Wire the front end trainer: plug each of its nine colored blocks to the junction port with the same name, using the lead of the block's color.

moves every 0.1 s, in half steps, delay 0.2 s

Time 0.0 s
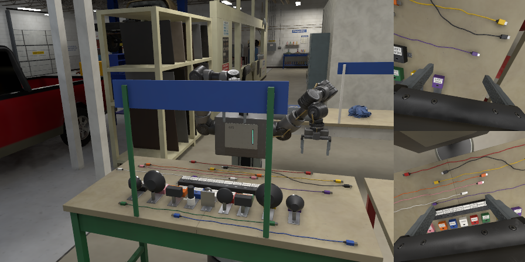C516 R550616689500600500594499467110e502551739 L643643620500600500594500467110e674572675

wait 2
L502498501499500502500
L504494501499502504500
L507490503498506506500
L509486505495508507500
L511482506495508509500
L514480507494510511500
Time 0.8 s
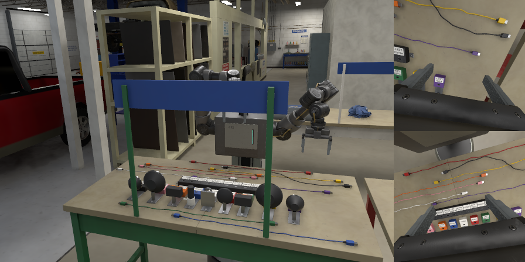C516 R550616689500600500594499467110e502551739 L645641620496600498593503464110e677572678

L516476508491514512500
L518474509490516515500
L519472511489518517500
L520472514487520518500
L520470514484522520500
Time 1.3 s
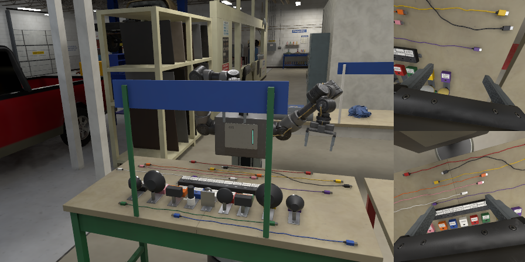C516 R550616689500600500594499467110e502551739 L649634622483598492587511452110e687575685

L520468516482526521500
L517468517479528522500e555532546
L516468519476532523500
L514468520473534522500
L510468519468536522500
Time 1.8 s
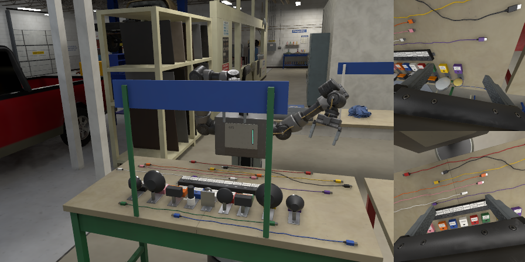C516 R550616689501600500594499467110e502551739 L654626627461590482570516430110e702583696

L507470520466538523500
L505468521463542525500
L499468521459544525500e547578522
L494466521453544523500
L487464523449546523500
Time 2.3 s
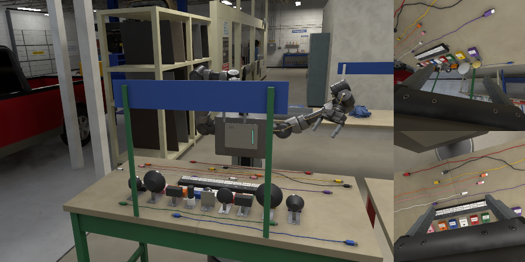C516 R551616689500600500594499467110e502551739 L656618632435571474537501407110e716601704

L483464523447546523500
L480466518445546522500e520590475
L477472511445544522500e511586466
L470484500449542523500e501584451
L461500483456538522500e489582434
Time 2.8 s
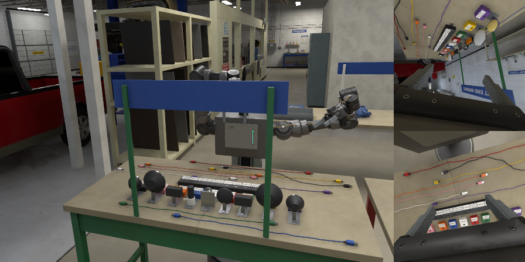C516 R551616689500600500594499467110e502551739 L652609637412543478502458409110e723624699

L448518463465534519500e476576416
L430536446477530517500e462566407
L412546439483528511500e454548401
L401552439488526504500e440532403
L389550448487524500500e438518404
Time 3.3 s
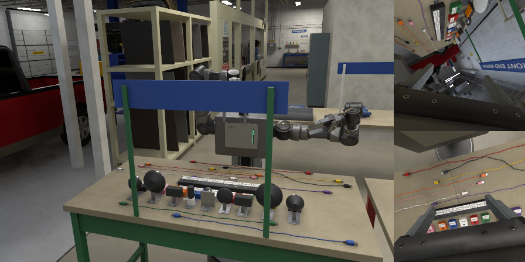C516 R551616689500600500594500467110e502551739 L634617626403523499485432428110e715642678

L379548459487524495500e434504409
L375546470486526491500e428486418
L374542478483526487500e423474420
L373540486480524484500e416466428
L376542494477524481500e417454437
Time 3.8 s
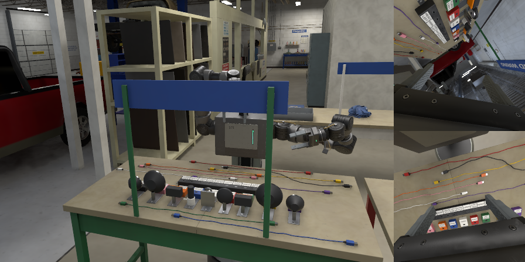C516 R550616689500600500594500467110e502551740 L605627617406529518466426442110e696641655

L382540501474524478500e414444444
L394540503471522476500e416438456
L407540504469520474500e419434465
L420540502468520471500e419422476
L432538500468518471500e420420485
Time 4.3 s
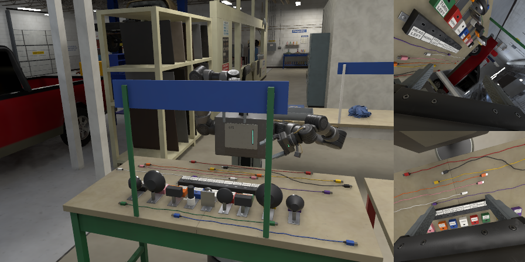C516 R550616689500600500594500467110e502551739 L573639618421555527439425474110e673626641

L445534494466516470500e425418495
L459530491464516470500e426420502
L472524483464514470500e431422508
L484518479464512470500e436424517
L495512473464510470500e440426522
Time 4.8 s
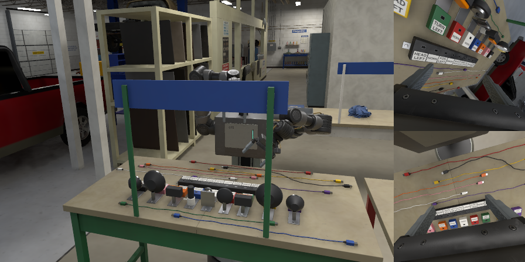C516 R550616689500600500594500467110e502551739 L562647616441578518421439503110e654606640

L503504469466508470500e445432526
L510496467468508471500e448436530
L515490467469506474500e454440532
L519484467471504474500e458446533
L523480466472504477500e462452533
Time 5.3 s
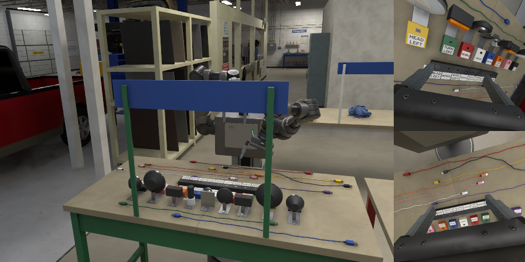C516 R550616689500600500594500467110e502551739 L563647608464593496409466525110e640588647

L523478468476504478500e467458532
L523474472477502481500e469462531
L522474474479502482500e474468529
L521476478482500485500e478474524
L518478481487500489500e482478521
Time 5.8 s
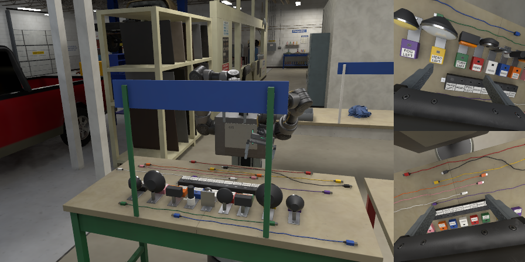C516 R550616689500600500594500467110e502551739 L569641600481595476406489533110e631578655

L514482486489500489500
L510486491492500493500
L507490494495500496500
hold
hold
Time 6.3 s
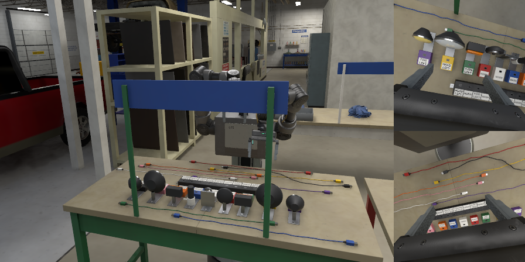C516 R550616689500600500594499467110e502551739 L572637596488594468406499533110e628574659

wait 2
L499498502
R499494502e500492500 L499494502e499492502
R500486500e500484500 L500486500e499484502
R500476500e498474499 L500476500e500476500
R500468500e498466499 L500468500e500468500
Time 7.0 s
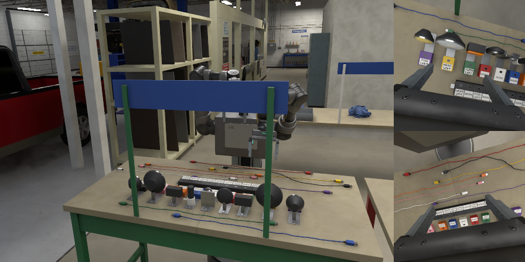C516 R550615689500600500594500467110e502550740 L572636596488594468406500533110e628572660

R499460502e500460500 L500460500e500460500
R499452502e503456503 L499452502e499456502
R500444500e508454507 L499444502e496452505
R500450500e505454504 L500450500e497454503
R502454501e501456503 L502454501e500456500
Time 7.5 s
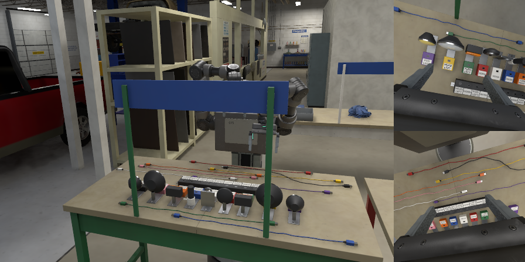C516 R550603689500600500594499467110e503540740 L572624596488594468406500533110e628561660

R500458500e500458500 L500458500e501458498
R500456500e502456501 L500456500e500458500
R500458500e498458499 L500458500e500458500
R500456500e500456500 L500456500e500456500
R500456500e500456500 L500454500e498456499
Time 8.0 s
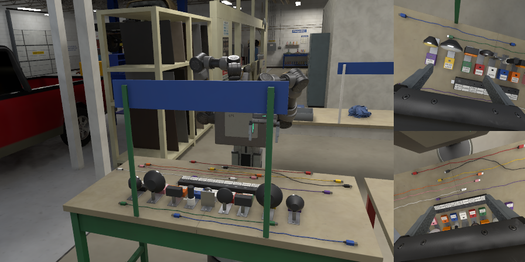C516 R550593689500600500594500467110e503528741 L572614596488594468406500533110e628550660

R500456500e498456499 L500456500e500456500
R500456500e500456500 L500456500e500456500
R500458500e498458499 L500458500e500458500
R500460500e498458499 L500460500e500458500
R499458502e500458500 L500458500e500458500
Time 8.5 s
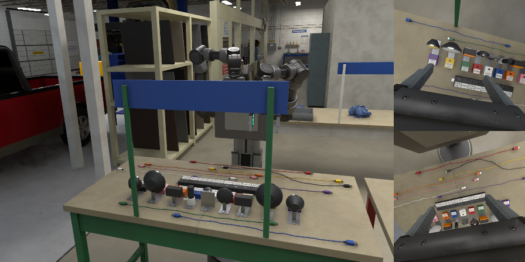C516 R550580689500600500594499467110e503517741 L572601596488594468406500533110e628539660

R500458500e500458500 L500458500e500458500
R500456500e500458500 L499456502e500458500
R500458500e499458497 L499458502e500458500
R500458500e498458499 L500458500e500458500
R500458500e498458499 L500458500e500458500
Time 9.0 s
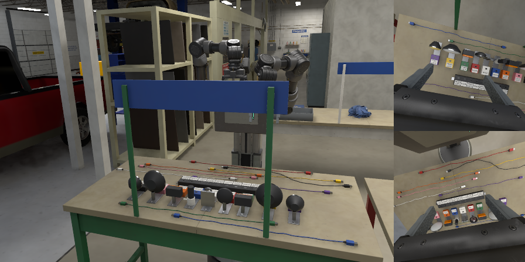C516 R550570689500600500594499467110e503506741 L572591596488594468406500533110e628528660

R500458500e498458499 L500458500e501458498
R499458502e500458500 L500458500e500458500
R499458502e499458502 L500458500e500458500
R500458500e501458503 L500456500e500458500
R500458500e500458500 L500458500e500458500
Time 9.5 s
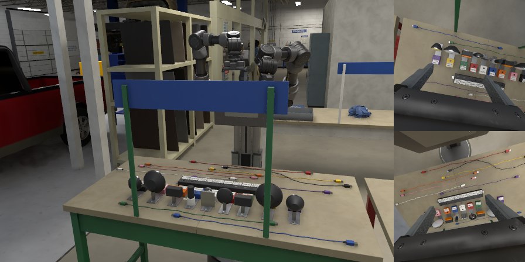C516 R550558690500600500594500467110e503495741 L572579596488594468406500533110e628516660

R500458500e499458497 L500460500e500458500
R500462500e495458496 L500462500e501458498
R500470500e491460490 L500468500e504462495
R500478500e494470493 L499478502e504472495
R500488500e497486497 L499490502e501486498
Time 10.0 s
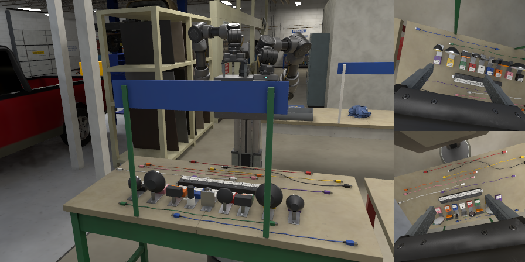C516 R550549689500600500594499467110e502484740 L572570596488594468406500533110e628506660

L500496500
hold
hold
hold
B496500503
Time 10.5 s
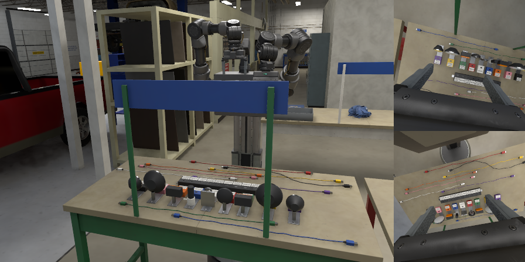C516 R550546689500600500594499467110e502482739 L572568596488594468406500533110e628504659

B485500514
B470499529
L510494512 B458498541
R515494523 B454498544
L513488522 B459499538
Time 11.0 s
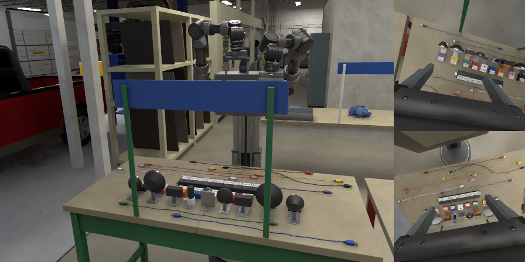C516 R558547696501600501597499474110e507482744 L587569605492594468403500526110e640504675

B471499526
L486506486501500498500 B487500512
L479514471
hold
hold
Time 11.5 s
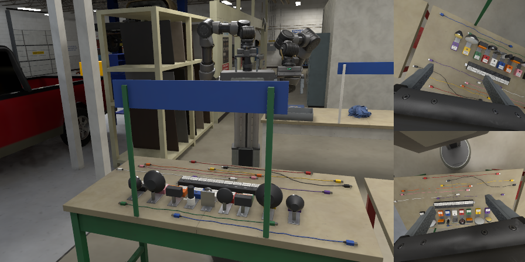C516 R570546712500600499598500483110e513482751 L606567623494594466402500517110e651504693

hold
hold
hold
hold
hold
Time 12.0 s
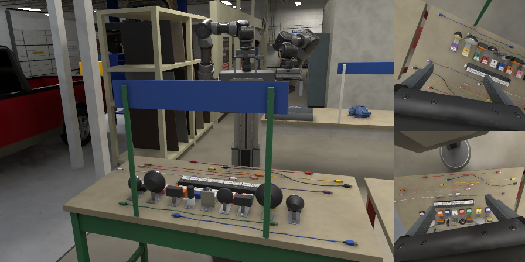C516 R570546712500600499598500482110e513482751 L606567623494594466402500517110e650504693

hold
hold
R491504501499504502500
R477510498500510504500
R452526486502520507500
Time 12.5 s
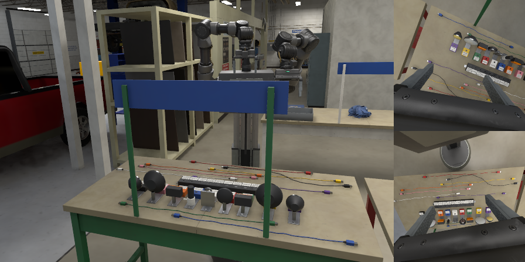C516 R567547709500600500598500480110e512482751 L605568620494594466402500517110e650504692

R428546469503528510500
R411568458501536513500
R406584454501542515500
R410594460501544515500
R416600467500542517500
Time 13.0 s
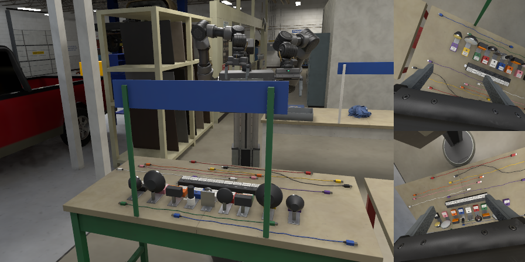C516 R550561701491600503589509456110e505486743 L605568620494594466402500518110e650504693

R421604471497542518500
R426606470496542518460
R426612468496542518460
R426614468494542517460e487556431
R430616470493542519500e491560433
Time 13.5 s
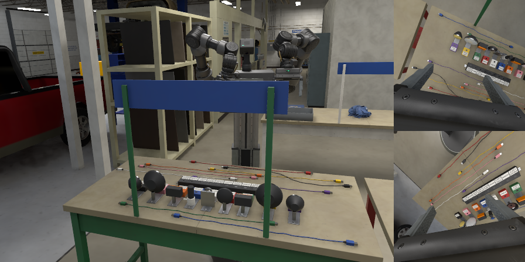C516 R527592692477597508560521423101e497498725 L605568621494594466402500517110e650504693

R434614471491542518460e494568431
R437616474491540518460e496578430
R438616472489540519462e497582433
R440620473489540519500e501590434
R441622474487540518500
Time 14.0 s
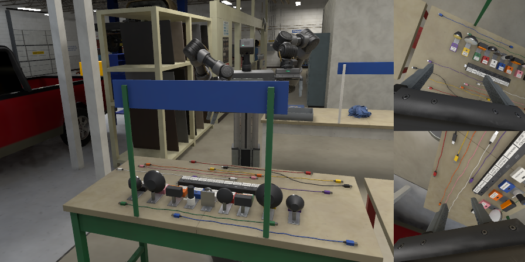C516 R511619686466593512527522406036e495517707 L605568621494594466402500517110e650504693

R443624474486538520500
R445622475486538520500
R451626477483538522500
R457624478483536522500
R464614482485530518500e506622472
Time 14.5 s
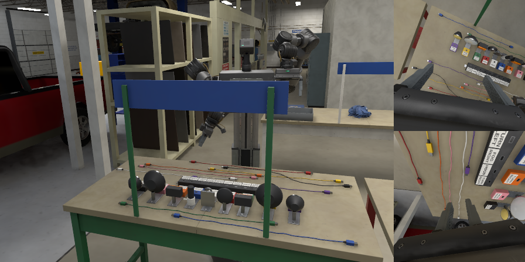C516 R496652680454587517489513401027e496545693 L605568621494594466402500517110e650504693

R473598486486524514500
R482572491489518511500
R492546493493510506500
R499520497495504502500
R503506499
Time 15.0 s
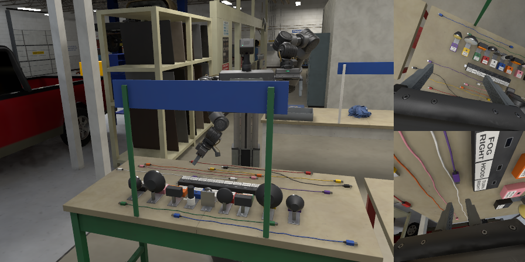C516 R489675677447583519468501405027e499568688 L605568621494594466402500518110e650504692

hold
hold
hold
R500508500
R499520502500502500500
R499536502
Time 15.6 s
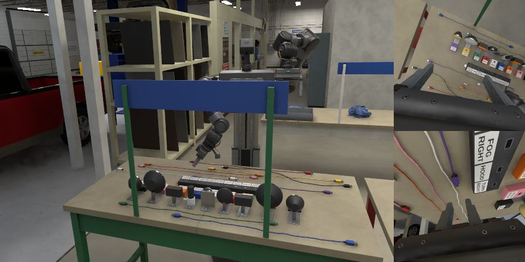C516 R490676677447583518468500405027e499570688 L605568621494594466402500517110e650504692

R500548500500502500500
R502558501500502500500e501564503
R499558502500502500500e500562504
R499548502500502500500e505550504
R500536500
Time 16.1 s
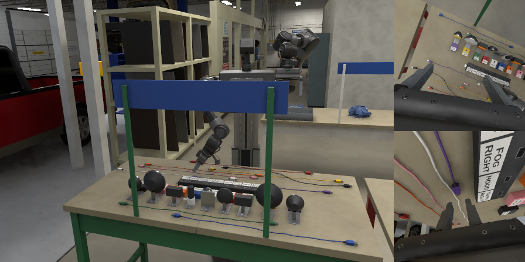C516 R490689677447583519466500406027e500582688 L605568621494594466402500517110e650504693

R501522503
R501510503
R500504500
hold
hold
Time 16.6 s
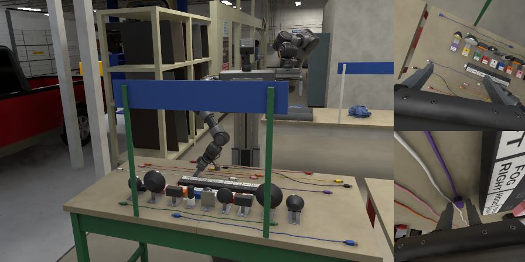C516 R490694677447583519465500406027e502587689 L605568621494594466402500517110e650504693

R500500500500500500472
hold
hold
hold
hold
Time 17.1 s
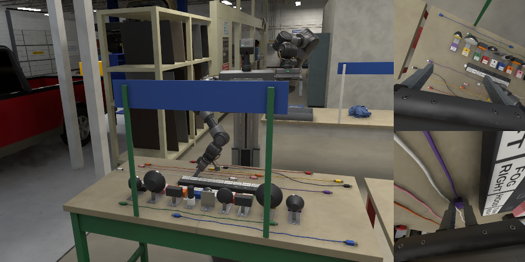C516 R490694677447583519465500406016e502587689 L605568621494594466402500517110e650504693

hold
R502486501498502499500
R504470501494504500500
R508448501483510500500
R513430499472516500500
R524414498460522498500
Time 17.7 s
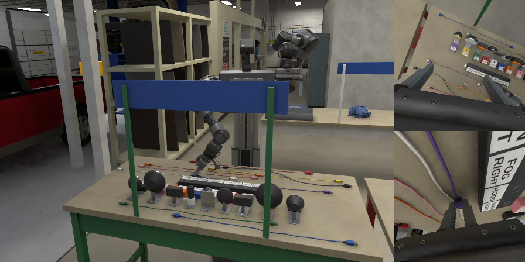C516 R491689677448584516462495408016e499582689 L605568621494594466402500517110e650504693

R535410498453528495500
R551414496447530493500e490424505
R562424493448532491500e528420500
R576436492448534489500e553434496
R587446490447534487500e572446495
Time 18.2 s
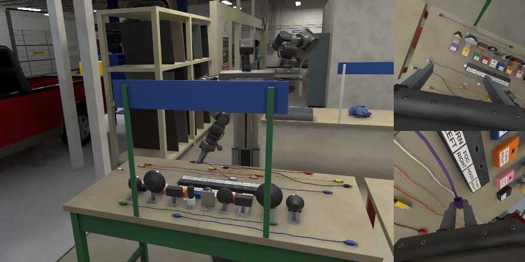C516 R501667676453588491441461429016e494562690 L605568621494594466402500517110e650504693

R592460488446532484500e583460495
R596470483448532480500e603464498
R598482479448532478500e611476501
R600488473450530475500e607498504
R594496465450530473500e592518505
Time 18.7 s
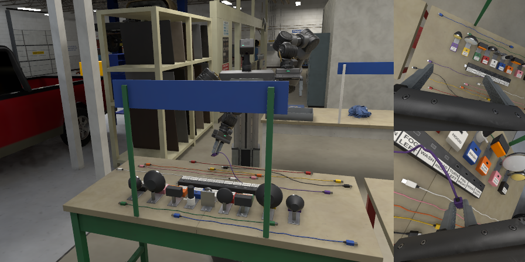C516 R525657672459584463419448472016e518551689 L605568621494594466402500517110e650504693

R590502455451530471500e583528506
R579512444450528468500
R564522437451524467500
R547542432451522465500e529582498
R529558434455522466500e514600497
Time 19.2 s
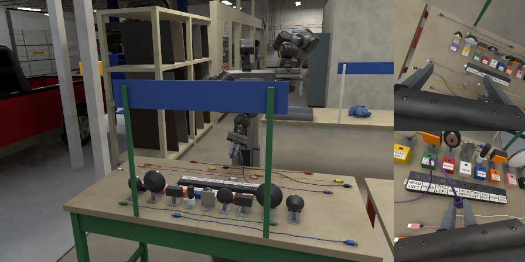C516 R547658659467571438406468514016e538560690 L605568621494594466402500517110e650504693

R512566445462518471500e495606496
R503566458471512476500e475602497
R496556475480506484500e462590499
R492538486490504492500e466562500
R493520495
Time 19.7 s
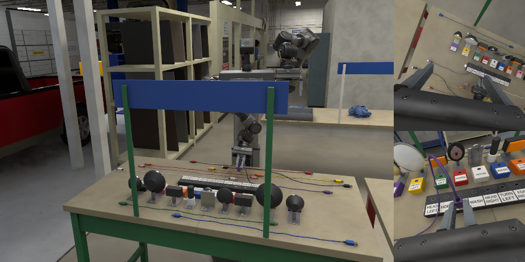C516 R551674646472557423405498532016e537585689 L605568621494594466402500517110e650504692

R496508499
R498502499500500500500
hold
hold
R496504492
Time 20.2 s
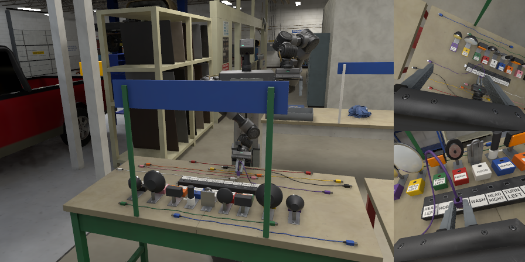C516 R551676645472556422406500533016e534589690 L605568621494594466402500517110e650504693

R494510483e479512499
R488514470e463518497
R485516460e458518497
R485514456e460514498
R486512458e463508497
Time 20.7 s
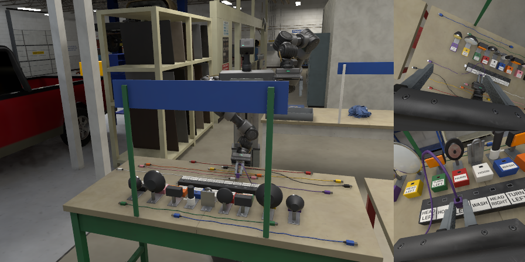C516 R548679640472556422406500534016e528592689 L605568621494594466402500517110e650504693

R487508465e471506498
R491506473e479504499
R496504483e487508501
R499506491e487510501
R499510497e489512502
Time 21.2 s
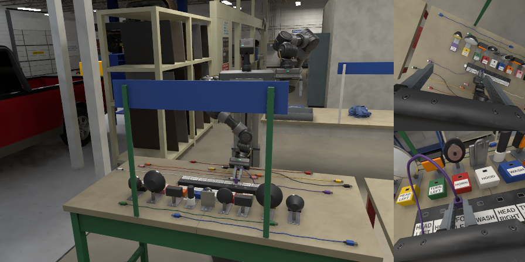C516 R545681631472556422406500534016e522594689 L605568621494594466402500517110e650504692

R498512499498498499500e489512502
R500512500e490514503
R500512500e492514504
R500508500e495510502
hold
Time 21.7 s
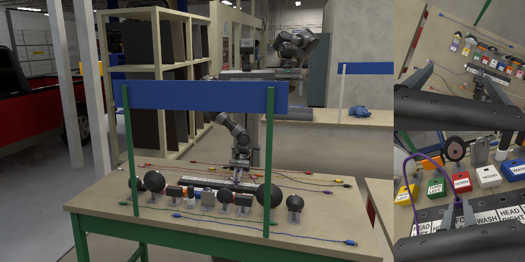C516 R545683631473555421405500533016e520597690 L605568621494594466402500517110e650504692

hold
hold
hold
R500512500
R500520500e496514505
R500526500e493520506
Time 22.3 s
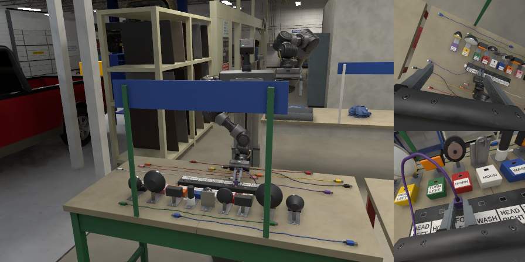C516 R545684631473555421405500533016e519598690 L605568621494594466402500517110e650504693

R500532500e495522507
R500532500e498518506
hold
hold
hold
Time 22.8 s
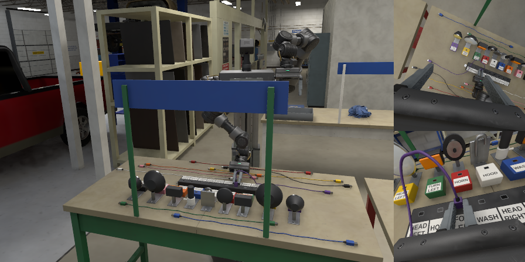C516 R545686631472553420406501533016e518602691 L605567622494594466402500518110e650504692

hold
R501512498 L512510492500506496500
R501502498507500498514 L527520491500512489500
R501500498 L547538488503520482500e518514487
R500500500 L563554492504530474500e522520482
R502494507 L577576495504540465500e526528478
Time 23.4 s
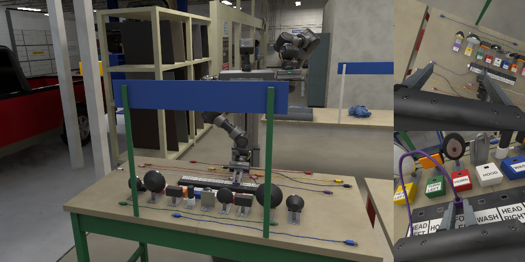C516 R545686630473555421406500533030e518601691 L610571620498594467404507525110e653505692

R504484517503500499500 L582590497504544461500e526536471
R507468522507500498500 L579604495507546458500e519542467
R509454527515500495500 L573610493511546459500e515552461
R510436529525500490500 L567614493513546460500e507558458
R508422529537500488500e472424483 L564616494515546461460e501562458
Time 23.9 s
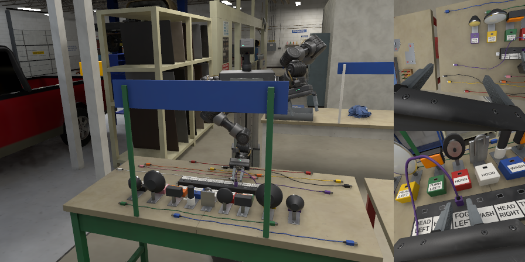C516 R547680635474560424405500533030e514598690 L630595618518593469428534561110e658515684

R509410527545500487500e480384480 L559616496517546460460e490564458
R507404526551502485500e482360485 L559618496519546460460e489578455
R507412526549502484500e485370494 L557618496521544461460e482582457
R506424524544500486500e489390502 L553620496523544462460e479592458
R506444517532500489500e493422506 L549622495526542460460e479604460
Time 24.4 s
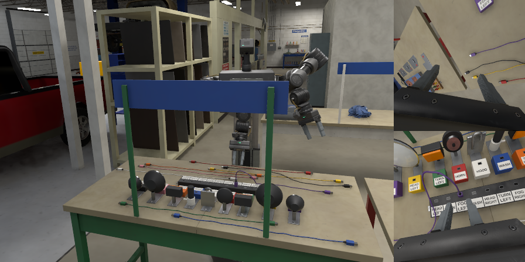C516 R549658642484586452406500533030e508571687 L646626617538588472473539588071e656534672

R503464510522500493500e498452506 L546624496527542461468e477614464
R502484505 L544626497529540462500e474624471
R501494503504500500500 L539622498529538464500e463622480
Re500502500 L530612499527534467500e464620489
L520594497522528474500e469608497
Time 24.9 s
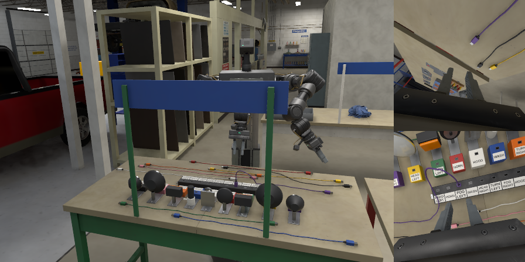C516 R550649644489594467406500533030e507559688 L659659616558578475519517597028e649564664

L513570499517518483500e478584502
L508544501510510491500e484552503
L504522501504504495500e492526504
hold
hold
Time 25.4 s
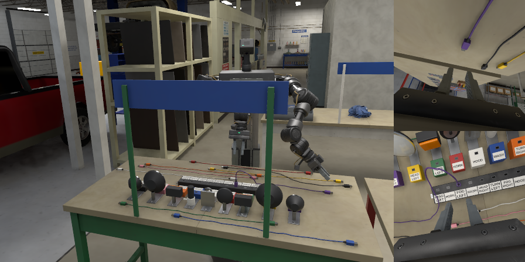C516 R550649644489594468406500533030e507559688 L662675615565572476535500594028e643583664

L498498499
hold
hold
L502508501
L501520503499502502500
L501538503499504502500
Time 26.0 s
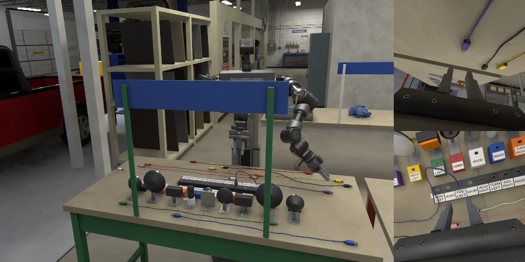C516 R550649644489594468406500533030e507559688 L662675615565572476535500594028e643583664

L504552501500504500500e507550509
L501560503500504500500e507568511
L503562503500504500500e501562513
L502552501e493546512
L499538502e491534512
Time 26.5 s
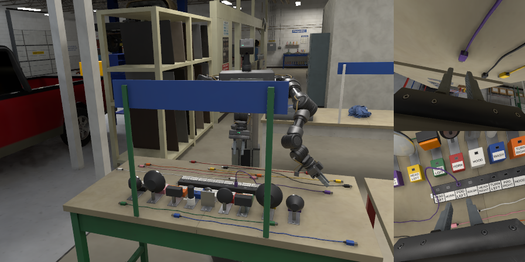C516 R550649644489594468406500533030e507559688 L663687616564572474537500593028e644596667

L497522501e497526507
L500510500e502516505
L502504501
hold
hold
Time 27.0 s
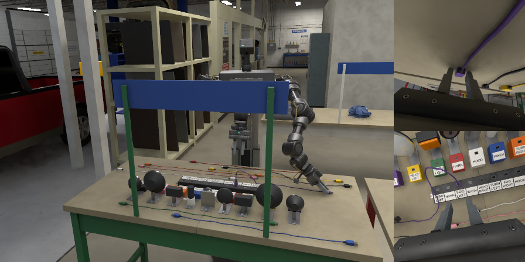C516 R550649644489594468406500533030e507559688 L663695616564572474538500592028e643602669

L500500500500500500472
hold
hold
hold
hold
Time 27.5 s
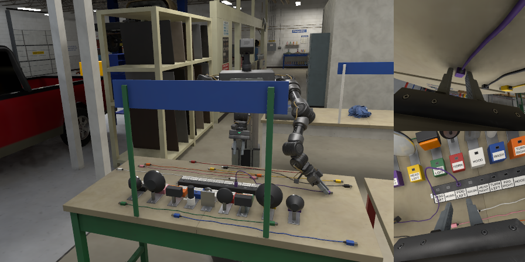C516 R550649644489594468406500533030e507559688 L663695616564572474538500592020e643602669

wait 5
L499498502
hold
hold
hold
L499488502497498501500
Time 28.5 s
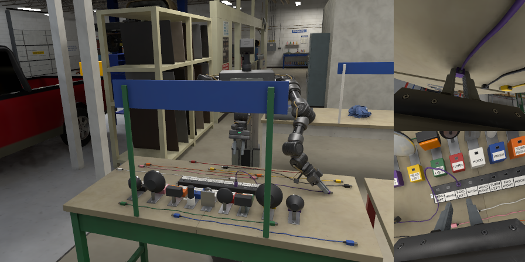C516 R550649644489594468406500533030e507559688 L663695616564572474538500592017e643601668

L499472502493496506500
L497448503487492512500
L495428507480486520500
L489414511472480530500
L481406516466474539500
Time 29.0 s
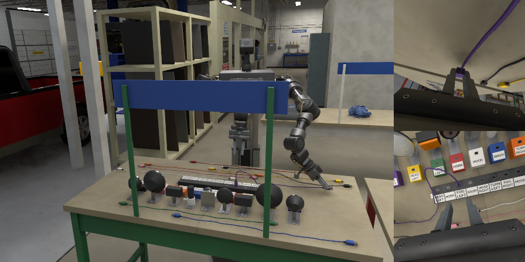C516 R550649644489594468406500533030e507559688 L662683617558576470530515594017e653591666

L471404521464472544500e586414511
L460412526466470545500e564412511
L445428528468468546500e539424510
L429442525469468548500e530450511
L416460513471468549500e515480506
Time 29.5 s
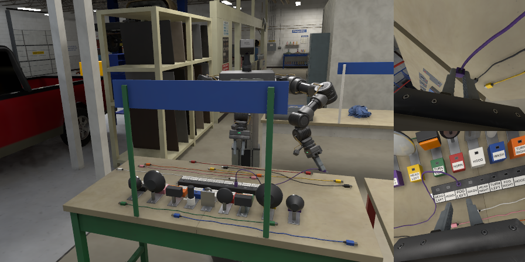C516 R550649644489594468406500533030e507559688 L654662622538583458498546589017e673569668

L413474497475468550500e507496503
L414488474477468551500
L417500454478468554500
L425508438480470554500e514546503
L436512427482470553500
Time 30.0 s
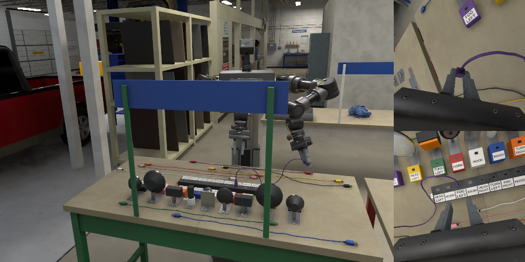C516 R550649644489594468406500533030e507559688 L629657618511583445446551567017e674569668

L444522421483470556500
L450528417485472556500
L457540420487472557500
L464550425489474553500
L474558437491480546500
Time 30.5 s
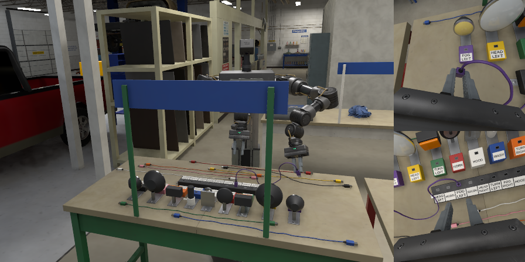C516 R550649644489594468406500533030e507559688 L616663600489577437414525545017e676584670

L482558451493486536500
L488550470495492524500
L491536484498496512500
L496520492
L499506497
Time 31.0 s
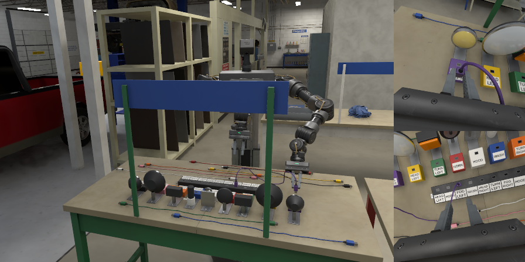C516 R550649644489594468406500533030e507559688 L611676588476569432406500533017e672599672

L502502501500500500500
hold
hold
hold
L496508492
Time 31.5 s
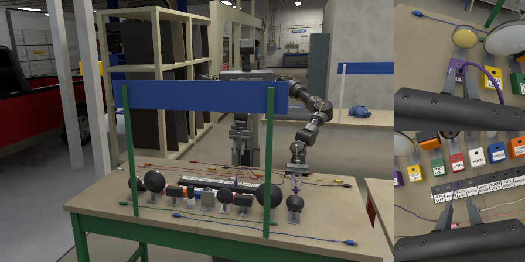C516 R550649644489594468406500533030e507559688 L611677588476569432406500533017e672599672

L492516482
L489520472
L487518465
L489514466
L492508471500498500500
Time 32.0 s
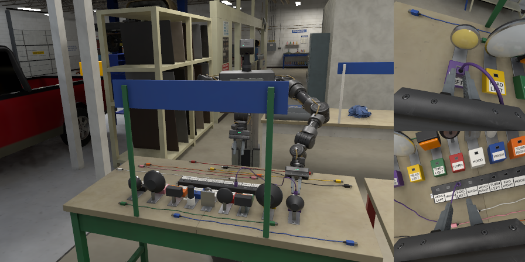C516 R550649644489594468406500533030e507559688 L609680583476569432406500533017e664602671

L494504481
L495504492
L499508497
L500514500
L500520500
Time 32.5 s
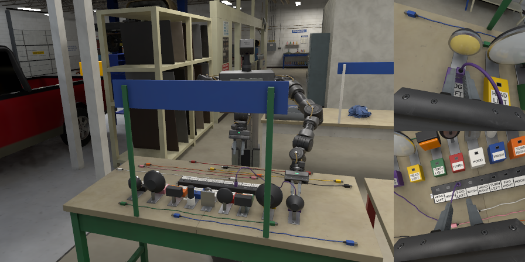C516 R550649644489594468406500533030e507559688 L608682578477569432405500532017e657604670

L500524500
L501528503
L502530501
L502530501
L502524501
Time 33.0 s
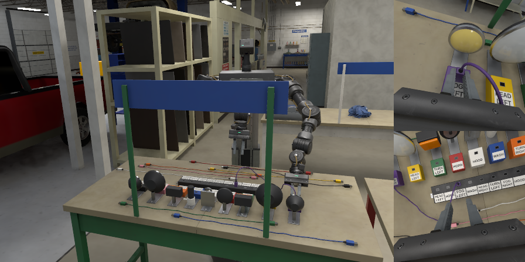C516 R550649645489594467406500533030e507559688 L608686578476568430405500532017e655608671

hold
hold
R500502500500504494500 L501512503
R498504506500512487500 L501502503504502500514
R494504515501522479500 L501500503
R494504528502530471500 L501498503503500499500
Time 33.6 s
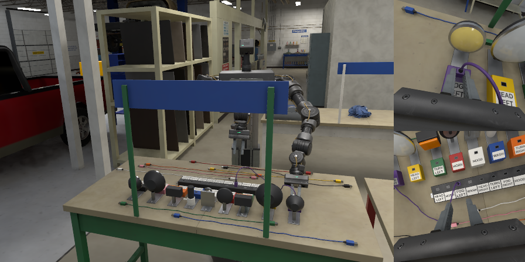C516 R550649645491594468406503535030e504560688 L608686578476568431405500532017e656608671

R492506538503536463500 L502486507
R490510543505542457500 L503476514503500499500
R489516541509546454500e410538524 L507456522510500497500
R492520538512546456500 L507434526517500494500
R494524534516544457500 L512406530529500490500
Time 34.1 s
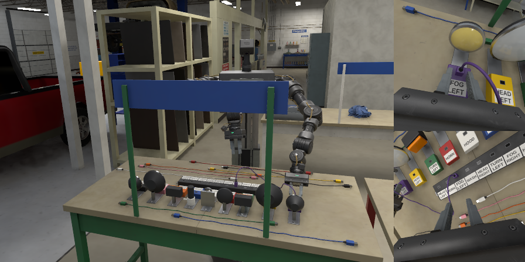C516 R548652654513595471430530565030e484567692 L608682581477571434406500533031e660603670

R494528534519544456497 L511388534539500487500
R493532529519544456500 L508386531544500486500
R492536527522544457500 L505398527542500486500
R492538521524542458500 L505422521532500489500
R496540516527540457500 L503450514522500493500
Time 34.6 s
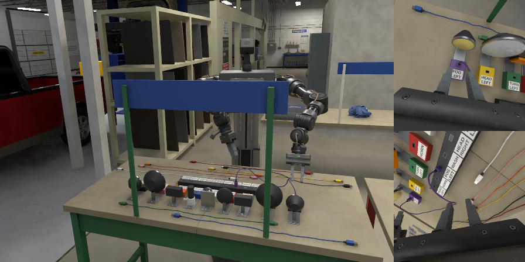C516 R547659662536590475472536589027e465583703 L611659588484588455406500533031e657580665

R499542515531538458500 L505478508512500496500
R500542511532536461500 L503492503
R500540506528532466500
R500538506523526472500
R499530504518518481500
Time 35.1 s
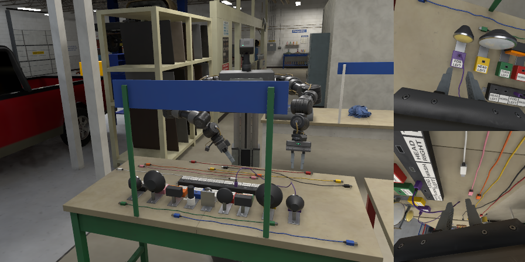C516 R546669666559578480515513598027e455601715 L612649590489594468406500533031e651574664

R499522502511510487500
hold
hold
hold
hold
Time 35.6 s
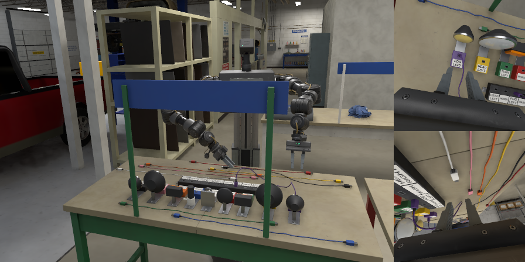C516 R545675666567572481528500596027e454606719 L612649590489594468406500533031e651574664

hold
R499510502
R501522503
R501540503500502500500e509516499
R500552500
R500560500
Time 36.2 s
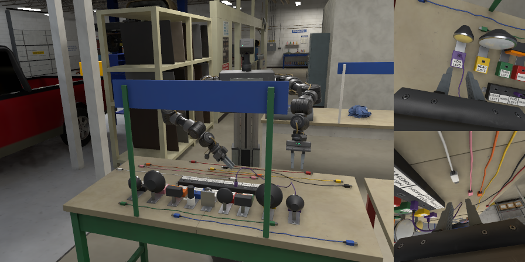C516 R546678666567572481528500596027e455608719 L612649590489594468406500533031e651574664

R499560502
R499552502
R499538502
R502524501
R500512500
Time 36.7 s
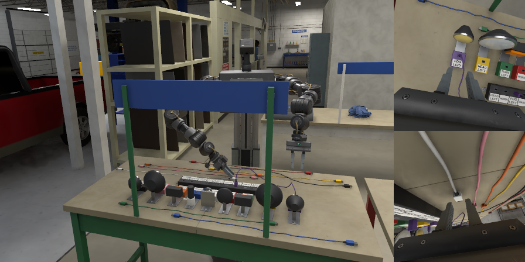C516 R545693666567572480528500596027e459616720 L612649590489594468406500533031e651574664

R500504500
hold
R500500500500502500472
hold
hold
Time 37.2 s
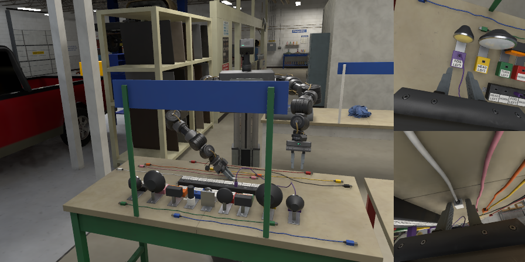C516 R546695666567572480529500596025e460617720 L612649590489594468406500533031e651574664

hold
hold
hold
R499488502499498504500
R497472501493496506500
R495450502487492512500
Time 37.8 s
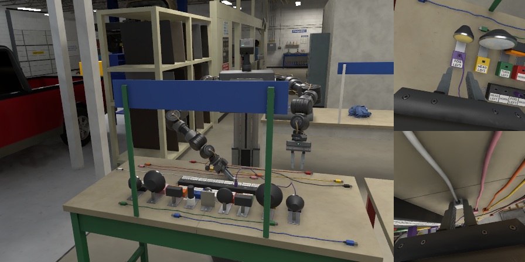C516 R545693667566573480528501596016e459616720 L612649590489594468406500533031e651574664

R494434504480486520500
R488420508471480527500
R481414512466476534500e477426483
R471414515464474540500e479418482
R460418517463472542500e482420487
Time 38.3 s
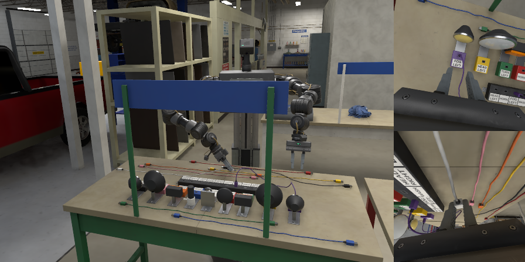C516 R542674668552580471510529595016e454603718 L612649590489594468406500533031e651574664

R449430522466470545500
R439442526468470546500
R428454526470470546500
R418466525474470548500
R413478516475470550500
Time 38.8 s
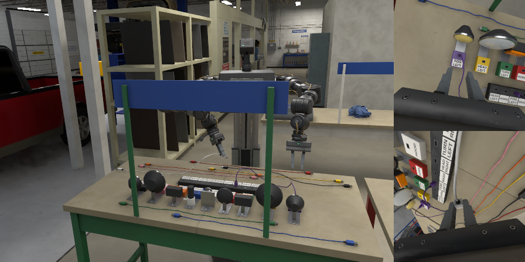C516 R527658675528585456469551580016e448585717 L612649590489594468406500533031e651574664

R409488509477470551500e484466513
R410498496478470554500
R412506484480470554500
R419518470482472553500
R428528458484474554500
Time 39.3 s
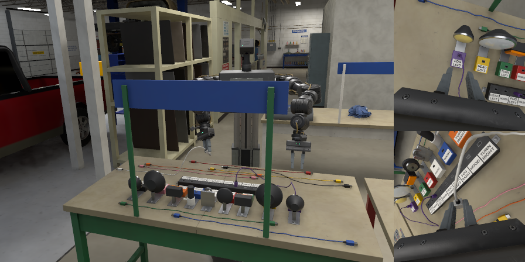C516 R504657674502582443427540556016e444578721 L612649590489594468406500533031e651574664

R441544452486474555500
R456558452489476552500e518544487
R469564458491480546500
R480562467494484534500
R488550481496490522500
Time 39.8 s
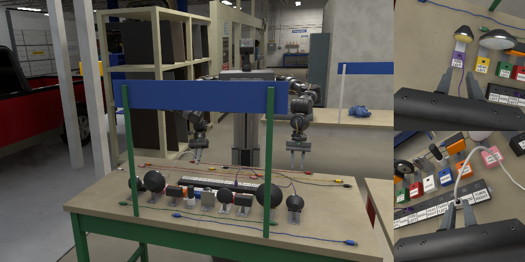C516 R492668664481573434407509537016e447588719 L612650590489594468406500533031e651574664

R493536489498496512500 L499498502
R500520496
R501506498
hold
hold
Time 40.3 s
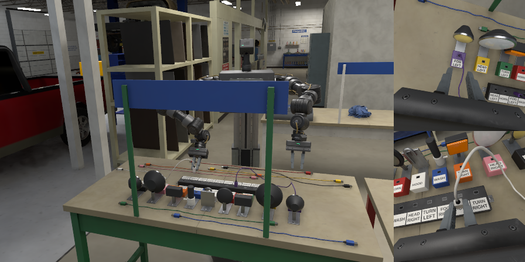C516 R490676661476570432406499533016e448593719 L612649590489594468406500533031e651574664

hold
hold
R497508490
R493518480
R490522471
R487518465
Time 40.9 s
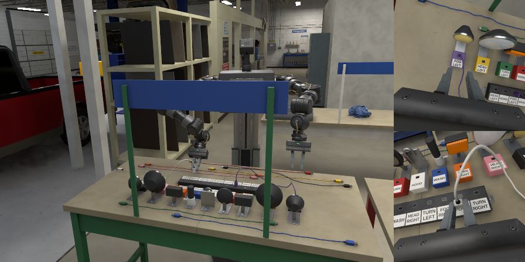C516 R489678659476570432406499533016e448593719 L612649590489594468406500533031e651574664

R487512465
R490508471e509492488
R494506481
R497504490
R499510497
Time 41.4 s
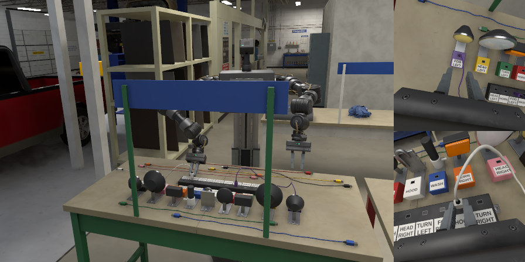C516 R486682651476570432406499533016e450592716 L612649590489594468406500533031e651574664

R500514500
R499520502
R500524500
R500528500
R500530500501500498500
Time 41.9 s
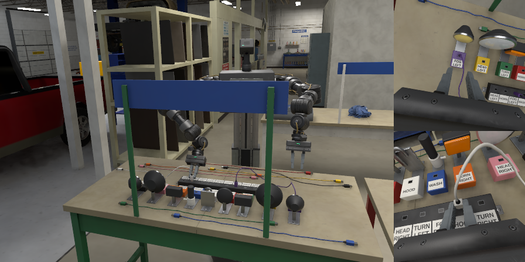C516 R486685651476569432406499533016e451594716 L612649590489594467406500533031e651574664

R500530500
hold
hold
hold
hold
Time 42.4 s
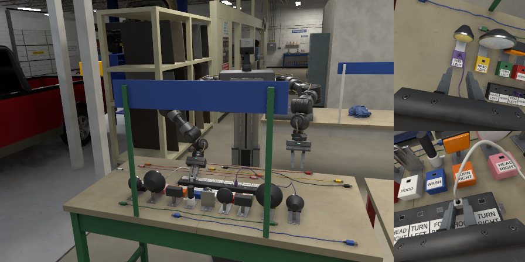C516 R486686651475568431406500534016e452595716 L612649591489594467406500533031e651574664

R500512500
R500504500505498498514
R500502500
hold
R500496500
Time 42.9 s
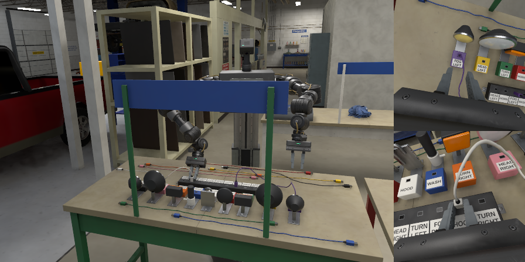C516 R486687650477570432406500533030e452595716 L612650590489594468406500533031e651574664

R501494503
R504490508
R503482514501500503500
R498464523506496507500
R487444534512492513500
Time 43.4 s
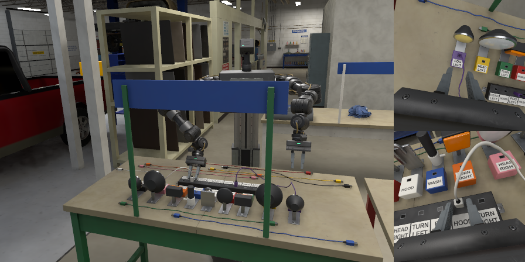C516 R486684653476570433405499532030e451594717 L612649590489594468406500533031e651574664

R466428545522486521500e482448508
R444424552527482529497e482432504
R417430556534480534500
R397444559538478536500
R383458561542474535500
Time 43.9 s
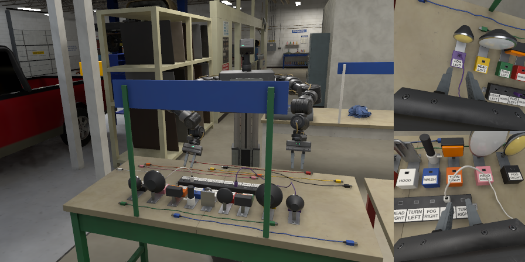C516 R476668664470577443405476517027e445580720 L612649590489594468406500533031e651574664

R377468565545474534500
R375476566544472531500e458458561
R375482564544472529500 Le500492500
R376488563545472528500e465482564
R377490561546472526500e471490555
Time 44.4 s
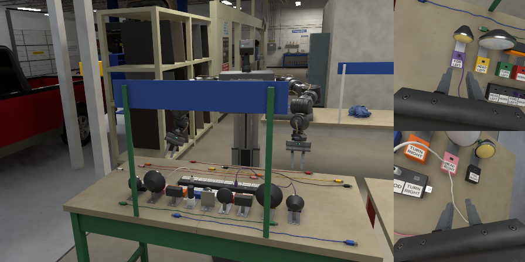C516 R445660680458584466416450480027e434568736 L612650590489594468406500533031e651574664

R375500564547472524500
R376498558545472521500
R375504560548472520500
R378508559549472518500
R378514559549470516500
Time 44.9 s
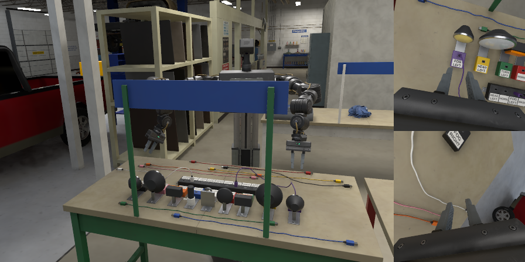C516 R410659698446584492439454436027e427567749 L612649590489594468406500533031e651573664

R380520558550472515500
R382530558551472513500e498532499
R389538552549474512500e502542488
R403546547544478508500e509542476
R423546535538482506500e513546471
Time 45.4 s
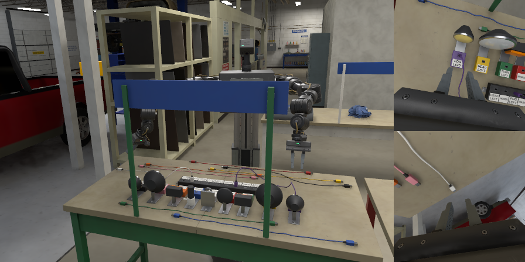C516 R382666712438578512459481411027e427573751 L612649590489594468406500533031e651573664

R451540522526486505500e513544477
R474534512516492504500
R490518505
R498506499502498501500
hold
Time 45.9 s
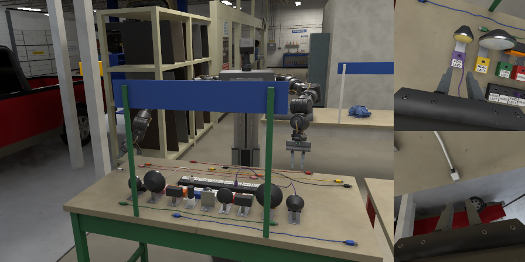C516 R369675718434572522469500405027e430582745 L612649590489594468406500533031e651573664

hold
hold
R500510500
R500522500498498499500
R500538500498494499500
R498552499500492500500
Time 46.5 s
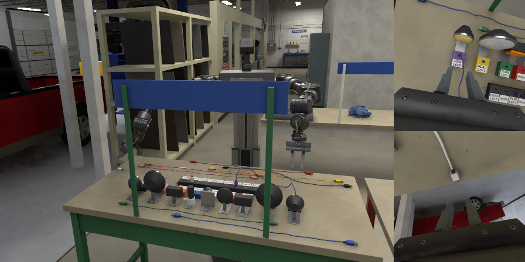C516 R369677718434572521470500405027e430584744 L612649590489594468406500533031e651573664

R498562499500494500500
R498562499500494500500
R500552500
R500538500
R502522501
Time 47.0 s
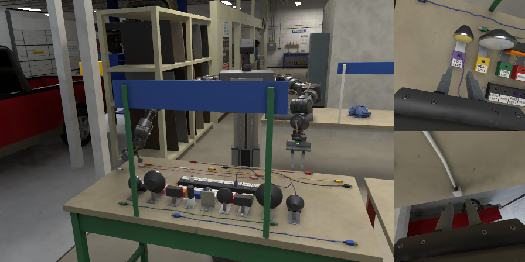C516 R369692718433572518475500403027e434594741 L612649590489594468406500533031e651573664

R502510501
R502504501
R500502500
hold
R500500500500500500472
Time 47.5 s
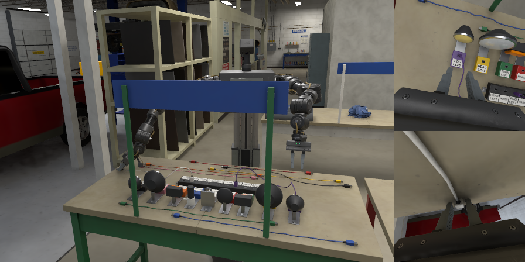C516 R369695718433572518475500403027e435597740 L612649590489594468406500533031e651573664

hold
hold
hold
hold
hold
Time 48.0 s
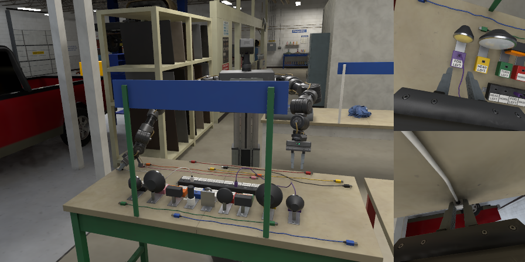C516 R369695718433572518475500403016e435597740 L612649590489594468406500533031e651573664

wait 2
R502484501498500499500
R504464501494502500500
R507434503488506498500
R516410504482508497500
R529392507476512495500
R546384509470516495500
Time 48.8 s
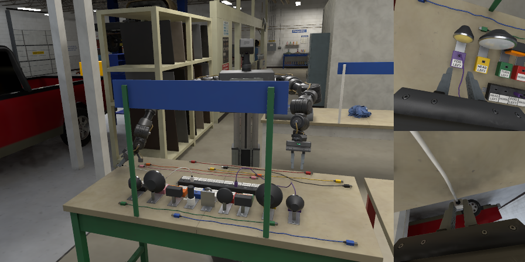C516 R371683718434574514472492404016e429585748 L612649590489594468406500533031e650573664

R571394510466518494500
R593414509467518492500
R614438502467520492500
R627458496467520492500
R635478489467520490500e504488484
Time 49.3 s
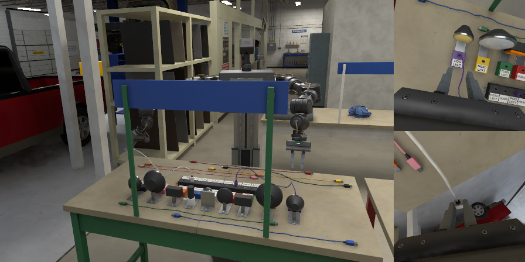C516 R391658719440580500457468416016e422573771 L612649590489594468406500533031e650573664

R639490484468520488500e508472450
R640494475468520488500e518458413
R638496473471520487500e529456389
R638498468471520487500e545458367
R640500463470520484500e568458348
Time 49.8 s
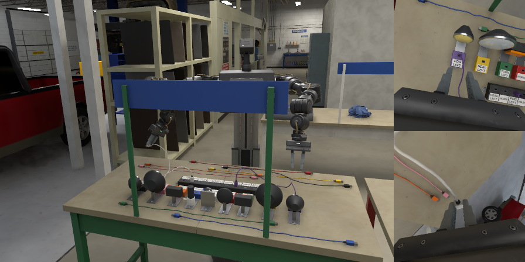C516 R430655713446583484439449439016e425565756 L612649590489594468406500533031e651573664

R638502458470520484500e597450331
R635500452470520482500e626450329
R633500447470522482500e645462341
R630500444470520482500e656474364
R626500438471520481500e651486394
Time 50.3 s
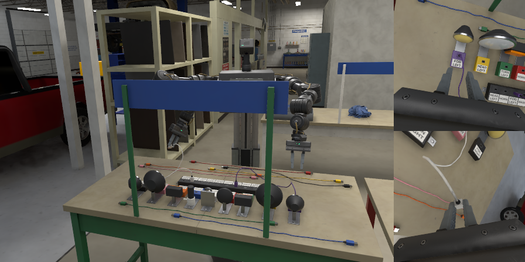C516 R461655702453584471424445464016e452554715 L612649590489594468406500533031e651573664

R621500432471520481500
R616502424472520479500
R611502415472518479500
R602502406472518479500
R592504396472518479500e555508480
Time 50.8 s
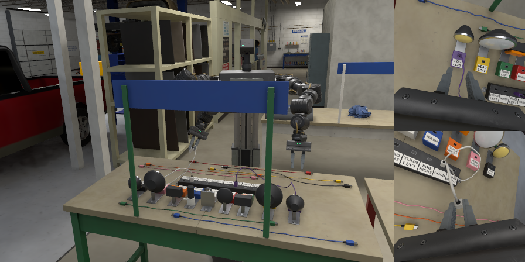C516 R492655683461582457412454492016e484553694 L612649590489594468406500533031e651573664

R580506389472518477500e535512487
R568508380473518475500e514522492
R553514375473516475500e496542494
R540522370473516475500e480564497
R526538373473516475500e473584498
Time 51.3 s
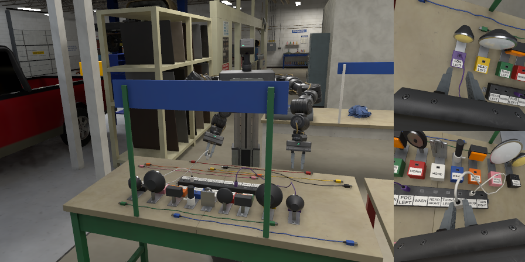C516 R512657653469577444405473516016e493558690 L612649590489594468406500533031e651573664

R513552381475514476500
R503560401480512480500e483582504
R499562423483508483500e486578508
R495554451487506489500e491562507
R491538473e496538505
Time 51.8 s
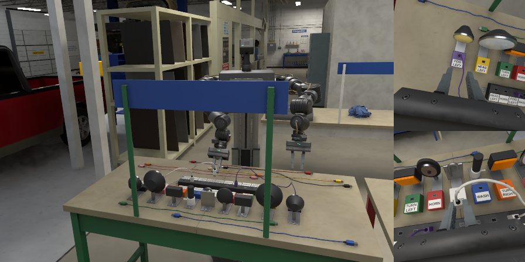C516 R517671625476571434405497532016e490579691 L612650590489594468406500533031e651573664

R493520491
R496506499
R497502501500500500500
hold
hold
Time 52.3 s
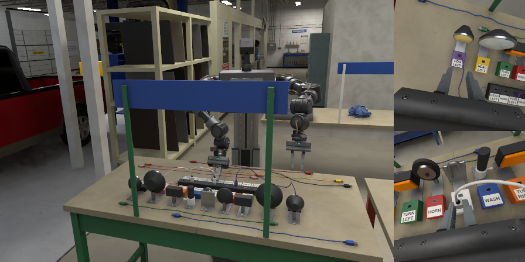C516 R516676621476569432406500533016e489584691 L612649590489594468406500533031e651573664

hold
hold
R499498502
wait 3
R497508490
R493516480
R490520471e506524502
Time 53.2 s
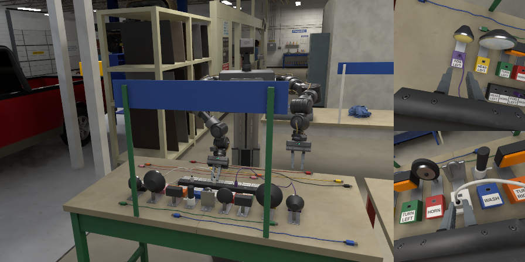C516 R515676621476570432406500533016e489585691 L612649590489594468406500533031e651573664

R488518463e500528504
R487514465e503524503
R488508470
R493504480
R497504490
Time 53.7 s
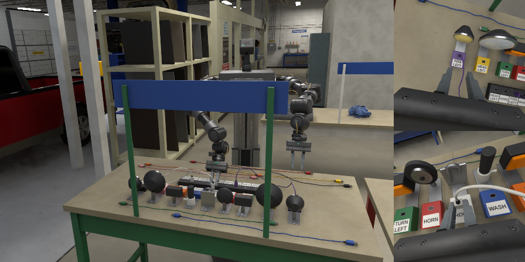C516 R513680613476570432406500533016e491590692 L612649590489594468406500533031e651573664

R500508496
R499514497
R500520500
R499524502
R499526502
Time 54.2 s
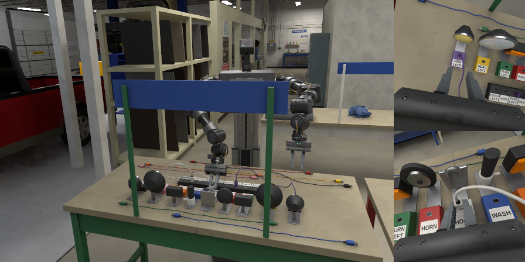C516 R512683611476570432406500533016e493593692 L612649590489594468406500533031e651573664

R499528502
hold
R499518502
hold
hold
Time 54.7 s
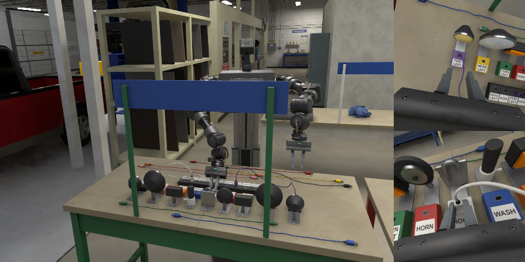C516 R512686611476568431406500533016e494596692 L612649590489594467406500533031e651573664

R500508500
R500502500504498500514
hold
hold
hold
R501496503
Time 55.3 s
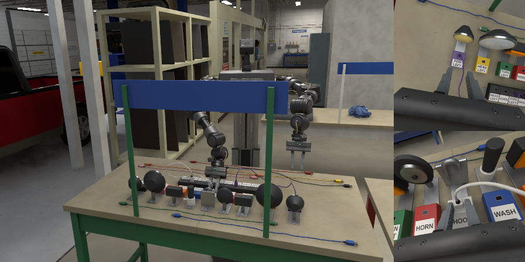C516 R512687611477569432405500532030e494595692 L612650590489594468406500533031e651573664

R502488507
R503478514503502499500
R507456522510502497500
R508432529517500494500
R510402531529500490500
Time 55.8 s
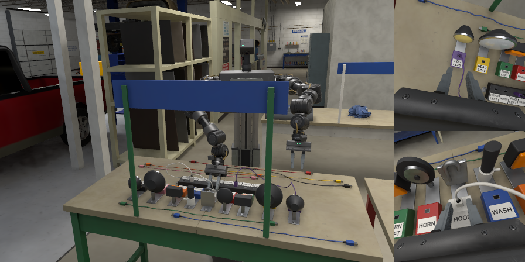C516 R513682614477572434406500533030e491591692 L612649590489594468406500533031e651573664

R511384534539500487500e485398494
R510382531542500486500
R509396527539500487500
R507422520531500490500
R506450513521500495500
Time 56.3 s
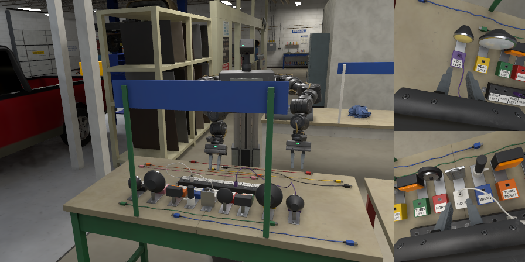C516 R515655621486590458405501533030e487569691 L612649590489594468406500533031e651573664

R504476508511500498500
hold
hold
hold
B500500496
B500500483
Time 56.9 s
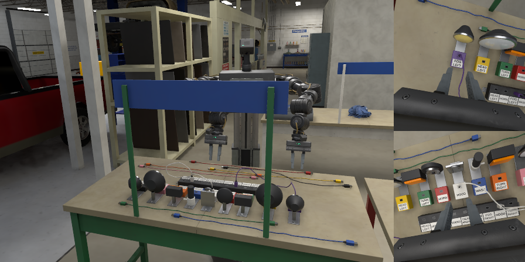C516 R516648623489594467405500533030e488564691 L612649590489594468406500533031e651573664

B500500465
R491500501 L491498501 B500500450
B500500440
R490500503 L490498503 B500500436
B500500439
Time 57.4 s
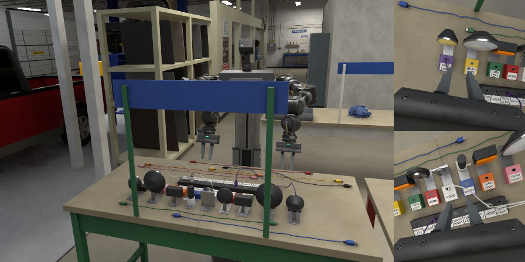C516 R493648634484594469411500546030e476564706 L583649588484594470411500546031e632573656

B500500448
B500500461
R507498498 B500500478
R505500498 L507500498
R506500496 L508500496
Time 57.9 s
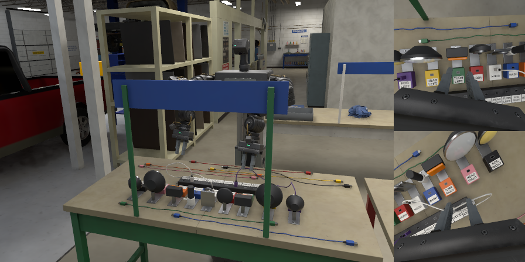C516 R468648653479594472420500560030e463564726 L549649592479594473420500561031e608573649

hold
hold
hold
hold
R514500503500504496500
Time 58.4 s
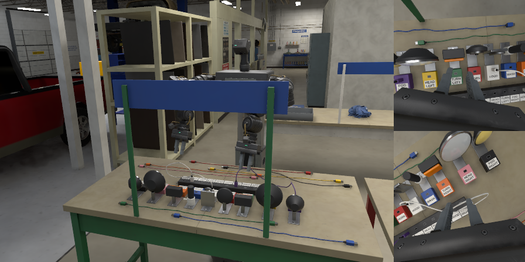C516 R469648652479594473420500560030e463564725 L549649591479594473421500561031e609573649

R537500505498510489500
R567502510497516480500
R591502515498524471500
R614504519499530463500
R631504521501534458500
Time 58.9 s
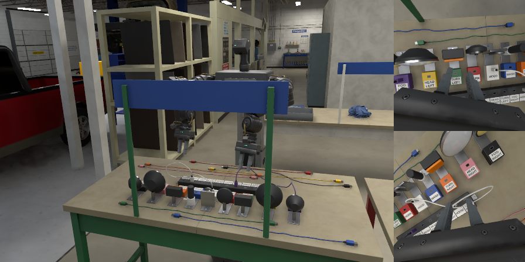C516 R478648654487595472426509567030e463566725 L549649591479594473421500561031e609573649

R636508523502538456500
R639510522504538455500
R641514523509538454500
R639516522511536455497e521550491
R637518522512536457500
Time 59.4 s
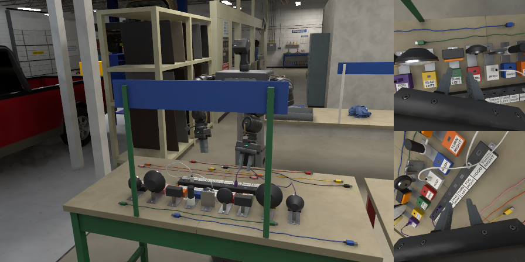C516 R512650659514595473460530586030e466577724 L549649591479594473421500561031e609573649

R637520522514536456500
R635528521517534455500
R635536523519534456500
R628546522521532456500
R619554519522530459500
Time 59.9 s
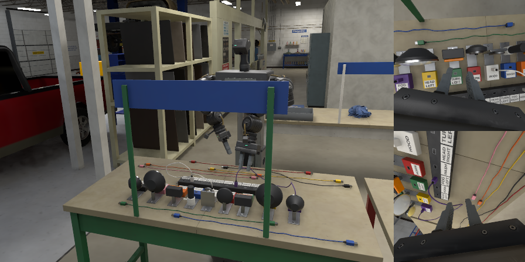C516 R548656664543587476502526597027e475595721 L549649591479594473421500561031e609573649

R597562515520526463500
R576564514518522468500
R548554509512516479500
R524538505507508488500
R510520502
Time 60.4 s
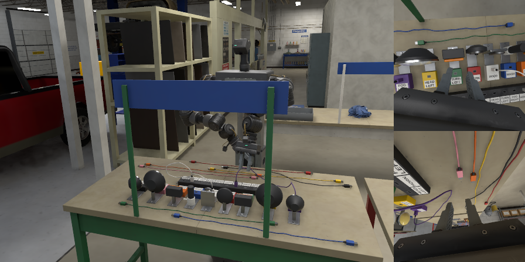C516 R575672668564573477531502595027e486617726 L549649591479594473421500561031e609573649

R502506501501500498500
R500500500
hold
hold
R498510499500502500500
R498522499
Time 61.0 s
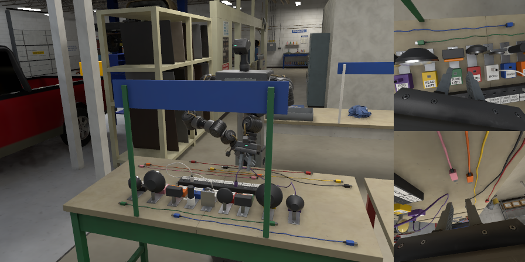C516 R576675668566572477532500595027e487619727 L549649591479594473421500561031e609573649

R498538499500502500500
R500550500500502500500
R500562500500504500500
R498564499
R498552499
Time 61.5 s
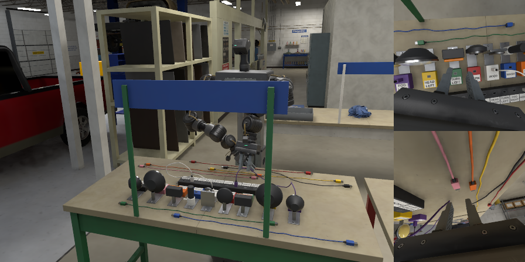C516 R576685668565572476534500594027e489624729 L549649591479594473421500561031e609573649

R500538500
R500524500
R500512500
R500504500
hold
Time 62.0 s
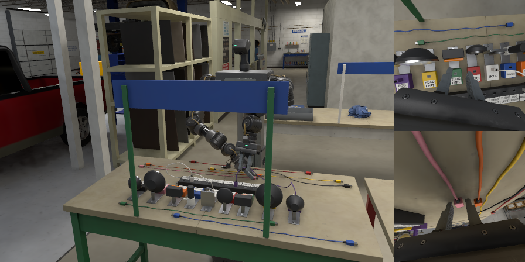C516 R576695668565572476535500594027e493628730 L549649591479594473421500561031e609573649

hold
R500500500500500500472
hold
hold
hold
hold
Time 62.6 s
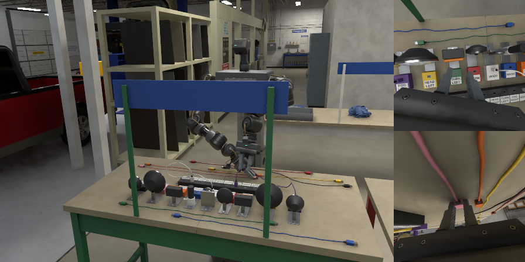C516 R576695667565572476535500594016e493628730 L549649591479594473421500561031e609573649

hold
R500486500497500503500e489490494
R499472502493498506500
R495452502487492512500
R492436504480486520500
R489420502472480530500
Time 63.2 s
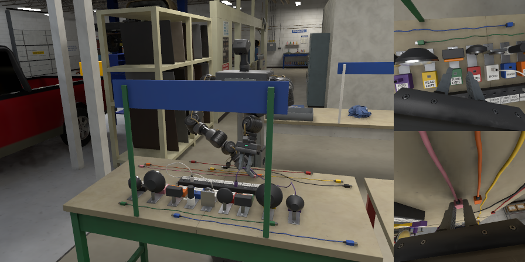C516 R576690668562574474533506594016e490625729 L549649591479594473421500561031e609573649

R483416504467474537500
R474416505466472541500
R465420508464470544500
R452428508465470547500e484406468
R441436508469468548500
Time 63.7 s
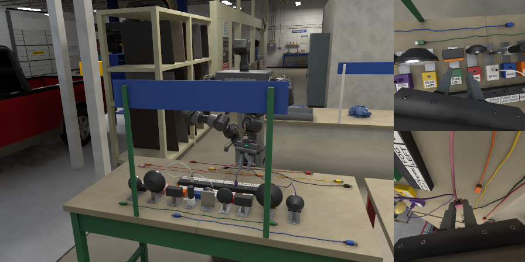C516 R570668669543582463504540592016e484607721 L549649591479594473421500561031e609573649

R430450506471468549500
R421464500473470550500
R415478492477470551500
R413488482478470552500
R416500473480470554500
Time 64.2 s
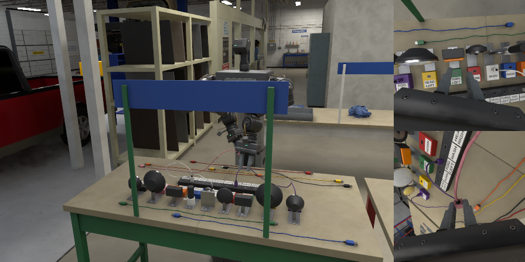C516 R549656669516584449454553572016e479587717 L549649591479594473421500561031e609573649

R422508462482470555500
R432518453484470554500
R439528447486472555500e524486488
R452542446488474555500
R462554447490474554500
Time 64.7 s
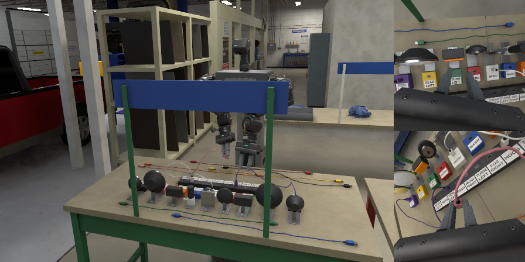C516 R532660660494579439420532550016e481580716 L549649591479594473421500561031e609573649

R473562458493478547500
R482560468496484535500
R490550481496492522500
R495538490498496512500
R500520496
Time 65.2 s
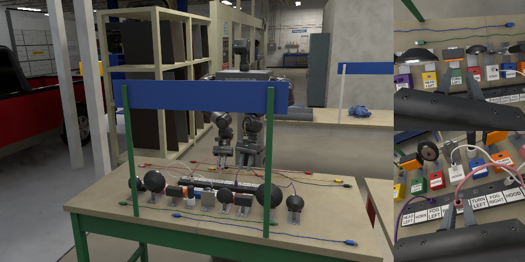C516 R525675649476569432406501534016e492587713 L549649591479594473421500561031e609573649

R500506500
hold
hold
hold
R497508490
R493518478501498498500e499514504
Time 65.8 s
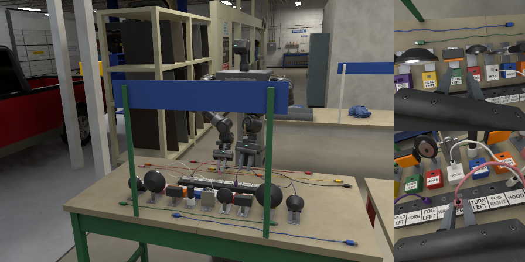C516 R525676649476569432406500533016e493588712 L549649591479594473421500561031e609573649

R490522469e493522506
R487520465e498522506
R487514465
R490508471500500500500
R494506481
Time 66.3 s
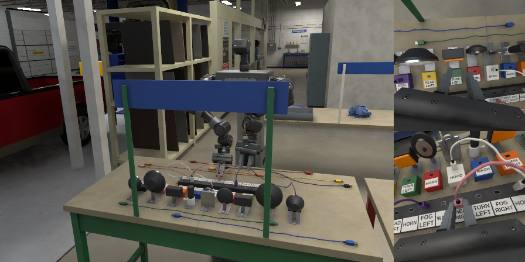C516 R523681642477570432406500533016e494592713 L549649591479594473421500561031e609573649

R499504491e497510503
R499508497e493518506
R498514499e495522507
R498520499
R500524500
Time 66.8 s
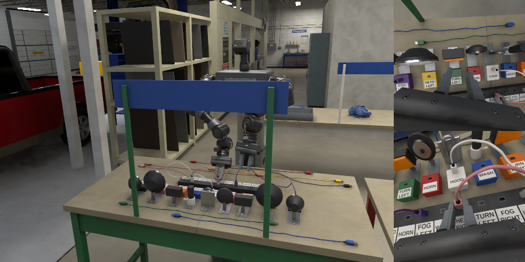C516 R521683638477570432406500533016e494596714 L549649591479594473421500561031e609573649

R500530500
R500532500
R501534498
hold
hold
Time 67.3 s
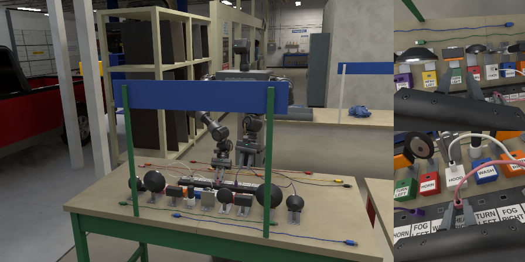C516 R521686638476568431406500533016e495599715 L550649592479594472421500561031e609573649

hold
R500512500
R500504500505500498514
R500500500
hold
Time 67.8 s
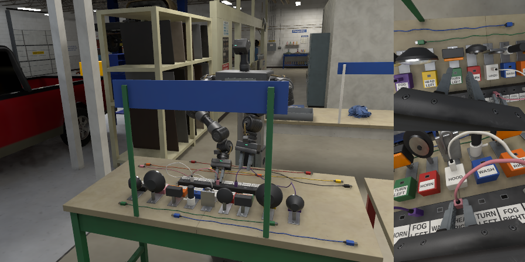C516 R521686638476569431406500533016e495599715 L549649591479594473421500561031e609573649

hold
hold
R502492507
R501482513502498501500
R497462525506496507500
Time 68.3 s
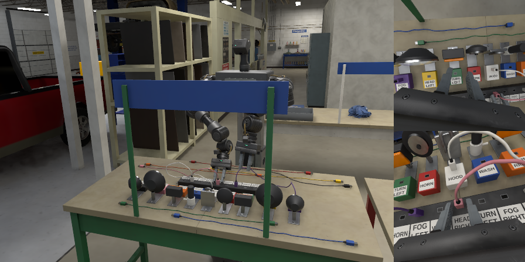C516 R522685639476570432406500533030e494598715 L549649591479594473421500561031e609573649

R489444536510494512500
R471430549518488520500
R448428559527484525497e462428499
R423434567531480531500e454418502
R405446571535478532500e448426513
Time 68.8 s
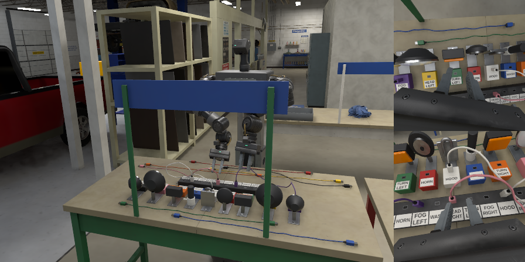C516 R516671649473575439404485524030e486586714 L549649591479594473421500561031e609573649

R394458573537478531500e443434521
R388466576539476532500 L500500500
R385476579540476530500e445442526
R385480579541476528500e456434526
R385486579541474526500e454442532
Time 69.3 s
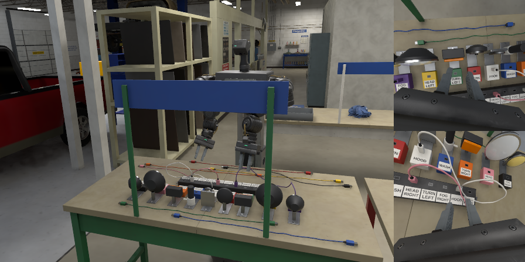C516 R487660670461583460412454490027e472569720 L549649591479594473421500561031e609573649

R385492579542474524500
R384494576542474524500
R384496576543474522500
R386500577544476521500
R386504577544476519500
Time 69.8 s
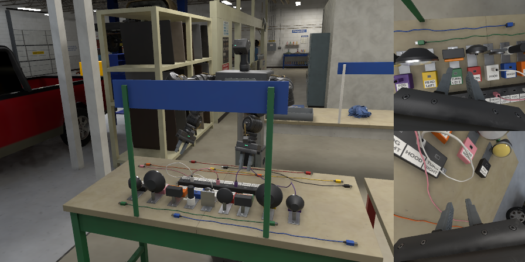C516 R461659688452585479427448456027e459559730 L549649591479594473421500561031e609573649

R387506573545474517500
R387510573546474515500
R387514573544476512500
R389520574545476511500
R390530572546476509500e471536527
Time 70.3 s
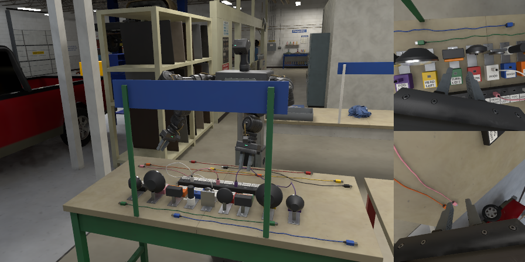C516 R431661708442582501448464423027e448559740 L549649591479594473421500561031e609573649

R396540568546476509500e470556529
R412546557540480507500e476564523
R429546546534484506500e484566520
R452538531524488505500e491552512
R474530518515492501500
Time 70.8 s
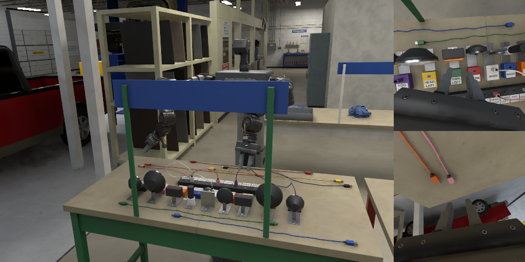C516 R405672726435573520466496406027e441572747 L549649591479594473421500561031e609573649

R491516507
R499504502502500501500
hold
R500500500
hold
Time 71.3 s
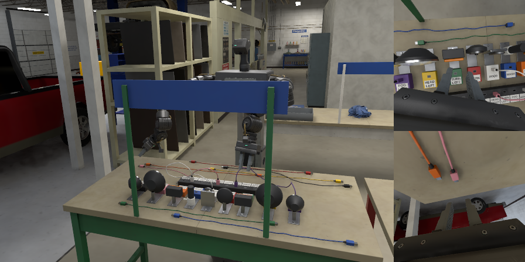C516 R403675727435572522468500405027e441577747 L549649591479594473421500561031e609573649

R500506500
R500514500
R502528501499500502500e501534503
R500544500e503548503
R500556500e508560501
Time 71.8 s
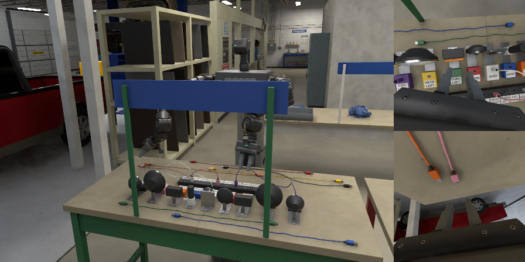C516 R403678727434572522468500405027e441580747 L549649591479594473421500561031e609573649

R498562499500500500500e509560504
R500558500e513556500
R502546501e510542502
R503530499e507530503
R502518501e502522507
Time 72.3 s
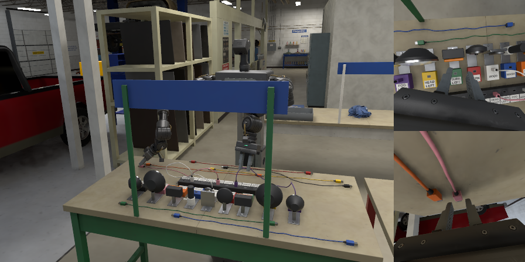C516 R402692727434572523468500405027e444594748 L549649591479594473421500561031e609573649

Re497512507
R499502502
hold
hold
R501498498500500500472
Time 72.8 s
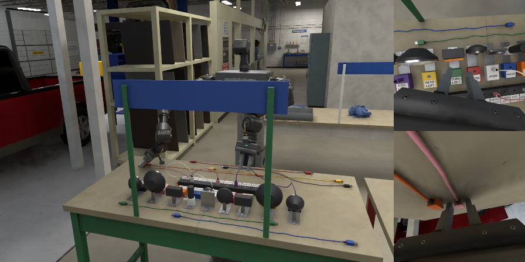C516 R402695727434572522468500405027e444597749 L549649591479594473421500561031e609573649

hold
R500500500
hold
hold
hold
hold
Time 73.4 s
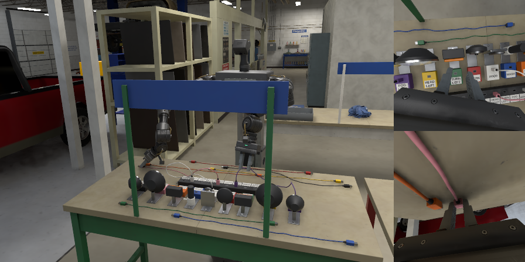C516 R402695727434572522468500405016e444597749 L549649591479594473421500561031e609573649

hold
R502486501498502499500
R504468500492504499500
R510440495481508499500
R517420494471514498500
R533402487460520493500
R546394479452524491500e464406544
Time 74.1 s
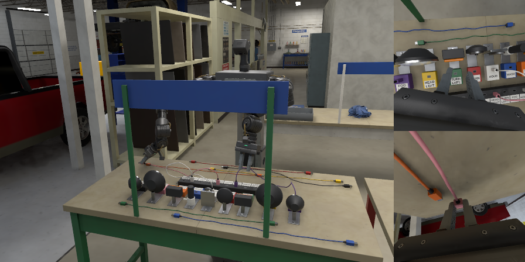C516 R405684726436575516463488408016e438588754 L549649591479594473421500561031e609573649

R563402468447528489500e478408530
R580416457445530486500e491420512
R593438445446530484500e506438489
R595452433447532482500e515448476
R595470422448532478500
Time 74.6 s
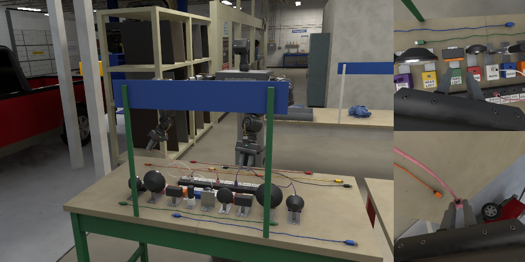C516 R422661717445583493440455434016e433567761 L549649591479594473421500561031e609573649

R590482414449532477500
R581492402450532475500
R570498394450530473500
R554504386451530471500
R539508380452530469500
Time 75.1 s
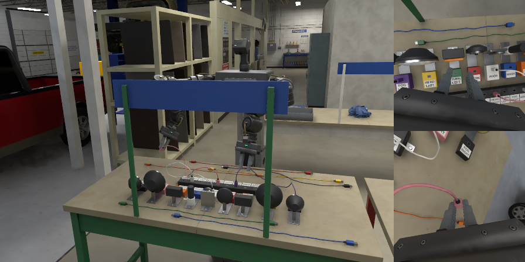C516 R445656690458584466415451482016e438566753 L549649591479594473421500561031e609573649

R524516374452530467500
R510526376453528465500
R501542383456526464500
R492554395458524465500
R487562414464520470500
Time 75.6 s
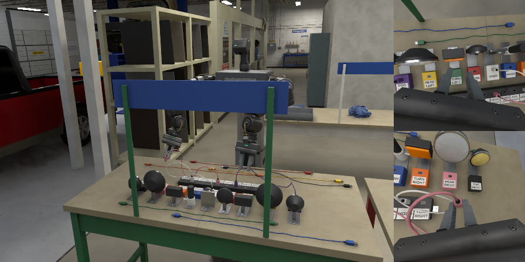C516 R450663658471577443404480522016e441580748 L549649591479594473421500561031e609573649

R487564433472514477500
R490554458482510485500
R493538478490504492500
R496520492
R498508499
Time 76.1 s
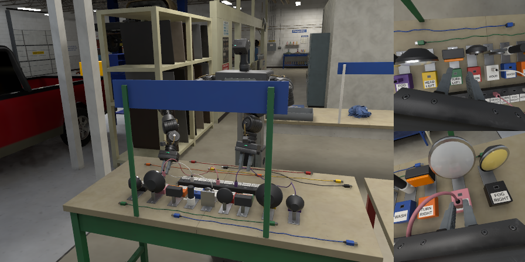C516 R447676646476570433406500533016e446597746 L549649591479594473421500561031e609573649

hold
hold
hold
R497508490
R493516480498502499500
R490520471
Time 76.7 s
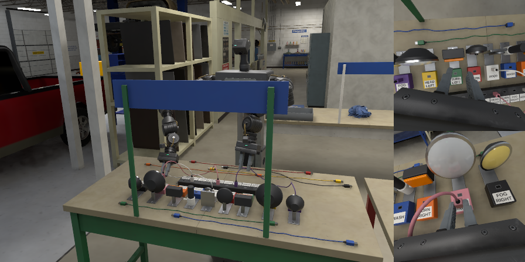C516 R447677645476570432406500533016e447598745 L549649591479594473421500561031e609573649

R487518467
R487512465
R490506471
R494504481
R497504490
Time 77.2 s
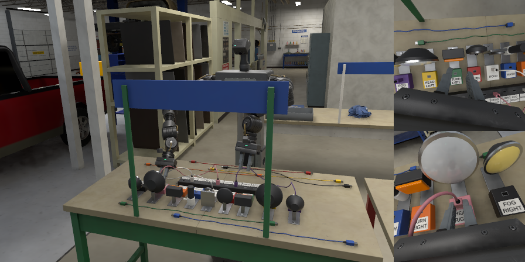C516 R444682637476569432406500533016e455602739 L549649591479594473421500561031e609573649

R499510497
R498514499
R500520500
R500524500499500502500
R498530499
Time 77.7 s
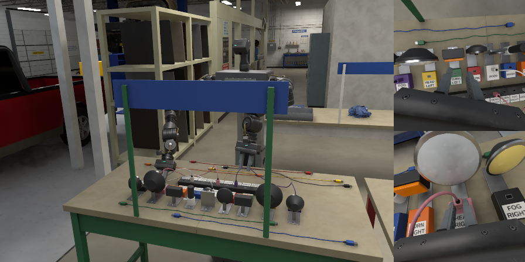C516 R443684635476569432406501533016e457604737 L549649591479594473421500561031e609573649

R498532499
R498532499
hold
hold
R498512499
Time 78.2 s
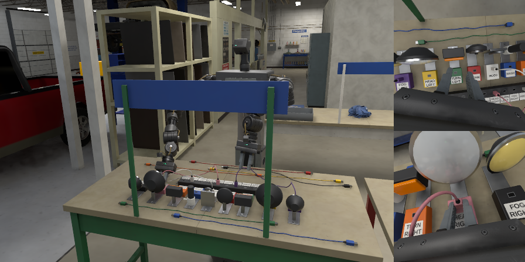C516 R443686635475568431406500534016e459607737 L550649592479594472421500561031e609573649

R498504499504500500514
R498500499
hold
hold
R503496503
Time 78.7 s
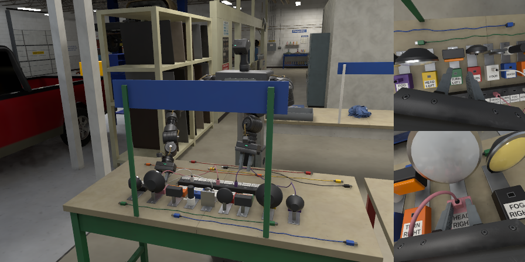C516 R443687635476569432406500534030e459606737 L549650591479594473421500561031e609573649

R504490508
R503482514504498501500
R504464525508494507500
R501446537514492514500
R497432554523486524500e456420515
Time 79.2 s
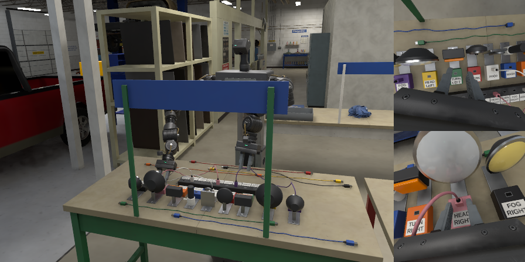C516 R444683638475570433405497532030e454602739 L549649591479594473421500561031e609573649

R491426569531480531497e462410509
R482430583538476536500
R474440593544472538500
R464452602548470537500
R460464607549470535500
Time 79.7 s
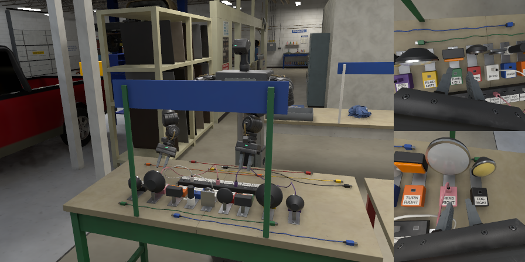C516 R441665656466579449407465509027e444580744 L549649591479594473421500561031e609573649

R458476612549470533500
R459482615552468532500
R459488615553468529500
R459494615554468527500
R457502614555468523500e497470507
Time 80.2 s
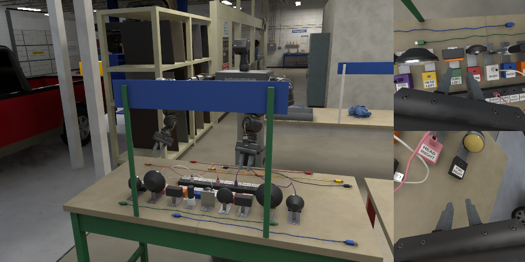C516 R431659685453584473424446464027e440567749 L549649591479594473421500561031e609573649

R457506614556470521500e498480506
R457512614557470519500
R459520610558470517500
R460532607558470515500
R462542601557472513500
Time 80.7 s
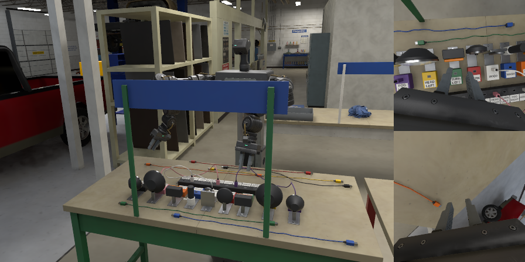C516 R421661714442581500449463422027e438564752 L549649591479594473421500561031e609573649

R469548582550476508500
R475550566543480505500
R485542541530488505500
R491532524518494503500
R496516509508496501500
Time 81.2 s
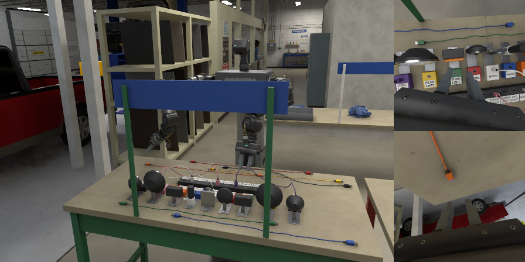C516 R413673734434573519468496405027e440574749 L549649591479594473421500561031e609573649

R500506504
hold
hold
hold
hold
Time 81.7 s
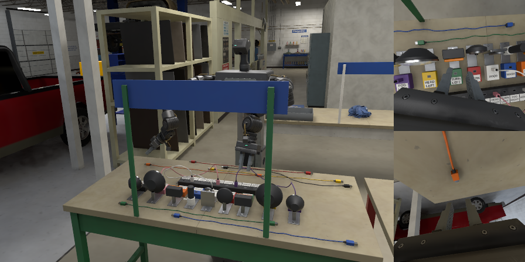C516 R413675735434572521470500405027e440576748 L549649591479594473421500561031e609573649

hold
R501498498
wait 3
R498510499
R498522499
R498538499
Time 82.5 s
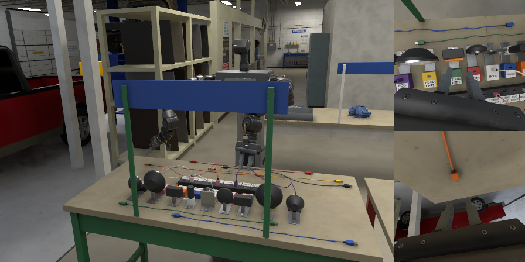C516 R413675735434572521470500405027e441576748 L549649591479594473421500561031e609573649

R498552499
R498560499e510554497
R500562500e507558505
R500554500e505556508
R500538500e501544513
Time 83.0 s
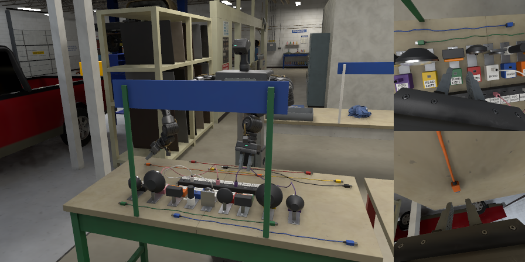C516 R412687734434572521470500405027e443588747 L549649591479594473421500561031e609573649

R500522500
R499512502
hold
hold
R501500498500500500472
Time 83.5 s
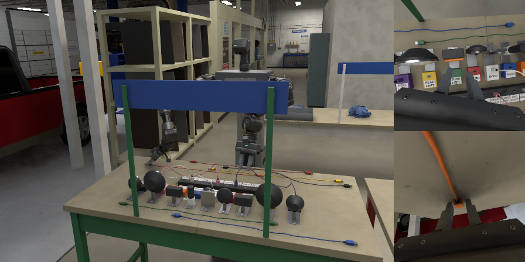C516 R412695735434572521470500405027e443594749 L549649591479594473421500561031e609573649

hold
hold
hold
hold
hold
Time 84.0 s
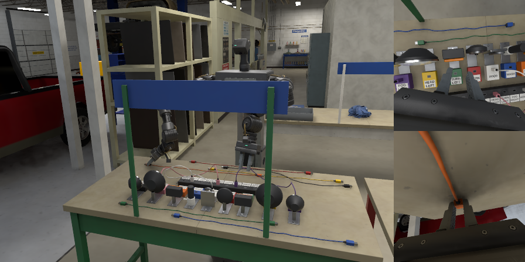C516 R412695734434572521470500405016e443594749 L549649591479594473421500561031e609573649

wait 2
R502484501496502499500
R504466500492504499500
R510442495482508497500
R520424493472514496500
R534406483460520493500
R548400473452524493500e472410528
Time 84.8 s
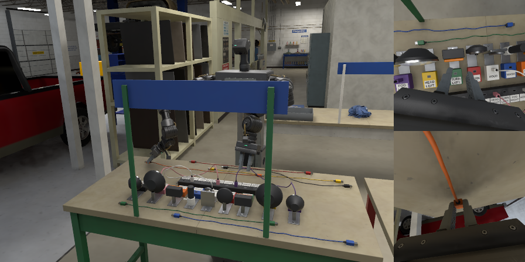C516 R414684733436575515464488407016e438585754 L549649591479594473421500561031e609573649

R565406464447528489500e486412514
R578420457447530487500e503418497
R591436446446532484500e513440483
R600452439448532480500e526450465
R601468435448532478500e531460458
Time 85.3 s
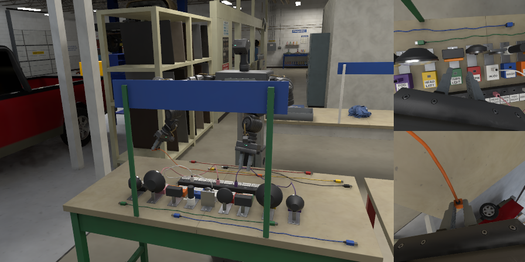C516 R429663724444582494444457429016e436564757 L549649591479594473421500561031e609573649

R603478432449532477500e535478451
R600486426450532475500e535498451
R598492421450530473500e535506453
R592498415452530469500
R588502409452530467500
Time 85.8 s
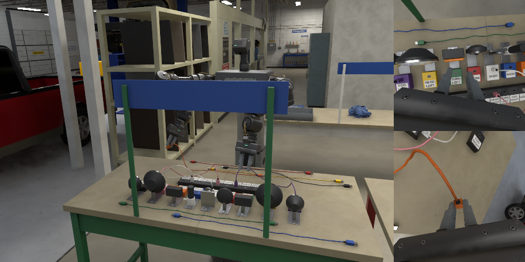C516 R455656706455584470419447473016e444559744 L549649591479594473421500561031e609573649

R574510404455530466500
R563522400456528464500e504566489
R548540401456528462500e492586505
R530556409458526463500e485590518
R513566426465520468500
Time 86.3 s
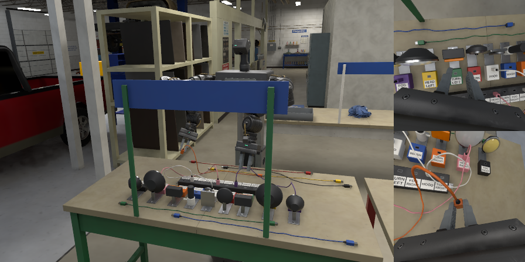C516 R476659681468578447405471514016e448573738 L549649591479594473421500561031e609573649

R501568445473514475500
R496556466483510483500
R496538483490504492500
R498520493
R498508499498500499500
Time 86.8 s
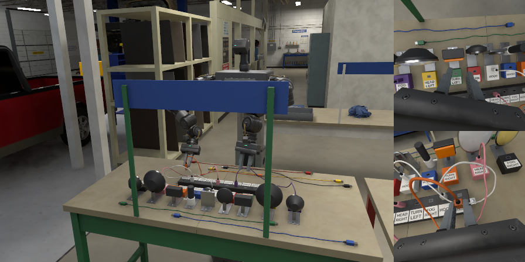C516 R478674666476570433406499533016e447589742 L549649591479594473421500561031e609573649

hold
hold
hold
hold
R497510490
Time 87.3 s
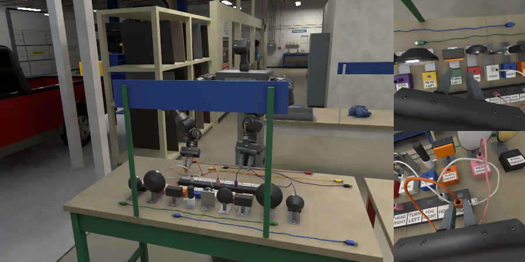C516 R478676665476570432406500533016e447590743 L549649591479594473421500561031e609573649

R493518478
R490522469
R487520465
R487514467
R490508471
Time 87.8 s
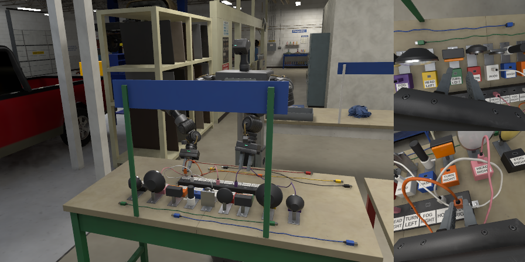C516 R476680660476570432406500533016e450593740 L549649591479594473421500561031e609573649

R494504481
R497504490
R500508496
R499514497499500502500
R500520500
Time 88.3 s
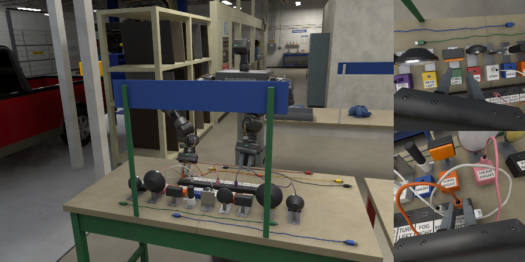C516 R474682655476570432406500533016e452594739 L549649591479594473421500561031e609573649

R499524502
R497530501
R497532501
R498532499
hold
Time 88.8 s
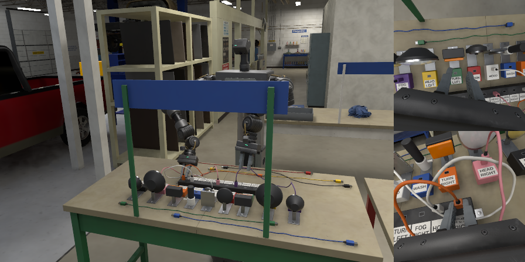C516 R474685655475568431406500533016e453597738 L550649592479594472421500561031e609573649

hold
hold
R497512501
R497504501505500498514
R498502499
hold
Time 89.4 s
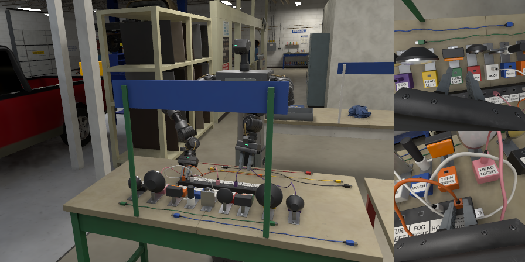C516 R474686655476568431406500533016e453597739 L550649591479594473421500561031e609573649

R500500500
R500496504
R502490507e496488499
R504480512501500498500
R514462520502504490500
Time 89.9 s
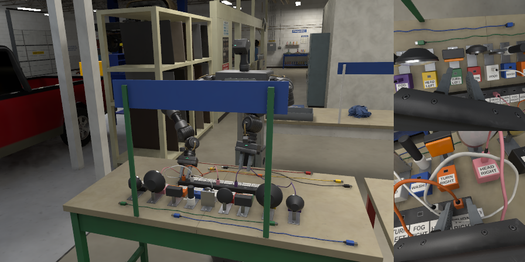C516 R474686655476569432406500533030e453596738 L549649591479594473421500561031e609573649

R526446527503508482500
R546432530503514469500
R568424530507518458497e485466507
R591430525511524448500e502470490
R609440522513528443500e517478477
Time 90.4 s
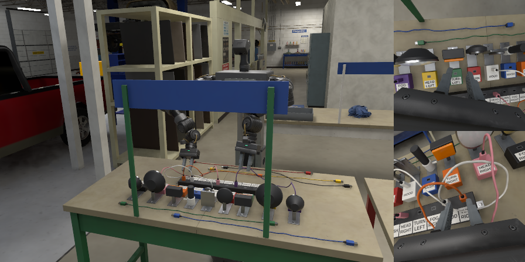C516 R481673661483574435410515540030e447589742 L549649591479594473421500561031e609573649

R621458520517530442500
R625468519518530445500
R630476519520530446500
R631484521522530446500
R629490521524532447500
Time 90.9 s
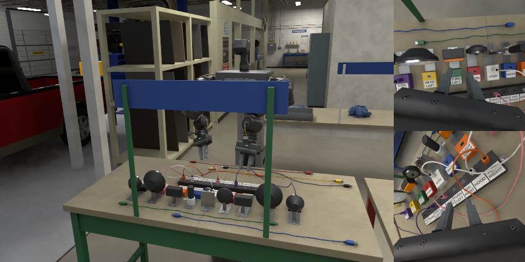C516 R511661666508583445439547564027e454588734 L549649591479594473421500561031e609573649

R632494519528532448500e551526466
R630502517529530451500e554532469
R630506517531530452500
R630512517533530452500
R628518518535530453500
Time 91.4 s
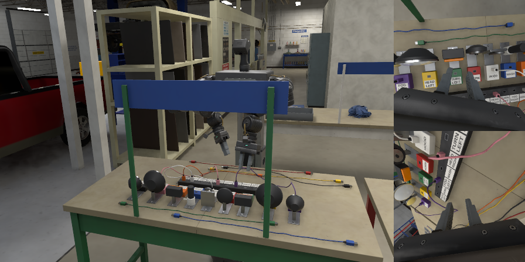C516 R545659671534585459484548586027e468596726 L549649591479594473421500561031e609573649

R622530516536530456500
R616542516537528458500
R598548513535524464500
R577550510528518470500
R549544506520512480500
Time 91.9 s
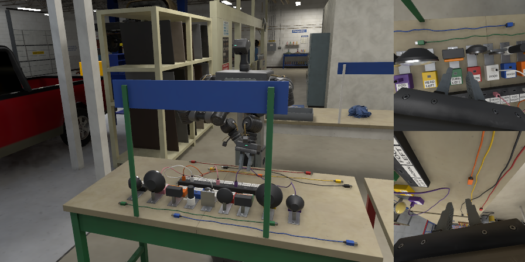C516 R577667674558577474522516596027e485615725 L549649591479594473421500561031e609573649

R526532504511508489500
R512516502504504495500
hold
R497500501500500500500
R498500499
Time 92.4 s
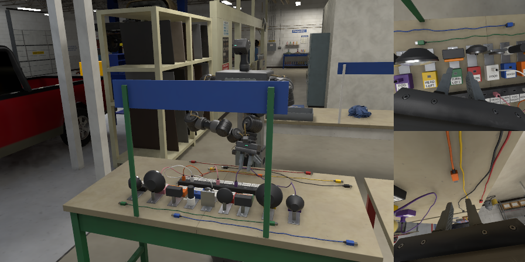C516 R587675675566572478532500595027e491622727 L549649591479594473421500561031e609573649

hold
R500504500
R500512500500502500500
R502528501500504500500
R502544501500506500500e507520511
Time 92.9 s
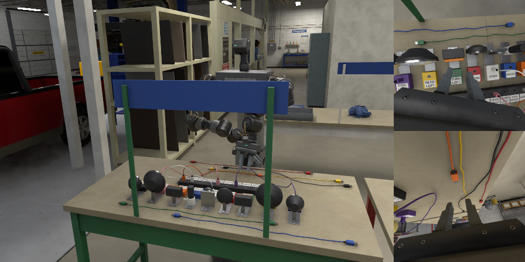C516 R586676675566572478532500595027e491623727 L549649591479594473421500561031e609573649

R502554501500508500500
R501558498
R501554498500504500500
R500542500
R501528503
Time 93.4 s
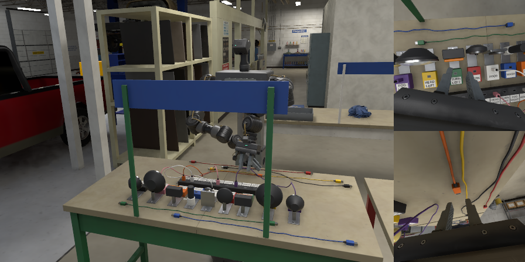C516 R587688675565572475536500593027e494629731 L549649591479594473421500561031e609573649

R500516500
R500508500
hold
hold
R500498500500502500472
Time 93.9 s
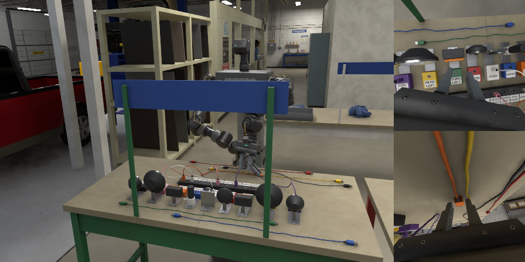C516 R587694675564572475537500593027e495631732 L549649591479594473421500561031e609573649

hold
hold
hold
hold
hold
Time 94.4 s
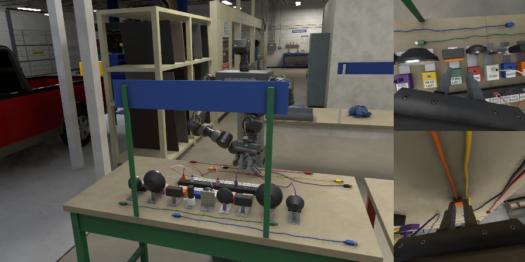C516 R587694675564572474538500593016e495631732 L549649591479594473421500561031e609573649

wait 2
R500486500497498501500
R497466501494496504500
R494438500488492510500
R490414498483488517500
R481396495476484525500e476420455
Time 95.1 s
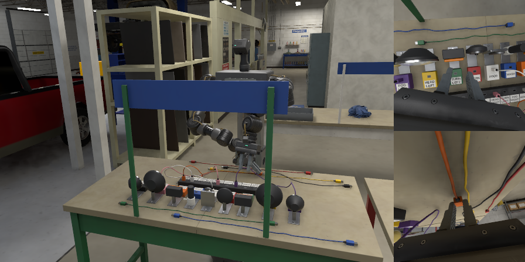C516 R586687675562573472535505594016e493628730 L549649591479594473421500561031e609573649

R469386493472480530500
R445394492470478534500
R423412495471476536500
R398440498471476538500
R381462504473474539500
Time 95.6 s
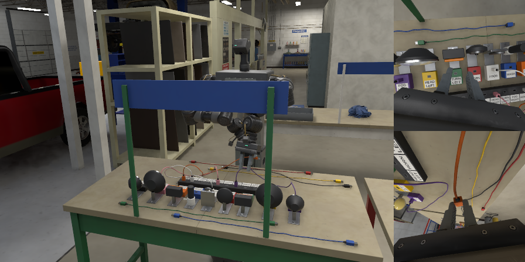C516 R575661674547580463513535593016e484605721 L550649591479594473421500561031e609573649

R372482512474474540500
R368492517476474540500e420452530
R366498516478474541500e422458537
R367500512480474542500e424462542
R368502504480474542500
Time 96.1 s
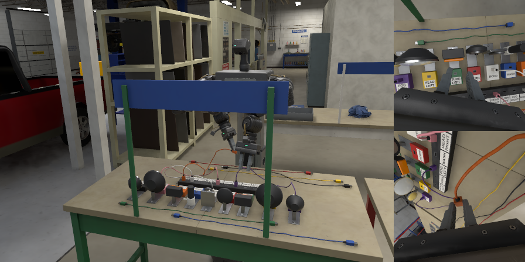C516 R539655677525584452471554579016e465591727 L549649591479594473421500561031e609573649

R370502494482476542500
R372504478484476543500
R376504460484476543500
R387506443486474544500
R393508428487474546500e484488515
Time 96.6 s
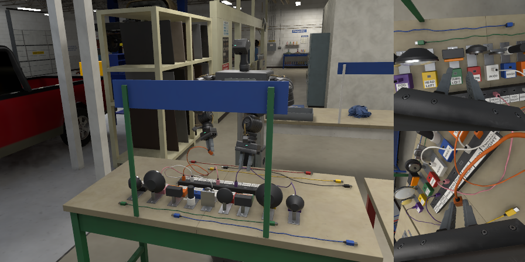C516 R505656672505582443436546561016e449586739 L549649591479594473421500561031e609573649

R404516415487476546500e501492498
R414524406489476547500
R427540404491478546500
R438554408492480544500
R454564423492482538500
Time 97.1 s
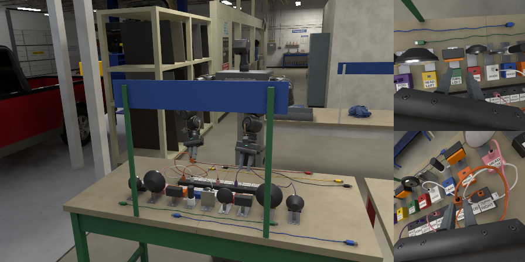C516 R483661652487576436412521543016e450586738 L549649591479594473421500561031e609573649

R467564439494486532500
R481552459497492520500
R493536478498496510500
R501520492499498504500
R503508499
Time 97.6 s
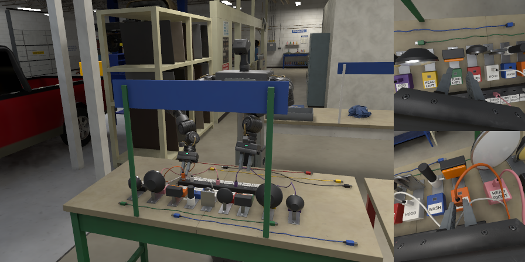C516 R475675638476569432406500533016e459594731 L549649591479594473421500561031e609573649

hold
hold
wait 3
R502502501
hold
R500500500
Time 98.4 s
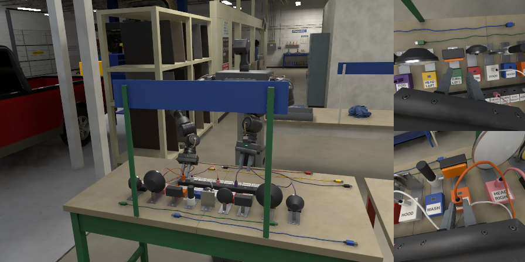C516 R475677638476569432406500533016e460595731 L549649591479594473421500561031e609573649

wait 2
R497508490
R493516480
R489520468
R485516460
R486512463
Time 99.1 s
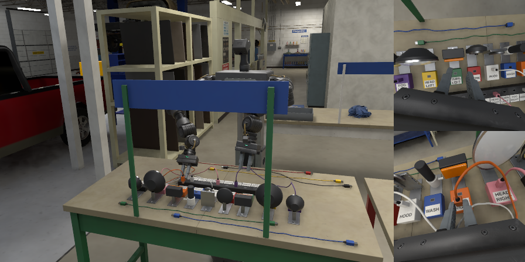C516 R474679634476569432406500533016e463597729 L549649591479594473421500561031e609573649

R489508468
R491504478
R494504487
R498510495
R498516499
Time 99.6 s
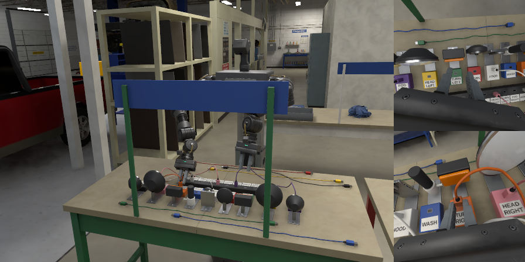C516 R471681627476569432406500533016e470600726 L549649591479594473421500561031e609573649

R499520502
R502524501
R502530501
R502534501
R499534502
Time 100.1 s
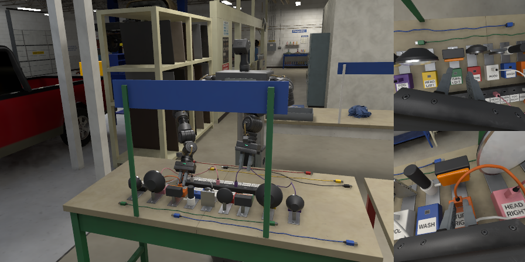C516 R471684627476568431406500533016e472603726 L550649591479594473421500561031e609573649

hold
hold
hold
hold
hold
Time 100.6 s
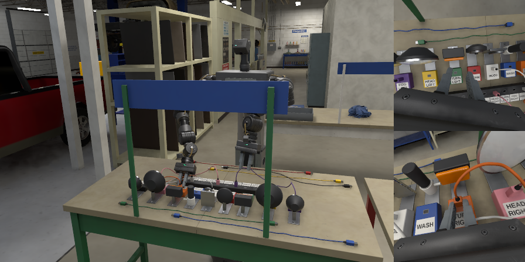C516 R471686627475567430406500533016e472604726 L550649592479594472421500561031e609573649

R500512500 L494502511503494503500
R500500500505498498514 L493504529508488507500
R500498500 L493504557514476514500
R502496501 L491502586521466518500
R504488508e496484494 L491500614526458522500
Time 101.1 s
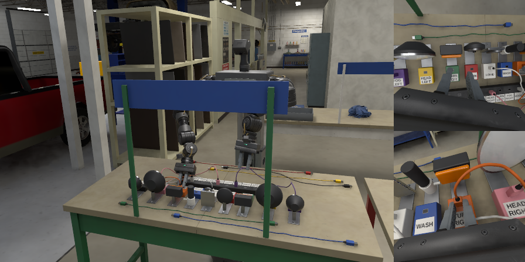C516 R471686626476569431405500533029e472603726 L548650598477594475416493553031e615574648

R505478515503500499500e482474502 L489502631531452526500
R507458522510500497500e471456504 L486504634535450526500
R508436529519500494500 L486508634538450525500
R508406529529500492500 L486510636539450521500
R511390534539500487500 L487512638542450520497
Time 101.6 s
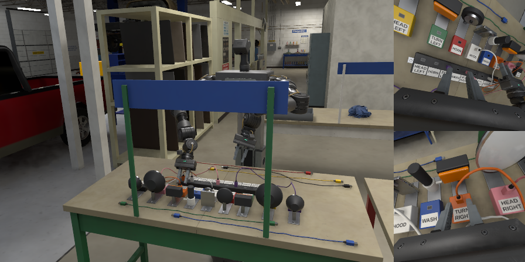C516 R472677631478574436405500532030e466594726 L546650630464593488407465509031e630584647

R511388532542500486500 L487514638542450520500e522550510
R511400528541500488500 L487516636544452519500e517552513
R507426520531500490500 L486518634545454517500e510554514
R506450513522502493500 L486524634548454514500
R502476507512502496500 L484528635549454512500
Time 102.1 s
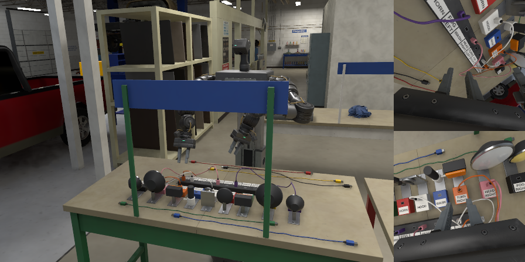C516 R475652638487592462405500532030e469573721 L543654665451587503422457454028e635597650

L484534635550454510500
L486544629550456510500
L488552617550460508500
L491558599545466506500
L495558577537472505500
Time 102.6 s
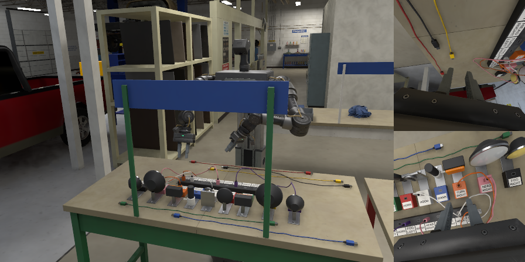C516 R475649639489594467406500533030e472571720 L539664698439578517452482414028e636619659

L496552550526480504500
L498538527516488502500
L498520510
hold
L500500500500500500500
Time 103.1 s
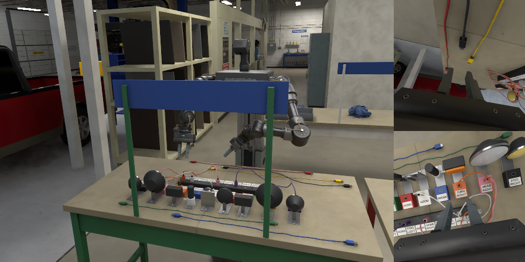C516 R475649639489594467406500533030e472571720 L539675711435572523467500406028e641633669

hold
hold
L502508501500498500500
L502520501500494500500
L502538501500490500500
L503552503500488500500
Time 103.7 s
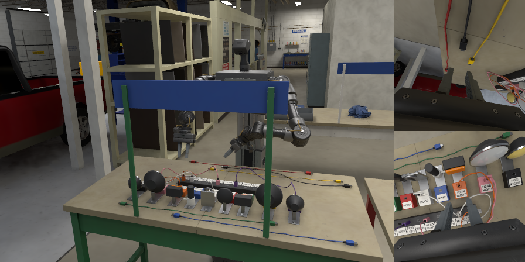C516 R475649639489594467406500533030e472571720 L539677710434572522469500405028e642635671

L503562503500488500500e525534541
L503560503500488500500e524530539
L504552501
L502538501
L500524500
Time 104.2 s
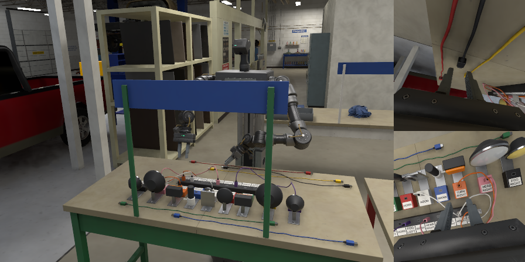C516 R475649639489594467406500533030e472571720 L540692711433572516478501402028e647643680

L500512500
L499504502
hold
hold
L500500500500498500472
hold
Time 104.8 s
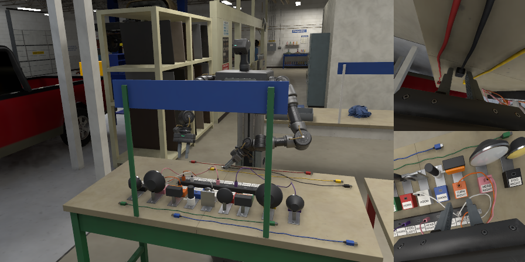C516 R475649639489594467406500533030e472571720 L539695711432572516478500402028e648644682

hold
hold
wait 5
L499500497
hold
L500498500
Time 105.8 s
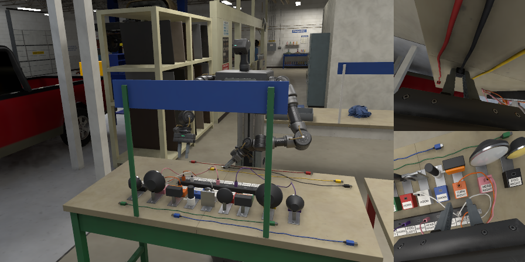C516 R475649639489594467406500533030e472571720 L539695711432572515479500402017e648644682

hold
hold
hold
L500488500496502500500
L499474497490504498500
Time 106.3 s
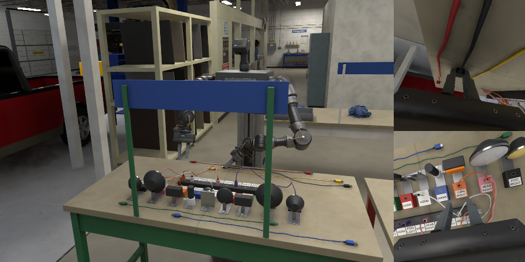C516 R475649639489594467406500533030e472571720 L539694711432572515479500402017e648644682

L496452494480510497500
L491436490472516496500
L487426484460522492500
L481420478451526488500
L474420467445530486500e349392418
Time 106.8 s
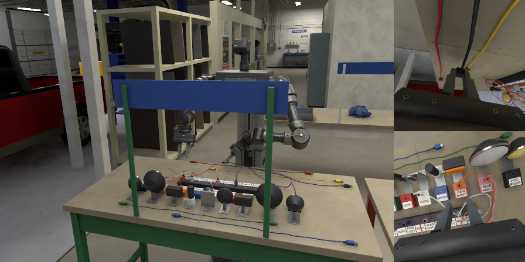C516 R475649639489594467406500533030e472571720 L538682709435576507468481407017e639638673

L469428456444530483500e330348419
L464436448444530479500e328320435
L460442440445532477500e346312466
L458452435446532473500e369320491
L455462432448532472500e391334512
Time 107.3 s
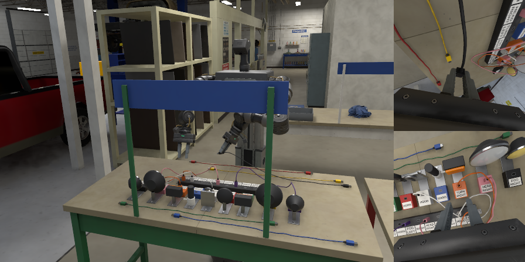C516 R475649638489594467406500533030e472571720 L529663698445582484441448438017e600601657

L452472429449532470500e406362529
L451480426449532470500e423404540
L451492426452532469500e440448540
L450502428455532466500
L452514429456532464500
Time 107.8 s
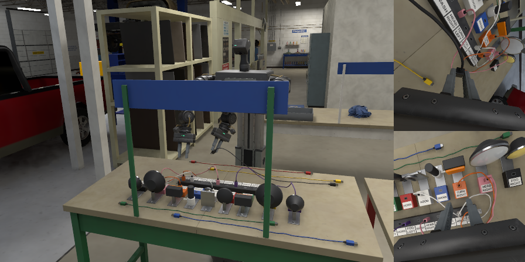C516 R475649639489594467406500533030e472571720 L517657679459582460415449485017e578571664

L453526431456530462500
L457540439457528460500e442538551
L460552447461528462500e452558548
L469560458468524467500e468576539
L479562471476518474500e482582532
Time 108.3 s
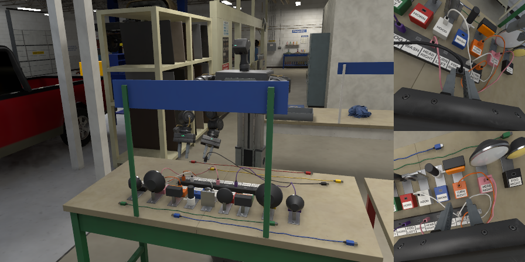C516 R475649639489594467406500533030e472571720 L505665662472574439404483523017e564576676

L490552481485510484500e494568521
L496540492492506493500e502552511
L501522498497502497500e506530502
hold
hold
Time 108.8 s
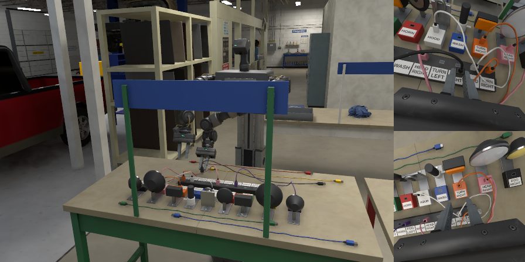C516 R475649639489594467406500533030e472571720 L501676657476569432406500533017e562591681

hold
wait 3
L501502503
hold
hold
hold
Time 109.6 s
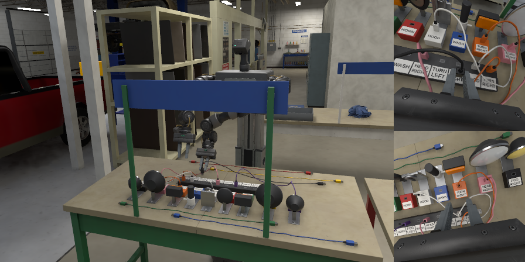C516 R475649639489594467406500533030e472571720 L501677657476569432406500533017e562592681

hold
L497506490e508512495
L495514479e514522492
L493518467499500502500e516526491
L490516464e516524491
L490512464e511514493
L492508469
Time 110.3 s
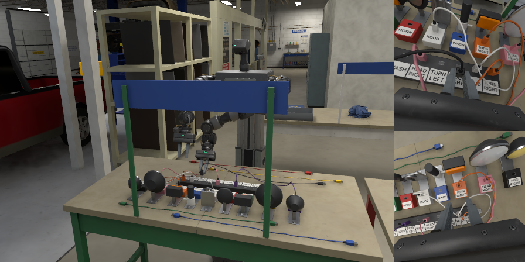C516 R475649639489594467406500533030e472571720 L500680652476569432406500533017e565596680

L494504481
L497504490
L497508497
L500514500e503516503
L500514500e508522501
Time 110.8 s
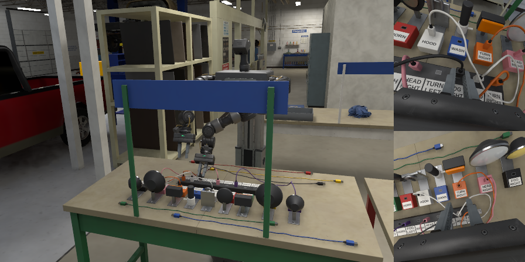C516 R475649639489594467406500533030e472571720 L498681647476569432406499533017e565598680

L501510498e506516500
Le504508500
hold
hold
hold
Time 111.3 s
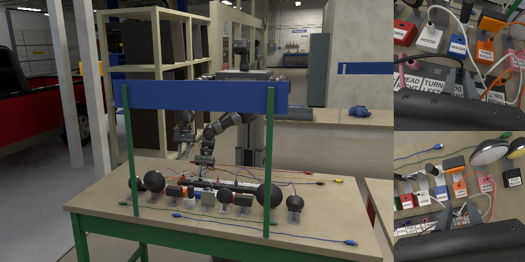C516 R475649639489594467406500533030e472571720 L498683647475569432406499533017e567601680

L500512500
L500518500
L501526498
L501530498
L501530498
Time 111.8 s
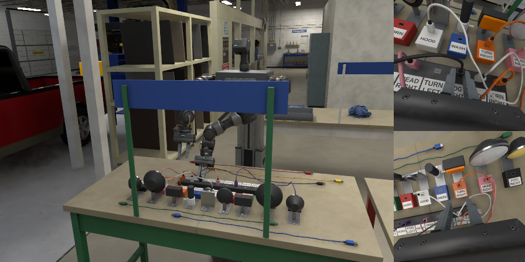C516 R475649639489594467406500533030e472571720 L498685647475568431406499533017e566602680

hold
hold
hold
hold
R487502506 L501510498
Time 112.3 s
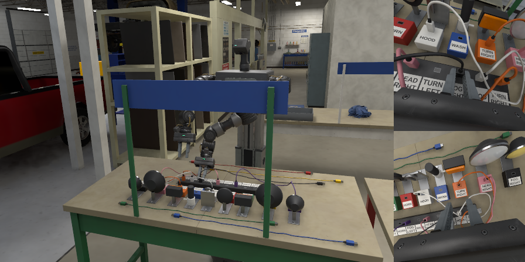C516 R475649639489594467406500533030e472571720 L498686647475567430406499533017e566603681

R474502518 L501502498505500498514
R456502537 L501500498
R445500556 L500498500
R429498576 L502490507
R421496586 L504478517503500499500
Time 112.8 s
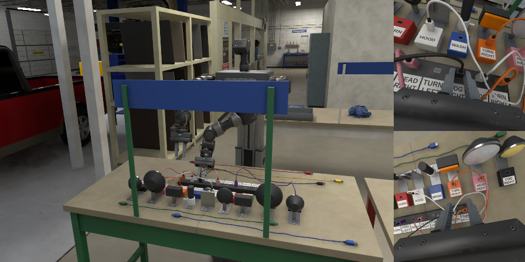C516 R467649646488594467406500533030e461570727 L498686646476569432406500533031e567602680

R422496582 L509456522510500497500
R436498568 L509432527519500494500
R455498547 L512404530529500490500
R472498530 L512386530539500487500e499406474
R488498515 L513384528542500486500e494382481
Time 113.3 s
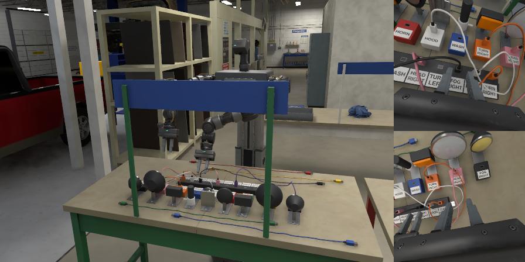C516 R450649665489594467406500533030e443569745 L500672653479578441406499533031e568593675

L512396526540500485500e492384493
Re503498499 L507422520530500488500e494408500
L503448514520500493500e496434505
L503476510510500495500
hold
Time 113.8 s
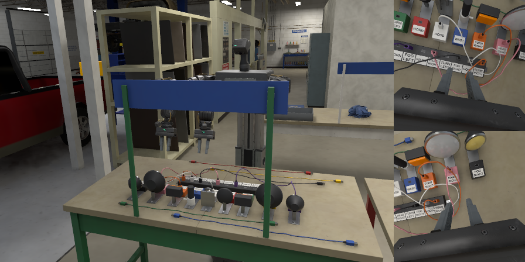C516 R448649667489594467406500533030e442569747 L502649658488593466406500533031e567569672

hold
hold
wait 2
B502500507
B504500519
L503500497 B507500533
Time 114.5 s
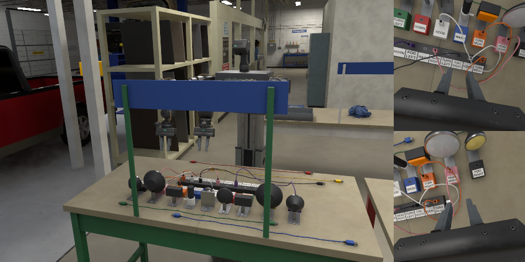C516 R448648667489594467406500533030e442569746 L502648659488594467406500533031e568567672

R505502493 B510500544
L505502491 B513501554
B515501564
R503500497 L503500497 B516501569
R503498499500498500500 B517501572
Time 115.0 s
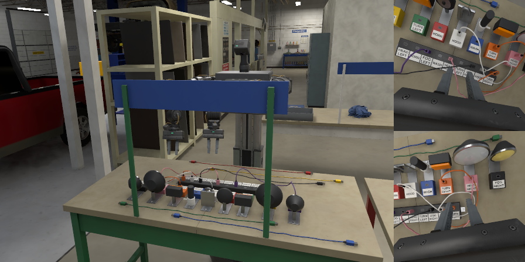C516 R467649642494594466402500517030e449569715 L522648642494594466402500518031e587567666

B517501573
R502498501 B517501573
B516501570
L501500503 B515501564
B513501556
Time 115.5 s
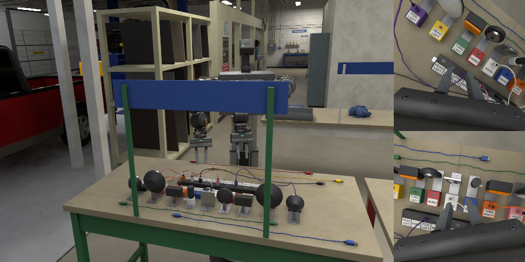C516 R513649604505594466401500486030e471569672 L565648621504594466401500487031e617567662

B510501545
R496498505 B508501534
R493498506 L494496504 B505500521
R492498504500502500500 B502500508
L493498502500500500500
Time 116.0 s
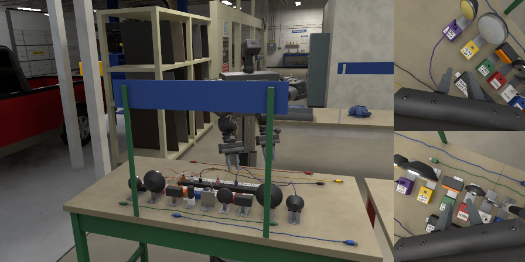C516 R541649590510594467404500471030e488569651 L590648615509594467404500472031e634567664

hold
hold
hold
hold
R513494505501506496500 L516500497e515492499
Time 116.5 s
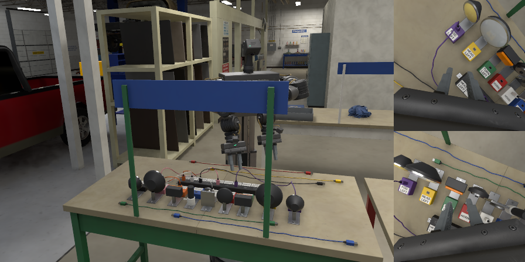C516 R540648590510594467404500472030e489569651 L589648615510594467404500472031e634567664

R527486512504514491500 L536500496e529480498
R555480525504524484500 L566498495e554464499
R578478536508534478500 L596500493e577468499
R605480544511542470500 L624500489
R624484551515548467500 L642504487
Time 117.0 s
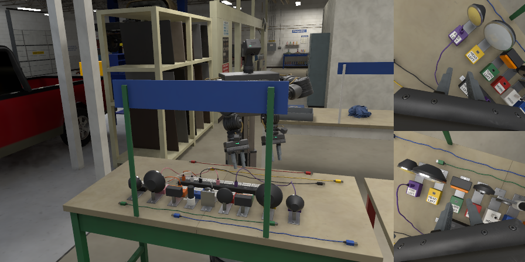C516 R548646594514594468402509484030e491569650 L598648614510594466404500472031e644561664

R629492555517552466500 L647504485
R628498557520552465500 L647504485
R626502556522552465500 L642502485
R626504556522552465497 L640502486
R626508556523550466500e572536497 L626502488
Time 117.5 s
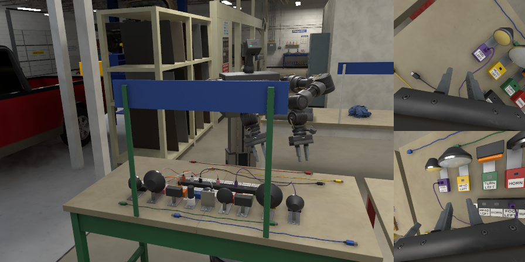C516 R583643608530591472415539535030e506576647 L638649610509594467404500472031e675561668

R626512556525550467500e572540501 L610504490
R627516554527550467500e579546506 L579502493
R625520555529548468500e577554512 L549502495
R621524554529546468500e575558517 L522500498
R623530555532548467500e578564525
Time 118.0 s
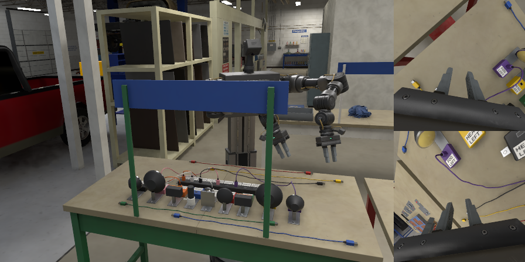C516 R614646621543587475449546572027e526587648 L663650607509594467404499472031e691562675

R621538554533546468500e578566531
R618544551535544468500
R612558548537544469500
R601570544537542471500
R580576536533536476500
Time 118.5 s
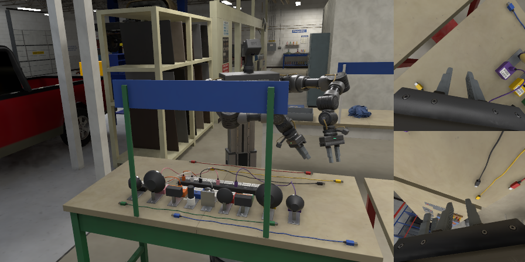C516 R646656634558579480496528596027e546605657 L664650607509594467404500472031e691561675

R559574526527530478500
R535560515519522484500
R517542506512512492500
R506520500
R502508501501502498500
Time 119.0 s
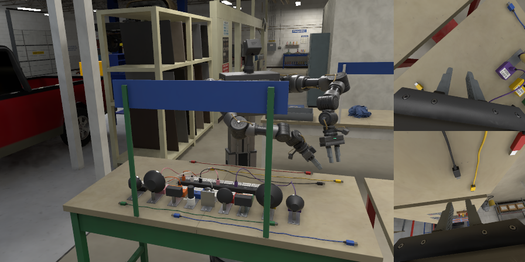C516 R663673641566573482525502597027e555620668 L664650607509594467404500472031e691561675

hold
hold
hold
L500500500
hold
R498498499
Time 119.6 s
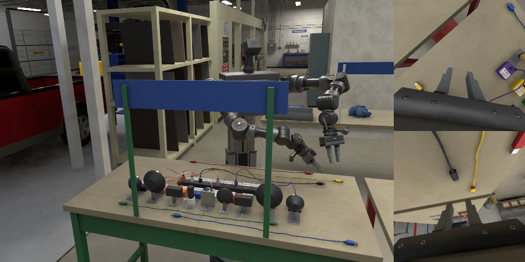C516 R663675642567572481527500596027e555621668 L664650607509594467404500472031e691561675

hold
R498498499 L498498499
R498500499
hold
L500500500
R500506500
R500514500500498500500
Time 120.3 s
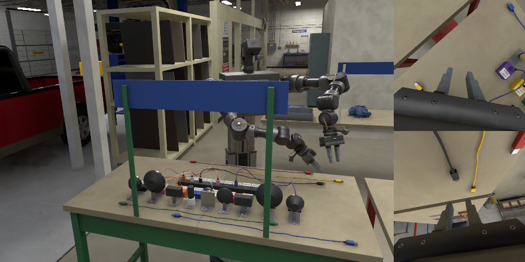C516 R663675641567572481527500596027e555621668 L664650607509594467404500472031e691561675

R500528500500494500500
R500544500500492500500
R502558501500492500500
R501564503500492500500
R500558500
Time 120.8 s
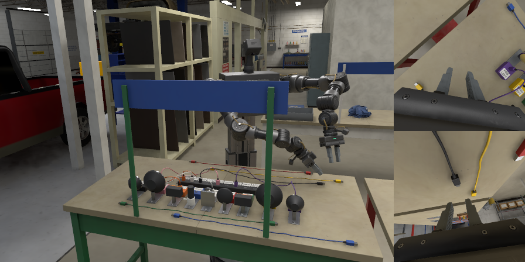C516 R663682641567572484523500597027e557623671 L664650607509594467404500472031e691561675

R500544500
R499530502
R498518499
hold
R500502500
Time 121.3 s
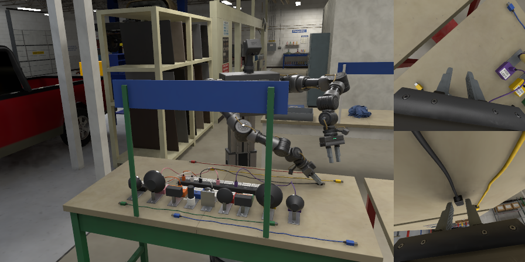C516 R663694641568572486520500598027e561625675 L664650607509594467404500472031e691561675

hold
R499500502500498500472
hold
hold
hold
hold
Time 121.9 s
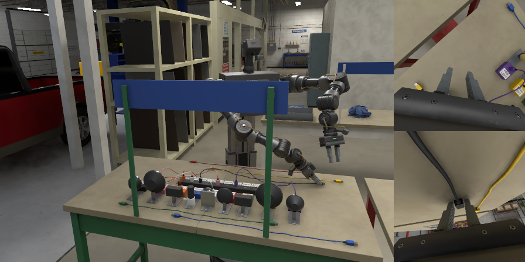C516 R663695641568572487519500598017e561625675 L664650607509594467404500472031e691561675

hold
hold
hold
hold
R496486499
R490468498497498503500e477488476
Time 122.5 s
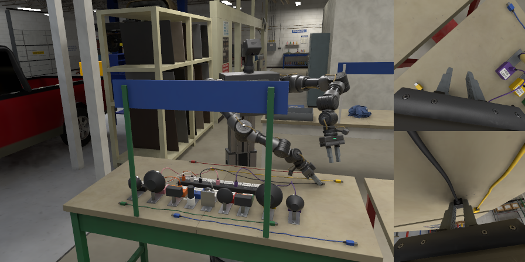C516 R663695641568572487519500598016e561625675 L664650607509594467404500472031e691561675

R474446496491496507500e453482461
R453430495483492511500e437478451
R428420492479488516500e422470445
R409420492476484519500e419458442
R393428488473482522500
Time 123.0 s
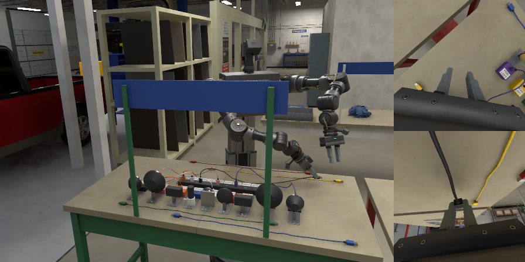C516 R651678640562576481512514598016e548620665 L664650607509594467404500472031e691561675

R383440488472482524500
R375450487474482524500
R371458486474482524500e415450466
R367466484475482527500e417448471
R366472486475482527500e419448478
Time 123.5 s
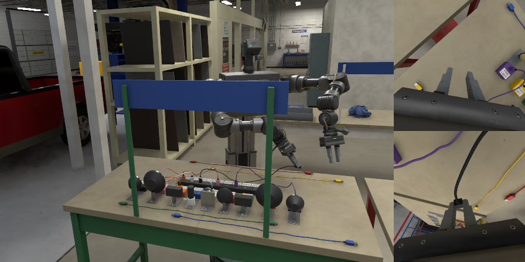C516 R624665638551581472494536593016e525609654 L664650607509594467404500472031e691561675

R366474486477480528500
R366476486477480528500
R366482486479482528500e420436491
R364484486478482530500e419432495
R365484484480480531500e418424501
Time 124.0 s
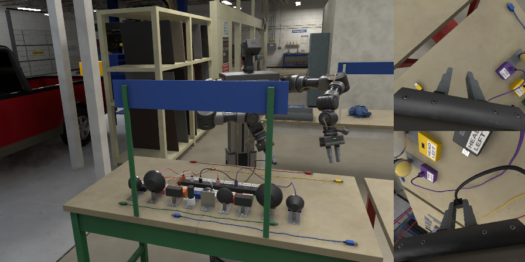C516 R589658635537584461468551580016e503595650 L664650607509594467404500472031e691562675

R364486486480480531500e415436511
R366490486482482530500e415456522
R364490486482482532500e410472528
R364492486482482532500e408478536
R364492487482480532500
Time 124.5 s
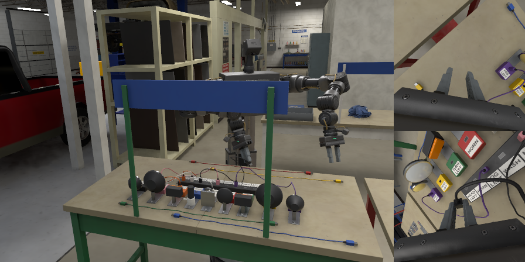C516 R554655631522585451442551563016e480582654 L664650607509594467404500472031e691561675

R366492488484480532500
R366494486485482533500
R366496486485484533500
R368496487485482533500
R368496487487482534500
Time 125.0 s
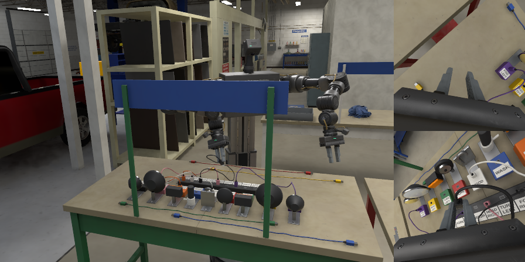C516 R515653628505581441417536543016e455580670 L664650607509594467404500472031e691562675

R366496486487482534500
R366498488487482534500
R368498489487484534500
R380496489490486533500
R399498490492486527500
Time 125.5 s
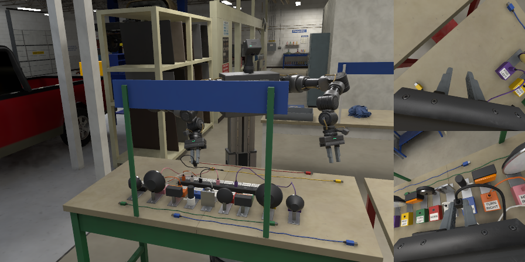C516 R481653625491574433405513527016e434581698 L664649607509594467404500472031e691562675

R429498490495490519500
R453498493495494513500
R480498497497496507500
R494500500
hold
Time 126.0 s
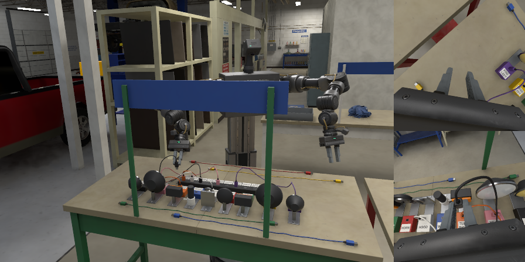C516 R466652624486570430402500520016e428579711 L664650607509594467404500472031e691562675

hold
hold
R502500501
R504500501
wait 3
B497500495
B487500481
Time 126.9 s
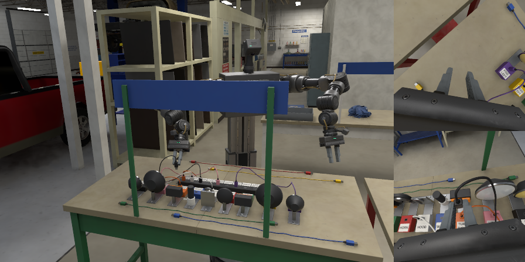C516 R467652624486570430402500520016e428579710 L664650607509594467404500472031e691562675

R499498504 B476501465
R493496512 L493492508 B471501456
B474501461
R498498506 B484500477
L507506494
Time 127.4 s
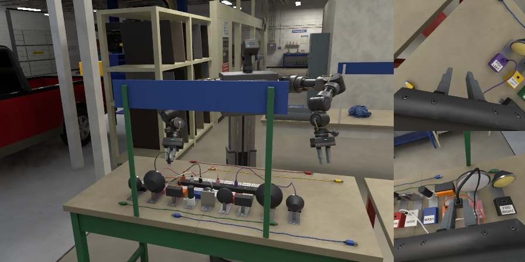C516 R451652647478570431405500530016e422579741 L646649609506594466402500482031e678562674

R514504480 L515516484
R511504481
hold
hold
hold
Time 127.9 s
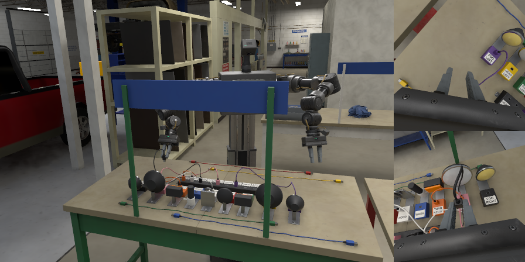C516 R450653650477570432405500533016e422579742 L643651608505594466401500484031e678562674

hold
hold
hold
hold
hold
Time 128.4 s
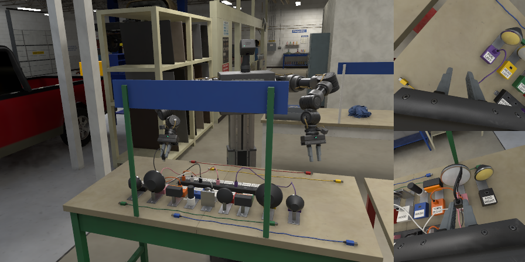C516 R448653652477570432405500533016e421579743 L642650610505594466401500484031e677562674

R483502506
R466508504
R445518505
R423528505
R409548509
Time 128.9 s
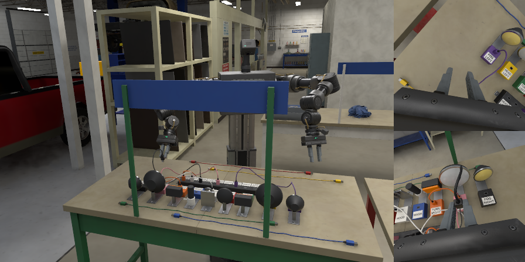C516 R444654653477570432405500533016e421579747 L642649610505594466401500484031e677562674

R407564510
R422574509
R444574507
R471560502
R489542500
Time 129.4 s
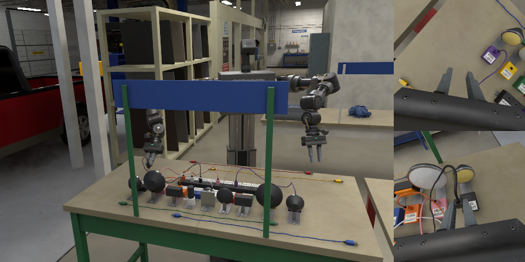C516 R423668655477570432405500533016e421581749 L642649610505594466401500484031e678562674

R497522501
hold
hold
hold
hold
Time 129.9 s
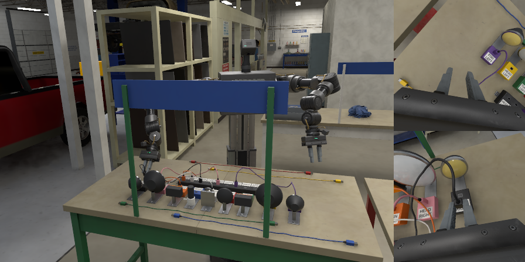C516 R420676655477570432405500533016e421584747 L642650610505594466401500484031e678562674

hold
R497508490499502502500
R493516480
R490520471
R486518463
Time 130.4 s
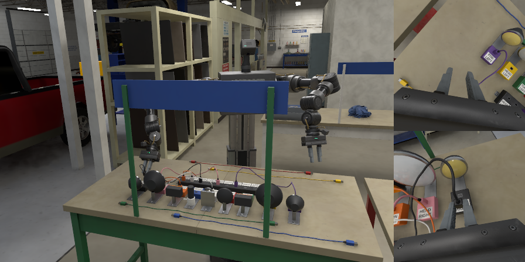C516 R419678653476569432406500533016e422585745 L642650610505594466401500484031e677562674

R488514463
R490508471
R494504483
R497504490
R500508496
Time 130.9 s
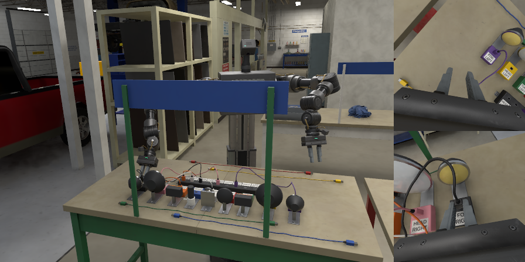C516 R416681645476569432406500533016e424589738 L642650609505594466401500484031e677562674

R501514498
R500520500e505506487
R499524502
R500528500
R500532500500500500500
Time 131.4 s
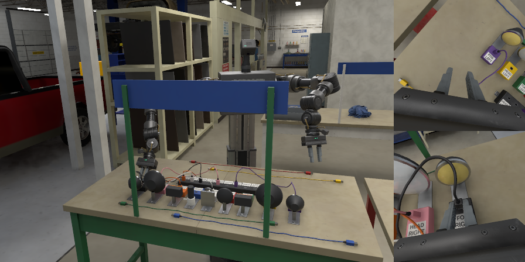C516 R416684645475569432406500533016e425591736 L642649610505594466401500484031e677562674

R500530500
hold
hold
hold
hold
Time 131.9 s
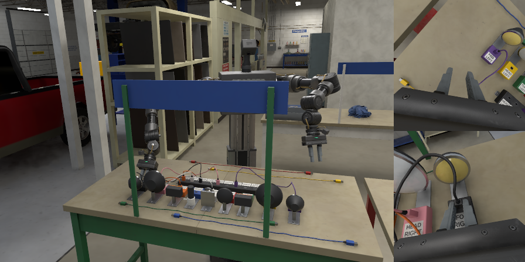C516 R416686645475567430406500534016e425592735 L642650610505594466401499484031e677562674

R498510499 L485500505501498503500
R498502499505498498514 L468500516504494506500
R499500497 L449502532507490511500
R500498500 L430500549509488516500
R504488508 L415500566512482519500
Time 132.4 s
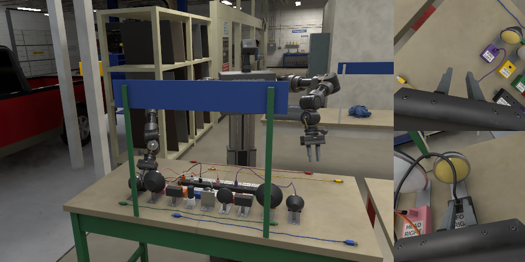C516 R416686645476569431406500533028e425592735 L638650612503595467402497481031e677562674

R505476515502500501500 L405500578513480522500
R509456522510500497500 L395502580516480525500
R509436527517500494500 L393504580516478525500e474512490
R510406529529500490500 L393504580519478524500
R513388533539500487500 L395506580519478524497
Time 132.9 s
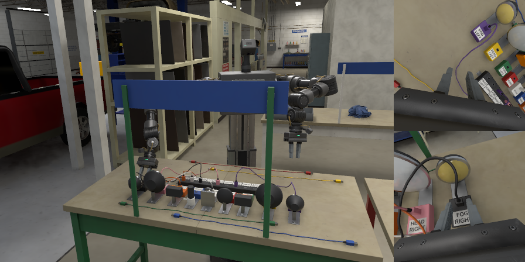C516 R417680648477572435406500533030e423586741 L615650631489597478408482464031e673565672

R511386532544500486500 L398506579519478522500
R508398529542500486500 L396508578519480522500
R507424522532502489500 L397508577520480520500
R504452512522502493500 L394510578522478521500
R502478507512500496500 L394510578522478521500
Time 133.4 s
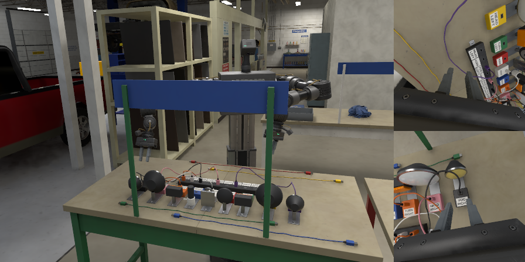C516 R420654655486591460406500533030e422576741 L588652652473596490422473444028e663573669

R501492503 L395512580522480521500e446544495
R501498503 L398512579523480519500e441544497
L398514579525480518500e444550500
L398518579525480518500
L397520577525482518500
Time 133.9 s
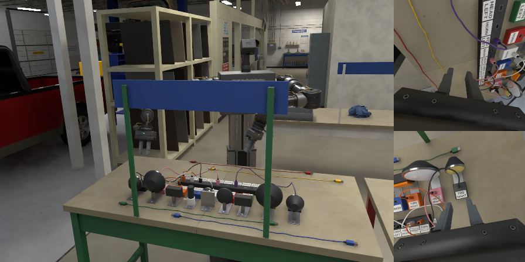C516 R420649657489594467406500533030e422575739 L560655672458591503440474425028e648584668

L398524577525482518500
L398528577526482516500
L404538575527482514500
L410546569527484514500
L424554559523486513500
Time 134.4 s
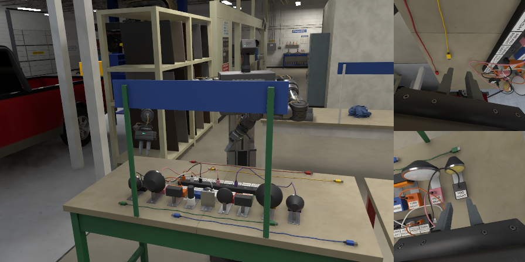C516 R420649657489594467406500533030e422575739 L534661693444581515456486411028e631603673

L443554545519488511500e470566536
L461546530514492507500
L479532516507496505500
L493516506503498503500
hold
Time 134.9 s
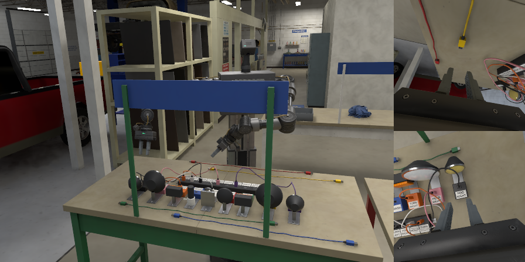C516 R420649657489594467406500533030e422575739 L517673705435573523467500406028e623618682

hold
hold
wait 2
L500500500
R500500500
hold
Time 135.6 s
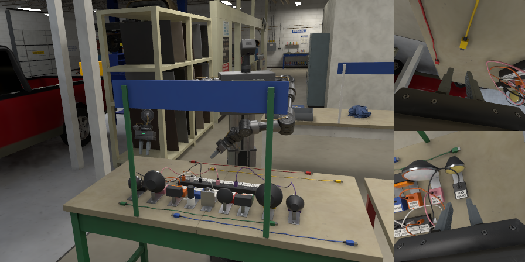C516 R420649657489594467406500533030e422575739 L517675706434572523467500405028e624619682

hold
L502510501
R500498500 L502522501498498499500
L504538501
L504552501500498500500
L504560501500498500500
L504564501500498500500
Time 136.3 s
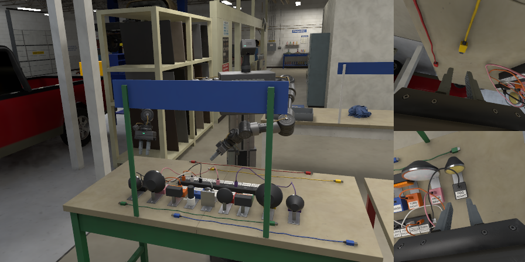C516 R420649657489594467406500533030e422575739 L517682706434572522468500405028e624623685

L502554501
L502538501
L502522501
L500512500
hold
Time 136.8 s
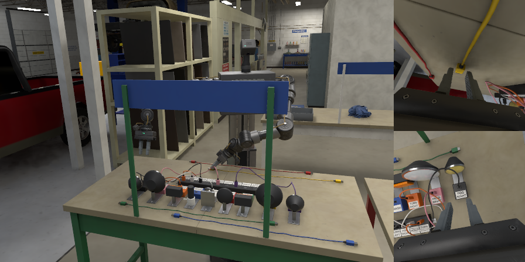C516 R420649657489594467406500533030e422575739 L518694706434572521469500405028e624629689

hold
hold
L502500501500500500472
hold
hold
hold
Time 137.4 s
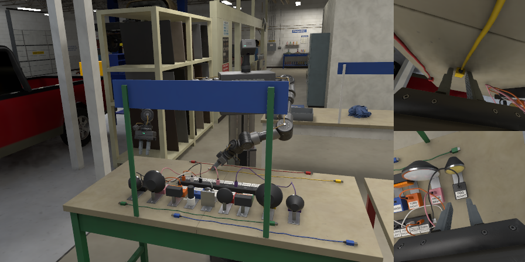C516 R420649657489594467406500533030e422575739 L518695706434572521469500405017e624630689

hold
hold
L501486498496500499500
L503468497492504499500
L509442493482508497500e503456469
L517424489472514496500e504436456
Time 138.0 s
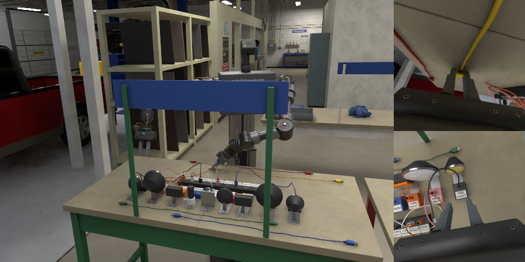C516 R420649657489594467406500533030e422575739 L518692706434573520468497405017e624628688

L529406481460520493500e502416449
L540400472452524493500e503400448
L556406459447528489500
L568422449445530486500
L579436438446530484500
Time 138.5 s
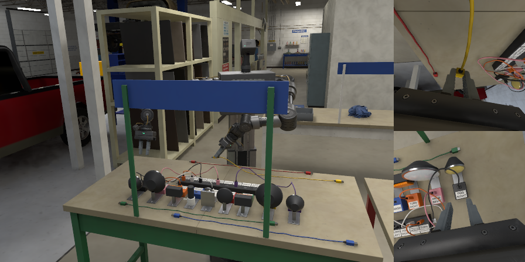C516 R420649657489594467406500533030e422575739 L526669700441581502451467419017e626606675

L585450432446530480500
L590466425446532478500
L590478419449532477500
L587486415450530473500e544440486
L585492410451530471500e539446493
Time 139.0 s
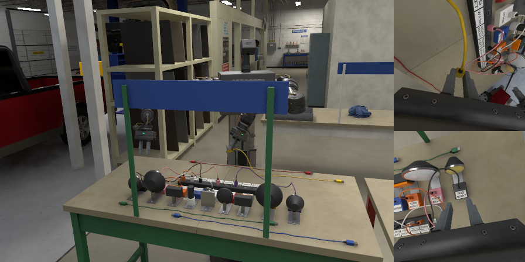C516 R420649657489594467406500533030e422575739 L548657681452584477426447459017e635584669

L578498405452530469500e538462495
L573504401452530467500e537476497
L560510397455530466500e529484498
L550520395455528466500e519498501
L536538398456528464500e502514501
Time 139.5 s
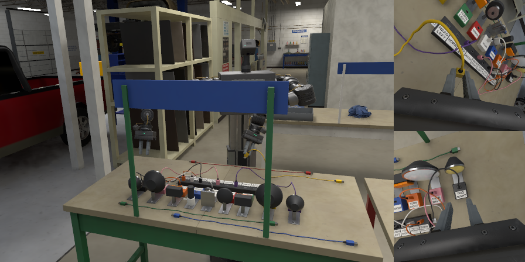C516 R420649657489594467406500533030e422575739 L567657656465581453408462503017e645575667

L524556407458526463500
L511566425468520467500
L501566445475516476500
L497556467485510484500
L497540484490506492500
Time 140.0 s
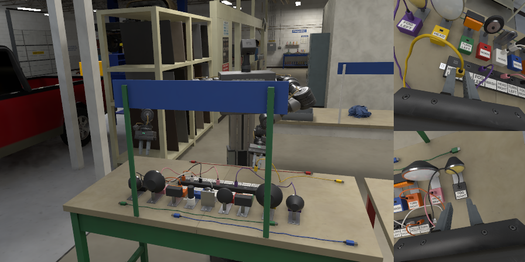C516 R420649657489594467406500533030e422575739 L573671634475571434405495530017e641581668

L497520497
hold
L499502502
hold
hold
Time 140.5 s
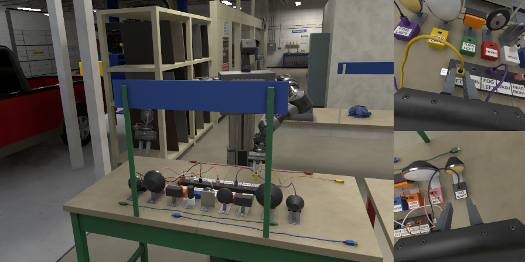C516 R420649657489594467406500533030e422575739 L572676632476569432406500533017e639585668

hold
L498508493
L494518483
L491522473e492522504
L489520466e499526504
L489514466502500501500e499522504
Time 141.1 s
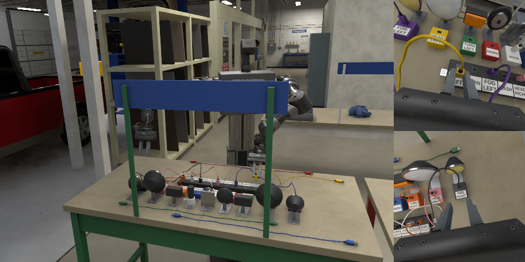C516 R420649657489594467406500533030e422575739 L571679629476569432406500533017e637588669

L493508472e497514503
L496504482500500500500
L497506490
L499510497
L500514500
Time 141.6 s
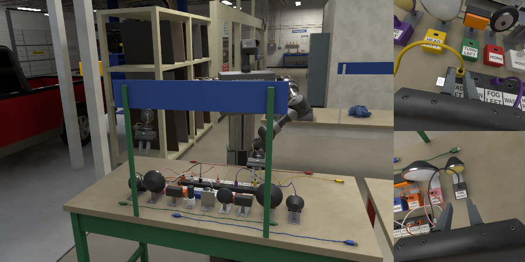C516 R420649657489594467406500533030e422575739 L569682622476570432406500533017e636591670

L500518500
L502524501
L500530500
L500532500e497528507
L500532500
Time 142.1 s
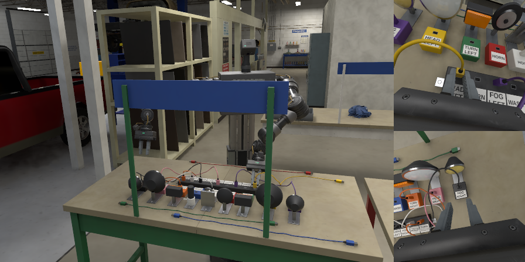C516 R420649657489594467406500533030e422575739 L569685622476569431405500533017e635594670

hold
hold
hold
hold
L502512501
L500504500505500498514
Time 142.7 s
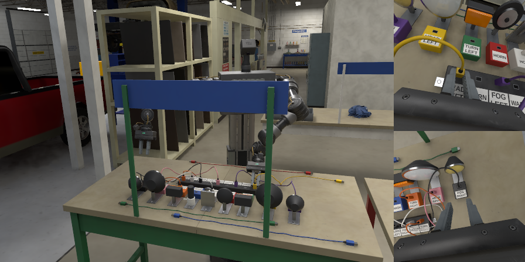C516 R420649657489594467406500533030e422575739 L569686622476568431405500532017e636596671

L500502500
hold
hold
L501496503
L504488508
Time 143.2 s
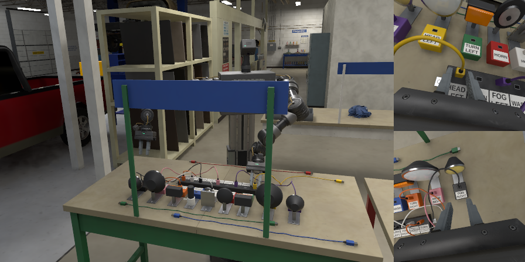C516 R420649657489594467406500533030e422575739 L569686622477570432405500532031e636596671

L508480512501502498500
L518462520502506490500
L531444526503508482500
L552428532507514471500
L575424534508520460497e526410486
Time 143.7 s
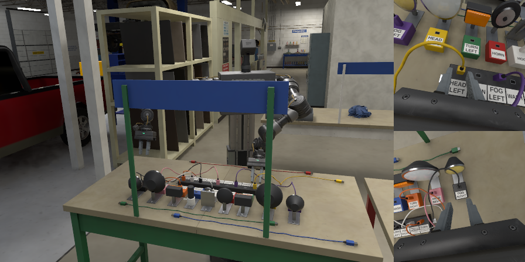C516 R420649656489594467406500533030e422575739 L574677627480573434407508537031e639589669

L599430531511526453500e531400490
L618442527513528449500
L632456524515530448500
L636470523520532448500
L640478525522532448500
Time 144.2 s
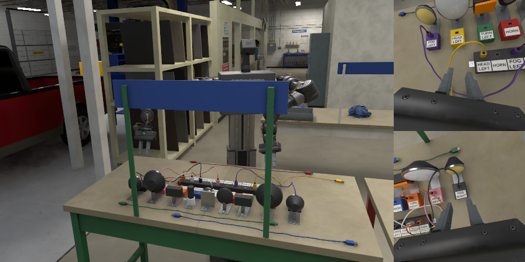C516 R420649657489594467406500533030e422575739 L601661634498583445430538560028e650566668

L642484525523532451500
L642490525524534453500e575478517
L642496525526534454500
L643502524528534455500
L641506523529534456500
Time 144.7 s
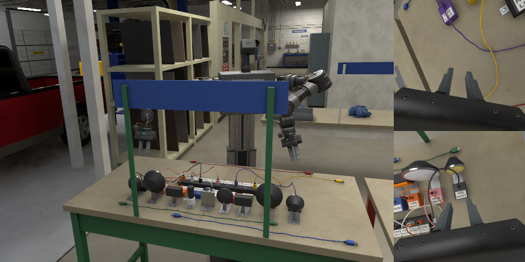C516 R420649657489594467406500533030e422575739 L634658639518589458466546582028e668557672

L638514524533534459500
L636520523534534461500e559518520
L633530522533534463500e551530517
L627540520535532464500e536534511
L607548517533528470500e516542502
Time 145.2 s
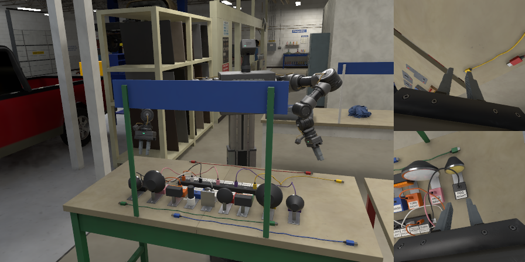C516 R420649657489594467406500533030e422575739 L673664645542587475512522597028e682559677

L583550512526522476500e516554502
L554544510519516484500e516552504
Re501498498 L530532505512510490500e502534501
L514516503
hold
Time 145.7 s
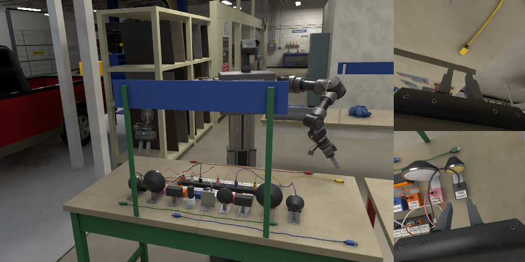C516 R420649657489594468406500533030e422575739 L689674648553583484529500596028e687570677

hold
hold
L500500500
L500506500500504500500
Re500502500 L503516499500508500500e512516507
Re500502500 L505530498499516502500e527532514
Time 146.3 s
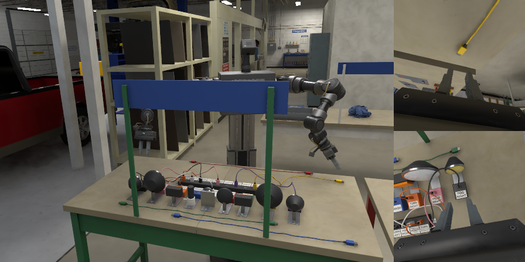C516 R420649657489594467406500533030e422575739 L690675648553583484530500595028e686571677

L507546498499526502500e540548524
L507558498498530499500e543564529
L509564499498528499500e537568531
L505560498498522499500
L503546499500514500500
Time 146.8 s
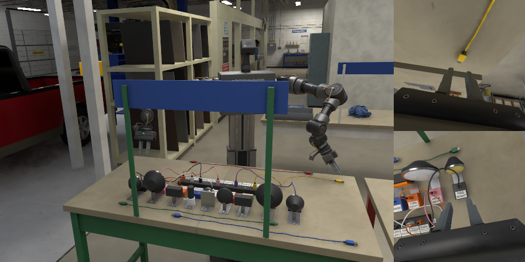C516 R420649657489594467406500533030e422575739 L691686647549583474547500588028e695584683

L498532499500506500500
L498518499
L498508499
hold
hold
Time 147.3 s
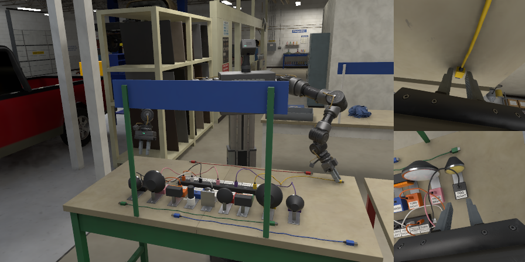C516 R420649657489594467406500533030e422575739 L691695647547583469555500584028e695589684

L502500501500500500472
hold
hold
hold
hold
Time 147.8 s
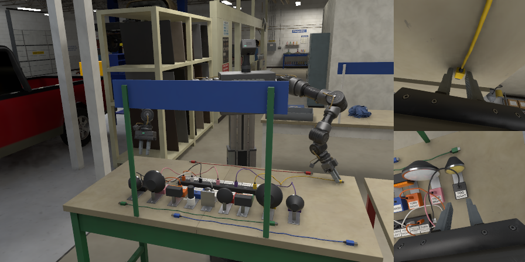C516 R420649657489594467406500533030e422575739 L692695647547583469555500584018e695589684

hold
hold
hold
L497486501497498503500
L494466500493496506500
L487440501489490511500
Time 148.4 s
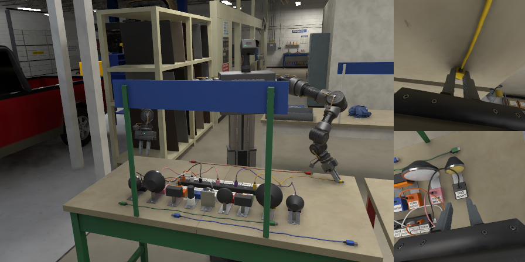C516 R420649657489594467406500533030e422575739 L691693647546583469554502584017e696589684

L476418502482482519500
L457402501475476527500
L438396500470470534500
L417406499469468537500
L401420497470466540500
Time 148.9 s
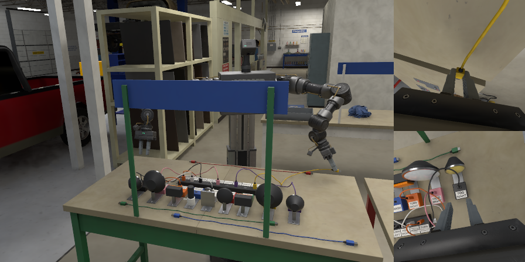C516 R420649657489594467406500533030e422575739 L681670647534585459533530590017e704576688

L385440493472466541500e459462467
Re501496498 L376454488473466543500e434458454
L371470484474466546500e426470453
L372482482476466547500
L369484472478468547500
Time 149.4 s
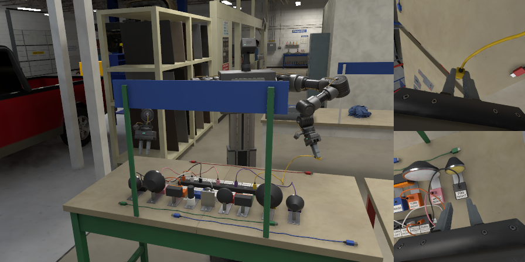C516 R420650657489594467406500533030e422575739 L653658645517583448494554584017e692567681

L372492465480468548500
L378496456481468551500
L379500446483470551500
L383504435484470554500
L393506426484472554500
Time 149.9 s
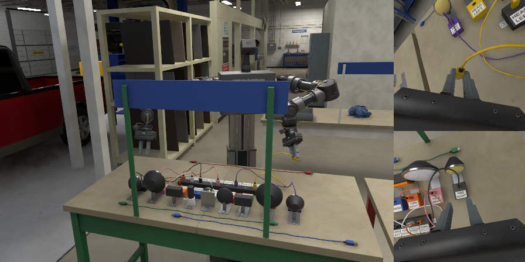C516 R420649657489594467406500533030e422575739 L620656636499577436447554566017e675573672

L402514419486474555500
L410524411488474555500
L422538407490476554500
L434550409491478552500
L452560422491482546500
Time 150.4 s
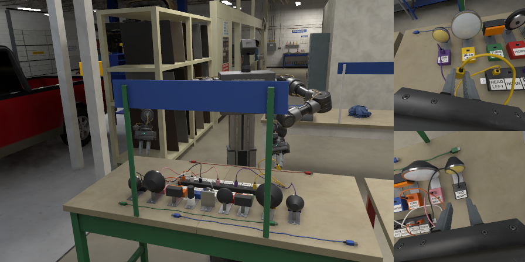C516 R420649657489594467406500533030e422575739 L594661614482566427413524544017e667590672

L466562438493486536500
L481552461493492523500
L493538478496496511500
L501520492498500506500
hold
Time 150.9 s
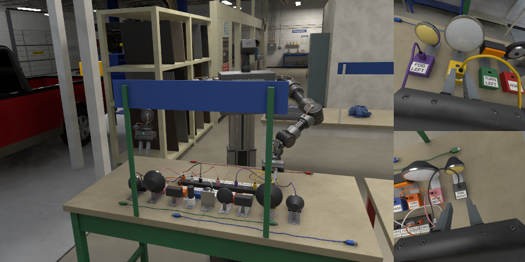C516 R420649657489594467406500533030e422575739 L585675601473556422405500533017e659604674

L503500499500500500500
hold
hold
hold
hold
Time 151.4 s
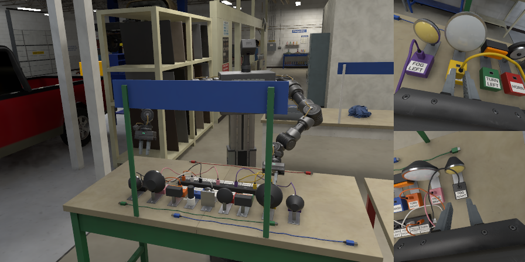C516 R420649657489594467406500533030e422575739 L585676600473556422406500533017e659605674

hold
hold
L498506493
L496512483
L491516473
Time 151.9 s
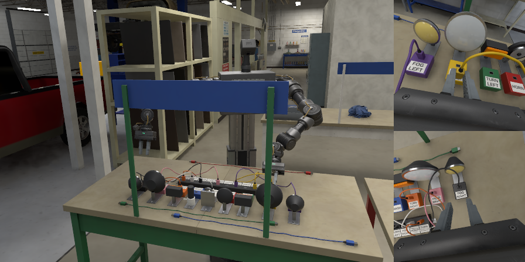C516 R420649657489594467406500533030e422575739 L585676600473556422406500533017e658605674

L489518466
L488516463
L489514462
L491508467
L492506476
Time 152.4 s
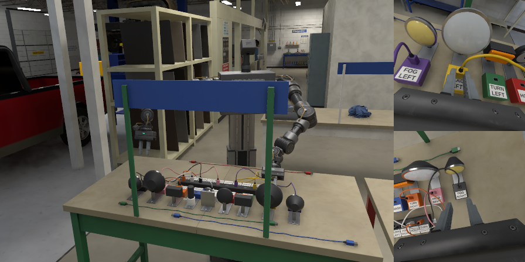C516 R420649657489594467406500533030e422575739 L581681590473556422406500533017e649609675

L497504486
L498506493
L501510496
L500514500
L500518500
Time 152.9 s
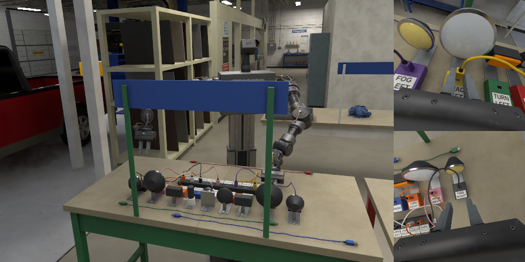C516 R420649657489594467406500533030e422575739 L581683587473556422406500533017e643610675

L500524500
L500530500
L501532498
L501532498
L501528498
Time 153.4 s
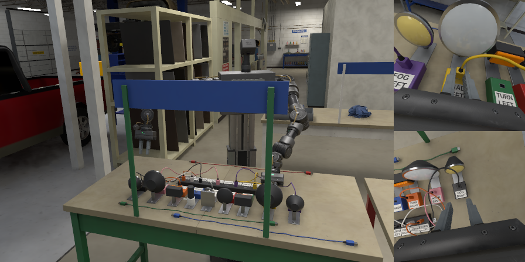C516 R420649657489594467406500533030e422574739 L580686587472554421405500533017e641614677

hold
hold
R515502495501502498500 L501512498
R535504498501506496500 L501504498505502498514
R564502500501510492500 L501502498
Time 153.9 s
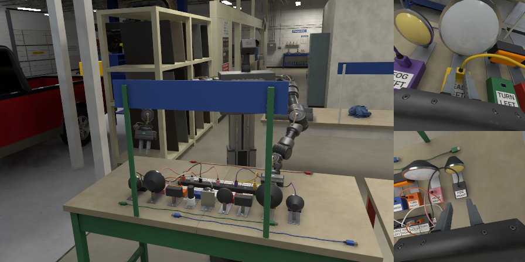C516 R421649657489594467406501534030e422575739 L580686587472554421405500533017e641614677

R590500506501514485500 L502500501503500499500
R613500512501518481500 L504492506
R629500516500520478500 L505482515
R637500515501522479500e511500464 L508468524507500498500e536462484
R640502514501522479500e516500452 L511452532515500495500
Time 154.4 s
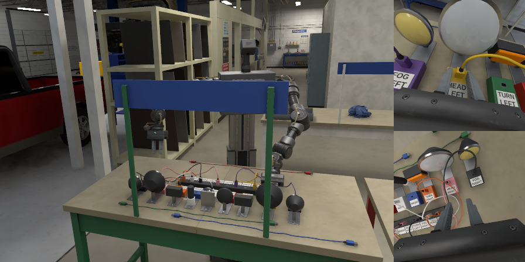C516 R445650659497595468412512546030e423576735 L581685588473556422406500533031e644612676

R641502512504522478500 L518430537527500491500
R638504513504520478497 L522414544537500488500
R638504513504520478500 L525400552546500485500
R637504515504522478500 L530402558551500483500
R637502515505522476500e546508423 L530414556549500482500
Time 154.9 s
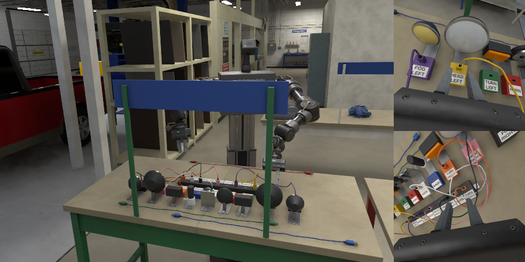C516 R485650662510595470428528564027e429577720 L586664600479579442406500533031e653593670

R638504513507522477500e555496416 L530428552544500485500
R636504513506522479500e567496412 L523450541532500489500
R638504513508522479500e574500410 L515468527522500493500
R640506514508522478500 L510486514512500496500
R636506513508522479500
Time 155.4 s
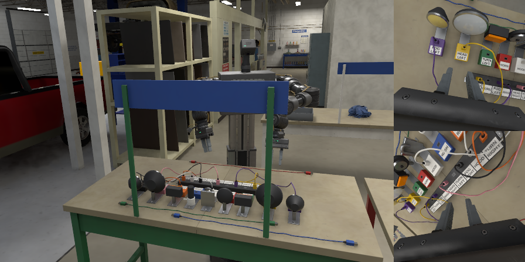C516 R518651665521593471446536577027e445578697 L592650610488593466406500533031e650577668

R637506515508522479500
R637508515510520478500 L499500502
R637508515510520478500e607522442
R636508513510520480500e609522449
R637508515510522480500e614528457
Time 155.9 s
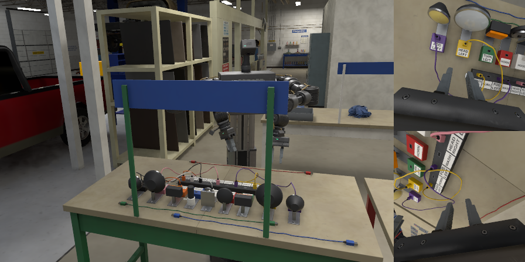C516 R553653668533591474469537588027e471583678 L592650611489594468406500533031e649576668

R637510515510520478500e609534470
R636510514510520478500e607534478
R634512514512520479500
R634512514512520479500
R636514514514518480500
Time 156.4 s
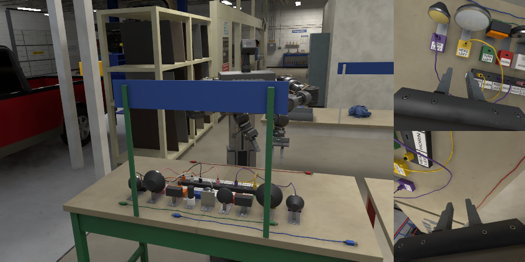C516 R593657672546585475495530595027e501591670 L592650611489594468406500533031e649576668

R636518514513518482500
R636520513514518480500
R634522512514518480500
R632526513514518480500
R628534512514518480500
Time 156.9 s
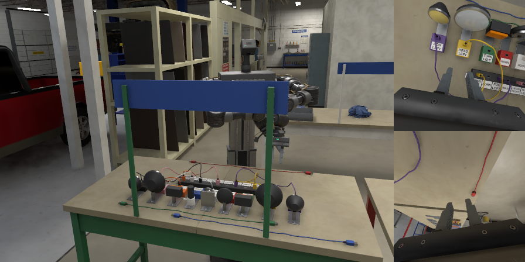C516 R625661675555580478513518597027e527605673 L592650611489594468406500533031e649576668

R624542510514518480500
R605546510513514483500e569544545
R586548509512512485500e557534541
R556540504506508489500
R532530501503504493500
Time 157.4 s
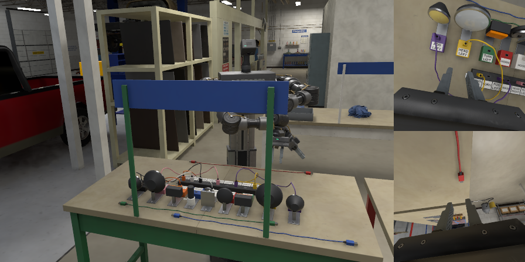C516 R657673678565573479530501596027e547617685 L593649611488594468406500533031e649576668

R511516498501502496500
hold
hold
R498502499
hold
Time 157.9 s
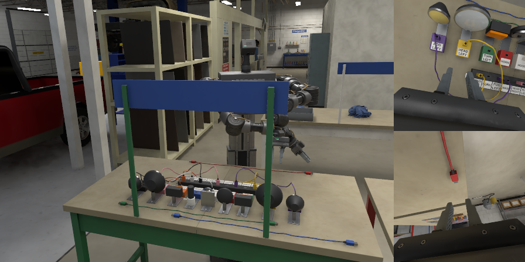C516 R660676678566572479531499595027e550619688 L592650611489594468406500533031e649576668

R498506499500498500504
R498514499498496499500
R501528498497494501500
R501544498500492500500
R502554501500490500500
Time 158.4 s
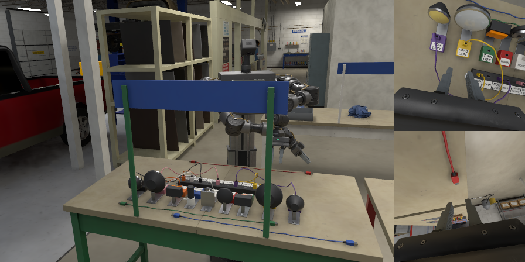C516 R660680678566572480528501596031e550620688 L592650611489594468406500533031e649576668

R500560500500490500500
R502554501500492500500
R500544500
R500528500
R498516499
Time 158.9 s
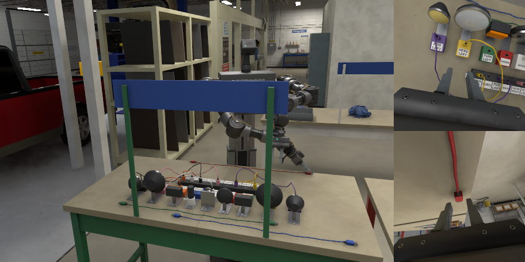C516 R660693677567572485522500598031e552625693 L592650611489594468406500533031e649576668

R500508500
hold
hold
hold
R497500501500500500468
hold
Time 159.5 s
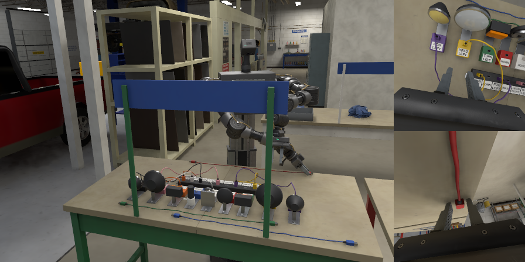C516 R660695677567572485522500598031e553626694 L592650611488594468406500533031e649576668

R500500500
hold
hold
hold
R498484499497498501500e498486489
R494466500494496504500e493474478
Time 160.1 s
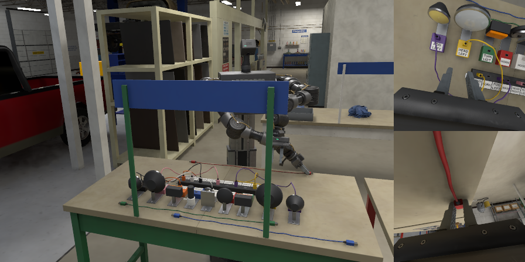C516 R660695677567572485522500598016e553626694 L592650611488594468406500533031e649576668

R484440498487492512500e492456465
R474420496478488518500e493442457
R456402492469484527500e495420451
R438398488464478533500e499404451
R417404482462474539500e498398454
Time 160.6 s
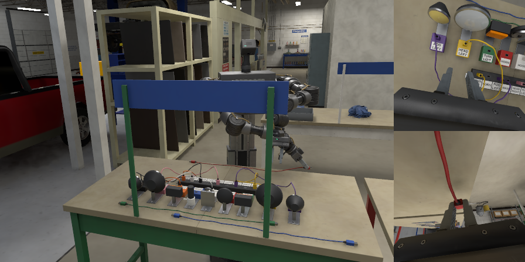C516 R656681677562576480514514598016e550614684 L592650611488594468406500533031e649576668

R399420479463474542500e491400460
R384438474464474544500
R375454468463472546500e486404474
R371468467467472548500e491378478
R370478464469472548500e497366484
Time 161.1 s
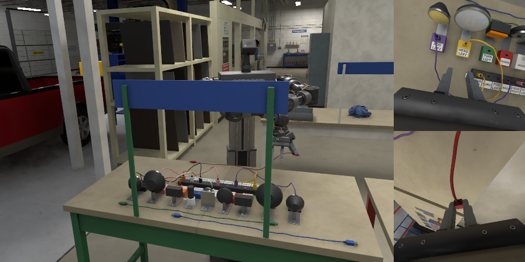C516 R628660671537585463478546586016e547589674 L592650611488594468406500533031e649576668

R368488459472472552500e498388495
R369492457474472552500e495402502
R369498451477474551500e494426504
R371502445478474554500
R376508437480474554500
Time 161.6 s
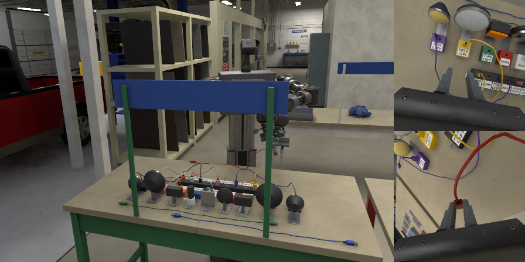C516 R598656662513585449441548565016e545562673 L593650611488594468406500533031e649576668

R387518430482474553500
R399536428484476554500
R415554430487478553500
R438564438489482545500
R458568452493486536500e510574502
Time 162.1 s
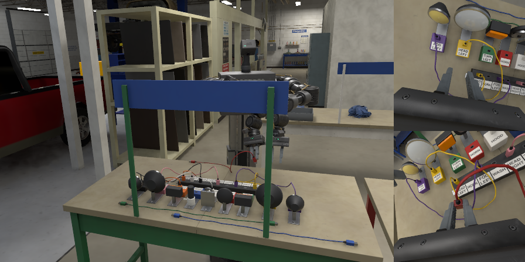C516 R569662646487576437412520542016e542565671 L592649611489594468406500533031e649576668

R477556470496490522500e498566499
R489542483498494512500e488556498
R496522494e490532498
R498508499e494516500
Re500500500
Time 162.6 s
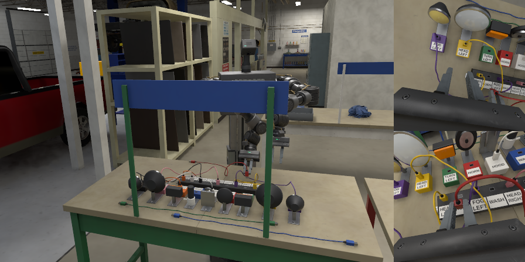C516 R560676636476569432406500533016e542580671 L592650611488594468406500533031e649576668

hold
hold
hold
R497508490
R493518480e482522497
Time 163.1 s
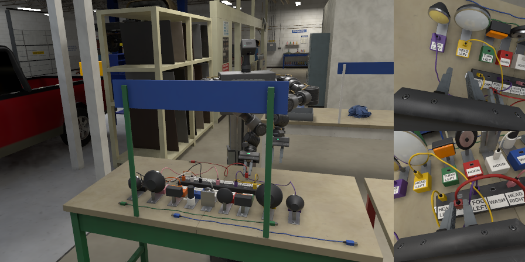C516 R560676636477569432406500533016e542580671 L593650611488594468406500533031e649576668

R490522471e464532493
R488520463e462532494
R488514463e462526494
R490506471e474514496
R494504483e485508499
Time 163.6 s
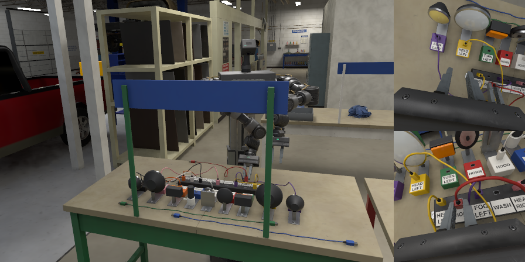C516 R558681628476569432406500533016e534587670 L592650611489594468406500533031e649576668

R497504490
R500510496
R500514500e495518502
R499520502e492526504
R500524500e492532505
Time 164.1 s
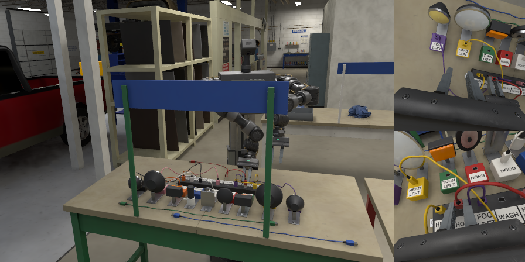C516 R557683626476569432406500533016e532589670 L593649611488594468406500533031e649576668

R500526500500500500500e492532505
R500528500e493532506
R500526500
hold
hold
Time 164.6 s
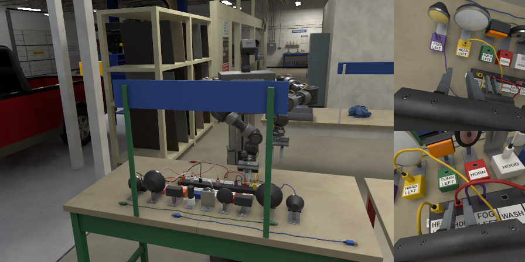C516 R557686626476568430406500533016e530595671 L592649612489594467406500533031e649576668

R500512500
R500504500504500500514
R500502500
hold
hold
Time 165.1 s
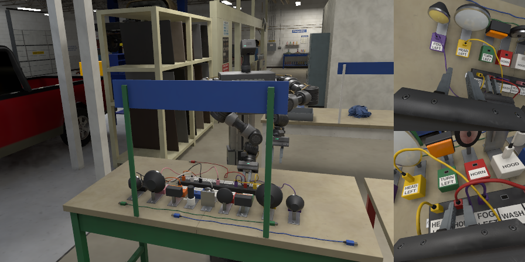C516 R557686626476568431406500533016e530595671 L592650611489594468406500533031e649576668

R500496504
R502490507
R504478512503500499500
R507456522510500497500
R511432528517500494500e485426484
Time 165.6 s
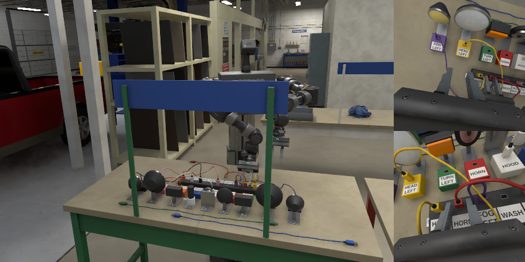C516 R557685627476569432406500533030e529593670 L592649611489594468406500533031e649576668

R510404531529500490500e481374482
R509384533539500487500e466352487
R509382533544500486500e460356498
R508396529541500488500e459386506
R506420519531500490500e465422508
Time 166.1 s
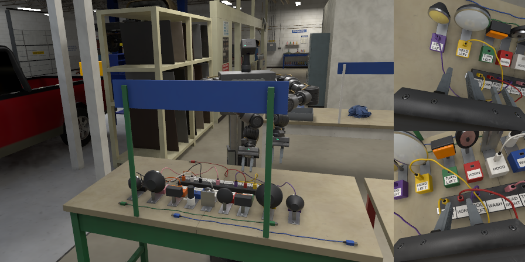C516 R560663634483584449406501533030e523565668 L593650611488594468406500533031e649576668

R504450512522500493500
R502476505512500496500
hold
R502498501
hold
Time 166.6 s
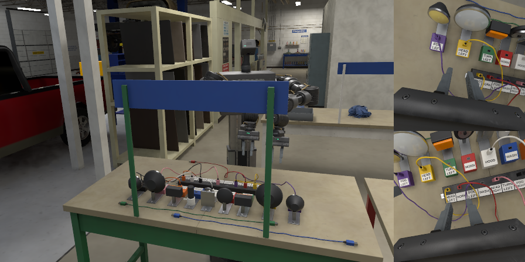C516 R561648638489594467405500533030e517553669 L592649611489594468406500533031e649576668

hold
B501500496
B503500483
B506500467
R493502497 L492502499 B509500453
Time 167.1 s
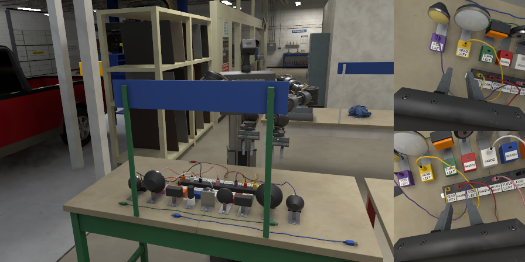C516 R559648638488594468406500535030e515553670 L589649610488594468406500535031e647576666

R490502498 B511499443
R492502499500502500500 L492500499 B512499437
B512499440
B511499445
L506498502 B509500453
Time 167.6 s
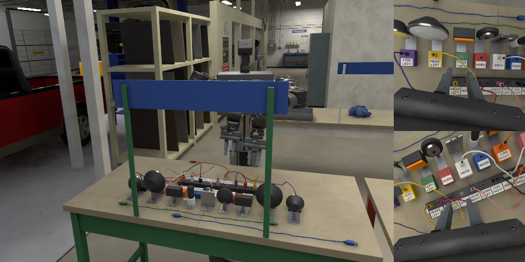C516 R526649640481594471417500555030e492553681 L550650606481594471416500555031e619576648

B506500467
R504498501 L504500500 B503500482
hold
R506498500500498500500 L508498501
L506498500
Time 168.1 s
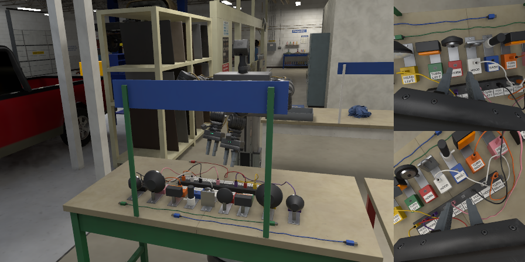C516 R512648643478594473423500563030e482553687 L532650607479594473423500563031e605576641

R502500501500500500500
hold
hold
hold
hold
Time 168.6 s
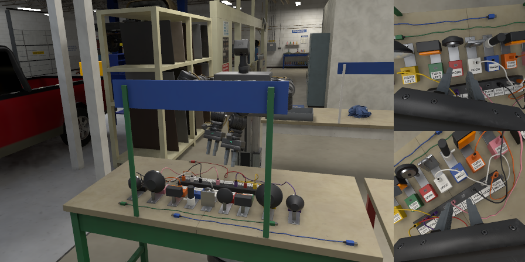C516 R512648643479594473422500563030e482554687 L532650607478594473423500563031e605576641

R502498501
hold
R499500504502498501500 L503500499
R494502517506496502500 L513500494
R491500535511490504500 L530500488
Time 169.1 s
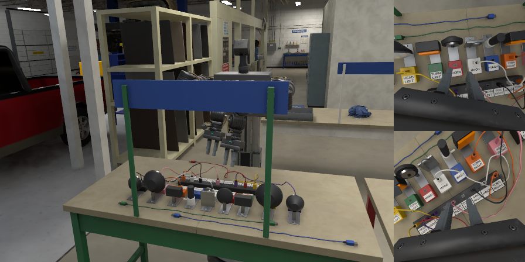C516 R512648643478594473422500563030e482553687 L533650607478594473423500563031e605576641

R486500561521482508500e502468507 L557498479
R481502585528474511500e501462509 L574498472
R475504608536468513500e492472510 L584498470
R471506622543464512500 L577500471
R467508627546462509500 L555500478
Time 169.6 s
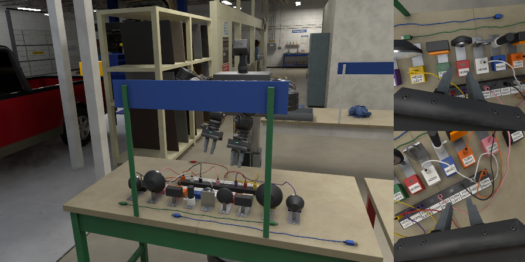C516 R508649661475596488413483546030e480548689 L547649601478594473423500563031e619576638

R466512624545462506500e495484507 L530500488
R464514625545462504500e502484505 L513500494
R467516627548462503497e496500500
R470518625549464501500e489524496
R470524625548464497500e485538494
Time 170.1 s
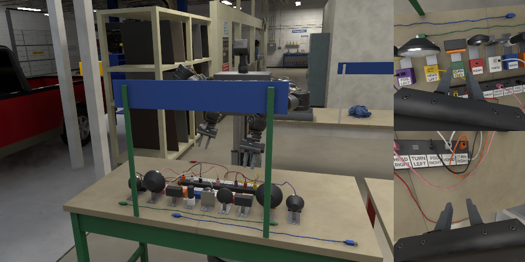C516 R501651690470594514406468508030e478545691 L555650597478594474423500564031e626576637

R470530621547464494500e484548492
R468538618548466492500e491564490
R471548613548468490500
R475558600547470490500
R481562580540474489500
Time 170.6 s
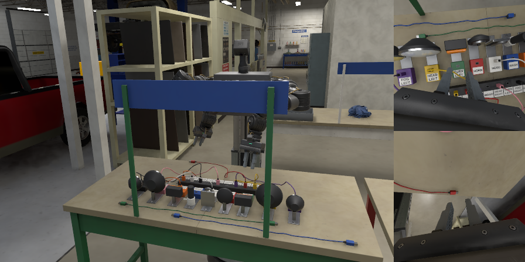C516 R493659722465584541409478466027e475560689 L555650597478594473423500563031e626576637

R486560561531480490500
R490546537522488493500
R495532519512494496500
R500516506
R501506503500498500500
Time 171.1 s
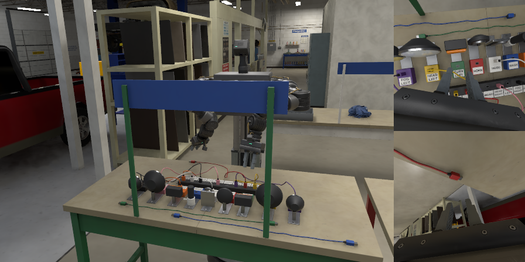C516 R489674738462572558416499446027e475579688 L555649597478594473423500563031e626576637

R500500500
R500498500500500500500
hold
R500500500500500500504
R500504500498496499500
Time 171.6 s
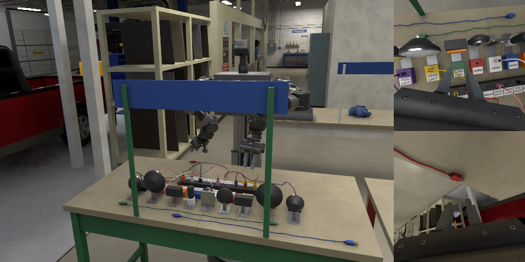C516 R489675739462572558416500445027e475580688 L555649597478594473423500563031e626576637

R497510501499488497500
R497518503497476497500
R496528505497464497500
R493536506496452499500
R493542508499444502500e594566488
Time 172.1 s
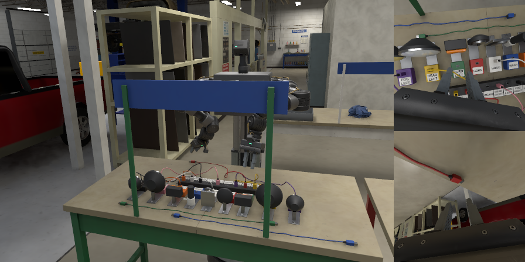C516 R488679739455574550426500433031e481585686 L555649597478594473423500563031e626576637

R496546505501448503500e586576498
R497550501501456503500e560584512
R497546501501470503500e527576519
R497538501501484503500e509558521
R499530502e499538515
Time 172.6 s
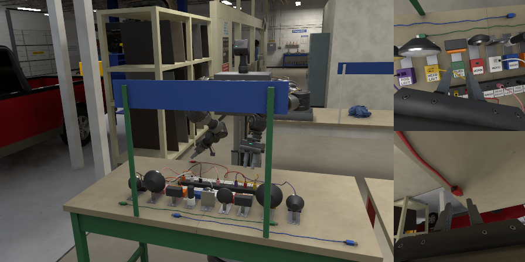C516 R487689740438573529457500410031e498604687 L556650597478594473423500563031e626576637

R500518500500498500468e497518507
R503508499e499508504
hold
hold
hold
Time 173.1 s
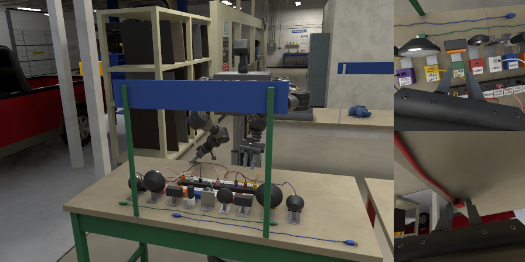C516 R487695740436572527462500408017e497609689 L555649597478594473423500563031e626576637

hold
hold
R498486499497502501500
R499468497493504502500e507472488
R501440492489510502500e520438475
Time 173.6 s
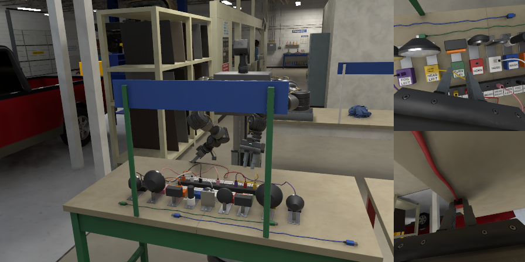C516 R487695740436572527461500408016e497609689 L555649597478594473423500563031e626576637

R501418485482514504500e532404465
R502398471474522505500e529378468
R505390457468528505500e515362476
R508398439464530504500e495358485
R513412419463530503500
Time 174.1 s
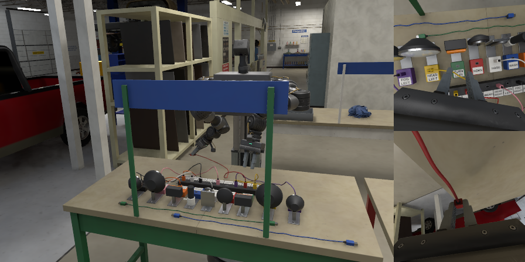C516 R488675735437574523450484415016e503583682 L555649597478594473423500563031e626576637

R524434402461530502500
R536452392460530500500
R552472389460528498500
R565484390458528497500
R579492397459526495500
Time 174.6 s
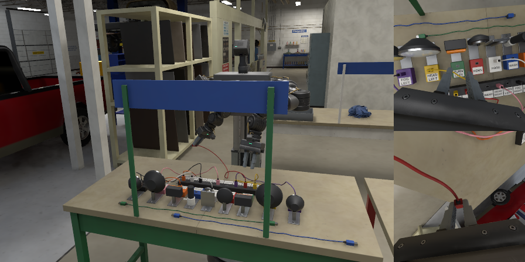C516 R494657712441580513431458442016e501555683 L555649597478594473423500563031e626576637

R589496405458524493500
R595500412457524490500e561488502
R598502415457524488500e563494502
R597502412458522486500e561502503
R591502406457520484500e550504504
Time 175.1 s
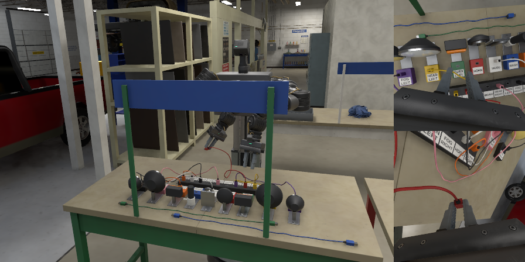C516 R517655684447584494417447482016e515551683 L555649597478594473423500563031e626576637

R578504399458518482500
R564506392458516480500
R548508383456514479500e504528495
R534512376455512477500e488538491
R517518374457510478500e478544490
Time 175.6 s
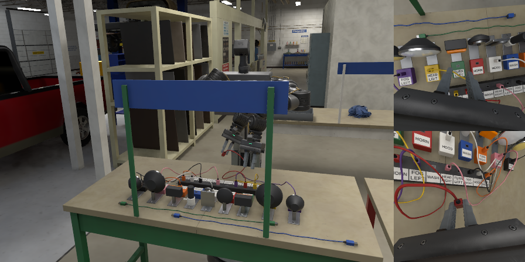C516 R536656657457585470410460515016e524555683 L556649597478594473423500563031e626576637

R507526374458508476500e464560487
R500540380456504475500e444586485
R493556388458502476500e428610492
R487564410465502480500e430618499
R485564432471500485500e443608509
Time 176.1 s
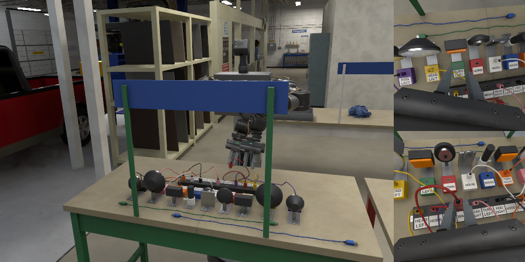C516 R539662628469578445406485531016e513573681 L556649597478594473423500563031e626576637

R490554458482500491500e460584511
R494538476489498496500
R498522493
hold
hold
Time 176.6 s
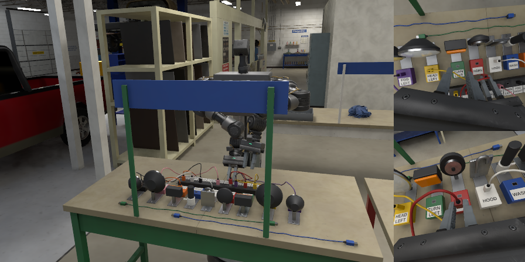C516 R536675614476569432406500533016e505590683 L555649597478594473423500563031e626576637

hold
hold
hold
R500500500
R501502498
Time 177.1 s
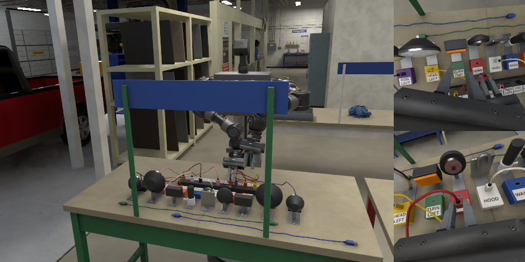C516 R536676615476569432405500533016e505590683 L555649597478594473423500563031e626576637

R497510490501502498500e497514503
R494518481e493526506
R490522471
R488520463
R488514463
R492508471e503514503
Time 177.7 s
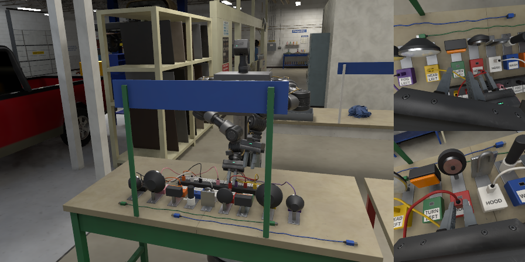C516 R534680609476570432406500534016e506595684 L555650597478594473423500563031e626576637

R494506481e499516504
R495506490e499516504
R498508495
R498514499
R500520500
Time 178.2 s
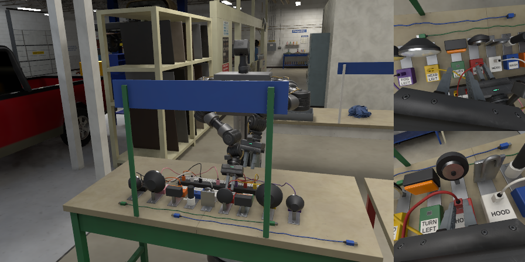C516 R533682604476570432406500533016e506599684 L555649597478594473423500563031e626576637

R502524501
R500530500
R500532500
R500532500e504524508
Re498518506
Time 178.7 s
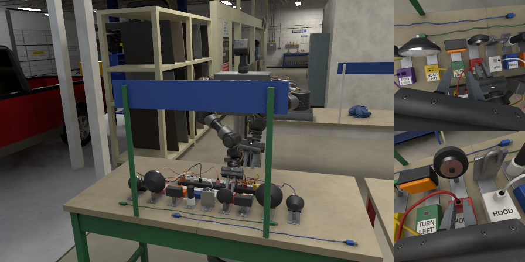C516 R532685604476569432406500534016e508602685 L556649598478594473423500563031e626576637

hold
hold
hold
R500514500
R500504500503498499514
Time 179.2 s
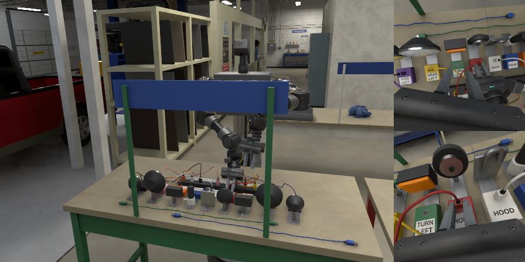C516 R532686604475568431406500534016e508603686 L556649598478594473423500563031e626576637

R500502500
hold
hold
R500496504
R502492507500500500500
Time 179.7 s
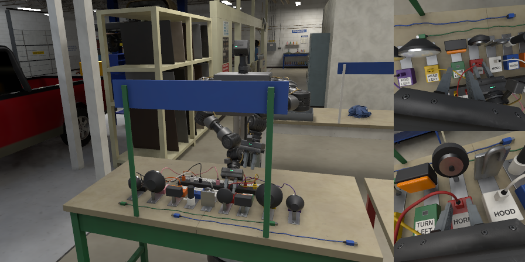C516 R532686604476570432406500533030e507602685 L555649597478594473423500563031e626576637

R504482512503500499500
R502462524507500498500
R497438535510500495500
R485414546517500494500
R471402553527500491500
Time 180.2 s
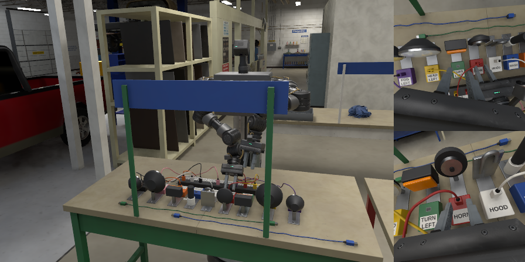C516 R533678609478573435406500533030e501597684 L555650597478594474423500563031e626576637

R452400561534500489500e425422500
R439408567537500488500e423402505
R435422565534500489500e432390511
R439436560531502492500e448392515
R455456547524502494500e462418516
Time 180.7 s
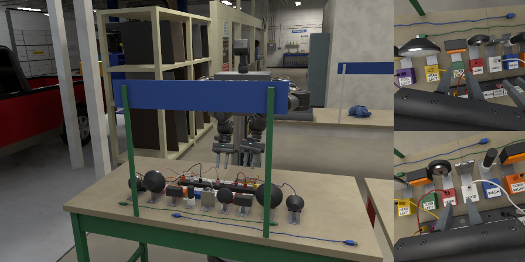C516 R520653626487590459406501533030e483574685 L555650597478594474423500563031e626576637

R471470532515500495500e476442512
R485486516e489468507
R496498505504500500500
R498500499
hold
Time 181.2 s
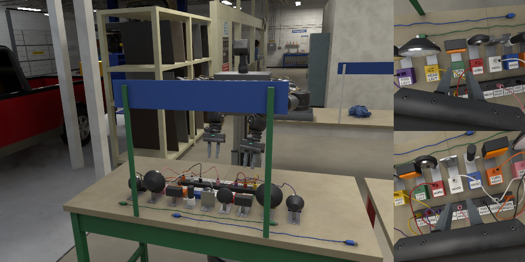C516 R515648632489594467406501533030e477561688 L555649598478594473423500563031e626576637

hold
B501500497
B505500488
B510500474
R494502498 L494502498 B516499461
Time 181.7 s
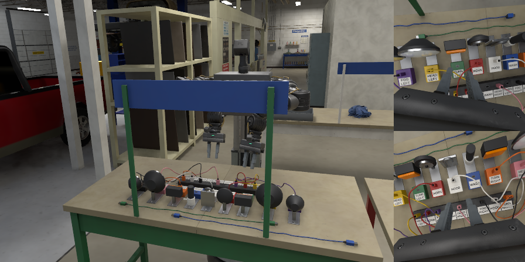C516 R513648632488594468406500534030e476561688 L553649597478594474424500565031e624576636

B520499450
L490502498 B524499441
R495502502 B527498434
B529498428
B530498428
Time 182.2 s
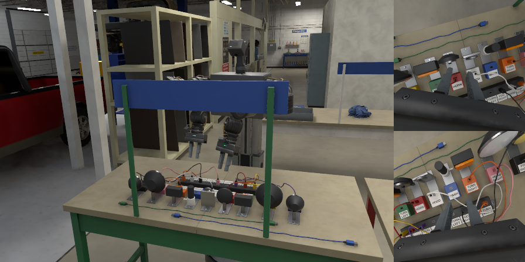C516 R481648637482594471415500553030e456561700 L513650595473594479438500579031e591576619

B530498428
L497500501 B529498430
B526498435
R499498502 L501498503 B523499443
B520499453
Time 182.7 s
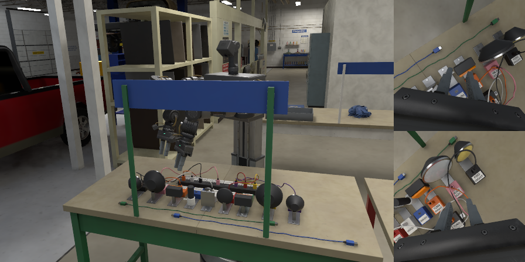C516 R438649656475594478434500575030e434561721 L456650606468594488464500593031e542576607

R506496500 B515499463
L507498498 B510499475
B504500489
R505498498 L508498496
hold
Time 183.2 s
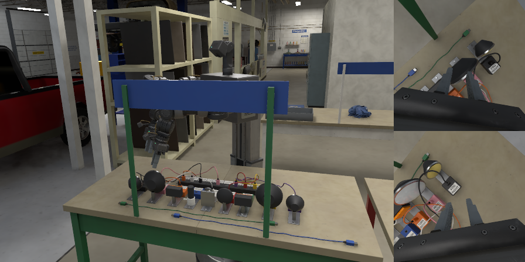C516 R425649665473594480442500581030e426561732 L438650613467594491473500596031e520576605

hold
hold
hold
hold
hold
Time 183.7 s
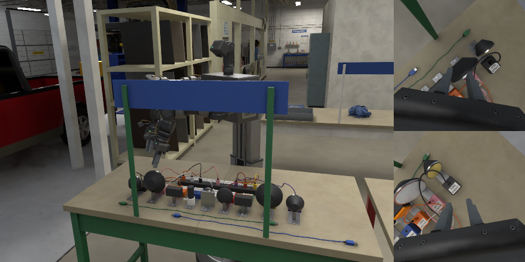C516 R425648665473594480442500581030e427561732 L439649613467594491473500596031e520576605

hold
L504494500503494503500
L507488498507486505500
L515482495514476509500
L522478491519466511500
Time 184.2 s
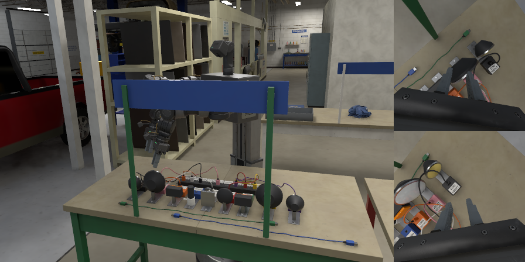C516 R425648665473594480442500581030e427561732 L440648613465593492467496594031e522576604

L534478483524458515500
L543482478528452517500
L545490472532448516500
L542496469535448515500
L539504463537450514500
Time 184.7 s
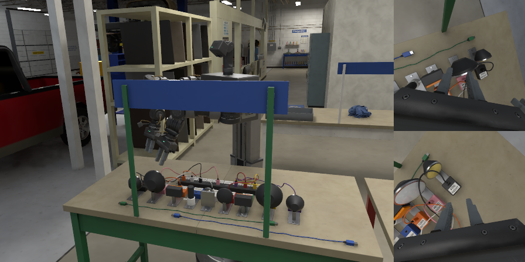C516 R426648665473594480442500581030e427561732 L450644607455589497434469569031e537580595

L537508463538452512500
L534512459536452511500
L531514456537452510500
L528518455540452508500
L524520453541452509500
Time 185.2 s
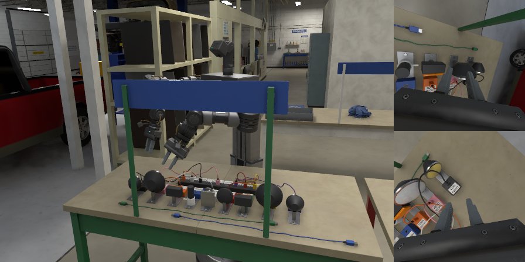C516 R426648665473594480442500581030e427561732 L459646597446584505418446520031e556588589

L521522455542454507500
L521524455543454505500
L518528458542454503500
L518530458542454501500
L515532461542456501500
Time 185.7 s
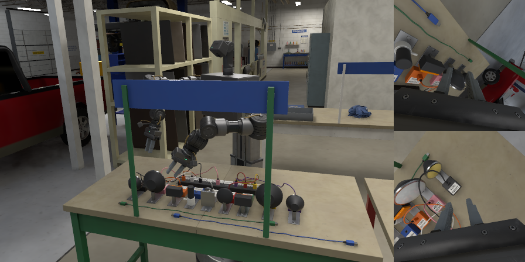C516 R426648665473594480442500581030e427561732 L464652586439579511423445469031e566596588

L513536460543456499500
L511540464544456497500
L509542469544456497500
L509546476544456495500
L508548479543458495500
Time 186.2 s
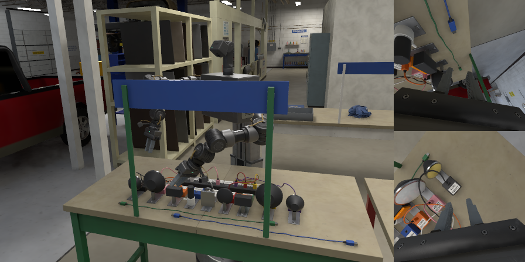C516 R425648665473594480442500581030e427561732 L467662576435574516445468423031e568603590

L506546483538462495500
L504544489532470495500
L503534493521480495500
L501522496511488498500
L501512498504494500500
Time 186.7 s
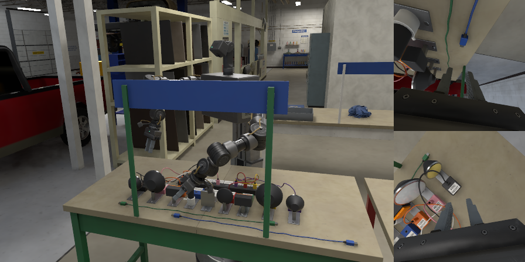C516 R426648665473594480442500581030e427561732 L468673572433572519470498405031e564609593

hold
hold
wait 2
L499508502
L499520502500502500500
L499538502
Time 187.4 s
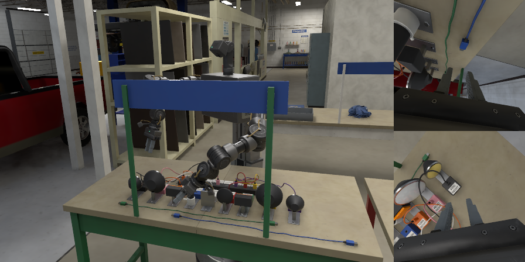C516 R425648665473594480442500581030e427561732 L468675572433572519473500404031e564610593

L497552501500504500500
L499562502500504500500
L497562501500504500500
L500552500
L500538500
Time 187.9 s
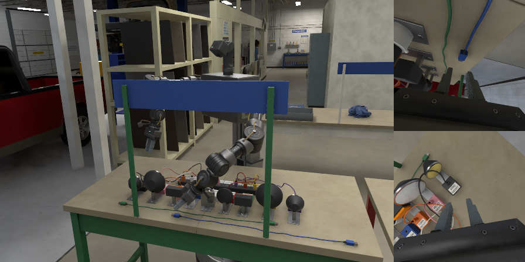C516 R425648665473594480442500581030e427561732 L468687572433572521470500405031e556614597

L500524500
L499512502
hold
hold
hold
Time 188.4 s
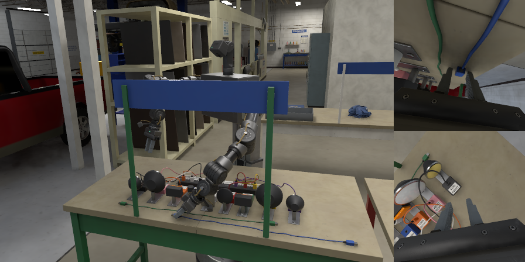C516 R425648665473594480442500581030e427561732 L468695572434572521469500405031e551616600

L500500500500500500469
hold
hold
hold
hold
hold
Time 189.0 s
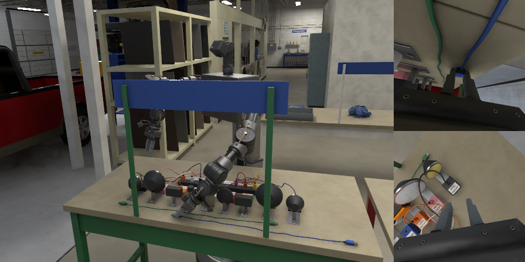C516 R425648665473594480442500581030e427561732 L468695572434572521470500405017e551616600

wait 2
L500488500496502499500
L500476500490504498500
L502458501480508497500
L504446501471514493500
L504436501459520491500e547462471
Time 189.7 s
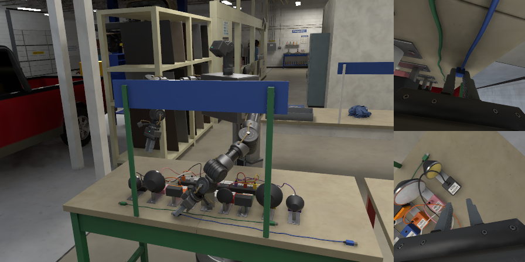C516 R425648665473594480442500581030e427561732 L468690572435574518467493406017e557615597

L501432503451524488500
L500430504446528484500
L500432504445530482500
L502434505446530480500
L505434504447530476500
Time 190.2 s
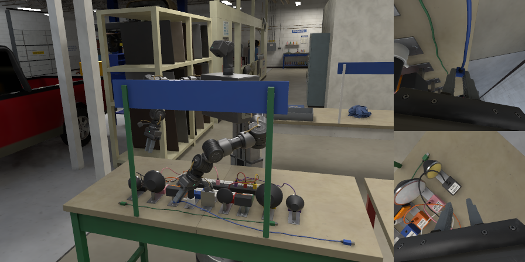C516 R425648665473594480442500581030e427561732 L468673573446584496445461426017e565604591

L504434506448530474500
L505434508448530472500
L507434509450530468500
L510436512453530465500e444438502
L512440519454530463500e436420506
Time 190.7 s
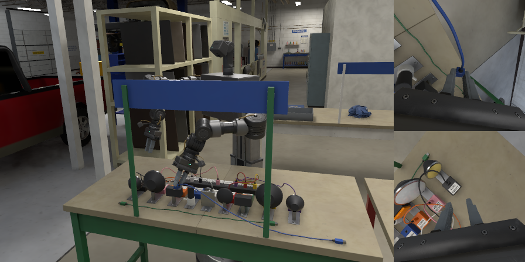C516 R426648665473594480442500581030e427561732 L470656574461586467419451468017e558592589

L517444523455530462500e427406513
L520454531458528459500e417400522
L523462536459524457500e403386543
L522472538463522461500e397382558
L525488537468518465500e399406569
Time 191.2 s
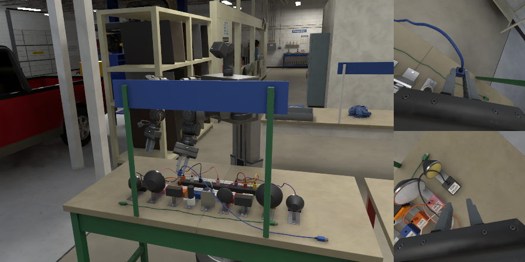C516 R425648665473594480442500581030e427561732 L475642581476578442403476508017e539567593

L520494531476512472500e419436563
L514500520486506480500e441466550
L507502509493502489500e468484529
hold
hold
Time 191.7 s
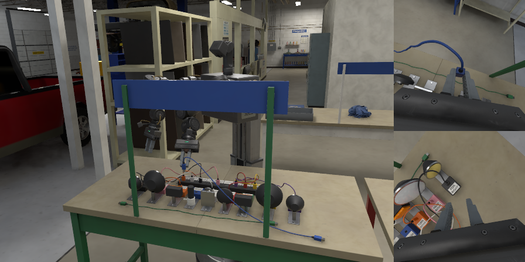C516 R425648665473594480442500581030e427562732 L479641587485570430402500521017e522553607

hold
hold
hold
hold
hold
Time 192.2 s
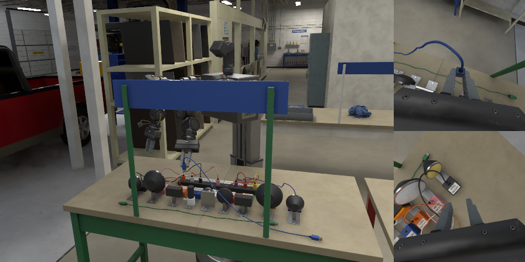C516 R425648665473594480442500581030e427561732 L479641587485570430402500521017e522552607

hold
L499498502
B492500496
B478500489
B464501481
B453501475
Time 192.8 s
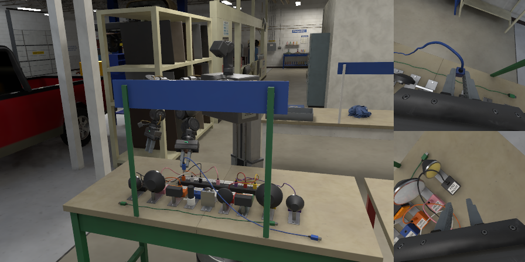C516 R427649668473594481443500582030e430562736 L479642590485570430402501522017e523552610

R513490516 B446501474
B446501474
L511496506 B452501475
B462501480
R486512486 L486514486 B477500489
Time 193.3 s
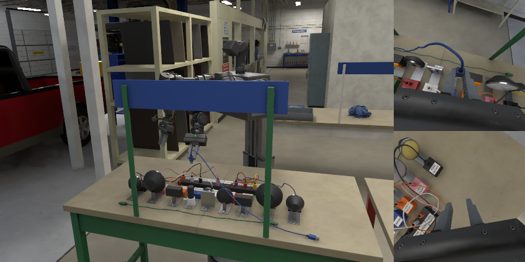C516 R446647699470594483451500587030e453561764 L490639616477569431405500532017e533552629

B492500497
hold
hold
R505496504
L508492507
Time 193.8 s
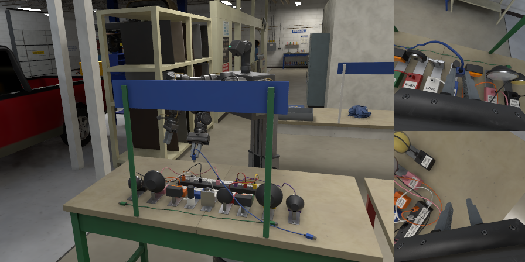C516 R447649702471594484453500588030e458562769 L490642618477570433406500533017e536553632

hold
hold
hold
L499514504e489498511
L506526513e478498524
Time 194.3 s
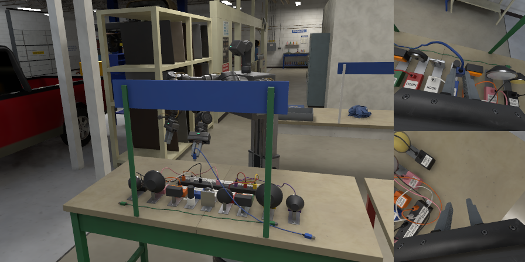C516 R448648703470594484453500588030e458562769 L491641619476570432406500533017e536552632

L510548525e464508538
L512570530e460530538
L510592531e460566532
L510608529e463586529
L509606522
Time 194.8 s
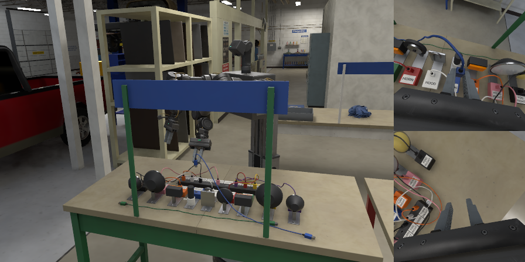C516 R448648703470594484453500588030e458562769 L493658625476570432406500533017e528559640

L507590515e488584510
L505564510
L504540506
L501520503500500500500
hold
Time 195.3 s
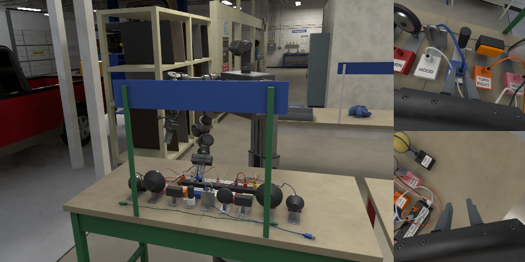C516 R448648703470594484453500588030e458561769 L494676628476570432406500533017e524577644

hold
hold
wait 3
L503498499
hold
hold
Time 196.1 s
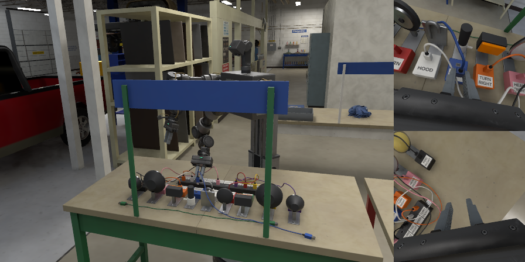C516 R448648703470594484453500588030e458562769 L495677628476570432406500533017e524578644

L500500500
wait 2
L496508492
L494516481502500501500
L493520472e521518474
L491518467e526526469
L491512467e525524473
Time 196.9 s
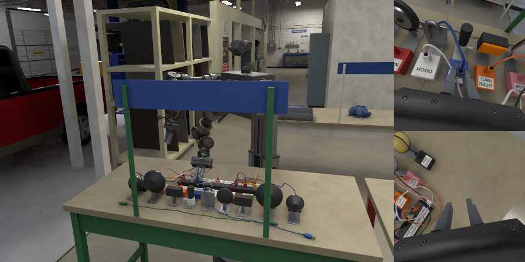C516 R448648703470594484453500588030e458561769 L494679626477570433406500533017e526580641

L493508472e521516478
L494504483e516514485
L496504492500500500500e513514488
L499508497e504514500
L501514498e502512501
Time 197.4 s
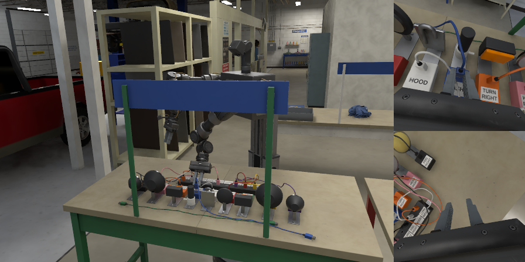C516 R448648703470594484453500588030e458562769 L492682619477570433406500533017e531585636

L501520498e504520500
L500524500e506528500
L502528501e509532499
L502530501e509530499
L500530500
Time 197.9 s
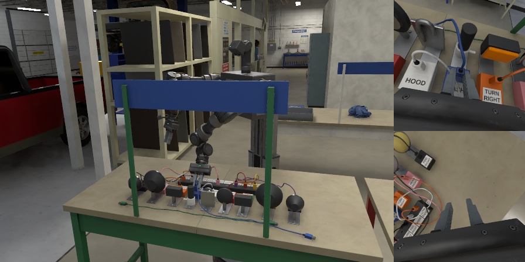C516 R449648703470594484453500588030e458562769 L492685619476569432406500533017e532589636

hold
L500522500
hold
hold
L500512500
L500504500504500500514
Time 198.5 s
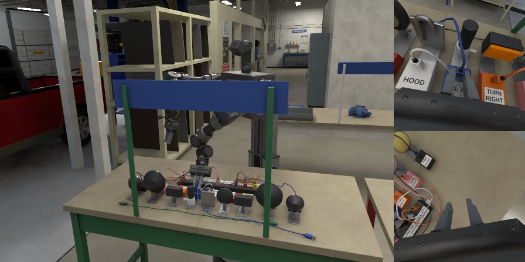C516 R449648703470594484453500588030e458562769 L492686619476569431406500533017e532591636

L500502500
hold
hold
L502500501
hold
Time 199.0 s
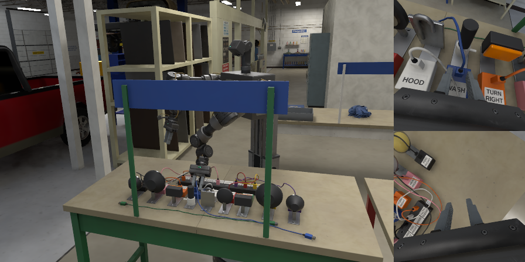C516 R448648703470594484453500588030e458562769 L492687619476570432406500533031e533590635

L502498501
L502492507
L503478514503500499500
L507454522510500497500
L509430527517500494500
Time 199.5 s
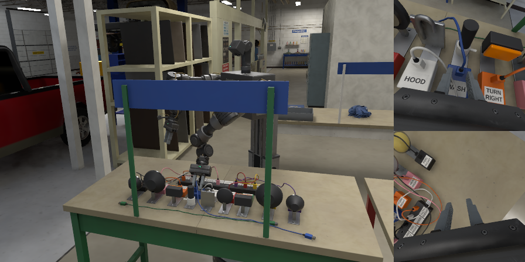C516 R448648702470594484453500588030e458561769 L492685620476571433406500533031e533589635

L510402531529500490500e527400463
L511384532537500486500e533372463
L510384529540500485500e548376463
L509396527539500487500e553406467
L507422520531500490500e542426479
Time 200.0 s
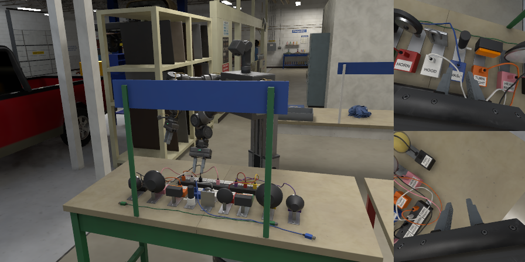C516 R448648703470594484453500588030e458562769 L495660627484587453406500533031e540564626

L504450512520500493500e521446495
L502476507510500495500e508470501
hold
hold
L500500500
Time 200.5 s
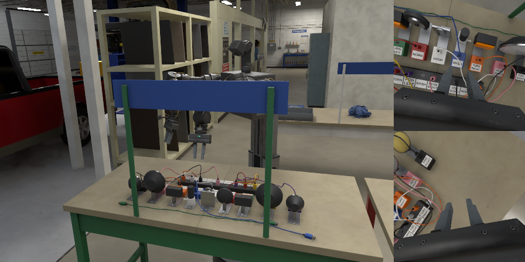C516 R448648703470594484453500588030e458561769 L496648630489594468406500533031e546552623

hold
B503500504
B514500516
B528501532
R495504492 L495506492 B541502546
R493508485 L495510485 B549502555
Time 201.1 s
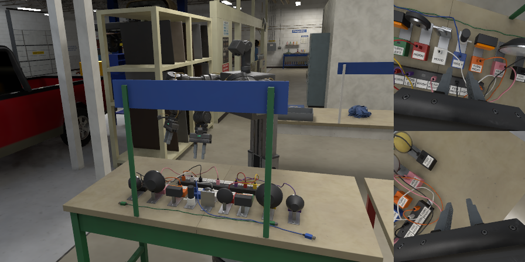C516 R448647698470594482450500587030e453561760 L497647627489594467405500530031e547552619

B551503557
L501502496500498500500 B548502555
B541502546
B530501534
L503494510 B515501518
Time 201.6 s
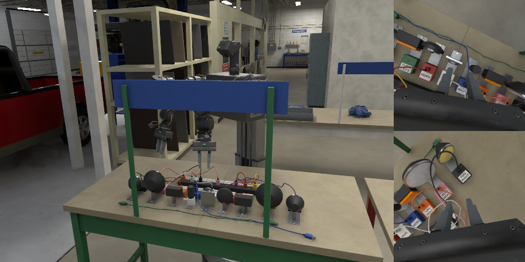C516 R441649650475594478432500574030e435562718 L505649592498594466400500508031e556552599

R500496511
L498494510
hold
hold
hold
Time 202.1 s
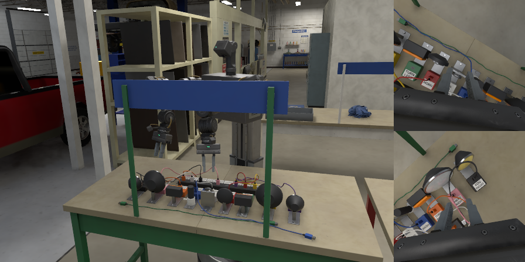C516 R442648645476594476430500572030e433561712 L507648589498594466400500505031e557552596

hold
hold
hold
L503496503
L510492495500506496500
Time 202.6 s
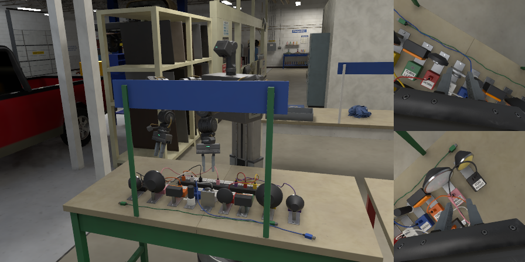C516 R441649645476594476430500572030e433562712 L507648589499594466400500505031e557552596

L521488484501514492500
L543484471501524485500
L565480458501534479500
L584478446502544473500
L598482438502550467500
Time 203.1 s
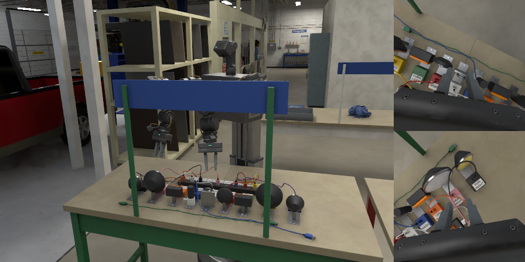C516 R441649645476594476430500572030e433562712 L513646585501594466402508517031e564549595

L604490434504554465500e570484490
L604496432506554466500e569488492
L604502432508554467500e569498492
L604506432509554465500e562502493
L604508432509554465500e560510495
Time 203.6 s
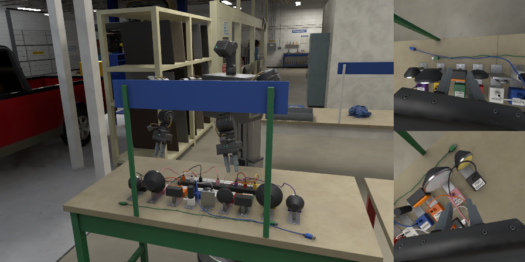C516 R442648645476594476430500572030e433561712 L539643568513593466426532559031e583546591

L604512432511554466500e560524493
L604516434513552466500e560532493
L604520434515552467500e553534494
L601526435515552465500e549544495
L601532435517552466500e538546495
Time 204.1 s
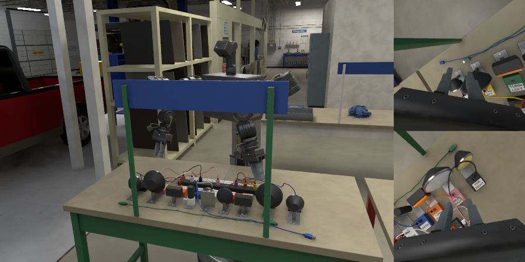C516 R442648645476594476430500572030e433561712 L569646548526591467478539589031e598552590

L599540437520552465500e529550496
L593546439519552467500e521554495
L585560444521552467500e514562497
L577570450521550467500e498568495
Re500500500 L562574459519544471500e482566496
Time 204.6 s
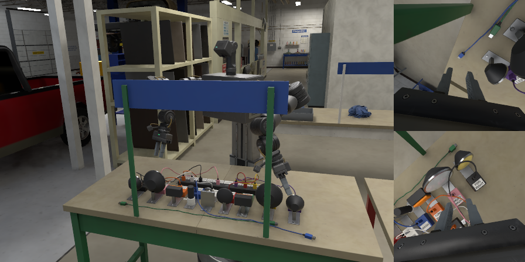C516 R442648645476594476430500572030e433561712 L594658532538587467531521593031e605566588

L544570469517536477500e474560496
L522556482512524485500e473544498
L509540493508516490500
L501518498
L499506502
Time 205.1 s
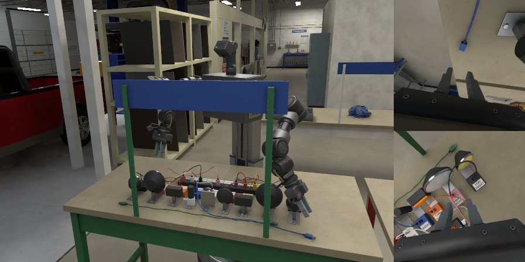C516 R442648645476594476430500572030e433562712 L604673525545583468557501582031e600579588

hold
L500500500
hold
L500506500
L498514499
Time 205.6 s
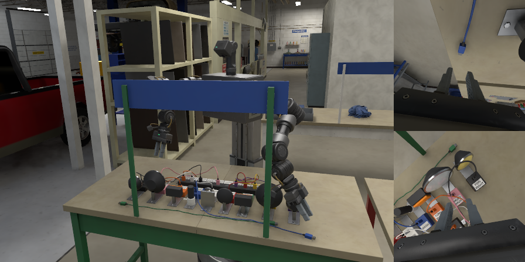C516 R442648645476594476430500572030e433562712 L605675525545583467558500581031e599580588

L499528497
L501546498498498499500
L503558497
L501566496500498500500
L499560497
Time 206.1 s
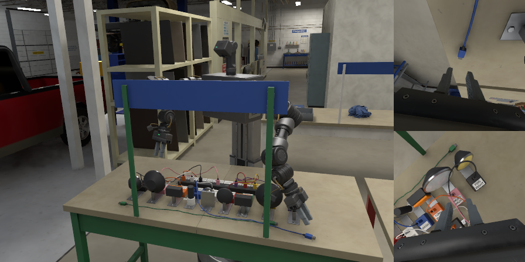C516 R442648645476594476430500572030e433562712 L605682524546583467558500582031e595588588

L498546499
L500530500
L500516500
L502508501
L500502500
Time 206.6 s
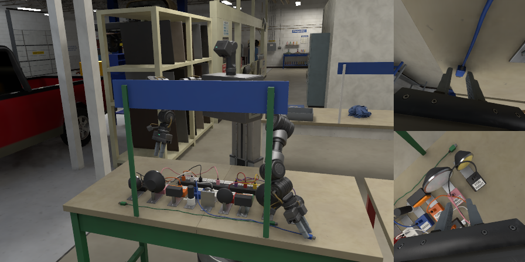C516 R441648645476594476430500572030e433562712 L605695524546583468557500582031e588599591

hold
L499498502500500500469
hold
L500500500
hold
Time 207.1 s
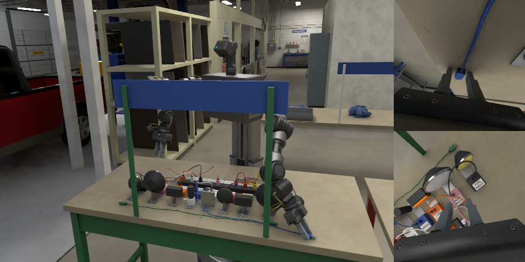C516 R442648645476594476430500572030e433562712 L605695524546583468557500582027e588599591

hold
hold
R487500506 L495486502499500502500
R471500515 L490468505499498504500
R447500527 L478442509497496507500
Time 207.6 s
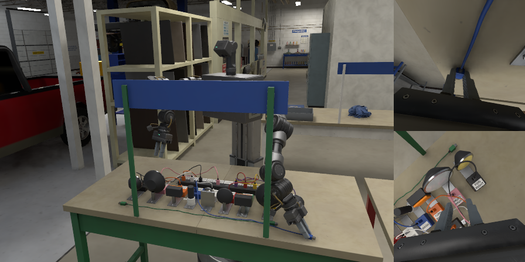C516 R440648646476594476430500572030e432562712 L604694524545583468557501582017e589598591

R424500538 L461424518497494514500
R403500547 L441410527495492519500
R392502554 L423408535494490521500
R385502555 L405416541493490523500
R386504553 L396428544495490526500
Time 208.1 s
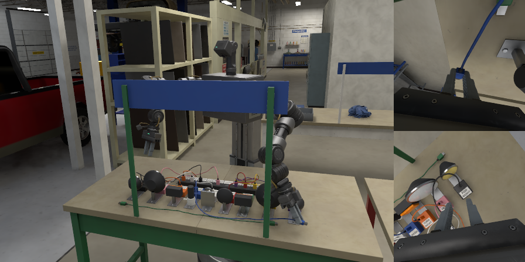C516 R418649657476594476430500572030e422562726 L590673530534588466551513585017e601579588

R397504547e470500557 L388440548496488528500
R412502540e479498545 L386448549496488526500
R438500528e486500531 L384456553496488526500
R461500519e492498522 L383460555496488526500
R481500510e496498509 L381464556496490526500
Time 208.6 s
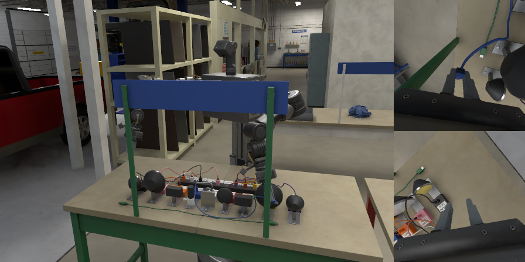C516 R396649667476594476430500572030e414562740 L564660542518592465539526588017e601570588

Re499500504 L382468558498490527500
L381470560498488527500e449476500
L381472560498488527500e444470502
L381474560498490527500e441478504
L380478564500490528500e438490505
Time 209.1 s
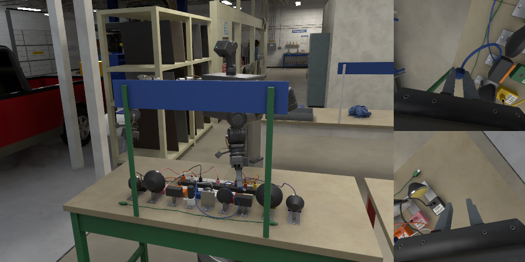C516 R394649668476594476430500572030e414562742 L533651557499593463522536591017e589564588

L381480567500488528500e438496507
L385482568500488528500e433500509
L385482568501490526500e431498513
L386484570503490527500
L386486570503490527500
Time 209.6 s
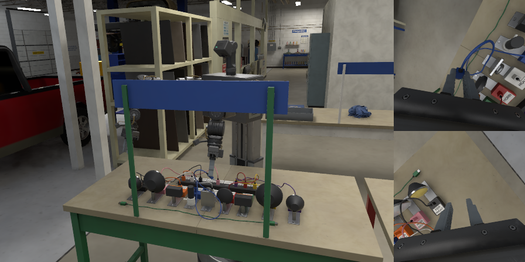C516 R394650668476594476430500572030e414562742 L499645576479590462502539592017e571562590

L386486575502490529500
L388486576502490529500
L391488579505490527500
L393490581505490527500
L396492585505490527500
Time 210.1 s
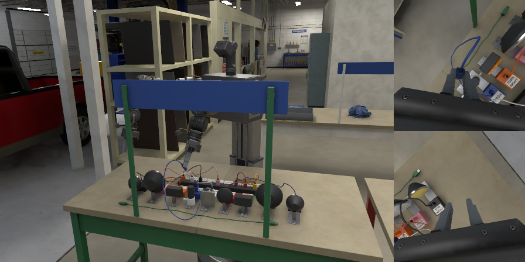C516 R394649668476594476430500572030e414562742 L470642596461584463483534593017e552565597

L398492590505492527500e424516544
L402492591505492527500e424516548
L406494597505492527500e426518555
L413496602507492528500e430522557
L421496609507492528500
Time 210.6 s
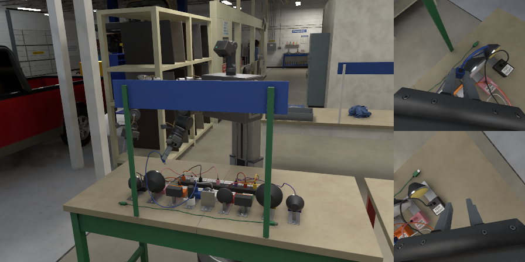C516 R394649668476594476430500572030e414562742 L447641618447576463470525592017e531570609

L431498615507492528500
L446500621507492528500
L463500623509494527500
L479500614508496524500
L492502602507496522500
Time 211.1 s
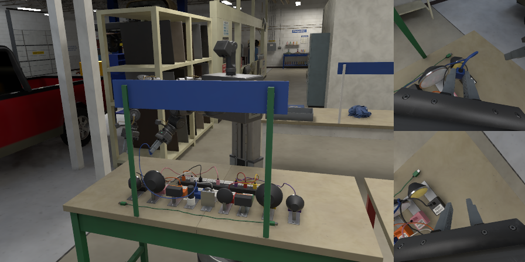C516 R393649668476594476430500572030e414562742 L430640652431562463459507591017e515577627

L500502573504496517500
L504502546503498510500
L504500523
hold
hold
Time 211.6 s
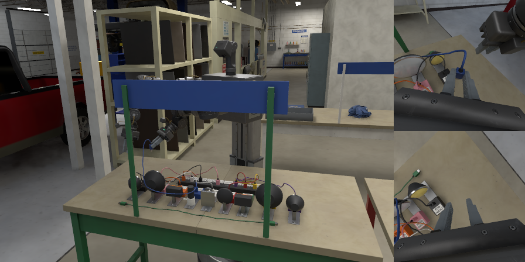C516 R394649668476594476430500572030e414562742 L430641666426556464456500590017e509584637

hold
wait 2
B499500506
B496500516
B494500529
R505498498 L505498498 B492500541
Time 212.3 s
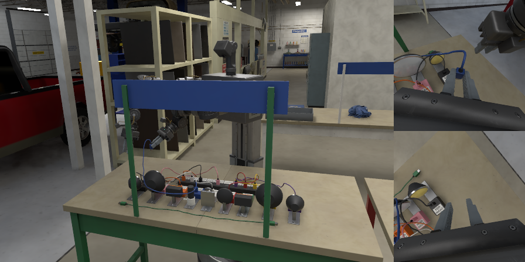C516 R394650667476594476430500571030e414562740 L431641665426556463456501590017e511583637

B489499552
R506498496 L506500496 B487499561
B486499569
R503498499 B484499575
L502498501 B483499580
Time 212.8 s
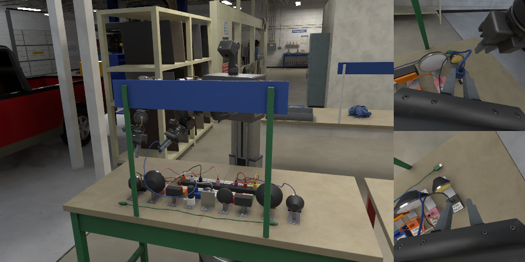C516 R413650644481594472419500558030e421562717 L450641648433556451441500581017e536583633

L502498501 B483498584
B483498585
B482498583
B483498579
B484499575
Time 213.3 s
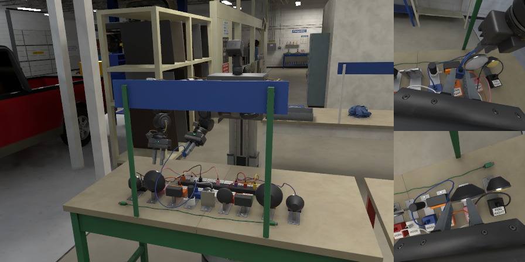C516 R453650613489594468405500532030e440562685 L486641627450556434421500561017e574583638

B485499569
B487499560
B489499552
R498500499 L498500499 B491499540
R496500500 B493499529
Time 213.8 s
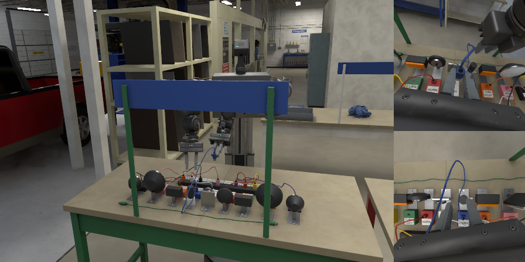C516 R493649597497594466400500508030e461562664 L522641619468556424408500539017e603583650

L495500502 B496499516
R493500502 L493500502
hold
hold
hold
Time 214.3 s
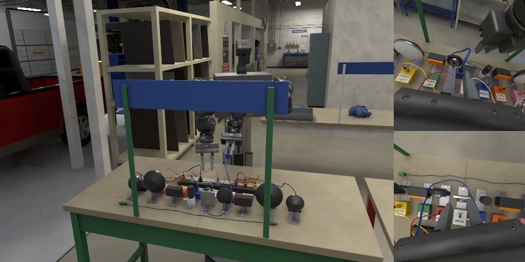C516 R505649594500594466400500500030e467562660 L533641618474556421405500532017e609583654

hold
hold
L503504510507500498500 B500500500
L502512518514500497500
L504524534526500493500e486484503
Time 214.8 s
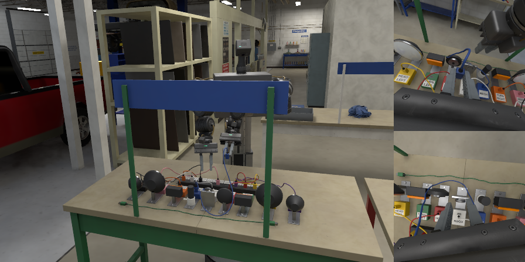C516 R505649594500594466400500500030e467562660 L532641618474556422405500532017e608584654

L508534548534500489500e480468501
L512542560539500487500e478460502
L513550569537500486500e474466505
L512554571520500493500e472478507
L512560564498500499500e469504510
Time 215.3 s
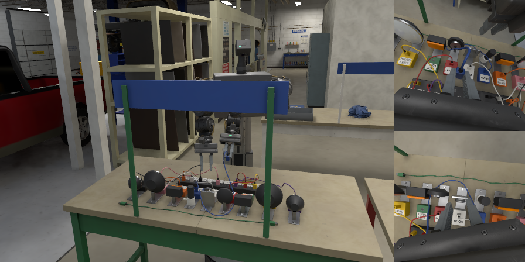C516 R505649594500594466400500500030e467563660 L535651631480579442405500532017e604577655

L513570556476500508500
L511574549461500513500
L507570539461502513500
L500564528468502511500
L501550515478500507500
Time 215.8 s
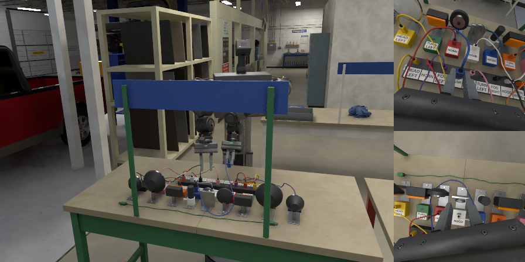C516 R505649594500594466400500500030e467562660 L538668645475565428406500533017e593589661

R500500500 L501536509488500504500e491552518
L501518503
hold
hold
hold
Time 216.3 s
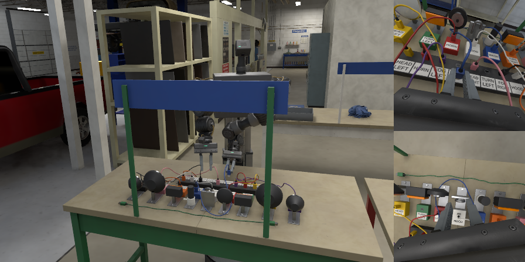C516 R505649594500594466400500500030e467562660 L538676647473556422406500533017e590600665

hold
L498506493
L496510483e515500493
L493514472e521496489
L489516466502500501500e519490488
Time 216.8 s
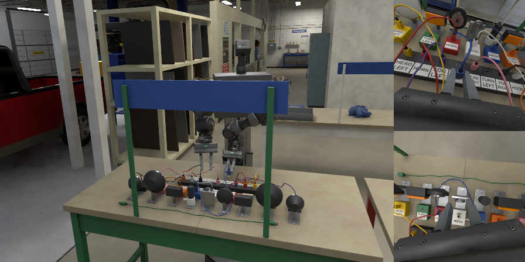C516 R505649594500594466400500500030e467562660 L537677646473556422406500533017e591600665

L489514462e516488491
L486510463e512486490
L490508469e510492495
L492506476e506494496
L496506483e505500498
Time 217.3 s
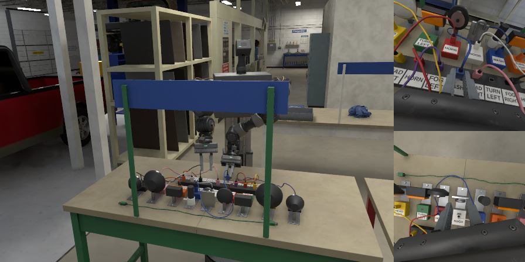C516 R505649594500594466400500500030e467562660 L534680637473556422405500532017e594597662

L497504490e507504498
L499508497e509510499
L500514500e508514501
L502520501e504518506
L500522500e502518507
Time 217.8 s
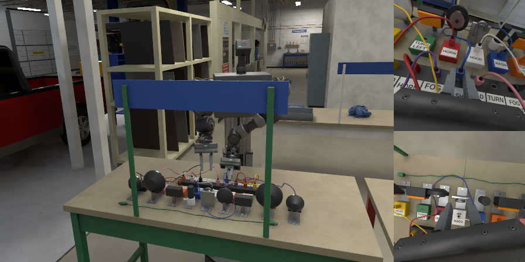C516 R505649594500594466400500500030e467562660 L533683634473557422406500533017e596599662

L500530500e502520505
L500532500e502518505
hold
L501522498
hold
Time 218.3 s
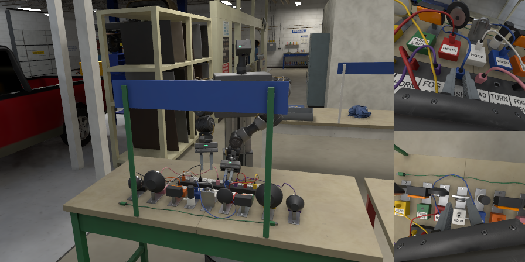C516 R505649594500594466400500500030e467562660 L533686634472554421405500533017e597602663

hold
L500512500
L501502498505500498514e514508497
L501500498
hold
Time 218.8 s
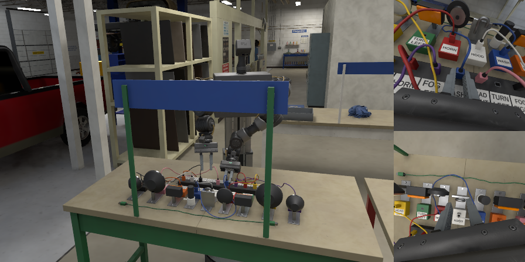C516 R505650594500594466400500500030e467563660 L533686634473555421405500532022e598603663

hold
L502498505
L503494510
L503488514503500499500e523514496
L507472522508500496500e543526493
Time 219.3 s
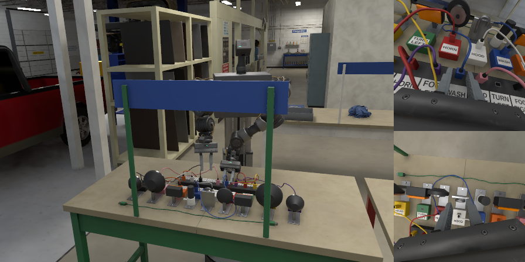C516 R505649594500594466400500500030e467562660 L534685635473556422405500533031e599604662

L511456528515500495500e543524495
L510436529524500494500e530524500
L507422528531502490500e498484495
L508412524541500488500e468400477
L509404522548498481500e461338468
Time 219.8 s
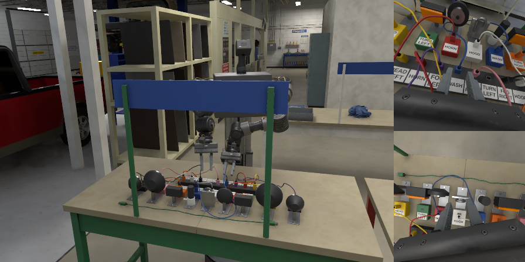C516 R505649594500594466400500500030e467563660 L536670642476572435406499534031e607607661

L511406523548498480500e474340478
L508418524542498484500e490372488
L507438520532500489500e494410498
L506458513524500492500e496442500
L504478508e497468501
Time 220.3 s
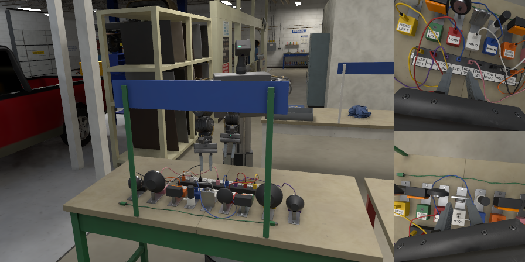C516 R505649594500594466400500500030e467562660 L538651647487592462406500533031e602574656

L499492502505500498500
hold
hold
hold
hold
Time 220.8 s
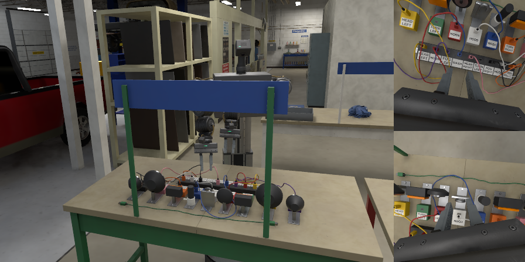C516 R505649594500594466400500500030e467562660 L538648648489594468406500533031e602569656

hold
B507500505
B520500515
B534501526
R506508485 B544501534
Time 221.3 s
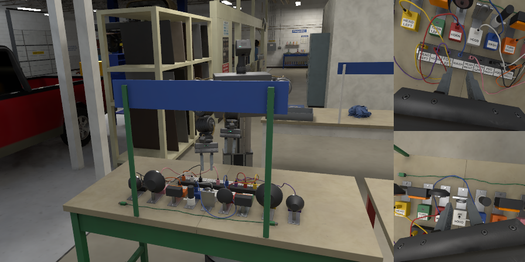C516 R507648591501594465400500499030e468562654 L540647645490594467405501531031e603569653

L508506484 B547502535
B543501532
R502496507 B534501525
B519500514
R492490521 L492494521
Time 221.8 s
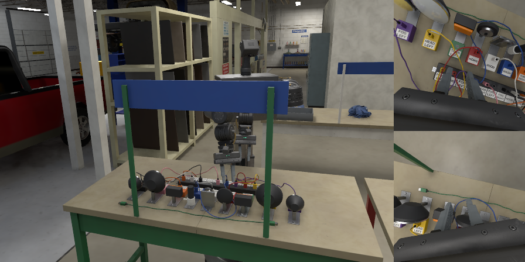C516 R531651558504594467401500487030e484562620 L557649615493594467402500520031e618569635

hold
hold
hold
R505500498
hold
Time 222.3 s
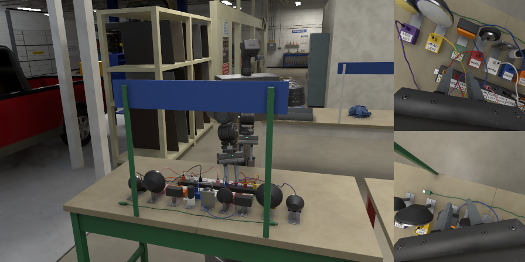C516 R531647561505594465401500486030e484562619 L556647620494594465402501519031e618569634

hold
hold
hold
hold
R504498508501506496500 L516496508e513484499
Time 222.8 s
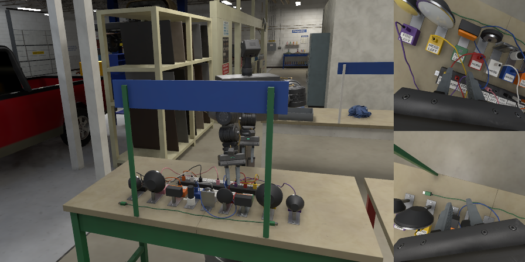C516 R532650557505594467401500486030e485563618 L557649615494594467402500519031e619569634

R507508498504512491500 L536502501e527470497
R509516493506522483500 L561504497e544452497
R512518496509530476500 L581502505e562434500
R514518503514540469500 L605500516e582430503
R514518507516546463500 L622498522e603452504
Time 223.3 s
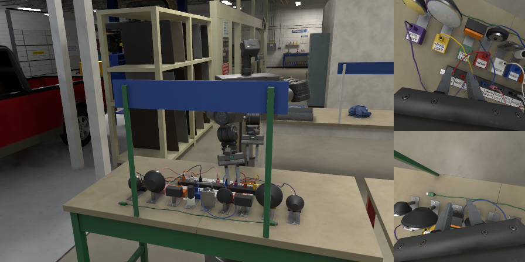C516 R534653558513595470401515504030e483566618 L571649617494594466402500519031e627560634

R517520506518548462500 L629498521e617478507
R519524501522548463500 L629502514e621494513
R518526498524548464500 L631502511
R517524500525546467503 L625502513
R514522503527546467500 L612500514
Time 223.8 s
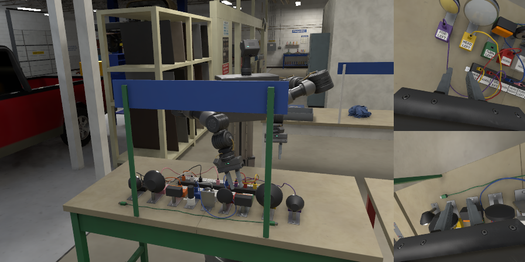C516 R538658559531592477419538545030e478577620 L601649621494594466402500519031e658553636

R516522504529546468500 L597500515
R514524503531546469500 L570500511
R515524501533544470500 L543502505
R513524500535542468500 L519502501
R515524501537542471500
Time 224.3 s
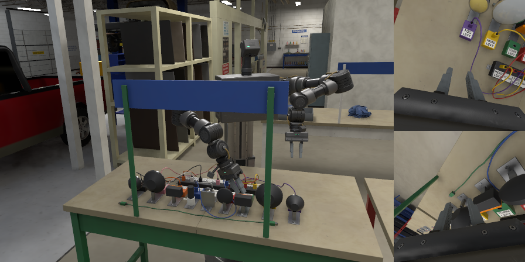C516 R542664559549586485458538583033e477588621 L623649624493594466402500519031e681555645

R515526501538540472500
R515526501540538474500
R514524503536534477500
R514522503530526482500
R510520502522518487500
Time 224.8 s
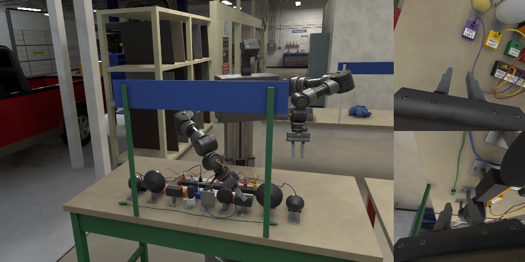C516 R545670559565576492498512599033e482598622 L624649624494594467402500519031e682555645

R506516500514510492500
R502508501
hold
hold
R500500500
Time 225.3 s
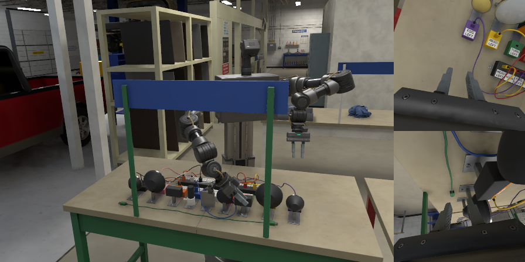C516 R547674560569572495507500600033e486601622 L624649624494594467402500519031e682555645

hold
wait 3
R501498498 L503500499
hold
L500500500
hold
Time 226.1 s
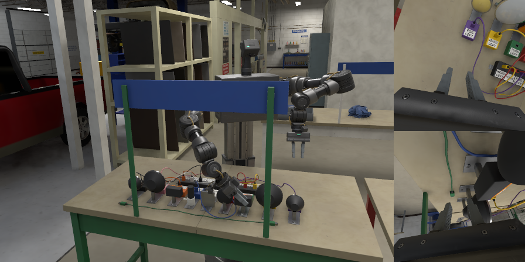C516 R547674559569572495507501600033e487601621 L624649624494594467402500519031e682555645

R500500500500502500500
hold
R497506501
R498514499
R497530497
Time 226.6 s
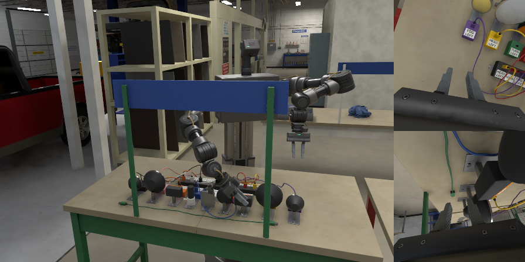C516 R547674559569572494508501600033e486602622 L624649624494594467402500519031e682555645

R495548492
R493562491
R493570491502500501500e589534501
R495562492e579542511
R498548495e552542515
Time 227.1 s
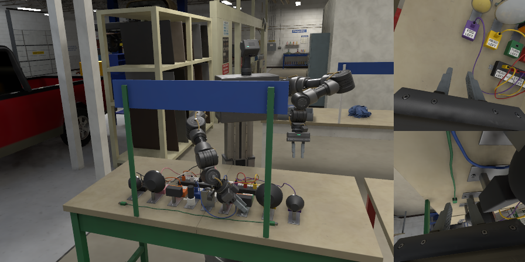C516 R545687558569572495508500600033e501607621 L624649624494594467402500519031e682555645

R499532497
R500520500498500499500
R500510500
hold
hold
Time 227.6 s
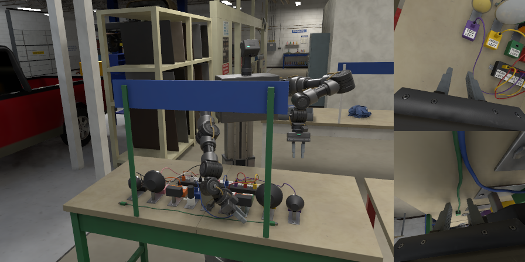C516 R545695557569572495507500600033e508614624 L624649624494594467402500519031e682555645

hold
R500500500500500500466
hold
hold
hold
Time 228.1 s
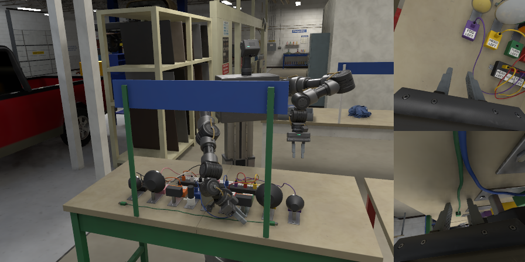C516 R545695557569572495507500600033e508614624 L624649624494594467402500519031e682555645

hold
hold
hold
hold
hold
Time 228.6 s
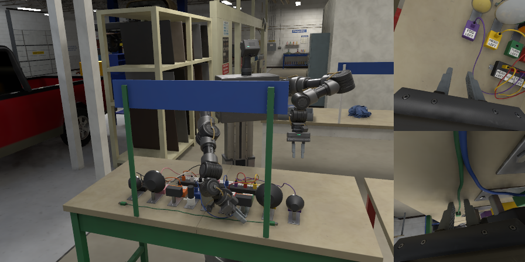C516 R545695557569572495507500600006e508614624 L624649624494594467402500519031e682555645

hold
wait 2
R496496500e481488495
R489492502e467482492
R478490502e453480493
R464490504e450482496
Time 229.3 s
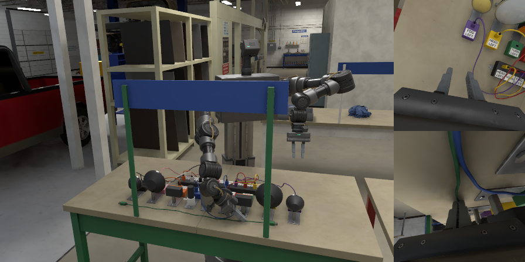C516 R544694557569572495507500600002e505612623 L624649624494594467402500519031e682555645

R449490504e449484498
R438492507e451488501
R431496508e456494505
R427500507
R433502509
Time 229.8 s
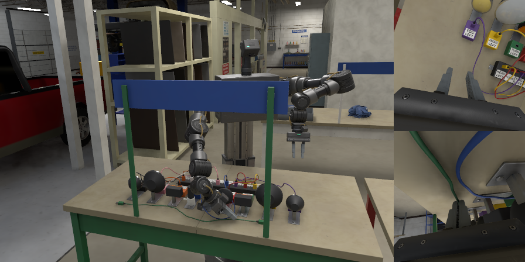C516 R531692558569572495507500600002e492609623 L624649624494594467402500519031e682555645

R442502506
R458500504
R473500503500500500526
R487500501
hold
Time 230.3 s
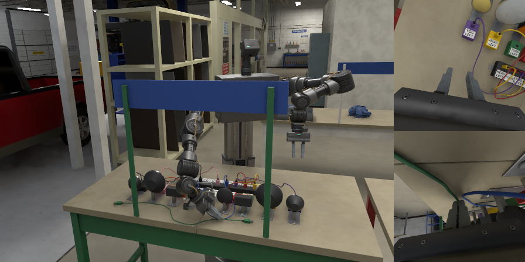C516 R517693560570572495507500600002e487610625 L624649624494594467402500519031e682555645

hold
hold
hold
hold
R500492500
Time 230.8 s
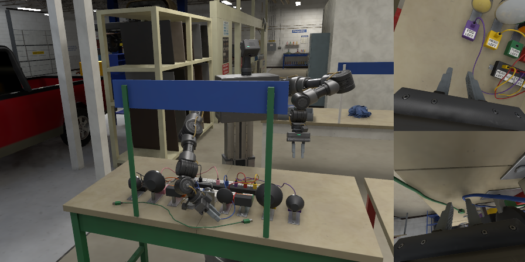C516 R517693560569572495507500600028e487610625 L624649624494594467402500519031e682555645

R500480500
R503464499
R511452500
R530444500
R549444499
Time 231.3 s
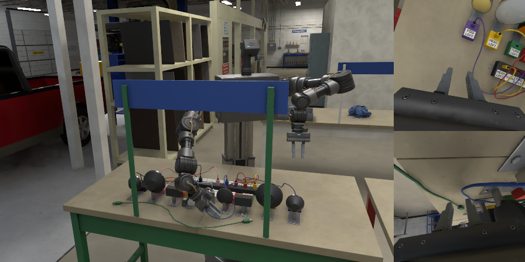C516 R518685559569572495507500600028e480603624 L624649624494594467402500519031e682555645

R574450496
R594458495
R598468496
R586474494
R560482495
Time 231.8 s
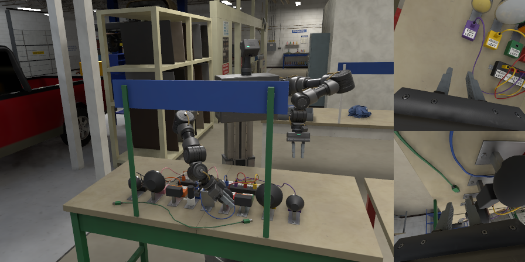C516 R537674558569572495507500600028e480596622 L624649624494594467402500519031e682555645

R539488500
R517494500
R506496500500500500500
hold
hold
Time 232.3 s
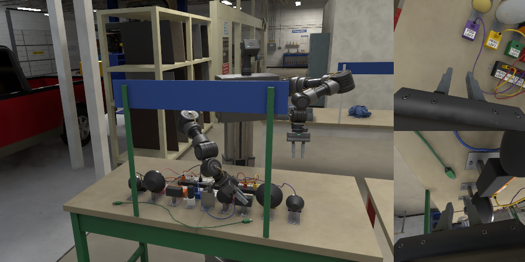C516 R546672558569572495507500600028e485595620 L624649624494594467402500519031e682555645

hold
R501512498500500500506
R501524496
R502544494500502500500
R501560492
R504572491500502500500
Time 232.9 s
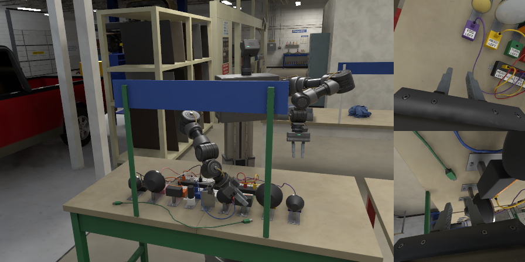C516 R547675557569572495507500600034e489598620 L624649624494594467402500519031e682555645

R504574491500502500500
R502564494
R501546496e551550519
R499528497e520532516
R498514499e507518509
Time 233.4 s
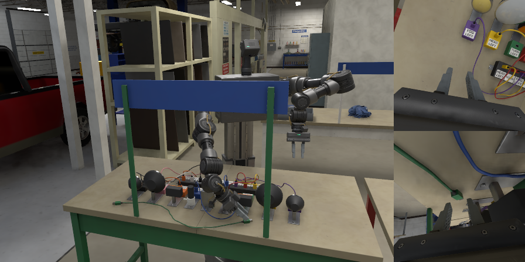C516 R547693555569572494509500600034e508612623 L624649624494594467402500519031e682555645

R498506499e502506505
Re501502503
hold
R500500500500500500466
R500500500
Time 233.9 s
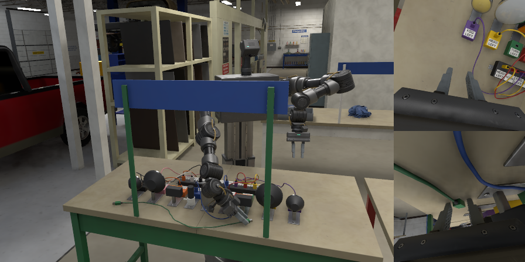C516 R547695555569572494509500600034e509615624 L624649624494594467402500519031e682555645

hold
hold
hold
hold
R500486500497500501500
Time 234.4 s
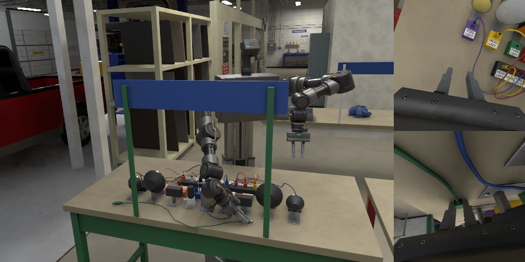C516 R547695555569572494509500600016e509615624 L624649624494594467402500519031e682555645

R500468500494500504500e449446477
R503438499488496508500
R504414501484490513500
R506384500476486519500
R513372500472484524500
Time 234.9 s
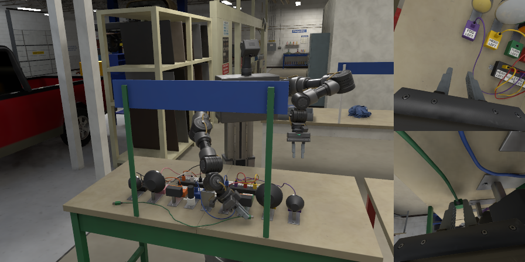C516 R548681554564576489505510599016e493603620 L624649623494594467402500519031e682555645

R524370498469482525500
R536376494471482527500
R553388490472482530500e531406480
R574404485472482530500e565412480 Le500494500
R592426481472480530500
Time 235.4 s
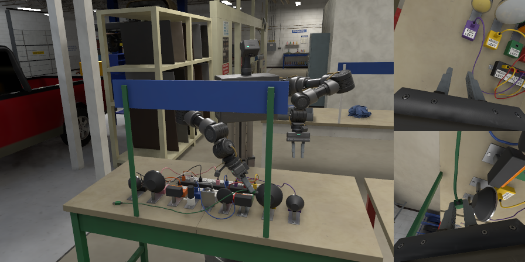C516 R555652553549584477487533593016e485579618 L624649624494594467402500519031e682555645

R608442481474480531500
R614462492475482531500
R611474505475482531500
R584488532475480533500
R547496558477480534500
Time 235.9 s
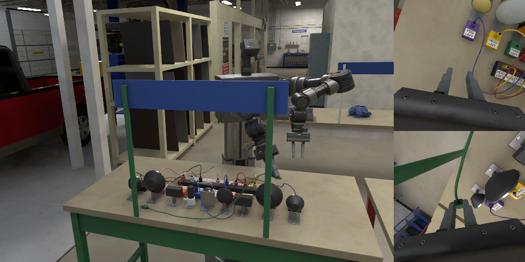C516 R584638551528589463457546578016e515565615 L624649623494594467402500519031e682555645

R497502582478480535500e508460507 L497498501
R457508597480482535500
R430514602482482536500
R420520600484482537500
R420528600484482537500e506472507
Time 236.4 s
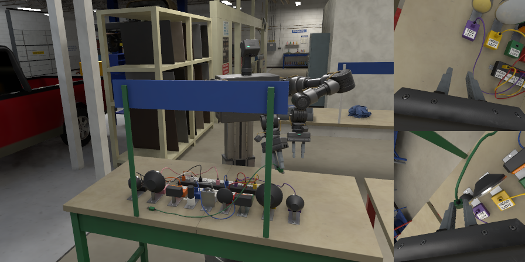C516 R578639573507586449431541559016e519556617 L624649624494594467402500519031e682555645

R422536599485482539500e544464514
R432550596487482540500e586474522
R441566593489484541500e620504528
R455584581489486541500e632554528
R467598565490488539500e625594530
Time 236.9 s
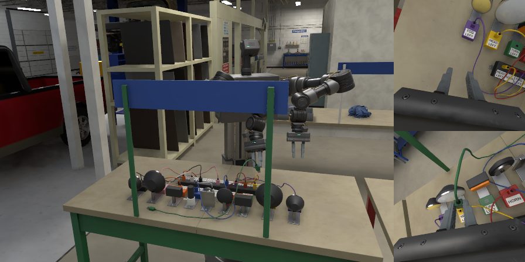C516 R561652598489577438411520541016e533551620 L624649624494594467402500519031e682555645

R479602545492490533500e605608533
R487594529492492527500e574606530
R494570517496494518500e544582521 Le498500499
R496544509
R498524506499500502500
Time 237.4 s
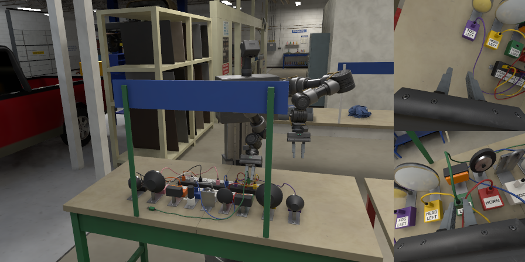C516 R557674607476569432406501533016e556575627 L624649623494594467402500519031e682555645

hold
hold
hold
R500492500
R499484497502500501500
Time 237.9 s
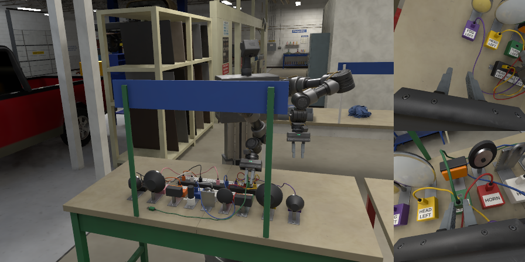C516 R557676607476569432406500534016e557578628 L624649624494594467402500519031e682555645

R498474495
R496470492
R493474485
R489482477
R488490470
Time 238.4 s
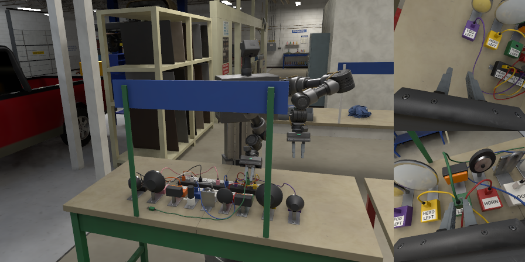C516 R557670605476570432406500533016e555572626 L624649624494594467402500519031e682555645

R489494466
R489500466
R489506468500498500500
R491514473
R494522483
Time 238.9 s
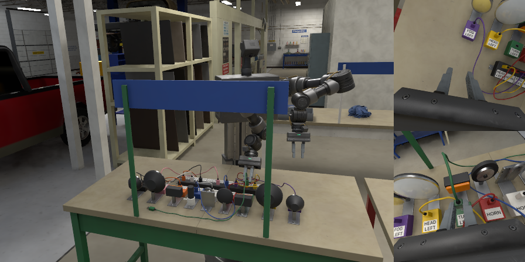C516 R553670596476570432406500533016e548570623 L624649624494594467402500519031e682555645

R496528492
R500534500
R502534505
R504534512
R504526512e496536500
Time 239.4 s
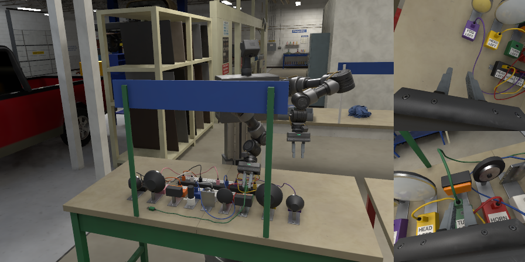C516 R553678595476569432406500533016e546576622 L624649624494594467402500519031e682555645

R501520509e492530499
R499512504e492520499
R500508500e498508499
R500508500
R500510500
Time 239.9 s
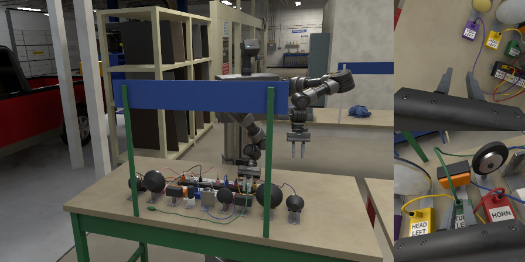C516 R553682597476570432406500533016e546583622 L624649624494594467402500519031e682555645

R500510500
R500510500
hold
hold
hold
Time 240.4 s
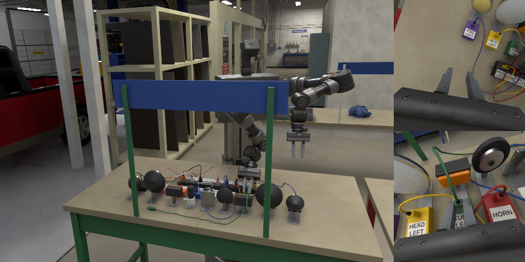C516 R553683597476569432406499533016e546584623 L624649624494594466402500519031e682555645

R500512500
R500518500
R500526500
R500530500e487530500
R500530500
hold
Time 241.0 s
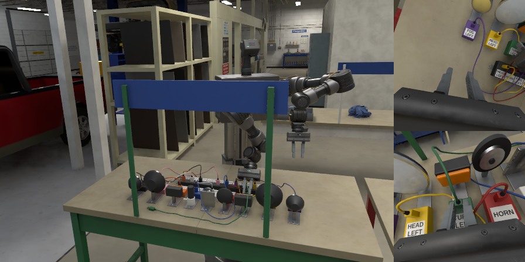C516 R553685597476568431405499533016e546588623 L624649624494594466402500519031e682555645

hold
hold
hold
R500510500
R500502500505500498514
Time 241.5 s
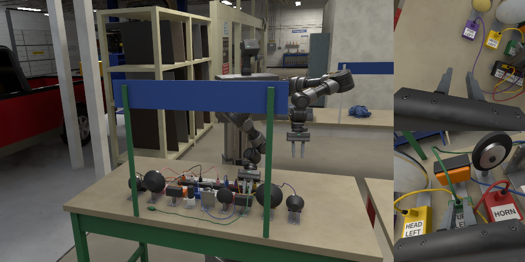C516 R553686597476568430405500533016e545589623 L624649624494594466402500519031e682555645

R500500500505500498500
hold
R500500500
R499498502
R502492507
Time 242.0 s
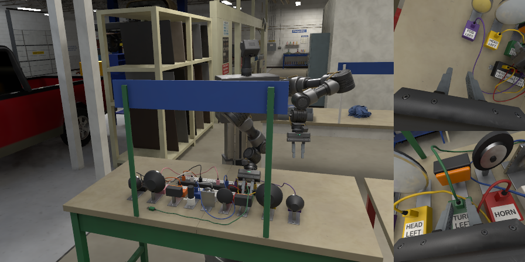C516 R553686597476569432405500533030e544588622 L624649623494594467402500519031e682555645

R502482511502500501500
R501460520506496507500
R496436522511492515500e512428496
R477416521521486523500e506394496
R456404515527482529500e474378490
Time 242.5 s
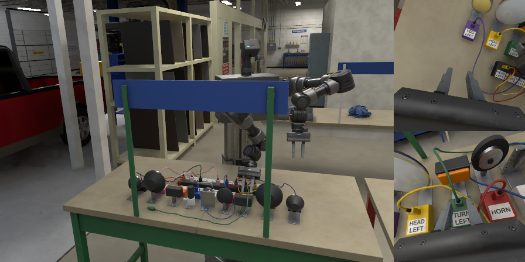C516 R554680600476571434405496531030e546580622 L624649623494594467402500519031e682555645

R429408508534478534500e434386484
R404418498538476536500e406396484
R386432489540474536500
R377446486542472535500
R371458486544472531500
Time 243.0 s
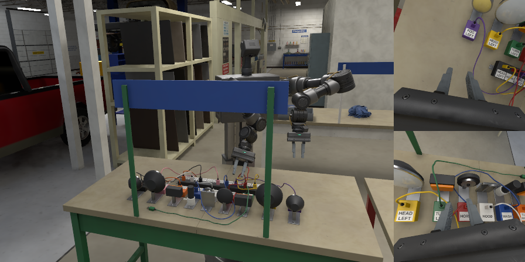C516 R534656602464580451408461503030e529552619 L624649624494594467402500519031e682555645

R367468484544472529500
R365480484544470529500
R366488482545470528500
R367496480547470524500
R367502478547470522500
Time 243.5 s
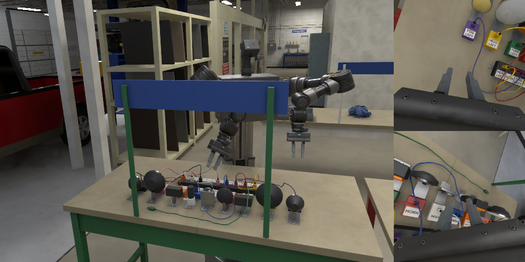C516 R500648598453584473426446461030e496543621 L624649624494594466402500519031e682555645

R368510481547470522500e424528508
R368518481548470520500e430544506
R370530481549470516500e442560502
R373540480549472516500e458568499
R382554479550472515500e480588490
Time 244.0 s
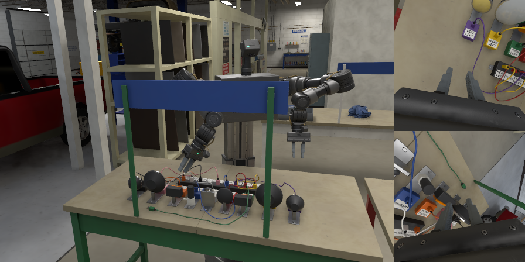C516 R468651593443582494447458427030e476551623 L624649624494594466402500519031e682555645

R394568482551472513500e504600484
R416574486546474509500e516604485
R440572488536480507500e528602489
R464558493524486505500e529584490
R484542496516490504500e527560495
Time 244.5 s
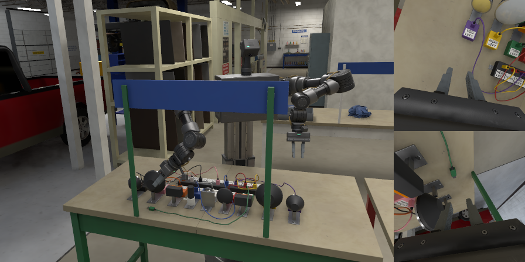C516 R441667589435574514469491405030e476575620 L624649623494594467402500519031e682555645

R496522499
R503508499
hold
hold
hold
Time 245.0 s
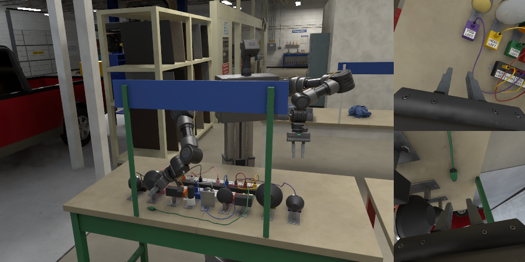C516 R437674589432571518474500403030e480583620 L624649624494594467402500519031e682555645

hold
R500508500501502498500
R500520500
R499540502500504500500e514550503
R499554502500508500500e522578508
R499564504500508500500e534588513
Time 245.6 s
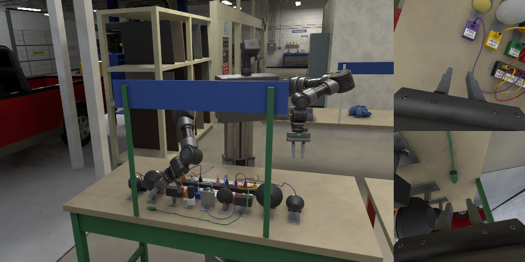C516 R437677588433572519473500404030e481588620 L624649624494594467402500519031e682555645

R499566504500506500500e548592516
R499554502500504500500
R502538501
R503522499
R500512500
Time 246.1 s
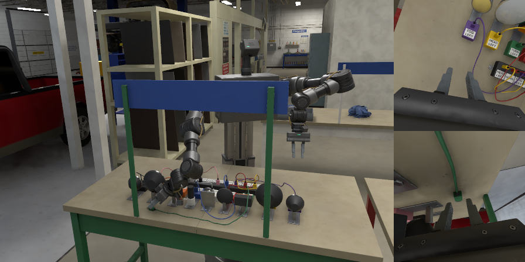C516 R437692589435572523467501406030e493611624 L624649623494594467402500519031e682555645

Re498498499
hold
hold
R500500500500500500469
hold
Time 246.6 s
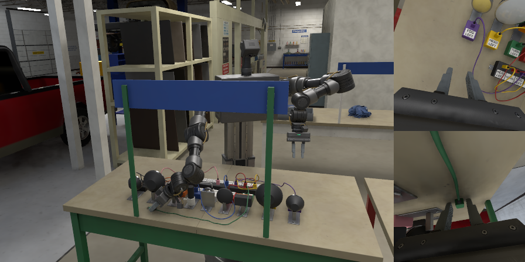C516 R437695589435572523468500405030e494613625 L624649624494594467402500519031e682555645

hold
hold
hold
hold
hold
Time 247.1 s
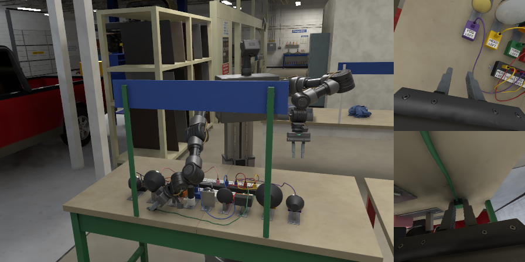C516 R437695589435572523468501405016e494614625 L624649624494594467402500519031e682555645

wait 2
R500486500496502500500
R503468499492504499500
R513442494482508497500
R521426495474512496500
R538408489462518494500
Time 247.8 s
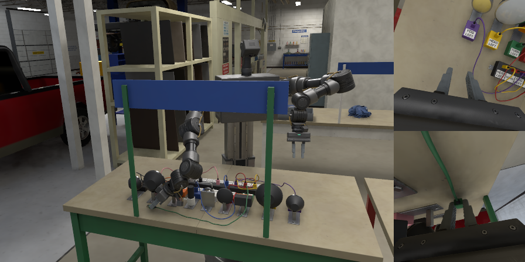C516 R438689589435574520465494407016e483600622 L624649623494594467402500519031e682555645

R555396484450524492500
R574394479445528488500e446384512
R588402477444532485500e480386507
R601414476444534483500e504404501
R609428472445534482500e515426499
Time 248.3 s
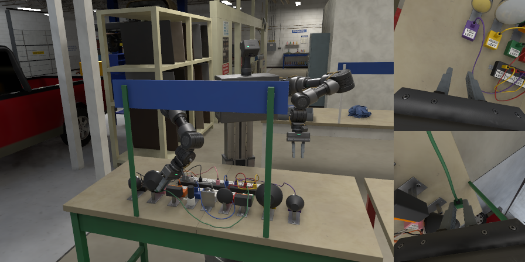C516 R453663584444582497445460427016e466570625 L624649624494594467402500519031e682555645

R616438469445534477500e525440496
R621448468445534475500e537448493
R623456469448534474500e547460488
R626462470449532470500e552472485
R629470474450532468500e555486484
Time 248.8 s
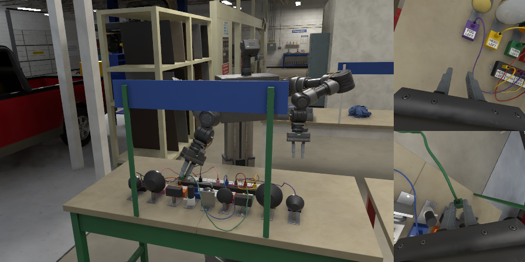C516 R487646575456584468417448477016e474554623 L624649624494594467402500519031e682555645

R631474474449532464500e575480483
R631480481452532463500e581484483
R631484487453530461500e585498483
R623492497456528462500e590496487
R605496505464524465500e591496491
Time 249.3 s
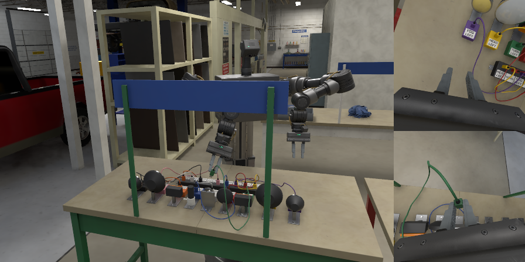C516 R521641569470576442405477520016e493551619 L624649624494594467402500519031e682555645

R579500512472516472500e568500496
R550502515482510480500e548502499
R524502509490506488500e530498500
hold
hold
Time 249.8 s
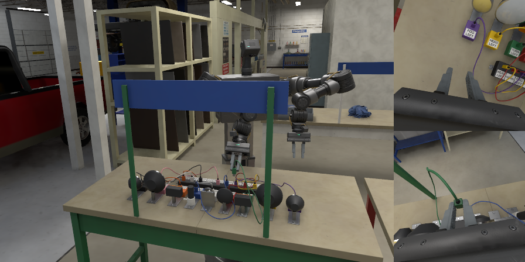C516 R536641571476569432405500533016e509550617 L624649624494594467402500519031e682555645

hold
hold
hold
B496500500
B485500501
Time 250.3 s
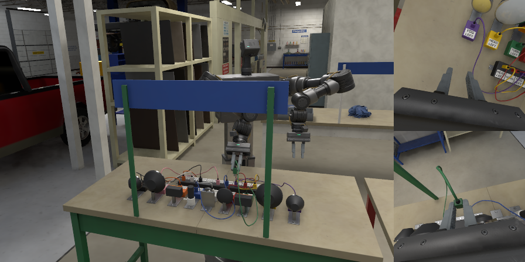C516 R536641571477569432406500533016e510550617 L624649624494594467402500519031e682555645

B472500500
B460500497
B450500496
B443501497
B439501498
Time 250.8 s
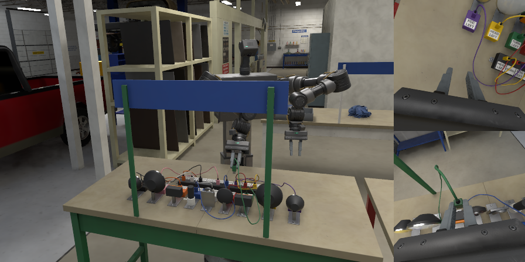C516 R535641587477569432405500532016e508550633 L623649640494594467402500518031e680555663

B437501500
B438500502
B443500502
B449500501
B458500500
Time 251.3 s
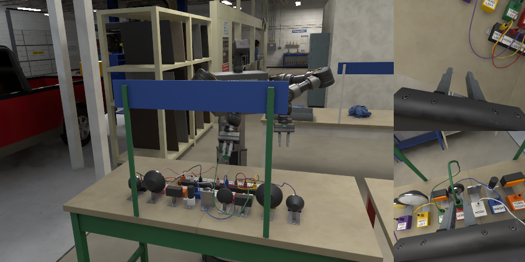C516 R530640624477569431405500532016e504550667 L618649677494594466402500518031e676555696

B469500500
B482500500
hold
hold
hold
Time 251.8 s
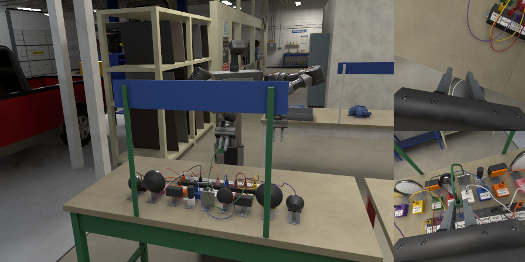C516 R527640636477569431405501532016e501550681 L615648689494594466402500518031e673555710

R500500500
hold
hold
hold
hold
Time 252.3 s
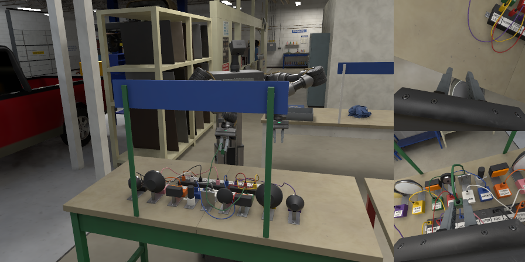C516 R528640636477569431405501532016e501550681 L616649688494594466402500518031e674555710

hold
hold
hold
R491508512
R483522522
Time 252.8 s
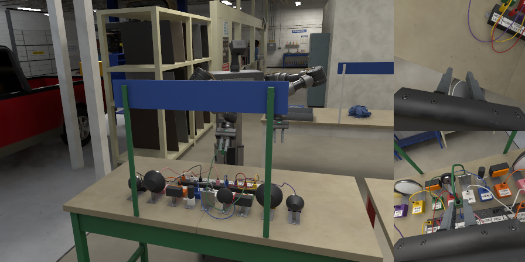C516 R528641635477569431405500532016e501550681 L616649688494594467402500518031e674555710

R470544536
R458564548
R450586558
R450600558500502500500
R458602548e509586493
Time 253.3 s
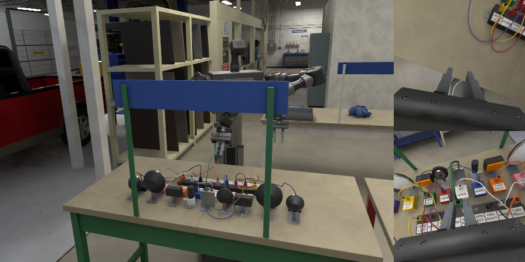C516 R520654645477569432405501532016e499560679 L616649688494594467402500518031e674555710

R471594536e512578496
R484570520
R494546511
R498522506
R499506502
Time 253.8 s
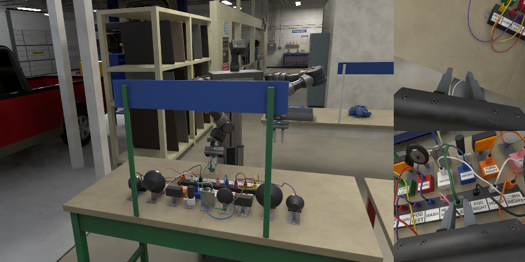C516 R513675653477569432406500533016e501578678 L616649688494594467402500518031e674555710

hold
hold
R500500500
R498506495
R495514485501500503500
R492520476
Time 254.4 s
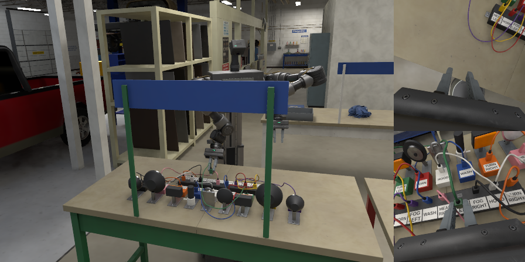C516 R513676653477569432405501533016e500579678 L616649688494594467402500518031e674555710

R489522466e456522503
R489516462e442526506
R488510463e445518505
R491506473e457514505
R495504485e470514506
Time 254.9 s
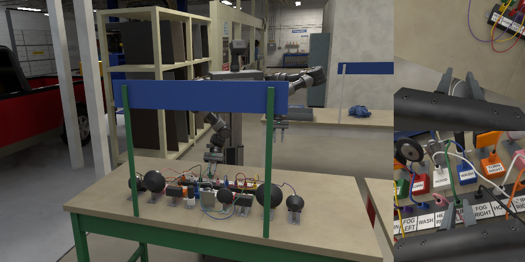C516 R511681646475569432406499533016e491583679 L616649688494594466402500518031e674555710

R500506494e480514503
R501510498e486516503
R500518500e486522503
R500522500e489528507
R499526502e489528507
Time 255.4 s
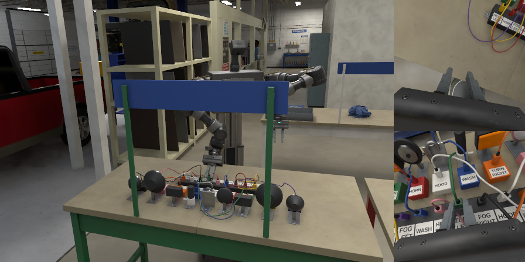C516 R510683643476569432406499533016e485588680 L616649688494594466402500518031e674555710

R499532502e491530507
R499530502e492524505
hold
R498522499
hold
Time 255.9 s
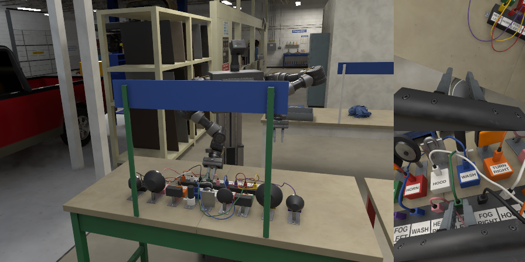C516 R510686643475567430406500533016e483593681 L616649689494594466402500518031e674555710

hold
R499512502
R500504500507500498514e486502503
R500502500
hold
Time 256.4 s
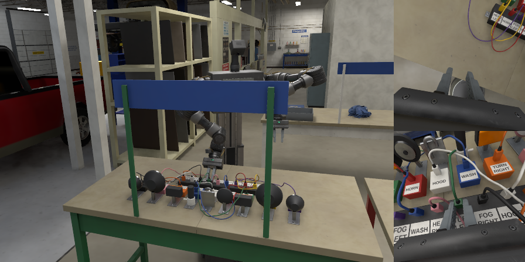C516 R510686643476568431406500533016e482593682 L616649688494594466402500518031e674555710

R499498502
R501496503500500500500
R504492508
R506484513503500499500
R506462519505500498500
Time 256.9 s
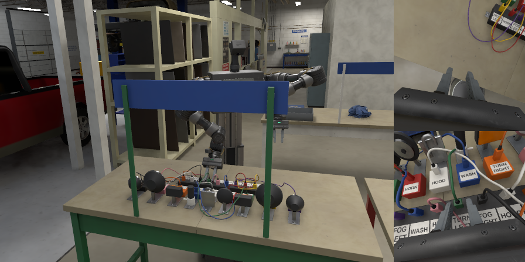C516 R510685643476569432406499533030e481593682 L616649688494594466402500518031e674555710

R509438522510500495500e501444492
R511412528519500494500e503398486
R511392528529502492500e489366494
R510378525534502489500e472352507
R506378524537502488500e460356521
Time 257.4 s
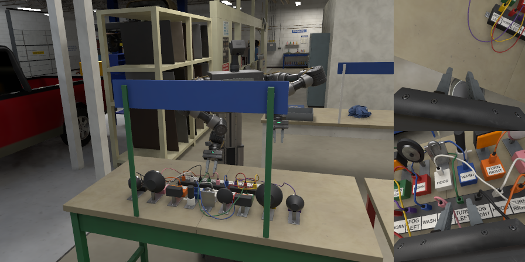C516 R512671648479577439405500532030e480574680 L616649688494594467402500518031e674555710

R505386521534500489500e457382529
R504400518531500490500
R505428515524500492500
R505454508515500495500
R503478503507500498500
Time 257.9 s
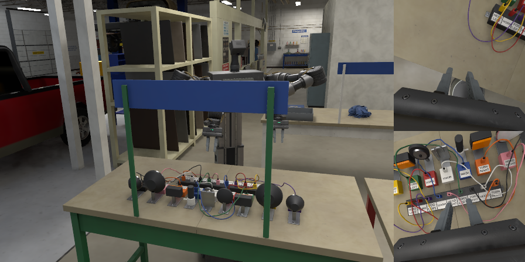C516 R514641654488593465406500533030e471548686 L616649688494594466402500518031e674555710

R500492500
hold
hold
hold
hold
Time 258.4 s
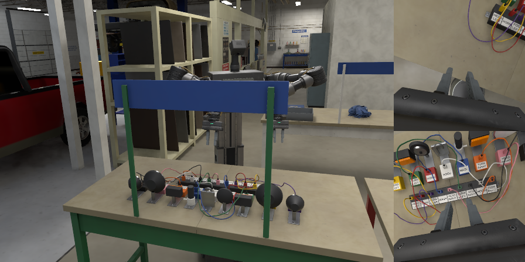C516 R514638654488594468406500533030e470546687 L616649688494594467402500518031e674555710

hold
hold
hold
hold
hold
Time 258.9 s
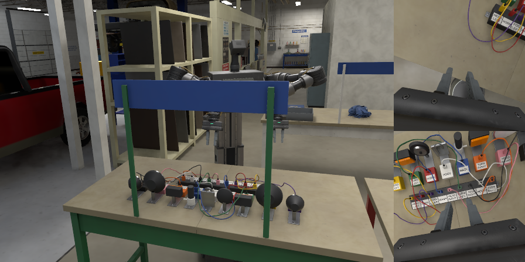C516 R514638654488594468406500533030e470546687 L616649688494594467402500518031e674555710

hold
hold
hold
hold
hold
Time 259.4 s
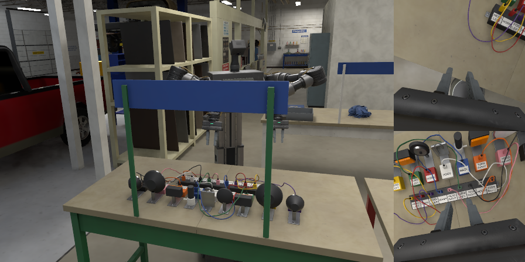C516 R514638655488594468406500533030e470546687 L616649688494594467402500518031e674555710

done
